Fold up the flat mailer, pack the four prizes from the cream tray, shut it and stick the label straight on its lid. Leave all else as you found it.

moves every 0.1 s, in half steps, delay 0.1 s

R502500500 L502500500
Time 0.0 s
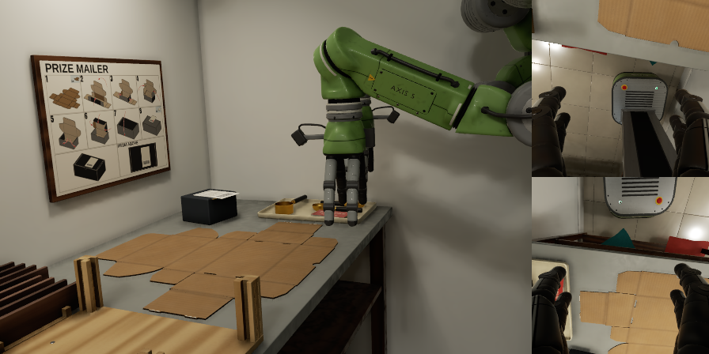C509 R550546532500600500471500404126t518426647i518574647m482574647r482426647e621511527 L531549460500600500529500596126t518574647i518426647m482426647r482574647e598511431

B497504497
B489514488
B480527477
B474538469
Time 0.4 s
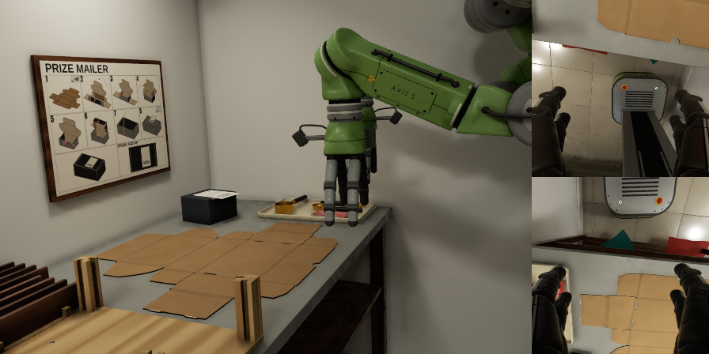C509 R552547531500600499469499405126t518426647i518574647m482574647r482426647e623511524 L532549460500600499531501595126t518574647i518426647m482426647r482574647e599511428

B471542466
B472539468
B478531475
B487518484
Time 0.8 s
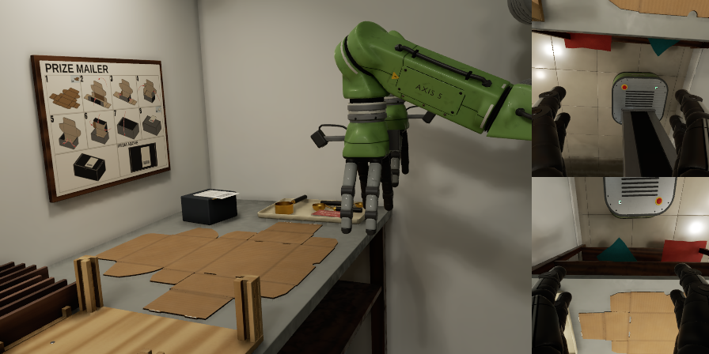C509 R565546515500600501460500408126t518426647i518574647m482574647r482426647e634511505 L539549446500600501540499592126t518574647i518426647m482426647r482574647e601511412

L496500515
hold
hold
hold
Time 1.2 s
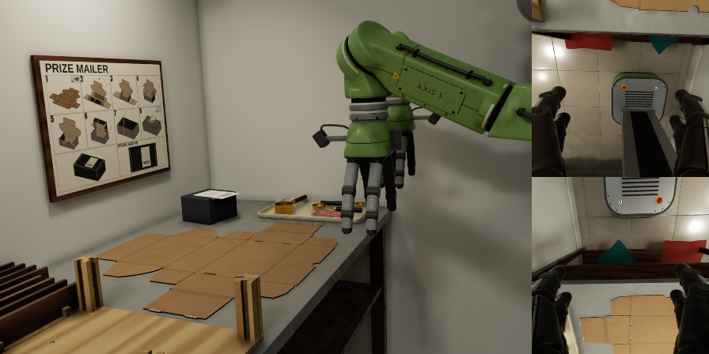C509 R567547515500600500458500409126t518426647i518574647m482574647r482426647e637512499 L539549447500600500542500591126t518574647i518426647m482426647r482574647e600511407

hold
hold
hold
hold
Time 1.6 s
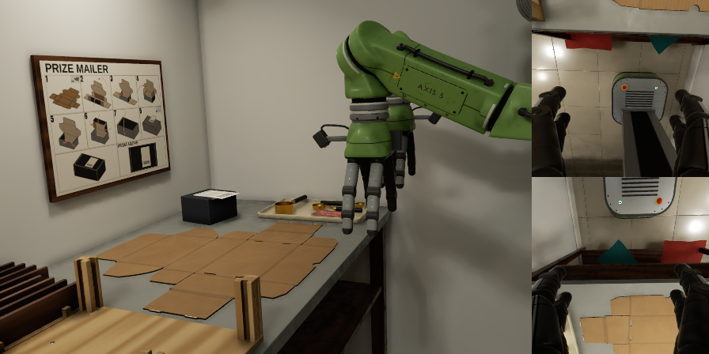C509 R567546514500600500458500409126t518426647i518574647m482574647r482426647e637511500 L539549445500600500542500591126t518574647i518426647m482426647r482574647e601511407

R500500504
hold
hold
hold
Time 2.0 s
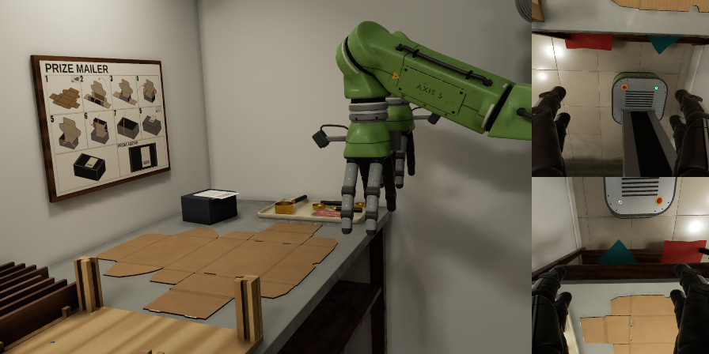C509 R567546514500600500458500409126t518426647i518574647m482574647r482426647e637511500 L539549446500600500542500591126t518574647i518426647m482426647r482574647e600511407

hold
hold
hold
hold
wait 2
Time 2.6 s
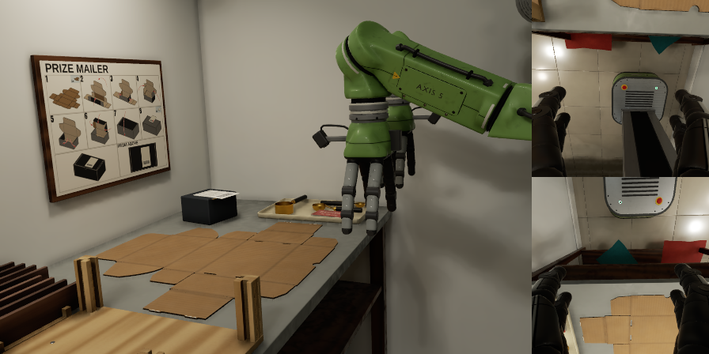C509 R567546514500600500458500409126t518426647i518574647m482574647r482426647e637511500 L539549446500600500542500591126t518574647i518426647m482426647r482574647e600511407

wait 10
R471502524504500503500t500505500i500495500m500495500r500505500 L461500509501464494500t500495500i500505500m500505500r500495500
R437504548509502509500t500510500i500490500m500490500r500510500 L420502520503426490500t500489500i500511500m500511500r500489500
R423504558509502511500t500511500i500489500m500489500r500511500 L400500526504412487500t500488500i500512500m500512500r500488500
R423506558509502511500t500509500i500489500m500489500r500511500e442508519 L400502526504412487500t500491500i500511500m500511500r500489500
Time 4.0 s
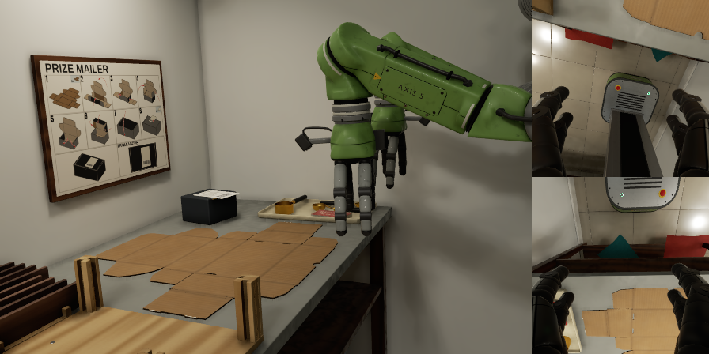C509 R560547519497600503458502409120t518432647i518568647m482568647r482432647e631514501 L531549448504600501516498599121t518568647i518432647m482432647r482568647e592511412

R426510555509500511500t500507500i500489500m500489500r500511500e448502519 L404506522507412489500t500494500i500511500m500511500r500489500e446502521
R428512555512500513500t500505500i500489500m500489500r500511500 L408510519509414493500t500495500i500511500m500511500r500489500
R432516553512502513500t500505500i500489500m500489500r500511500 L410514521511414495500t500495500i500511500m500511500r500489500
R430522553510502513500t500506499i500489498m500489498r500511498 L410520521514414496500t500493500i500511498m500511498r500489498
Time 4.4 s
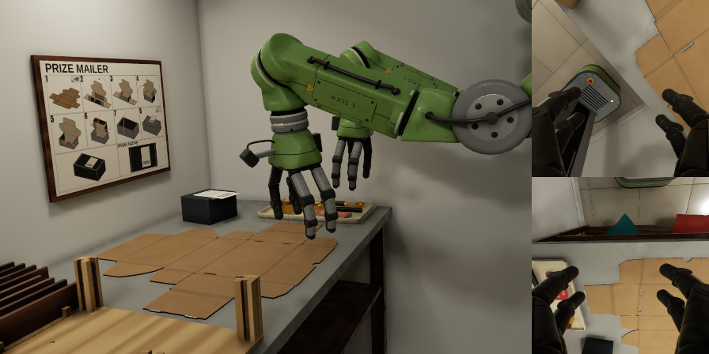C509 R543549532491599510457505410095t518443647i518554647m482554647r482446647e618515505 L509551453510599511452495588095t518557647i518446647m482446647r482554647e572511419

R428526555510502513500t500508500i500489494m500489494r500511494 L410524523514414496500t500492500i500511493m500511493r500489493
R428526555511502511500t500509499i500489489m500489489r500511489e475510511 L410524523514414498500t500491500i500511490m500511490r500489490e448530506
R430526555511500511500t500509497i500495493m500495493r500505493 L412522523514414502500t500491497i500505493m500505493r500495493
R430524555512500513500t500509494i500497495m500497495r500503495 L414522523515414506500t500491493i500502495m500502495r500498495
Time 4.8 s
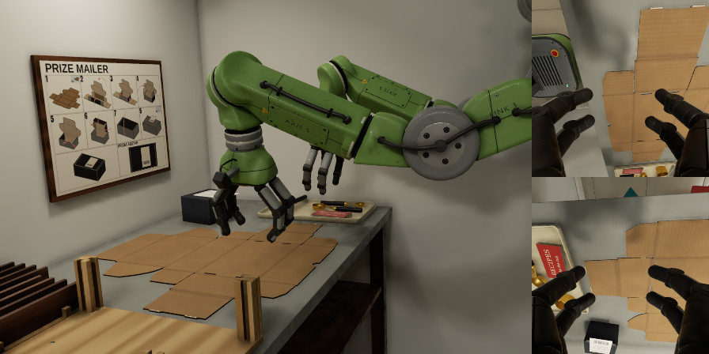C509 R527555544484597517455508411071t518452647i518539641m482539641r482461641e607518510 L489556459503597524409493541071t518548647i518462640m482462640r482538640e558518422

R430524555512502513500t500508492 L414522523513414508500t500492490
R430528555510502513500t500506493 L414524523513414508500t500495493
R432532553510502513500t500503500i500496499m500496499r500504499 L416528524513414510500t500497499i500504499m500504499r500496499
R434538552510500513500t500506501i500489497m500489497r500511497 L419534526512416513500t500495502i500510498m500510498r500490498
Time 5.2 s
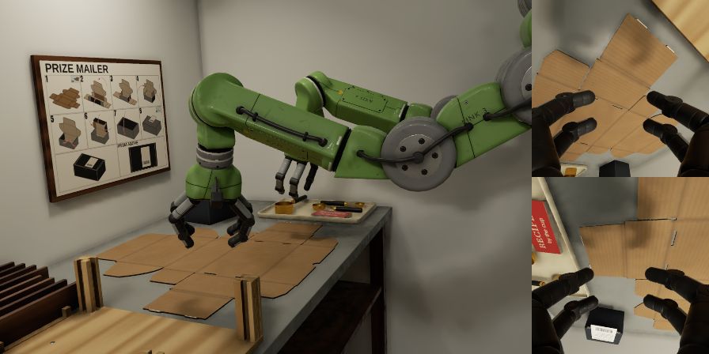C509 R511561556477594524454511412056t518463638i518536636m482536636r482464636e596517515 L469561464483594528403489478057t518537637i518464636m482464636r482536636e551522424

R434542550509500511500t500500498i500501500m500501500r500499500 L419540526508420513500t500500498i500499500m500499500r500500501
R436542550511502511500 L421542526506420515500t500501497i500496501m500496501r500504501
R436544550512502513500 L421542526506420515500
R439542546509500511500 L427540525506426515500
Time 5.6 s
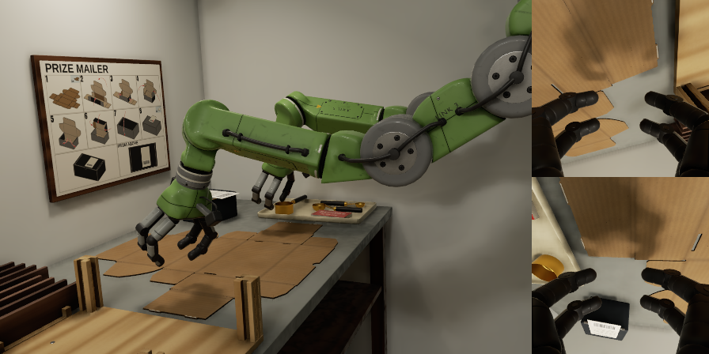C509 R496570568472591531452514413052t518465637i518533635m482533635r482467635e586515520 L450570469462591516434486426053t518535636i518466635m482466635r482534636e546520430

R463526527505500507500 L456522516503454512500r500501500
R491506509503500506500 L489506505
hold
hold
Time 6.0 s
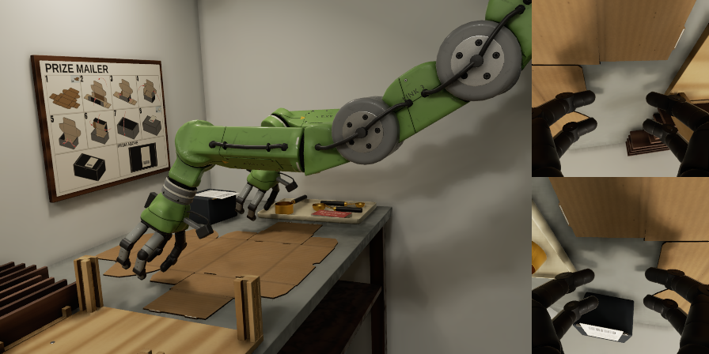C509 R487576575468588534451515414056t518464636i518536636m482536636r482464636e579510524 L439576472453588503465485408056t518536636i518464636m482464636r482536636e539514437

R502498498
L500500500500500500500
R500512498 L500512500
R501530496 L501532496
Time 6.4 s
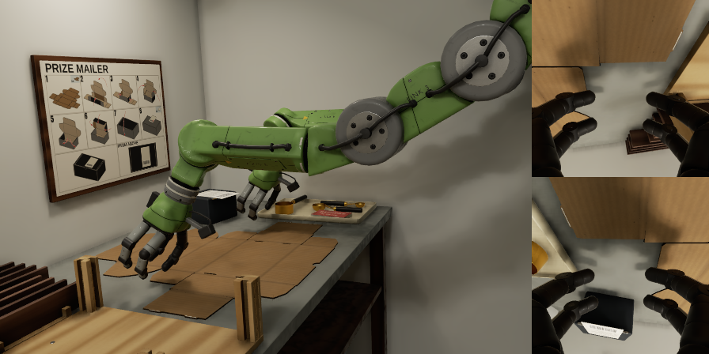C509 R487576574467588535451515414056t518464636i518536636m482536636r482464636e579511523 L439575472452588503465484408056t518536636i518464636m482464636r482536636e539514437

R503538494 L505540493
R505530493 L506530497
R505516495 L506516499
R506506497 L506506499
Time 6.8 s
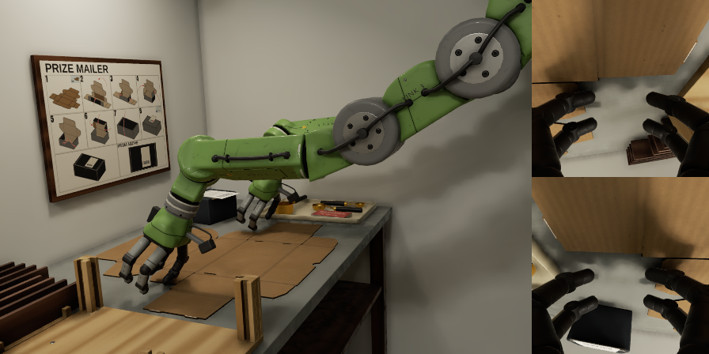C509 R487583574467588535451515414056t518464636i518536636m482536636r482464636e578512523 L439583472452588503465484407056t518536636i518464636m482464636r482536636e539514437

hold
hold
Ri500502501
R507504495 L509504495
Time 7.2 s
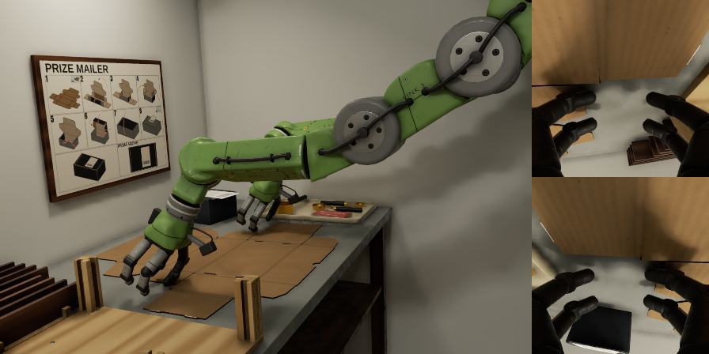C509 R487583573467588535451515414055t518464636i518535635m482536636r482464636e578512523 L439583472452588504465485407055t518536636i518465635m482464636r482536636e539514437

R515502490500500498500 L519502494i500498502
R526502485500500496500 L529502490498500498500
R536500481500500496500 L537502487498500496500i500497502
R546502480497498494500i500503501 L548502482497500492500
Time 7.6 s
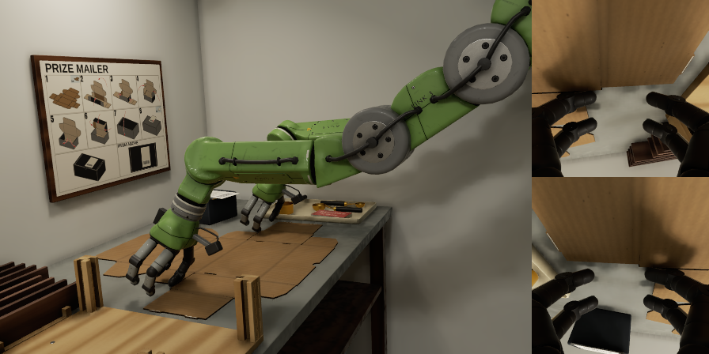C509 R490583571468588534451515414055t518464636i518535636m482536636r482464636e581514522 L443583471453588503465485407055t518536636i518465636m482464636r482536636e542517436

R558502477497498490500 L562504476495500491500i500497501
R567504472497500488500 L569504473495500491500
R573504469495500489500 L573506471495500489500
R573504471495500489500 L573506471492500487500
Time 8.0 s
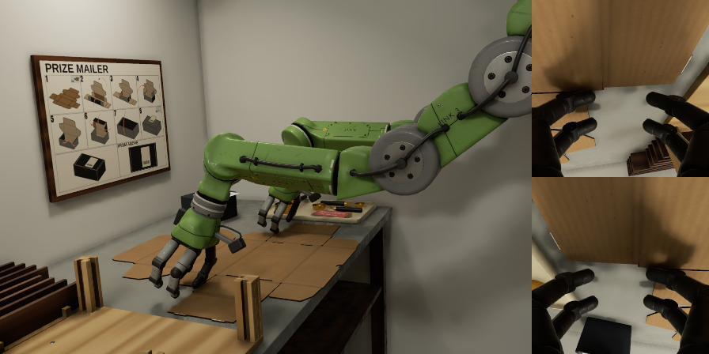C509 R503583566473591531452516413057t518464636i518536636m482536636r482464636e590521518 L456583466458591501464485408056t518536636i518464636m482464636r482536636e551525432

R573506471494500487500i500501501 L573506471492500487500
R571506471494500487500 L571506471493500489500
R569506473496500486500 L569506473495500489500
R562506476497500488500 L562506476495500491500
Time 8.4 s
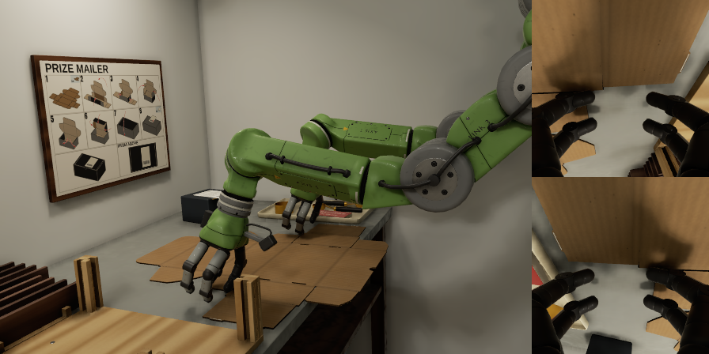C509 R518583560480594528454516413057t518464636i518537636m482536636r482464636e601526514 L471583459466594497463484408057t518536636i518464636m482464636r482536636e560530428

R552506479497500490500 L552504479495500491500
R546492484493500493500t500505495i500495495m500495495r500505495 L544492478499500490500t500495495i500505495m500505495r500495495
R545468488487500494500 L537466475504502487500
R553458489477498497500t500504496i500495496m500496496r500504496 L544460466512504480500i500505495m500505496r500496496
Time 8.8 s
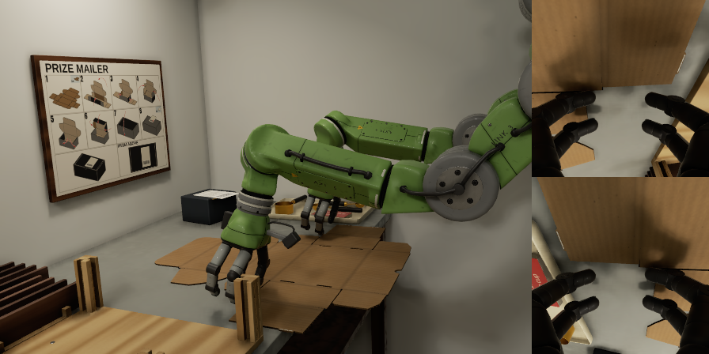C509 R529582556485596523455514412051t518467633i518534634m482533633r482467633e609528512 L482582455473596496462486409051t518533633i518466634m482467633r482533633e567533424

R572478481468496498500i500496498m500497498r500503498 L561478454519504473500i500504498m500504498r500496498
R588496477463496496500 L574496449520504469500
R592502475463496496500t500501500m500498500r500502500 L578502448522504469500t500499500m500502500r500498500
R590504477461496497500t500502500 L576504448524504469500t500497500
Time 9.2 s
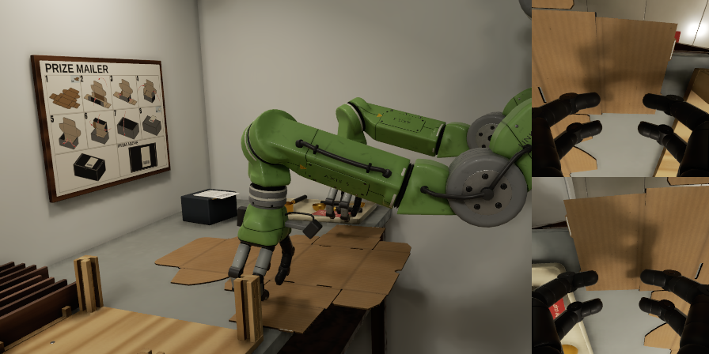C509 R545578551486599500457494410044t518469631i518529631m482529630r482471630e617528512 L495579445491599510458506409045t518531631i518471631m482472630r482529630e572534418

R588508481460496499500t500500501i500497499m500497499r500503499 L572508445524504469500t500500501i500503499m500502499r500498499
R586514497462496503500t500502500i500499500m500499500r500501500 L557512437525504471500t500498500i500501500m500501500r500499500
R581522522463496507500 L535522423529502474500m500499500
R562520529471498508500m500501501r500499501 L518520433524502483500m500499501r500501501
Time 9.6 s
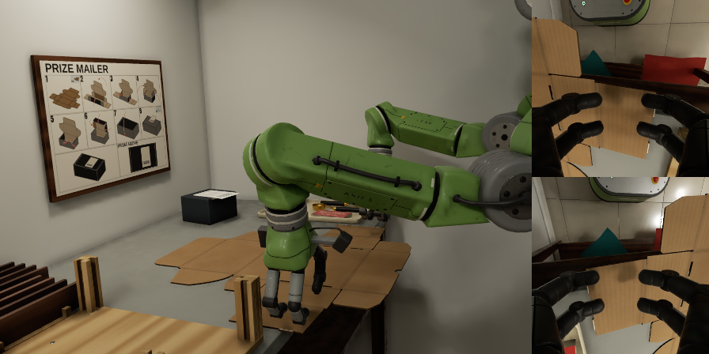C509 R563581549485595472460469414040t518471631i518527630m482527630r482473630e626528511 L509581433512595529460531414041t518529631i518473630m482473630r482527630e578534411

R530510516486500504500 L506510467511500493500
hold
L502498500500500500500
hold
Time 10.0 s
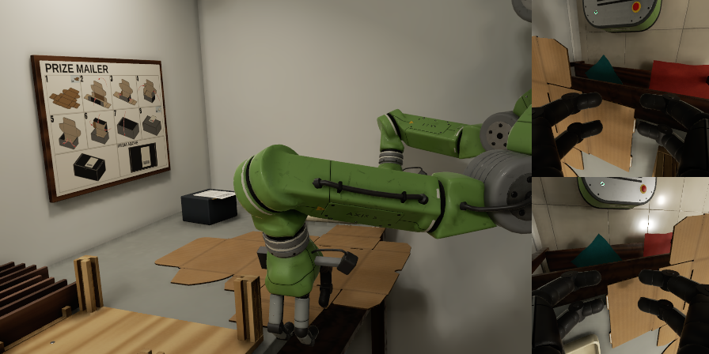C509 R569583552482591463461459417040t518472631i518528630m482528631r482472631e627527514 L510583427517591537462541417040t518528631i518472630m482472631r482528631e576533408

hold
hold
hold
L502500498
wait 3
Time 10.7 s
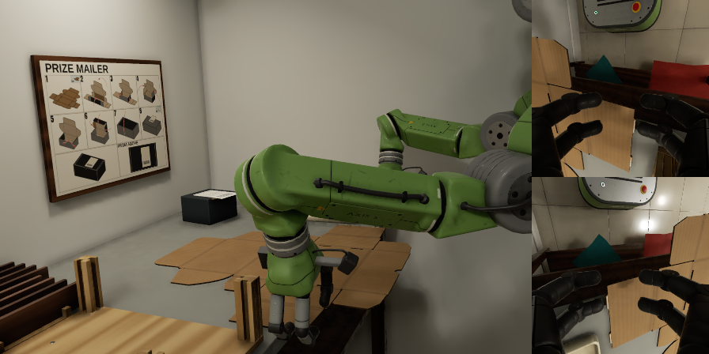C509 R569583552483591463461459417040t518472631i518528630m482528631r482472631e627527514 L511583426517591537462541417040t518528631i518472630m482472631r482528631e577533408

R500522498 L500520502
R495542495 L499540506
R490532483 L504534518
R484512472502500500500 L512514529498500500500
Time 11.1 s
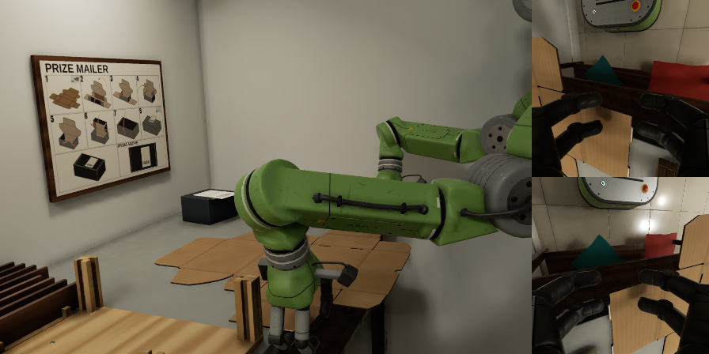C509 R568589551483591463461459417040t518472631i518528630m482528631r482472631e627529514 L510588428517591537462541417040t518528631i518472630m482472631r482528631e576535408

R486500467508500497500 L518498530492500503500
R491490473513500494500 L517490524487500508500
R496484482521500491500 L510484515479500511500
R499482492529500486500 L505482507471500514500
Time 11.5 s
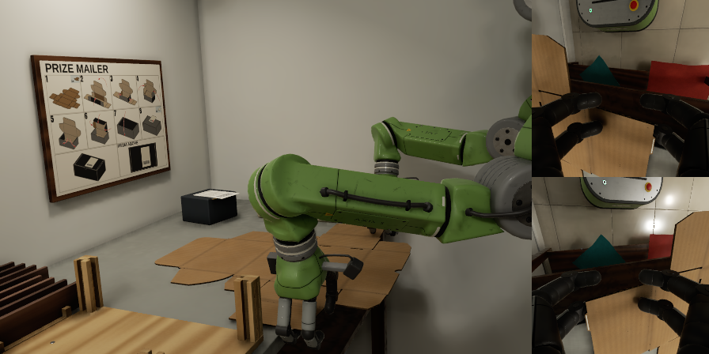C509 R565588545486594470460467415040t518472631i518528630m482528631r482472631e628530510 L513588433514594530460533414040t518528631i518472630m482472631r482528631e580536410

R500482496533500486500 L503482506470500516500
R497482494533500486500 L503482506469500514500
R497484492530500484500 L503482506467500514500r500499499
R497484492530500484500r500501499 L505484507467502514500
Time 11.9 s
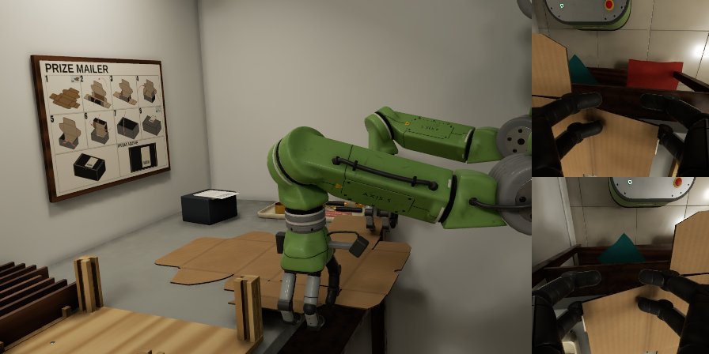C509 R565585544497600493458493410040t518472631i518528630m482528631r482471631e630529505 L513585434504600507458508409040t518528631i518472630m482472631r482529631e585536412

R496484486533500486500 L507486511468502516500
R494488481531500486500 L510490517469500514500
R489498473523500489500 L513498527477500511500
R485508464517500492500r500504499 L518506534483500508500r500495500
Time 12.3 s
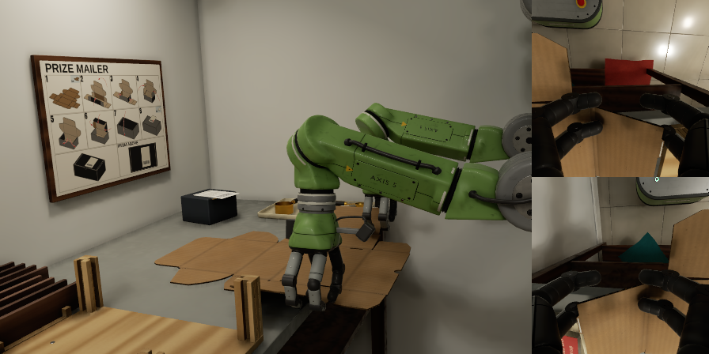C509 R564582542507598516458518411040t518472631i518528630m482528631r482468631e630529503 L514582436492598484459482411040t518528631i518472630m482472631r482532631e587535414

R483510462511498495500r500506499 L519510538487500506500r500494499
R483508464509498495500r500506499 L519510536490502503500r500494499
R491506477r500505500 L513506521
R501504496498500500500 L504502501502500498500r500495500
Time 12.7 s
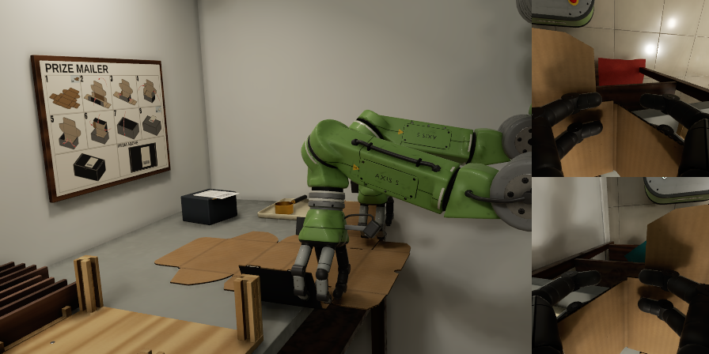C509 R560583536511596525459528413040t518472631i518528630m482528631r482470630e628529502 L517583443488596475459472413040t518528631i518472630m482472631r482530630e588536416

R518502528485500506500r500506500 L490502471513500492500
R529494555473500511500t500497500i500504500m500503500r500503500 L475494443527500487500
R530470563469498514500t500493505i500509507m500509506r500495507 L472472435532500484500
R524448551471498514500t500489511i500514514m500514514r500485516 L477448446529502486500r500499500
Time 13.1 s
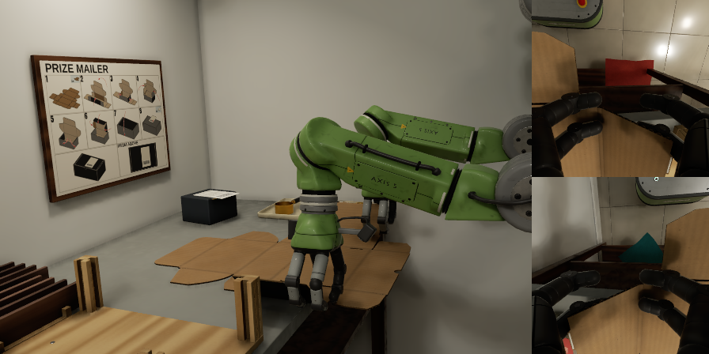C509 R564582543506599512458513410043t518470631i518530631m482529631r482473631e630529503 L514582436495599488459487410040t518528631i518472630m482472631r482525630e587536414

R504432518481492508500t500487514i500511513m500511513r500486513 L498432482517510494500r500502500
R478432485490480503500i500509509m500509509r500488508 L520430518504520501500r500503500
R449456466498460500500 L539456541497540510500r500503500
R428486458500442498500t500498501r500497501 L553488552494558515500r500502500
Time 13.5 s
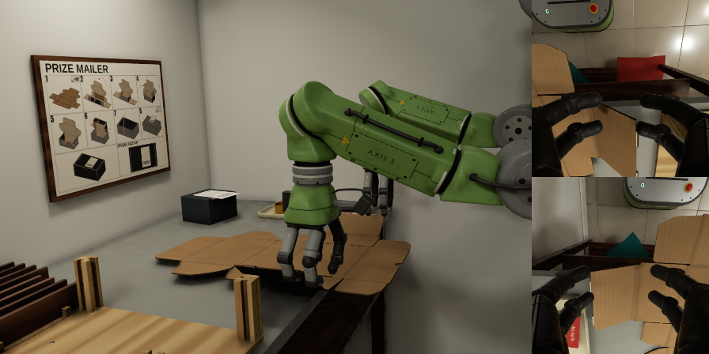C509 R562569544499600500468500405073t518456646i518545646m482545646r482455646e628524506 L515569435496600499448498415040t518528631i518472630m482472631r482527631e586531413

R420502453500434498500t500499500 L559504555492566517500
R420504453500432500500t500498500 L559504555492566519500
R420504453500432502500e446480503 L559504553494566519500
R420504453500432502500 L559506553494566519500
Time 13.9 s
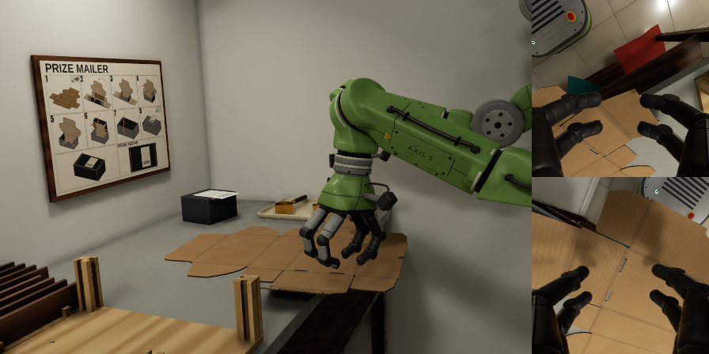C509 R545569535501600500517500401076t518455647i518546647m482546647r482454647e617521508 L527569447482598498415484450040t518528631i518472630m482472631r482528631e598533409

R420506453498432502500 L559510553494566517500
R420512453498432502500 L559514553496566517500
R422524455500434504500 L557528551496564517500
R424538457500436504500 L554540550496562517500
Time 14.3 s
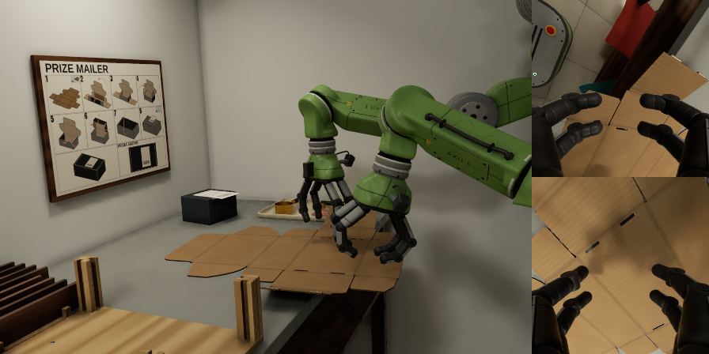C509 R527571525502600500563499423076t518454647i518546647m482546647r482454647e603516508 L539571459470595506405470497040t518528631i518472630m482472631r482528631e606533400

R428546458499438504500 L552546548496560517500
R435544462499446504500 L548546543496556515500
R461526477500466504500 L531530524499534508500
R487508492 L513510508
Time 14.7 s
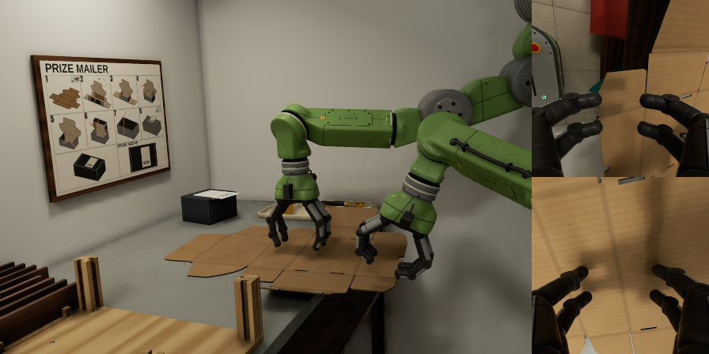C509 R512581516501600500590499456076t518454647i518546647m482546647r482454647e589514506 L549581469463592516416460538040t518528631i518472630m482472631r482528631e606535391

L504502501502502500500
L502500500
hold
hold
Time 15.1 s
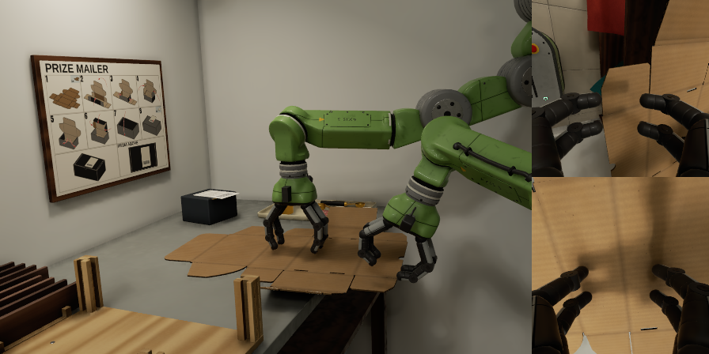C509 R512581516500600500591500458076t518454647i518546647m482546647r482454647e588514506 L550581469463591517417459539040t518528631i518472630m482472631r482528631e606535390

hold
R507504523500496500500
R516510546500490500500
R519512556500488500500
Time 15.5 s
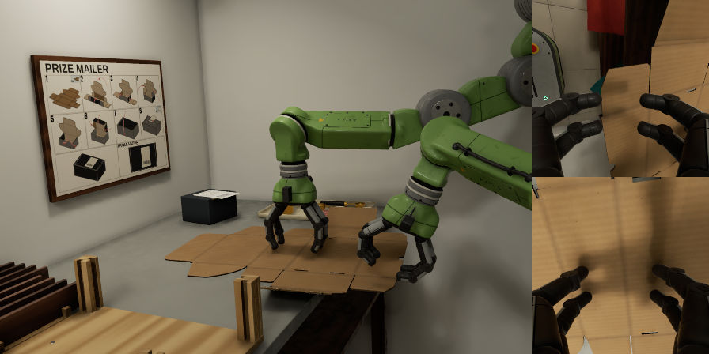C509 R512582519500600500592500460076t518454647i518546647m482546647r482454647e588514507 L550581469463591517417459539040t518528631i518472630m482472631r482528631e607535390

R517512554500490500500
R513518537500492500500
R508524519
R506526501502500500500m500499500
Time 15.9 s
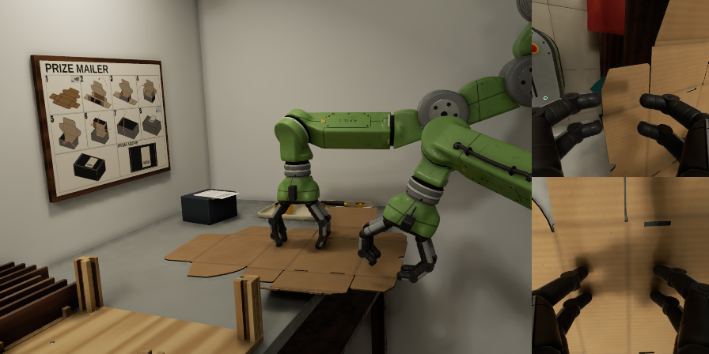C509 R514583528500600499594500466078t518454647i518548646m482547647r482454646e589514511 L550581469463591517417459539040t518528631i518472630m482472631r482528631e607535390

R505526489502502500500i500498500
R503526475500504500500i500497500
R499526462500508500500
R499524456500508500500i500498501m500498501
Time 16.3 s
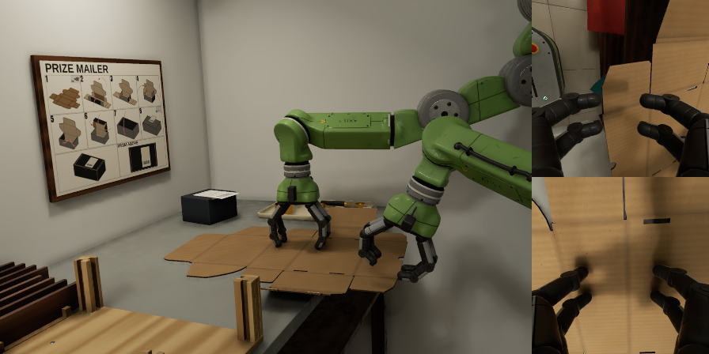C509 R514583526500600500593500464077t518454647i518546646m482547646r482454646e589514510 L550581469463591517417459539040t518528631i518472630m482472631r482528631e606535390

R499524456500508500500
R499524456500508500500r500501501
R499524460500508500500
R503524473i500500502
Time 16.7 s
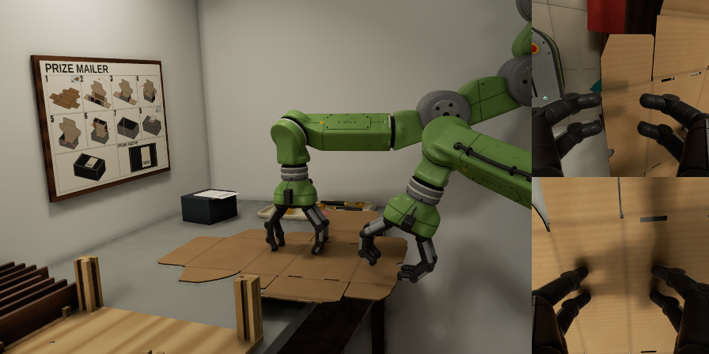C509 R512583518500600500591500460075t518454647i518545646m482545646r482453646e588515507 L550581469463591517417459539040t518528631i518472630m482472631r482528631e607535390

Rr500502501
Ri500501502r500503501
Rm500500501
Ri500502502m500501501 L500504502
R505526493r500504501 L506518513500496500500
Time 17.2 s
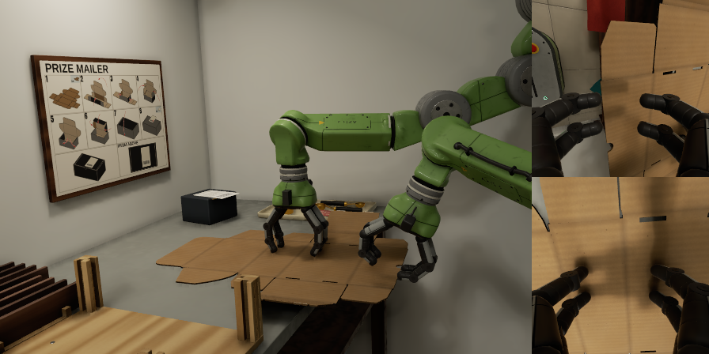C509 R512583517500600500591500459074t518454647i518544646m482545646r482452647e587515506 L550581469463591517417459539040t518528631i518472630m482472631r482528631e607535390

R506526497i500503501m500501501 L511532525500492500500
R506526499 L506536532500492500500
R504528500 L496532531500494498500
R506530499 L479516525
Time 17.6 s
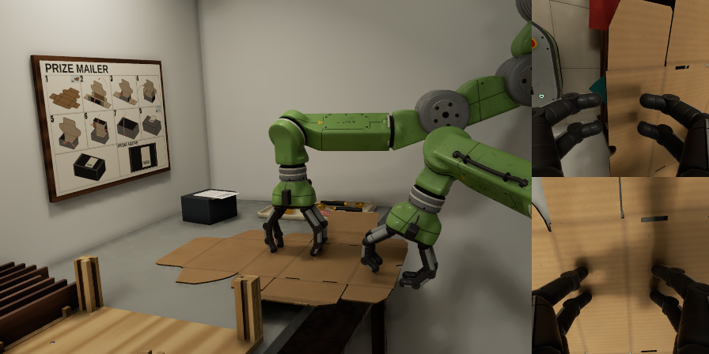C509 R511583517500600500591500459076t518454647i518546647m482547647r482454647e587514507 L552587474462591515416459535040t518528631i518472630m482472631r482528631e604536393

R508532497 L466498518500498498500
Rm500497501 L471476512497500490500
L481456508494500485500
Ri500499502m500496501r500500501 L477444509491500479500
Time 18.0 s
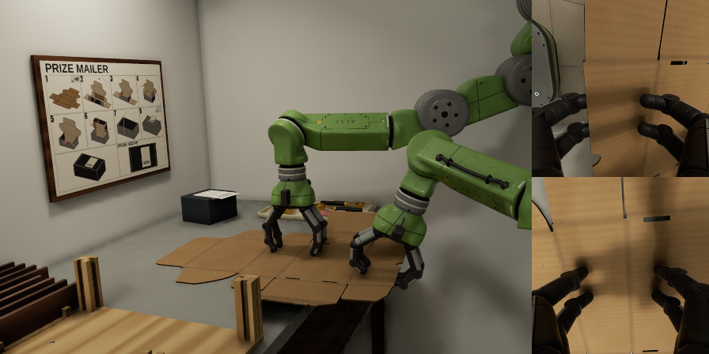C509 R511583517500600499591500459078t518454647i518548646m482548647r482456647e586514507 L547587478465593514414463534041t518528631i518471631m482471631r482528631e601537400

L467440514491500477500m500502499
R510532497502502500500m500496501r500499501 L452442520491500479500
Ri500499501m500496500r500499500 L443454525492500483500i500504499m500504498
Ri500499501m500496500 L435470528i500504498
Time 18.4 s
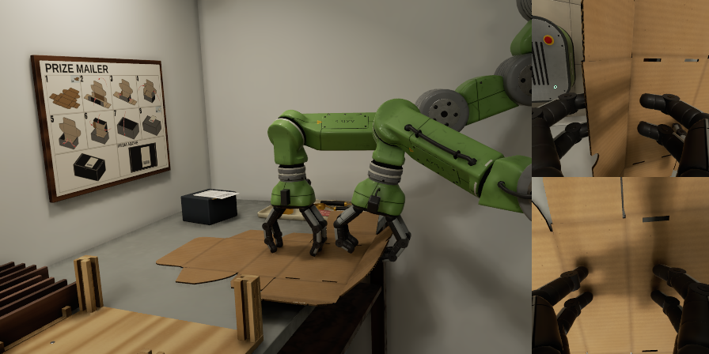C509 R511583517500600500591500459077t518454647i518547647m482547647r482455647e586514507 L541576480480598508409478536043t518528631i518469632m482469632r482528631e595535413

Rm500495500 L433484528i500505498m500505498
R508532499i500499501 L435498528m500505498
Rr500499501 L441512525500500500500m500505498
L448522521i500505499
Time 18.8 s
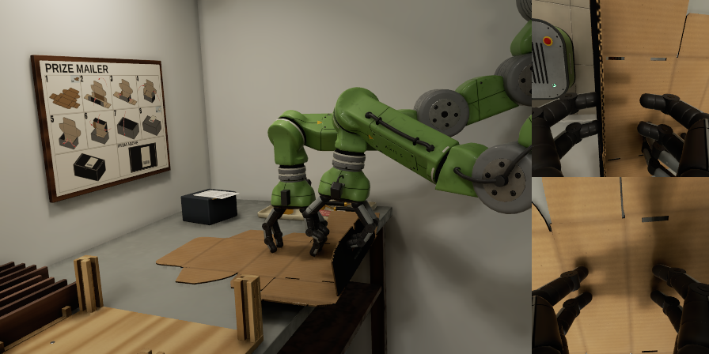C509 R511583517500600500591500459077t518454647i518546646m482547647r482454646e586514507 L528572485484598506409483536042t518528631i518471631m482470631r482528631e585532424

L458526517
Rm500495501 L473518509i500504499m500504499
Rm500494501 L494502501t500498500i500502500m500501500r500497500
Ri500499501m500496501 L527478489t500495500i500501500m500500501r500495500
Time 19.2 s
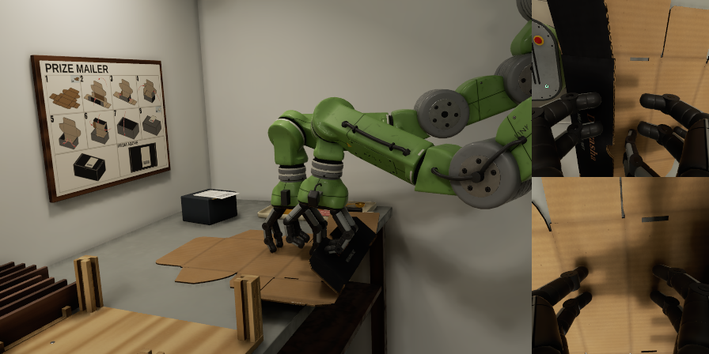C509 R511583517500600500591500458076t518454647i518546646m482546646r482454646e586514507 L520576488484599506408483536041t518528631i518472630m482472629r482528631e579531429

L556456477i500500501m500499501r500495500
L572448467r500495500
L576454460t500498500r500496500
L567480441500500500500t500498500r500497500
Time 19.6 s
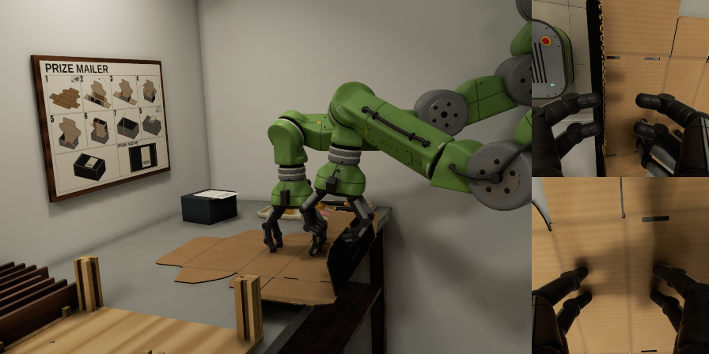C509 R511583517500600499591500458077t518454647i518547646m482546647r482454646e586514507 L530568484483598507409482536036t518523631i518472631m482472630r482523631e586531423

L559506424500500500500t500498500
L554520415500500500500t500502500i500501500
L550526413500500502500t500498498i500509497m500508498r500493497
Ri500498502 L540534412t500500499i500503500m500502500r500499500
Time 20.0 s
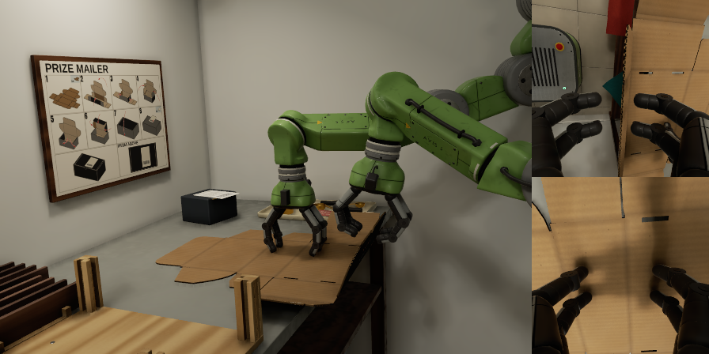C509 R511583517500600499591500458076t518454647i518546646m482546647r482454646e586514507 L543567469482598508409480536034t518522631i518472631m482471630r482520630e598532408

L526542414498500502500t500498500i500505500m500504500
L508554418500500504500i500503501m500504501r500503501
L495564428501500506500r500502501
L480578452501498508500t500498499i500505498m500504498r500496498
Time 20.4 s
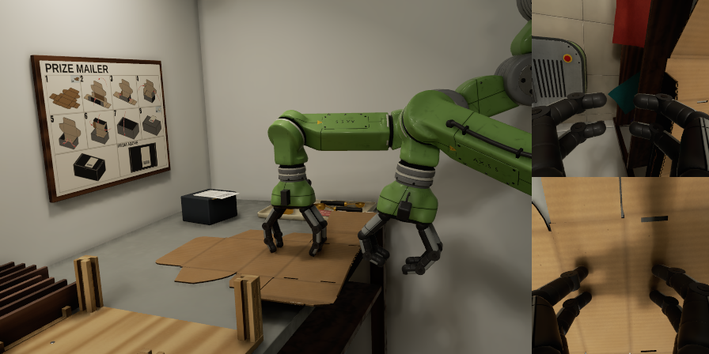C509 R511583517500600500591500458076t518454647i518546647m482546647r482454647e586514507 L549576450479597509410477536027t518521630i518478630m482477630r482519630e615532392

Rm500496500 L469582480503498508500t500492496i500514493m500513494r500486493
L475554495t500500501i500500501m500501501r500501501
Lr500506503
Ri500499501m500497500 Lt500504502
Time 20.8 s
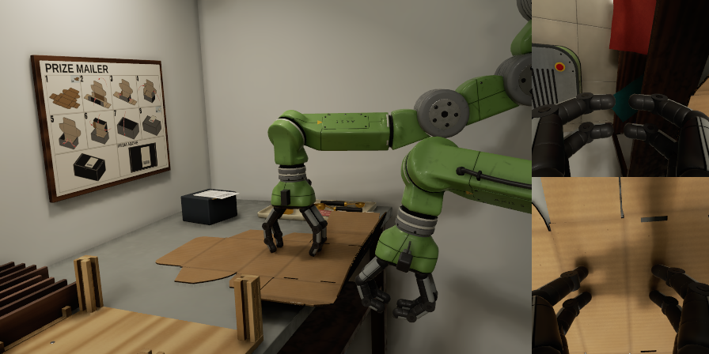C509 R511583517500600500591500458076t518454647i518546647m482545647r482453647e586514507 L544590443475596511410473535013t518516628i518487627m482486627r482512627e621533392

Li500497501
Lr500501500
hold
L496502502
Rr500501501 L495504505
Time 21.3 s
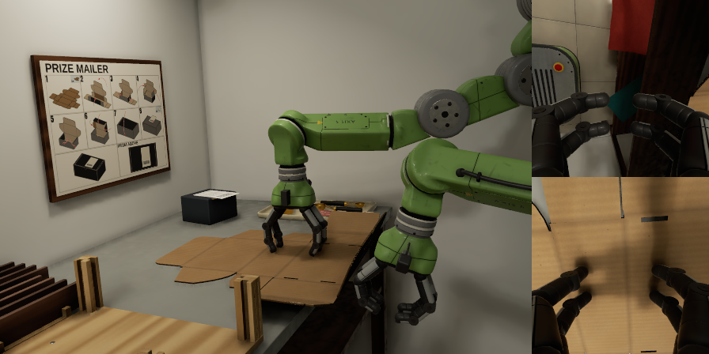C509 R511583517500600500591500458076t518454647i518546646m482546646r482454647e586514507 L544590443475596510410473535024t518520630i518481631m482481631r482520631e621533392

Ri500500502
hold
Rm500497501
Ri500499501
L485496506500502502500
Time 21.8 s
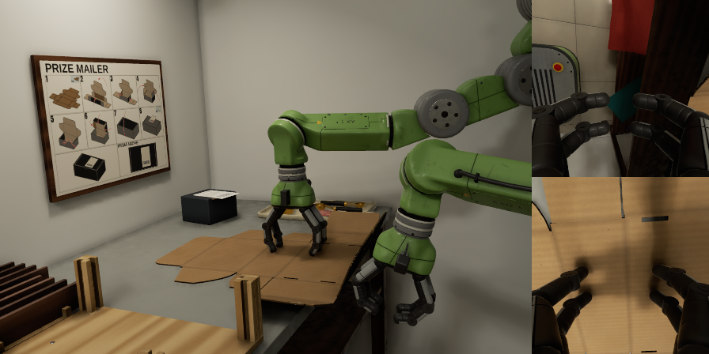C509 R511583517500600500591500458076t518454647i518546647m482546647r482454647e586514507 L544591444475596510410473535024t518520630i518480631m482481631r482520631e621533392

L456488516501502508500
Rm500498501 L433480526503502512500
L430474535505502511500
L441472544505500511500t500499500i500501500r500499500
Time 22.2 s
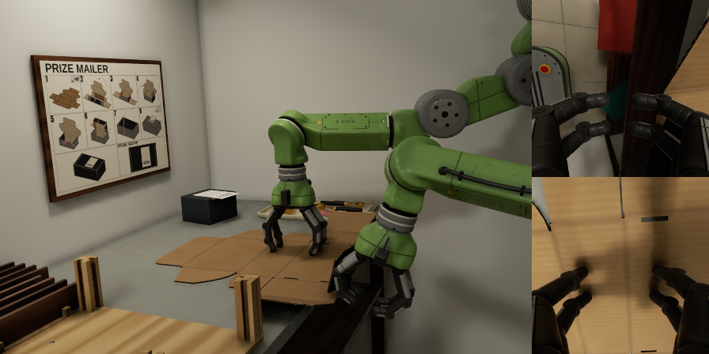C509 R511583517500600500591500458076t518454647i518546646m482546647r482454647e586514507 L534588448469594513413467536024t518520630i518480631m482481631r482519631e617535396

L460478553503500508500
L479484557
L497490559r500501500
L511494557m500501500r500501500
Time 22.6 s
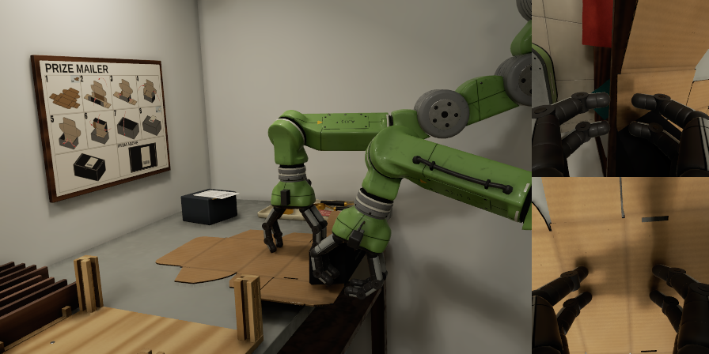C509 R511583517500600500591500458076t518454647i518546646m482546647r482454647e586514507 L526583459465592515414462535022t518519630i518481631m482481631r482518630e608537401

L517496556
L519496556
L519496556r500500501
L514496547
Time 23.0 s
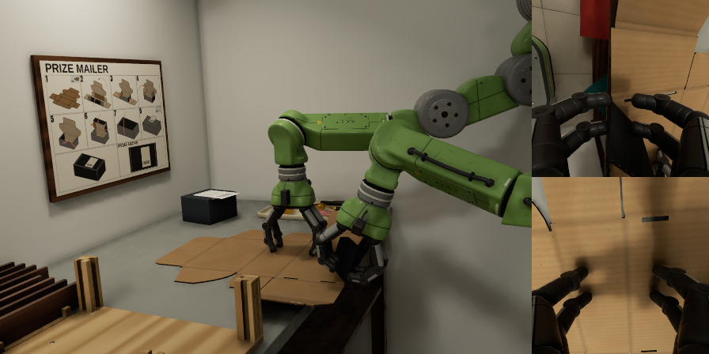C509 R511583517500600499591500458076t518454647i518546646m482546647r482454647e586514507 L530582470465592514414462535022t518519630i518481631m482481631r482519630e602538404

L507498525
L505488505t500505500i500496499m500496499r500504499
R510530497 L511460493t500509501i500490499m500490499r500510499
L520436483i500489499m500489499r500511499
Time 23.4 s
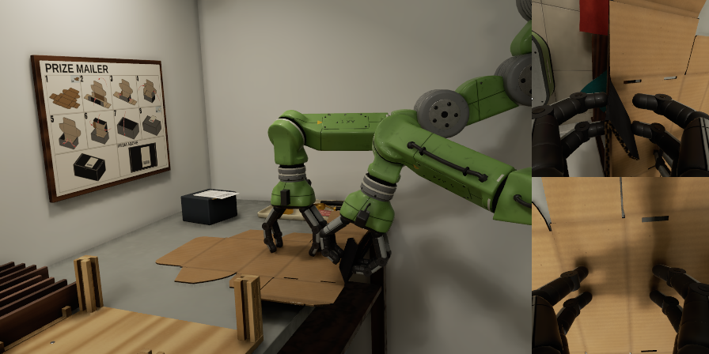C509 R511583517500600499591500458076t518454647i518546646m482546647r482454647e586514507 L533579475465593515414462535028t518522631i518478631m482478631r482522631e600538406

R510528499m500498500r500499500 L524428481t500504500i500494500m500493500r500509499
L520438485i500499500m500499500
R508526499e508520497 L511466493m500502500r500500499e500490500
R508526499i500499502 L502492498r500497500e500494500
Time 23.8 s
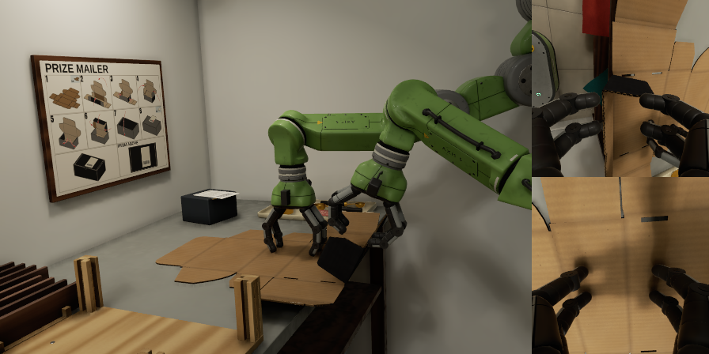C509 R511583517500600500591500458076t518454647i518546646m482545646r482453646e587514507 L537565471465592515415462535041t518528631i518471630m482470630r482532630e601535404

Rm500499501r500501501 Li500501500r500496501
Rt500502500i500497500m500497499r500503500 L496500502t500504500i500498500m500497500r500500501
R511516505500498500500t500507494i500491492m500491491r500508493 L482484518495500491500t500507505i500492507m500491507r500507507
R512502513500496500500t500511489i500488487m500488486r500513487 L464466537491500479500t500511511i500487514m500487514r500513514
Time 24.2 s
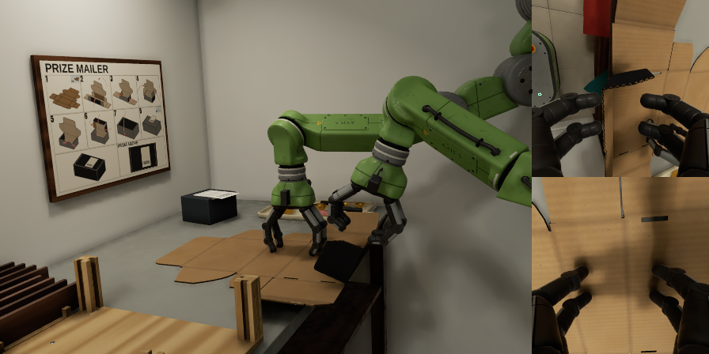C509 R511583517500600500591500458074t518455646i518545646m482544646r482453646e587515507 L537565471466593514414463536044t518530631i518470631m482470631r482530631e601534404

R515484526500496500500t500512485i500488486m500489486r500515486 L446466555489500473500t500513514i500489513m500489513r500511513
R523466537500496502500t500510490i500490491m500490492r500511491 L435480562486500471500i500491509m500491509r500509509
R543466551t500506495i500490496m500490497r500510496 L434500556489500475500
R558468563502498500500i500491499m500494500r500510499 L439516544494500481500t500502501r500502501
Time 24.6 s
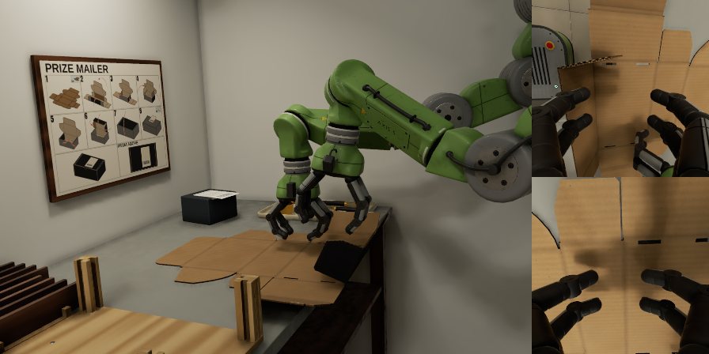C509 R515580524500600500592500461043t518470631i518529631m482528631r482471631e590516508 L524560483485599506409484538073t518544646i518455646m482455646r482545646e584528424

R565470567t500503499i500495500m500495500r500505500 L442526537494500485500t500501500
R567472566500500498500t500506500i500496500m500495500r500505500 L444532533494500487500t500502500
R570480560499500494500t500505500i500499500m500499500r500501500 L449538530497500490500
R573488549497500492500t500507497i500490495m500491495r500510495 L455544526499500494500
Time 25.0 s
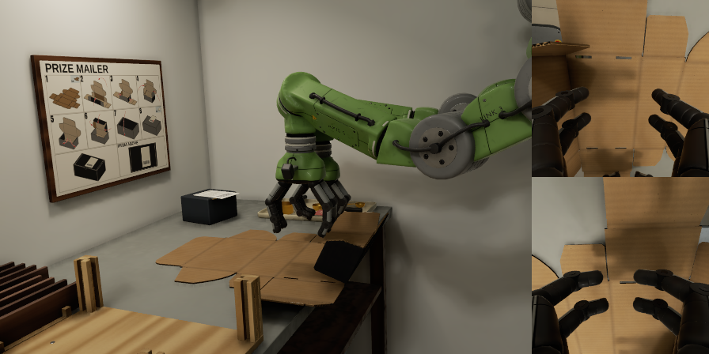C509 R529573538499600500592500462030t518476631i518522631m482521631r482479631e601517512 L512566492499600500408499538076t518546647i518454647m482454647r482546646e568521438

R573494539497500490500t500500499i500499500m500499500r500501500 L464548519
R577500533497500488500t500501500i500498500m500498500r500502500 L471550514
R581504522497500490500t500506498i500491496m500490496r500509496 L477550509
R586506512499500492500t500501500i500500501m500500501r500499500 L481546508
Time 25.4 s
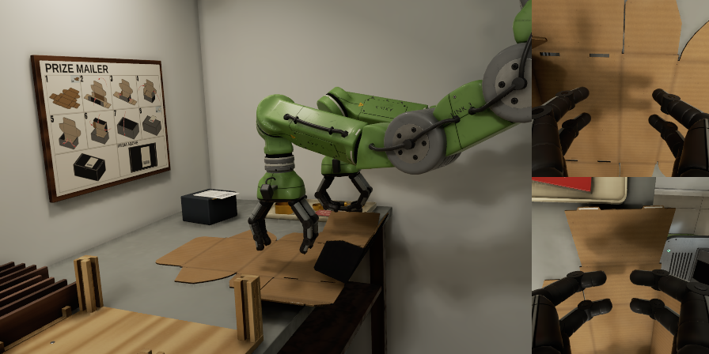C509 R545573547505600497592494462023t518479630i518518629m482518630r482483630e609516514 L504576496501600499408501538076t518546647i518454647m482454647r482546646e560520444

R590512493t500500501i500504502m500504502r500495502 L489536505
R591520473500500500500t500498502r500493503 L496526500
R590528465502500504500 L502518498
R588536463503500506500 L504514498
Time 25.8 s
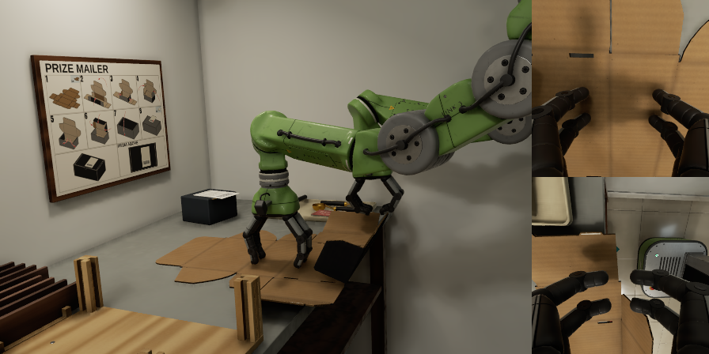C509 R564576545506600497592494462023t518480630i518519630m482519630r482481630e624519508 L501583497501600500408501538076t518546647i518454647m482454647r482546646e558520445

R582546464502500504500 L504512498
R500500500500500500500 L500500498
hold
R479486509
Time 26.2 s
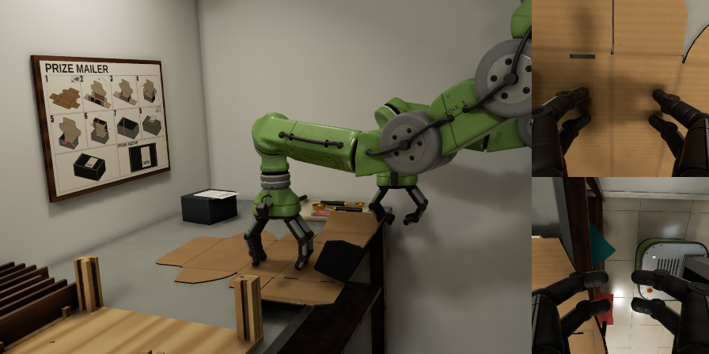C509 R572578542502600499592497462023t518480630i518520631m482520631r482480630e637522500 L502583497500600500408500538076t518546647i518454647m482454647r482546646e558521445

hold
hold
Lm500501500
hold
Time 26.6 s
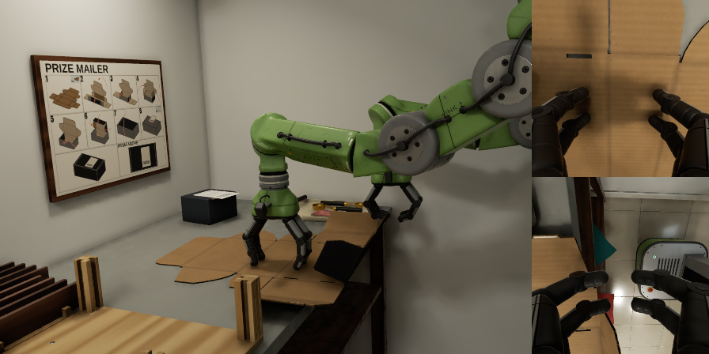C509 R572579542504600498592496462023t518480630i518520631m482520631r482480630e634521502 L501583497500600500408500538077t518546647i518454647m482454647r482546646e558521445

Re496522502 L502500500i500500499e500498500
Le498498502
hold
hold
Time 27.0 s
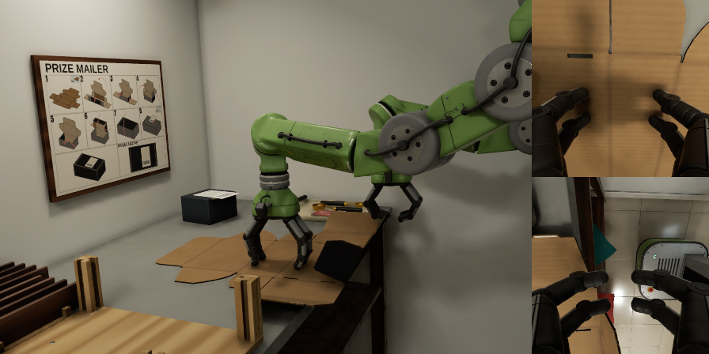C509 R571579542503600498592496462023t518480630i518520631m482520631r482480630e634524502 L501583497500600500408500538076t518546647i518454646m482454647r482546646e558521445

R542528479502500502500 L505506495
R502498498500500500500 L502498498i500500501
hold
hold
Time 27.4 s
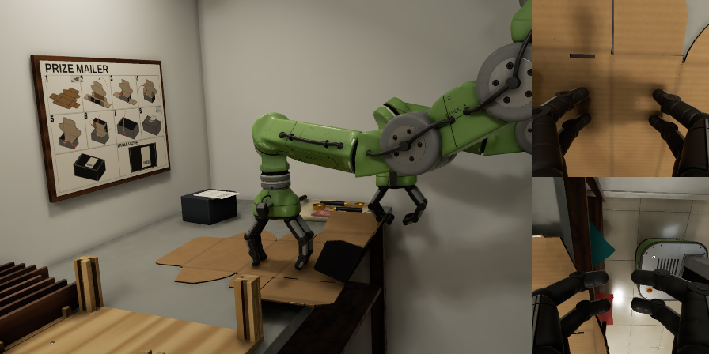C509 R572578542503600499592497462024t518480630i518520631m482520631r482480630e636525500 L502583497500600500408500538077t518546647i518454646m482454647r482546646e558521445

hold
Li500501500
hold
hold
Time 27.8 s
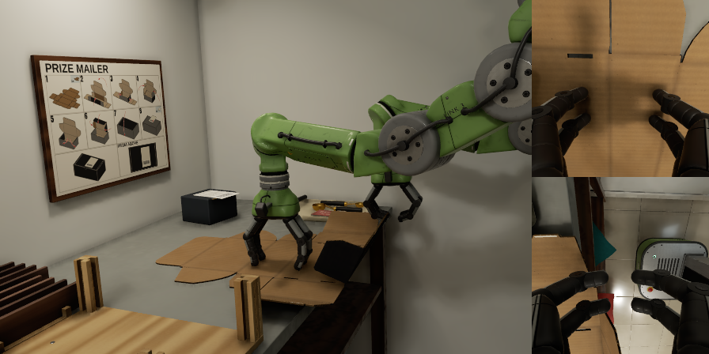C509 R571579542504600498592496462024t518480630i518520631m482520631r482480630e634524502 L501583497500600500408500538077t518546647i518453647m482454647r482546646e558521445

Re496520502 Le498498500
R500500500
hold
hold
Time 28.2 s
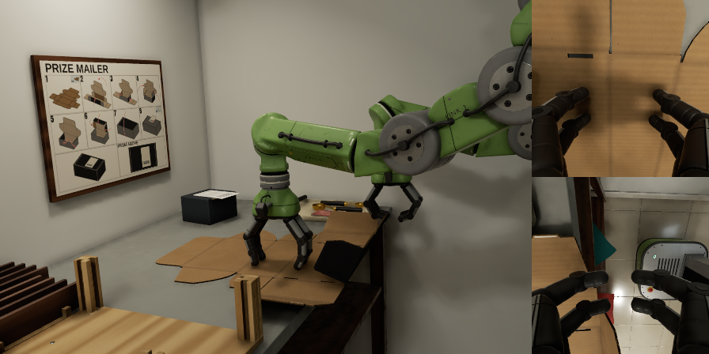C509 R571579542504600498592496462024t518480630i518520631m482520631r482480630e634527502 L501583497500600500408500538077t518546647i518454647m482454647r482546646e558521445

R552548463505500511500 L503512496
R592588430511500523500 L505522493
R558568430514500531500 L509526491
R496528452514500533500 L509530491
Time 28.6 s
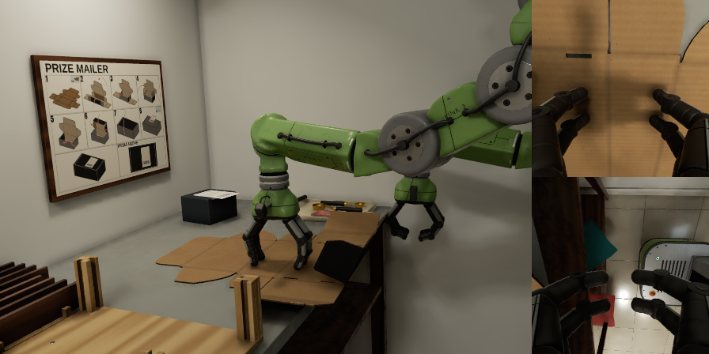C509 R583590533493600503592508462024t518480630i518520631m482520631r482480630e649531493 L501583497500600500408500538077t518546647i518454646m482454646r482547646e558520445

R479510476507502521500
R487504494 L503530494r500498501
R494502501500500500500 Li500498501r500498501
L505530493r500498501
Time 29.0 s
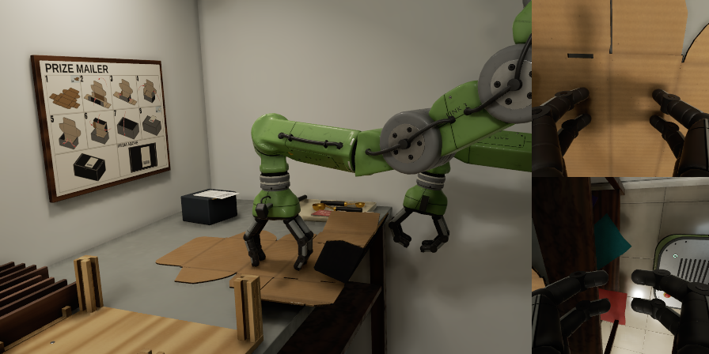C509 R580592529480598508590521462024t518480630i518520631m482520631r482480630e660531488 L501583497500600501408500538076t518546647i518454646m482454646r482547646e558520445

hold
Li500500502
Lr500499502
R496500500
hold
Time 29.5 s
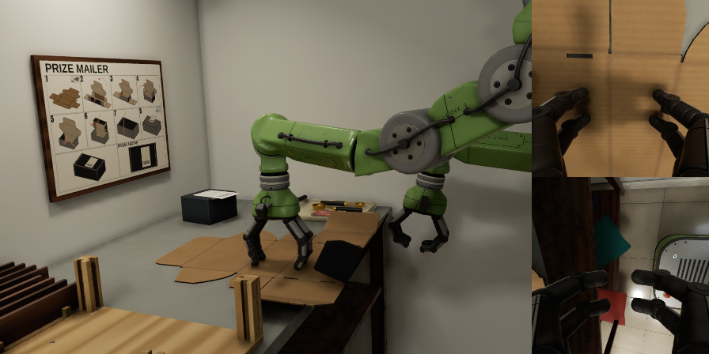C509 R580592529481598508590521462024t518480630i518520631m482520631r482480630e660531488 L501583497500600501408500538077t518546647i518454646m482454646r482546646e558520445

R496500500 Lm500500501
Li500500502
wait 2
R465488512505500511500
R434476522509500523500 Lm500501501
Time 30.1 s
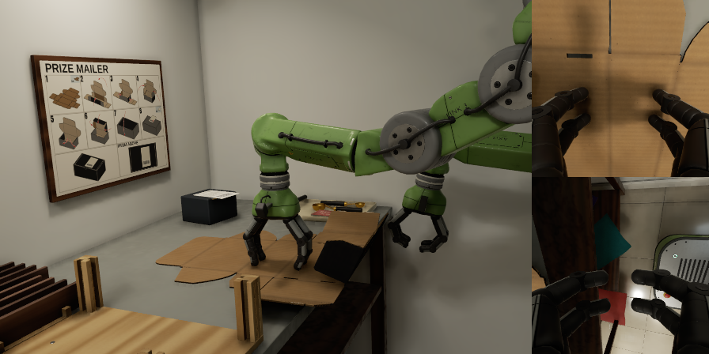C509 R579592529481598508590521462024t518480630i518520631m482520631r482480630e660531488 L501583497500600501408500538077t518546647i518454647m482454647r482546647e558520445

R424470519511500527500
R429470511511500527500t500501500i500499500m500499500r500500501
R435472496508500519500 Lr500500501
R441478479503500510500 Lr500501500
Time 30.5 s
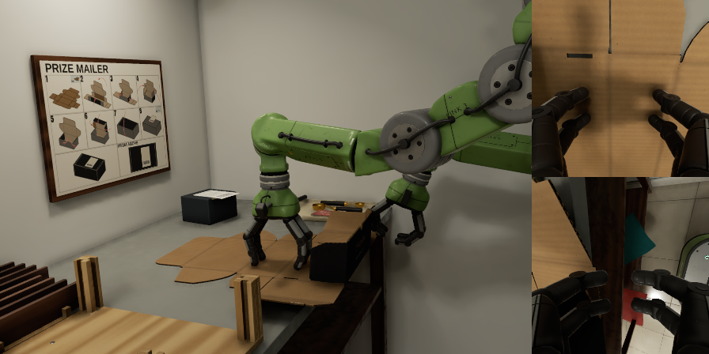C509 R565586533463592516585540465023t518480630i518520631m482520631r482481630e657534491 L501583497500600501408500538077t518546647i518454647m482454647r482546647e558520445

R453486463 Lr500500499
R464492454r500501500
R472496449r500500499
R473496447 Lr500500501
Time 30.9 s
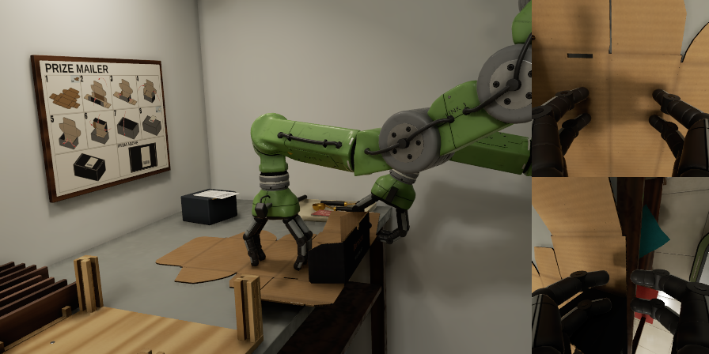C509 R555583526460590517583544465022t518481630i518519630m482519631r482482631e653535495 L501583497501600500408501538076t518546647i518454647m482454647r482546646e557520445

R475496447
R476496451
R484498470m500499500r500501500
R497494490t500497500i500503500m500502500r500497500
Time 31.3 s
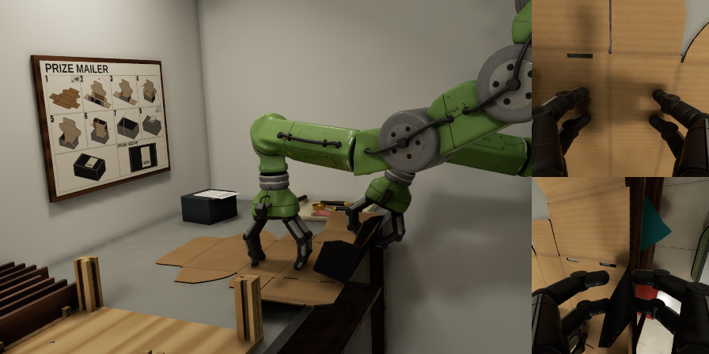C509 R549582515460590517583544465022t518481630i518519631m482520631r482481630e650535498 L501583497501600500408501538076t518546647i518454647m482454647r482546646e557520445

R512468497t500491501i500509500m500509500r500490501 Lr500500501
R526440495i500510499m500511499r500489500 L507530493i500500501
R533430494t500494500i500506500r500491500 L509528493m500501500
R528432499498502496500i500502500m500502500r500495499 L507526493500496502500t500498500i500502500m500502500r500497499
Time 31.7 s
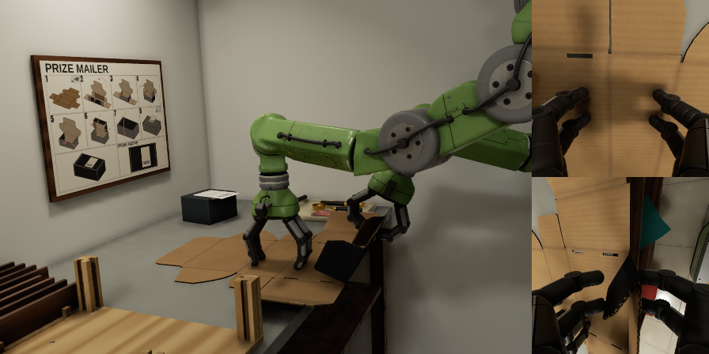C509 R552575513459590517583544465037t518474631i518526631m482527631r482473631e652534499 L501583497501600500408501538076t518546647i518454647m482454647r482546646e557520445

R496444517491516489500r500499499 L504518487500484502500t500493493i500507492m500507492r500491491
R460460537481534480500m500498500r500502500 L498508482500468500500t500489488i500512485m500512486r500487487
R434476550474548473500r500503500 L490494481500458502500t500487486i500512486m500513486r500488487
R420486556472554471500r500503500 L483478480500452502500t500490490i500509491m500509491r500496493
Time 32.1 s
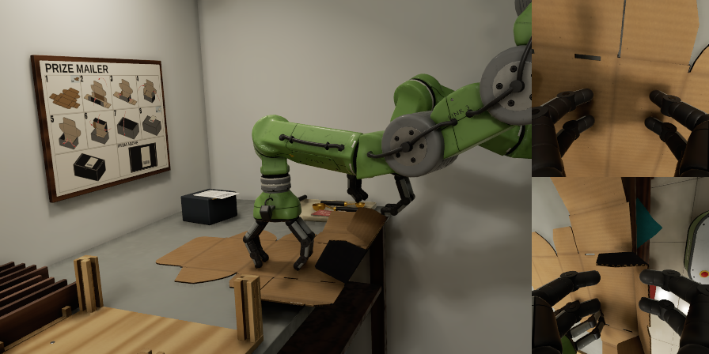C509 R552563516468593515580535452041t518471631i518529631m482529631r482469630e643531499 L502584495501600500404501527060t518539640i518463639m482463639r482537639e558522444

R423496558473558475500r500502500 L484478472502444498500t500494495i500503497m500503496r500497496
R432508557475564481500 L482482466503436496500i500502500m500503499r500497499
R444522553478566487500 L477488463503430494500t500496503i500512496m500510496r500488495
R452532550481568490500 L475494459505428491500t500507505i500501500m500501500r500498500
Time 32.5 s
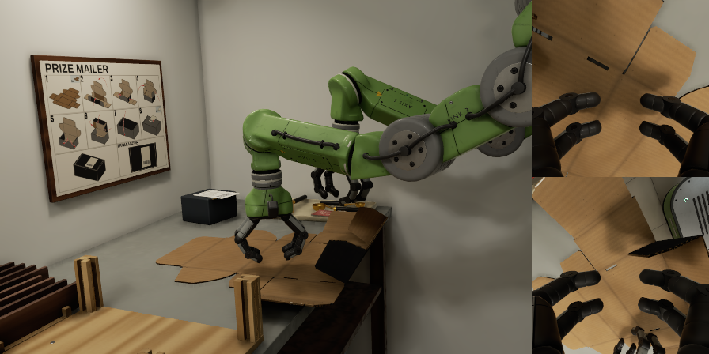C509 R535562529491600503555508417041t518471631i518528631m482528630r482472630e612524507 L497580490502600502401502486042t518528631i518471631m482471631r482530631e557522441

R454540548483568492500 L473498457507428489500t500500499
R456542548483568494500 L473498457507428489500
R457546546481566496500 L473502457509428489500
R461554543482566498500 L475506459511430489500
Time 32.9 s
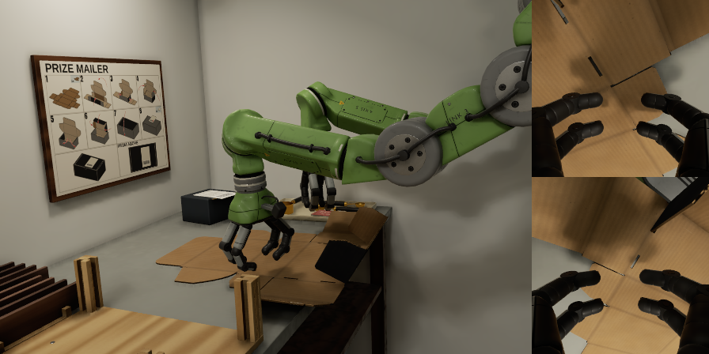C509 R524570539497600491507492401041t518471631i518528631m482528630r482472630e597522516 L491580481506599509424510436040t518529631i518473630m482473630r482528631e554523436

R470558536482556500500 L479514464512442486500
R481556527482544504500 L484518472513456488500
R492536513491526505500 L492512483507476495500
hold
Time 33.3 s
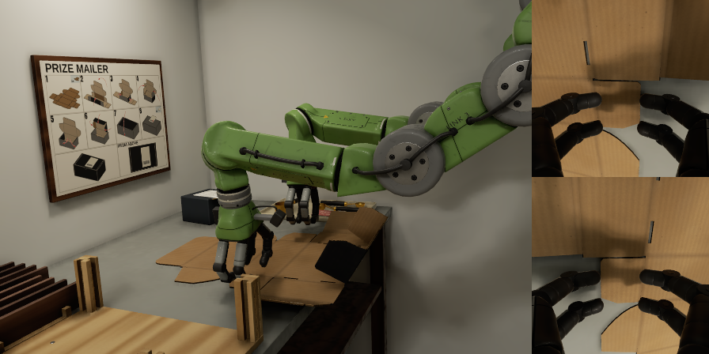C509 R517581547493597479466478409041t518472631i518528631m482528630r482472630e590521525 L486582474509597521460523411040t518528630i518472631m482472630r482528631e551525430

L504500498500500500500
R504502498500500502500
hold
hold
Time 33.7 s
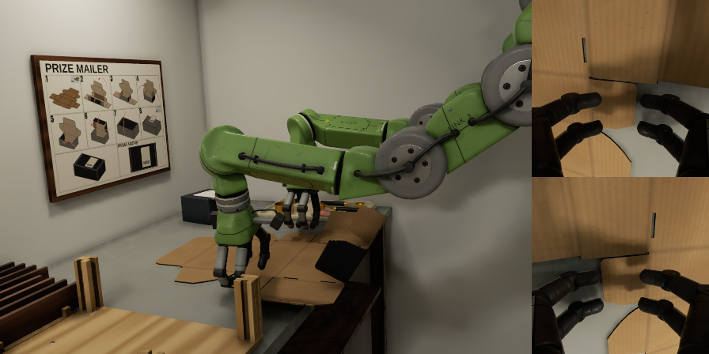C509 R516583548491597478463476410041t518471631i518528631m482528630r482472630e591522525 L486583473509597522463524410040t518528630i518472631m482472630r482528631e552526429

hold
L504496500
R506498497 L506496497
hold
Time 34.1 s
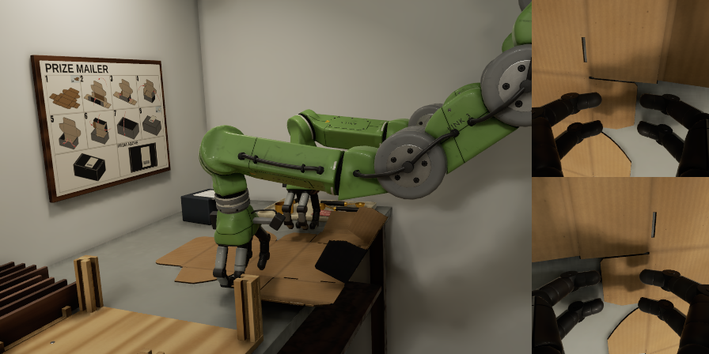C509 R516583548491597478463476410041t518471631i518528631m482528630r482472630e591522525 L486583473509597522463524410040t518528630i518472631m482472630r482528631e552526429

hold
hold
R502500500
R502504500 L500504500
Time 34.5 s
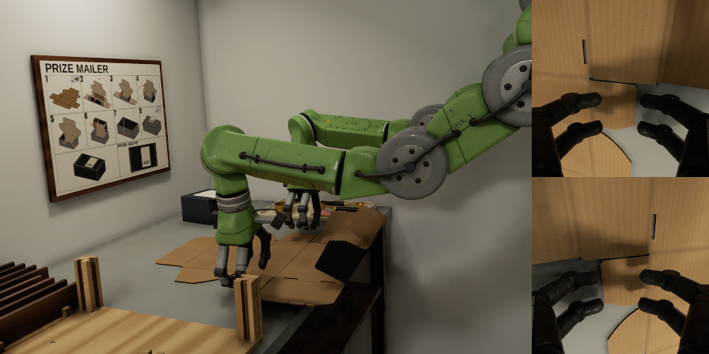C509 R517583547491597478463476410041t518471631i518528631m482528630r482472630e591522525 L486583473509597522463524410040t518528630i518472631m482472630r482528631e552526429

R502512498 L500512500
R500516496 L500518502
R499516494 L500516504502500500500
R499512492 L503512506
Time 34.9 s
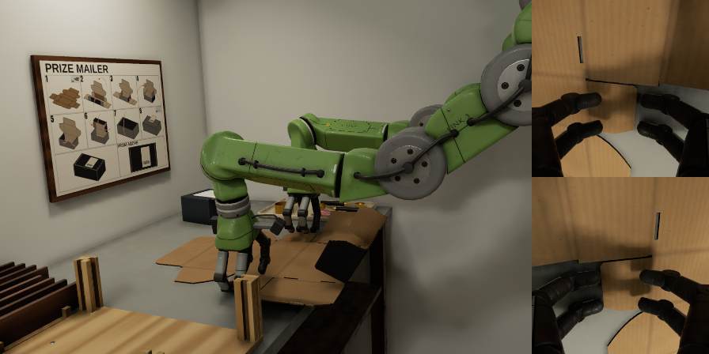C509 R516586547491597478463476410041t518471631i518528631m482528630r482472630e591522525 L486586473509597522463524410040t518528630i518472631m482472630r482528631e552526429

R499504488 L505504507
R498504486t500501500 L507504511
R498504484 L508504513
R498504484t500503500 L510504513r500499500
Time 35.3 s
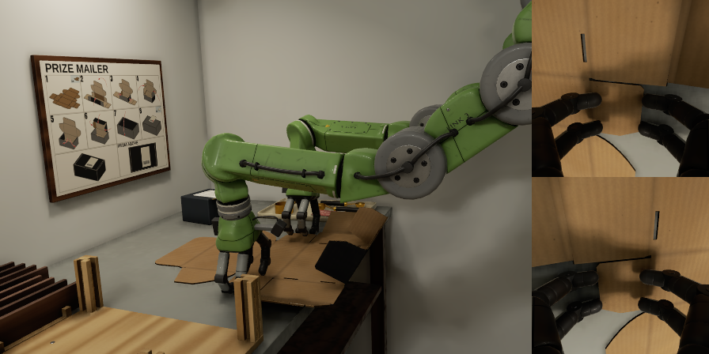C509 R516586546491597479463477410044t518469631i518528631m482528630r482470631e590523524 L486586475509597522463524410043t518531630i518472631m482472630r482530631e551526430

Rt500501500i500498499m500498499 Lr500497500
R498502486t500508498i500489496m500489496r500513495 L507502509t500494500
R498492486t500512497i500484494m500484494r500519493 L507492509t500493500r500494500
R498482486t500510498i500490497m500490497r500516495 L509482511t500492500
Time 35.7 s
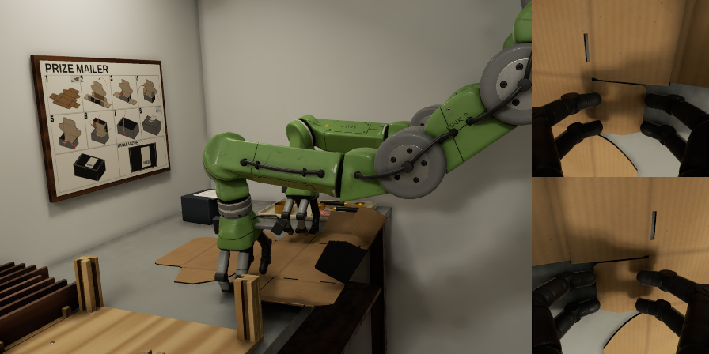C509 R516586545491597479463477410039t518467631i518522628m482522628r482468631e590523524 L486586475509597522463523410045t518533631i518472631m482472630r482532631e551526430

R498472484494500501500m500497499 L510474513504500498500t500490498r500492498
R497470478492500503500t500507498m500501501r500513495 L512468517508502497500t500487497r500489497
R495468474490500503500t500506498i500501501m500502501r500512496 L515466520511502495500t500486496r500488496
R494472468486498504500t500502500i500506502m500506502r500506498 L518468528513500494500t500485496r500487496
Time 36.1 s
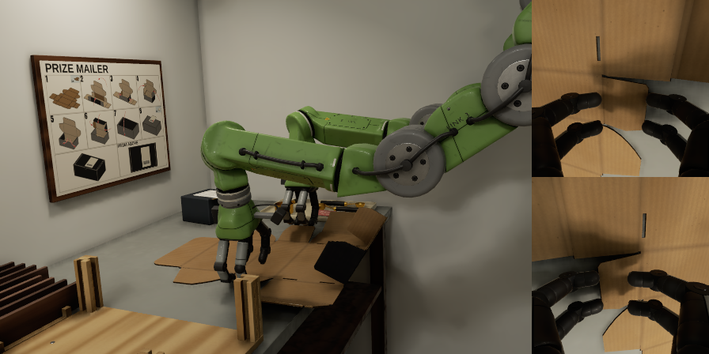C509 R515580544490597477462475411028t518471629i518515626m482516626r482472629e590522524 L487580476509597524463526411047t518535633i518472631m482472630r482534633e551525430

R492478465484498504500t500499502i500508503m500507503r500503500 L518474534513500492500t500485496r500487496
R489486461486500504500t500499502i500503501m500502501r500501501 L521484542511500493500t500487497
R486496455t500499501i500496499m500496499r500500501 L524498545t500493500
R486508449t500498501i500496498m500497498r500498501 L526508547t500502503i500497500m500498500r500504503
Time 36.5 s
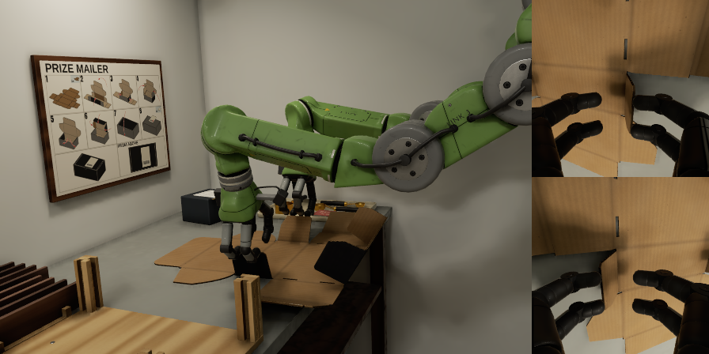C509 R513573538487594470464467413032t518473628i518521628m482521628r482474628e590520524 L489573483512594531464533413031t518518626i518472631m482472630r482518625e551524431

R483524446500498498500t500496502i500499499m500499499r500496502 L524522545500500498500t500507505r500509505
R483538446502498498500t500494503i500502499m500502499r500494503 L521532542498500500500t500510505i500498500m500498500r500511505
R488548453502500498500t500492505i500503500m500503500r500492507 L515526538498500502500t500509503r500508502
R488530465i500509502m500509502r500493506 L514526531498500502500t500507503
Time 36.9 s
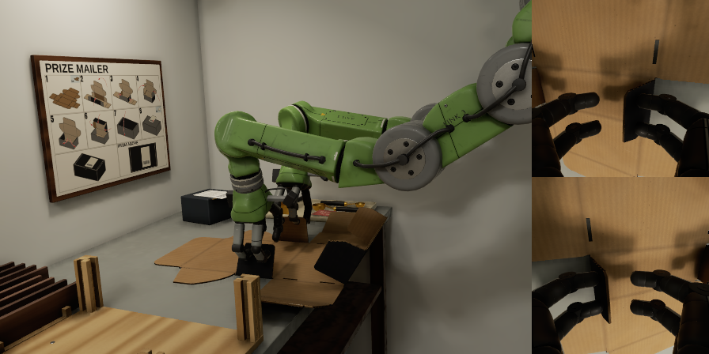C509 R509577528489595471464469412033t518470629i518519627m482519627r482471628e588522519 L494577492513595529464532413040t518526630i518470631m482470630r482526630e552524435

R495524474500500500500t500500501i500510503m500510503r500494506 L515524524t500506502
R498520482t500501501m500508503r500495505 L514518516t500504500
Rt500501501i500505502 L507510505t500502499r500501500
R503496506506500499500m500502501r500497502 L499498490494498503500t500500499
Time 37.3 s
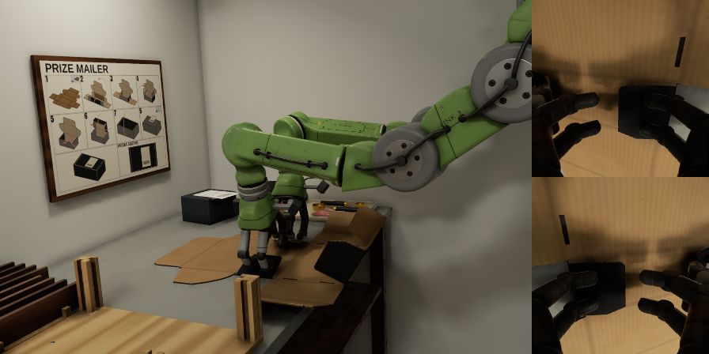C509 R507582523489595472463470412043t518469630i518528630m482529630r482465634e587523517 L496582497512595529463531412047t518533632i518470631m482470630r482530630e554525437

R509484527519500494500 L493484473481498508500
R510478545529500488500r500499501 L490480455471500512500
R506484562533500486500m500501500r500501499 L491488441467502514500t500499499
R496492563531500488500t500501500i500495500m500495500r500506495 L504498437469500512500
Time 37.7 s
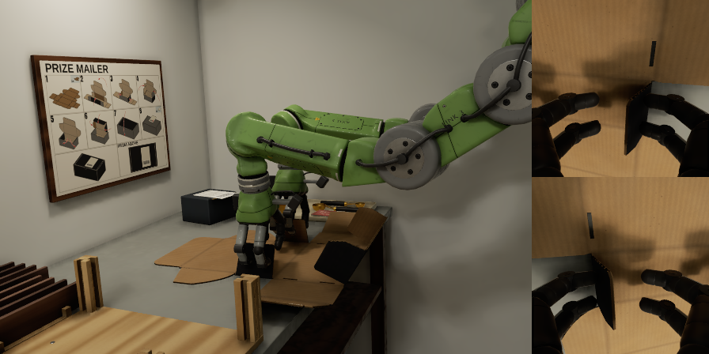C509 R508579531494599486462485409045t518469630i518530631m482530630r482463636e586521516 L494580489506599514462515409047t518532631i518470631m482470630r482530630e554524438

R486496550521500491500 L526502446479500509500t500498500
R474496535513500494500i500495500r500505496 L546504462486500504500
R467498524i500495500m500495500r500504499 L562504478
R469498514i500495500m500495500r500505499 L569504506498500500500
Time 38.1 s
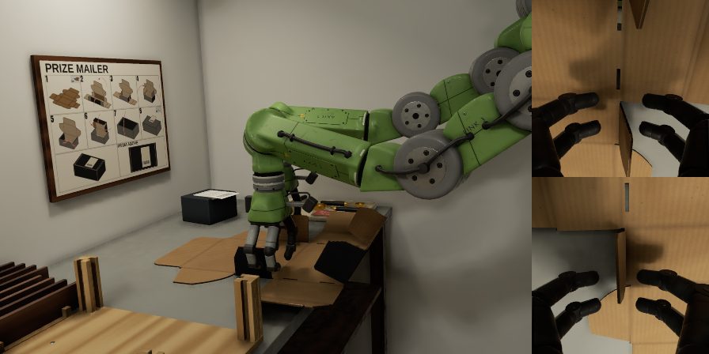C509 R504579542501600500462500408039t518470630i518525631m482525630r482469631e579515518 L500580479500600501462501408045t518530631i518470631m482470630r482530630e561528435

R485496506i500495500m500495500r500505500 L566506544
R496498500i500495500m500495500r500505500 L563508569
Ri500495500m500495500r500505500 L565512573
R502498498i500495500m500495500r500505500 L563514557
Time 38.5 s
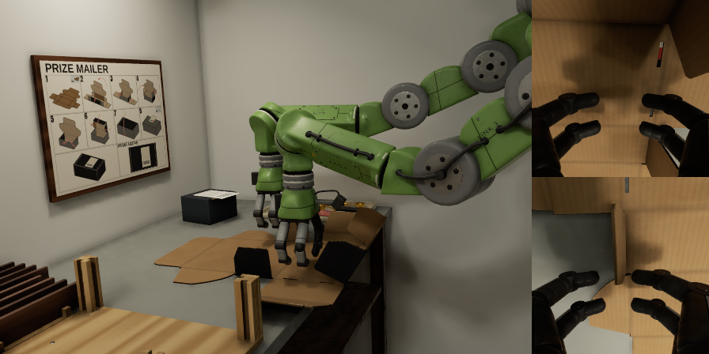C509 R501579543501600500462501408033t518470630i518519631m482519630r482475630e574509520 L514582489500600500462500408045t518530631i518470631m482470630r482530630e569531435

Ri500495500m500495500r500505500 L555516534
R501498496i500495500m500495500r500505500 L538516513
R501498494t500497502i500495500m500495500r500505500 L521518504
Ri500495500m500495500r500505500 L508516501
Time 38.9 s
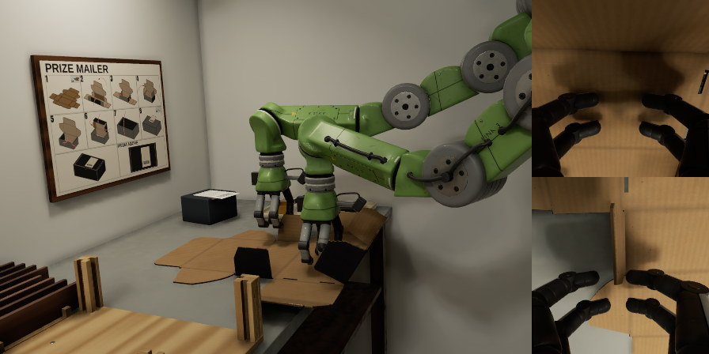C509 R500579543500600500462501408027t518470630i518513631m482513630r482481630e574510519 L524586496500600500462500408045t518530631i518470631m482470630r482530630e573532437

Rt500497502i500495500m500495500r500505500 L502514500
R502498498i500495500m500495500r500505500 L502514498
Ri500495500m500495500r500505500 L501518496
R500500498i500496500r500505500 L501522496r500500501
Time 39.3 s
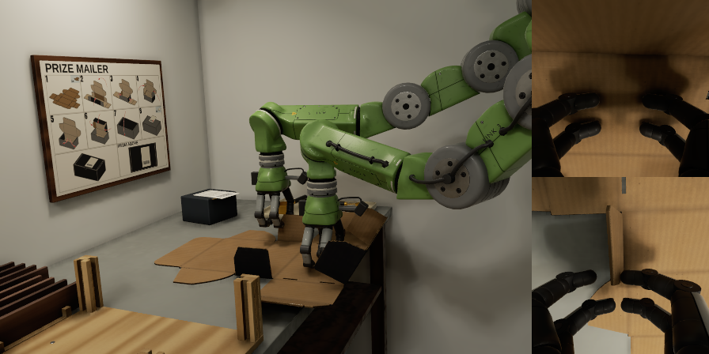C509 R500579542500600501462501408024t518467633i518507631m482507630r482487630e574510519 L524588497500600501462501408045t518530630i518470630m482470630r482531630e574533437

Rt500499500r500505500 Lt500500501m500499501
Rr500505500 Li500499502
Rt500499501r500505500 Lm500499502r500500502
Rt500502500i500497498m500497498r500503498 Lt500500502
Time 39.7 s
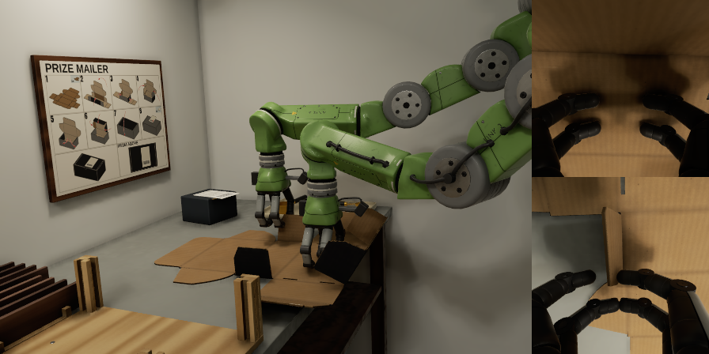C509 R500579542500600501462501408022t518466633i518504631m482505631r482492631e573509519 L524588497500600501462501408045t518531629i518470629m482470629r482531629e574533437

Rt500509498i500489493m500488493r500510493 Li500499503r500499503
Rt500503497i500501500m500498499r500503499 Li500498503
R498500502t500501498i500503502r500503500 Lt500500502m500498502
Rm500500501 Lt500500502i500498503m500498502r500499503
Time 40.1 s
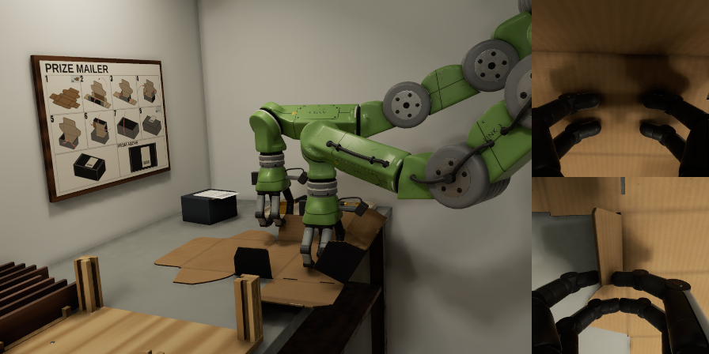C509 R500579542500600501462501408013t518471631i518500628m482505631r482493631e573509519 L524588497499600501462501408045t518531630i518470630m482470630r482531630e574533437

Rm500499500r500503499
Lt500500502m500498502
hold
Rt500501502i500494496m500492494r500508494 Lt500500502i500497503m500497502
Rt500509500i500484489m500482487r500518487 Lr500500503
Rt500517495i500478481m500475479r500525479
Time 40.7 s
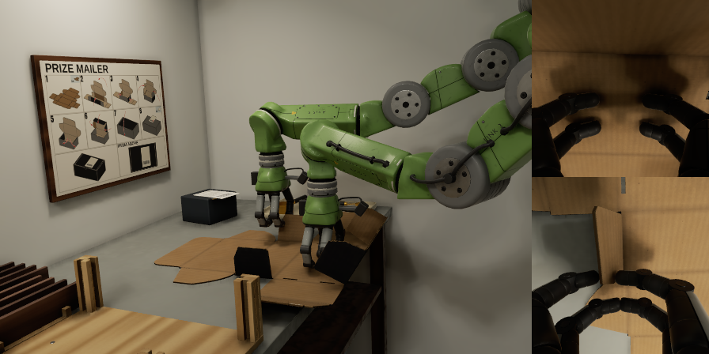C509 R500579542500600501462501408013t518471632i518500628m482505631r482494631e573509519 L524588497499600501462501408045t518530630i518470630m482470630r482531630e574533437

Rt500515493i500483485m500475478r500525478 Lt500501502i500497503
Rt500518489i500485491m500471477r500530477 Lm500497502
R498498500 Lr500500503
R503490496
R509480493500500502500t500518488i500486490m500471477r500530477
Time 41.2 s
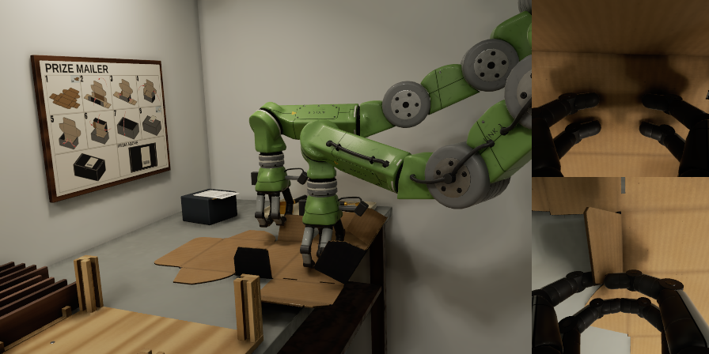C509 R500579542500600501462501408000t519477631i518492623m482504631r482495631e573509519 L524587497499600501462501408045t518530630i518470630m482470630r482530630e574533437

R517474490500500504500i500485489r500530476 Li500496503
R525472489503500506500
R533472488506500513500 Lt500501503m500497503
R538476485509500523500
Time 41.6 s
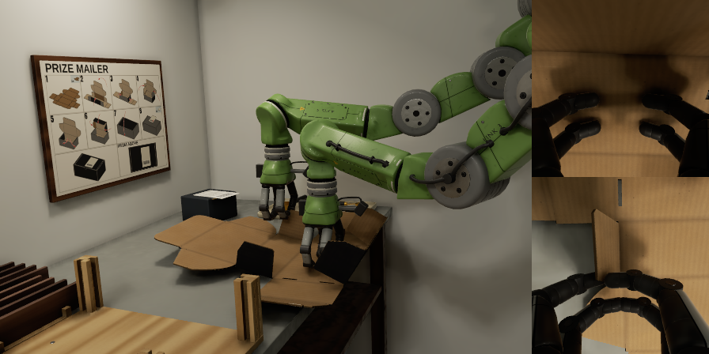C509 R503574540497600502462500408000t517478632i518492624m482505631r482496632e579515517 L524587497499600501462501408045t518530631i518470630m482470631r482530630e574533437

R542480483512500529500 Lr500502503
R544484482514500529500 Lt500502502i500496503r500502503
R544492482514500529500
R544500482512502531500 Lm500498502r500503503
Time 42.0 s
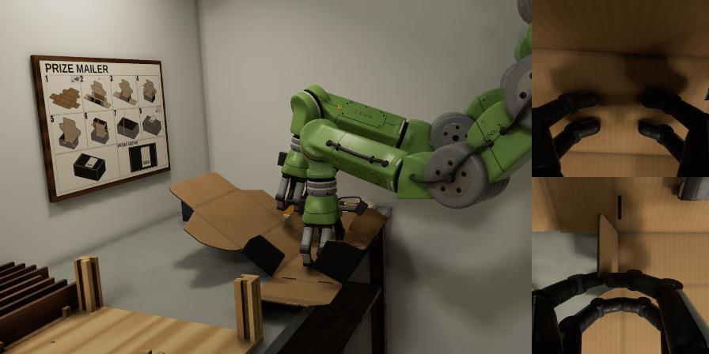C509 R511568537476596510463500407000t517478632i518492624m482505631r482496632e598528510 L524587497499600501461501408045t518530631i518469631m482469631r482529631e574533437

R544506482512502531500
R542512483512502529500 Lt500503502
R540518483509500527500 Lr500504503
R536520485509500525500 L501522494
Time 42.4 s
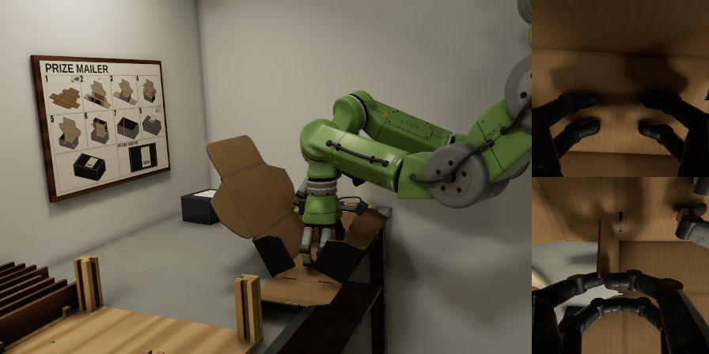C509 R520567533454586520462501408000t517477632i518492624m482505631r482496632e619537504 L524587497499600501461501408045t518530631i518470631m482469631r482529631e573533438

R523518491506502517500 L501500494m500498501
Rt502518486i499486490m500470475 L499472492t500500501i500500502m500501501r500501502
R500512498498500500500 L492444485t500496497i500507497m500507497r500494497
Ri499486491 L487426475t500488494i500519491m500517492r500482491
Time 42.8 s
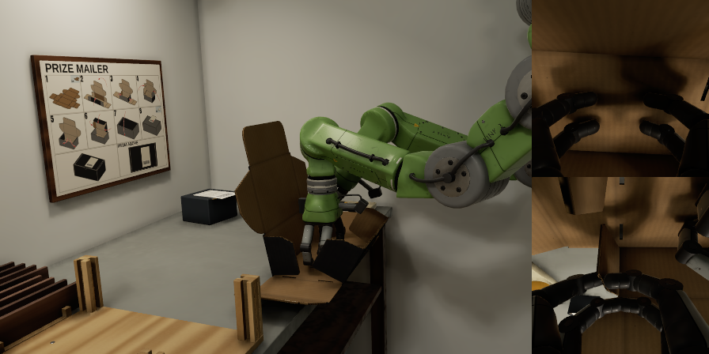C509 R524568532443578525462501408000t517477632i518492623m482505631r482495632e632541501 L524585496500600500462500408049t518532633i518467633m482468632r482532633e573532437

Ri499487493 L487422463t500483492i500526486m500525487r500474486
Ri499487493 L484424456t500500502i500498502m500498502r500502502
Ri499487493 L477442444t500506504i500489506r500511506
Ri498487493e500502500 L472464433e497474472
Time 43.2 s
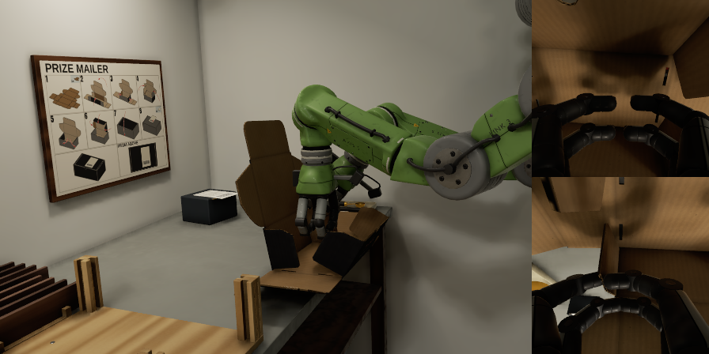C509 R524568532443579524462501408000t517477631i518491622m482505632r482495632e632540501 L521569489500600501462501408015t518518627i518488624m482487624r482512624e573528435

Ri498487493e500504500 L468484423e502478466
Ri498487493 L468496421
Ri498487493 L479502444
Ri498487493
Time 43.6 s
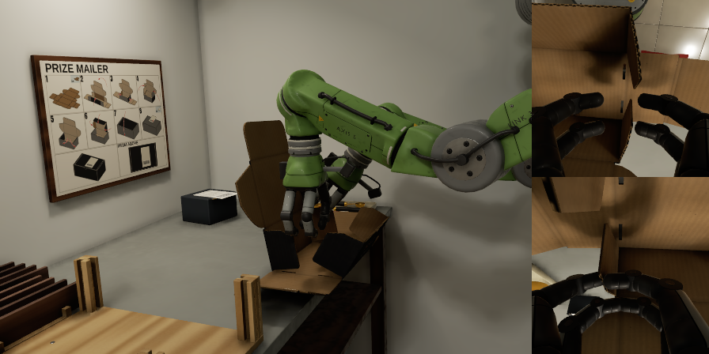C509 R524568532443579524462501408000t517478631i518491622m482505632r482495632e632541501 L515564473500600501462501408036t518526631i518474631m482474631r482525631e573525428

R502510500i498487493
Ri498487493
Ri498487493
Ri498487493
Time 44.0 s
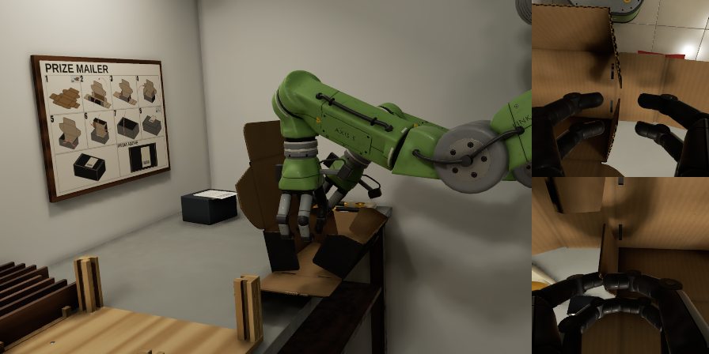C509 R524568532443579524462501408000t517478631i518491623m482505632r482495632e632541501 L513565471500600501462501408036t518526631i518474631m482474631r482526631e573525427

Ri498487493
Ri498488492
Ri498488492
Ri498488493
Ri498488493
Ri497488493
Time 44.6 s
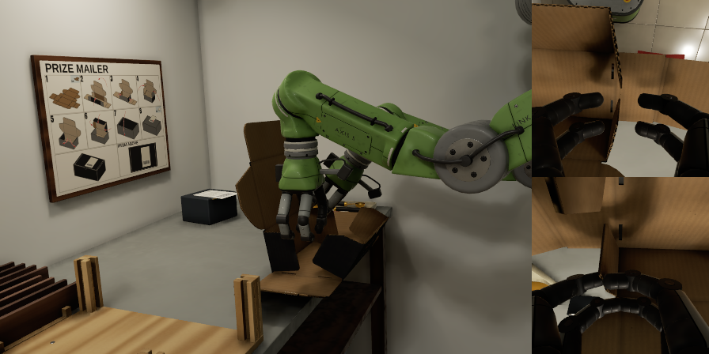C509 R524568532443579524462501408000t517478630i518491622m482505632r482495632e632541501 L513565471500600500462500408036t518526631i518474631m482474631r482526631e573525427

Ri497488493 Lt500498500i500501500m500501500r500499500
R506512497i497488493 L502514500496502500500m500502499
R511516495i497488493 L502532500492504501500t500493498i500509497m500509497r500491497
R513516492i497488493 L502540500494504501500t500498500i500503500m500503500r500497500
R511514493i497488493 L504536501496504500500t500497499i500507498m500506498r500493498
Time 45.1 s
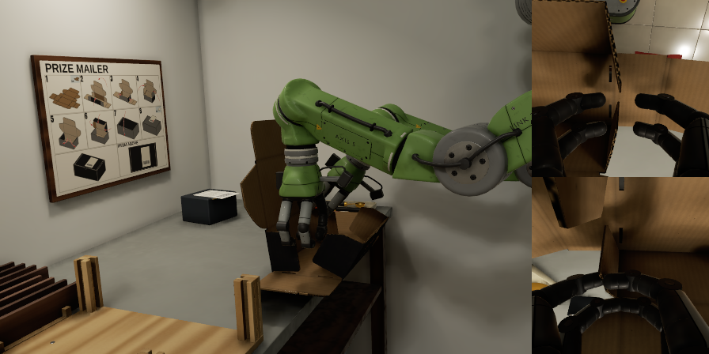C509 R525569531443579524462501408000t517478630i518491622m482505632r482495632e633541500 L514569471500600497460497408027t518521630i518478629m482479629r482521629e573526428

R507514495i497488493 L502530502t500503501i500499502m500499502r500502502
R506512497i497488493 L502528500t500501500i500498501m500498501r500502501
Ri497488493 L502520498
Ri497488493 Li500499500
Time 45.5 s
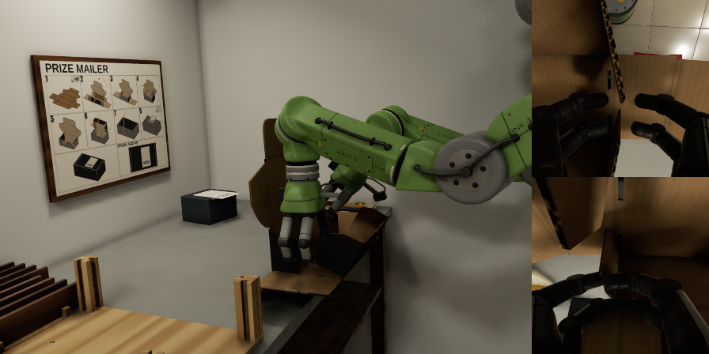C509 R527570530443579524462501408000t517478630i518491622m482505632r482495632e635541500 L514576471500600495459496409028t518522630i518479630m482479630r482521630e573529428

Ri497488493e504494498
Ri497488493
Ri497488493
Ri497488493 Lt500499500i500501500m500501500r500499500
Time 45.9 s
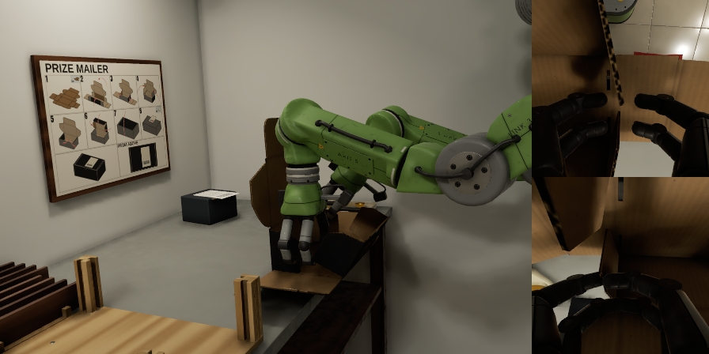C509 R527570530443579524462501408000t517478630i518491622m482505632r482495632e635541500 L514577471500600496459496409028t518522630i518478630m482478630r482522630e574529427

Ri497488493 L502498500500500502500t500495500i500505500m500505500r500495500
Ri496488493 L502494500500500504500
Ri496488493 Li500505500m500505500r500495500
Ri496488493 Lt500498501i500505500m500505500r500495500
R502510500i496488493 Lt500498500i500505500m500505500r500495500
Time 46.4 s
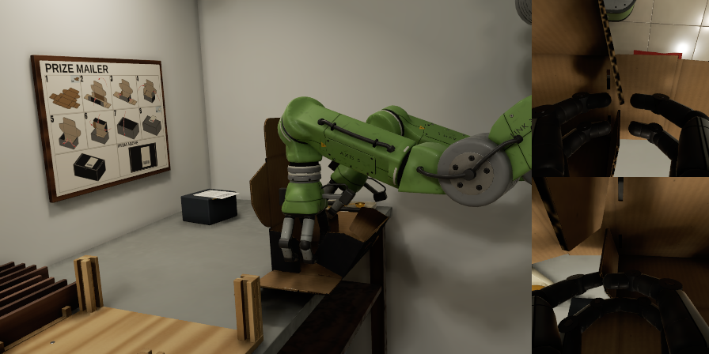C509 R527570530443579524462501408000t517478630i518491622m482505632r482495632e635541500 L514576471498600496459496409019t518517630i518483630m482482630r482517630e574529427

Ri496488493 Lt500497500i500505500m500505500r500495500
Ri496488493 Lt500496500i500505500m500505500r500495500
Ri496488494 Lt500496500i500505500m500505500r500495500
Ri496488494 Lt500496500i500505500m500505500r500495500
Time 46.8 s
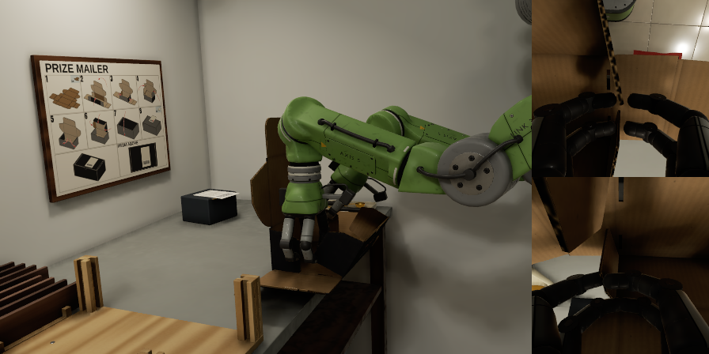C509 R527570530443579524462501408000t517478630i518491622m482505632r482495632e635541500 L514576471498600496459496409010t518514630i518489631m482488630r482511631e574529427

Ri496488494 Lt500496500i500505500m500505500r500495500
Ri496488493 Lt500496500i500504500m500500499r500500499
Rt501517490i498489494m500472478r500528478 Lt500500499i500502499m500502499r500498499
R502508500t501508496i498494498m500486492r500514492 L500506500t500493494i500512491m500513491r500487491
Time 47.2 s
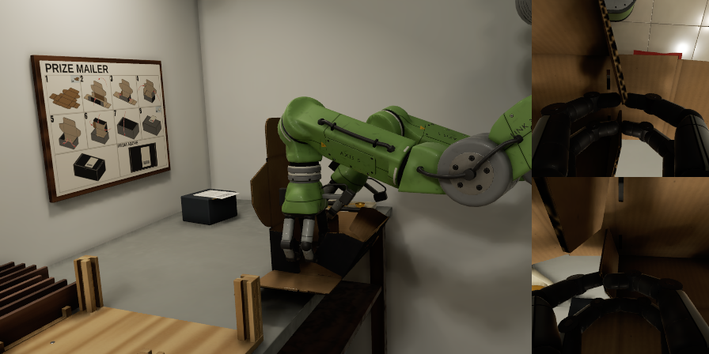C509 R527570530443579524462501408000t517478630i518491622m482505632r482495632e635541500 L514576471498600496459496409002t518510631i518493631m482491631r482508631e574529427

R504506501t500500501i500499500m500499500r500501500 L500516500504500500500t500487490i500521483m500522484r500478484
R504504503t500500502i500501500m500501500r500499500 L500520498506500497500t500483488i500525479m500526479r500474479
R504504503i500502500r500499499 L500520498506500497500i500525480
R506496501t499500503i500503500m500500498r500497500 L500520500506500501500t500485489
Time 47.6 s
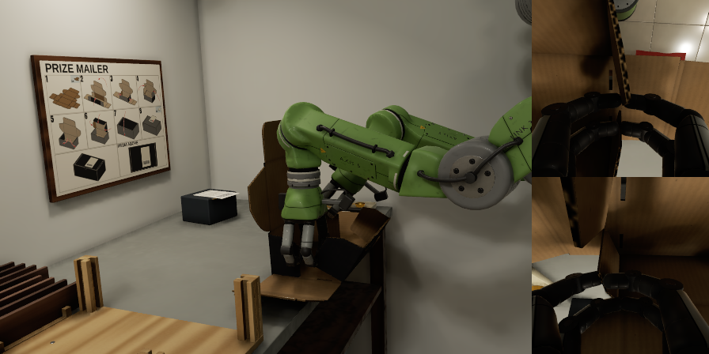C509 R527570531443579524462501407000t517476632i518491623m482508633r482496632e636541500 L514579471499600498459498409000t518509629i518493630m482492630r482507630e574531427

R506488497t499499506i500504500m500501498r500495500 L500522504505500505500t500486490r500475480
R504482498t499489512i500517504m500509498r500489499 L501530506503498506500r500476481
R502480498t500487509i500523506m500514499r500485499 L501536508503498506500
R500484500t502490503i500525506m500517499r500483499 L501540506503500508500
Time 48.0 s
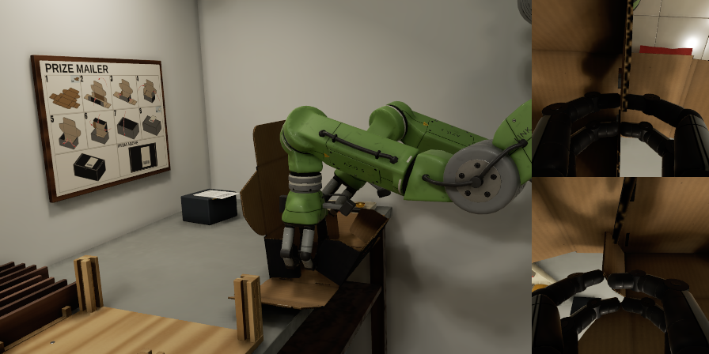C509 R529567530443579524462500408010t516472641i518498624m482510631r482490631e636540500 L513580473496600503459501409000t518508629i518494629m482492629r482507629e576532426

R498494500t502495498i500519504 L502544504503500512500
R498500500t501495497i500512502 L502544504506500513500t500485490m500525483
Rt501499495 L502544504508500515500
Rt501502494 L504536501505500511500
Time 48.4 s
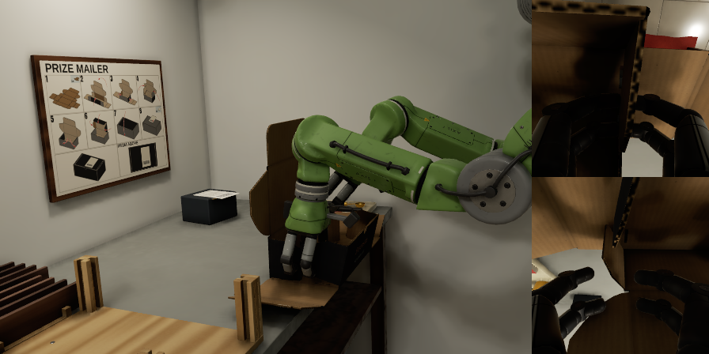C509 R529565530443579524462501408047t518461643i518524630m482526631r482474630e636540500 L512584474486599507459500409000t518508629i518494630m482493628r482508629e580535423

Rt500505493
Rt500505494i500501500
Rt500504494
Rt500504496
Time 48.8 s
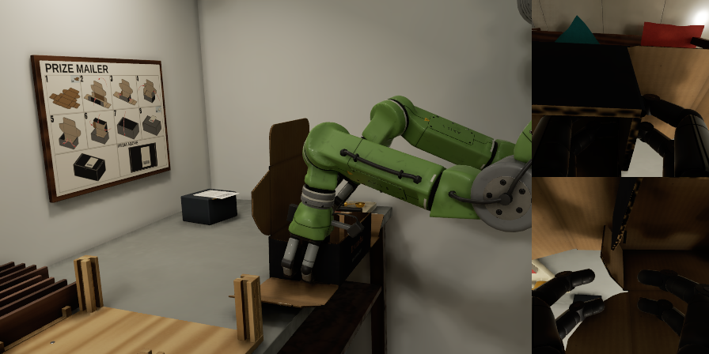C509 R529565530443579524462500408045t518465634i518526630m482527631r482473630e636540500 L512585474479597510459500409000t518508629i518494630m482492628r482508628e583537421

Rt500504498
R501496508498500498500i500497500m500497500r500503500 L504524500
R512480529489498489500t500504500 L500520500
R518472550477498481500t500502500i500499500m500499500r500501500 L492518501
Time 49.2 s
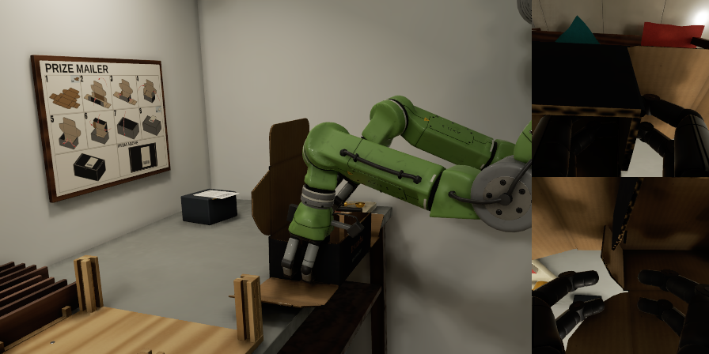C509 R530565531444579523462500408040t518470631i518526630m482527631r482474630e636540500 L512585474479597510459501409000t518508629i518494630m482492628r482508628e583537421

R521478570469496476500t500507498i500492497m500492497r500508497 L484518504
R522490580466494472500t500503500i500499500m500499500r500501500 L480518504498498496500
R522504582466494470500t500504499i500494498m500494498r500506498 L480518502
R522516578466496470500t500500501i500503502m500503502r500497502 L478518503498498498500
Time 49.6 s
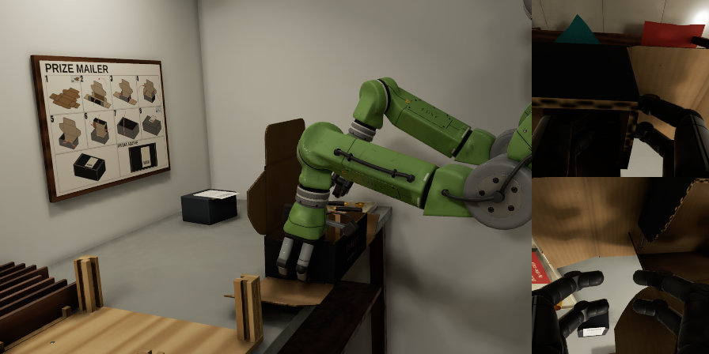C509 R535561544457590504464487408029t518476630i518521629m482521629r482479629e623536508 L509585475480598510459501409000t518508629i518494630m482492628r482507628e581536422

R521526572468496472500m500503501 L480518500
R520534568471496473500 L480518500
R520538566473496475500e458452570 L480518500e491502505
R519534556477498479500i500501500r500499500e477470539 L482518500e485498508
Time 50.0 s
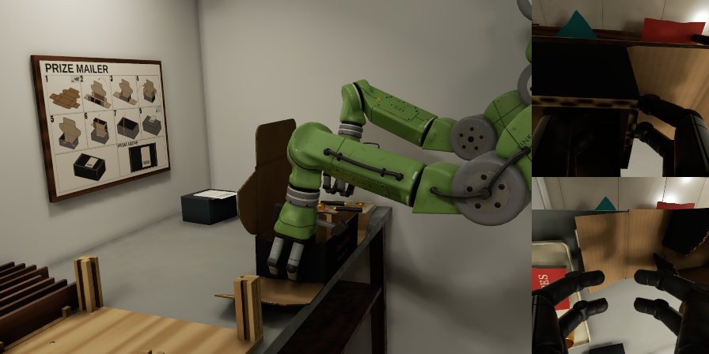C509 R540566559477595480463472411031t518476631i518523631m482524630r482477631e611528523 L505585476480598509460501408000t518508629i518494630m482492628r482507628e577536424

R512520531486500488500e480476535 Le491500505
hold
hold
hold
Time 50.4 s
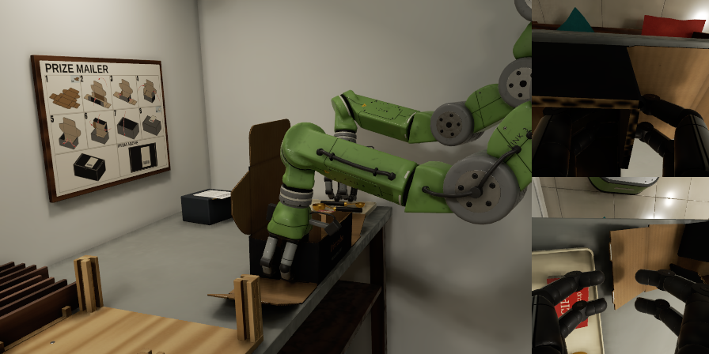C509 R543571567486594468461465415032t518476631i518524631m482524630r482476631e606522532 L502585477480598509460500408000t518508629i518494630m482492628r482507628e576535425

hold
L501518496
R498500496
hold
hold
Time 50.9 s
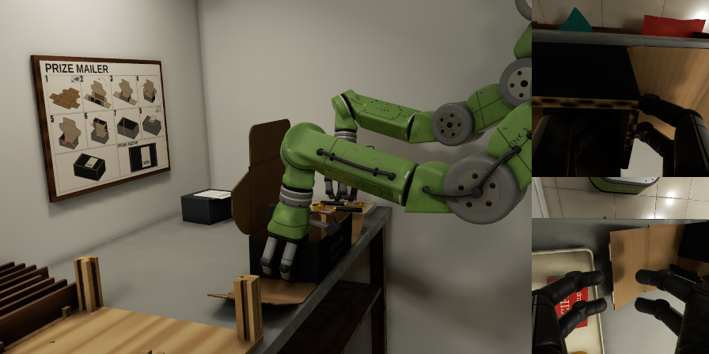C509 R543571566486594469461466415032t518476631i518524631m482524630r482476631e606522532 L502585477480598509460500408000t518508629i518494630m482492628r482507628e576535425

hold
B501500500
B508502500
B520504500
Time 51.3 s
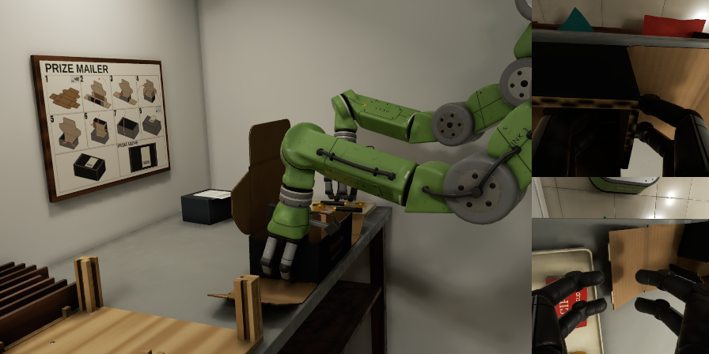C509 R543571566486594469461466415032t518476631i518524631m482524630r482476631e606522532 L502585477480598509460500408000t518508629i518494630m482492629r482507628e575535426

B532506499
B541508499
B546509499
B548509499
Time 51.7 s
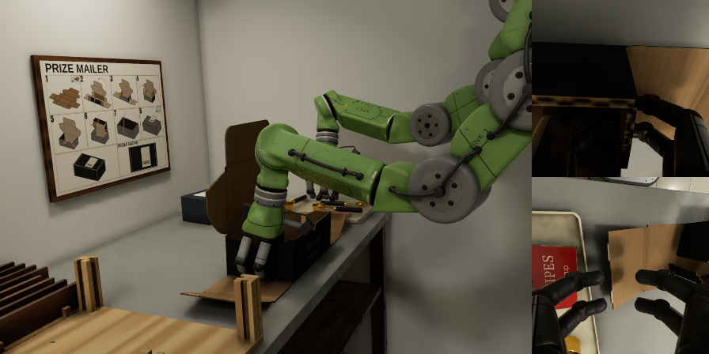C509 R529571570486594469460466415032t518476631i518524631m482524630r482476631e594522535 L488585481480597509460500409000t518508629i518494630m482492629r482507628e563535429

B546508499
B540508499
B531506499
B520504499
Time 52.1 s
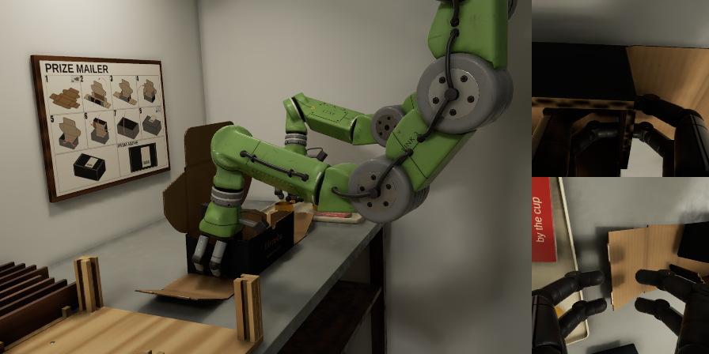C509 R510571575486594469460466415032t518476631i518524631m482524630r482476631e574522540 L468585486480598510459501409000t518508629i518494630m482492628r482507628e544535434

B509502500
hold
hold
hold
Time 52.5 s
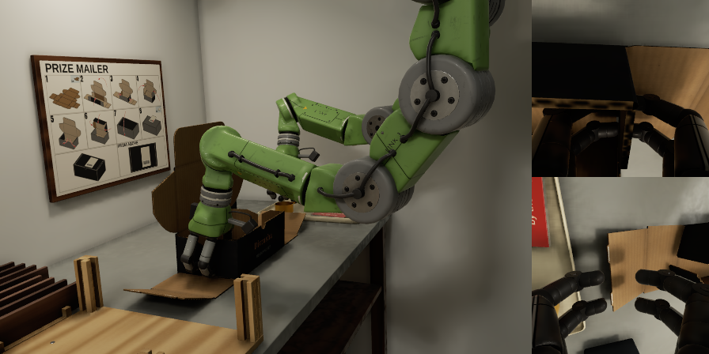C509 R507571576486594469460466415032t518476631i518524631m482524630r482476631e569522541 L465585487480597510459500409000t518508629i518494630m482492629r482507629e538536435

hold
R487500477509466509500 L498506496490498503500
R480500456518432518500 L497512494481496506500
R478498448521418520500 L497520492477496507500
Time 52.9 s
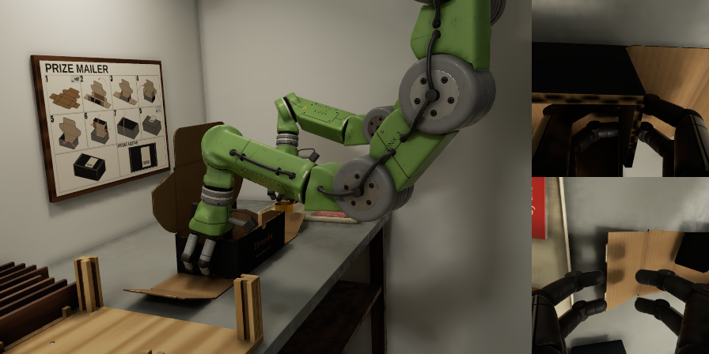C509 R505571573487595471477468408032t518476631i518524631m482524630r482476631e569522540 L464585487478597505460496408000t518508629i518494630m482492629r482507629e538535436

R478498448521418520500 L501524490474496505500
R476502449519418520500 L501528490476496503500
R475504447519418520500 L501532488480496502500
R475506447521418522500
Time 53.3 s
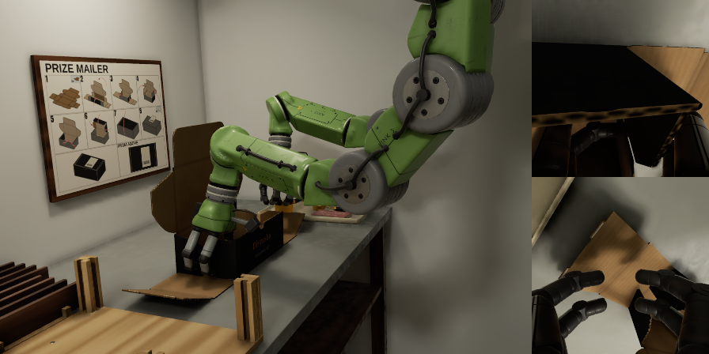C509 R501571562488597478540484410032t518476631i518524631m482524630r482476631e569523532 L464586487473596490463480409000t518509630i518494630m482493627r482508628e537534440

R476508449521420522500t500498500i500503500m500502500r500498500
R476510449519424520500t500492500i500508500m500508500r500492500 L500528486
R474508449516432516500t500489506i500512507m500512507r500488507 L500528486494500497500
R474500449509460509500t500491506r500490506
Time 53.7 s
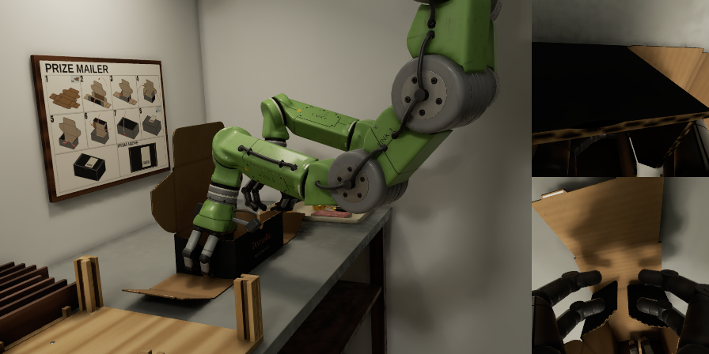C509 R496573551485598484585505447042t518471631i518529631m482529631r482471631e571525525 L464586487472595489464478409000t518509630i518494630m482493627r482508628e537534441

R472490449502486504500m500506505
R474492453i500502501r500498501
R477498459
R479500462r500498501
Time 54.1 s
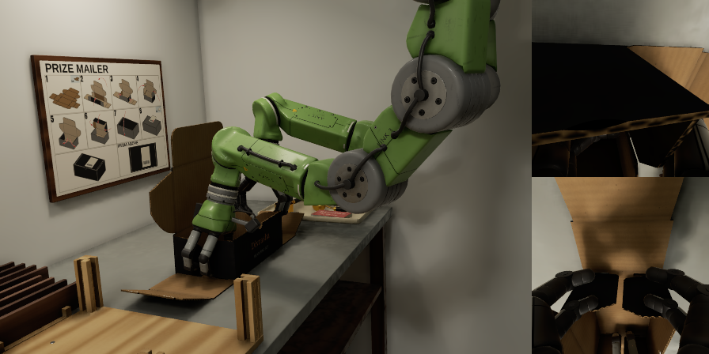C509 R491572542484598485591509459057t518464637i518537637m482537637r482465637e570525522 L463586486472595488464478409000t518509630i518494630m482493626r482509628e536534441

R479502464
R482502466t500499501
R484504472t500498501m500503500r500498500
R490504481r500498500
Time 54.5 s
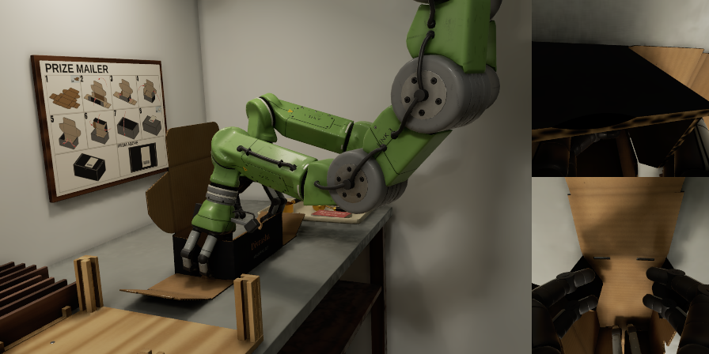C509 R487572535483597485591509459057t518464637i518537637m482535637r482464637e569526520 L463586486472595488464478410000t518509630i518494630m482493626r482509628e536534441

Rm500503500r500498500
Rr500498500
R500500502m500504500
R508494517
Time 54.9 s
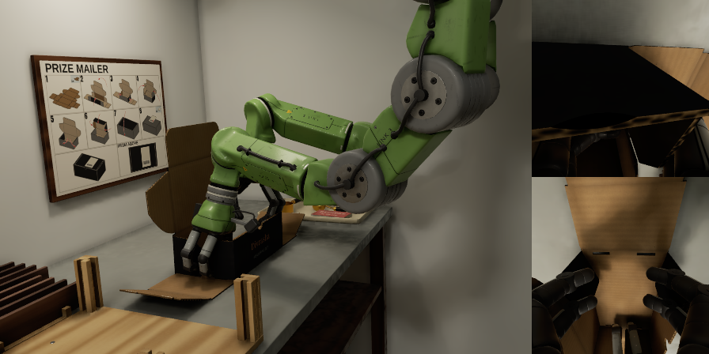C509 R486572534483597485590509458058t518463638i518537637m482535637r482463637e568526519 L463586486472595488464478410000t518509630i518494630m482493626r482509628e536534441

R521484538t500499499
R531472557m500504500
R537464568500506498500t500502497i500497496m500499496r500502496
R537474572493530491500t500509493i500492493m500490493r500509493
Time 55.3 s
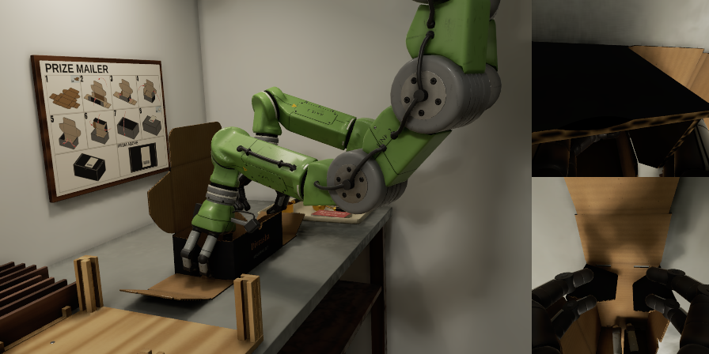C509 R491567543483597485590509458059t518462637i518537637m482539637r482462637e570525522 L463586486472595488464478410000t518509630i518494630m482493626r482509628e536534441

R533490571486556484500t500512494i500488494m500486494r500513494
R526502563481572480500m500489497r500510497
R521512556481580478500i500497499m500497499r500503499
R519516552481582478500t500502500i500498500m500498500r500503500
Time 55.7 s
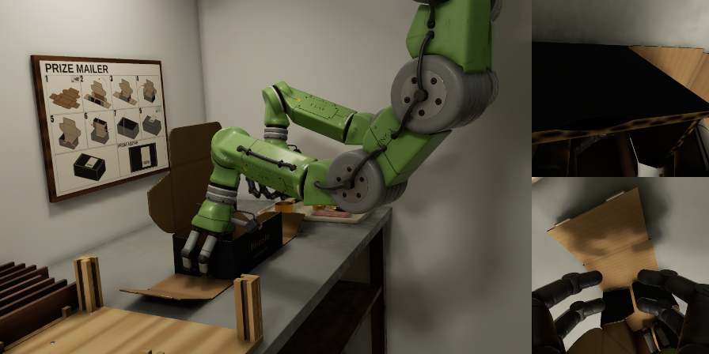C509 R499566557487597480564493423035t518474630i518526631m482526630r482474631e570522528 L463586486472595488464478409000t518509630i518494630m482493626r482509628e536534441

R519516552481582478500t500498503i500489496m500489496r500511496
R521516552481582478500t500501500i500498500m500498500r500502500
R521518552481580478500m500501501
R521520552481580480500
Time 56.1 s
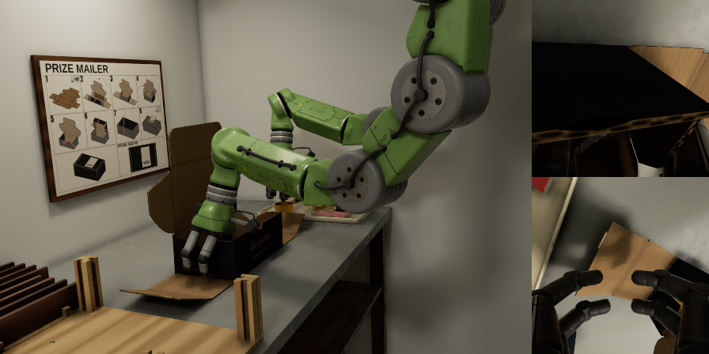C509 R503569569488596473505474404030t518475631i518521629m482521629r482479629e568522536 L463586486472595488464478409000t518509630i518494630m482493626r482509628e536534441

R518520550482576482500
R512512531488548487500
Ri500501500
hold
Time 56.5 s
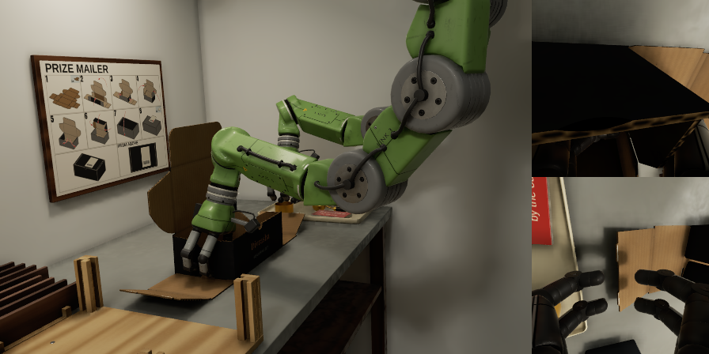C509 R507572577486594468460465415031t518476630i518523630m482524631r482477630e568523542 L463586486472595488464478410000t518509630i518494630m482493626r482509628e536534441

hold
R493514491 L505522491
R488528483 L505518491
R490534483 L505516491
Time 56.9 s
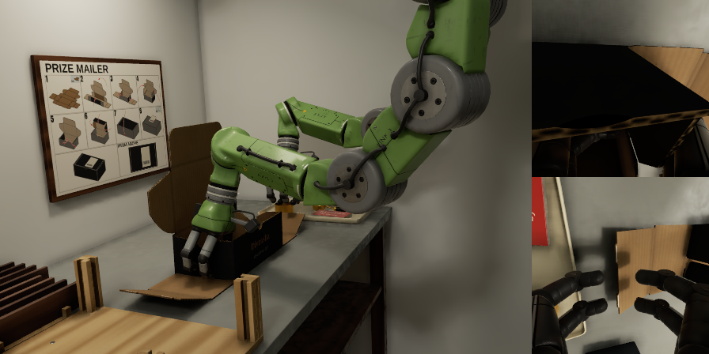C509 R506575576486594468461466415032t518476630i518524630m482524631r482477630e568523542 L463586486472595488464478410000t518509630i518494630m482493627r482509628e536534441

R494534485t500503500i500497500m500497500r500503500 L505514491
R494528483t500505500i500495500m500495500r500505500 L505518491
R493518479i500495500m500495500r500505500 L505522491
R491506477t500503500i500495500m500495500r500505500 L505526491
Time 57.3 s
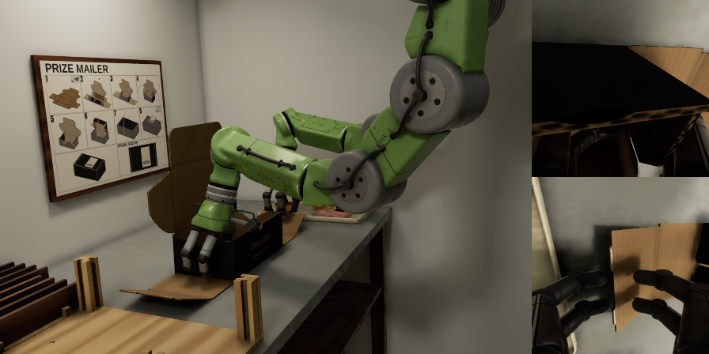C509 R504581573486594468461466415025t518480630i518521630m482520631r482480630e568526540 L463586486472595488464477410000t518509630i518494630m482493627r482509628e536534441

R489498479t500502500i500495500m500495500r500505500 L505528491
R490490481t500503500i500495500m500495500r500505500
R492482483t500503500i500495500m500495500r500505500
R492480485t500504500i500495500m500495500r500505500
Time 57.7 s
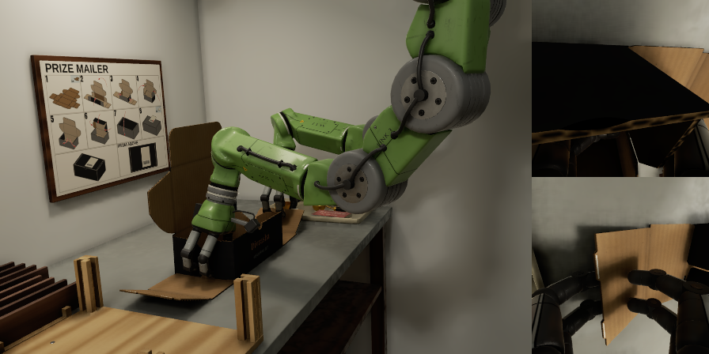C509 R502580569486594469461466415016t518483630i518515631m482515631r482485631e568527538 L463586486472595488464478410000t518509630i518494630m482493626r482509628e536534441

R492480483t500504500i500495500m500495500r500500499
R490480481502500500500t500504500i500495500m500495500r500499500
R490482481506502497500t500504500i500495500m500495500
R489484479506500497500t500499500i500495500m500495500
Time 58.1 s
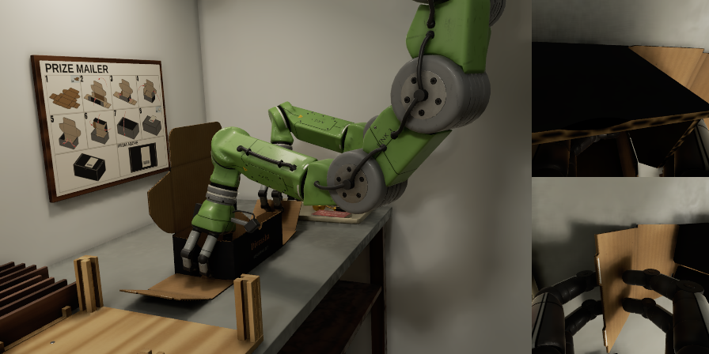C509 R501576565486594470461467414006t518487631i518509631m482509631r482486631e568526536 L463586486472595488464478410000t518509630i518494630m482493626r482509628e536534441

R491486479506500497500t500502499i500496498m500496498r500505498
R489482477511500495500t500509494i500487491m500487491r500515491 L505528491
R487476473517500490500t500516489i500480483m500480483r500523483
R484470470528500484500t500516488i500478481m500478480r500524482
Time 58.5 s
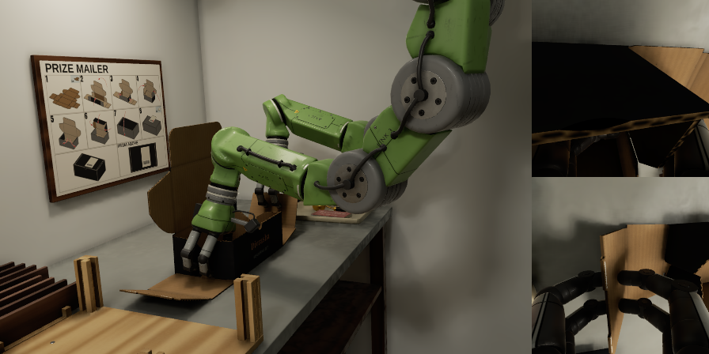C509 R499572561489597477459475412000t518489629i518505629m482505629r482489629e568526533 L463586486472595488464478410000t518509630i518494630m482493626r482509628e536534441

R484464468538500481500t500515490m500478481r500522485
R481458464540500481500
R479454460534500484500
R478454456525500489500t500514490m500477481
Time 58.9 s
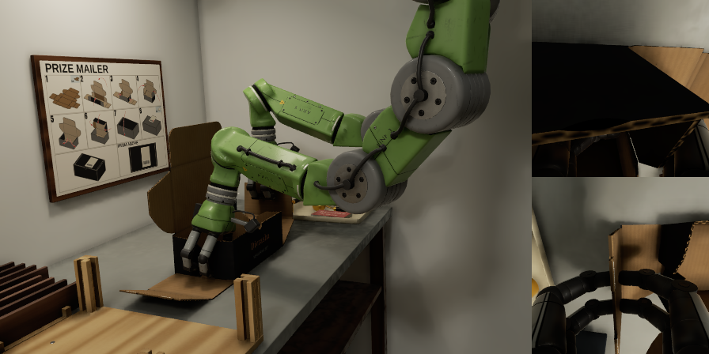C509 R496564554502600503458504409000t519491629i518505629m482505629r482490629e564523525 L463586486472595488464478410000t518509630i518494630m482493626r482509628e536534441

R476454453515500492500e479458474 Le500504500
R474456449e481452478 Le500506500
R473464447e483458480 Le500506500
R476478449e486472482 Le502508500
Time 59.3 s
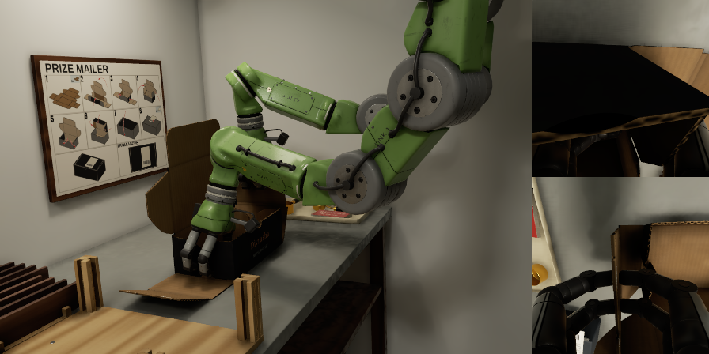C509 R491555544506599513458514410000t519491629i518505629m482505629r482490629e559515519 L463586486472595489464479409000t518510630i518494630m482494627r482509629e536534441

R478490456t500511493i500482486m500482486r500517490e484486486
R489494477496500502500t500504498i500493496m500493496r500506497
R498492502492500503500t500499500i500501500m500501500r500500501
R504492514490500503500t500498500r500499500
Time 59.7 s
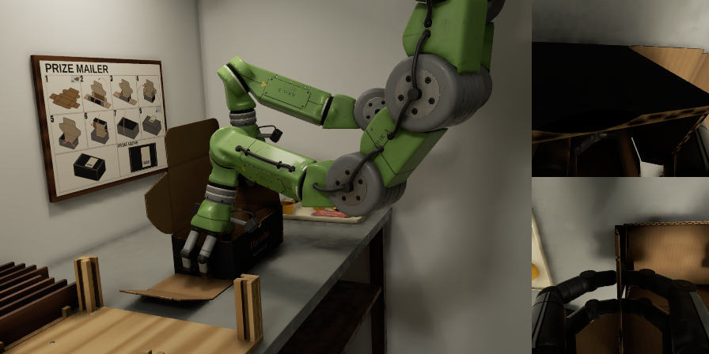C509 R488552537505599512458513410000t519491629i518505630m482505630r482490629e557512516 L463586486473596489464479409000t518510630i518494630m482494627r482509629e536535441

R508490519491500505500t500498499i500502499m500502499r500498499
R519486538487500506500t500498499i500502499m500502499r500498499 L505528491
R528482561483504506500t500500501i500498501m500501501r500499501
R533484574481522506500t500504500i500495499m500495498r500504499
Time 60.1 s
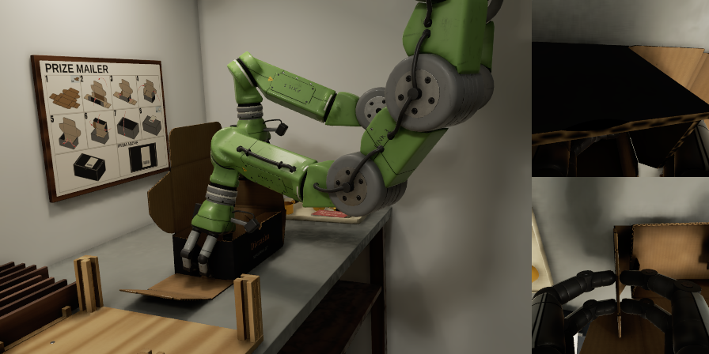C509 R491550544501600502457503410004t519488629i518507629m482507629r482488629e559511520 L463586486472595488463478410000t518509630i518494630m482494626r482509628e536535441

R536492580480546502500t500511495i500486491m500485491r500515492
R536500580482568498500t500516489i500479482m500477482r500523484
R534506578483582496500t500516489i500478482m500478483r500523484
R533512572483588494500t500502503i500501503m500501503r500502503
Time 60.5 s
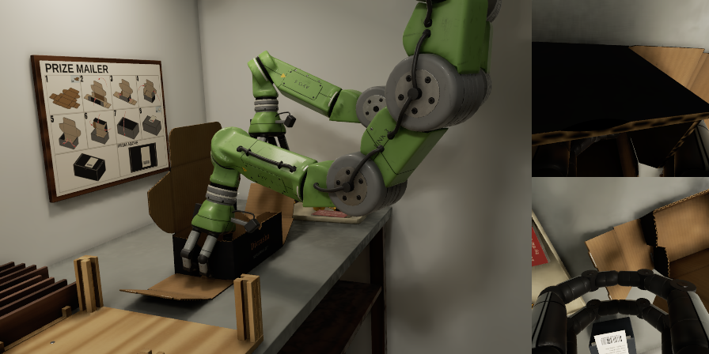C509 R499548561497599488426490434000t519493628i518503628m482503627r482492628e563511530 L463586486472595488464478410000t518509630i518494630m482494626r482509628e536535441

R530520565483588492500t499502503
R524536551485588490500t499503502r500503502 Le500494500
R517548540484588488500t500502498i500495498m500496498r500504498
R514556533484586486500t500502497r500504497
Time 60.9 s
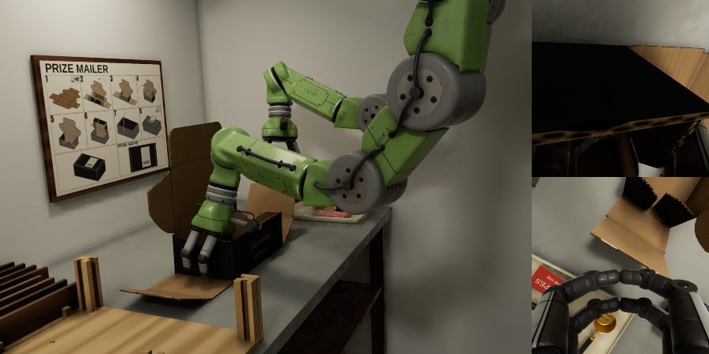C509 R505554574492597479400491496000t518493632i518506632m482505631r482492632e565515539 L463586486472595488464478410000t518509630i518494630m482494626r482509628e536534441

R511556527486580488500t500502497i500495497r500504497
R508536513491550493500t500503498
R502512502498518496500
Ri500497498
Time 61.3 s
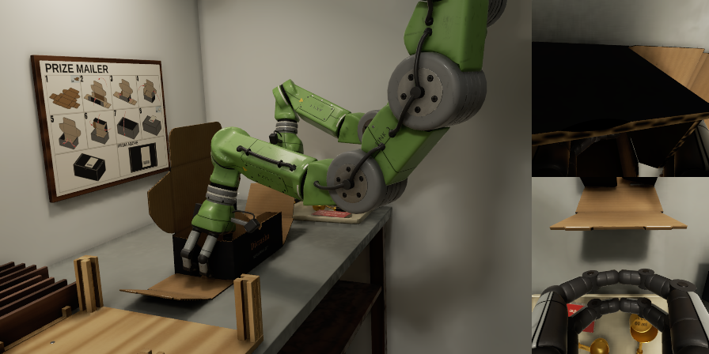C509 R507563579488596474409500542000t519493631i518505631m482505631r482493631e567524543 L463586486472595488464478410000t518510630i518494630m482494626r482509628e536534441

Rt500502498m500497498r500503498
R500504498500500500500
R500524498496500502500i500497498 L505522489496498499500
R498544498495500505500t500502499 L505516489496498500500
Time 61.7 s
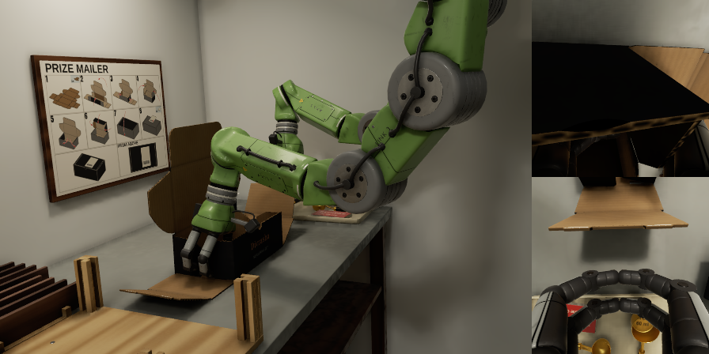C509 R507564579488596474409500542000t519492630i518505631m482505631r482492631e567524543 L463586486472595488464478410000t518509630i518494630m482494626r482509628e536534441

R500552496493500505500 L505512491498500502500
R501548494492500503500r500503498 L505508491499500504500
R501528496496502502500i500498498
L503508492
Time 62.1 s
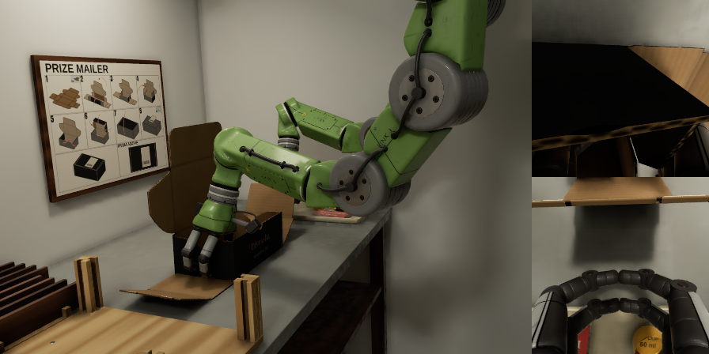C509 R507575578486594468409501542000t519492631i518505630m482505631r482492631e568528543 L463585486469594489464478409000t518509630i518494630m482493628r482509629e538534440

R502498498m500498498
hold
Rt500501499
Rr500502499
R502498498
R504498498500498500500
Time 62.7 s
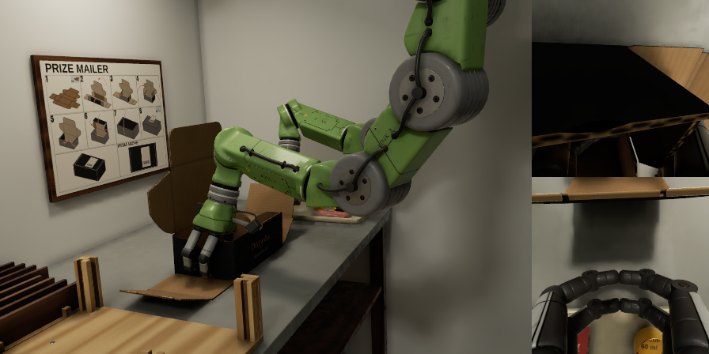C509 R507575578485594469410500543000t519492630i518505630m482505630r482492630e569528543 L463585486469595489464477409000t518509630i518494630m482493628r482508629e538534440

hold
Lt500484488m500524482
hold
hold
L503506494501500506500
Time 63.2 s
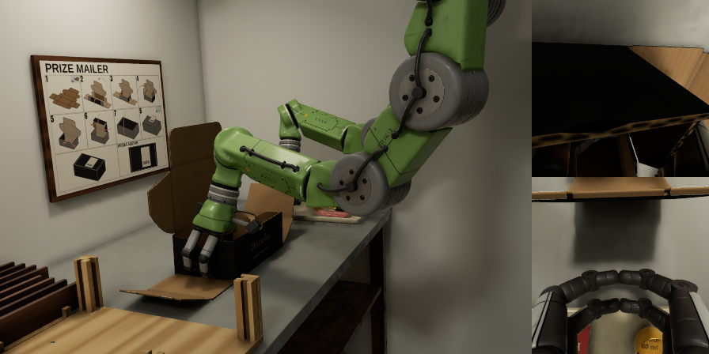C509 R507575578486594469409500542000t519492630i518505630m482505630r482492630e569528543 L463585486469595489464477409000t518509630i518494630m482493628r482508629e538534440

Ri500498499 L503502494503500512500
hold
hold
Rm500498499 Li500524481m500525480r500474479
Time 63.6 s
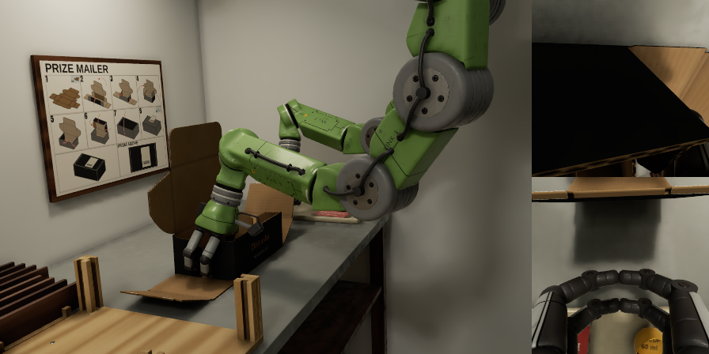C509 R507575578486594469409500542000t519492630i518505630m482505630r482492630e569528543 L463585485466593491465478409000t518509630i518494630m482493628r482508630e540535438

hold
R499500492
R486512467498500500500 L501510496496500497500
R473522441496500502500 L501518496493500491500
R467522429493500505500 L501524496491500489500
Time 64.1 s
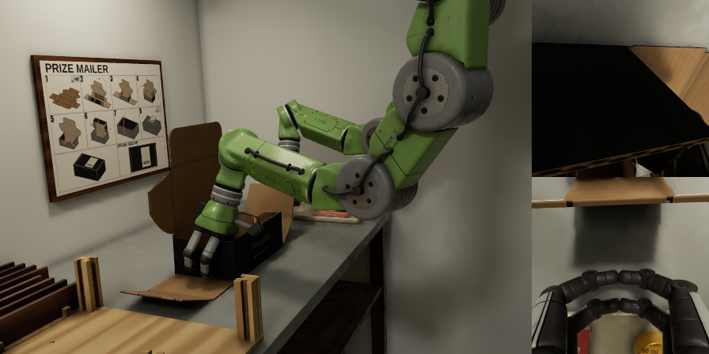C509 R506576575486594468409500542000t519492630i518505630m482505630r482492630e569529541 L463585485467594490465478409000t518509630i518494630m482493628r482508630e539535438

R467514431489500505500 L501528496491500489500
R473492441487500506500 Li500524480m500523485r500473482
R476472451483500508500
R478460456481500508500t500505497i500493496m500494496r500506496
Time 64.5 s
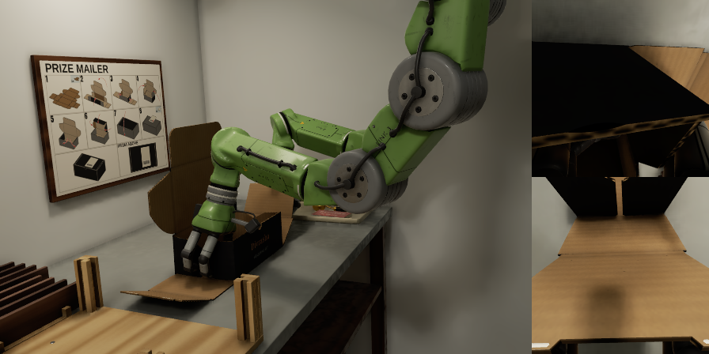C509 R499578561482591461409500542000t519492630i518505630m482505630r482492630e568531536 L463586486472595488464478409000t518510630i518495630m482494626r482509628e536533441

R478460454483500508500t500512492i500483488m500484488r500516488
R474464451489500505500t500513491i500481486m500481486r500519486
R471472447492500503500t500509494i500487491m500487492r500513492
R473490443488500503500t500508495i500487492
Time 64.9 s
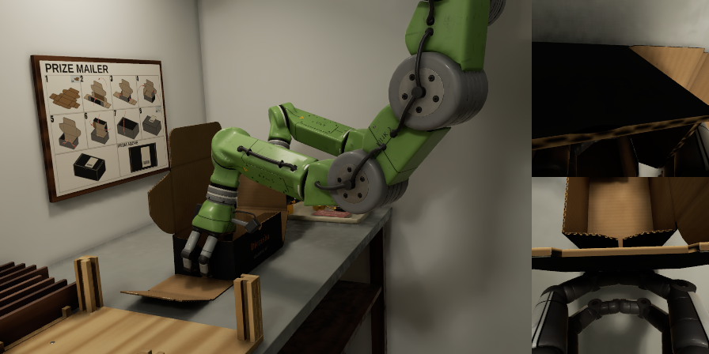C509 R495570551477585452409500542000t519494629i518504629m482504629r482493629e568531534 L463586486472595488464478409000t518510630i518495630m482494626r482509628e536534441

R473504445487500506500t500510493i500484489m500485490r500516490
R476508449494500503500t500512492i500481487m500482488r500518488
R478508454504500498500t500514491i500479485m500479486r500521486
R484514466521500489500t500516490i500477483m500477483r500523483
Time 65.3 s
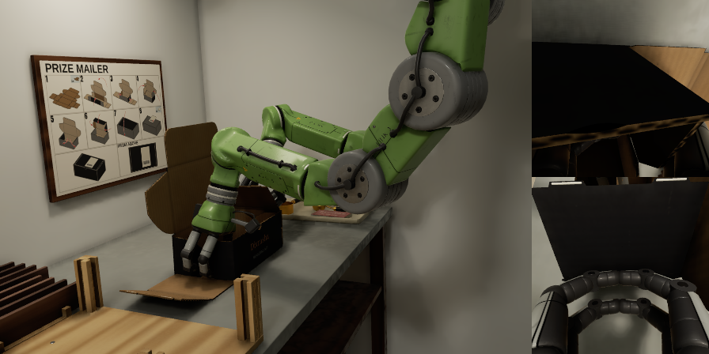C509 R489568540475581446409500542000t519494629i518504629m482504629r482493629e567532531 L463586486472595488464478409000t518510630i518495630m482494626r482509628e536534441

R489522475534500484500t500517489i500475481m500476480r500525480
R494528483542500481500
R497530490544500482500m500476480
R498532496542500485500
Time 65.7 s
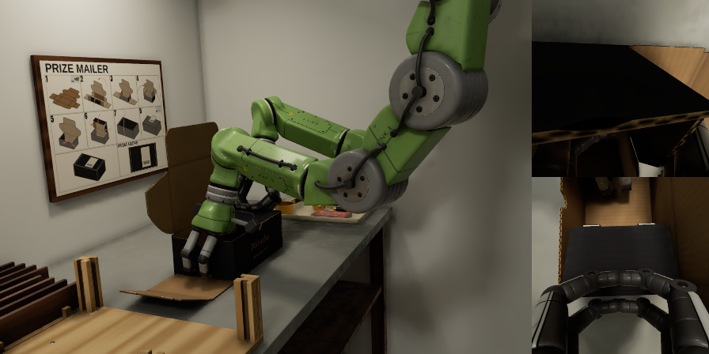C509 R487569536482592465409498542000t519494629i518504629m482503629r482493630e565532526 L463586485472595488464478409000t518510630i518494630m482494626r482509628e536533441

R498528502541502489500
R499524506539502491500
R497524508539502493500
R499518512541504491500
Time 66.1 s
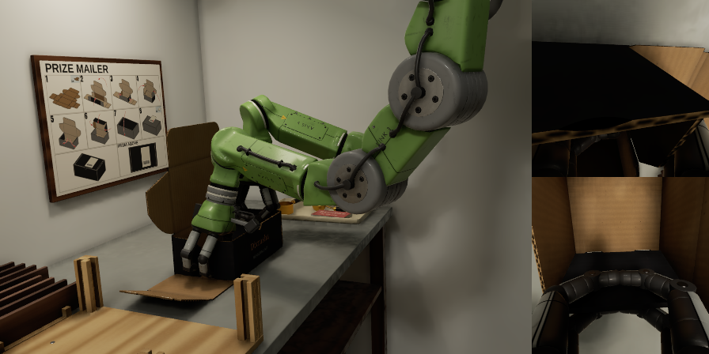C509 R487574536490599493409493542000t519495629i518504629m482503629r482493630e564533519 L463586485472595488464477409000t518510630i518494630m482494626r482509628e536534441

R502512516543506489500
R502508516543506487500
R502506516541504487500
R501504512525502491500
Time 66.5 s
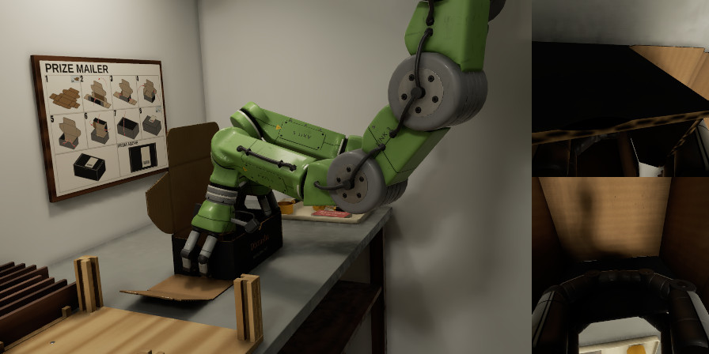C509 R488577539497597524410487542000t519495629i518504629m482503629r482493630e563533514 L463586485472595488464478409000t518510630i518494630m482494626r482509628e536534441

R501504506508502497500
R498504502489500505500
R498502500475496513500
R498500498470496516500
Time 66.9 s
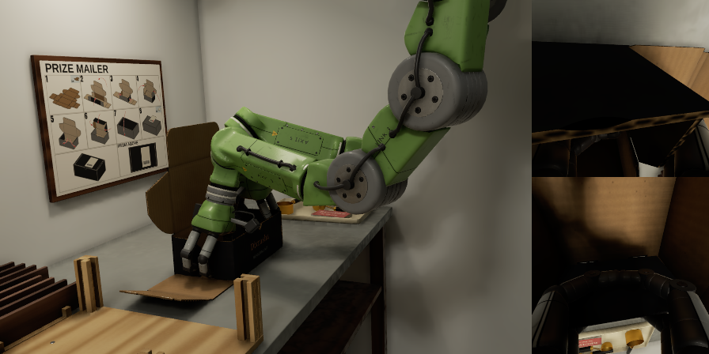C509 R488577540499595531410486541000t519495629i518504630m482503629r482493630e563533513 L463586485472595488464478409000t518510630i518494630m482494626r482509628e536534441

R496502497472496516500
R492512499482496514500
R490526503494498513500
R489534505502500514500
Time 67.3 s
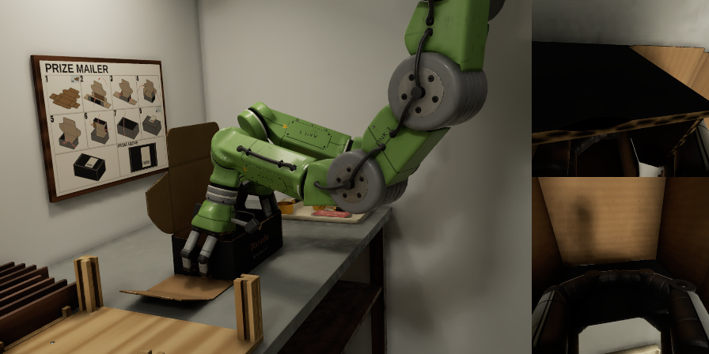C509 R487578538488598513410483541000t519495630i518504630m482503629r482493630e567535515 L463586486472595488464478409000t518510630i518494630m482494626r482509628e536534441

R491532507506500513500
R495522509513502504500 L504520498
R501514510522506495500 L502514500
R503508512525508491500t500515488i500476481m500477482r500524482 L498506500
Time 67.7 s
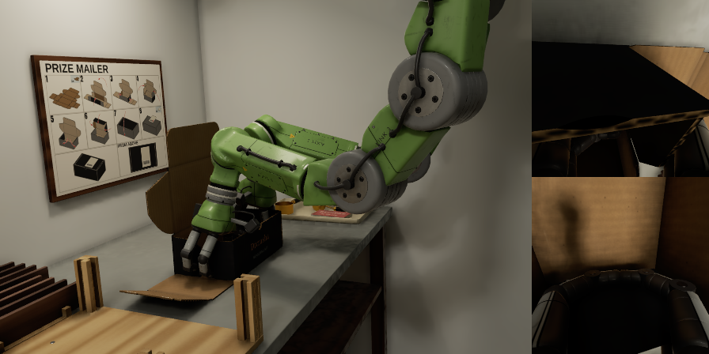C509 R485584540482597518412475541000t519495630i518504630m482503629r482493630e571537514 L463586486472595487464477409000t518510630i518494630m482494626r482509628e536533441

R503504512523506491500t500512492i500481487m500482487r500519487 L498498502t500487491i500519486m500518490r500478487
R503502506508502497500t500511493i500482488m500483489r500518489 Lt500496497i500507496m500507496r500492496
R502502500491500505500t499513491i500480486m500481486r500520486 Lt500501500i500500499m500501499r500500499
R500500498483498508500t499514489i500478483m500479483r500522483 L504502498t500501500i500499500m500500499r500501500
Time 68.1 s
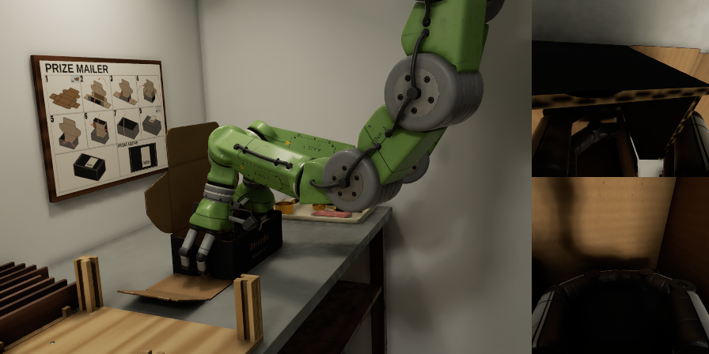C509 R485584542486594530412474539000t519495630i518504630m482503630r482493630e570537513 L462585486473595487464477410000t518510631i518494630m482493628r482509630e535533442

R500502498481496508500t500516488i500475481m500476481r500524481 Lt500502500i500498500m500499499r500501500
R502508498487498508500t500517487i500474479m500476480r500525480 Lt500502499i500497500m500498499r500502499
R504516500 L502500500t500506499i500492500m500494500r500505499
R504522501498500500500 Lt500511501i500486500m500487502r500512500
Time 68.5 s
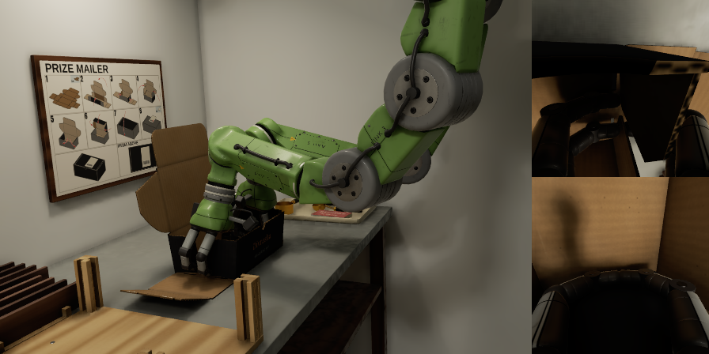C509 R485585541480596517412474541000t518495630i518504630m482503630r482493630e572538514 L463585486473595486464476410004t518512630i518492630m482492627r482511629e535533442

R504528503 Lt500510500i500486500m500487503r500511501
R505528505 Lt500506500i500490501m500490503r500508502
Lt500502500
Lm500497501
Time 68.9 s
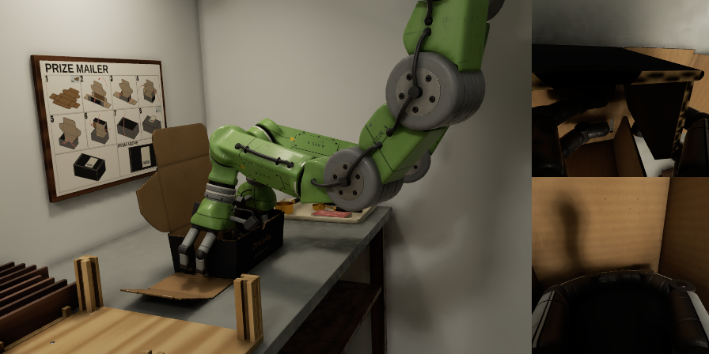C509 R485586541480597516412475541000t518495630i518504630m482503630r482493630e571537515 L463585486473595486464476410030t518523630i518478630m482479629r482522630e535533442

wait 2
Li500498501
R504526503
hold
L498502502
L497504504
hold
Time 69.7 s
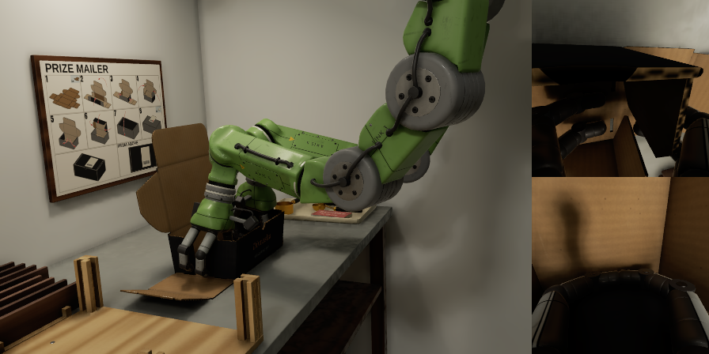C509 R485586541481597516412476541000t518495630i518504630m482503630r482493630e571537515 L463585486473595486464476410032t518524631i518477631m482476630r482523631e535533442

Li500497501
hold
hold
R503518508514502498500 L498506502
R503510512525504493500 L498510502
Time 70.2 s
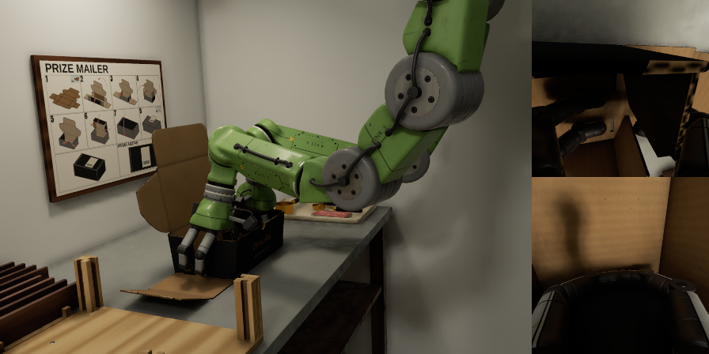C509 R485586541482597517412476541000t518495630i518504630m482503630r482493630e571537515 L463585486473595486464476410031t518524631i518477630m482476630r482523631e535532443

R499502512529506490500 L498512502i500496502
R497496510523506493500 L498512500
R499496510502500504500 Li500493504
R503500510481498512500i500475479 Li500493505
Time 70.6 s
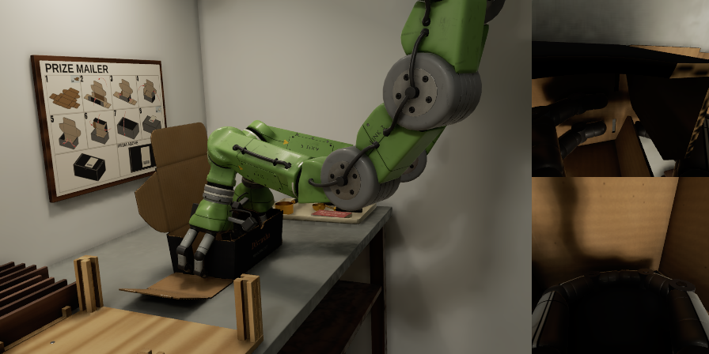C509 R485585543487595529411476539000t518495630i518504630m482503630r482493630e568536513 L462586487474595486463477410029t518524631i518479628m482476630r482523631e534533443

R503506508483498510500 Li500493506
R503514508495498505500
R503522508 Li500494506
R505528507498500502500
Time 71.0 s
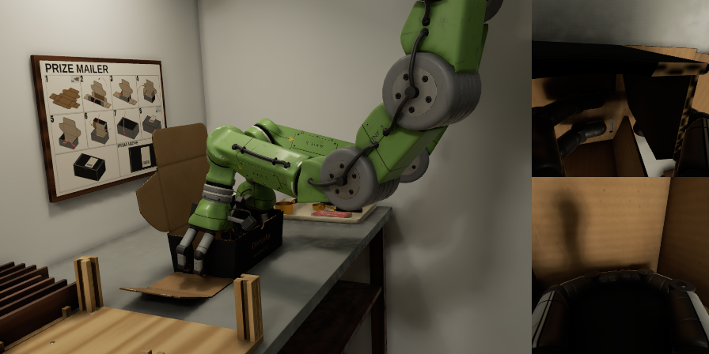C509 R485585543481596519412475540000t518495630i518504630m482503630r482493630e571537515 L462585487474596487464477410033t518524631i518476629m482476630r482523631e534532443

R505528507 L503516496i500495505
R505528507
hold
Li500496505
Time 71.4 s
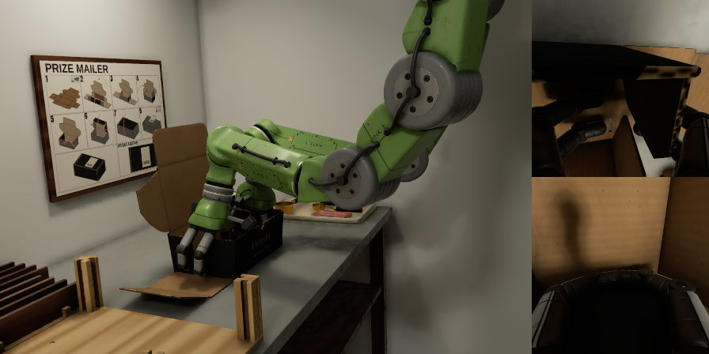C509 R485586543482597518412476541000t518495630i518504630m482503630r482493630e570537516 L462585487473596487464478409033t518524631i518475630m482476630r482523631e534532443

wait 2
R505530507
R505534507
R505536507
R505540507
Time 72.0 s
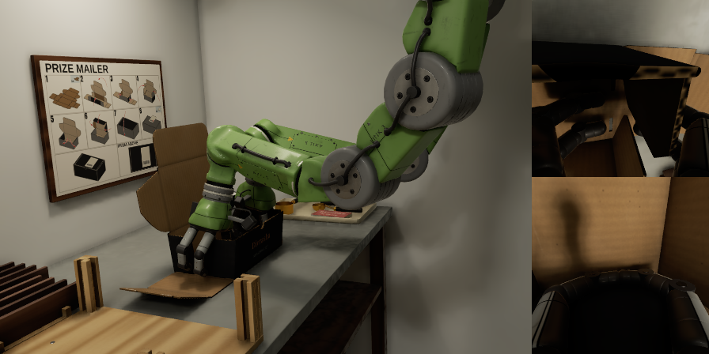C509 R485586543482597518412476541000t518495630i518504630m482503630r482493630e570537516 L462585487473596487464478409033t518524631i518476631m482476630r482523631e534532443

hold
hold
R507540509502498504500
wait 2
R503530506499498506500 L502520498i500496503
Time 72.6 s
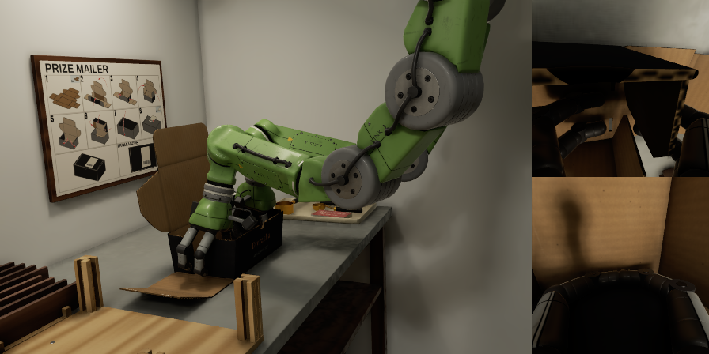C509 R485586543482597518412476541000t518495630i518504630m482503630r482493630e570537516 L462585487473596487464478409033t518524631i518476631m482476630r482523631e534532443

R499522504497496506500
R496512502495496509500 L501522496
R494504501495498509500
R492496499495498507500 L501520494
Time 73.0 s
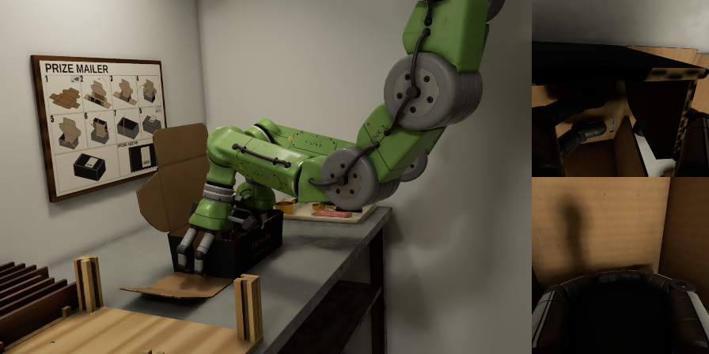C509 R484586543481597515412476541000t518495630i518504630m482503630r482493630e570537516 L462585487474596487464478409031t518524631i518477629m482476630r482523631e534532443

R492492497495496507500 L501522494
R494496497495498505500 Li500493506
R498506498 Li500492508
R500512498 Li500491508
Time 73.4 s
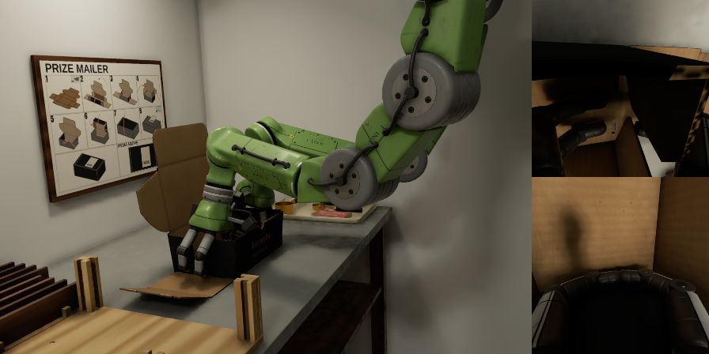C509 R483585542477597511412475541000t518495630i518504630m482503630r482493630e570537516 L462586488474596487463478410029t518524631i518479628m482476630r482523631e534532443

R500512498t501515488i500477481m500478482r500523482 Li500490509
R502512502504500500500t501511492i500482487m500483487r500518487 Li500489508
R502510504508502497500t500506495i500488492m500489492r500512492 Li500489508
R503510506510502497500t500502497i500495496m500495496r500506496 Li500489508
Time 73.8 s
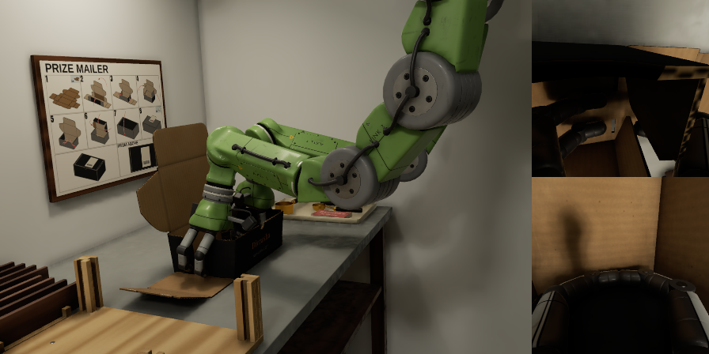C509 R483586542477597511412475541000t519495630i518504630m482503630r482493630e570537516 L462586487474596487463478410030t518524631i518478629m482476630r482523631e534532443

R503510506512502497500t500498499i500500499m500500499r500500499 Li500488509
R505510505512504497500i500501499m500500499r500500499
R503510506512504497500t500503498i500495497m500495497r500505497 Li500487509
R503510506512502497500t500511493i500485489m500485489r500516489
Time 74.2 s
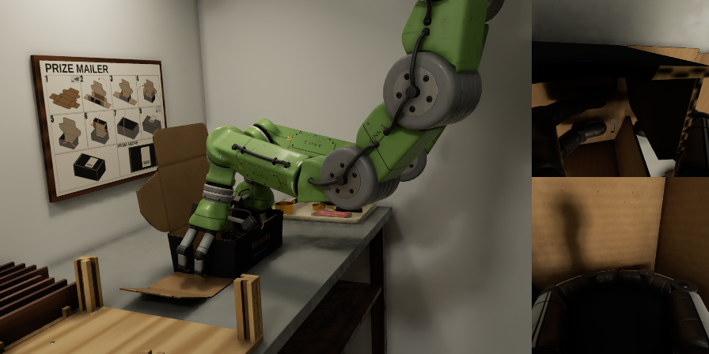C509 R484586544481597518412475541000t519491630i518505630m482505630r482492630e569536516 L462585487474596487463478410030t518524631i518478629m482476630r482523631e534532443

R503510508510502497500t500517488i500477481m500477481r500524481 Li500486509
R503516508t500517488i500477481m500477481r500524481 Li500486508
R503522506m500476481 Li500486508
R505526505502502502500i500476481 Li500486508
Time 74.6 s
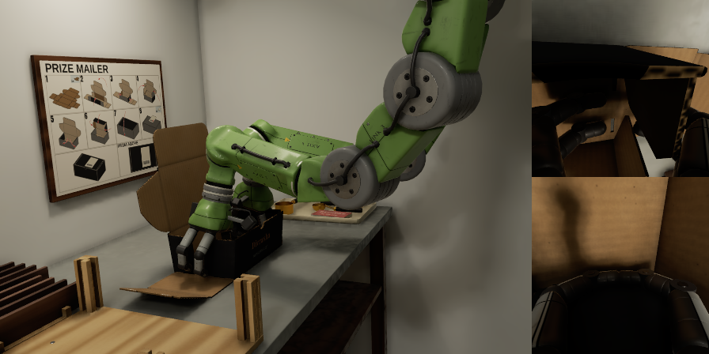C509 R484586544483596522412475540000t519494629i518504629m482504629r482493629e569536515 L462585487474596487463478410031t518524631i518477630m482476630r482523631e534532443

R505530505r500524481
R505532505t500516489 Li500486508
Rr500525481
R505530505t499517488i500475481m500476481
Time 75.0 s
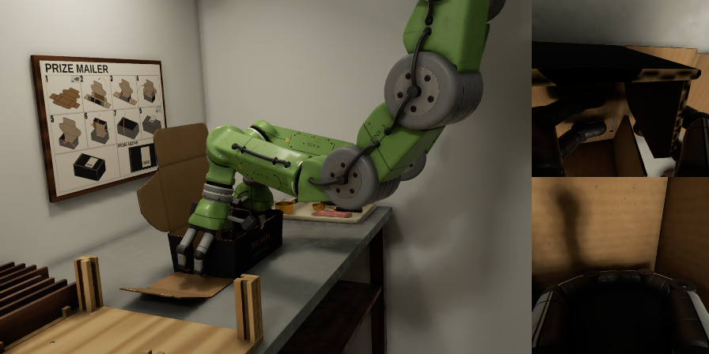C509 R484586544483596521412475540000t519494629i518504629m482503629r482493629e568536515 L462585487474596488464478409032t518524631i518476631m482476630r482523631e534532443

hold
hold
Ri500475480
R505526505 L501514496499500494500
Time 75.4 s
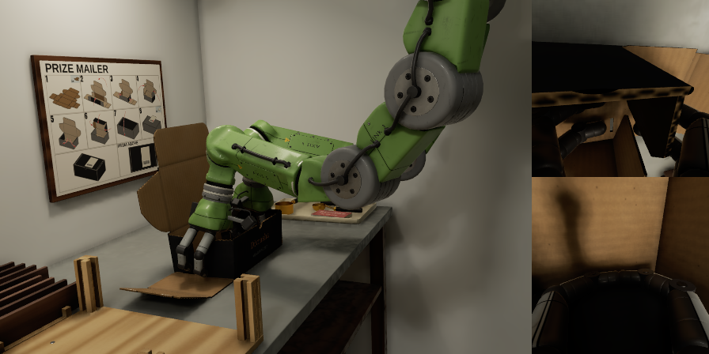C509 R484586544483596521412476541000t518494629i518504629m482504629r482493629e568536515 L462585487474596488463478409032t518524631i518476631m482476630r482523631e534532443

R505520505504502501500t501517488 L500494496504502483500
R504516503 L498476498509504477500i500487506
R504510501502500504500 L496462502513502474500i500491503
R506506501 L496448500513502474500i500506496
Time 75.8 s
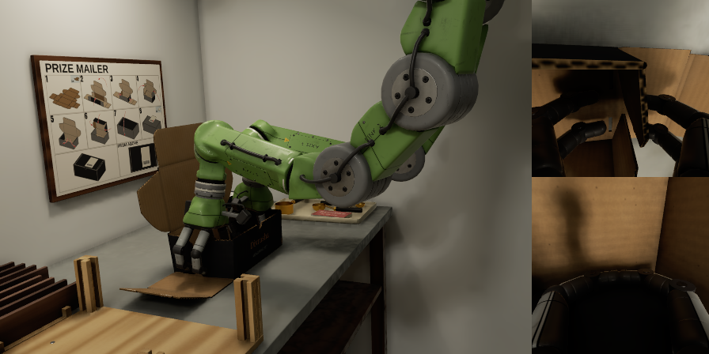C509 R484586544483596521412476541000t519495630i518504630m482504629r482493629e569536515 L462583486485599492460487409043t518524631i518465638m482476630r482523631e531531443

R506504501504502501500 L498436496510502481500i500511494
R507504507506502501500 L492430487508502487500i500511494
R512504515508502501500 L488430471509500491500
R517504526 L480446452513500492500
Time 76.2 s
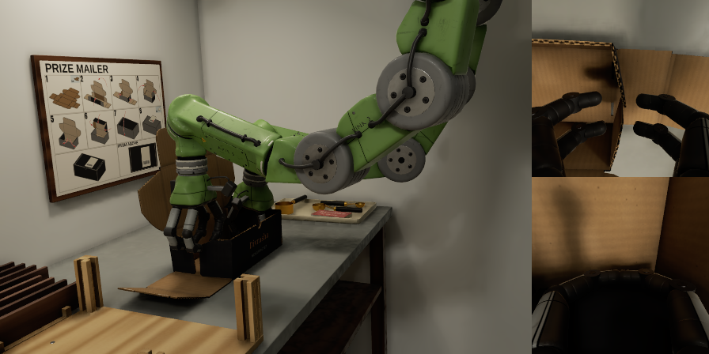C509 R484586545483596522412475541000t519495630i518504630m482504629r482493629e569537515 L461570486500600501458500409035t518524631i518473632m482476630r482523631e524525443

R523504537 L472472435521500489500i500501499
R523506543502500500500 L465496428525500487500
R521508542 L465514426525500487500
R516512530 L467534429525500489500
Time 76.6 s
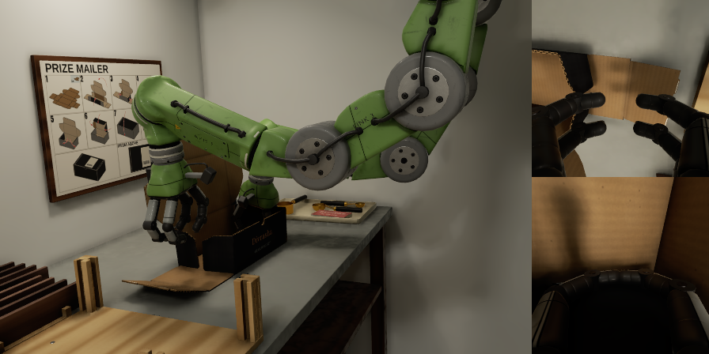C509 R488586552484596524412475541000t519495630i518504630m482504629r482493629e571537517 L456563473507599515458517411032t518524631i518476631m482476630r482523631e520522435

R510518515 L472554437521500491500
R507522505 L481550458515500494500
L492526483
L500508498500498500500
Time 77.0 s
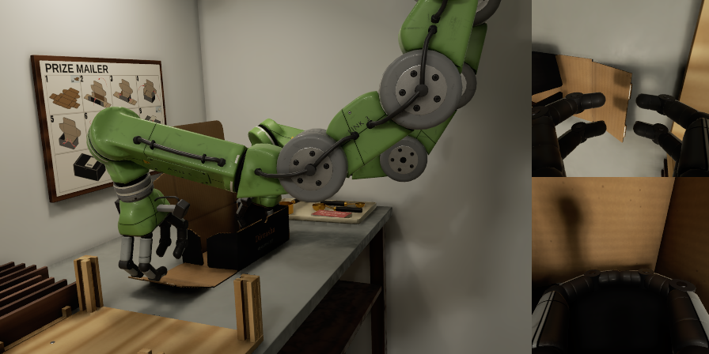C509 R489586555484596524412475541000t519495630i518504630m482504629r482493629e572537518 L450572461515594531460534415032t518524631i518476631m482476630r482523631e515525427

hold
hold
hold
hold
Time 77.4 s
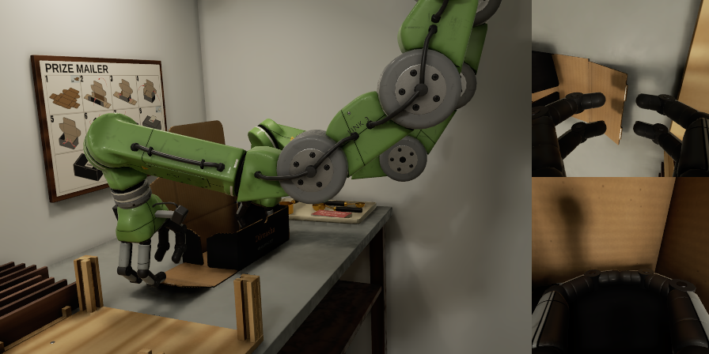C509 R489586555485596523412476541000t519495630i518504630m482504629r482493629e571537518 L449573460515594531461535415032t518524631i518476631m482476630r482523631e515525427

hold
L502498502
hold
hold
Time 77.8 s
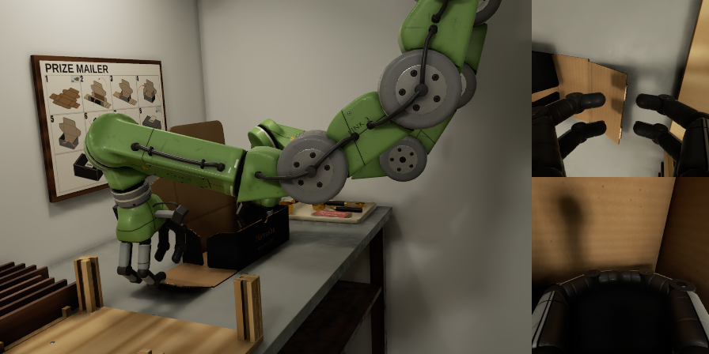C509 R489586555484596523412476541000t519495630i518504630m482504629r482493629e571537518 L450573460515594531461534415032t518524631i518476631m482476630r482523631e515525427

hold
L480518517500508500500
L463534529500514500500t500497500i500503500m500502500r500497500
R507520505 L476542531500510500500t500495500i500505500m500504500r500495500
L501540526i500505500m500504500r500495500
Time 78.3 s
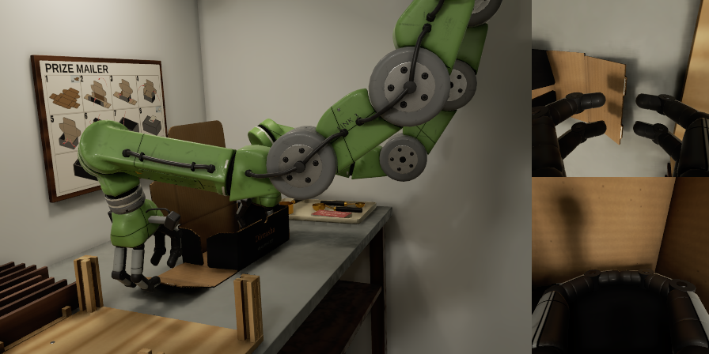C509 R489586555485596523412476541000t519495630i518504630m482504629r482493629e571537518 L446577463517594531456535417031t518523631i518477631m482477630r482523631e510523429

L513528523t500497500i500505500m500504501r500495500
L513508521t500498500i500505500m500504501r500495500
L512494519t500497500i500505500m500505500r500495500
L510486517t500497500i500505500m500505500r500495500
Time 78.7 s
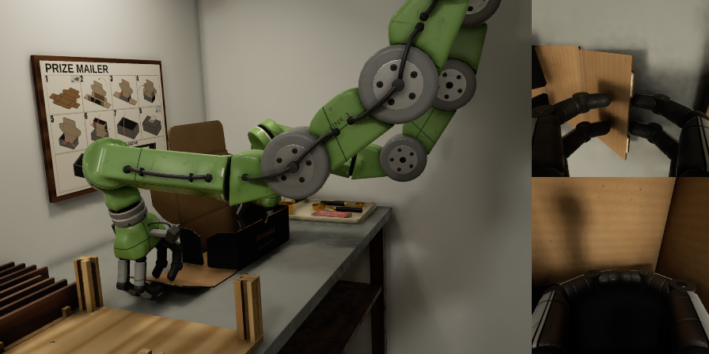C509 R489586555485596524412476541000t519495630i518504630m482504629r482493629e571537518 L446582467517594530455535418020t518518631i518483631m482481631r482517631e511524431

L508482517t500496500i500505500m500505500r500495500
L508480517t500496500i500505500m500505500r500495500
L510482517498502500500t500496500i500505500m500505500r500494500
L510482517t500496500i500505500m500505500r500500499
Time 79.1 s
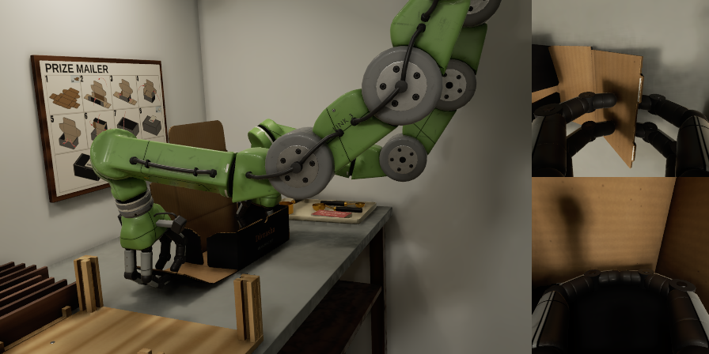C509 R489586555485596523412476541000t519495630i518504630m482504629r482493629e571537518 L448579471517594530455535418009t518514631i518489631m482487631r482512631e512524432

L508482519496500502500t500496500i500499500m500505500
L510484519494500503500t500500499m500505500
L510486519494500503500t500497497i500506496m500505496r500492496
L511486521492500503500t500490492i500517489m500514489r500482489
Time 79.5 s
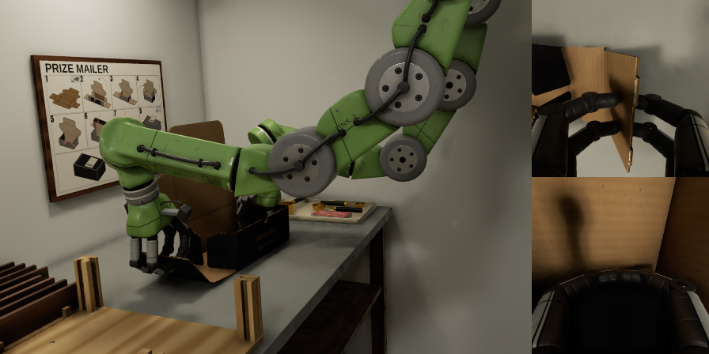C509 R489586555485596524412476541000t519495630i518504630m482504629r482493629e571537518 L450575474515595528454532417005t518511631i518490631m482492631r482512631e513524434

L513478525485500508500t500484489i500524482m500521482r500474482
L516470528475500513500t500484489i500524482m500524480r500475482
L516466528466500518500t501486490r500476483
L516462530462500521500i500524481
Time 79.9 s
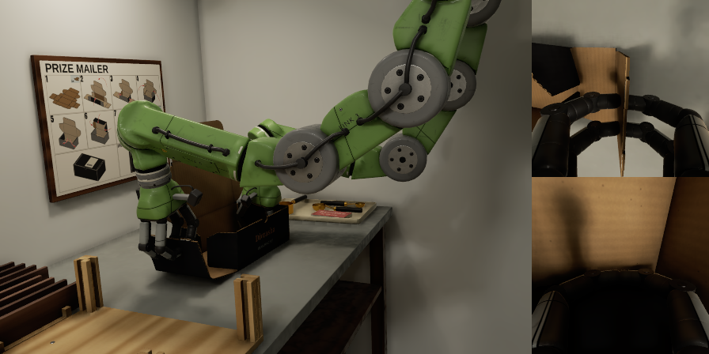C509 R489586555485596524412476541000t519495630i518504630m482504629r482493629e571537518 L453571478510598517453520414000t518508629i518493629m482493630r482508629e516523438

L519458536464500519500
L521456540472500516500
L524456545481502510500
L526458547489502505500
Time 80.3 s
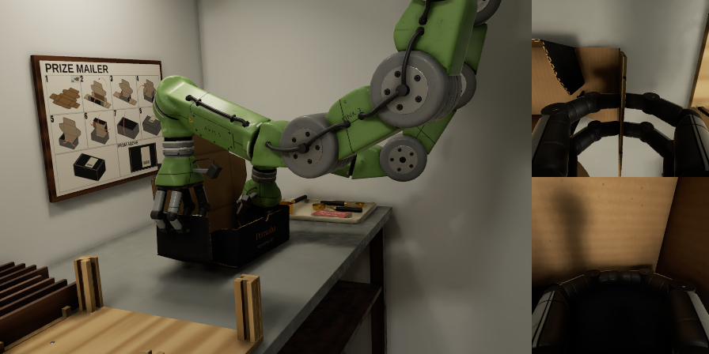C509 R489586555484596523412476541000t519495630i518504630m482504629r482493629e571537518 L456562485496600493452492412000t519508629i518493629m482494630r482508629e520519447

L526464551
L529472553
L526482549t499487491i500525480m500524479r500476484
Re510506497 L523490541t499490494i500520486m500519485r500481489e504480518
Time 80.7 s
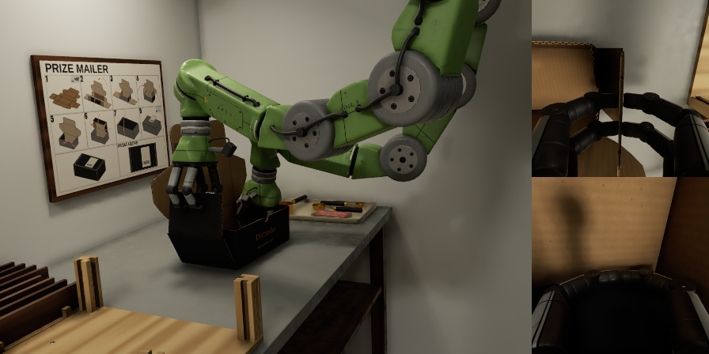C509 R489586555484596523412476541000t519495630i518504630m482504629r482493629e571537518 L462554495493599488452486413000t519508629i518493629m482494630r482508629e521514454

L510494519504500498500t500497498i500508496m500507496r500493497e503486506
L500494498507500495500t500501500i500500499m500499500r500499500e497496490
L494496487509500495500i500499500r500501500
L490494481509500495500t500502500i500498500m500498500r500502500
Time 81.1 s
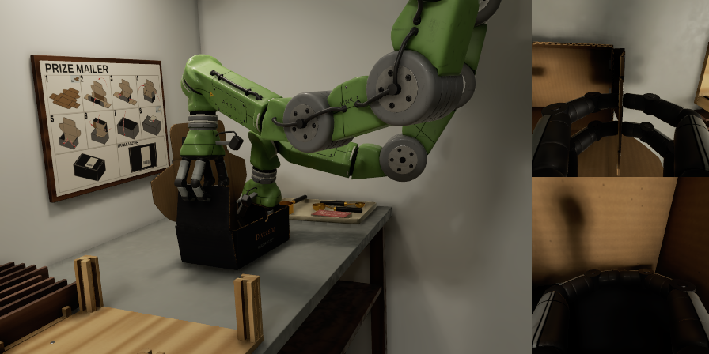C509 R489586555485596523412476541000t519495630i518504630m482504629r482493629e571537518 L464552500495599490452489413000t519508629i518493630m482493631r482508630e521511455

Re512508497 L479486464513500492500t500503499i500498499m500498499r500502499e488490469
Re507508495 L467478442517496490500t500498499i500504498m500505497r500496498e484480456
Re512508497 L459482427517478488500t500490495i500514492m500516490r500485492e480478452
L456490423514454486500t500484491i500522485m500523483r500478485e474482455
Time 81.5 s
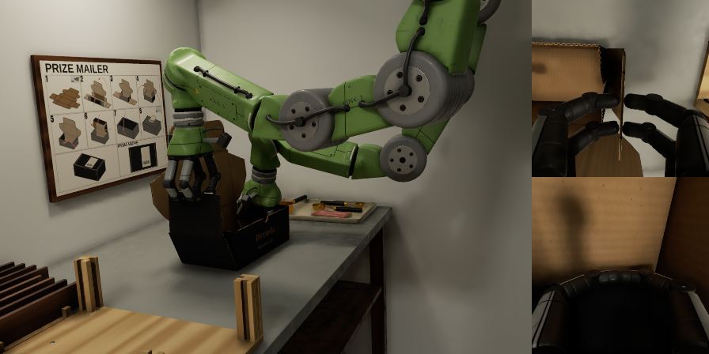C509 R489586555485596523412476541000t519495630i518504630m482504629r482493629e571537518 L460549492500600500453500412003t519511629i518492629m482492630r482510629e519509449

L456498425510432485500t500482488i500522483m500526478r500477483e471492457
L456500425506416485500t500480485i500519485m500530475r500479483e471496461
L459508427502408484500t500476482i500516488m500533475r500484488e475500463
L461514430502408484500i500519487m500529474r500490496e476508465
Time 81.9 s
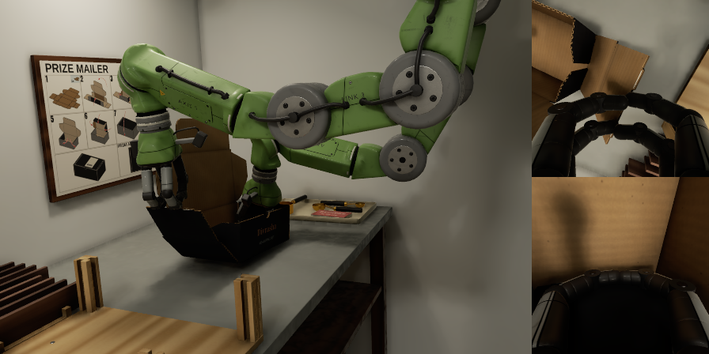C509 R489586556483596521412476542000t519495630i518504630m482504629r482493629e572537518 L451549476509599512497512401000t519511632i518499625m482492633r482495620e514508439

L464518438500410486500r500499505
R502498500500500500500 L504496501500504502500i500520485m500528470
Lt500480486i500520488m500518483r500500508
Lt500480485i500520487m500518482
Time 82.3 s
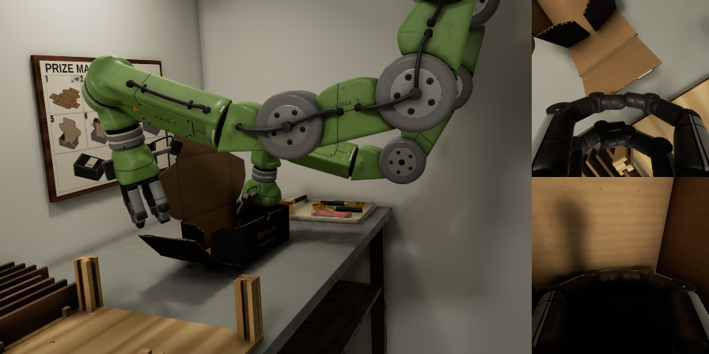C509 R488586554482597517412477542000t519495630i518504630m482504629r482493629e571538519 L447553468513597518537512408000t519509632i518498627m482501630r482488614e511509434

R504500501 Lt500482487i500517489m500515485r500502509
Lt499487491i500511495m500509492r500508512
Li500510495m500508492
Rt499515487i500476480m500477481r500524481 L502500498t500489492i500507497m500506494r500509513
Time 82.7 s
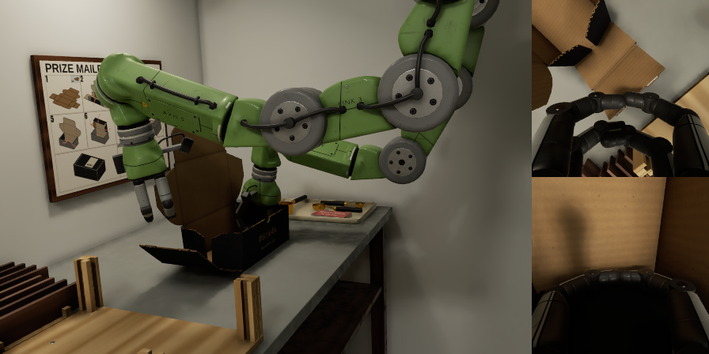C509 R488586554481597517412476542000t519495630i518504630m482504629r482493629e572538519 L448553470513598516529512405000t519509633i518498628m482500631r482488614e512509435

Rt499511491i500481486m500482487r500519487 L494508485499474494500t500491494i500504499m500503496r500511514
Rt500507494i500487490m500488491r500513491 L480522456496428486500t500493495i500502500m500500497r500513514
Rt500502497i500493495m500494496r500507496 L473538445496404482500t500495497i500499502m500498499r500514514
Rt500498499i500500499m500500499r500500499 L478552454498404480500t500495496i500500501m500500498
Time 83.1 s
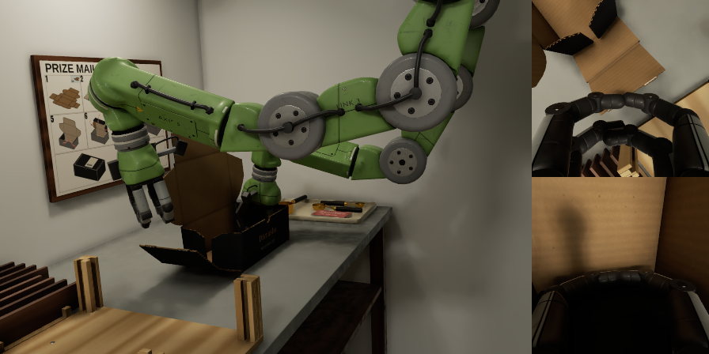C509 R488586554481597517412476541000t518494630i518504630m482504629r482493630e572538519 L446555466513597518552509415000t518509634i518497628m482498632r482490617e510511433

Ri500501499 L489544473500430484500r500510511
Rm500500499r500500499 L497522488499466492500i500502500m500505495
Lm500506494
Rt500503498i500495497m500495497r500505497 L504498501
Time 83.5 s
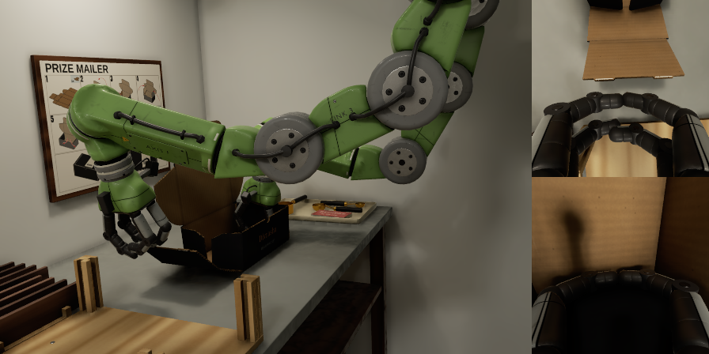C509 R488586554481597517412475541000t518492629i518506629m482505629r482492630e572538519 L443564460514596524588499452000t518508633i518496629m482493635r482496621e508518429

Rt500510493i500485489m500485489r500515489
Rt500512492i500483487m500483487r500518487
Rt500507496i500490493m500489493r500511493
Rt500502499i500496497m500496497r500505497 L504498498
Rt500497501i500502501m500502501r500499501
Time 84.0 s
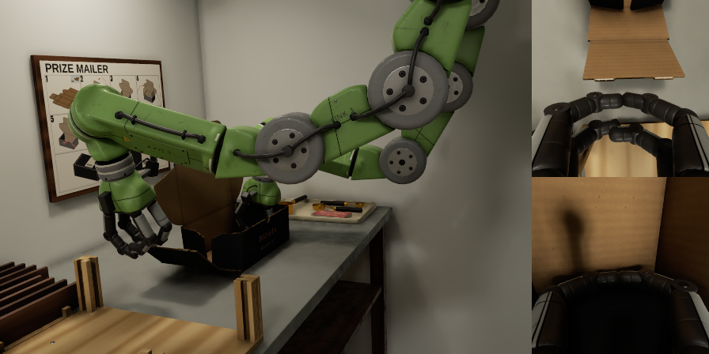C509 R488586554481597517412476541000t518494628i518504628m482504628r482493628e572538519 L443564460514596524588499452000t518508633i518496629m482493635r482496621e509518429

Rr500498501
hold
Rt500503498i500496498m500496497r500504497
Rt500510494i500486490m500486490r500514490 Li500501500
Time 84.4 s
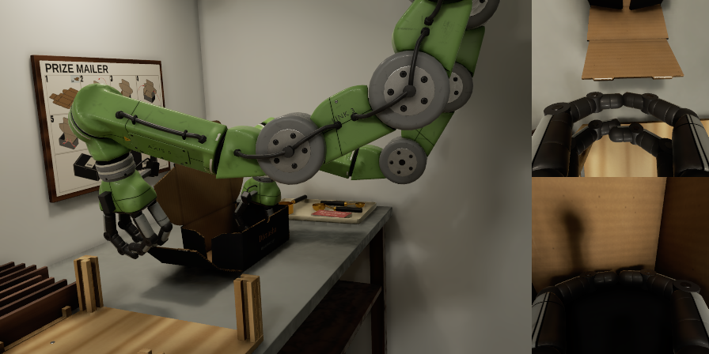C509 R488586554481597517412475541000t518491629i518506629m482506629r482491629e572538519 L443564459514596524588500452000t518508633i518496629m482493635r482496621e509518429

Rt500516489i500478482m500479482r500522482
Rt500511492i500483487m500484487r500517487
Rt500506496i500489493m500489493r500511493
Rt501502499i500495497m500495497r500505497
Rt501498501i500501501m500501501r500499501
Rt500497502i500503502m500503502r500497502
hold
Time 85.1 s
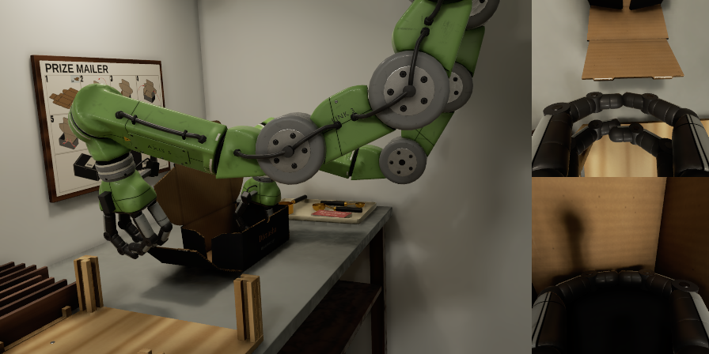C509 R488586554481597517412476541000t519492629i518505628m482505628r482492628e572538519 L443564459514596524588500452000t518508633i518496629m482493635r482496621e509518429

Rt500501499i500498499m500498499r500502499
Rt500509494i500487491m500487491r500513491
Rt500516489i500478482m500478483r500522483
Rt500514490m500481484
Rt500509494i500486489m500486490r500515490
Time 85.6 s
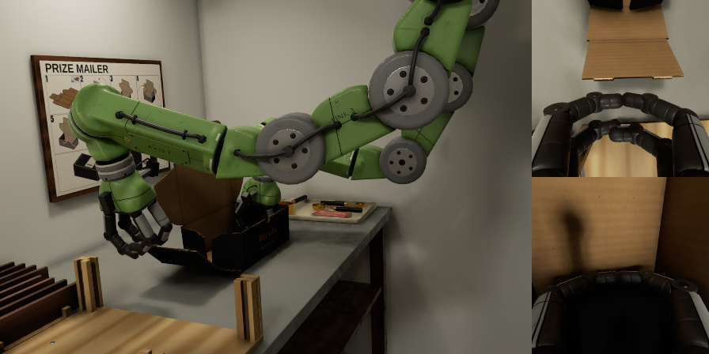C509 R488586554481597517412476541000t518494627i518504627m482504627r482493627e572538519 L443564459514596524588500452000t518508633i518496629m482493635r482496621e509518429

Rt500504497i500491494m500491495r500509495
Rt500500499i500497499m500497499r500503499
Rt500496502i500503502m500503502r500497502
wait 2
Rt500506497i500492495m500492495r500509495
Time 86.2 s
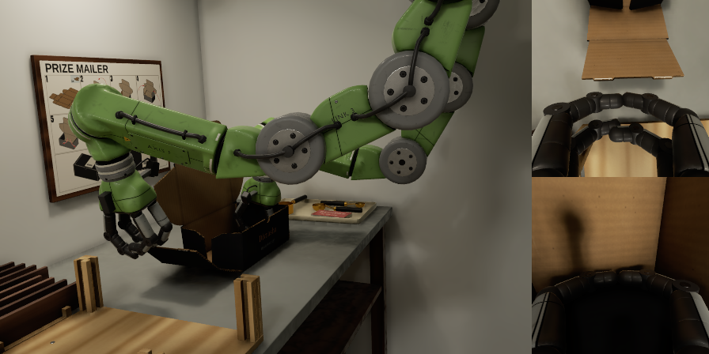C509 R488586554481597517412476541000t518490629i518506629m482506629r482491629e572538519 L443564459514596524588500452000t518508633i518496629m482493635r482496621e509518429

Rt500514491i500482486m500482486r500519486
Rt500516488i500478481m500478481r500523481
Rt500511492i500483487m500483487r500517487 Lt500497496
Rt500506496i500488492m500488493r500512493
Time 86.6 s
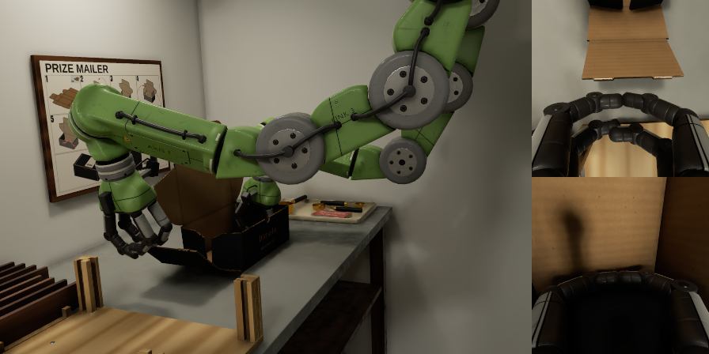C509 R488586554481597517412476541000t518493627i518504627m482504627r482493627e572538519 L443564459514596524588500452000t518508632i518496629m482493635r482496621e509518429

Rt500502499i500494497m500494497r500506497 Lt500496497r500506508
Rt500498501i500501500m500500501r500500501 L504500500m500507494
R504506501504502501500t500497501i500503501m500503501r500497501 L514528498506496497500
R509514505510502501500i500503501 L528564501511492495500
R508516503510502499500t500500499i500499500m500499499r500501499 L539574519511492495500t500497497
R508518501506502499500t500509495i500488492m500487492r500513492 L540562547510494497500
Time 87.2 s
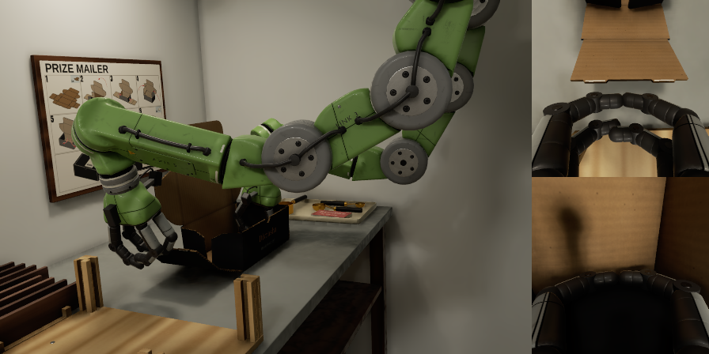C509 R488586555481596520413474541000t518490629i518506628m482507628r482491629e572539518 L446570459515595528589499454000t518508632i518496629m482493635r482495621e512522428

Rt500515490i500479484m500479484r500522484 L538540566509498495500
R508518501t500516490i500478483m500478483r500522483 L537520570509500493500t500495496i500504498m500509492r500505507
Rr500523483 L529492559509498491500t500488491i500514491m500519484r500496502
R506518501t501515490i500477483m500477483 L524466545511498489500t500484488i500519487m500524479r500491499
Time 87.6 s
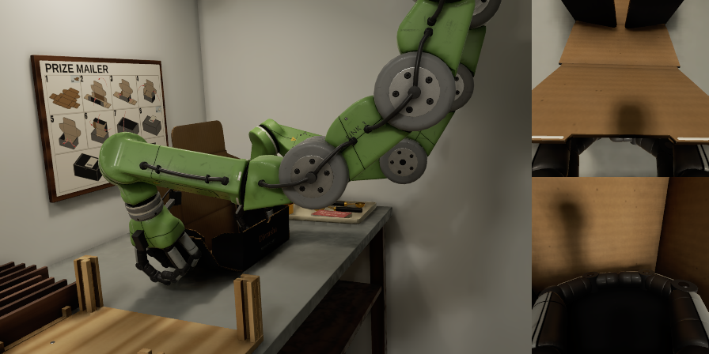C509 R488586555483596522413475542000t518494627i518504627m482504627r482493627e572538518 L454580472519592535590498456000t518508632i518496629m482493634r482495621e517528430

Rt501515490m500477483 L521454542510500487500t500487491i500515491m500520483r500495501e487482512
Rt500516490r500524483 L522456544508500485500m500517485r500499504e486480514
Ri500476481m500477482 L522462550507500489500t500490493i500513493m500510491r500505509e492488515
Rt500516489i500476481m500476482 L527470555505500493500t500488492i500515491m500512489r500503508e500496518
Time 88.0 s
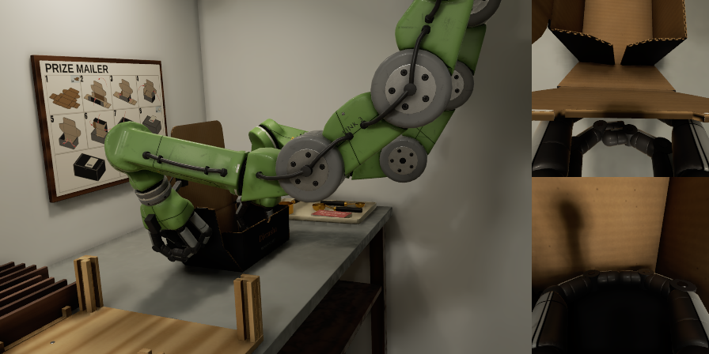C509 R488586555483596522413475542000t519494629i518504629m482504628r482493628e572537518 L459572482527587541590493457000t518506631i518496629m482499631r482489616e515525433

Rm500476481r500524481 L524484549505500495500t500487491i500517490m500514488r500502508e504502514
Rt500516488i500475480 L519498540507498495500i500516490m500513488r500503508e503504510
Rm500475480r500525481e515508494 L515506536509498495500t500491494i500511494m500509492r500506510e503516506
Re515504494 L517508538t500494496i500507496m500505495r500509512e503524510
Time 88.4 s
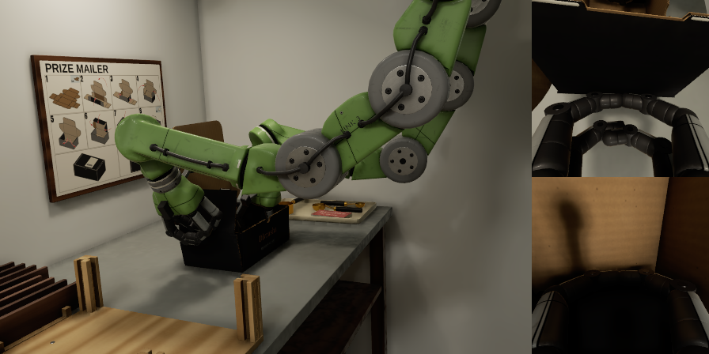C509 R488586555483596522413475542000t519495629i518504629m482504629r482493629e571538518 L464568492530584545590491457000t518506631i518496629m482499631r482489616e516525436

L519508540500500502500t500496496i500505497m500503496r500510512
L519510536489502509500t500498498i500503499m500502497r500511512
L517512526476504517500t501500500i500501500m500501497r500512512
Rt500514489i500477482m500478482r500523482 L514520516467502526500t500493497i500511495m500511490r500504508
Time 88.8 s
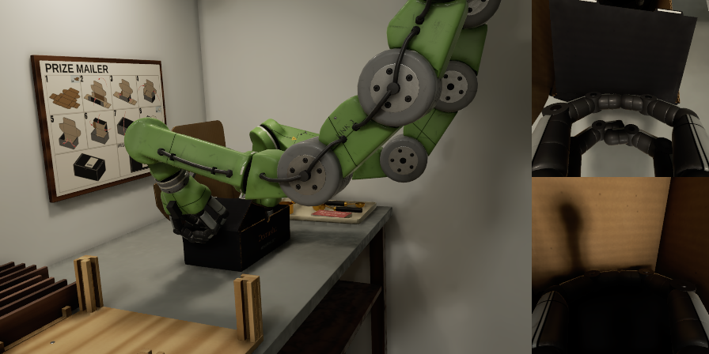C509 R488586555482596521413475541000t519495629i518504629m482503629r482493630e572537518 L466569499529584545590493457000t518506628i518495628m482498632r482491617e517528439

Rt500510492i500483487m500483487r500518487 L514526512465502530500t500487492i500519488m500521480r500495501
Rt500506495i500488492m500489492r500512492 L511532509465500528500t500483490i500524484m500526474r500490497
Rt500501498i500495496m500495496r500505496 L507538505467500528500t500484491i500524485m500524476r500492499
Rt500498500i500501500m500500499r500500499 L505546505469500526500m500522478r500495503
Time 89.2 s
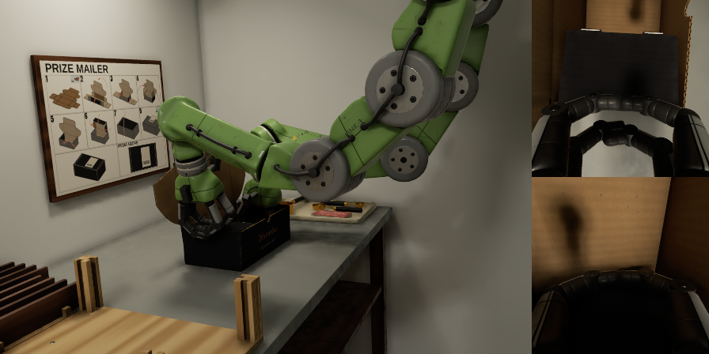C509 R489586555482596521413475541000t519494629i518504629m482503629r482493630e572537518 L467569500510596525590502457000t518505626i518495626m482500631r482489615e522528443

Rm500501499 L502556504469498524500t500484493i500525486
L500560500464496523500
Rr500501499 L497566492459494523500t501483493i500526486
R493508505500500498500t500507495i500490493m500490493r500510493 L491508505500500498500
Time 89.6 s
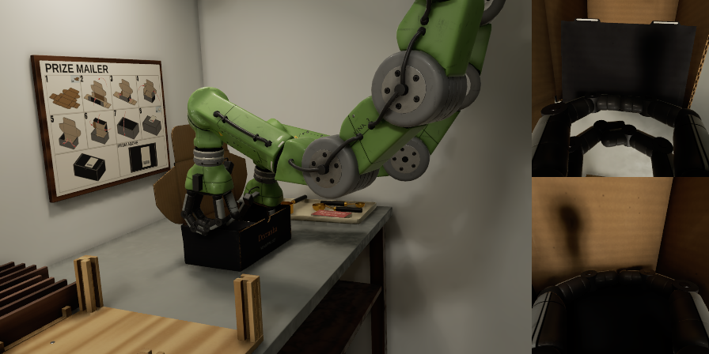C509 R490586555482596521413475542000t519491630i518506629m482505629r482492630e572537519 L466568500490599507589512457000t518504625i518494626m482500631r482488615e526528448

Rt500513491i500481485m500481486r500519486 L492510503
Rt500515488i500478481m500478481r500522481 Lt500484492
Ri500479482m500479482r500521482 Lt500485489i500525482
Rt500513490i500480483m500480483r500521483 L502510498t500488491i500520486m500517484r500500507
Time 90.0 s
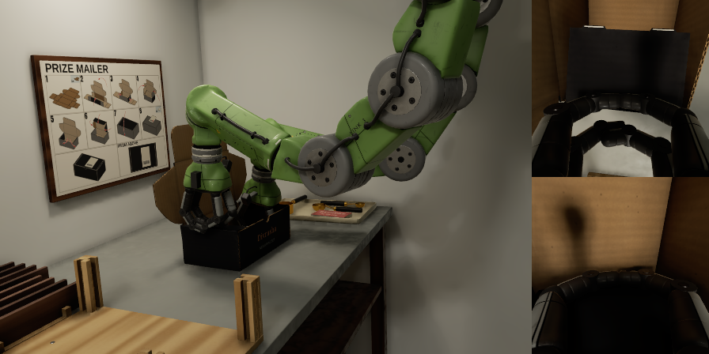C509 R488586556484597519412477542000t519494628i518504628m482504628r482493628e571537519 L465568501493599509589511456000t519504629i518495629m482500631r482488615e526528448

Rt499510492i500483486m500483486r500517486 Lt500490492i500517488m500515486r500502508
R504506498t499506495i500488491m500488491r500512491 Lt500494495i500513492m500511490r500505510
Rt500502497i500494495m500494495r500507495 Lt500497497i500508495m500507493r500508511
Rt500498500i500501499m500500499r500500499 Lt500500499i500503498m500503496r500511513
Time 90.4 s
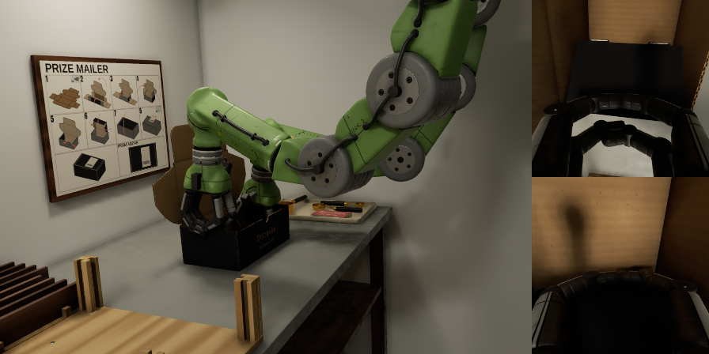C509 R488586556484597520412477542000t518493628i518504628m482504627r482493628e571537519 L465568501491599508589511457000t519505629i518495629m482500631r482489615e526528448

Rt500496502i500505502m500504502r500497502 L501506494504502498500t500502500i500499500m500500497r500513513
R504512498 L505508495517504490500r500513513
R502516498t500498501m500502501r500498501 L508510497528506482500t500498498i500504497m500507493r500508510
R504518498t500507495i500490493m500490493r500510493 L506514497526506481500t500492494i500514490m500518484r500497504
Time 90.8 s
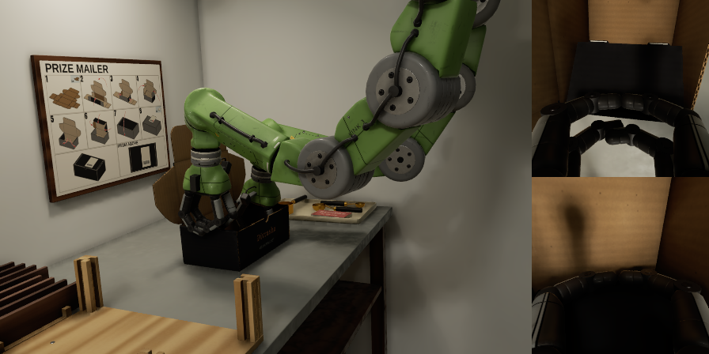C509 R488586556484597520412476542002t518489629i518507629m482507629r482491629e571537519 L465569502495599514589511456000t519507628i518494629m482496633r482493618e526529446

R504520498t500515490i500479485m500480485r500520485 L504518500515506488500t500486489i500521482m500526474r500489497
R504522500t500517489i500477482m500478482r500522482 L502526500498502498500t500488490m500526475r500490498
Rt500512493i500482487m500482487r500518487 L500532500481500508500t500492494i500515489m500518483r500499505
R504520500502500502500t500508496i500487492m500487492r500513492 L498534500472498518500t499490493i500518488m500519482r500499505
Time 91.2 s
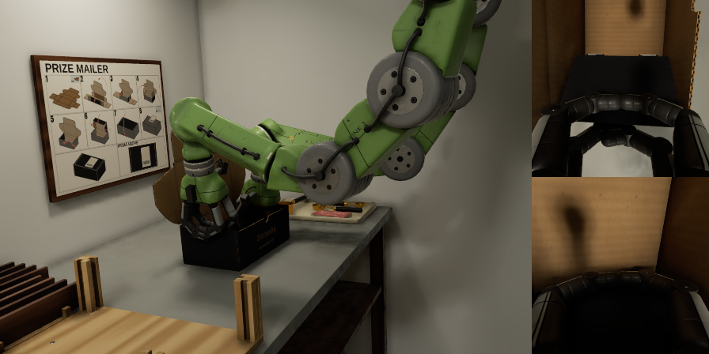C509 R488586556484597519412477542000t518493627i518504627m482504626r482493627e570537519 L467571502504597524588508454000t519505626i518495626m482499631r482488615e525530444

Rt500503498i500492495m500493496r500508496 L496532499468496522500t499486491i500521485m500522478r500496503
Rt500499501i500498500m500498500r500502500 L491524493465496526500i500522485
Rt500496502i500503502m500503502r500497502 L488516487461494529500t500485491i500523484
L488510483458494531500t500484490
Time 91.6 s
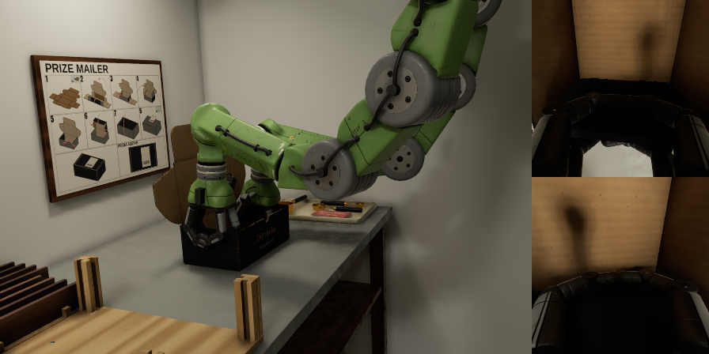C509 R488586556484597519412477542000t518492628i518504628m482504627r482493628e570537519 L466577502489599502588511454000t518505627i518495627m482499631r482488615e528530449

L488512481459494527500i500524483
Rt500508495i500490493m500490493r500511493 L486514482472494518500t500484491i500524484
Rt500515490i500480484m500480485r500520485 L488516485487494508500
R504520500t500516489i500478482m500478483r500522483 L493516491504496498500t500483491
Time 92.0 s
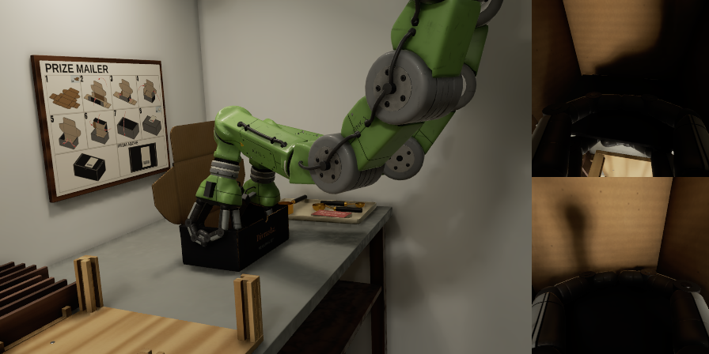C509 R488587556484597519412477542000t518491628i518505628m482505628r482492628e570536519 L465576500473595482587515452000t518505627i518495627m482499631r482488615e530528454

Rt501510494i500484489m500484489r500516489 L495514495517498492500i500525483
Rt501506496i500489493m500489493r500511493 L496512497525500489500t500483489i500525482
Rt500501499i500495497m500495497r500505497 L498512500525502491500t500485490i500523484m500519481r500499505
Rt500497501i500502501m500501501r500499501 L494520501518502498500t500488493i500519488m500515486r500503508
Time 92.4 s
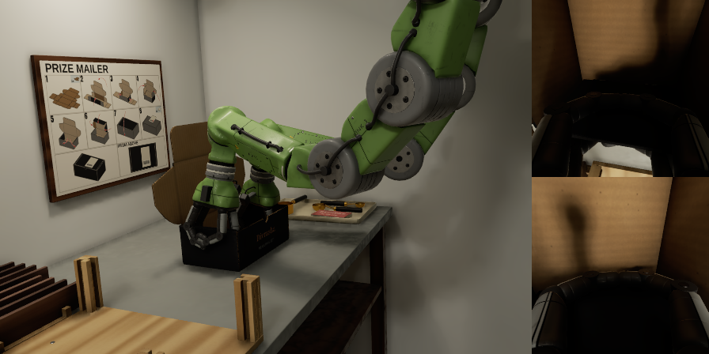C509 R488587555484597519412477542000t519494627i518504627m482504627r482493627e570537519 L465577501479598494587516454000t518504629i518495629m482499631r482488615e530530450

Rt500497502i500503502m500503502r500497502 L490532501513502506500i500518489m500514487
Rt500498501r500498501 L488536503509502511500
Rt500504498i500495497m500496497r500504497 L490538501507500511500t500490494i500516490m500512489r500505510
Rt500511493i500484489m500485489r500516489 L494534501509500507500t500491494i500515491m500510490r500506510
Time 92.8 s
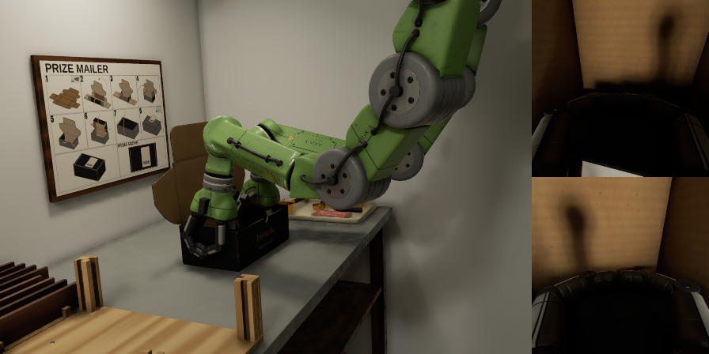C509 R488587555484597519412477542000t519490629i518506629m482506629r482491629e570537519 L463583502477597505586523455000t518504630i518495630m482499631r482488615e532533446

Rt500516488i500477481m500478481r500523482 L498528498
Rt500512491i500482485m500482486r500518486 L499520492498500502500
Rt500508495i500487491m500487492r500513492 L497520488493498505500t500491494
Rt500504498i500493495m500493496r500507496 L494518487491498507500i500514491m500510490r500506510
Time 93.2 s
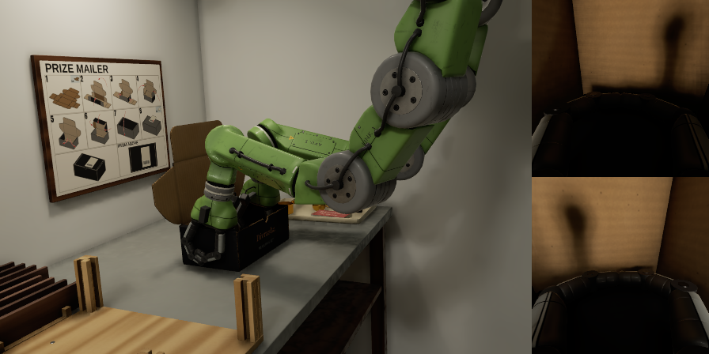C509 R488587555484597519412477542000t519493627i518504627m482504626r482493627e570536519 L463585503475596508586526456000t518505630i518495630m482499631r482489616e533534445

Rt500499500i500499499m500499500r500501500 L494518487489498507500
Rt500496502i500503502m500503502r500497502 L494520483487496508500
Rm500503502 L492520481487496510500i500515491
Ri500502501 L492520481485494510500t500491494m500511490r500505510
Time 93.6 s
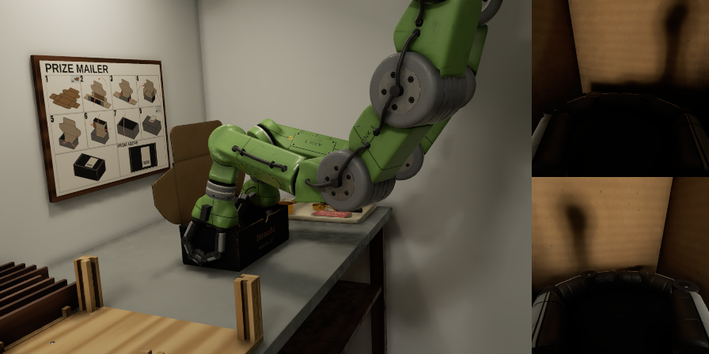C509 R488587556484597519412477542000t519491628i518505628m482505628r482492628e570536519 L462585502472596503585526455000t519505630i518495630m482499631r482489616e533534446

Rt500508495i500490493m500490493r500510493 L492520481487494510500
Rt500515490i500480485m500480485r500520485 L494526485
Rt500516489i500478483m500478483r500522483 L494532487497498504500
Rt500510493i500484488m500484489r500516489 L495536489498498502500t500490493i500516490m500512488r500504509
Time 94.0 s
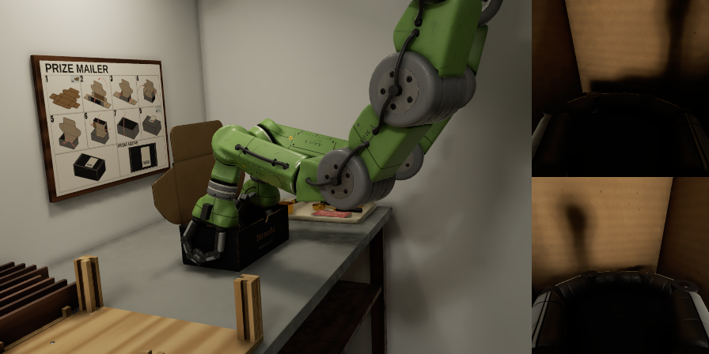C509 R488587556485597519412477542000t519493627i518504627m482504627r482493627e570536519 L462585501469595497585526455000t519505630i518495630m482499631r482489616e533533447

Rt500506496i500490493m500490494r500511494 L496540486498498502500
Rt499502499i500495497m500496498r500505498 L496540486
Rt499497501i500502501m500502501r500499501
Rt500497502i500503502m500503502r500497502 L496540486
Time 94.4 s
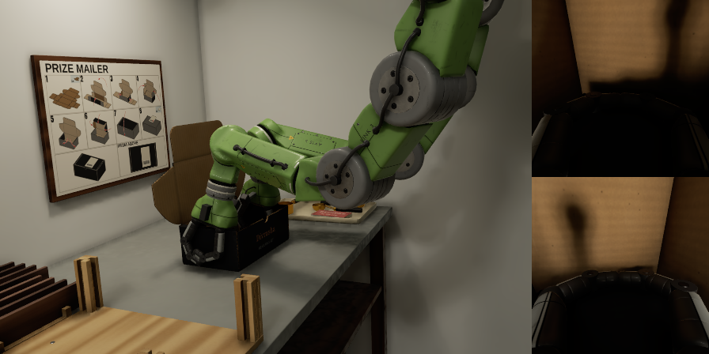C509 R488587555485597519412478542000t519493628i518504627m482504627r482493627e569536519 L462585501471596499585525455000t519505630i518495630m482499631r482489615e532533447

Lm500512489
Rt500503498i500496497m500496497r500504497
Rt500511493i500485489m500485489r500515489
Rt500516488i500478481m500478481r500523481 L497538488499498504500
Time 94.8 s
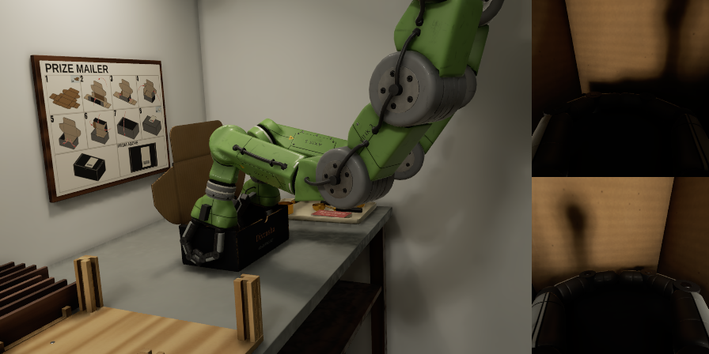C509 R488587555485597519412478543000t519491629i518506628m482506628r482491628e569536519 L461585501471596499585525455000t519505630i518495630m482499631r482489615e532533447

R502522502t500512491i500483486m500483486r500518486 L497528490504500501500
R502526502t500507495i500488491m500488492r500513492 L497518494510502499500
Rt500503498i500493496m500493496r500507496 L498506496514504498500t499490494r500505510
R504530500t500498501i500499500m500499500r500501500 L498500498516504498500
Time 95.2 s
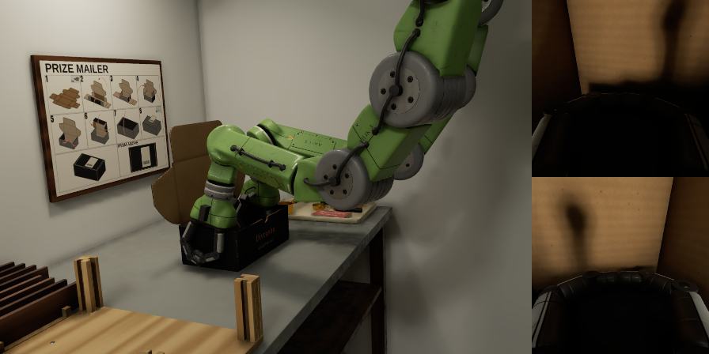C509 R488587555485597520412477543000t519494627i518504627m482504626r482493627e569536519 L462586502474596502586525455000t519505630i518495630m482499631r482489615e532533446

Rt500496502i500504502m500503502r500497502 L496508499512504499500t500491494i500515491m500511490
Rm500503502r500497502 L496516499504502501500i500514492m500510491r500506511
L495514495497500504500
Rt500507496i500490494m500490494r500510494 L495514491493500505500t500491494r500506510
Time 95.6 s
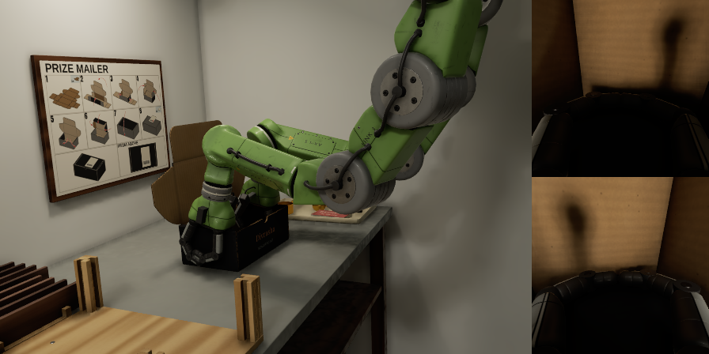C509 R488587555484597519412477542001t519490629i518507628m482506628r482491629e570536519 L462585502475596509586526455000t519505631i518495630m482499631r482489616e532534444

Rt500515490i500480485m500480485r500521485 L493514489491498505500m500509491
Rt500516489i500478482m500478482r500522482 L492514487491496507500t500492495
Rt500510494i500484489m500484489r500516489 L492514485491496507500
Rt500505497i500490494m500490494r500511494 L490514483489496507500r500506510
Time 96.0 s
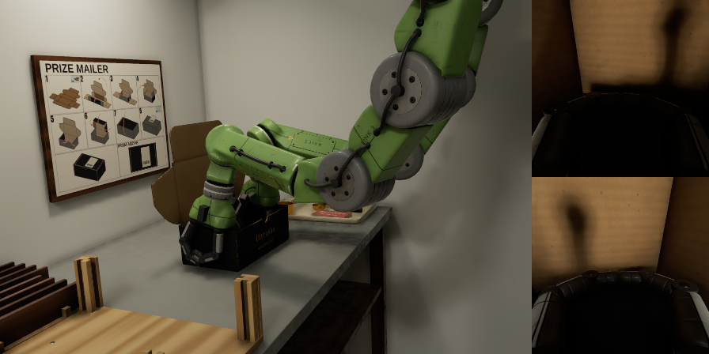C509 R488587555484597519412478543000t519494627i518504627m482504627r482493627e569536519 L461585501472596503585526455000t519505631i518495630m482499631r482489616e533534446

Rt500501500i500495498m500496498r500505498 L488514483487496510500i500513493r500507511
Rt500497501i500502501m500502501r500499501 L488514481489496507500i500513492
Rt500496502i500503502m500503502r500497502 L490520483r500506510
Rr500498501 L490526485498498502500t500491494i500514492m500510491
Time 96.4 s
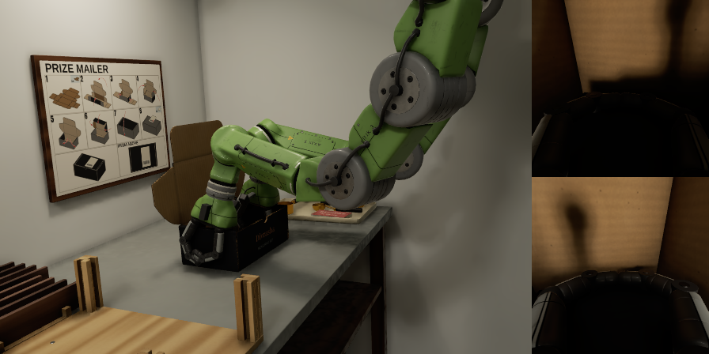C509 R488587555485597519412478543000t519492628i518504628m482505628r482492628e569536519 L461585500469595497585526454000t519505631i518495630m482499631r482489616e533533447

Rt500504498i500495497m500496497r500504497 L490532487500498502500t500489493i500516490m500512489r500504509
Rt500512493i500484489m500485489r500515489 L492536487502498500500
Rt500517488i500477481m500478481r500522481
Rt499513491i500481485m500482486r500518486
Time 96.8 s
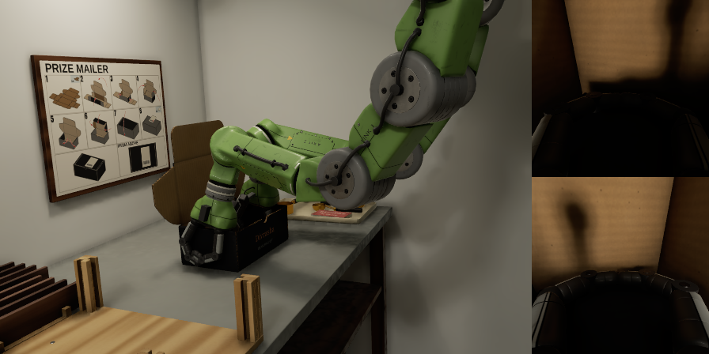C509 R488587555485597520412478543000t519493628i518504627m482504627r482493627e569536519 L461586500470595498585526455000t519505630i518495630m482499631r482489616e532533447

Rt499508495i500486491m500488492r500513492
Rt500504498i500492495m500493496r500507496
Rt501500500i500498499m500499500r500501500
Rt500497501i500502501m500503502r500497502
R506524501501498506500t500497501i500502501m500504502 L493528489500500502500
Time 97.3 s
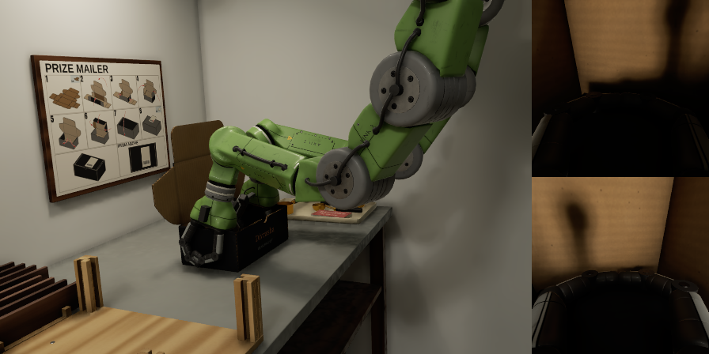C509 R488587555485597519412478543000t519492628i518504628m482505627r482492628e569536519 L461586500470595498586526455000t519505630i518495630m482499631r482489616e532533447

R505506495496498513500i500502501m500502501 L497512494510502497500
R505484491490498515500t500504498i500495497m500495497r500506497 L500488500519504492500t499490493
R505454491490498513500t500512493i500484489m500484489r500516489 L502458502517504492500t499491494i500514492m500509491r500506510
R507424491493500507500t500517489i500477482m500477482r500523482 L506426501511504493500
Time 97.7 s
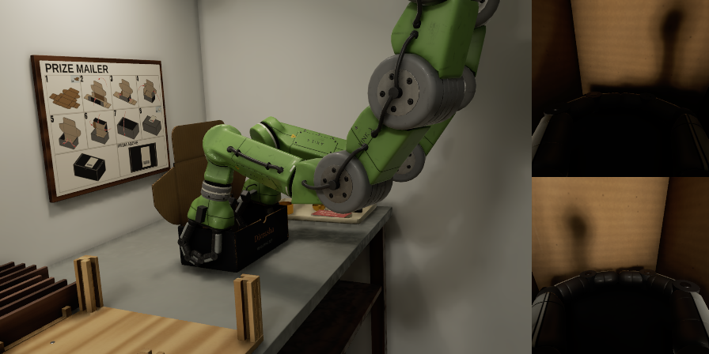C509 R488585554481597514413477544000t519492628i518504628m482505627r482492628e571537519 L461584501475597506586525456000t518505631i518495630m482499631r482489616e532534445

R511408493494500499500t500513491i500481485m500482486r500518486 L510408499503502492500
R512406499495496495500t500508494i500486490m500487491r500513491 L507406493497508490500i500513492
R521420509497484492500t500504498i500492495m500493496r500508496 L498424482493534491500t500492495m500509492
R533442520497472492500t500499500i500498499m500498500r500502500 L490446471489560491500
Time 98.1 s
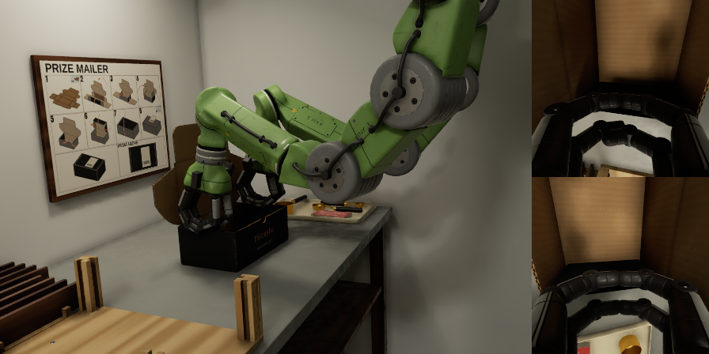C509 R490565553481598510412479542000t519494628i518504628m482504627r482493627e569534521 L462565500482598509584520450000t518505631i518495631m482499631r482489616e529530446

R541466525497464492500t499496502i500503502m500503502r500497502 L485470462487576494500
R546482529499460494500i500503501 L485488458487584496500t500494495i500510494m500506493r500508511
R548490528500460496500 L487496457490586497500t500496497i500507496m500504495r500510512
R546490529500460496500t500508495i500490493m500490493r500511493 L487496459490586497500t500498498i500504497m500502497r500512513
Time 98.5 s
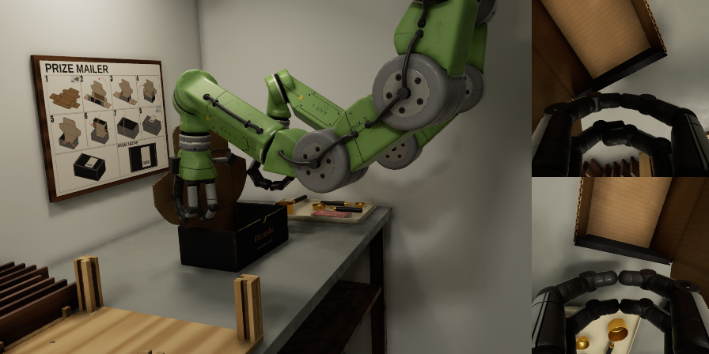C509 R499559559483599504403483517001t518490629i518506629m482507629r482491629e571531524 L459560493491599508543511411000t518505631i518495631m482499631r482489616e524525445

R546492531500460496500t500515490i500480485m500480485r500520485 L487496459490584497500t501499499i500502499m500500498r500513514
R546492531500460496500t500516488i500478482m500478482r500522482 L485496460490584497500t501499499i500501499m500500498
R546492529500460496500t500510494i500484489m500484489r500516489 L485496460490586497500i500502498m500502496r500511511
R541492525500464496500t501506496i500489493m500489493r500511493 L487498463490578497500t500498498i500503498m500505494r500509509
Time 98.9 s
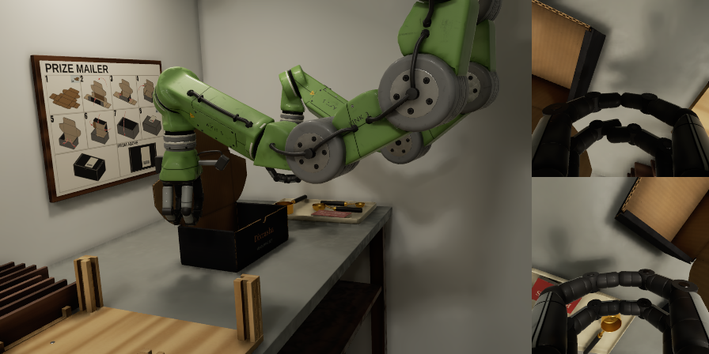C509 R509557565485599498402485487000t518494627i518504627m482504627r482493627e575529526 L456559484497600505481504402000t519506631i518494631m482494634r482494620e521521443

R526496515502480498500t501502499i500495497m500495498r500505498 L493498479494546499500m500506494r500508509
Rt500497501i500501501m500501501r500499501 L499498492
Rt500497502i500503502m500503502r500497502e504476498 L502500498498502500500t500499499
R500498498500500500500t500498501r500498501
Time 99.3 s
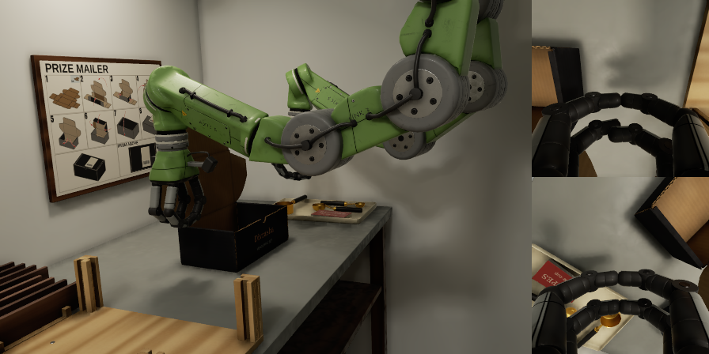C509 R514556568486599497404486475000t518491629i518505628m482505628r482492628e577527527 L455559480499600502454501411000t519506630i518494630m482493634r482495621e520518442

Rt500503498i500496497m500496497r500504497
Rt500511493i500485489m500485489r500515489 Li500502499m500506495
Rt500516488i500478481m500478481r500523482 Lt500505504i500493506m500497503r500513513
Rt500513490i500480483m500480484r500520484 Lt500529517i500469518m500473514r500536528
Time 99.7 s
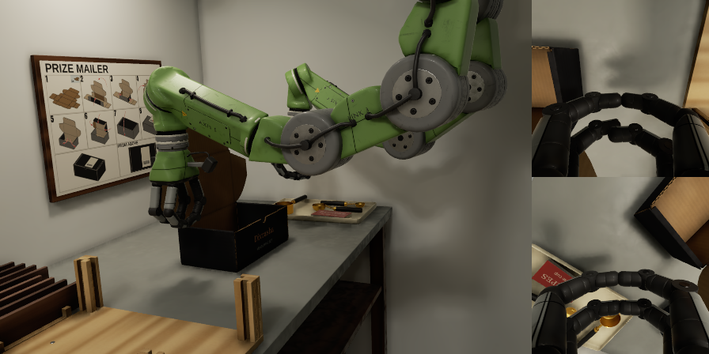C509 R513556568486599497404486474000t519493627i518504627m482504627r482493627e577527527 L455559480499600501454500411000t519507631i518494631m482493635r482495621e520518442

Rm500481484 Lt500554518i500446518m500450514r500558528
Rt500511491i500481484r500519485 Lt500557509i500445509m500447507r500565512
Ri500482484 Lt500535499i500460498m500458498r500546499
Rt500510491m500482485 Lt500516497i500480496
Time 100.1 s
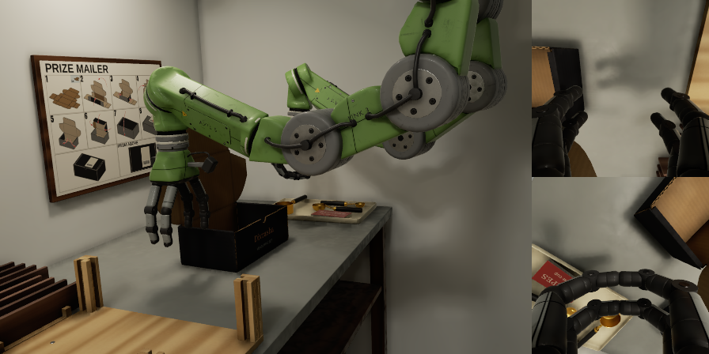C509 R513556568486599497404486475000t519494627i518504627m482504626r482493627e577527527 L455559480499600501454500411111t519565649i518438650m482441650r482559650e520518442

Ri500483484m500482484r500518485 Lt500506498
Rt499510491m500483484 Lt500504499r500503499
Rt499509492i500484486m500484485r500517485
Rt500507494i500487489m500486488r500514488
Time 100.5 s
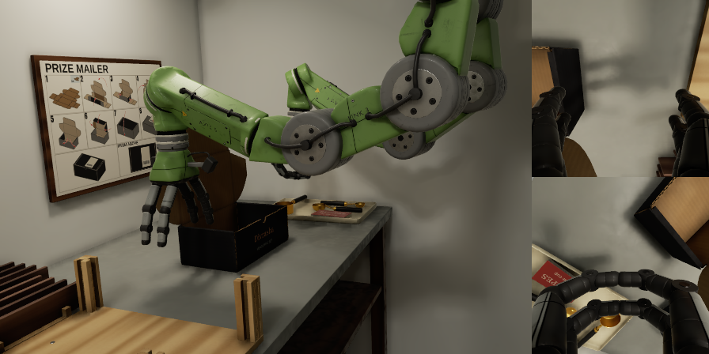C509 R513556568486599497404486475000t519493626i518504626m482504626r482493626e577527527 L455559480499600501454500411126t519575646i518425647m482426647r482573647e520518442

Rt500498505i500496502m500495501r500505501 Lt500498500i500501500
Rt500476520i500524521m500523521r500478520
Rt501446523i500554524m500553524r500443524
Rt500436512i500568515m500568515r500436515
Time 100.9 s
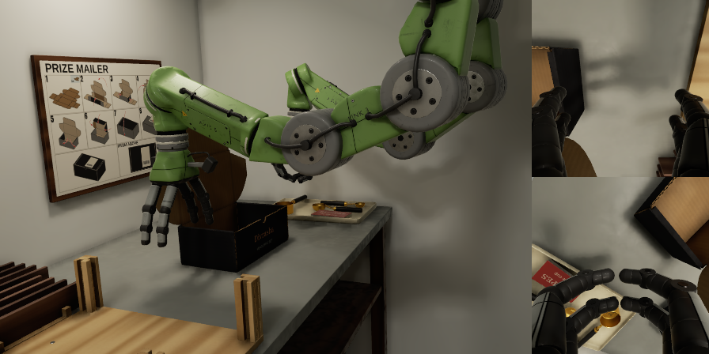C509 R513556568486599497404486475021t519478641i518515641m482515640r482482640e577527527 L455559480499600501454500411126t519574646i518426647m482426647r482574647e520518442

Rt499457500i500549501r500451498
Rt499481495i500525494m500526494r500479494
Rt500496498i500509495r500492496
Rm500502499
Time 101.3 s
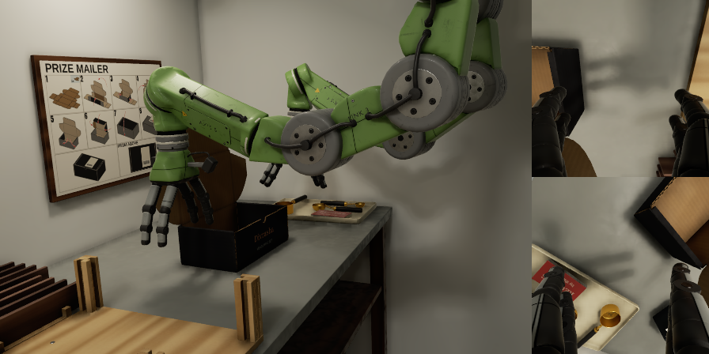C509 R513556568486599497404486475126t518423647i518573649m482575648r482426648e577527527 L455559480499600501454500411126t519573646i518426647m482426647r482574647e520518442

R508500503500494500500t500504500i500500498m500497499r500501498 L502498500500508500500t500496500i500503500m500503500r500497500
R529504521500478498500t500510500i500493498m500491499r500508499 L502494500500540500500t500491500i500509500m500509500r500491500
R549510536501462496500t500513500i500489499m500489499r500512499 L502490500500568500500t500488500i500511500m500512500r500489500
R555510540501458496500t500510499i500493498m500493498 L502490500500574500500t500490500i500511500m500511500r500489500
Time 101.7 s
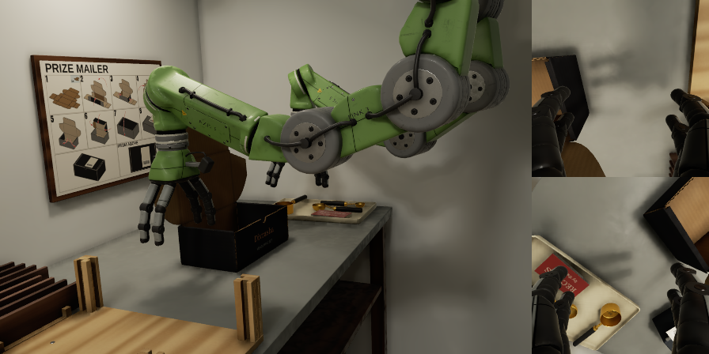C509 R517557571488599495408487464121t519431647i518567648m482568648r482432648e578526528 L455559480500600501437501422118t519567647i518433647m482433647r482567647e520517442

R551510536501460496500t500508500i500492499m500491499r500508499 L502490500500570500500t500493500i500510500m500511500r500490500
R544510531502466498500t500506500i500491499m500490499r500510499 L502492498500564500500t500495500i500511500m500511500r500489500
R537512526502472498500t500505500i500490500m500489500r500510500 L500492498500558500500t500495500i500510500m500511500r500489500
R533514522502474498500t500506500i500489500m500488500r500511500 L500492500500556500500t500494500i500511500m500511500r500489500
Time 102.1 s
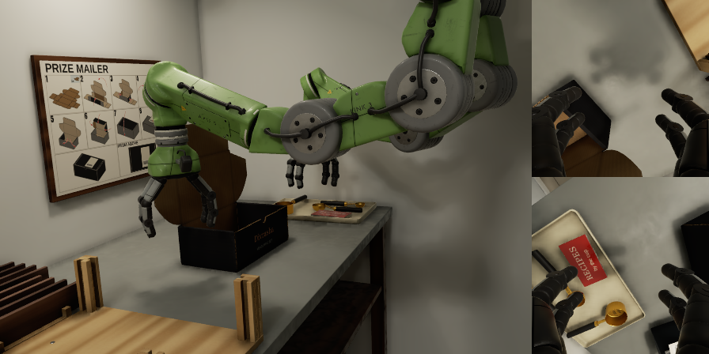C509 R528560579491599493421489439099t519442647i518556647m482556646r482444647e582523529 L455557480500600501407501464094t519556647i518447647m482447647r482553647e520514442

R531516522502476498500t500507500i500488500m500487500r500512500 L500492500500556500500t500493500i500511500m500511500r500489500
R529516521502478498500t500508500i500489500m500488500r500512500 L502494498500554500500t500492500i500511500m500511500r500489500
R524516515502480498500t500508500i500496500m500495500r500505500 L502494498500550500500t500492500i500511500m500512500r500489500
R522514511504484498500t500508500i500495500m500496500r500505500 L502494500500540502500t500491500i500512500m500512500r500488500
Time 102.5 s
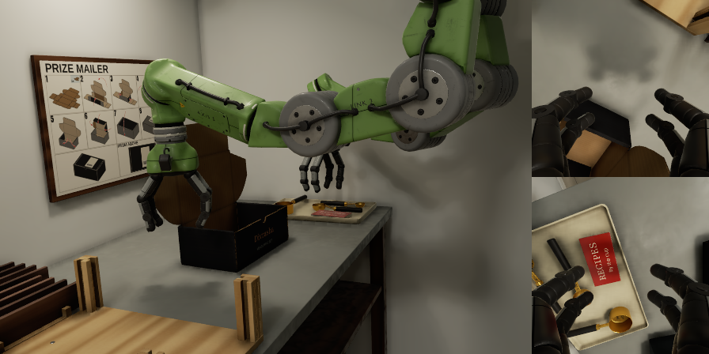C509 R534563584494600492433490426077t519451647i518543647m482542646r482457647e584523530 L455556480501600501400501504072t519547647i518460647m482460647r482540647e519511442

R517512510502488500500t500508500 L502494500500534502500t500491500i500512500m500512500r500488500
R515510510502488500500t499500500i500494500m500493500r500507500 L502496498500532500500t500490500i500513500m500513500r500487500
R515510510502488500500t500512499i500477496m500477496r500523496 L502496498500532500500t500488500i500512500m500507500r500489500
R517512510502490500500t500501500i500498500m500499500r500502500 L502494498498530500500t500488500i500506500m500506500r500494500
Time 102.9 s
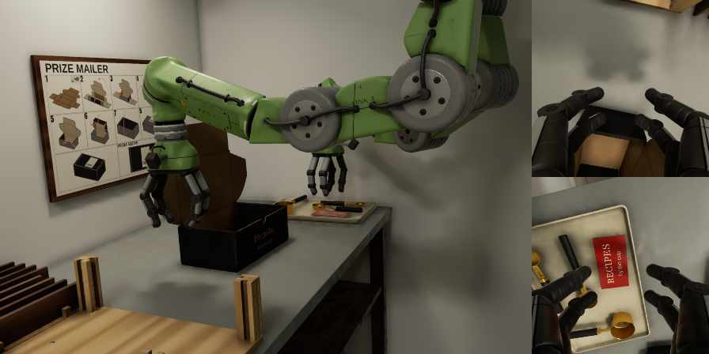C509 R538566587495600493441492419064t518457647i518538647m482536646r482463647e585524531 L455555481501600500405500531045t519535647i518474647m482475647r482526647e520509442

R515510508500490498500t500502500i500506501m500507501r500494501 L502496498498528500500t500488500i500504500m500504500r500496500
Ri500511501 L500496500500516500500t500496499i500508498m500508498r500492498
Rr500494500e503468494 Lt500487496i500522492m500522492r500478492
R502498498 Lt500498500i500501500m500501500r500499500
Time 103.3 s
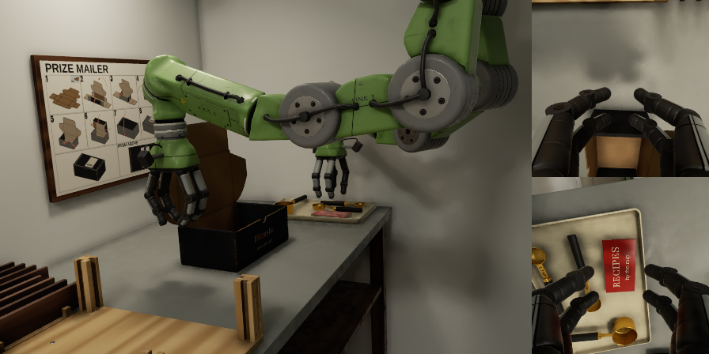C509 R540568588497600493446492416061t518461647i518538647m482538647r482463647e585524531 L455554481501600500411501546024t519523646i518483646m482483646r482517646e520508442

Lt500492498i500506497m500507497r500493497
Re505472493 Lt500503502i500488504m500489504r500512504
Re505470493 Li500491502r500509502
Re503476494 L501498496
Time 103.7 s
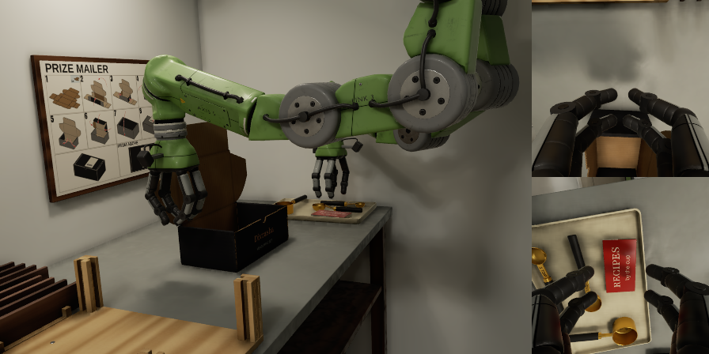C509 R540568588497600493446492416062t518461647i518539646m482539647r482461647e585523531 L455554481501600500411501546016t519518646i518486645m482486645r482514645e520508442

Re503476494
Re503476494
L502500498m500499500
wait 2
R500510498 L502498498
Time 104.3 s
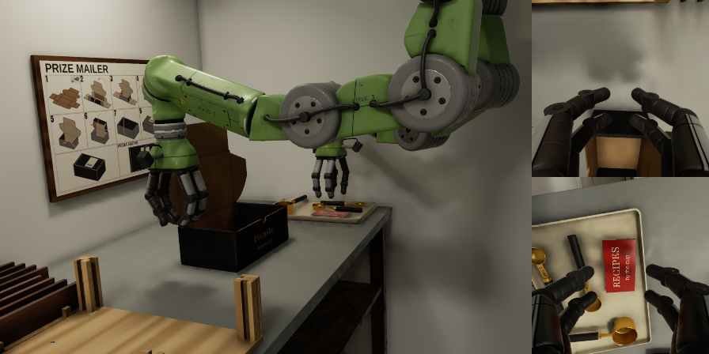C509 R540568588497600493446492416062t518461647i518539646m482539647r482461647e586523531 L455554480501600500411501545025t519520647i518480646m482480647r482520646e520508442

R500528498502500500500
R500540496
R500542496502502500500
R500536496
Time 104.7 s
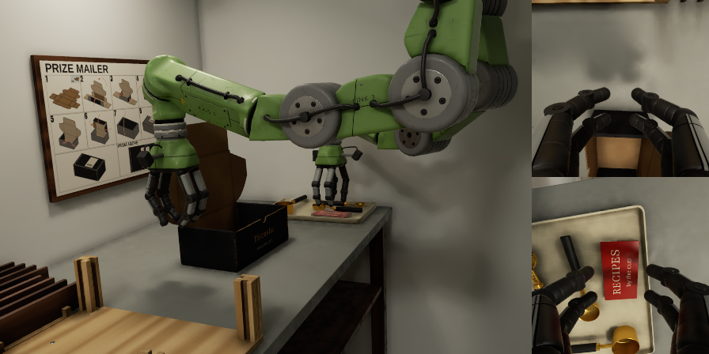C509 R540575588497600493446493416062t518461647i518539646m482539647r482461647e586526530 L455554480501600500411501545025t519520647i518480646m482480647r482520646e520508442

R500530496
R500522498
R500518500
R502512498
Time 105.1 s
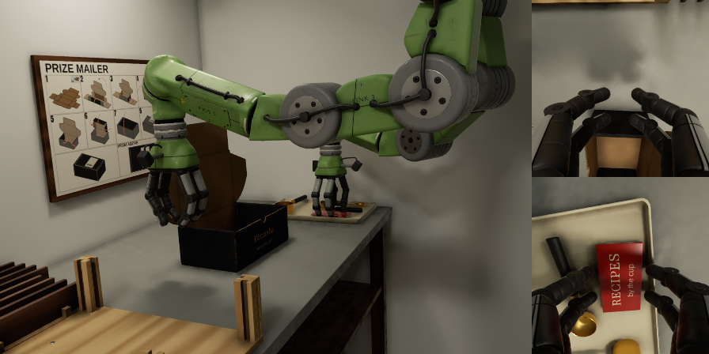C509 R539581588497600494445493417061t518461647i518538646m482539647r482461647e586529530 L455554480501600500411501545025t519520647i518480646m482480647r482520646e520508442

Ri500502501
R506504501i500503501
R511504511i500504501
R512498513502500500500i500504501
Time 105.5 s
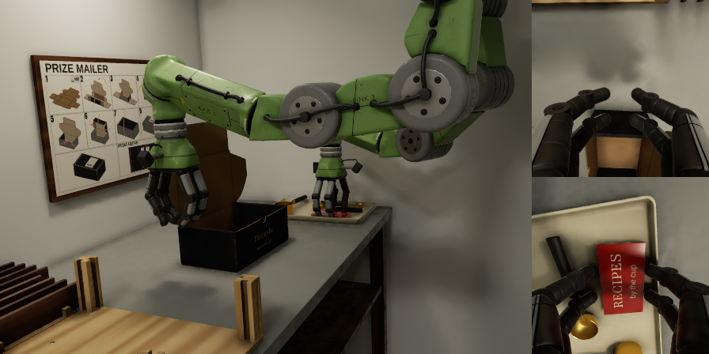C509 R540582589497600494445493417061t518461647i518538647m482539647r482463646e586529530 L455554480501600500411501545025t519520647i518480646m482480647r482520646e520508442

R509492507i500501500
R502484500504500498500t500498500i500501500m500502500r500496501
R497476492509500493500r500497500
R497480490509500495500
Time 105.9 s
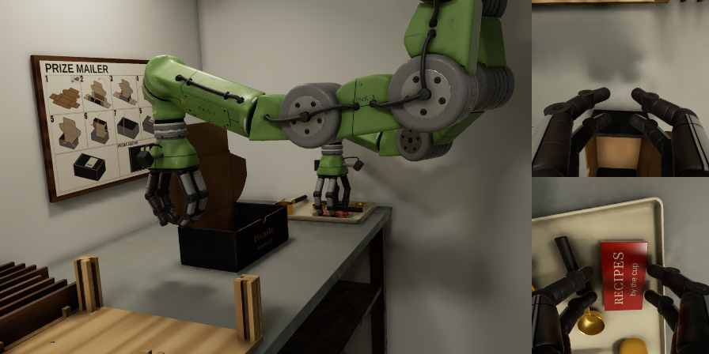C509 R541580590498600496445496416064t518460647i518540647m482540647r482460647e586529530 L455554480501600500411501545025t519520647i518480646m482480647r482520646e520508442

R499490494506500497500
hold
hold
hold
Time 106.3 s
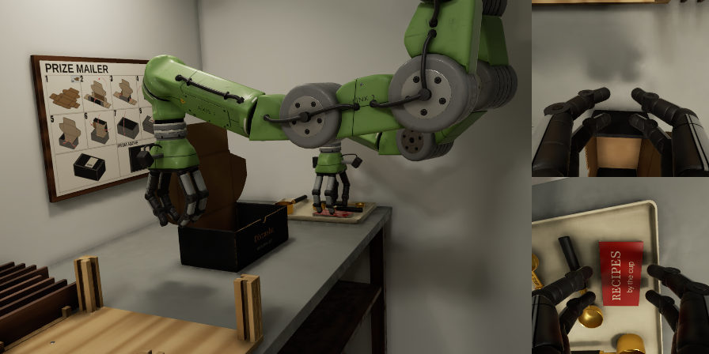C509 R541579589500600500445500416065t518460647i518540647m482541647r482459646e586529528 L455554480501600500411501545025t519520647i518480646m482480647r482520646e520508442

hold
R486504504500504500500
R475510509500506500500
R483520506
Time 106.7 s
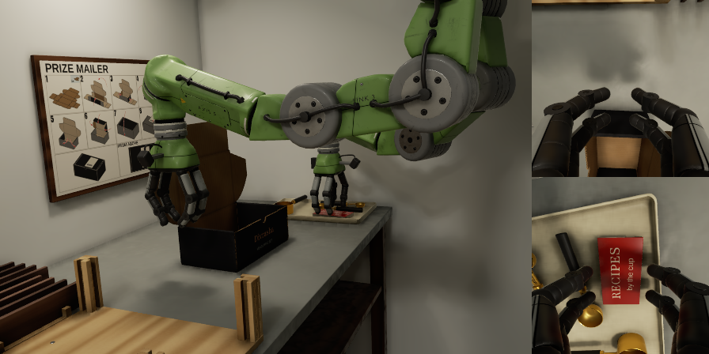C509 R539579590501600500444500417065t518460647i518540647m482541647r482459646e585529529 L455554480501600500411501545025t519520647i518480646m482480647r482520646e520508442

R494524501
R500516498
R502504498
Rt500505500i500495500m500495500r500505500
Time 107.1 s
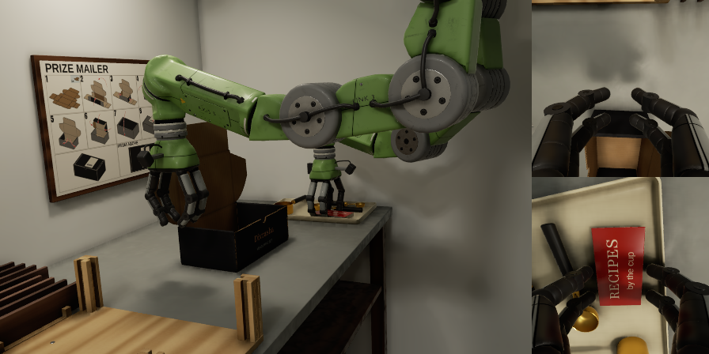C509 R537583591500600500443500418064t518460647i518539647m482540647r482459646e584529531 L455554480501600500411501545025t519520647i518480646m482480647r482520646e520508442

hold
Rt500505500i500495500r500505500
Rt500505500i500495500m500495500r500505500
Rt500505500i500495500m500495500r500505500
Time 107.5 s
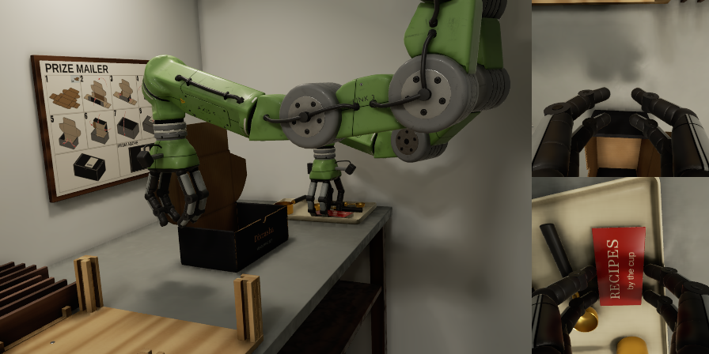C509 R537583591500600500443500418056t518465647i518536647m482537647r482463646e584529531 L455554480501600500411501545025t519520647i518480646m482480647r482520646e520508442

Rt500502500i500495500m500495500r500505500
Rt500499500i500499500m500499500r500505500
Rt500506499i500492499m500492499r500507499
Rt500520494i500474493m500474493r500525493
Rt500531489i500458484m500458484r500540484
Rt500533487i500453480m500454480r500544481
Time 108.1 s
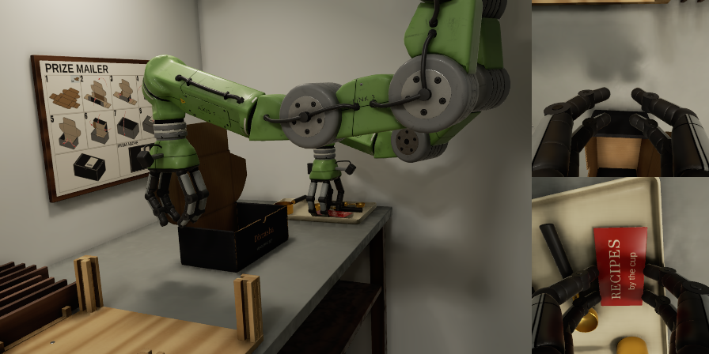C509 R537583591500600500443500418050t518468646i518535646m482534646r482468646e584529531 L455554480501600500411501545025t519520647i518480646m482480647r482520646e520508442

hold
Rr500542482
hold
Rt500531488
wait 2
R502482498
R501458496500496500500
R493428489500484500500
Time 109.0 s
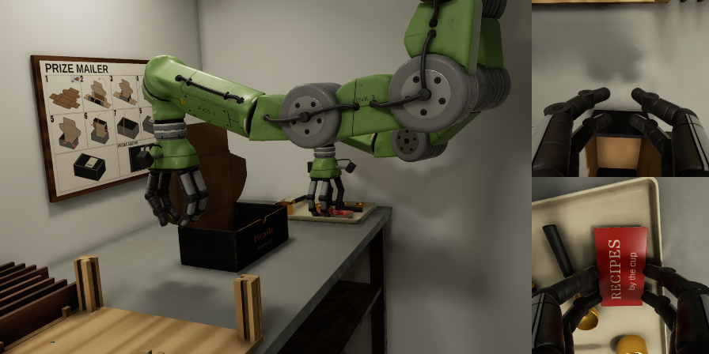C509 R537581591500600500443500418049t518469646i518534646m482534646r482469646e584529531 L455554480501600500411501545025t519520647i518480646m482480647r482520646e520508442

R485412478500470500500
R471420463500448500500
R462444450500428498500
R457460445500420498500
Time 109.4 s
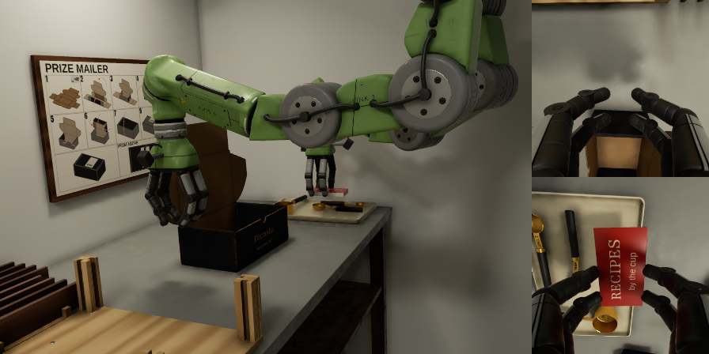C509 R532565585500600500470500405049t518469646i518534646m482534646r482469646e583523530 L455554480501600500411501545025t519520647i518480646m482480647r482520646e520508442

R455468445500418500500
R455472445498416500500
R452474441498418500500
R445476432500424500500
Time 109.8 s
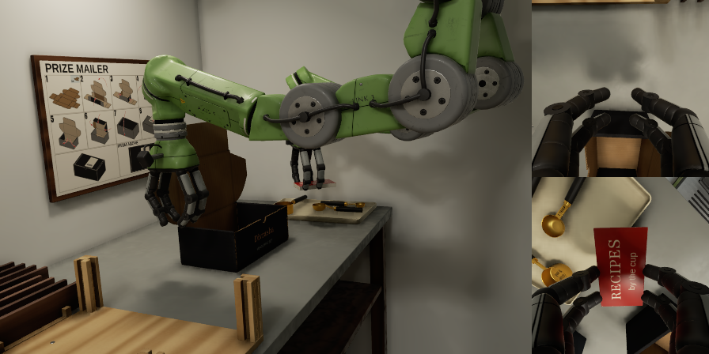C509 R522558573501600500532500405049t518469646i518534646m482534646r482469646e580517526 L455554480501600500411501545025t519520647i518480646m482480647r482520646e520508442

R440480423500432500500
R436486419498450500500
R434492420498466502500
R435498417500478502500
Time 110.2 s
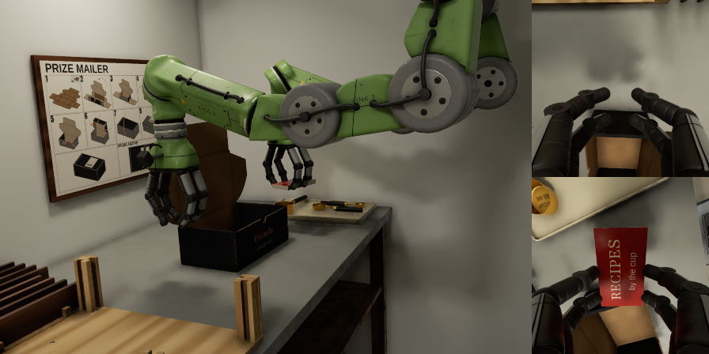C509 R508555556501600500570500429049t518469646i518534646m482534646r482469646e575512523 L455554480501600500411501545025t519520647i518480646m482480647r482520646e520508442

R435500417500484502500
R435500417498486500500
R436500419498486500500
R436500419498488502500
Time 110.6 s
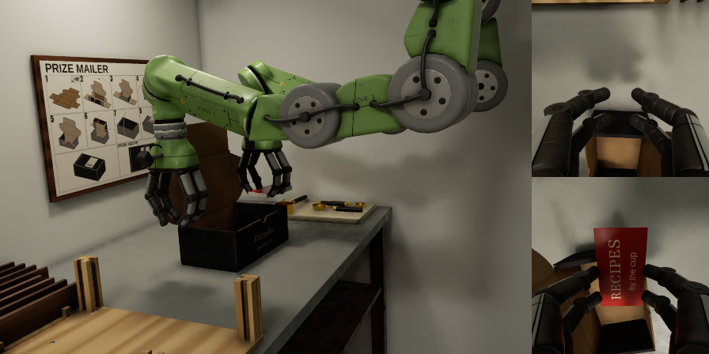C509 R494555539501600501579499439049t518469646i518534646m482534646r482469646e566512519 L455554480501600500411501545025t519520647i518480646m482480647r482520646e520508442

R436500419498488502500
R436500419500486502500
R436502421500486502500
R446524434498490502500
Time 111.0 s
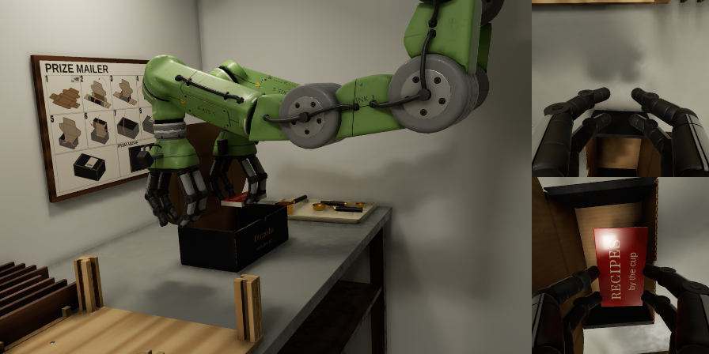C509 R479555521502600501586499448049t518469646i518534646m482534646r482469646e555510514 L455554480501600500411501545025t519520647i518480646m482480647r482520646e520508442

R460548453499492504500e470508484
R479570476
R493582495
R500582504
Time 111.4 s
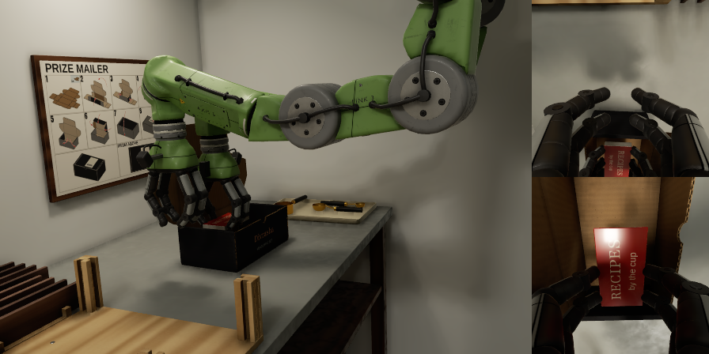C509 R471568512501600501588499453049t518469646i518534646m482534646r482469646e548511510 L455554480501600500411501545025t519520647i518480646m482480647r482520646e520508442

R500572504
R502558504
R502540504t500524492i500464487m500464487r500533488
R502520504t500508498i500487498m500487498r500512498
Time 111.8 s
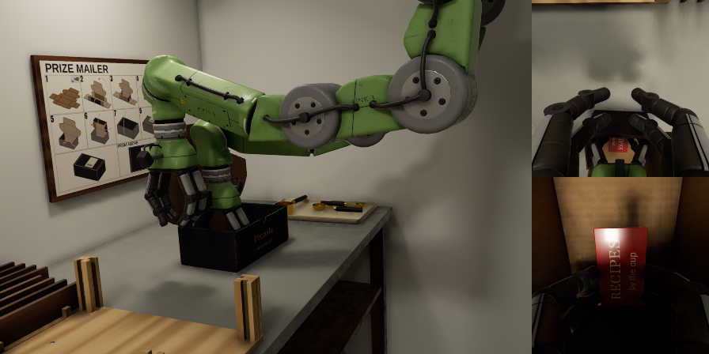C509 R471582512501600500588500453049t518469646i518534646m482534646r482469646e548516510 L455554480501600500411501545025t519520647i518480646m482480647r482520646e520508442

Rt500499500i500500501m500500501r500500501
Rt500499500i500501500m500501500r500499500
Rt500499500i500502500m500502500r500499500
Rt500499500i500502500m500502500r500499500
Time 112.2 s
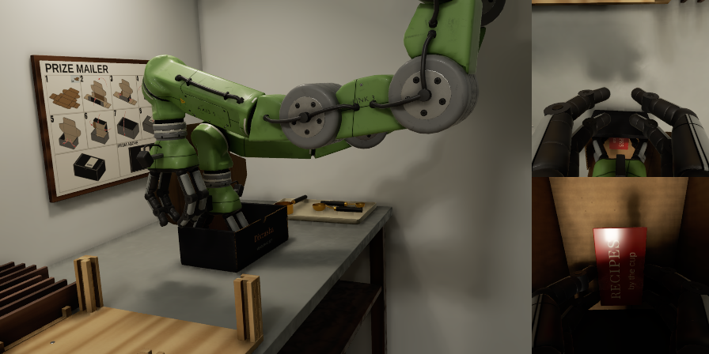C509 R471583512500600500588500453054t518466646i518536647m482536646r482466646e548517510 L455554480501600500411501545025t519520647i518480646m482480647r482520646e520508442

Rt500495500i500506500m500506500r500495500
Rt500494500i500507500m500507500r500494500
Ri500507500m500507500r500493500
Rt500498500i500505500m500505500r500494500
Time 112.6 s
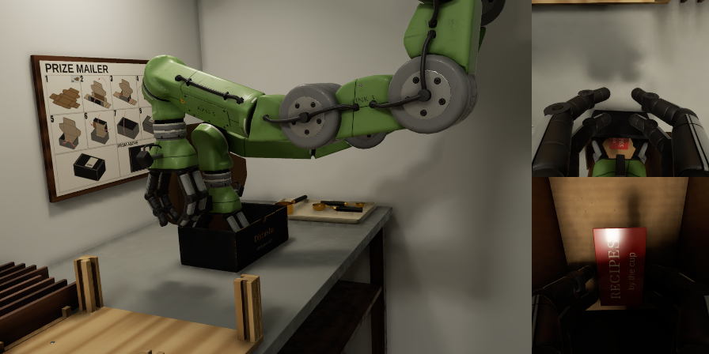C509 R471583512500600500588500453063t518461646i518540646m482540646r482462646e548517510 L455554480501600500411501545025t519520647i518480646m482480647r482520646e520508442

Ri500504500m500504500
hold
Rm500502501
Rt500502500i500498500m500498500r500502500
Rt500506500i500491500m500491500r500509500
R504496501t500511499i500483499m500484499r500516499
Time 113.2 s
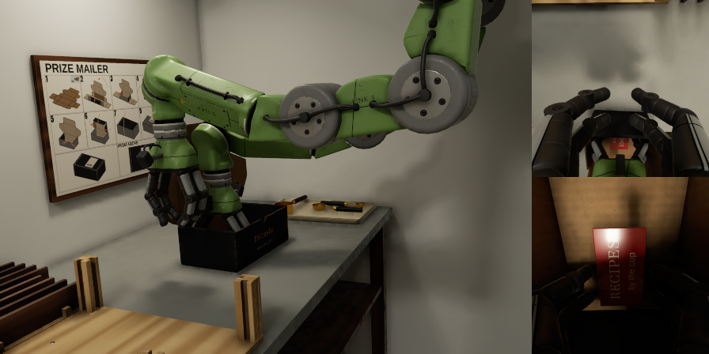C509 R471583512500600500588500453067t518460646i518544646m482543646r482458646e548517510 L455554480501600500411501545025t519520647i518480646m482480647r482520646e520508442

R504470501t500498500i500499500m500498500r500501500
R502452500r500495501
R500466500t500493501i500506501m500506501r500493501
Rt500497500i500503500m500503500r500497500
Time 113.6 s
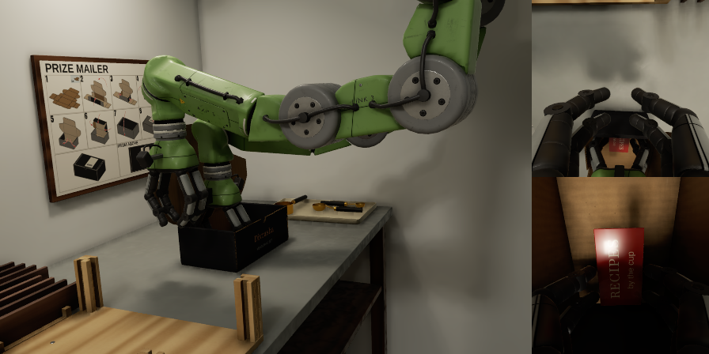C509 R471578512500600500588501453059t518462646i518538646m482537646r482463647e549516510 L455554480501600500411501545025t519520647i518480646m482480647r482520646e520508442

R502498500t500499500i500501500m500501500
hold
R502496500t500501500
R504462500
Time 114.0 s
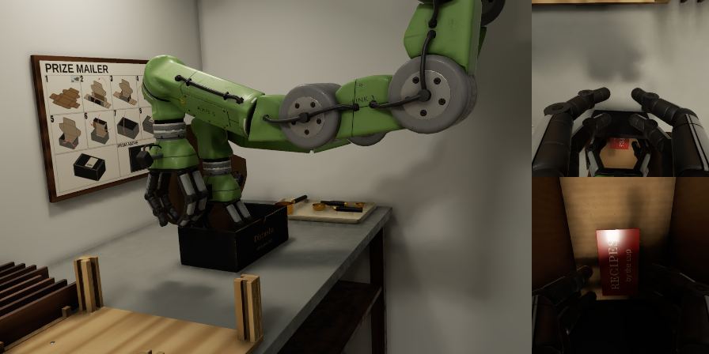C509 R471577512500600500588500453065t518459646i518540646m482540646r482460647e549516510 L455554480501600500411501545025t519520647i518480646m482480647r482520646e520508442

R506414501i500499500m500499500r500501500
R520400514500504500500t500506500i500493500m500493500r500507500
R536418532500510498500t500512500i500488500m500488500r500512500
R553452552498514498500t500512500i500488500m500488500r500512500
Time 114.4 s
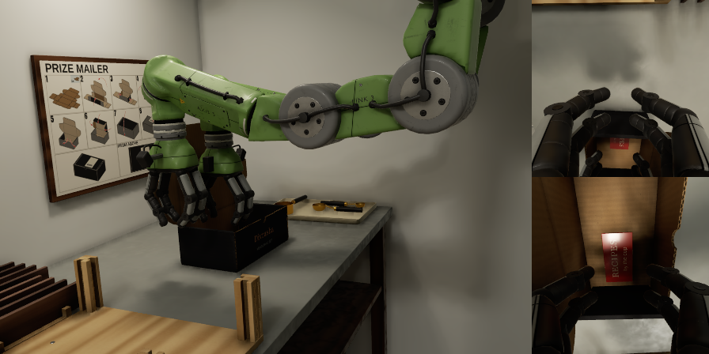C509 R474561514499600500587501451057t518463647i518537647m482536647r482463647e550512510 L455554480501600500411501545025t519520647i518480646m482480647r482520646e520508442

R565480571500518498500t500512500i500488500m500488500r500512500
R570496580500518498500t500502499i500497499m500497499r500504499
R572498580500520498500t500511497i500484496m500484496r500516496
R572498578500520498500t500503500i500497500m500497500r500503500
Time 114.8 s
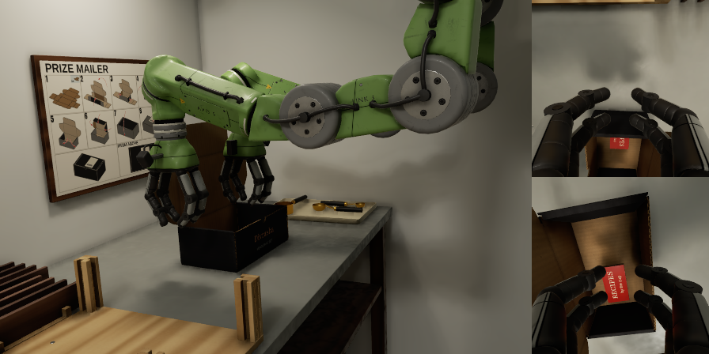C509 R487557529499600500580501440034t518475646i518525646m482525646r482475646e560513515 L455554480501600500411501545025t519520647i518480646m482480647r482520646e520508442

R572500578502520498500t500502501i500498501m500498501r500501501
R572500578502520498500t500508498i500488497m500488497r500512497
R572500580500520498500t500499501i500501501m500501501r500499501
R572500580500520498500t500498501
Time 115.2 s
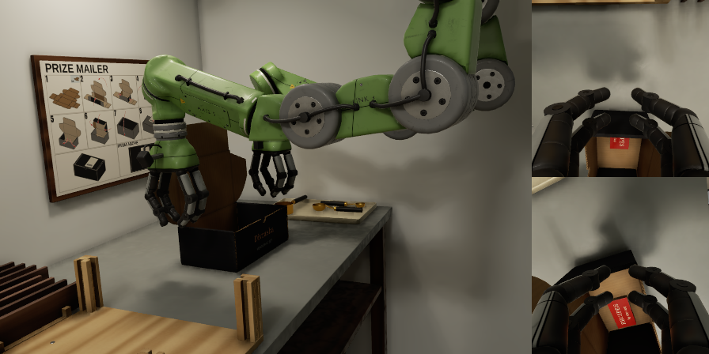C509 R502556546499600500570501429015t518484645i518515644m482514644r482486645e571515519 L455554480501600500411501545025t519520647i518480646m482480647r482520646e520508442

R572500578502522498500i500507502
R572502578502528498500
R570504578500536498500
R572510578500548498500
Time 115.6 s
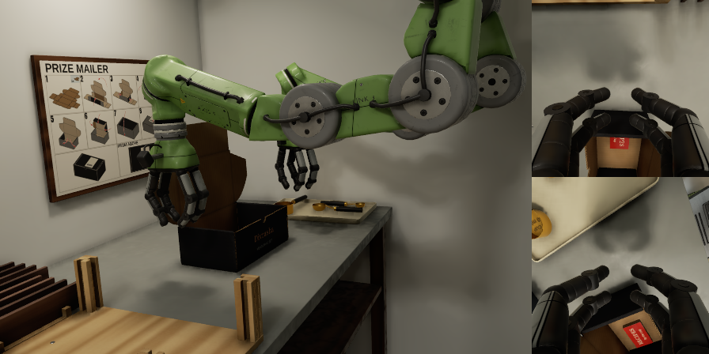C509 R517557563499600500555500416025t518479647i518521646m482520647r482480647e579516522 L455554480501600500411501545025t519520647i518480646m482480647r482520646e520508442

R572514576502556498500
R572516574502562498500
R570516574502566500500
R570520574502566500500
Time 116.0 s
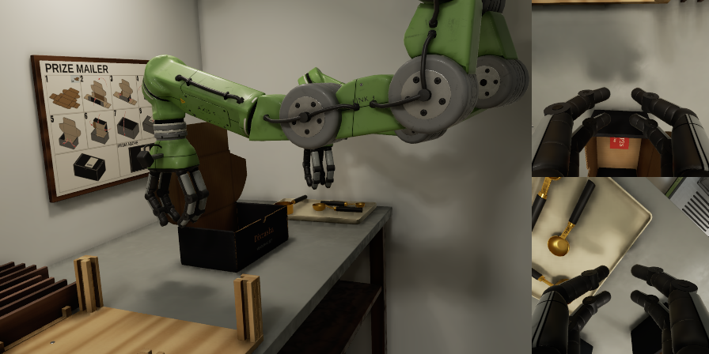C509 R533560580500600499515499401026t518479647i518521647m482521647r482479647e584518526 L455554480501600500411501545025t519520647i518480646m482480647r482520646e520508442

R569524572500562498500
R567530572502560498500e510510529
R565538569502558500500
R546528547502540500500
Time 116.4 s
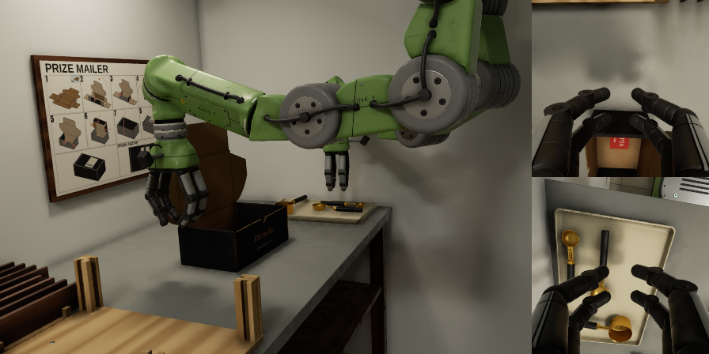C509 R547566596500600499468499405026t518479647i518521647m482521647r482479647e586522532 L455554480501600500411501545025t519520647i518480646m482480647r482520646e520508442

R518510518
hold
R500498496502500500500
hold
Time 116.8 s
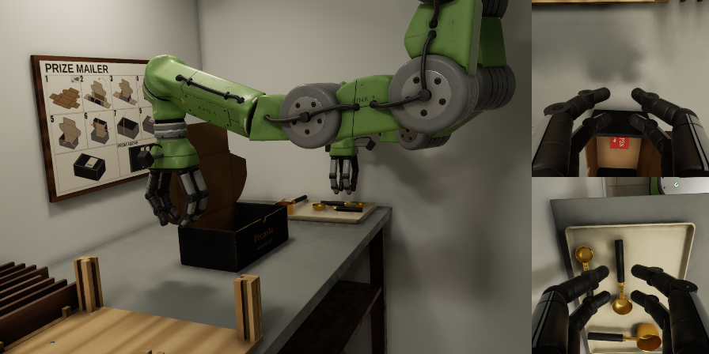C509 R551569601500600500456500410026t518479647i518521647m482521647r482479647e587523535 L455554480501600500411501545025t519520647i518480646m482480647r482520646e520508442

hold
R500516498500498500500
R498540498500496500500
R496548499
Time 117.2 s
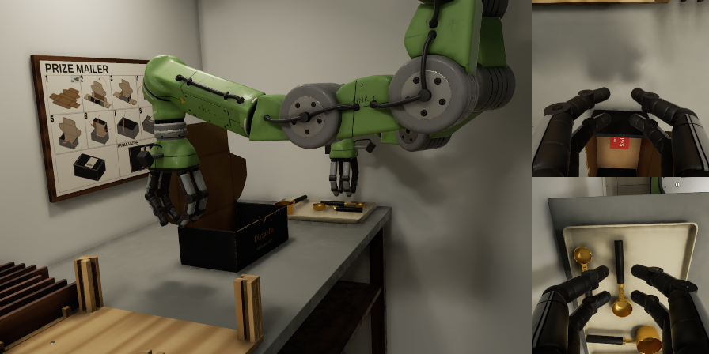C509 R551572601500600500457500410026t518479647i518521647m482521647r482479647e587524534 L455554480501600500411501545025t519520647i518480646m482480647r482520646e520508442

R498544498
R500538498
R502532498
R502520498
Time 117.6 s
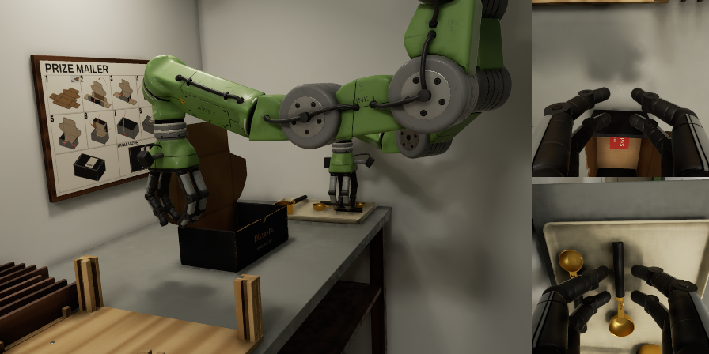C509 R550582601500600500458500409026t518479647i518521647m482521647r482479647e587528534 L455554480501600500411501545025t519520647i518480646m482480647r482520646e520508442

hold
R502504498500498500500
Rt500501500i500499500m500499500r500501500
Rt500505500i500496500m500495500r500505500
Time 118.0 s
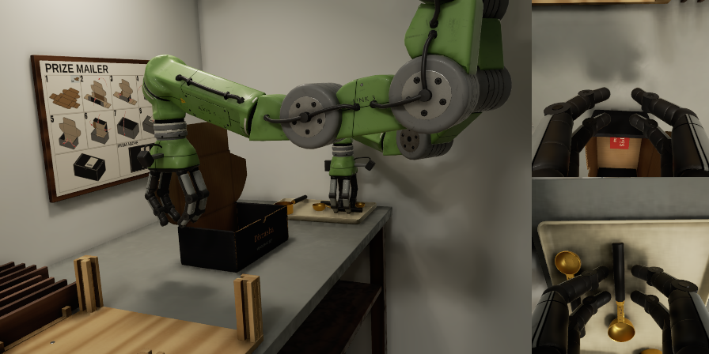C509 R550583601500600500459500409026t518479647i518521646m482520646r482480647e588529534 L455554480501600500411501545025t519520647i518480646m482480647r482520646e520508442

hold
Rt500505500i500496500m500495500r500505500
Rt500505500i500496500m500495500r500505500
Rt500505500i500496500m500495500r500505500
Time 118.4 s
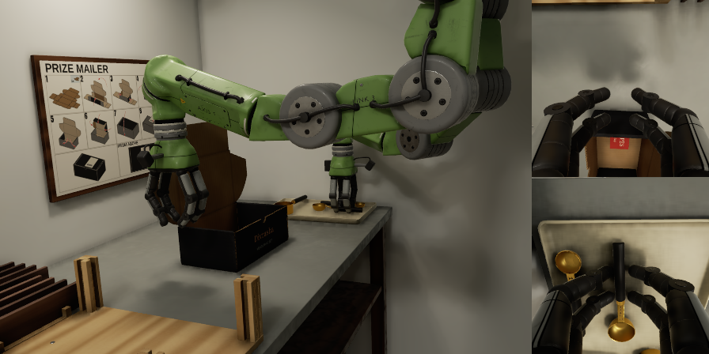C509 R550583601500600500459500409016t518485646i518517646m482516646r482484646e588529534 L455554480501600500411501545025t519520647i518480646m482480647r482520646e520508442

Rt500505500i500496500m500495500r500505500
Rt501500500i500496500m500501500r500500501
R501504496t500508496i500489495m500488495r500512495
Rt500519490i500473486m500472485r500527485
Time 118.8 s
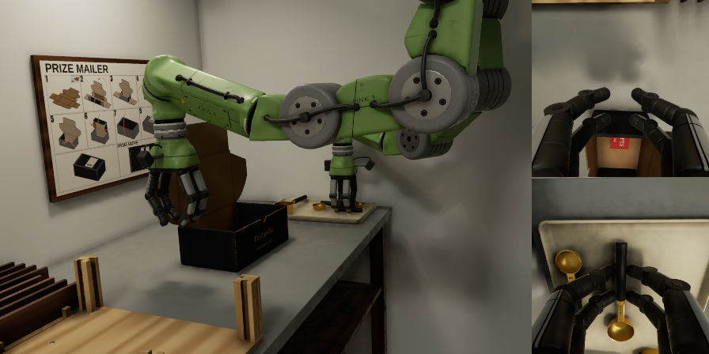C509 R550583601500600500459500409011t519488647i518515647m482514647r482487647e588529534 L455554480501600500411501545025t519520647i518480646m482480647r482520646e520508442

Rt500529483i500462475m500460474r500540473
Rt500529482i500461474m500460473r500540472
Rt500528483r500539473
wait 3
R501484496
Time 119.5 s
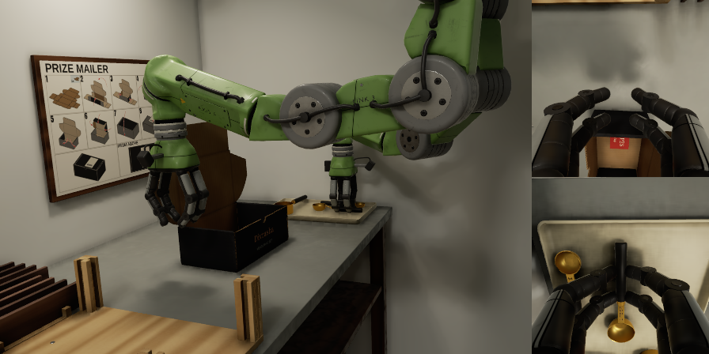C509 R550583601500600500459500409007t518490645i518513645m482512646r482489645e588529534 L455554480501600500411501545025t519520647i518480646m482480647r482520646e520508442

R499462494500504500500
R491434489500510500500
R479416476498520500500
R461422460496538500500
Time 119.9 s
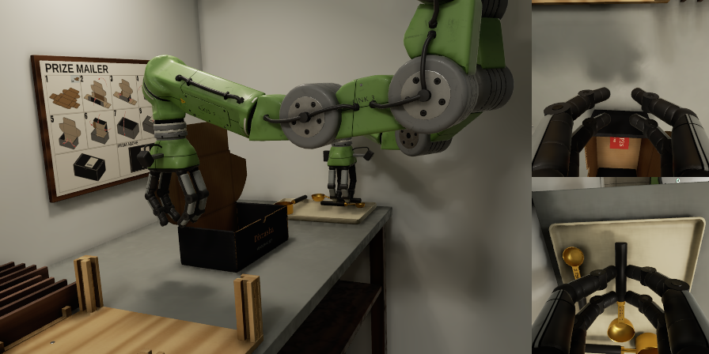C509 R549573599500600500454500411007t518490645i518513645m482512646r482489645e587527534 L455554480501600500411501545025t519520647i518480646m482480647r482520646e520508442

R447442446492556501500
R436460439492568501500e479476493 Le498502500
R432470436490574501500
R431474432490574503500
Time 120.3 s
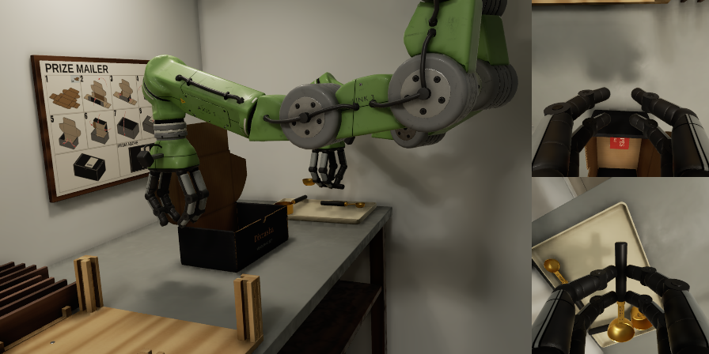C509 R537562588498600496421497439007t518490645i518513645m482512646r482489645e584522532 L455554480501600500411501546025t519520647i518480646m482480647r482520646e520508442

R431474432492574503500
R431474430492572503500
R433478430492568503500
R435482429492558503500
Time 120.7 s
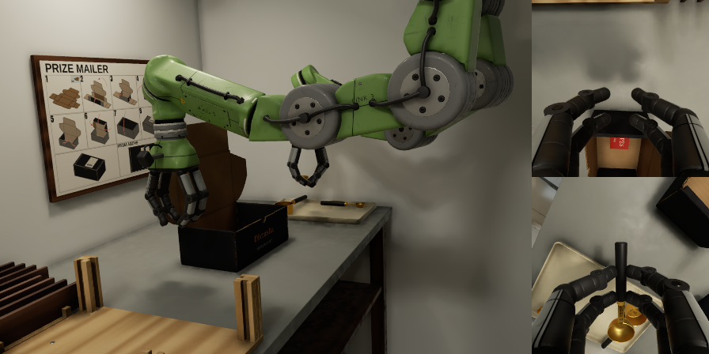C509 R521557573494600493401493490007t518490645i518513645m482512646r482489645e579522529 L455554480501600500411501545025t519520647i518480646m482480647r482520646e520508442

R435486427495548505500
R434492425497536504500
R436496423496526502500
R436498423496520502500
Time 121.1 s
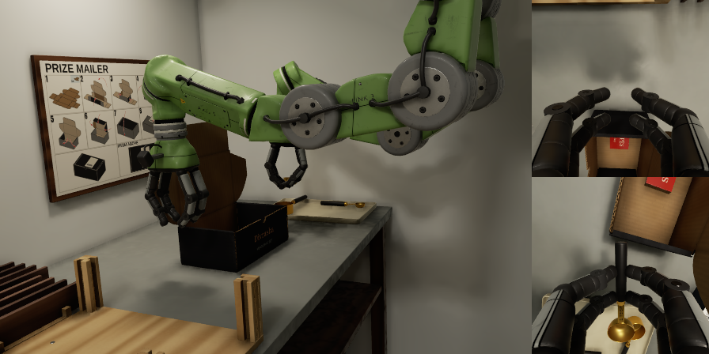C509 R507555557490599493403492523007t518490645i518513645m482512646r482489645e574524526 L455554480501600500411501545025t519520647i518480646m482480647r482520646e520508442

R438498425499518504500
R438498425499518504500
R438500423498516502500
R438500423498516502500
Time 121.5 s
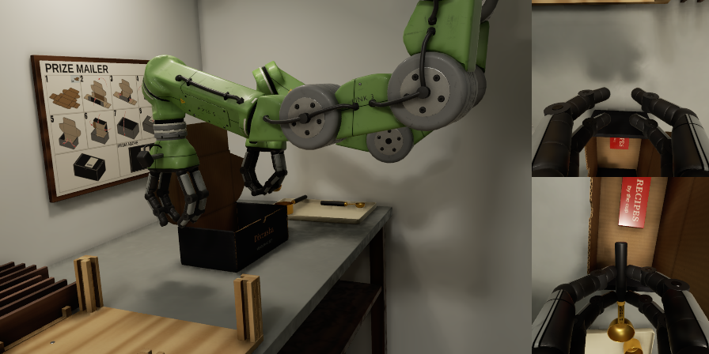C509 R492555541488599493407491537007t518490645i518513645m482512646r482489645e566527522 L455554480501600500411501545025t519520647i518480646m482480647r482520646e520508442

R439504427499516504500
R445522444499512504500
R453546463500510502500
R466564486
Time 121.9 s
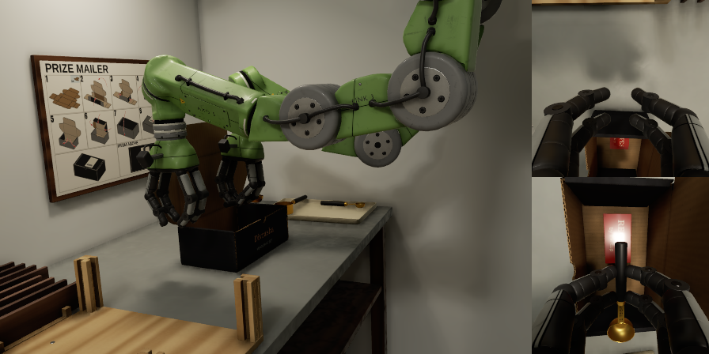C509 R479559527486599494412490546007t518490645i518513645m482512646r482489645e558528517 L455554480501600500411501545025t519520647i518480646m482480647r482520646e520508442

R478574503
R485572512
R491564511
R497550506
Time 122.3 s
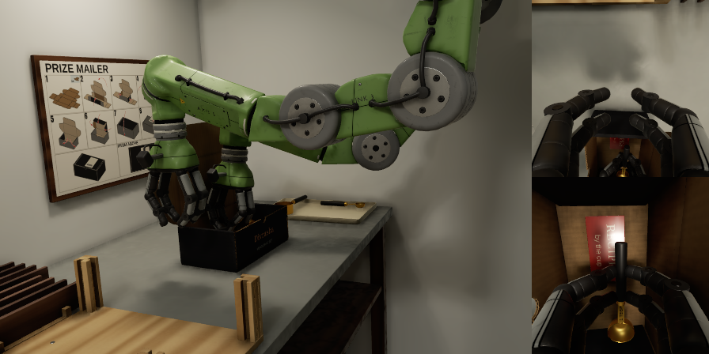C509 R474574527487599494413491548007t518490645i518513645m482512646r482489645e556530517 L455554480501600500411501545025t519520647i518480646m482480647r482520646e520508442

R502538504t500521489i500469483m500469482r500531482
R502520504t500507497i500489496m500488496r500511496
R504506501t500499500i500501500m500501500r500499500
Rt500499500
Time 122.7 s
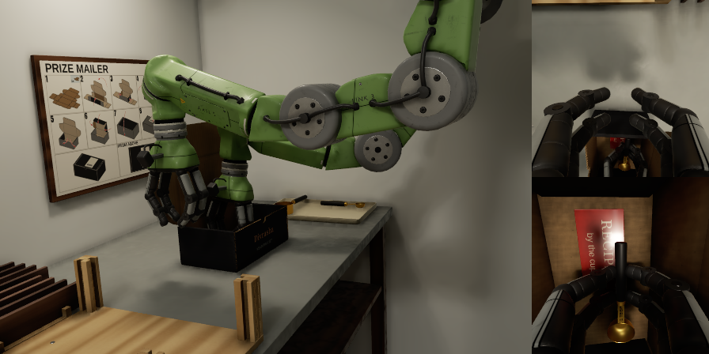C509 R473580527485599495413490548008t518489646i518513646m482512646r482488646e557531517 L455554480501600500411501545025t519520647i518480646m482480647r482520646e520508442

Rt500499500i500501500m500501500r500499500
Rt500498500i500502500m500501500r500498500
hold
Rm500501499
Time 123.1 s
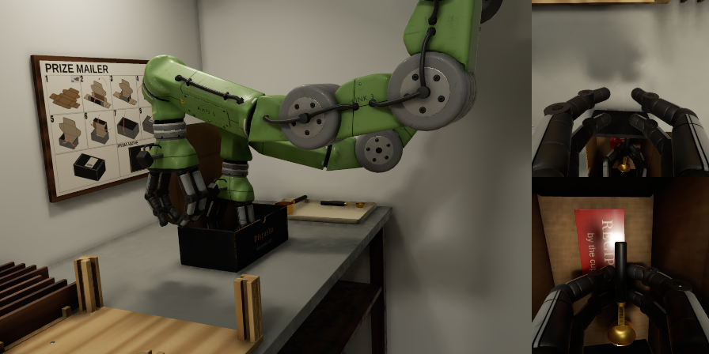C509 R473581527485599495413489548012t518487646i518515646m482515646r482486646e558531517 L455554480501600500411501545025t519520647i518480646m482480647r482520646e520508442

R502502502t500498500
Ri500502500
Rt500497500i500501499
hold
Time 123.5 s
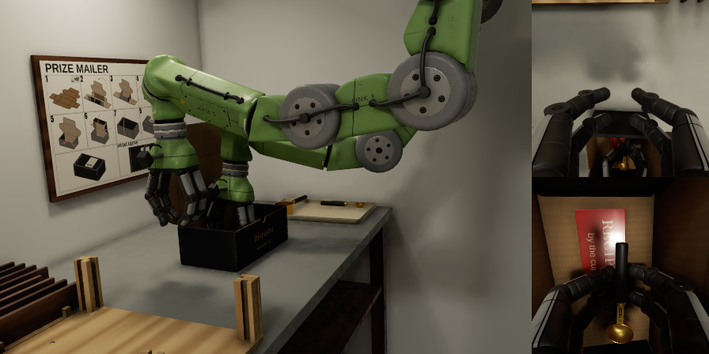C509 R473581527485599495413489547014t518487645i518516646m482515645r482485646e558531517 L455554480501600500411501545025t519520647i518480646m482480647r482520646e520508442

hold
hold
Rt500498501
R502496500i500502501
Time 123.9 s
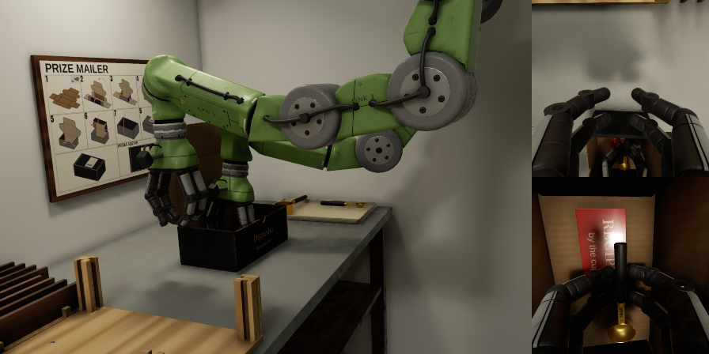C509 R473581527485599495413489547014t518486645i518516645m482516645r482485646e558531517 L455554480501600500411501545025t519520647i518480646m482480647r482520646e520508442

R504472500t500498502
R508442497
R515420492i500500501m500501501r500498500
R525410489t500497500i500501500m500503501r500496500
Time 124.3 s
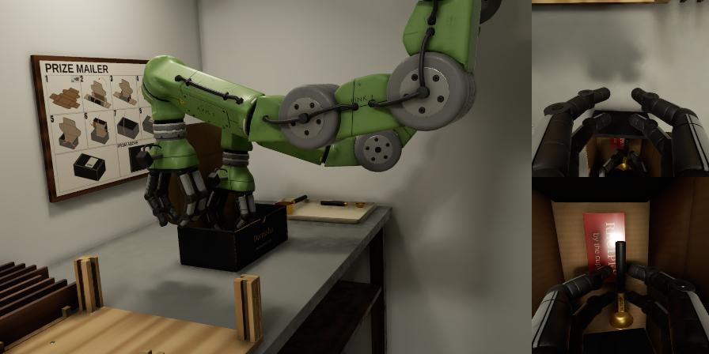C509 R475573527485599495413489547018t518484646i518518646m482516645r482485646e558531517 L455554480501600500411501545025t519520647i518480646m482480647r482520646e520508442

R539418505500494498500t500495500i500503500m500505501r500494500
R550436528500488496500i500503500
R557462553499482494500
R561486571499476492500
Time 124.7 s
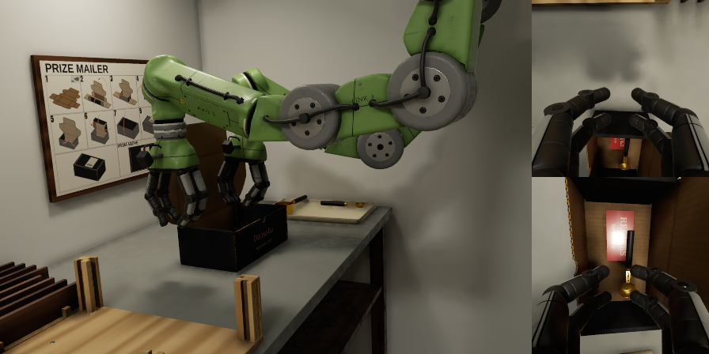C509 R483557530486599494410490542025t518479646i518520646m482520646r482480646e559529518 L455554480501600500411501545025t519520647i518480646m482480647r482520646e520508442

R564498577499474490500
R566498577501474490500
R566498579501476492500
R564498577501476492500
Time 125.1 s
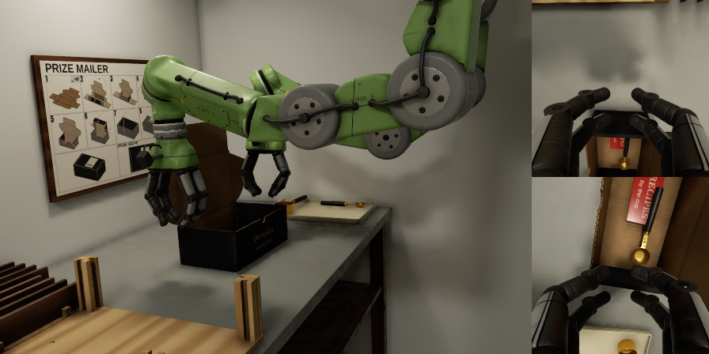C509 R497557547493599492403495524025t518479646i518520646m482521647r482479646e566525523 L455554480501600500411501545025t519520647i518480646m482480647r482520646e520508442

R564498577501474492500
R564500577503472492500
R562502577505468491500
R562504575505462489500
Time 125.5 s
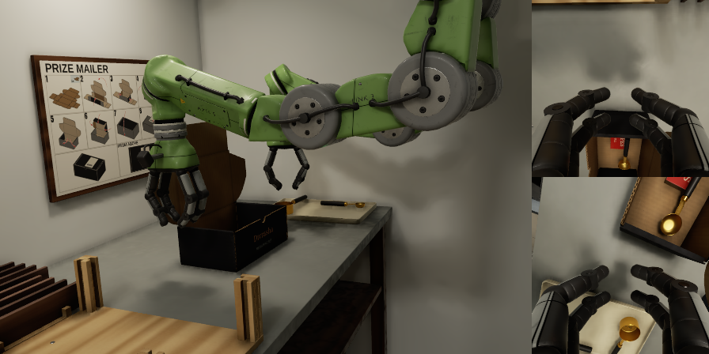C509 R511557564500600492400500504025t518479646i518520646m482521647r482479646e571519528 L455554480501600500411501545025t519520647i518480646m482480647r482520646e520508442

R560506575507454489500
R560508577509450489500
R558508576511448489500
R558510576512446486500
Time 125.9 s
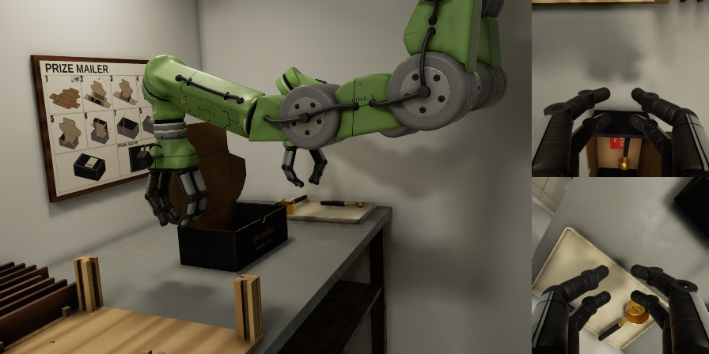C509 R524558581509600498405508470025t518479646i518520646m482521647r482479646e574515532 L455554480501600500411501545025t519520647i518480646m482480647r482520646e520508442

R560512575512446486500
R560512575511446489500
R558516576513446490500
R557522574513448492500
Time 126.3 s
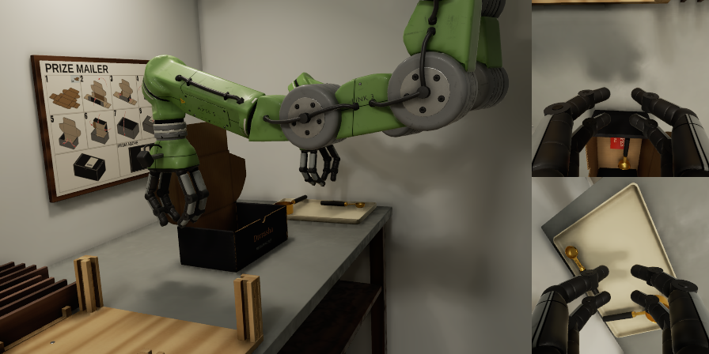C509 R537561598516598510426519435025t518479646i518520646m482521647r482479646e577515535 L455554480501600500411501545025t519520647i518480646m482480647r482520646e520508442

R557526572513450494500
R555528568514454496500
R536520544512470499500
Re509462493
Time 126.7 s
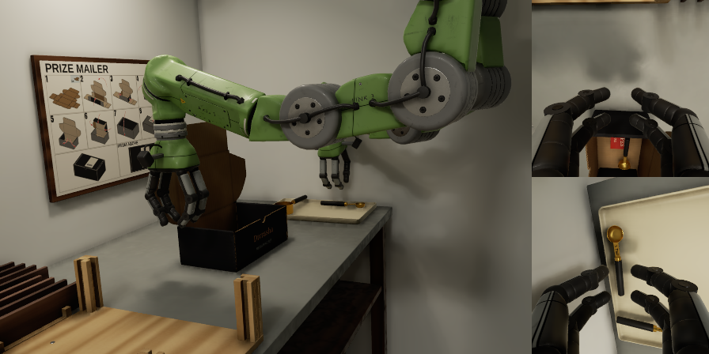C509 R549567614514596524453528416025t518479646i518520646m482521647r482479646e582520536 L455554480501600500411501545025t519520647i518480646m482480647r482520646e520508442

hold
hold
Re500452498
R502498498500500500500
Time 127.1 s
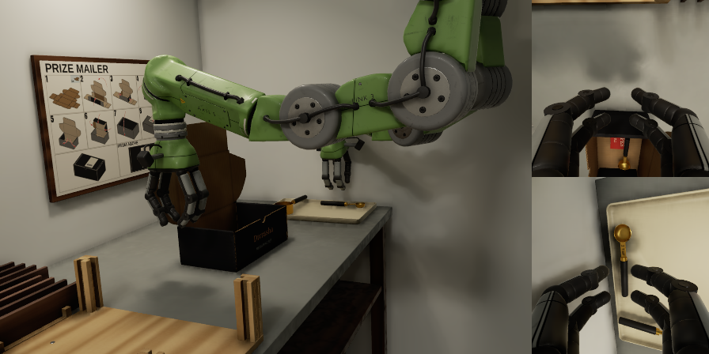C509 R549568615513596526455529416025t518479646i518520646m482521647r482479646e583521535 L455554480501600500411501545025t519520647i518480646m482480647r482520646e520508442

R498506502
R493522509500498500500
R490536515
R488538518
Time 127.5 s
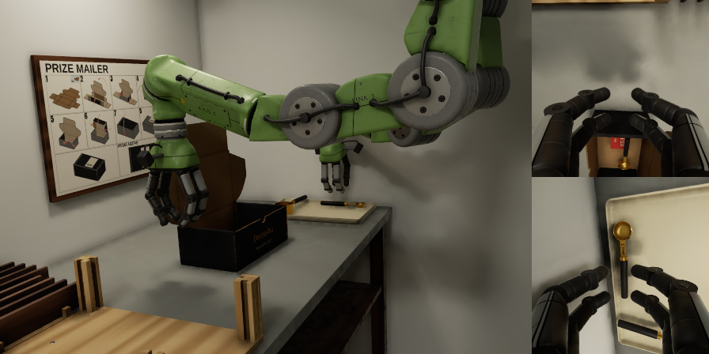C509 R548571616514596526456529415025t518479646i518521646m482521647r482479646e583521536 L455554480501600500411501545025t519520647i518480646m482480647r482520646e520508442

R492536513
R497528504
R502524500r500499501
R502524500
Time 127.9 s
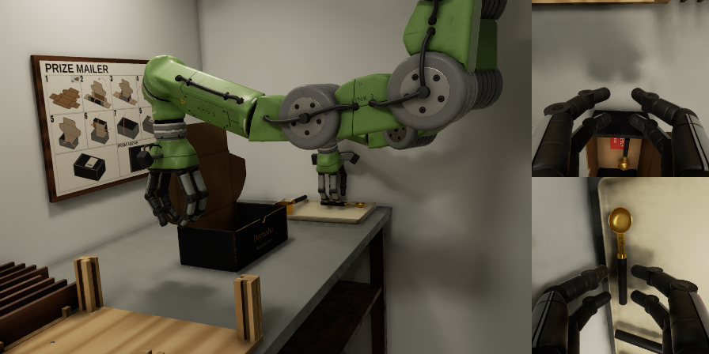C509 R546579619514596526456529415025t518479646i518520646m482521647r482480646e581523539 L455554480501600500411501545025t519520647i518480646m482480647r482520646e520508442

R502520498496498502500t500505500i500496500m500495500r500504500
R499512494489498505500r500505500
R497504492485500508500t500505500m500495500r500505500
R497502490483500510500t500505500i500497500m500496500r500505500
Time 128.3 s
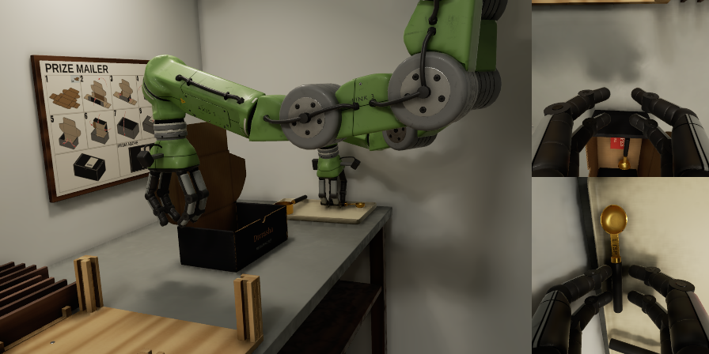C509 R546582618511597521456524413017t518483646i518517646m482516646r482483647e581524539 L455554480501600500411501545025t519520647i518480646m482480647r482520646e520508442

R497502490481500510500t500499500i500497501m500496501r500505500
R497502488481500510500t500498500i500497501m500497501r500505500
R499502490485500508500i500497501m500502501r500501500
Ri500496500r500500499
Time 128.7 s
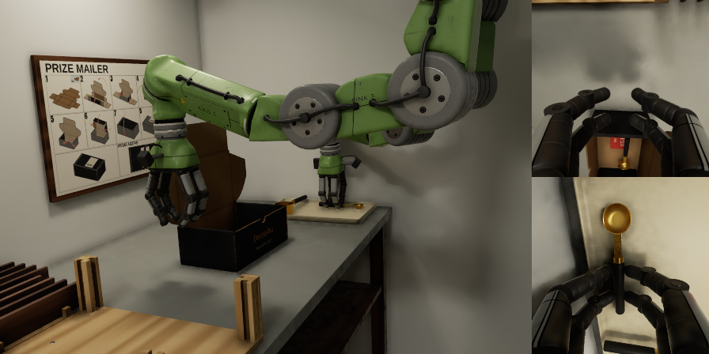C509 R545583616504600508455509411013t518484647i518513646m482512647r482485647e581522544 L455554480501600500411501545025t519520647i518480646m482480647r482520646e520508442

Ri500495500
Rt500510496i500487494m500485494r500517493
R502502498t500521490i500473484m500470484r500532483
R502494498t500530483i500462472m500459472r500543472
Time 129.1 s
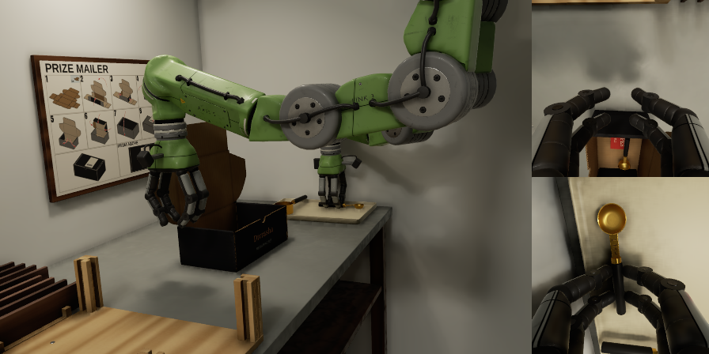C509 R545583615503600506455507411008t518485646i518509646m482511646r482487646e581521544 L455554480501600500411501545025t519520647i518480646m482480647r482520646e520508442

R500476498
R495450493500496500500
R489424479500488500500r500540473
R479418460500476502500t500527485
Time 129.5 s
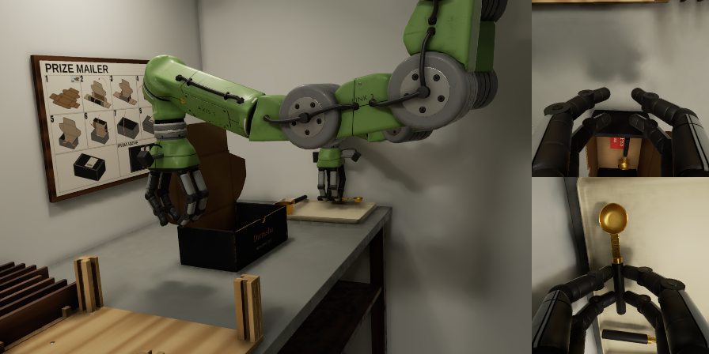C509 R544576614503600506457507410006t518487645i518509645m482510646r482488646e581520544 L455554481501600500411501545025t519520647i518480646m482480647r482520646e520508442

R462432440498460502500
R453452427496446502500
R448466420495438505500
R447476416495436505500
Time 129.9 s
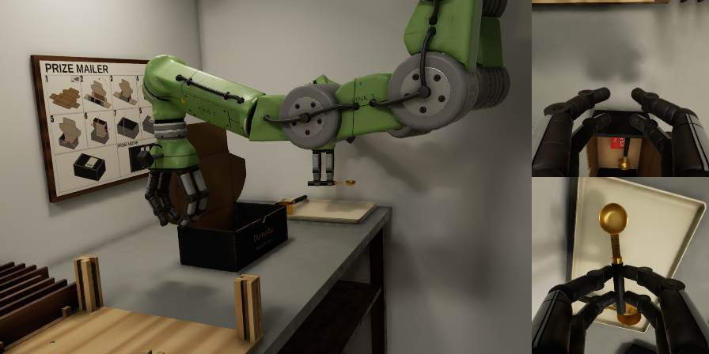C509 R535563602498600506488505401006t518487645i518508645m482510646r482488646e581516538 L455554480501600500411501545025t519520647i518480646m482480647r482520646e520508442

R447478416495436505500
R445478416495436505500
R445478414495436505500
R447480416495440505500
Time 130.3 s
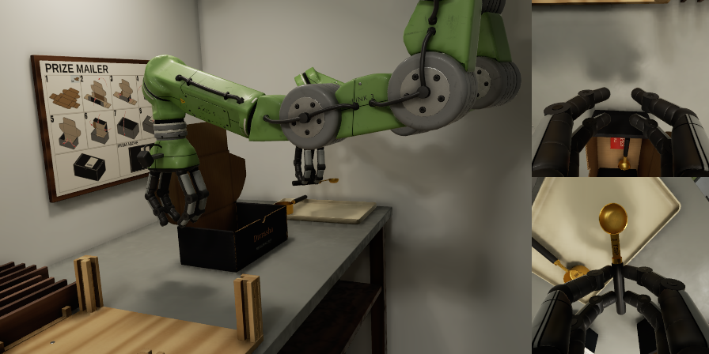C509 R523558584494600500535503406006t518487645i518508645m482510646r482488646e580514531 L455554480501600500411501545025t519520647i518480646m482480647r482520646e520508442

R445482416494446503500e488480481 Le498502500
R443486416496452502500
R443490416496462502500
R444494418496470502500
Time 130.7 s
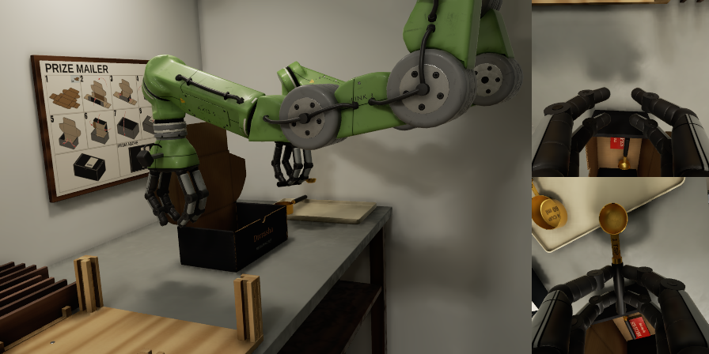C509 R511555565493600495568501427006t518487645i518508645m482510646r482488646e578511526 L455554480501600500411501546025t519520647i518480646m482480647r482520646e520508442

R444496418496478502500
R442500419496482502500
R442502419498482502500
R442500419498482502500
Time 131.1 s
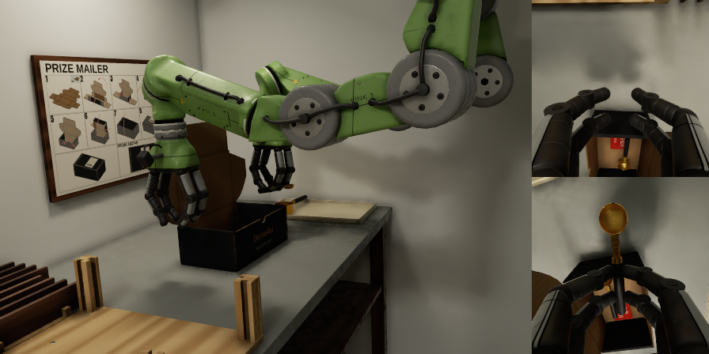C509 R498555547493599492580500439006t518487645i518508645m482510646r482488646e572511522 L455554480501600500411501545025t519520647i518480646m482480647r482520646e520508442

R442498419498484500500
R446508424498486500500
R454530435498486502500
R468552456498490502500
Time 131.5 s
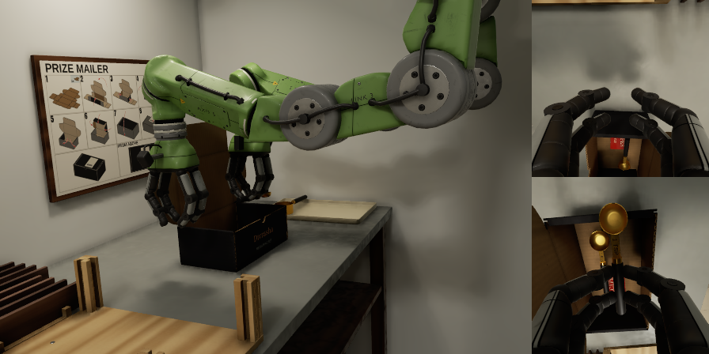C509 R486557530495599490586499450006t518487645i518508645m482510646r482488646e563510519 L455554480501600500411501545025t519520647i518480646m482480647r482520646e520508442

R485570480m500460471
R496578497
R500574504
R503562506
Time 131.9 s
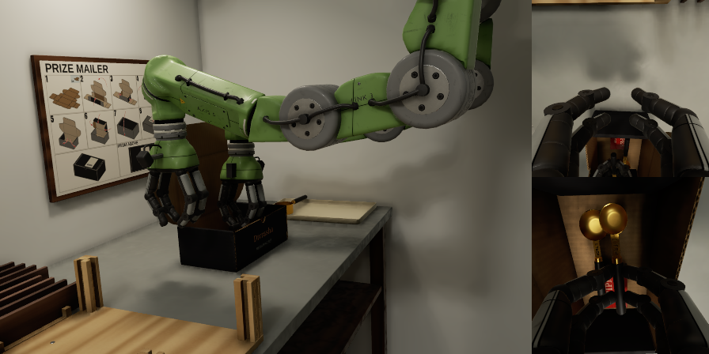C509 R482572526496599489588499453006t518487645i518508645m482510646r482488646e560515517 L455554480501600500411501545025t519520647i518480646m482480647r482520646e520508442

R502546504
R502530502t500516493i500477488m500475487r500525488
R502514502500500502500t500501499i500497499m500497499r500503499
Rt500499500i500501500m500501500r500499500
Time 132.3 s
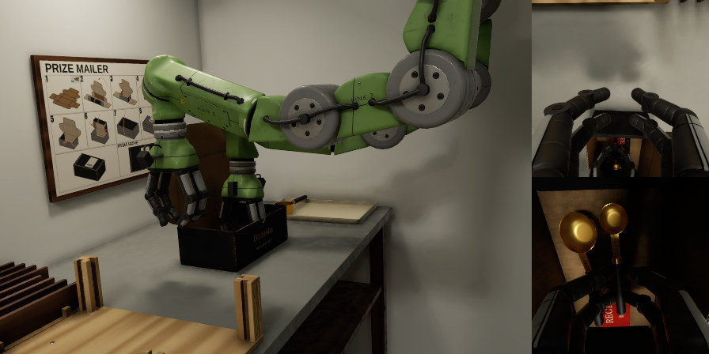C509 R482580526495599489588500453007t518486645i518509645m482510646r482487646e561519517 L455554480501600500411501545025t519520647i518480646m482480647r482520646e520508442

Rt500499500i500501500m500501500
Rt500499500i500501500m500501500r500499500
hold
hold
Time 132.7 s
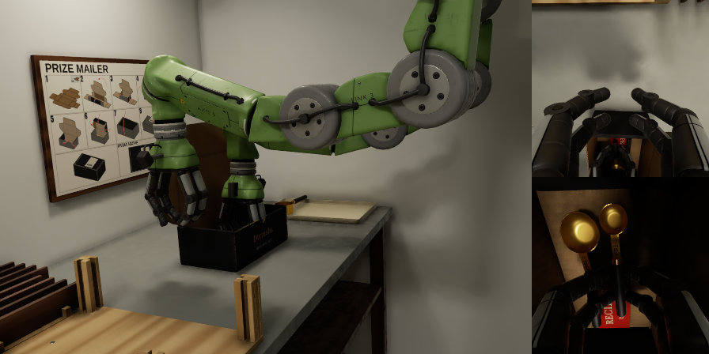C509 R481581526494599489588500453012t518483646i518512646m482513646r482485646e561519517 L455554480501600500411501545025t519520647i518480646m482480647r482520646e520508442

hold
R504470500t500500499i500499499m500499499r500500499
R506434499
R506408499t500501499
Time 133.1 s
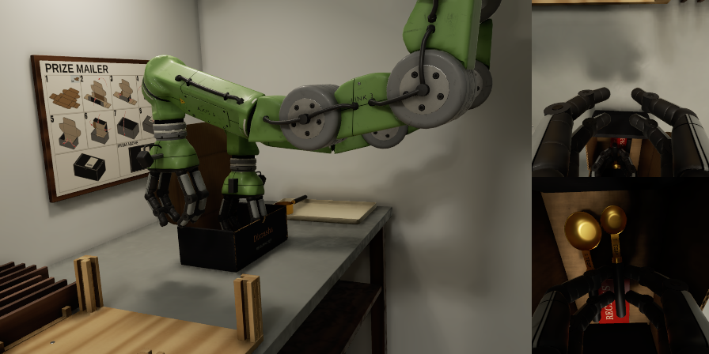C509 R482577526494599489588500453012t518483645i518511645m482513646r482485646e561519517 L455554480501600500411501545025t519520647i518480646m482480647r482520646e520508442

R511402505t500498500i500503500m500502500r500497500
R528418529502500500500t500497501i500509501m500508500r500494500
R547446557502502502500m500508501r500494501
R559472573502502502500t500498501i500507501r500497501
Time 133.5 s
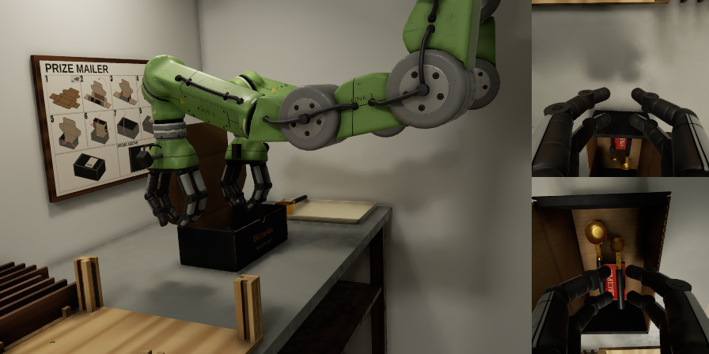C509 R486559530493599490588502453019t518481645i518516646m482517646r482481646e563513518 L455554480501600500411501545025t519520647i518480646m482480647r482520646e520508442

R563490583504502501500t500498501
R565498587504500501500
R565498587506500501500
R565498587506502501500
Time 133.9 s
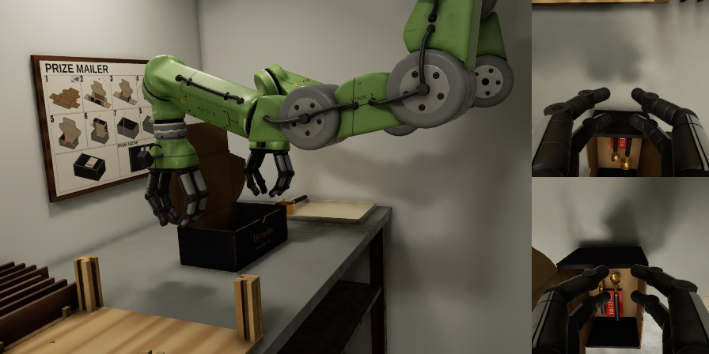C509 R499557548490599493588505452025t518479646i518520646m482521646r482479647e572513521 L455554480501600500411501545025t519520647i518480646m482480647r482520646e520508442

R561498587506502503500
R553500590506502503500
R544502595509502505500
R530506599511504507500
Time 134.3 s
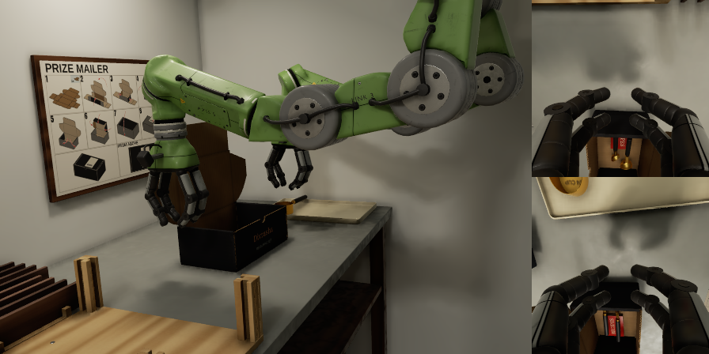C509 R511557568487599497587510451025t518479646i518520646m482521646r482479647e579514524 L455554480501600500411501545025t519520647i518480646m482480647r482520646e520508442

R520508600511504507500
R512508601511504507500
R509508602513504508500
R507514602513504508500
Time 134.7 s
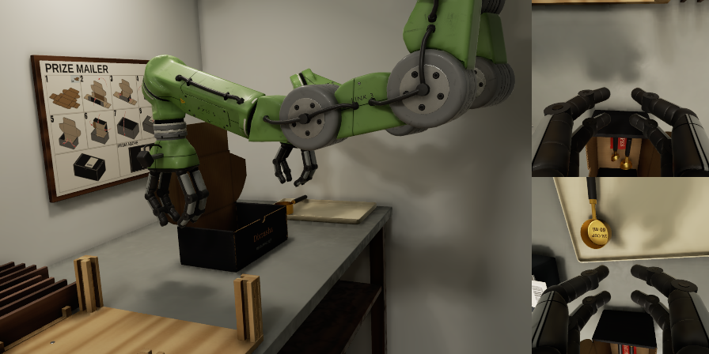C509 R514559590482598504585517450025t518479646i518521646m482521647r482479647e578514532 L455554480501600500411501545025t519520647i518480646m482480647r482520646e520508442

R506518600513504508500
R508526598513504508500
R507530590513504508500
R505518554
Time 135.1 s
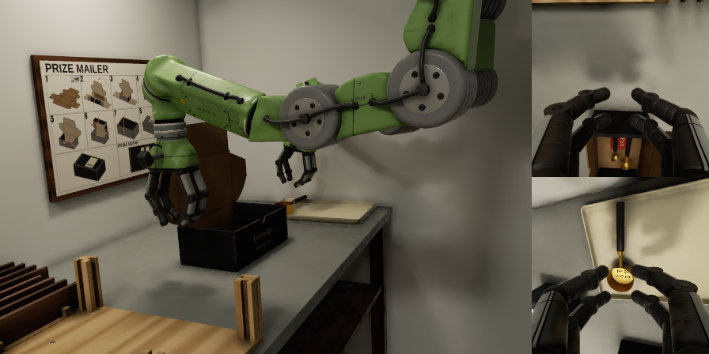C509 R516564613477597512582526449026t518479646i518521646m482521647r482479647e576515542 L455554480501600500411501545025t519520647i518480646m482480647r482520646e520508442

R502504516
hold
hold
hold
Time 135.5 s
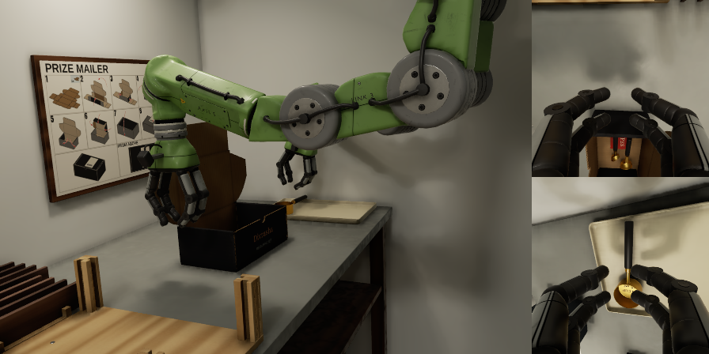C509 R516566617475596515581529449025t518479646i518521646m482521647r482479647e576515545 L455554480501600500411501545025t519520647i518480646m482480647r482520646e520508442

hold
R502516504500502500500
R505534507500504500500
R507540509500506502500
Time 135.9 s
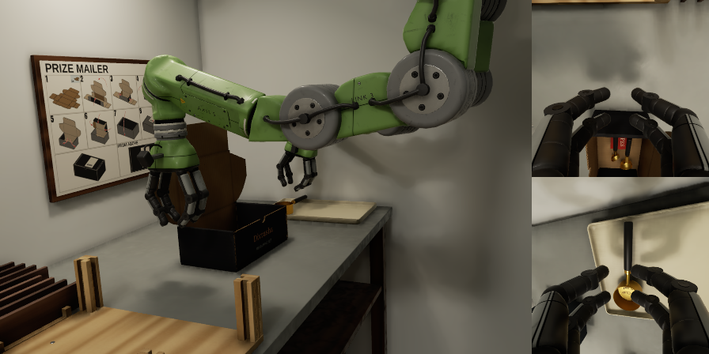C509 R516568618476596515581529449025t518479646i518521646m482521647r482479647e576516545 L455554480501600500411501545025t519520647i518480646m482480647r482520646e520508442

R507538507500506502500
R506532503
R502524500
R502522498502500500500
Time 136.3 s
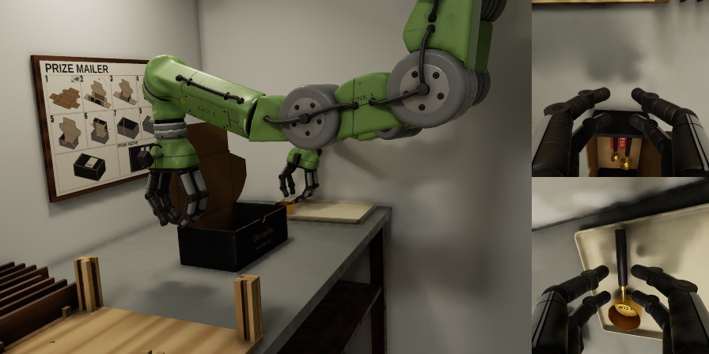C509 R517576620476596516579529446025t518479646i518521646m482521647r482479647e576518546 L455554480501600500411501545025t519520647i518480646m482480647r482520646e520508442

R500522498500500498500t500502500i500498500m500497500r500503500
R498512498495500491500t500505500i500496500m500495500r500505500
R498502496490500483500r500505500
R496496497487500479500t500505500i500496500m500495500r500505500
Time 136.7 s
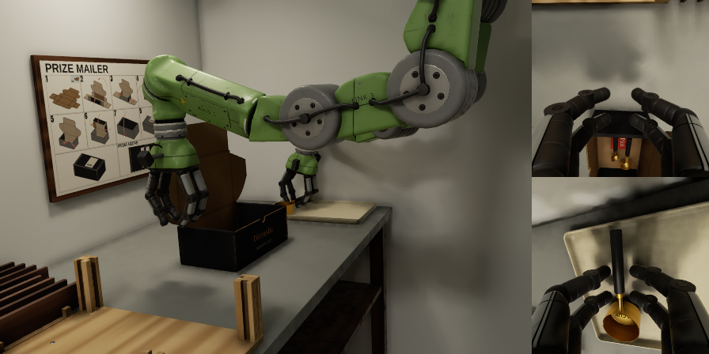C509 R517580620480597513580524445020t518482646i518518646m482518647r482482647e574518547 L455554480501600500411501545025t519520647i518480646m482480647r482520646e520508442

R498498496485500478500t500505500i500496500m500495500r500505500
R496496497485500478500t500505500i500496500m500495500r500505500
R498496496487500479500t500505500i500496500m500495500r500505500
R500494498492500487500t500499500i500501500m500495500r500505500
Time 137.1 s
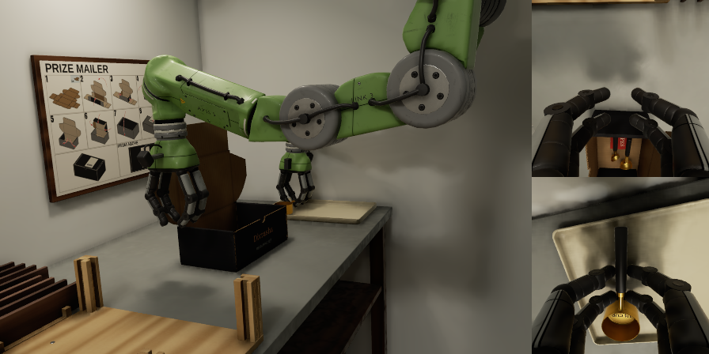C509 R516580619496600502583504444011t518488647i518515647m482512647r482488647e566509555 L455554480501600500411501545025t519520647i518480646m482480647r482520646e520508442

Rm500495500r500505500
Rt500502499i500497499m500498499r500502499
Rt500515494i500480492m500483491r500518491
Rt500525487i500466481m500468479r500532479
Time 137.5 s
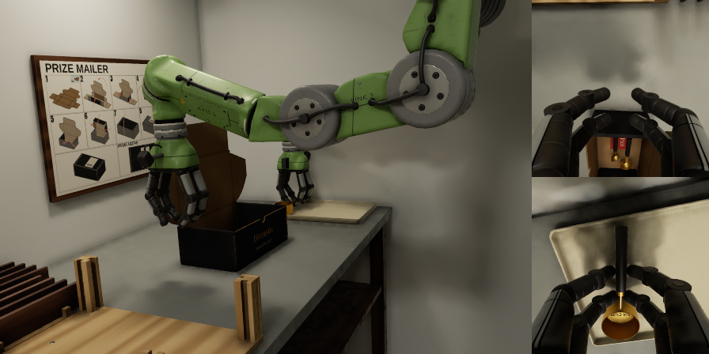C509 R516580619500600500583500444011t518488647i518515647m482510647r482491647e563505558 L455554480501600500411501545025t519520647i518480646m482480647r482520646e520508442

Rt500527485i500463477m500465476r500535476
Rt500521489i500469483m500472484r500527484
R500496496t500521489m500478487r500521487
Rt500518489i500474484m500470481r500528482
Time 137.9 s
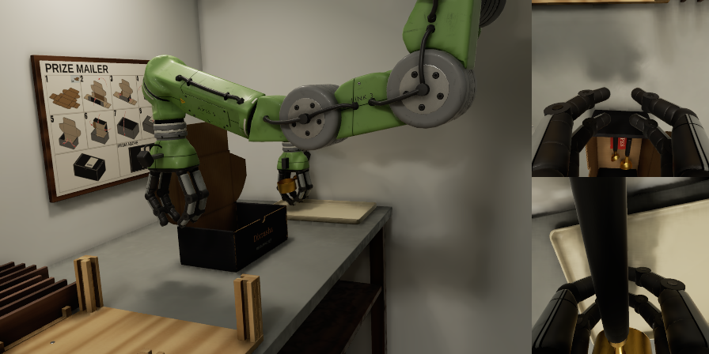C509 R516580619500600500583500444000t519496644i518506643m482506645r482497644e563505558 L455554480501600500411501545025t519520647i518480646m482480647r482520646e520508442

Rt500521487i500469480m500465476r500532477
Rt500523485i500467477m500463473r500534474
Rt500494503i500506504m500503502r500495503
Rt500499503i500502504m500499502r500499503
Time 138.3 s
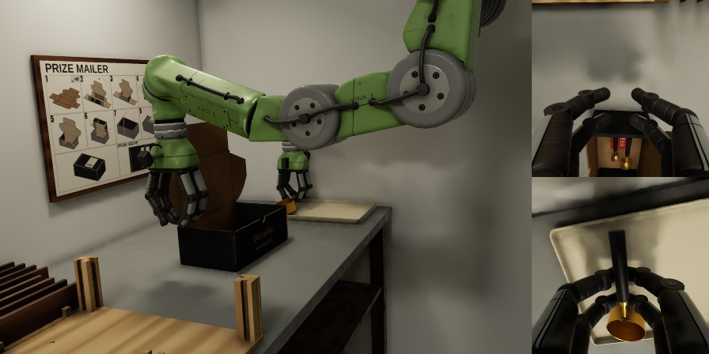C509 R516580619500600500583500444000t519496644i518505643m482506645r482497644e563505558 L455554480501600500411501545025t519520647i518480646m482480647r482520646e520508442

Ri500501503
R501498496t500503501i500497501m500496500
Rt500507496i500490495m500488494r500510495
Rt500518490i500475485m500473484r500526484
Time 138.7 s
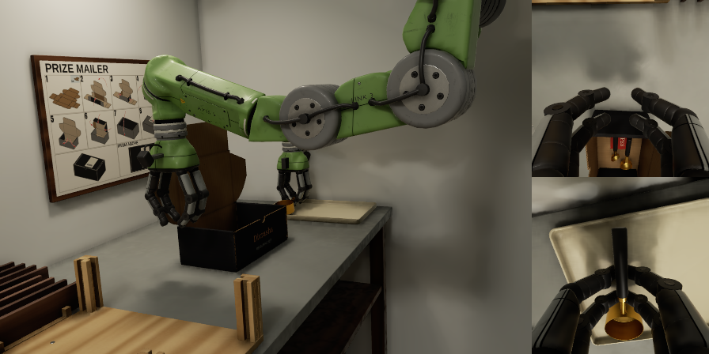C509 R516580619500600500583500444000t519494647i518507647m482507647r482494647e563506558 L455554480501600500411501545025t519520647i518480646m482480647r482520646e520508442

Rt500527482i500463472m500461471r500538471
Rt500527481i500463471m500461469r500539469
Ri500463472m500460469r500539470
Rt500521486i500469479m500467476r500532477
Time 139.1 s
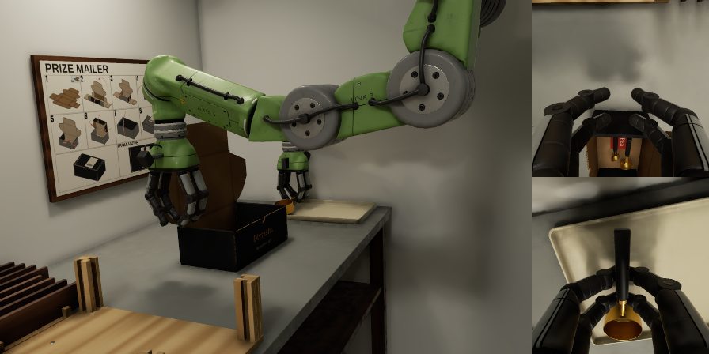C509 R516580619500600500583500444000t519497645i518505645m482505646r482496645e563506558 L455554480501600500411501545025t519520647i518480646m482480647r482520646e520508442

Rt500504495i500489493m500487491r500512492
Rt500488501i500510501m500509500r500490500
Rt500485502i500516502m500514501r500484501
hold
hold
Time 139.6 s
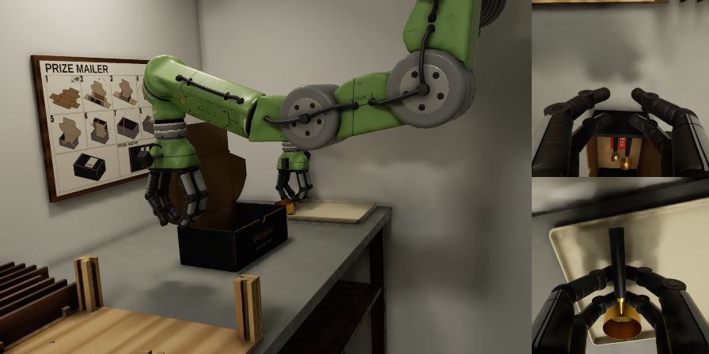C509 R516580619500600500583500444009t519486646i518511645m482511645r482489645e563506558 L455554480501600500411501545025t519520647i518480646m482480647r482520646e520508442

Rt500498500
hold
Rm500501500
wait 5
R504496501504500498500
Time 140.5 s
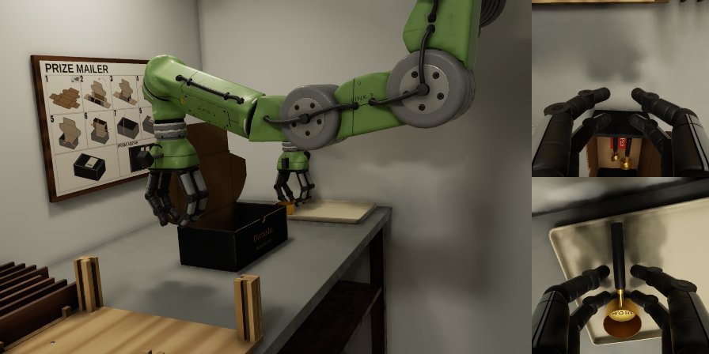C509 R516580619500600500583500444024t519480647i518520646m482520647r482480646e563506558 L455554480501600500411501545025t519520647i518480646m482480647r482520646e520508442

R507496505509500495500
R507496507513500492500
R507496509513500490500
R507498505509500493500
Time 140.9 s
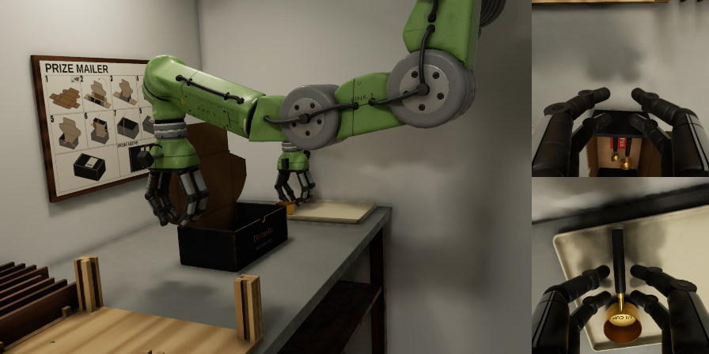C509 R517580620504600506583500444024t519480647i518520646m482520647r482480646e563506557 L455554480501600500411501545025t519520647i518480646m482480647r482520646e520508442

hold
R502498498502500500500
hold
Rt500501500i500499500m500499500
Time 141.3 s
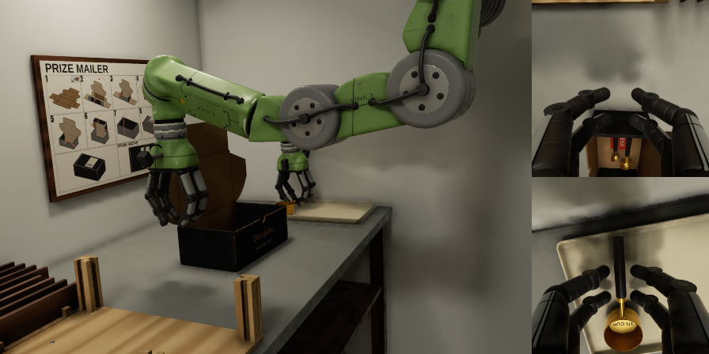C509 R518580621507599510583500444024t519480647i518520646m482520647r482480646e562507556 L455554480501600500411501545025t519520647i518480646m482480647r482520646e520508442

Rt500505500i500496500m500495500r500504500
hold
Rt500505500i500496500m500495500r500504500
Rt500505500i500496500m500495500r500504500
Rt500505500i500496500m500495500r500504500
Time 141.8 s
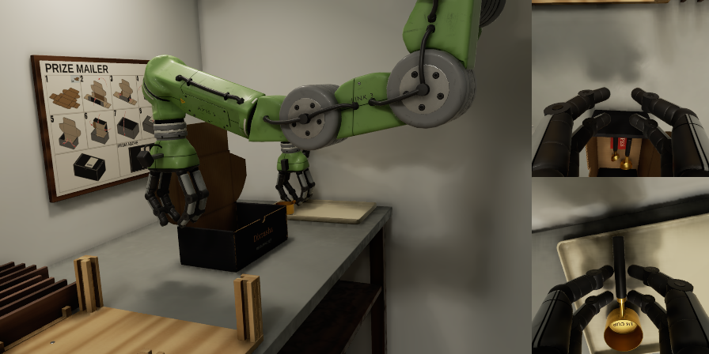C509 R518580621507599510583500444015t519485647i518516646m482515647r482483646e562507556 L455554480501600500411501545025t519520647i518480646m482480647r482520646e520508442

Rt500505500i500496500m500499500r500504500
Rt500500499i500501500r500504500
Rt500503498i500496498m500495498r500503499
Rt500515493i500478490m500477489r500519491
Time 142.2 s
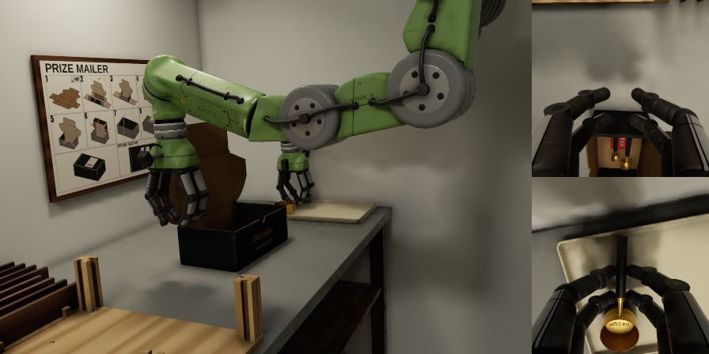C509 R518580621507599510583500444011t519488647i518515647m482514647r482487647e562507556 L455554480501600500411501545025t519520647i518480646m482480647r482520646e520508442

Rt500526486i500464479m500463478r500533480
Rt500530481i500459472m500459471r500540472
Rt500525484i500466476r500539473
Rm500461472
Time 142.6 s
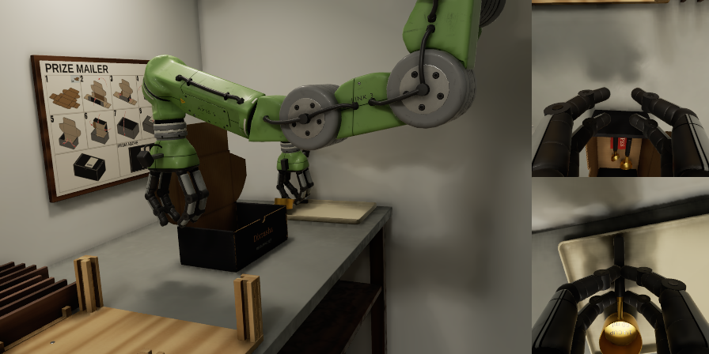C509 R518579622507599510583500444000t519495644i518508644m482510646r482488646e562507556 L455554480501600500411501545025t519520647i518480646m482480647r482520646e520508442

Rt499523485
hold
hold
hold
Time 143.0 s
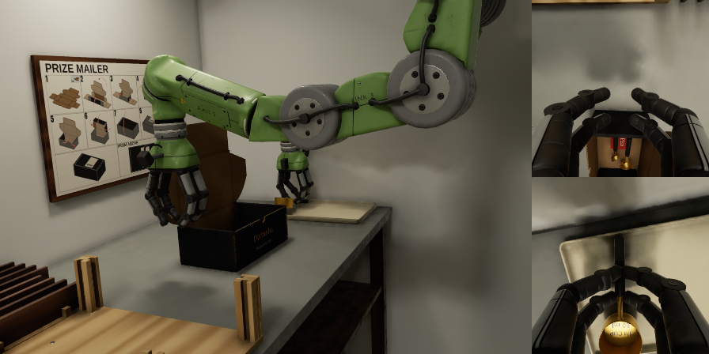C509 R518579622507599511583500444000t519496643i518507644m482510646r482489646e562507556 L455554480501600500411501545025t519520647i518480646m482480647r482520646e520508442

R503498496
R501490494
R499484492i500467477
R497478490
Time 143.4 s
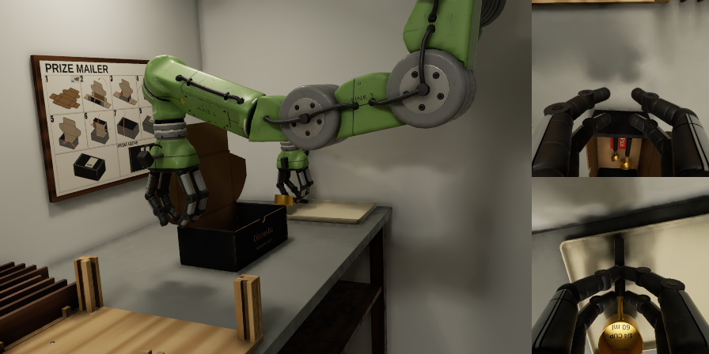C509 R518578621507599511583500444000t519496643i518506643m482510646r482489645e562507555 L455554480501600500411501545025t519520647i518480646m482480647r482520646e520508442

R497470490
R497468488
R497478490t500518490i500474484m500467479r500532480
Rt500515492i500478488m500471483r500528484
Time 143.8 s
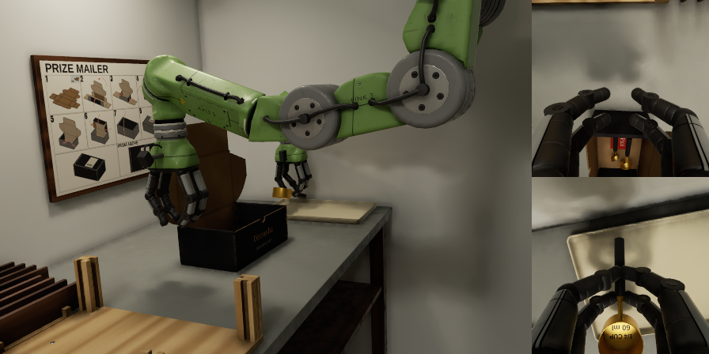C509 R516572619507599510583500444000t519496643i518506643m482510646r482489645e563506554 L455554480501600500411501545025t519520647i518480646m482480647r482520646e520508442

R502498498
Ri500478487
hold
hold
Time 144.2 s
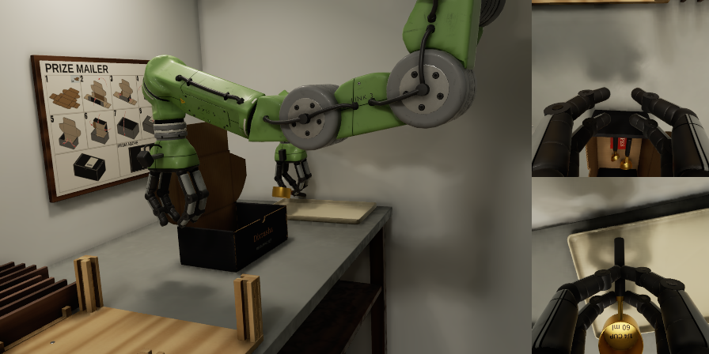C509 R516572619507599510583500444000t519496644i518506643m482510646r482489646e563505554 L455554480501600500411501545025t519520647i518480646m482480647r482520646e520508442

R492460481504498498500
R483426462507498495500
R484424439509498495500t500517490i500476485m500469481r500530482
R490440421509496493500t500519488i500472482m500465477r500534479
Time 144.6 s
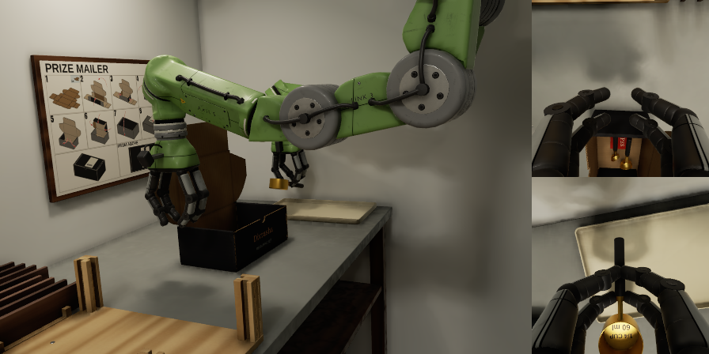C509 R514563614508599514583501445000t519496644i518506643m482510646r482489646e562504551 L455554481501600500411501545025t519520647i518480646m482480647r482520646e520508442

R496458406509496491500t500522486i500469479m500462474r500537475
R502472399509496493500t500523485i500468477m500461472r500539473
R501478397507496493500
R497480398507496493500r500538474
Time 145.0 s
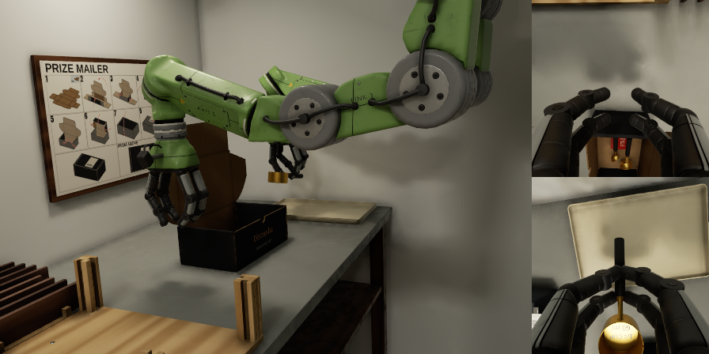C509 R514555595512597522585501448000t519496644i518506643m482510646r482489645e566506536 L455554480501600500411501545025t519520647i518480646m482480647r482520646e520508442

R488484399507496493500
R478488400507498493500
R464490404505498493500
R453496409503498496500
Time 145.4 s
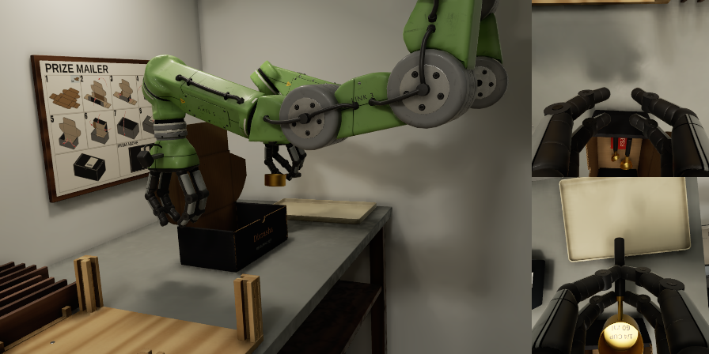C509 R510551573516595528587501450000t519496644i518506643m482510646r482489645e569507524 L455554480501600500411501545025t519520647i518480646m482480647r482520646e520508442

R445498412502498498500
R443500414502498498500
R443500416502498498500
R443500416502498498500
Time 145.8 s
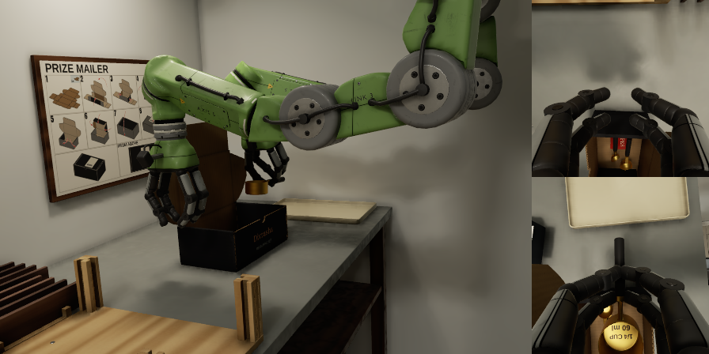C509 R498551555518593531587500451000t519496644i518506643m482510646r482489645e562505518 L455554480501600500411501545025t519520647i518480646m482480647r482520646e520508442

R441498417502498500500
R441500417504498500500
R444508420
R449522430502500500500
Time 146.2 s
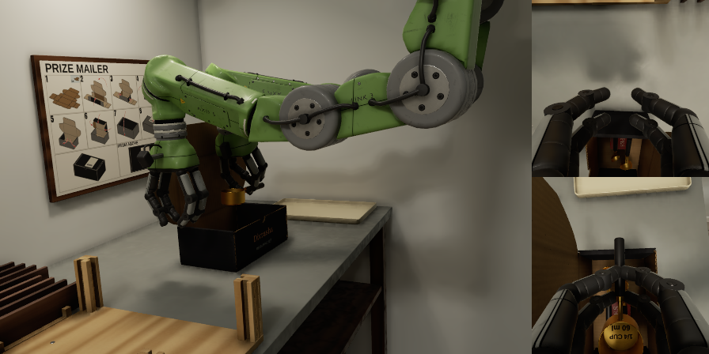C509 R485552537519592534588499452000t519496644i518506643m482510646r482489645e551502512 L455554480501600500411501545025t519520647i518480646m482480647r482520646e520508442

R464548456
R482570484500498502500
R494570499
R499556504
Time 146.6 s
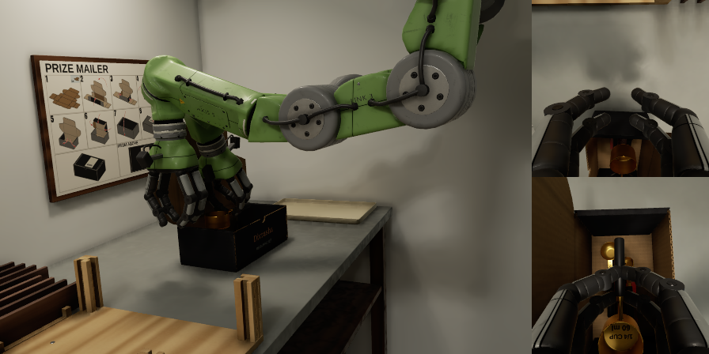C509 R477564528521591536588499452000t519496644i518506643m482510646r482489645e542504507 L455554480501600500411501545025t519520647i518480646m482480647r482520646e520508442

R502542504
R504532501500500502500t500517489i500475484m500469481r500531482
R502518502t500506497i500491496m500488495r500511495
Rt500499500i500501500m500501500r500499500
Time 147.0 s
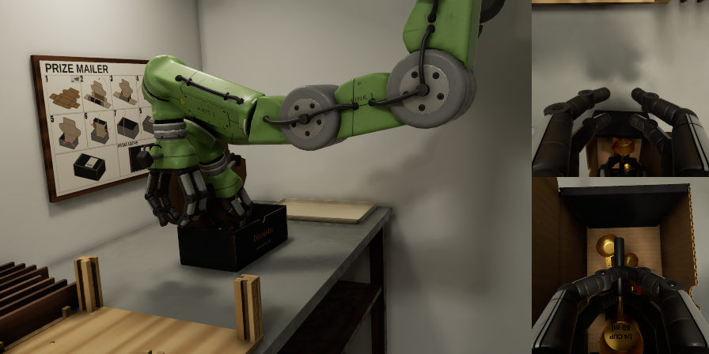C509 R477572529520591536588499452000t519496644i518506643m482510646r482489646e542508507 L455554480501600500411501545025t519520647i518480646m482480647r482520646e520508442

Rt500499500
R504498500t500499500i500501500m500501500r500499500
Rt500498500i500501500m500501500r500499500
Rt500493501i500506501m500505500r500495500
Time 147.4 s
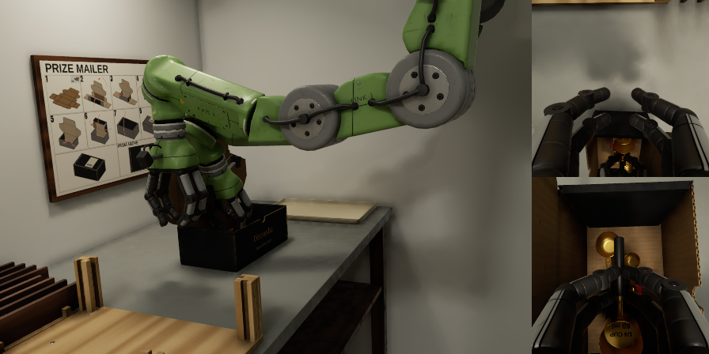C509 R477573529520591536588500452000t519493644i518508644m482512646r482486646e542509507 L455554480501600500411501545025t519520647i518480646m482480647r482520646e520508442

Rt500491502i500507502m500507500r500494500
Rt500492502i500507502m500505500r500496500
Rt499495501i500505501r500499500
Ri500504501
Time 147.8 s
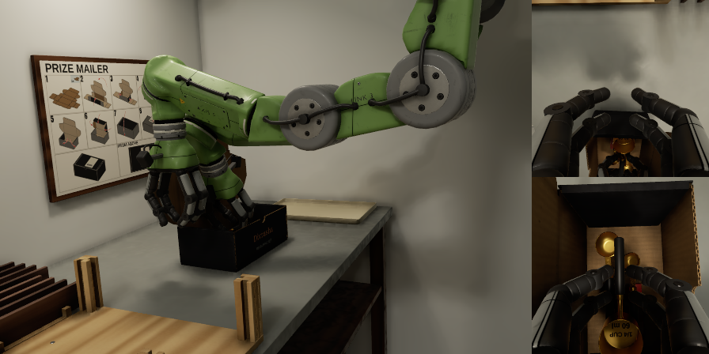C509 R477573529520591536588500452015t519484646i518515646m482518646r482481646e542509507 L455554480501600500411501545025t519520647i518480646m482480647r482520646e520508442

Rt500498500
hold
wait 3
R504500503
hold
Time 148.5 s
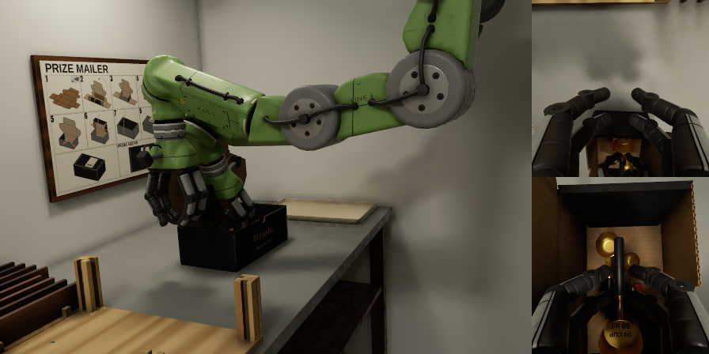C509 R477573529520591536588500452020t519482646i518518646m482518646r482481646e542509507 L455554480501600500411501545025t519520647i518480646m482480647r482520646e520508442

hold
hold
R502494500e496490500 L502494500
R502484500e496476500 L502484500e496484502
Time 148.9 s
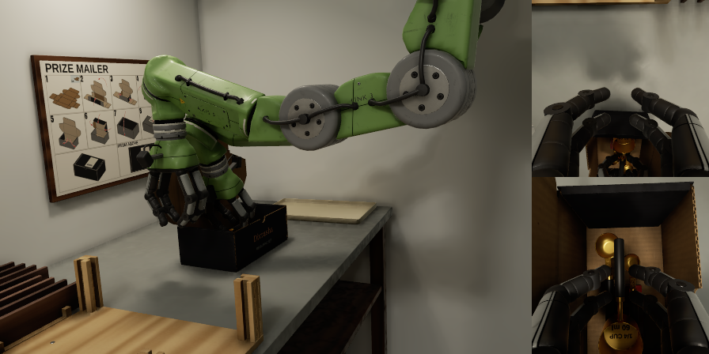C509 R477573529520591536588500452020t519482646i518518646m482518646r482481646e543509508 L455554480501600500411501545025t519520647i518480646m482480647r482520646e520508442

R502468500e496464500 L502468500e496470502
R504454500e498454500 L504454500e498458502
R504444500e498450500 L504444500e496448502
R504442500e498448500 L504442500e496446502
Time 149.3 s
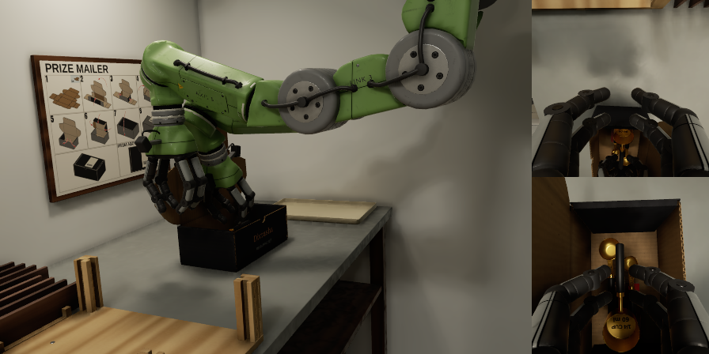C509 R477565529519591536588500453020t519482646i518518646m482518646r482481646e542502508 L455546480501600500411501545025t519520647i518480646m482480647r482520646e520502442

R502446500e496450500 L502446500e496450502
R502452502e496454500 L502454500e496456502
R502456502e496456500 L502458500e496458502
R502458500e496456500 L502458500e496458502
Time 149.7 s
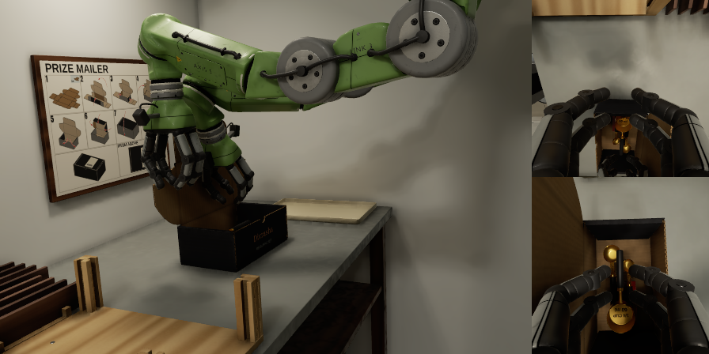C509 R477554529519591536588500453020t519482646i518518646m482518646r482481646e543492508 L455535480501600500411501545025t519520647i518480646m482480647r482520646e520491442

R502464500e496458500 L502462500e498460500
R504478500e496468500 L502476500e498472500
Re496484500
R502498500
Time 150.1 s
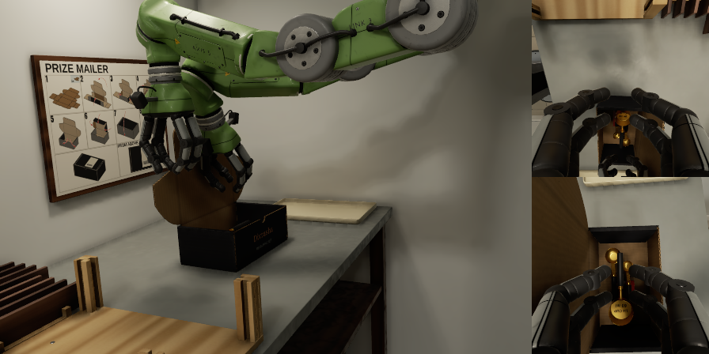C509 R478548529520591536588500452020t519482646i518518646m482518646r482481646e542483508 L455529480501600500411501546025t519520647i518480646m482480647r482520646e520484442

hold
hold
L504498500
R517486510496500502500t500498500i500502500m500502500r500499500 L501498506
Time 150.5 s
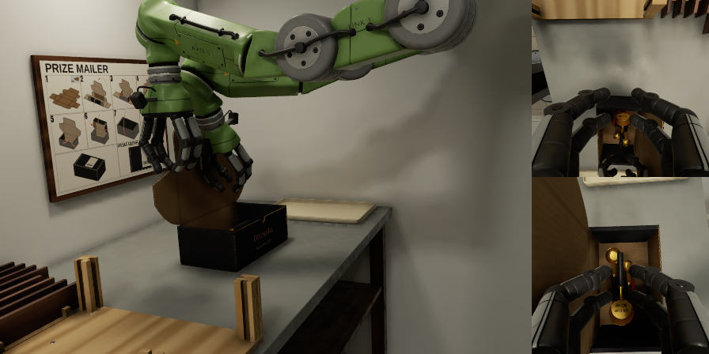C509 R477548529520591536588500452020t519482646i518518646m482518646r482481646e542483508 L454529480501600500411501545025t519520647i518480646m482480647r482520646e520483442

R544460531489500507500 L493496523
R563442551483500510500m500501500 L488496536
R564440565479500511500 L487494538500502502500
R553442574479500509500 L486496536
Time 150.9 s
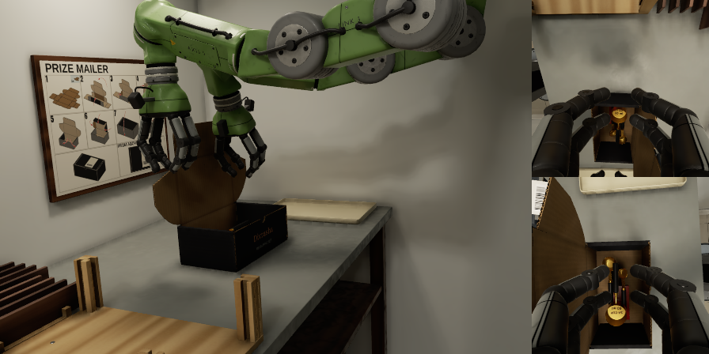C509 R486539536513595527588501453024t519480646i518520647m482520646r482480646e553485512 L452529485501600500411501546025t519520647i518480646m482480647r482520646e517482445

R539448584479500509500 L486496534
R517456591479502511500 L484498534502502502500
R495464591479502511500 L483496538
R468478583481500508500 L481496541
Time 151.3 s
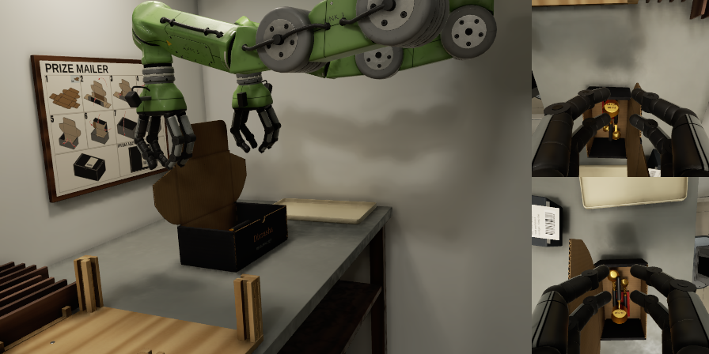C509 R492529555505599511588501452024t519480646i518520647m482520646r482480646e561483521 L449529493500600500412500547025t519520647i518480646m482480647r482520646e512479450

R438496566483500508500 L479496543500502502500
R435504544489500507500 L484496536
R464500519 L494496517
R494498499500500504500
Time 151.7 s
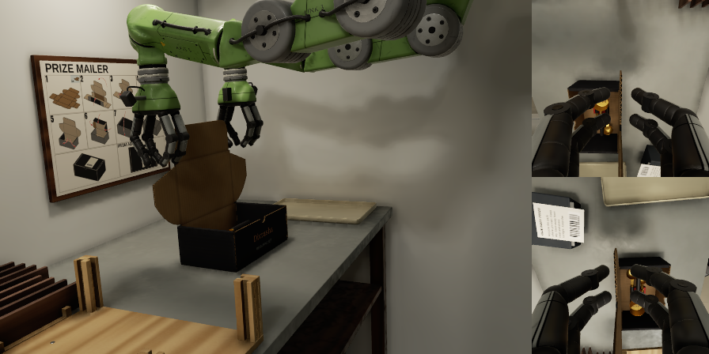C509 R480529567501600500588499452024t519480646i518520647m482520646r482480646e550477533 L444529502500600500412500548025t519520647i518480646m482480647r482520646e507475457

hold
hold
hold
R498500500 L500502500
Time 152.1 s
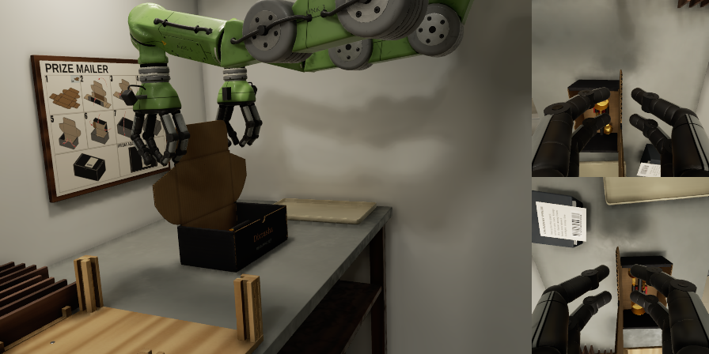C509 R480528567499600500588501452024t519480646i518520647m482520646r482480646e550477533 L445528502500600500412499548025t519520647i518480646m482480647r482520646e508475457

R496502500 L498504500
hold
hold
hold
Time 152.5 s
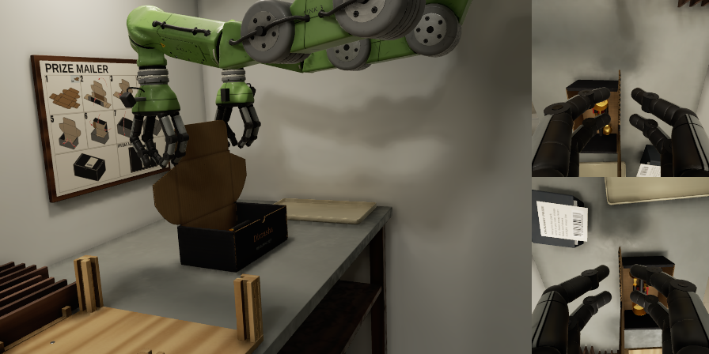C509 R479529567500600500588500452024t519480646i518520647m482520646r482480646e549477534 L444529502500600500412500548025t519520647i518480646m482480647r482520646e507475457

hold
R500526498t500501500i500498500m500498500r500501500 L502526498t500498500i500502500m500502500r500498500
R496554500500498498500t500503500i500495499m500495499r500505499 L502554498500498498500t500495499i500506499m500507498r500494499
R498560500t500513496i500481493m500481493r500519493 L502560498t500486495i500519493m500521492r500480493
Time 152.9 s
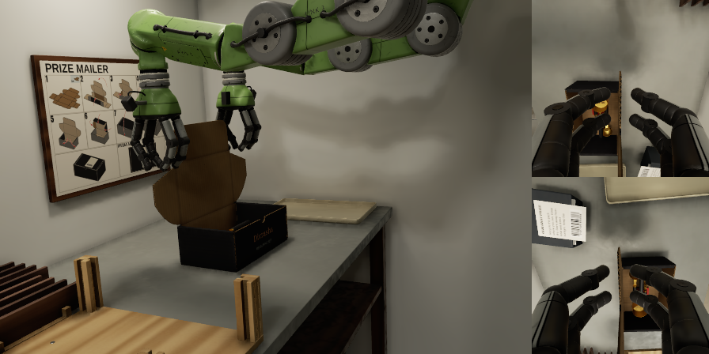C509 R480533567500600500588500453023t519480646i518519646m482519646r482481646e549478534 L445533502500600500412500548023t519519647i518481646m482481647r482519646e507476457

R500548498t500503500i500496500m500497500r500503500 L500548498t500496500i500503500m500504500r500497500
R503528496t500502501i500499502m500499502r500500502 L504528498t500499501i500501502m500500502r500499502
Rt500500502i500502503m500507503r500493503 Lt500501502i500498503m500493503r500507503
R504498498t500503501i500498501 Lt500497501i500502501r500504501
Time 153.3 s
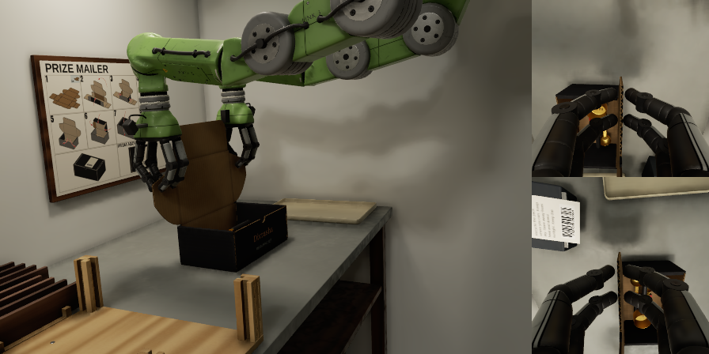C509 R479542567501600500588499453010t519486646i518512646m482512646r482487646e549482534 L444542502501600500412501547009t519513646i518488646m482489646r482512646e507480457

R503498496500504500500t500504500i500496500 L505496495500494500500i500504500
R510498485500528500500t500505500i500496500 L514498486500468500500t500496500i500504500
R518500470500556502500t500505500i500495500 L525500475500442502500t500495500i500504500m500499500
R523498461500568502500t500502500i500495500r500499500 L535500470500430502500t499500500i500504500
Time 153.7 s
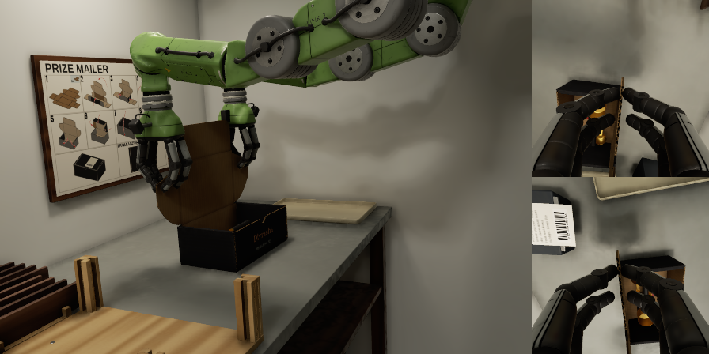C509 R480542565500600500580500441001t519491647i518508647m482516646r482484646e550483533 L446541500500600500405500532002t519509647i518492646m482485646r482515646e509481455

R525498457500570500500t500511494i500484491m500483493r500516493 L537500471500426500500t500492497i500511495m500512496r500488496
R521498457500570500500t499522486i500470480m500468483r500531483 L536500477500426500500t500480489i500526484m500529486r500472486
R515500456500570498500t499531479i500463471m500460474r500538475 L534500482500426498500t500469480i500535473m500540474r500462475
R511500456500570498500m500468479r500527482 L531498486500426498500t500469479i500535473m500535476r500471480
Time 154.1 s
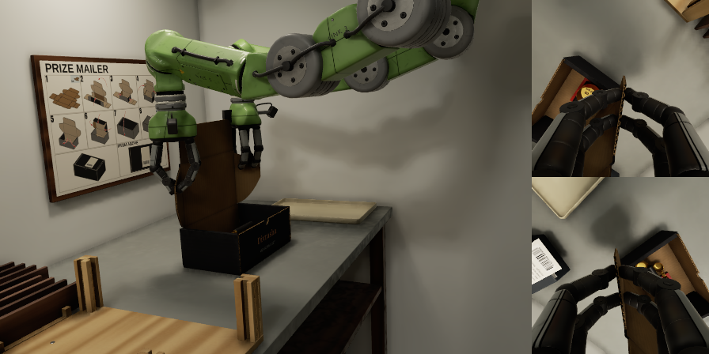C509 R485541556499600501540501408000t519492646i518504645m482509644r482496641e556490527 L454542494499600500403499478000t519509647i518495645m482491645r482504642e516489450

R507500455498570500500t500529481m500469480r500526483 L529500490500426498500m500533478r500472481
R506500453498568502500 L530498494500428500500t500471481
R504498453500566502500 L530498494502432502500
R504498453500562504500 L530500494504436503500r500471480
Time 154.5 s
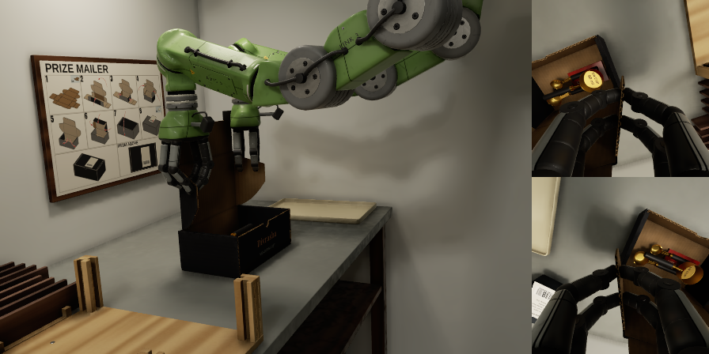C509 R486542547499600501488501401000t519492646i518505645m482508644r482495641e559494523 L459542492499600500429499430000t519507646i518495645m482492644r482505642e521494447

R507502455501554508500 L530502494505440505500
R513508456504542516500m500471482r500528482 L533508490510454513500
R521512459507528525500 L536514485515470522500
R534520462512512535500 L541520477518486532500m500531480r500470479
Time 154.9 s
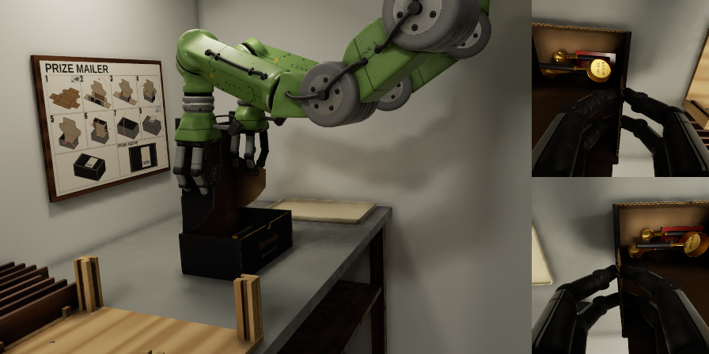C509 R488543538491599505453500412000t519492645i518505645m482507643r482495642e564500518 L465543490490599504462500408000t519507646i518495645m482493644r482505642e528500443

R540526465517502540500 L545526472519496540500
R539532469519498542500 L543532477519500542500
R534538478521498542500 L536536483520502544500
R528542482521496542500 L529538488520504544500
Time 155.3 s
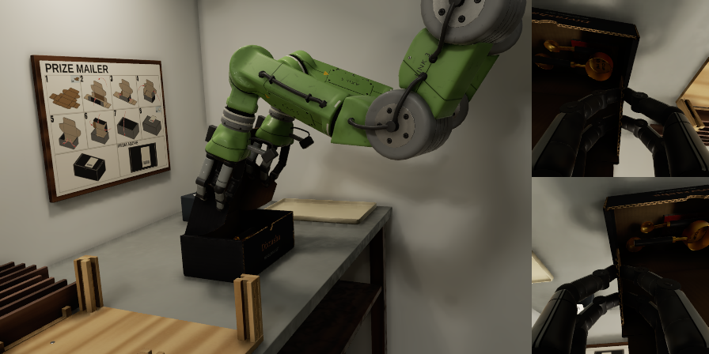C509 R495548533462591519450497414000t519493645i518505645m482507644r482495642e588511511 L473548485462591517466503406000t519507646i518495645m482493644r482505642e549512428

R525544487522496544500 L527542491520504544500
R523548489521494542500 L523544491518504546500
R521546489521494538500t500522487i500471481m500478488r500523487 L521540491515506542500t500477486i500528482m500524486r500476485
R513530494515492522500t500508497i500489495m500492497r500508497 L516524496509508527500t500492496i500511495m500509496r500491496
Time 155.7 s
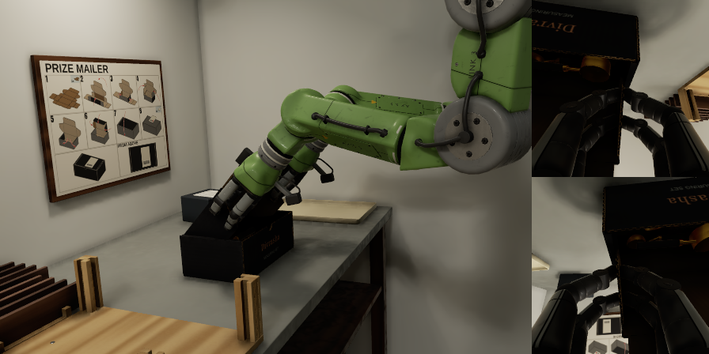C509 R499556531436570531453496412000t519492645i518505645m482507644r482495642e614514508 L477557482435571528464504407000t519507646i518495645m482493644r482505642e568515410

R506512497509492505500t500499500i500501500m500501500r500500501 L506506499499508512500t500501500i500500501m500499500r500500501
R502504500506494497500t500499500r500499500 L500498502494508503500t500501500i500499500r500501500
R500504502505494495500t500499499i500501499m500501499 L498498502494508501500t500501500i500499500m500498500
R500502504505494493500t500498499i500501499m500502499r500499499 L498498500494506501500t500501499i500498499m500498500r500500499
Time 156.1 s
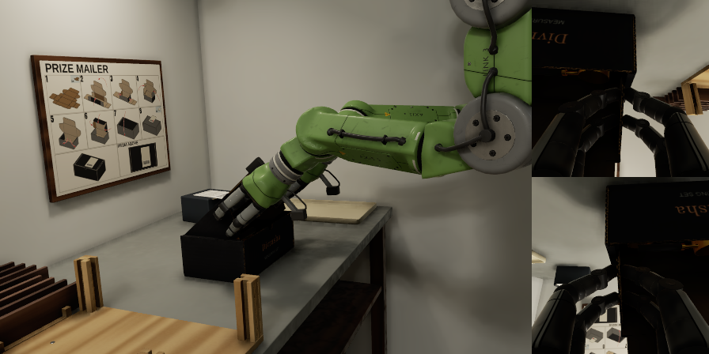C509 R500558530431564532457499410001t519490646i518507646m482509644r482492643e621514508 L478558482431565532459501409001t519510647i518493646m482491644r482509644e572514404

R506496501505494493500t500496499i500503499m500504500r500498499 L502492498492506501500t500505499i500493499m500495500r500504500
R521480493t500497500i500502500r500498500 L517478492t500505500i500491500m500494501r500508502
R536462483m500501500 L536462483t500504501i500492501m500495502r500509503
R544452480500500498500t500499501i500502501m500499501 L546454478500500498500i500496502r500505503
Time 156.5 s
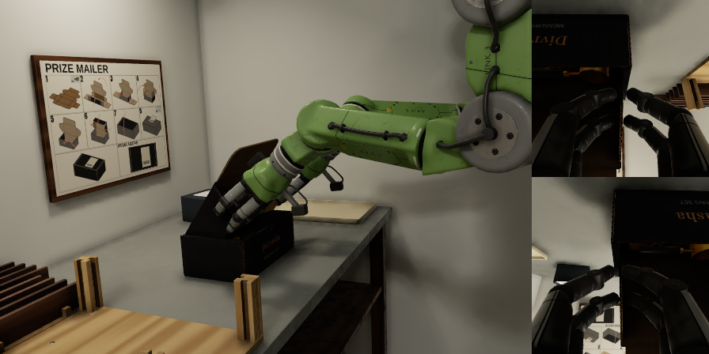C509 R503555530432566532460503409007t519487645i518510645m482512644r482490642e622513508 L480555481432566532456497410013t519515646i518486645m482486645r482514644e573514404

R542456481t500498501i500505501m500501502r500498502 L542456481i500499501m500498501r500501501
R525474487m500502502r500497503 L525474489
R507492495t500498501i500504501m500503502r500496503 L508492497498500500500t499501500r500499500
Rm500503501r500497502 L498500500
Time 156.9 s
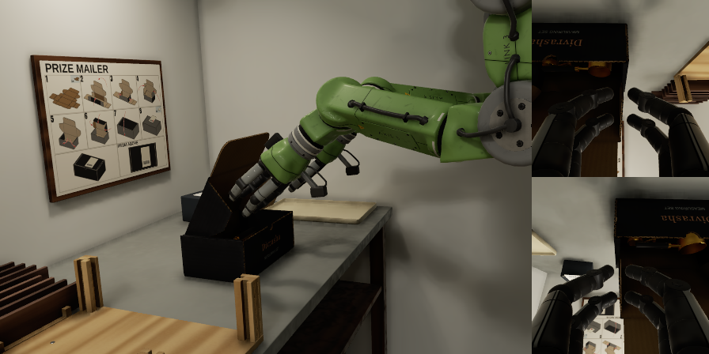C509 R510547526432566532460503409013t519485646i518514646m482513646r482487645e629510510 L488548477432567532456498410017t519516647i518484647m482484646r482517646e577511397

Rr500497501
Ri500501500
Rm500501500
hold
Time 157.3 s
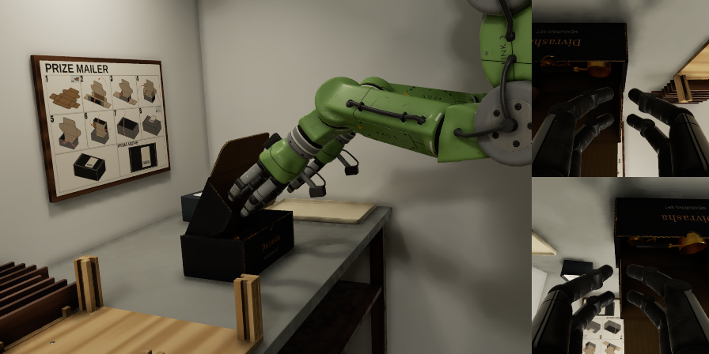C509 R510548526433567532460503409016t519484647i518516647m482516646r482484646e629510510 L487548477432567531456497410017t518517647i518484647m482484646r482516646e576511397

R502498500 L502498500
hold
hold
hold
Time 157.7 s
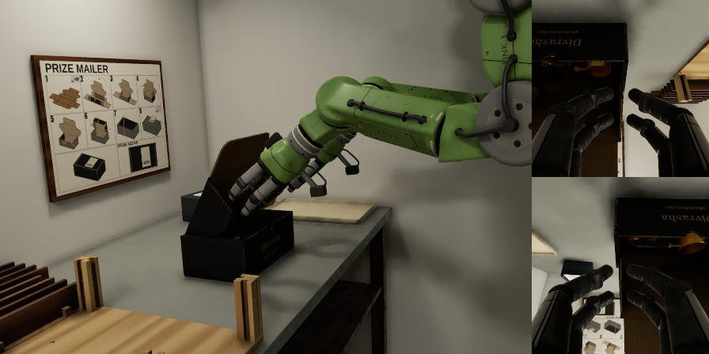C509 R510547526433567532460503409016t519484647i518516647m482516647r482484646e629510510 L487547477432567531456497410017t518517647i518484647m482484646r482516646e576511397

R515502540492502487500t500495500i500505500m500505500r500495501 L528476499484520504500t500495500i500505500m500505500r500496500
R526504579485504474500t500489500i500511500m500511500r500489501 L552450500467540508500
R515502587480504470500t500487500i500513500m500513500r500487500 L557438505457552509500t500495500i500505500m500505500r500496500
R489502578478502466500 L550438512453556510500t500495500i500505500m500505500r500496500
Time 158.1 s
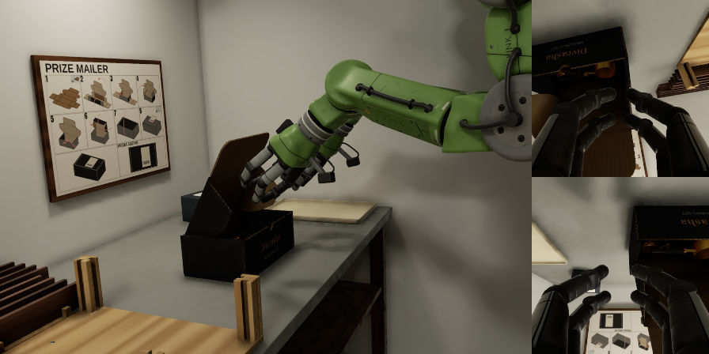C509 R514549537442577527458501409031t519476647i518523647m482523647r482477647e626510504 L494541477436569533440481422009t518512647i518488647m482488647r482513646e577509394

R456502568476500465500 L537438524451558510500t500495500i500505500m500505500r500496500
R430502557474498465500 L524438533449560510500t500495500i500505500m500505500r500496500
R417500548474496465500 L517440540449560510500t500495500i500505500m500505500r500495500
R415500545474492465500e409486545 L511440543451558510500r500495500e458484570
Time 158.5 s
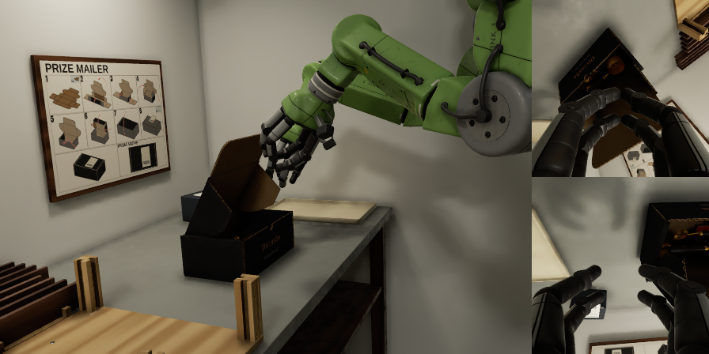C509 R504550550463592511459494409044t519470647i518530647m482530647r482470646e599512510 L502527482444577532418454466000t518507647i518492647m482493647r482509646e571508397

R410502535482484468500 L496438551455554510500t500496498i500506497m500504498r500496498
R404506524488474467500 L483440557459550509500t500495498i500508497m500506498r500495498
R402508504493468473500 L473448556465544508500r500495498
R407514485495470478500 L472458550470538506500m500506498
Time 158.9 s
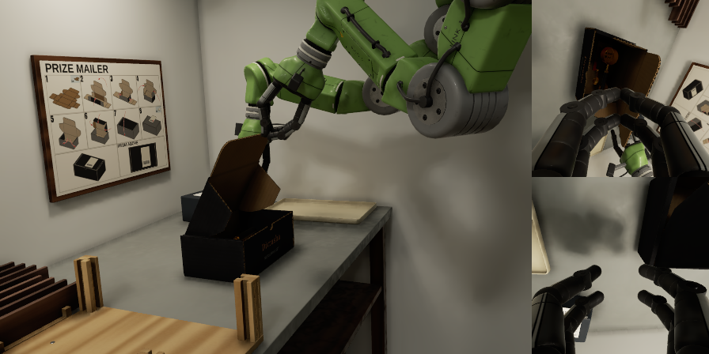C509 R484552557486599495470491405044t519470647i518530647m482530647r482470646e566502526 L500515494450583527418445517000t518506647i518493647m482494647r482507647e561504415

R418516460498474486500 L478476535480526504500
R432516436503476494500 L484492518490514503500i500507497m500505498r500495498
R444518420506480499500 L489504507t500496498i500506497
R451520413506482503500 L492508503r500496498
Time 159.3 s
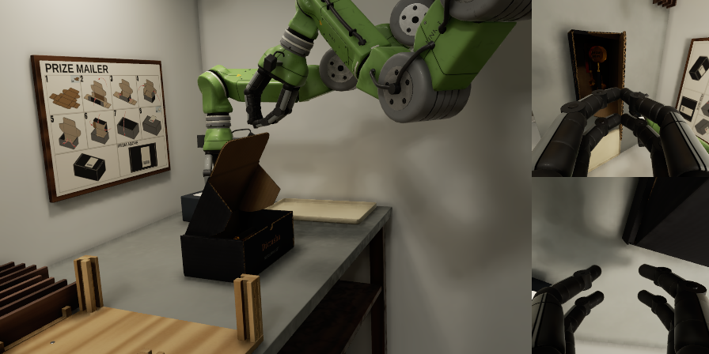C509 R467556547498600492489492401044t519470647i518530647m482530647r482470646e544488529 L495511501452585523424447537000t518506647i518493647m482495647r482507647e555499428

R455526417504484503500 L492510503
R462532424504488501500 L490510503r500495498
R481542440502492502500 L495508505m500505497
R497548456 L498502502
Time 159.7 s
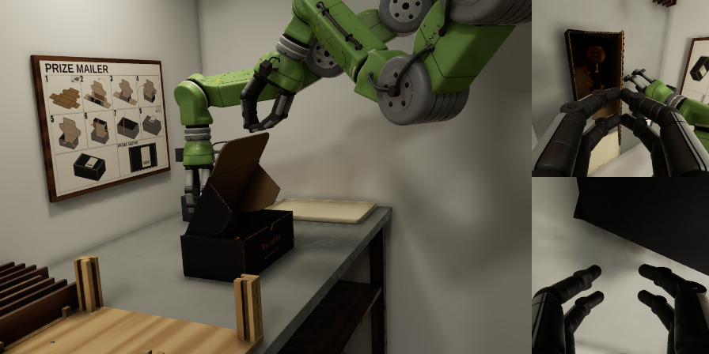C509 R458562530499600495500495400044t519470647i518530647m482530647r482470646e534481521 L493514502452584524424447537000t518506647i518493647m482495647r482507647e554500429

R503532477
R503508492 Lm500505498
Lt500497498
hold
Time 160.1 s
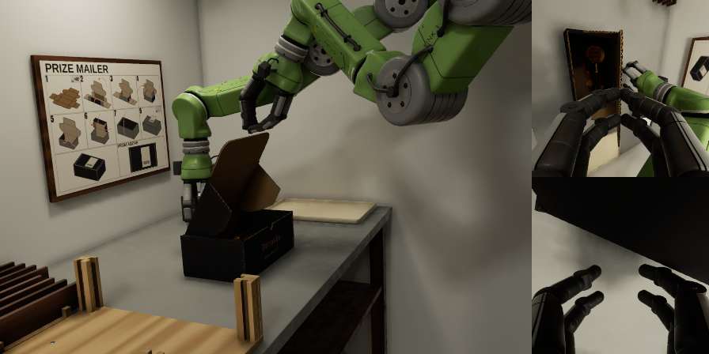C509 R458568526498600495500495400044t519470647i518530647m482530647r482470646e532480519 L493514502452584524424446537000t518506647i518493647m482495646r482507647e554500429

Lm500505498
Li500505498
R504498500 L498504500498500500500
R508498497 L496512502r500496498
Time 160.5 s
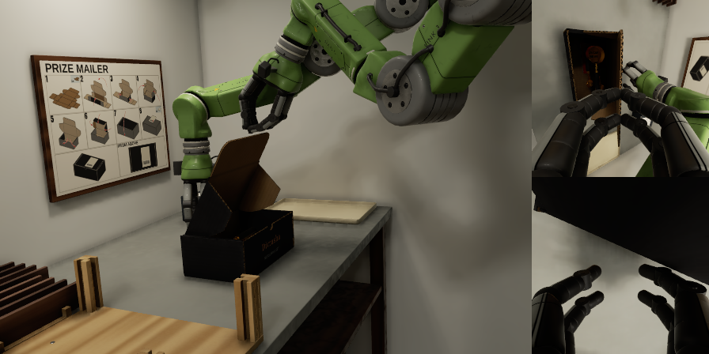C509 R458568526498600495500495400044t519470647i518530647m482530647r482470646e532480519 L492514502452584524424446537000t518506647i518494647m482495647r482507647e554500429

R509498495 L494516503
L496516500502500502500t500497498
R506498497 L506518497505500507500m500504498
L523524489508500515500i500504498
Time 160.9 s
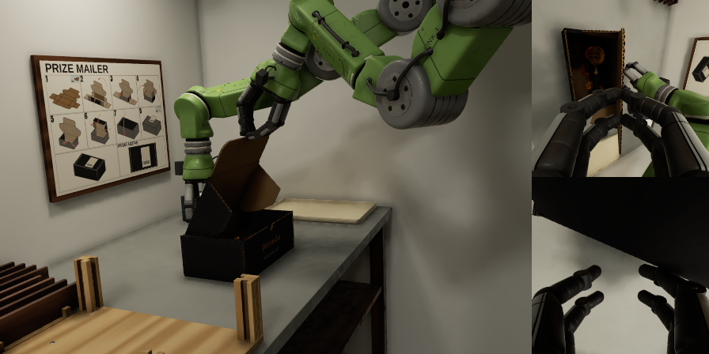C509 R459568526498600495500495400044t519470647i518530647m482530647r482470646e534482518 L491518503451584524425445536000t518506646i518494647m482495647r482507646e554502429

L536530483509500521500
L540534481511500521500t500486493i500520489m500519489r500481490
L536534481510500519500t500476485i500534476m500533477r500467478
L531534486508500519500t500471480i500540468m500539469r500460470
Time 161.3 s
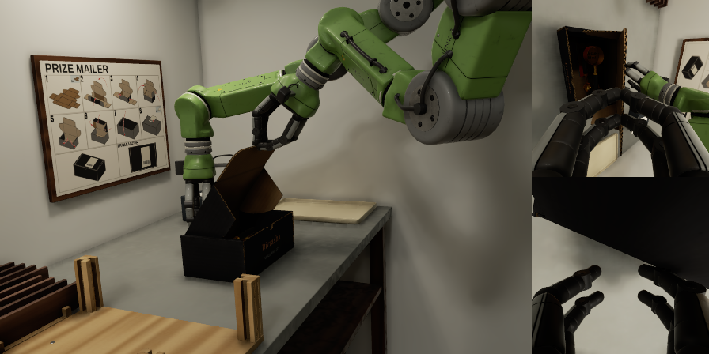C509 R459567525498600495500495400044t519470647i518529647m482530647r482470646e534482518 L498523499440574529433433532000t518505646i518495646m482496645r482507646e560506416

L527534489508500517500t501471481i500540469
L523532489508500513500m500538470
L519536492506500513500
L517544492506500515500
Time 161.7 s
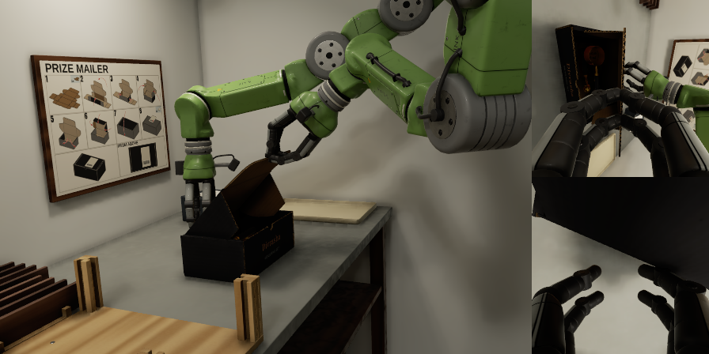C509 R459567525498600495500495400043t519470647i518529647m482530647r482470646e534482518 L503529497431564533442424527000t518504645i518495646m482496645r482506645e563508404

R502500500 L511556495506500515500
R504502500500498500500i500503500 L502566500508500515500t500471482i500541469r500461472
Ri500506501 L492572503508500515500m500539470
Ri500508501 L485572508506502513500t500472482
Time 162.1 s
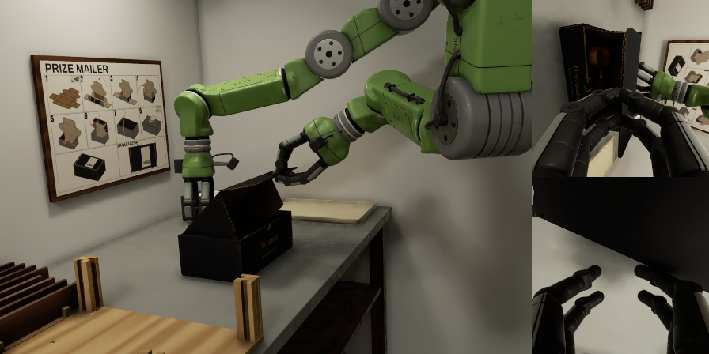C509 R458567526497600496500496400039t519470647i518525645m482530647r482470646e533482518 L505540496424554536451416523000t518503645i518494646m482496645r482505645e562509397

Ri500509501 L479564511506502513500t500474484i500540472m500536474r500464475
Ri500509502 L473554513506500513500t500478487i500535477m500532479r500468480
Ri500510502 L487518506502500504500t500481490i500530483m500527485r500474485
L515464492495500491500m500527484
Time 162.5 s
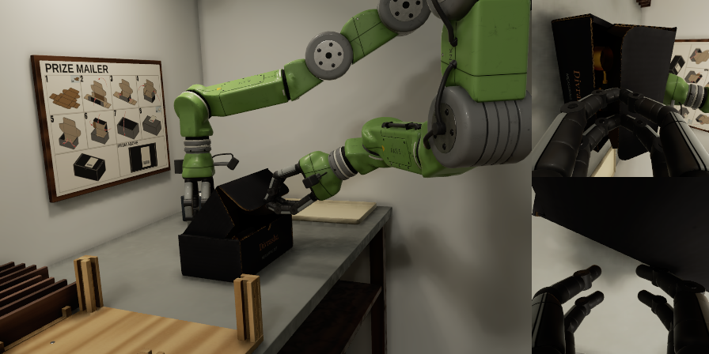C509 R459567526497600495500495400041t519470647i518527646m482530647r482470646e534482518 L500553498419545538459411520000t518503646i518494647m482496645r482506645e562511399

Ri500509501 L529420486490500481500t500485492i500525486m500522487r500478488
L525400489489500475500t500502497i500506494m500503496r500496496
L508396499489500475500t500519500i500483499m500480500r500518500
Ri500502500 L487396510487500475500t500524500i500474500m500473501r500526501
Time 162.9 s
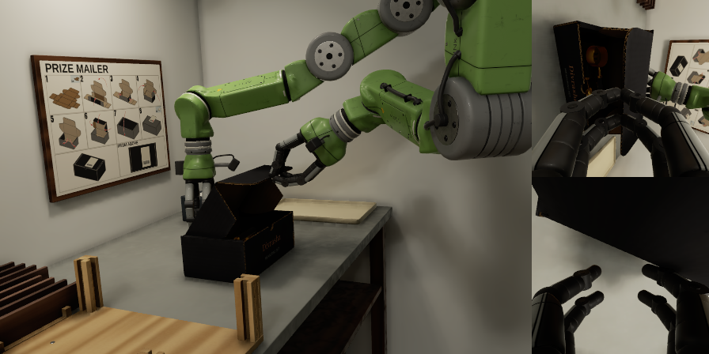C509 R459568525498600495501495400049t519470647i518535647m482530647r482470646e534483518 L504536496427558535447419525000t518507645i518494645m482495645r482507645e563509398

Ri500500501 L461416525487500475500t500522501i500475502
Ri500499500 L432448541487500475500r500513501
Ri500497500 L436474536490500481500
Ri500496499 L468488518495500491500m500498500
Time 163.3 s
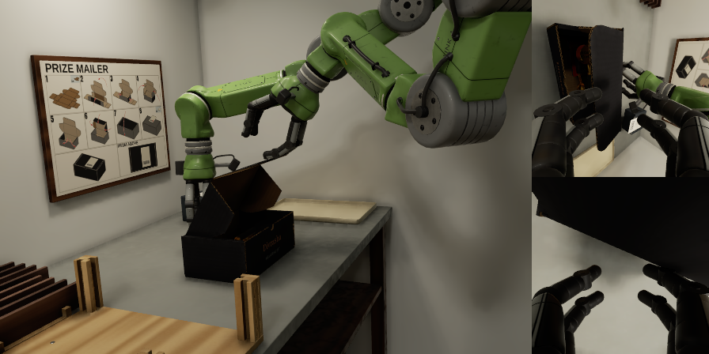C509 R459568525498600495501495400049t519470647i518535647m482530647r482470646e534483518 L494522502439573529434432532046t518531646i518469647m482470647r482531647e561507416

Ri500496499 L496494502
Lm500499500
Ri500498500
hold
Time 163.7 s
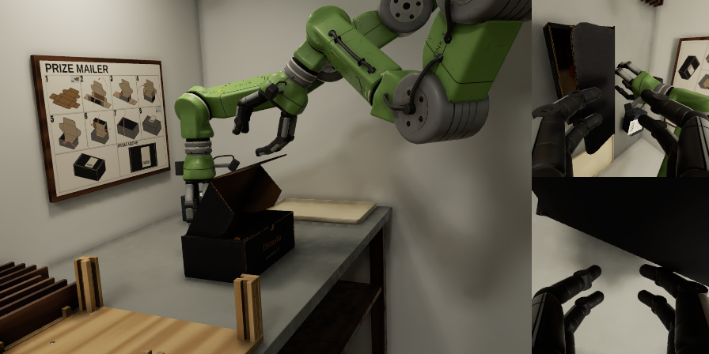C509 R459568525498600495501495400045t519470647i518531646m482530647r482470646e534483518 L492521503441575528432434533048t518532646i518468647m482468647r482532647e558506421

hold
R502498502
hold
hold
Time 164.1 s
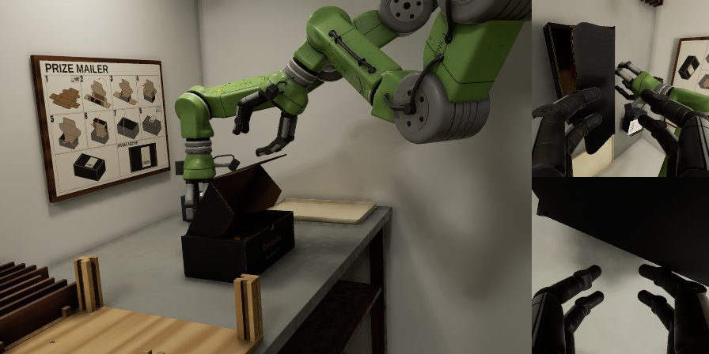C509 R459568526498600495501495400044t519470647i518530647m482530647r482470646e534483518 L492521503441575528432434533048t518532646i518468647m482468647r482532647e558506421

hold
R503498496 L501522496500500498500
R505498493 L501544496500498496500
R505498493500498500500 L507552493500498496500
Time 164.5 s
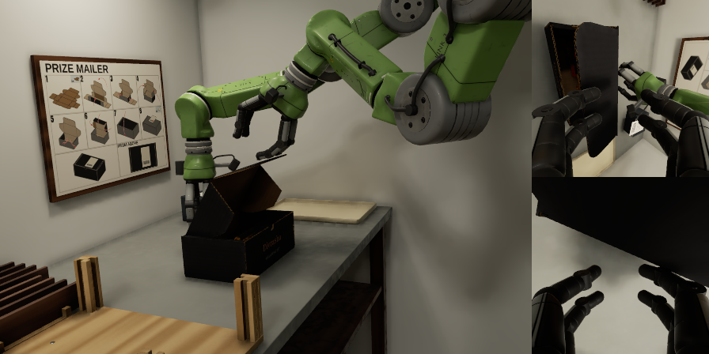C509 R459568525498600495501495400044t519470647i518530647m482530647r482470646e534483518 L492525502441576528431435533048t518532646i518468647m482468647r482532647e559507421

L513552492
L517554492498500498500
R502498500 L515552494
Ri500501500 L506552497500500502500
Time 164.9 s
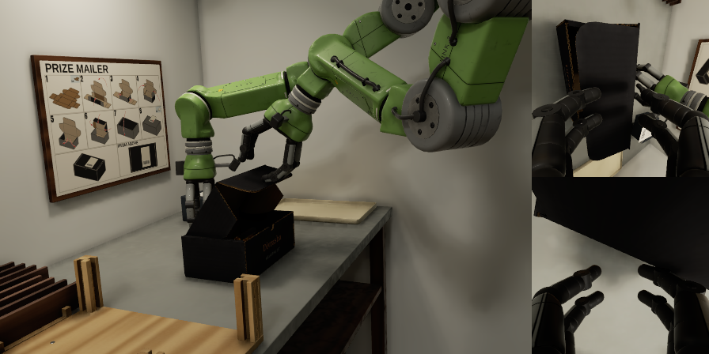C509 R459567524498600495502495400043t519470647i518529647m482530647r482470646e535484517 L494536501443578527430437533047t518532646i518469646m482469646r482532647e560509417

L496554502503500508500
L492550503508500515500
Ri500502500 L494544503511500523500m500499501
L498542500514500529500
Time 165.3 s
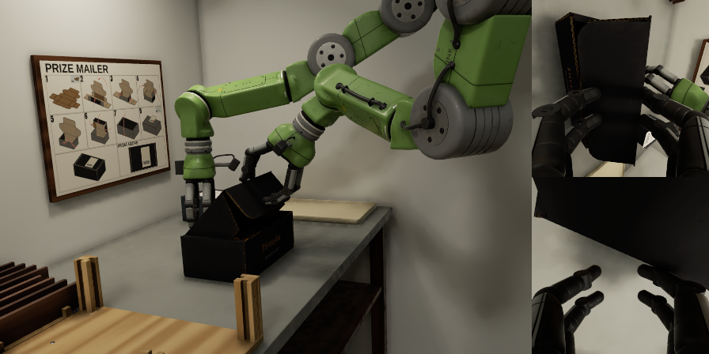C509 R459567525497600495502495400042t519470647i518528646m482530647r482470646e534483518 L493546502437572529435430530048t518532646i518468646m482468646r482532646e562511413

L498540500514500531500t500500501
L502534498516500532500
Ri500504500 L504528498514502529500m500499500
L510518497500502502500t501499500r500499500
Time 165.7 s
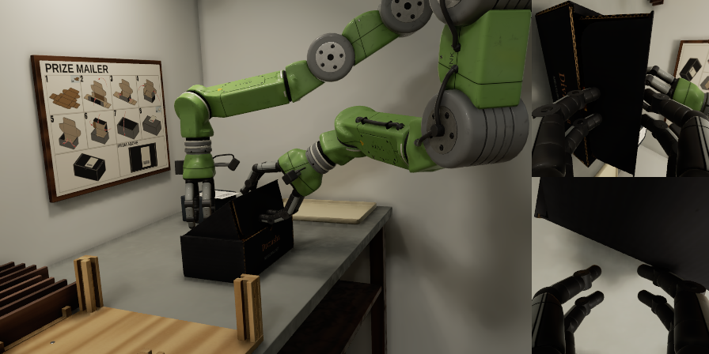C509 R459567525498600495502495400043t519470647i518528646m482530647r482470646e534483518 L493554501423553536452415522050t518533647i518468647m482469647r482533647e563513406

Ri500504501 L513508494487500473500
R504498500 L515502492481498458500
R502492504i500504501 L517506494478500454500t500498499
R496476517 L517516494479502458500t500497499r500497499
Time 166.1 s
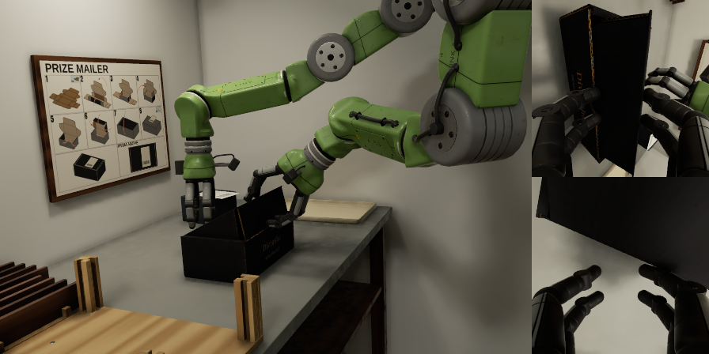C509 R459567525498600495502495400045t519470647i518531647m482530647r482470646e534483518 L496556500435570530437428529051t519534647i518468647m482467647r482534647e563512408

R491460527i500501500 L516522496483500464500
R496454537i500498500 L510522499489500473500i500502500m500502500
R507456541 L506522497492500485500t500495499i500507499m500507499r500493499
R510458545 L504520498495500491500t500494499i500509498m500509498r500491499
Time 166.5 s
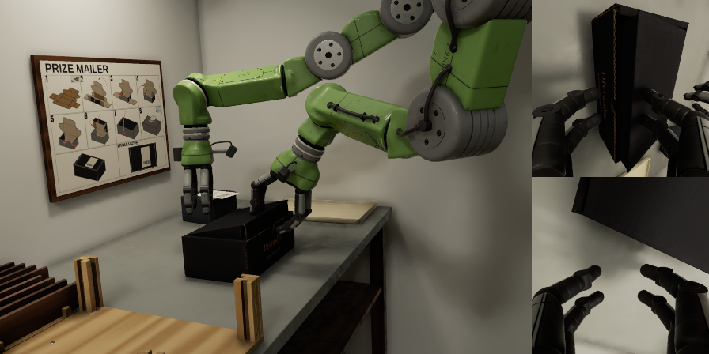C509 R458559531498600495502495400046t519470647i518532647m482530647r482470646e534482520 L499562499454586522422449537048t519532646i518469647m482468647r482532646e561511415

R514462547 L506520497495500493500t500494499i500508498m500509498r500491499
R520466548 L504520500i500505499
R524474547 L502518500t500499500i500501500m500500501r500496499
R516486530 L502510500t500504501i500492502m500492502r500503501
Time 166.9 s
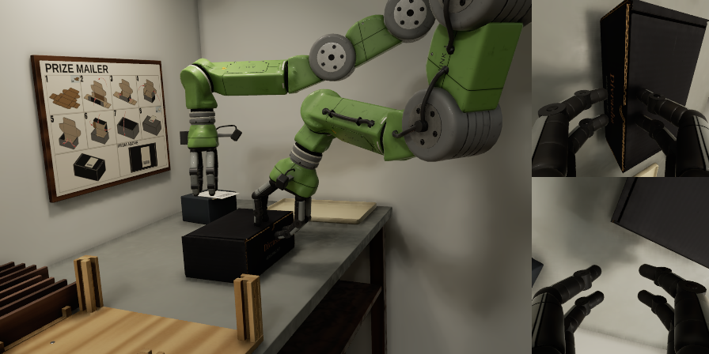C509 R461552542497600495502495400045t519470647i518531647m482530647r482470646e537483525 L499566499457588520420453538033t519526645i518477645m482478645r482527646e560512417

Lt500506501i500491502m500491502r500506501
Lm500493501r500507501
hold
Lr500501500
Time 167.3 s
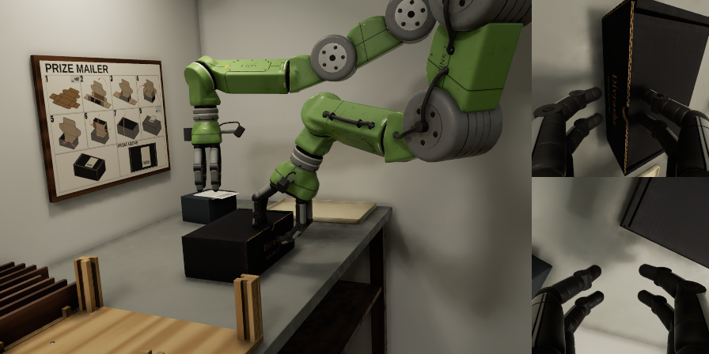C509 R462551544498600495502495400045t519470647i518531647m482530647r482470646e538483526 L499567499457588520420453538047t519531646i518469647m482469647r482533647e560512417

Li500499500r500499500
R504498500
hold
hold
L500498500
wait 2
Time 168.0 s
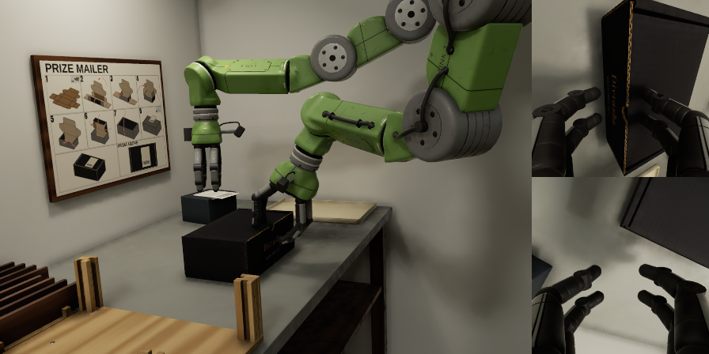C509 R462551544498600495502495400045t519470647i518531647m482530647r482470646e538483526 L499567499457588520420453538048t519532646i518468647m482468647r482533647e560512417

R512496531528484513500t500506500i500494500m500494500r500505500 L501458488500496498500t500495500i500506500m500506500r500494500
R523494560551468524500m500490500r500510500 L495422474501486494500t500489500i500511500m500512500r500489500
R530494561556468525500t500506500i500494500m500495500r500505500 L477428463502462482500t500489500i500512500m500512500r500488500
R525498553551472522500t500506500i500494500m500495500r500505500 L454452455501440472500t500498500i500505499m500505499r500495499
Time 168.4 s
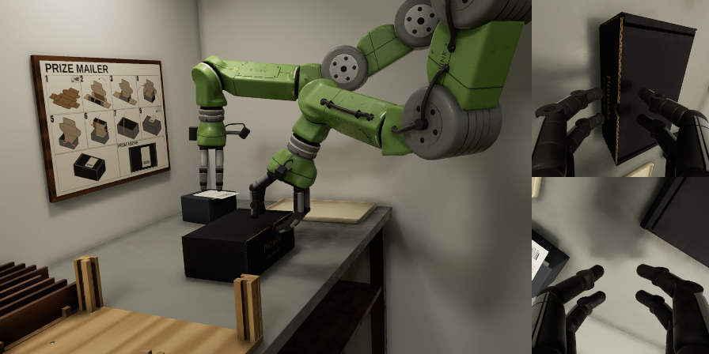C509 R464550551489599513513514402036t519474647i518527647m482525647r482474646e546491523 L498559496458589519418454534038t519527646i518473647m482474647r482528647e561511416

R520504550545474521500t500505499i500493498m500494499r500505499 L440468455500428466500t499488496i500519493m500519493r500481493
R516508550543474519500t500513495i500481493m500481494r500518494 L436476457500426464500t499497500i500503500m500502500r500496500
R519514552545474519500t500503499i500496499m500497499r500503499 L437476461498426464500t500491497i500513496m500513496r500487496
R524518551547472520500t500497502i500504502m500504502r500496502 L439478465498424464500t500503502i500494503m500494503r500505503
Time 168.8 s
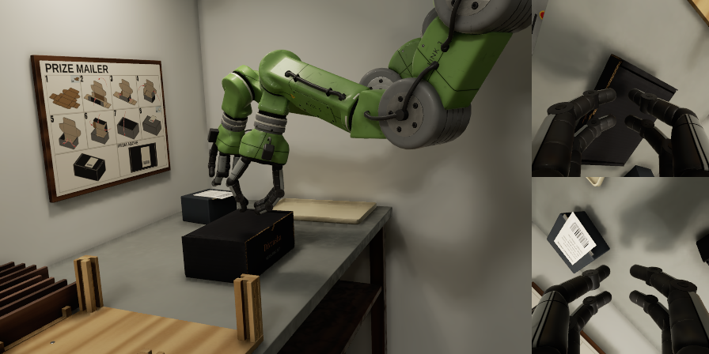C509 R468550563469586540527548417017t519483645i518516645m482516645r482484645e562503519 L488552486476597503403476489012t518515644i518488643m482488644r482513643e552508427

R530524551551470524500m500509503 L442480473500424464500
R535532554554470526500t500497501 L443484481500426466500r500507503
R537542556556468527500 L444488489500426466500t500501501
R535550556556468527500 L447492496500430466500
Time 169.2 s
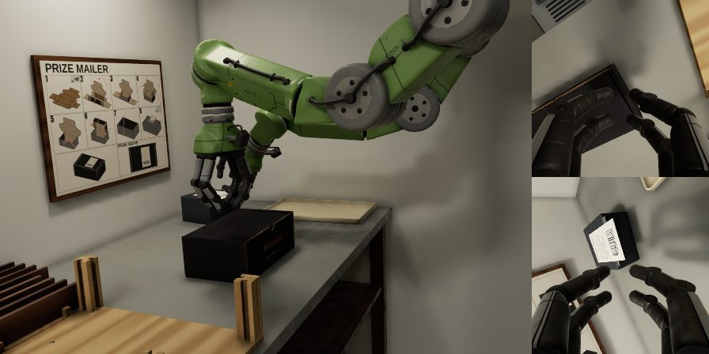C509 R473555576446561558532578446023t519480647i518519646m482519646r482480647e580512516 L475548480503600497421501438019t518518646i518483646m482484646r482516646e534501437

R516556544539476519500 L456494499501442472500m500499500
R494554531522484511500 L466494500502454480500
R490532517 L482496498501474490500
L496498497
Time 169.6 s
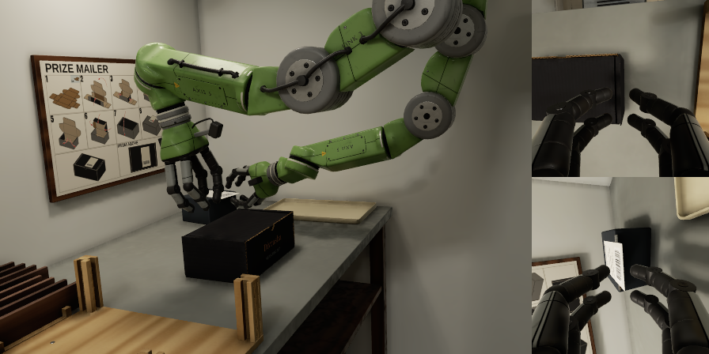C509 R475566586429535561526594477024t519480647i518520647m482520647r482480647e584515517 L466547480525597504458515410020t518518647i518482646m482482647r482517646e518494441

R504498500 L503498496500500500500
hold
hold
hold
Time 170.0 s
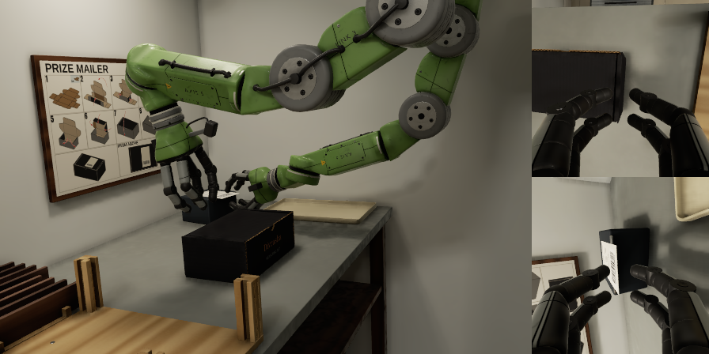C509 R475567587428534561526594478024t519480647i518520647m482520647r482480647e583515517 L465547480527596505462515409020t518518647i518482646m482482647r482517646e517494441

hold
hold
R500498498 L502500500
hold
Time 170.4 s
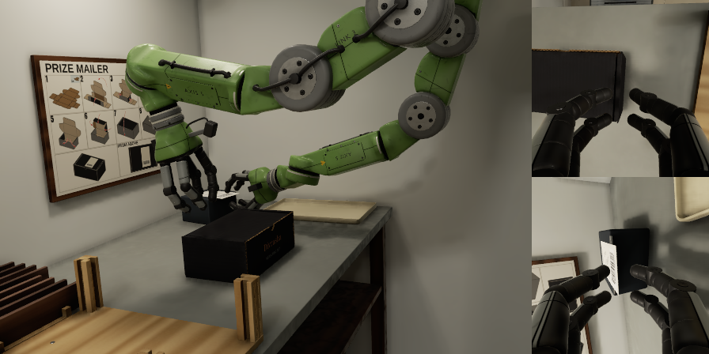C509 R474568587428534561526594478024t519480647i518520647m482520647r482480647e583515518 L465547480527596505462515409020t518518647i518482646m482482647r482517646e517494441

hold
hold
R489500509t500502500i500498500m500498500r500503500
R478500517t500505500i500495500m500495500r500505500
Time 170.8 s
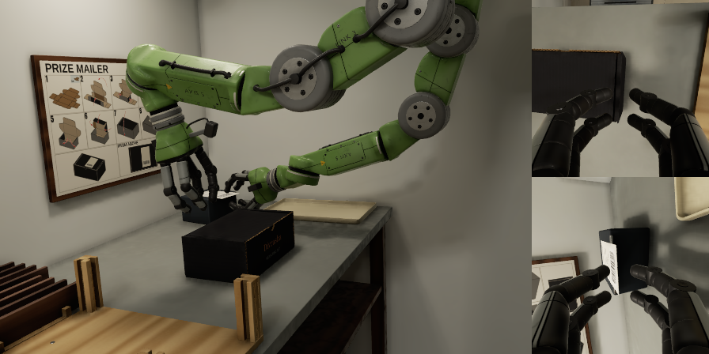C509 R474568587428534561526594478024t519480647i518520647m482520647r482480647e583515518 L465547480527596505462515409020t518518647i518482646m482482647r482517646e517494441

R476500517t500505500r500505500
R480502515t500505500i500495500m500495500r500506500
R484498514t500505500i500495500m500495500r500506500
R487498510t500505500i500495500m500495500r500506500
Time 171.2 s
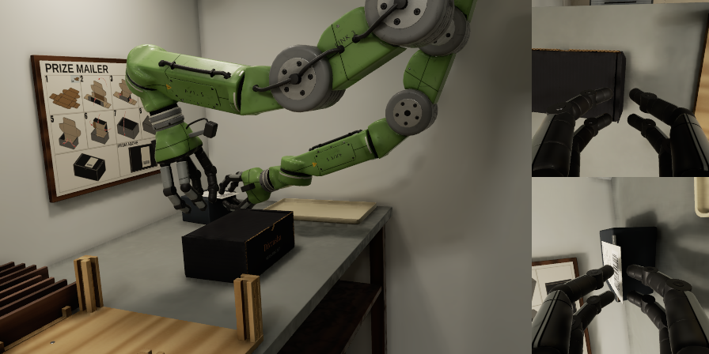C509 R469568591428534561526594478013t519486647i518515647m482515647r482485647e576513521 L465547480527596505462515409020t518518647i518482646m482482647r482517646e517494442

Rt500505500i500495500m500495500r500506500
Rt500505500i500495500m500495500r500506500
R502498500t500505500i500495500m500495500r500505500
Ri500495500m500495500
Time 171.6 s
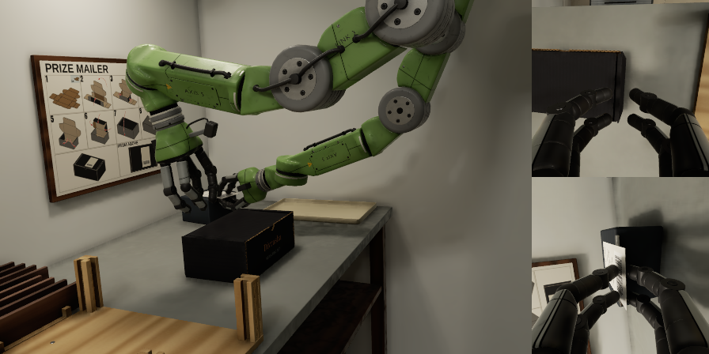C509 R467568592428534561526594478001t519492647i518509647m482510647r482492647e574512523 L465547480527596505462515409020t518518647i518482646m482482647r482517646e517494441

Rt500503498i500495498m500496498r500505497
R502496500t500506496i500490495m500490495r500511494
R504486500t500510494i500485492m500486492r500516491
R507472495i500487493r500515492
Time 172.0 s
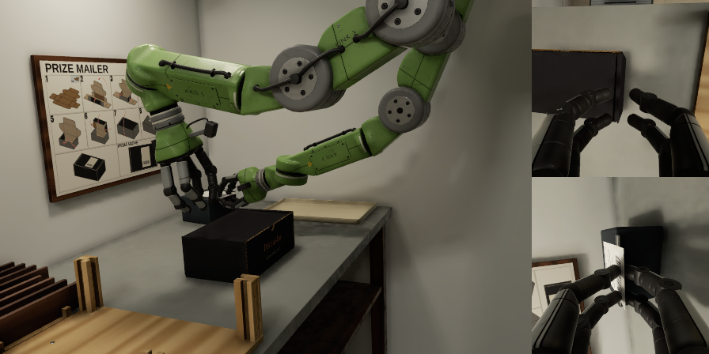C509 R467568592428534561526594478000t519494646i518507647m482507647r482494647e574512523 L465547480527596505462515409020t518518647i518482646m482482647r482517646e517494441

R515454488r500514493
R521440475t500509496m500488494 L504498498
R524440453500496500500
R524448433500494500500
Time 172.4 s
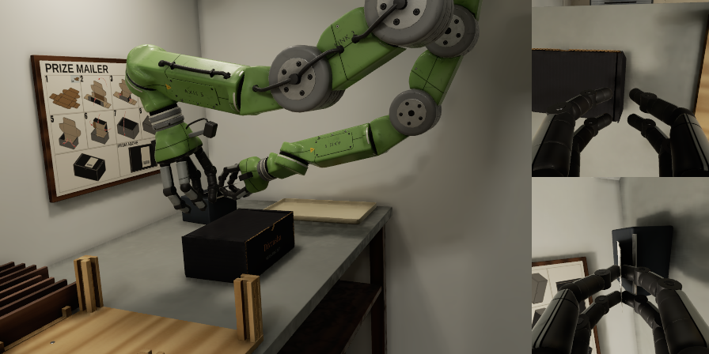C509 R470559590428534561526594478000t519495646i518506646m482507646r482495646e581513519 L465547480527596505462515409020t518518647i518482646m482482647r482517646e517494441

R522458419500494500500
R521464413502494500500
R523468409502492500500
R523470409500492500500 L502498502t500497500i500502500m500503500r500497500
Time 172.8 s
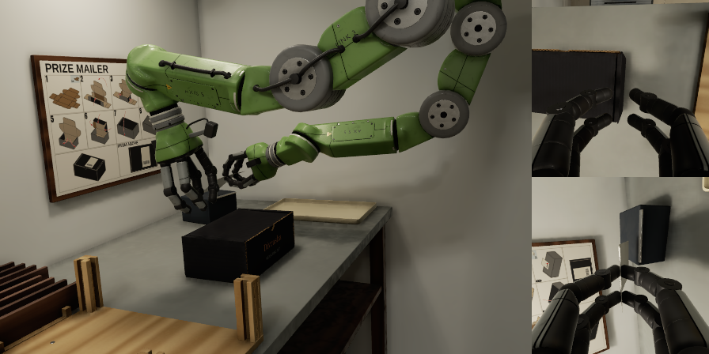C509 R475550573426535557528594479000t519495646i518506646m482507646r482495646e593515511 L465547480527596505462515409020t518518647i518482646m482482647r482517646e516494442

R525476406500492500500 L505496507500498498500t500497499i500503499m500503499r500497499
R524482404500492500500 L505496511501498496500t500494498i500509497m500509497r500491497
R522490405500492500500 L504498516501498494500t500499500i500501500m500501500r500499500
R522496405500492500500 L504498520501498492500t500497499i500503499m500504499r500496499
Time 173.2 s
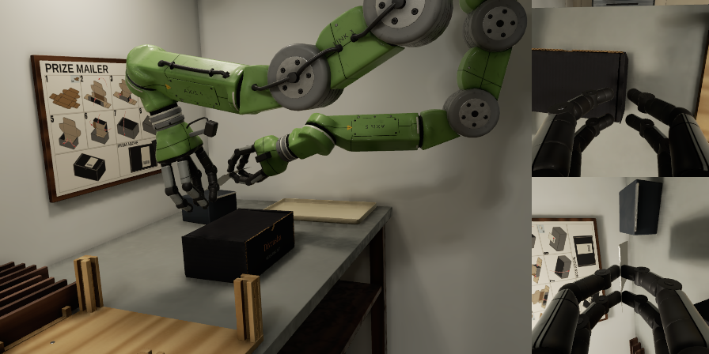C509 R480545552423536553530593480000t519495646i518506646m482507646r482495646e604515508 L465547482529596505463516409013t518514646i518486645m482486645r482514645e516494442

R522504405500492500500 L505498524501498490500t500501501i500498502m500498502r500503502
R522508403500492500500 L507498527503498488500t500498499i500503499m500503499r500497499
R522508403498492500500 L507496527503498488500t500502501i500498501m500498501r500503501
R524510404498492498500 L507496527501498488500r500502501
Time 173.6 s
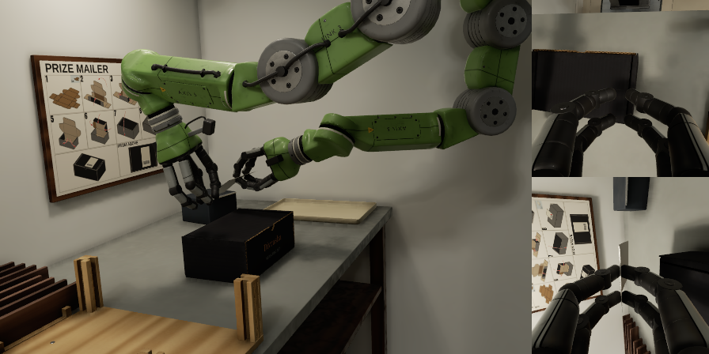C509 R484545531420536548531593481000t519495646i518506646m482507646r482495646e611514510 L467547487536593506465520408010t518513646i518487646m482487646r482512646e512491446

R524510404500492500500 L507496527501498490500
R521508409500492500500 L507496525503498490500
R513506442500494500500 L504498516501498494500
hold
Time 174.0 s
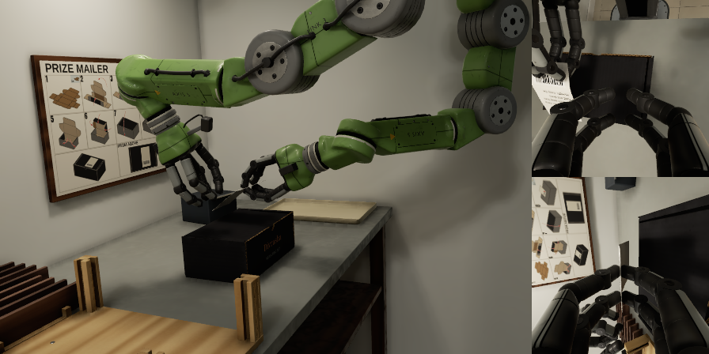C509 R489547511418537544533593482000t519495646i518506646m482507646r482495646e611514513 L468546493544589507468523408013t518515646i518486646m482486646r482514647e507487450

hold
R502498500
hold
hold
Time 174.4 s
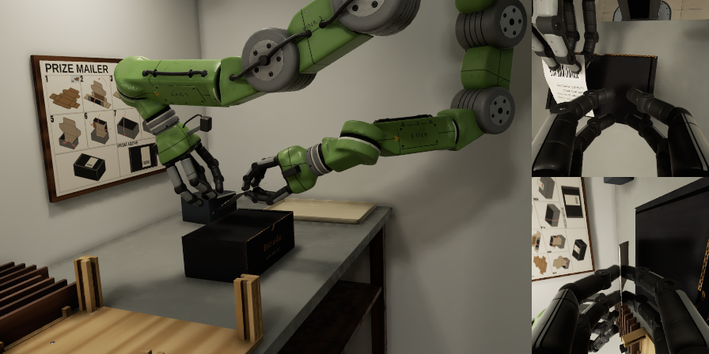C509 R490548508418537543533593483000t519495646i518506646m482507646r482495646e611514513 L468546494545589508469523408013t518515646i518486646m482486646r482514647e506487450

R502498498 L504498498
hold
L504498498
hold
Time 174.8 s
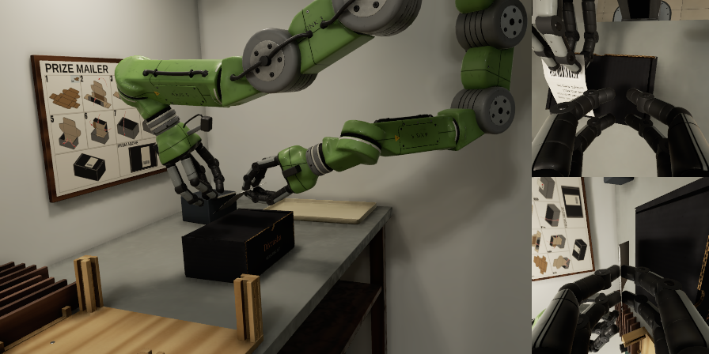C509 R490547508418537543533593483000t519495646i518506646m482507646r482495646e611514513 L468546494545589508469523408013t518515646i518486646m482486646r482514647e507487450

hold
hold
R502508500 L515504522
R502518500500500498500 L525512543
R502520500 L530516551
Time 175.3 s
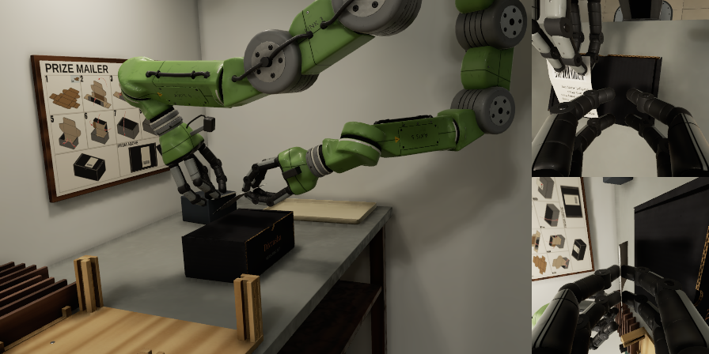C509 R490549508418538543533593483000t519495646i518506646m482507646r482495646e611514513 L470547497545589508469523408013t518515646i518486646m482486646r482514647e507487451

R502520500498500496500 L528516551
R504518500495500491500 L528516547
R506516499490500483500 L523518541502500500500
R508516497489500479500 L523518537
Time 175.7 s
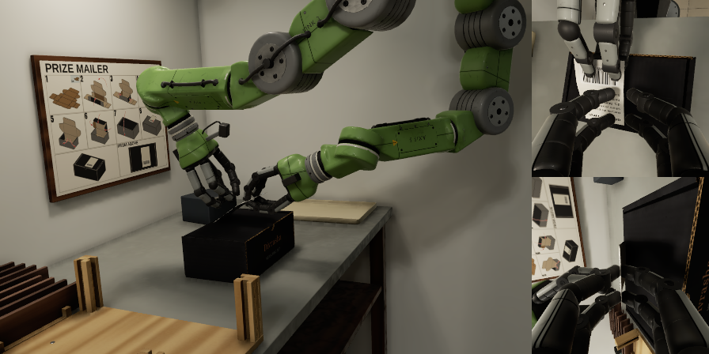C509 R490553508420543542538590480000t519495646i518506646m482507646r482495646e610514513 L476551508545589507469523408013t518515646i518486646m482486646r482514647e509487456

R507514495489500479500 L520520534
R505510495490500483500 L515524526
R504506498492500487500 L513526521
L509528511
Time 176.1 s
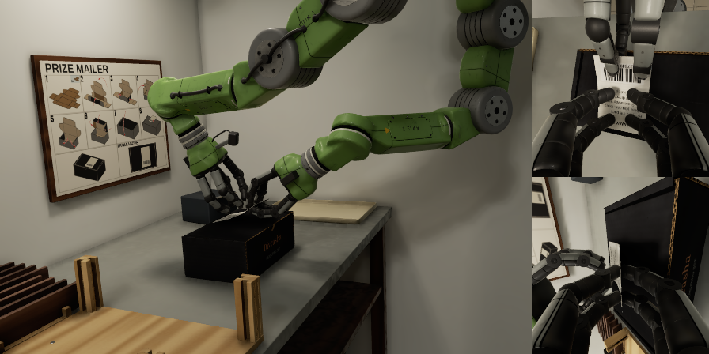C509 R491557508427557538550582473000t519495646i518506646m482506646r482495646e609514512 L479557515546589507469524408013t518515646i518486646m482486646r482514647e509485461

L504530501
L504532500
L504534498e491490509
R500498498 L507530495r500507504e497498504
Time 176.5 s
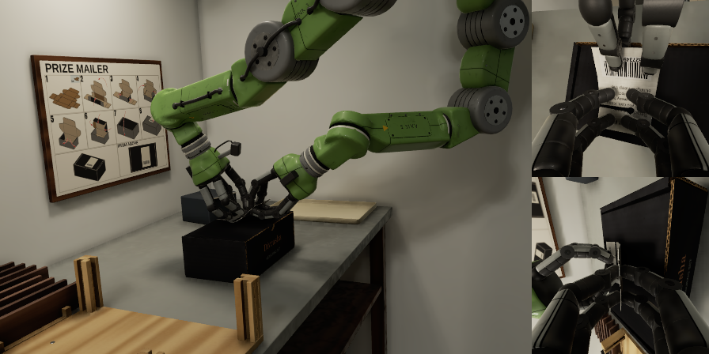C509 R492557508428559537552581473000t519495646i518506646m482507646r482495646e609514511 L479562516545589508469524408012t518514646i518486646m482486646r482507642e507482463

Lm500499501r500511506
Lr500513507
Lt500502501r500515507
R498496500500500498500t500507496i500491496m500491496r500510495 Lm500499502r500517508
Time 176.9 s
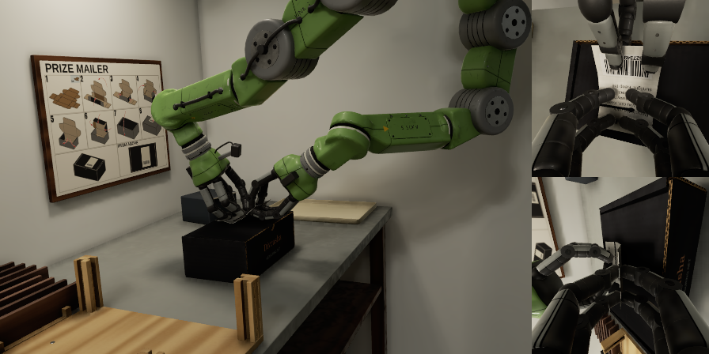C509 R492558507428559538552581473000t519495646i518506646m482507646r482495646e608514511 L479562517544589509469525408012t518513646i518486646m482486645r482506642e507482464

R498494500495500489500t500502499i500497499m500497499r500504499 Lr500519508
R496494500489500479500t500499500i500501500m500501500r500499500 L509526493m500498502r500521509
R494496503485500476500t500499500i500501500m500501500r500499500 Lt500502501r500523509
R494498503485500474500t500498500i500502499m500501499r500498499 Lt500502501m500497502r500525510
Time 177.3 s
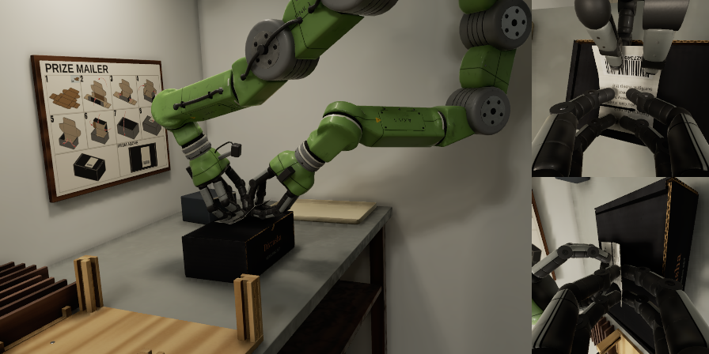C509 R492557507435568534560574469000t519494646i518508646m482508646r482493647e606514510 L479562517544589509469525408013t518514646i518486646m482487646r482506642e507482464

R492498503486500471500t500497500i500502499m500502499r500498499 Lt500502501r500526510
R492500503486500471500t500494500i500506499m500506500r500493500 Lr500528510
R492500503484500472500t500494501i500507500m500506501 Lm500496503r500530511
R492500503485500474500t500497500i500505500m500503501r500496500 Lr500531511
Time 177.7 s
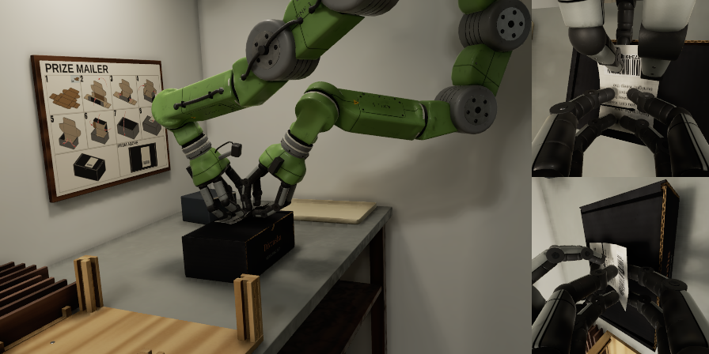C509 R491558508450582526573557462007t519489646i518512646m482512646r482489646e598513508 L479562517544589510469525408014t518515647i518486646m482487646r482507642e507482464

R496500502490500481500t500493500i500509500m500506500r500493500 Lr500531510
R500502500494500487500t500490500i500514500m500509500r500490500 Lt500499500m500495502r500532510
R502502500495500489500i500515499 Lr500533510
R504500498495502491500i500515499 Lt500499499m500494501r500534509
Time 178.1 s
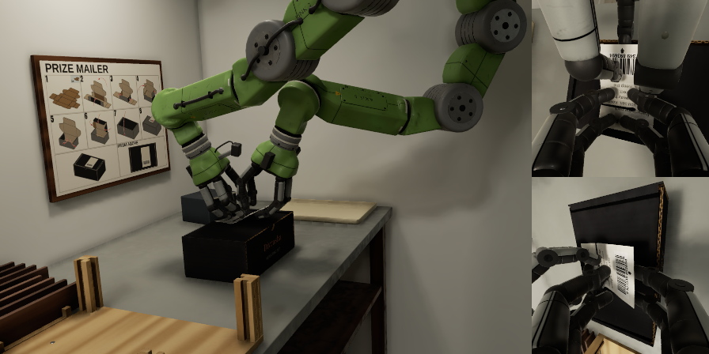C509 R491558508460589520580545459023t519479646i518518646m482520646r482480646e591512507 L479561517544589510469525408014t518515647i518486646m482487647r482507643e507482464

R508500497495502491500i500514500 Lr500536509
R510500497495502491500i500514500 Lr500537509
R512502497495502489500 Lr500538509
R506502499497502490500t500498500i500502500m500502500r500498500
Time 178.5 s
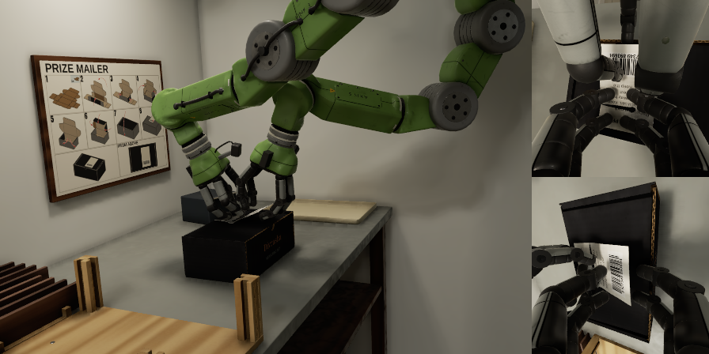C509 R493558507466592517582538458037t519477647i518530646m482523646r482477646e589511507 L479562517544589510469525408013t518514646i518486646m482482648r482507643e507482464

R504504500i500495501 Lm500502499r500539509
R506502497i500493501 Lm500503499r500540509
R510502497500500498500 Lm500503499
R512502497 Lr500541508
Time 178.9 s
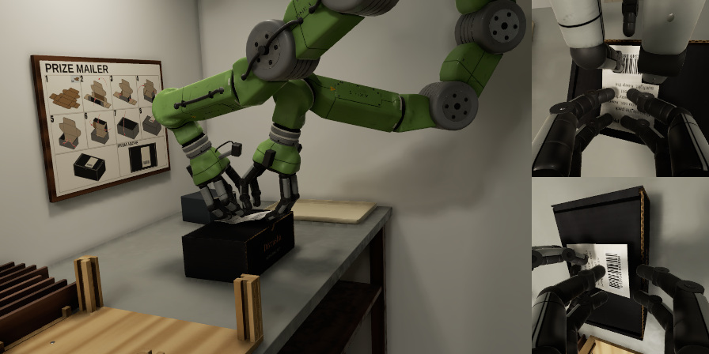C509 R495558506469594516583535457036t519475647i518527647m482525646r482475646e589511507 L479561517544590510469525408013t518514646i518486646m482484647r482508643e507482464

R514502496500500500500
R515502494 Lm500501500r500542508
R519498492502500504500
R521498489502500504500 Lr500542508
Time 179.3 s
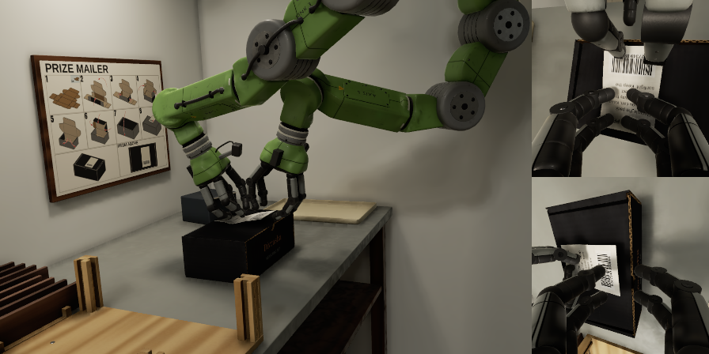C509 R499558504468593516583536457034t519475647i518525647m482525646r482475646e592511507 L479561517543590509469525408013t518514646i518486646m482485647r482509642e507482464

R513498494
Lr500542508
R496502500500500500500 Lr500542508
hold
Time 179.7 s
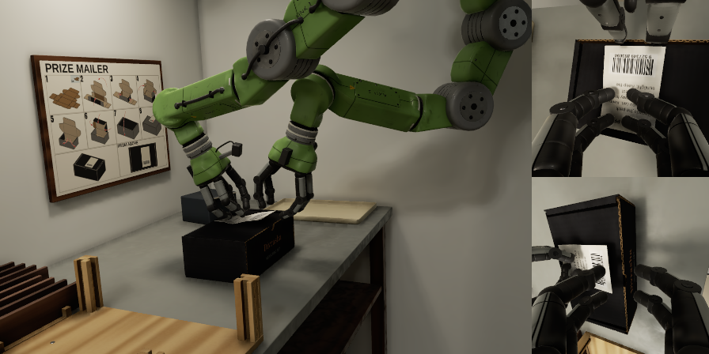C509 R502557503467593517582538457034t519475647i518525647m482525646r482475646e597511508 L479561517543590509469525408013t518514646i518486646m482485647r482509642e507482464

Lr500542508
hold
hold
R494504503
R492506503
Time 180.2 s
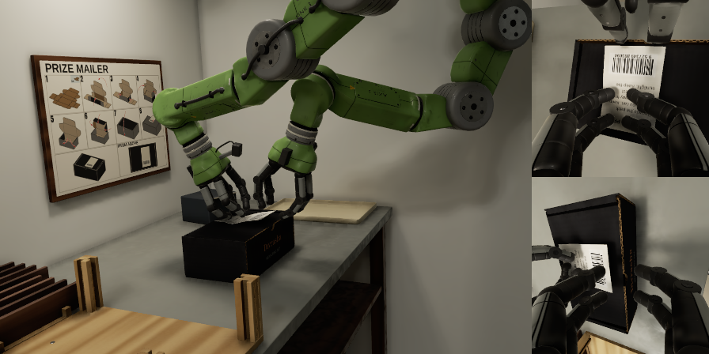C509 R502557503466593517582538457034t519475647i518525647m482525646r482475646e597511507 L479561517543590509469525408013t518514646i518486646m482485647r482509642e507482464

R492506503
hold
hold
R506500535503490510500t500502500i500498500m500499500r500501500 L506514487496502499500r500533508
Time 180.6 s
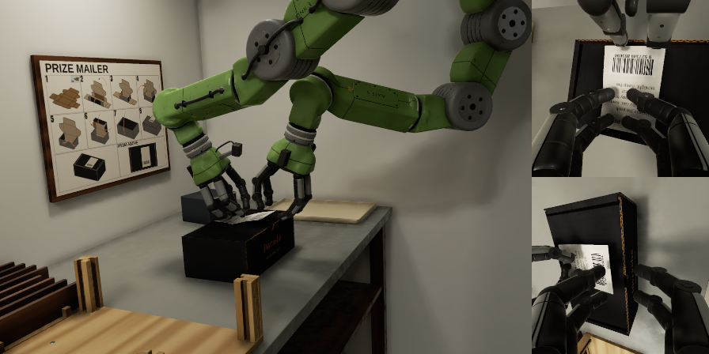C509 R501558503466593517582538457034t519475647i518525647m482525646r482475646e596511507 L479561517543590509469525408013t518514646i518486646m482485647r482509642e507482464

R517496570508482517500t500507500i500495500m500493500r500507500 L506500485494502503500t500504500i500496500m500497500r500532508
R523494586509480521500t500505500i500495500m500490500r500510500 L506490487495502511500r500532508
R518494582508482519500t500505500i500495500m500495500r500505500 L506486487496502521500r500530506
R509500571506490513500t500505500i500495500m500496500r500505500 L504494485494504535500
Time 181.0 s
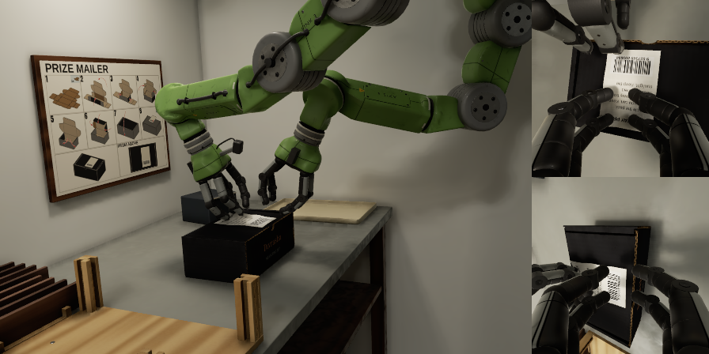C509 R503557516456588517582547468025t519480647i518521647m482519647r482480647e608512509 L479560517539592507467522408019t518517646i518483646m482483647r482522647e512488461

R495506559503496506500t500502500i500498500m500499500r500501500 L502504486494504547500r500512501
R489516544t500503499i500494498m500493498r500506498 L499512490494504547500r500498500
R490526531t500501500i500498500m500499500r500501500 L497516492494504537500r500480497
R492536517t500503499i500496499m500497499r500503499 L498518496497502525500r500477496
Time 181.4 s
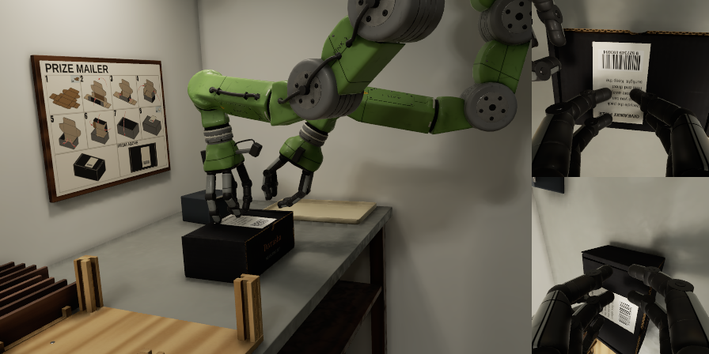C509 R503558529450585516581553473017t519484646i518517646m482515646r482485646e610512507 L478560514509600503460506409021t518518646i518482646m482482647r482542651e525499456

R497536504t500506498i500492497m500493497r500508497 L504520498500500514500
R500522498t500500501i500500501m500501501r500499501 L519514492r500490498
Rm500507504 L538512483r500491498
Ri500504502m500512505 L548512478r500491498
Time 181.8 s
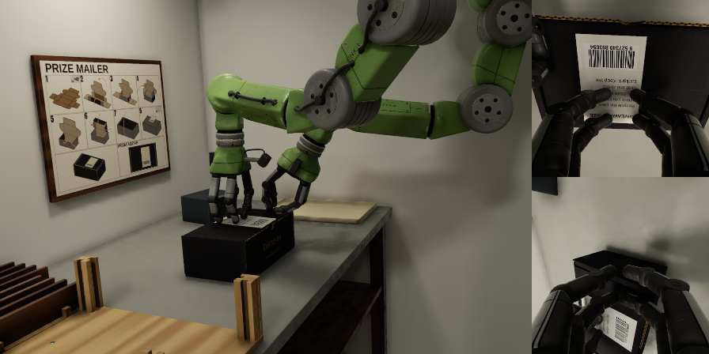C509 R501564532450585516581553473007t519488645i518511645m482506642r482490645e609513507 L478563513496600502459500409021t518518646i518482646m482483647r482524647e531503453

R502508500502500500500m500513505 L552512478r500490498
Rt500499500m500515506 L552512479t500498499i500504499m500505498r500492497
Rm500516507 L550514484t500494498i500509497m500511496r500486496
R500510496m500517507 L545512505t500490496i500514495m500515494r500479493
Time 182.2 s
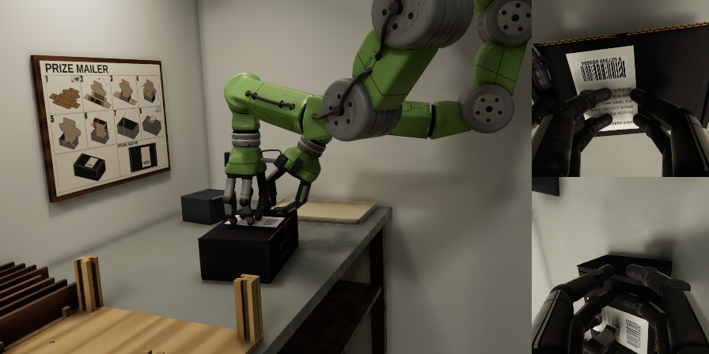C509 R502564532449585516580553474014t519485647i518515647m482508643r482485647e609513507 L486563509495600502459500409020t518518646i518482646m482483646r482526647e537507448

Rm500518507 L531512524t500492498m500511496
Rm500519506 L506512532t500496499i500506498
Rm500520506 L482512530t500509504i500488505m500486505r500479498
Rm500520506 L465512530r500476498
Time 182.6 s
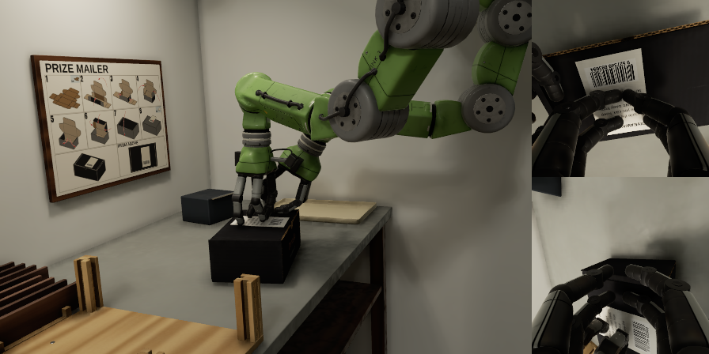C509 R502563532449584517580554474013t519485647i518514646m482510645r482485647e609513507 L490563511494600501459498409000t518509643i518495642m482497641r482538648e538507449

Ri500502501m500521506 L459510527r500472496
Ri500502501m500523506 L457510523i500496501r500470495
Rm500524506 L458510519r500470494
Rm500526506 L475510511i500498500r500473493
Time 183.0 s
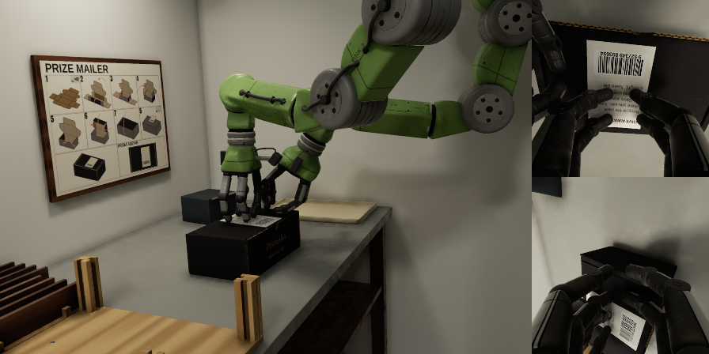C509 R501563532449584517580554474014t519485647i518515646m482509645r482485647e609513507 L482563517495600500459499409019t518518647i518483646m482483646r482527648e531502456

Rm500527506 L493510505502502498500r500477493
Ri500501501m500528506 Li500498501r500479493
Rm500528506 Lt500501500r500480493
Rm500529506
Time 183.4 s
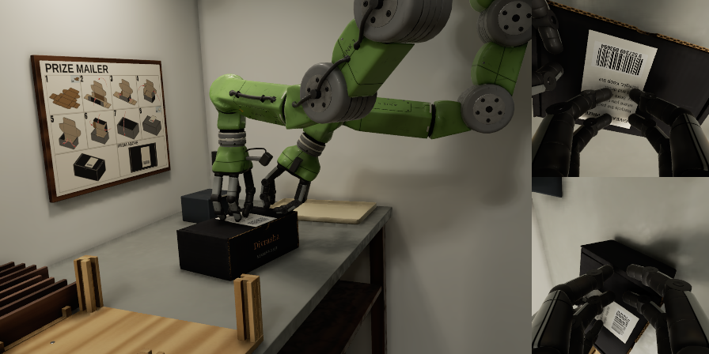C509 R501563532449584517580554473015t519485647i518516647m482510645r482485647e609513507 L478563518496600501459499409020t519517647i518482646m482482646r482518647e529500458

Rm500530506
R503510496t500498500i500502500m500533505r500498500 L502504502t500503500i500496501m500498501r500483493
R504476500t500492500i500508500m500541503r500492500 L500472496t500508500i500489501m500491500r500490494
R509440507t500487500i500515499m500548500r500487500 L498436484t500513500i500482500m500484500r500498495
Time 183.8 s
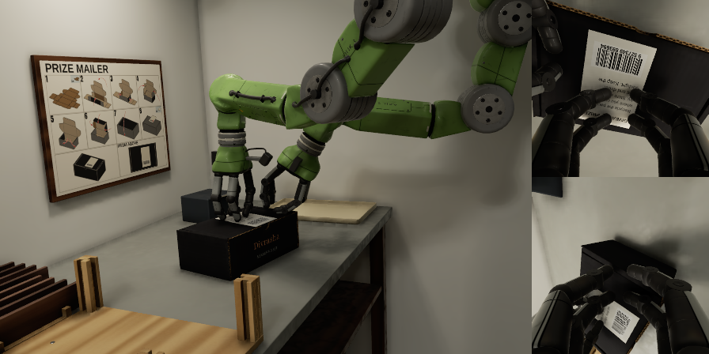C509 R501563532449584517580554473017t519484647i518517647m482512646r482485647e609513507 L478563518496600501459500409022t519519647i518481646m482481647r482517647e529500458

R515436522t500488500i500515499m500541496r500487500 L488430453t500511500i500487500r500509499
R523452537i500508500m500514497 L482446418t500507500i500494500m500493500r500514501
R527462543i500501500m500487500 L482458400r500515502
R525464543m500474501 L477462398i500501500r500513502
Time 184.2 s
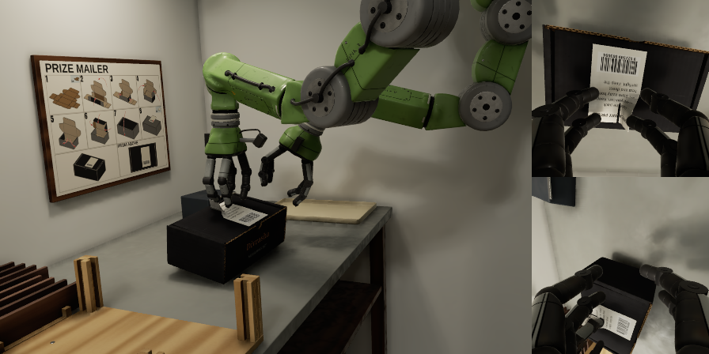C509 R504552537450585516580553473046t519471647i518532647m482559646r482472647e609511506 L475551509496600502459500409050t519532647i518466647m482467647r482518643e530502452

R524468545m500477501 L476466402r500510502
R524470549m500486500 L476466404r500506502
R524468549i500499500 L476464404
R523468543 L479468408
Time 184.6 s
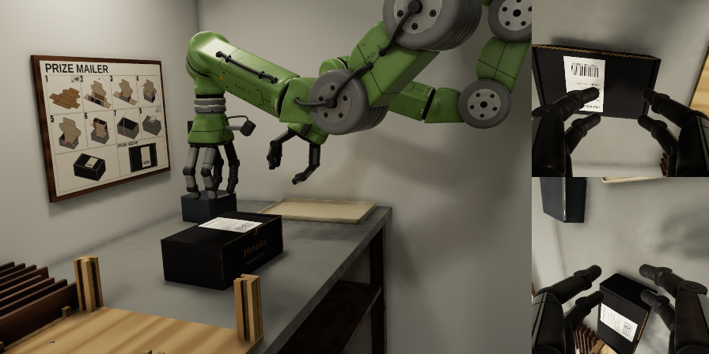C509 R509544548449585516580553473045t519470647i518531647m482533647r482470647e609510505 L470543488496600502458501409051t519533647i518467647m482467647r482532646e531503441

R515482526 L487480441
R507494507 L497492478
hold
hold
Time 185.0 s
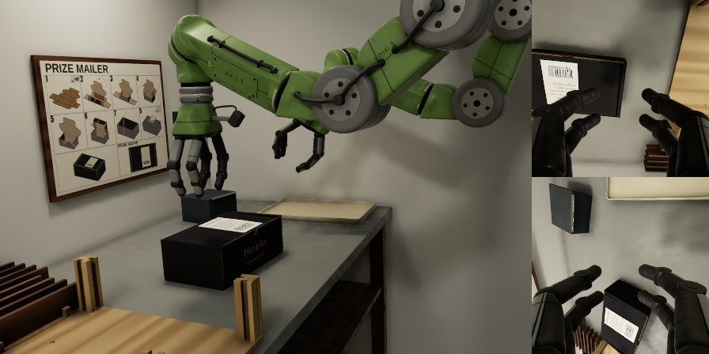C509 R512540554450585517580553473044t519470647i518530647m482531647r482470647e607510505 L467539475497600502459500409051t519533647i518467647m482467647r482533647e531502436

R500500500
hold
R504498498
R506496497
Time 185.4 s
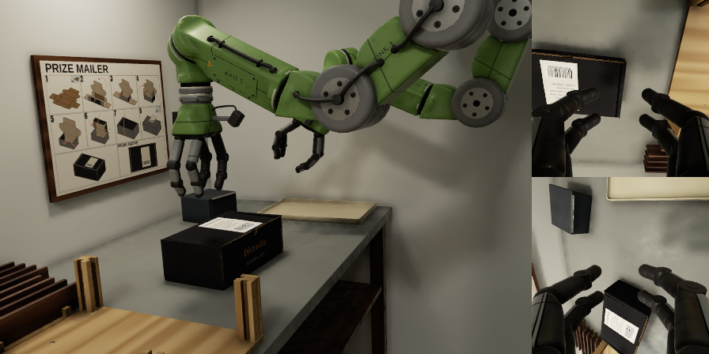C509 R512540554450585517581553473044t519470647i518530647m482531647r482470647e607510505 L467539475497600501459500409051t519533647i518467647m482467647r482533647e531502436

R506496497
hold
hold
hold
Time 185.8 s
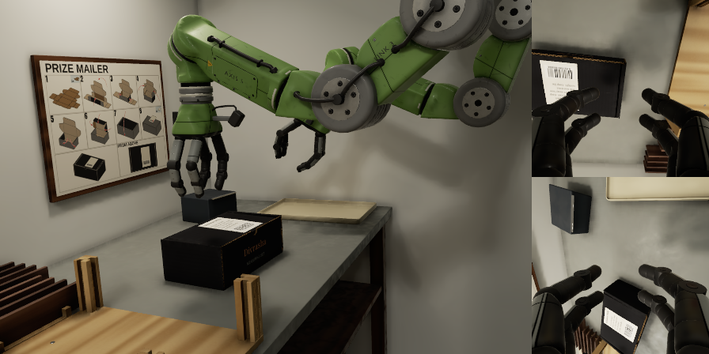C509 R513540553450585517581553473044t519470647i518530647m482531647r482470647e607509505 L467539475497600501459500409051t519533647i518467647m482467647r482533647e531502436

hold
hold
hold
hold
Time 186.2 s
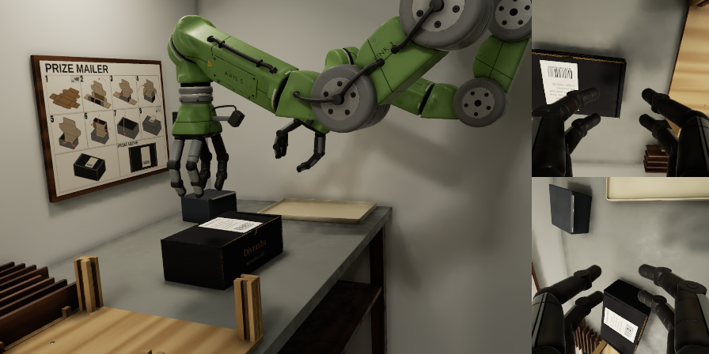C509 R513540554450585517581553473044t519470647i518530647m482531647r482470647e607509505 L467539475497600501459500409051t519533647i518467647m482467647r482533647e531502436

hold
hold
hold
hold
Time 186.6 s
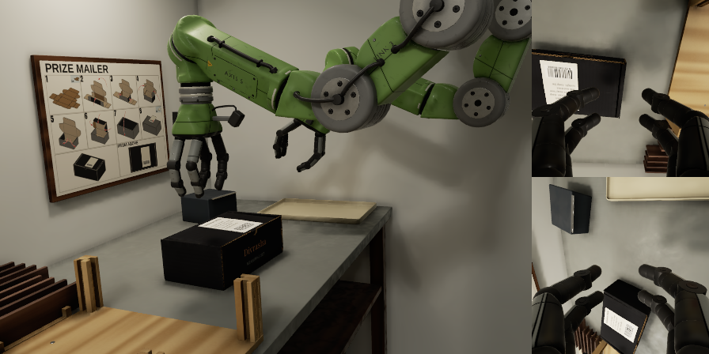C509 R513540554450585517581553473044t519470647i518530647m482531647r482470647e607509505 L467539475497600502459500409051t519533647i518467647m482467647r482533647e531502436

done
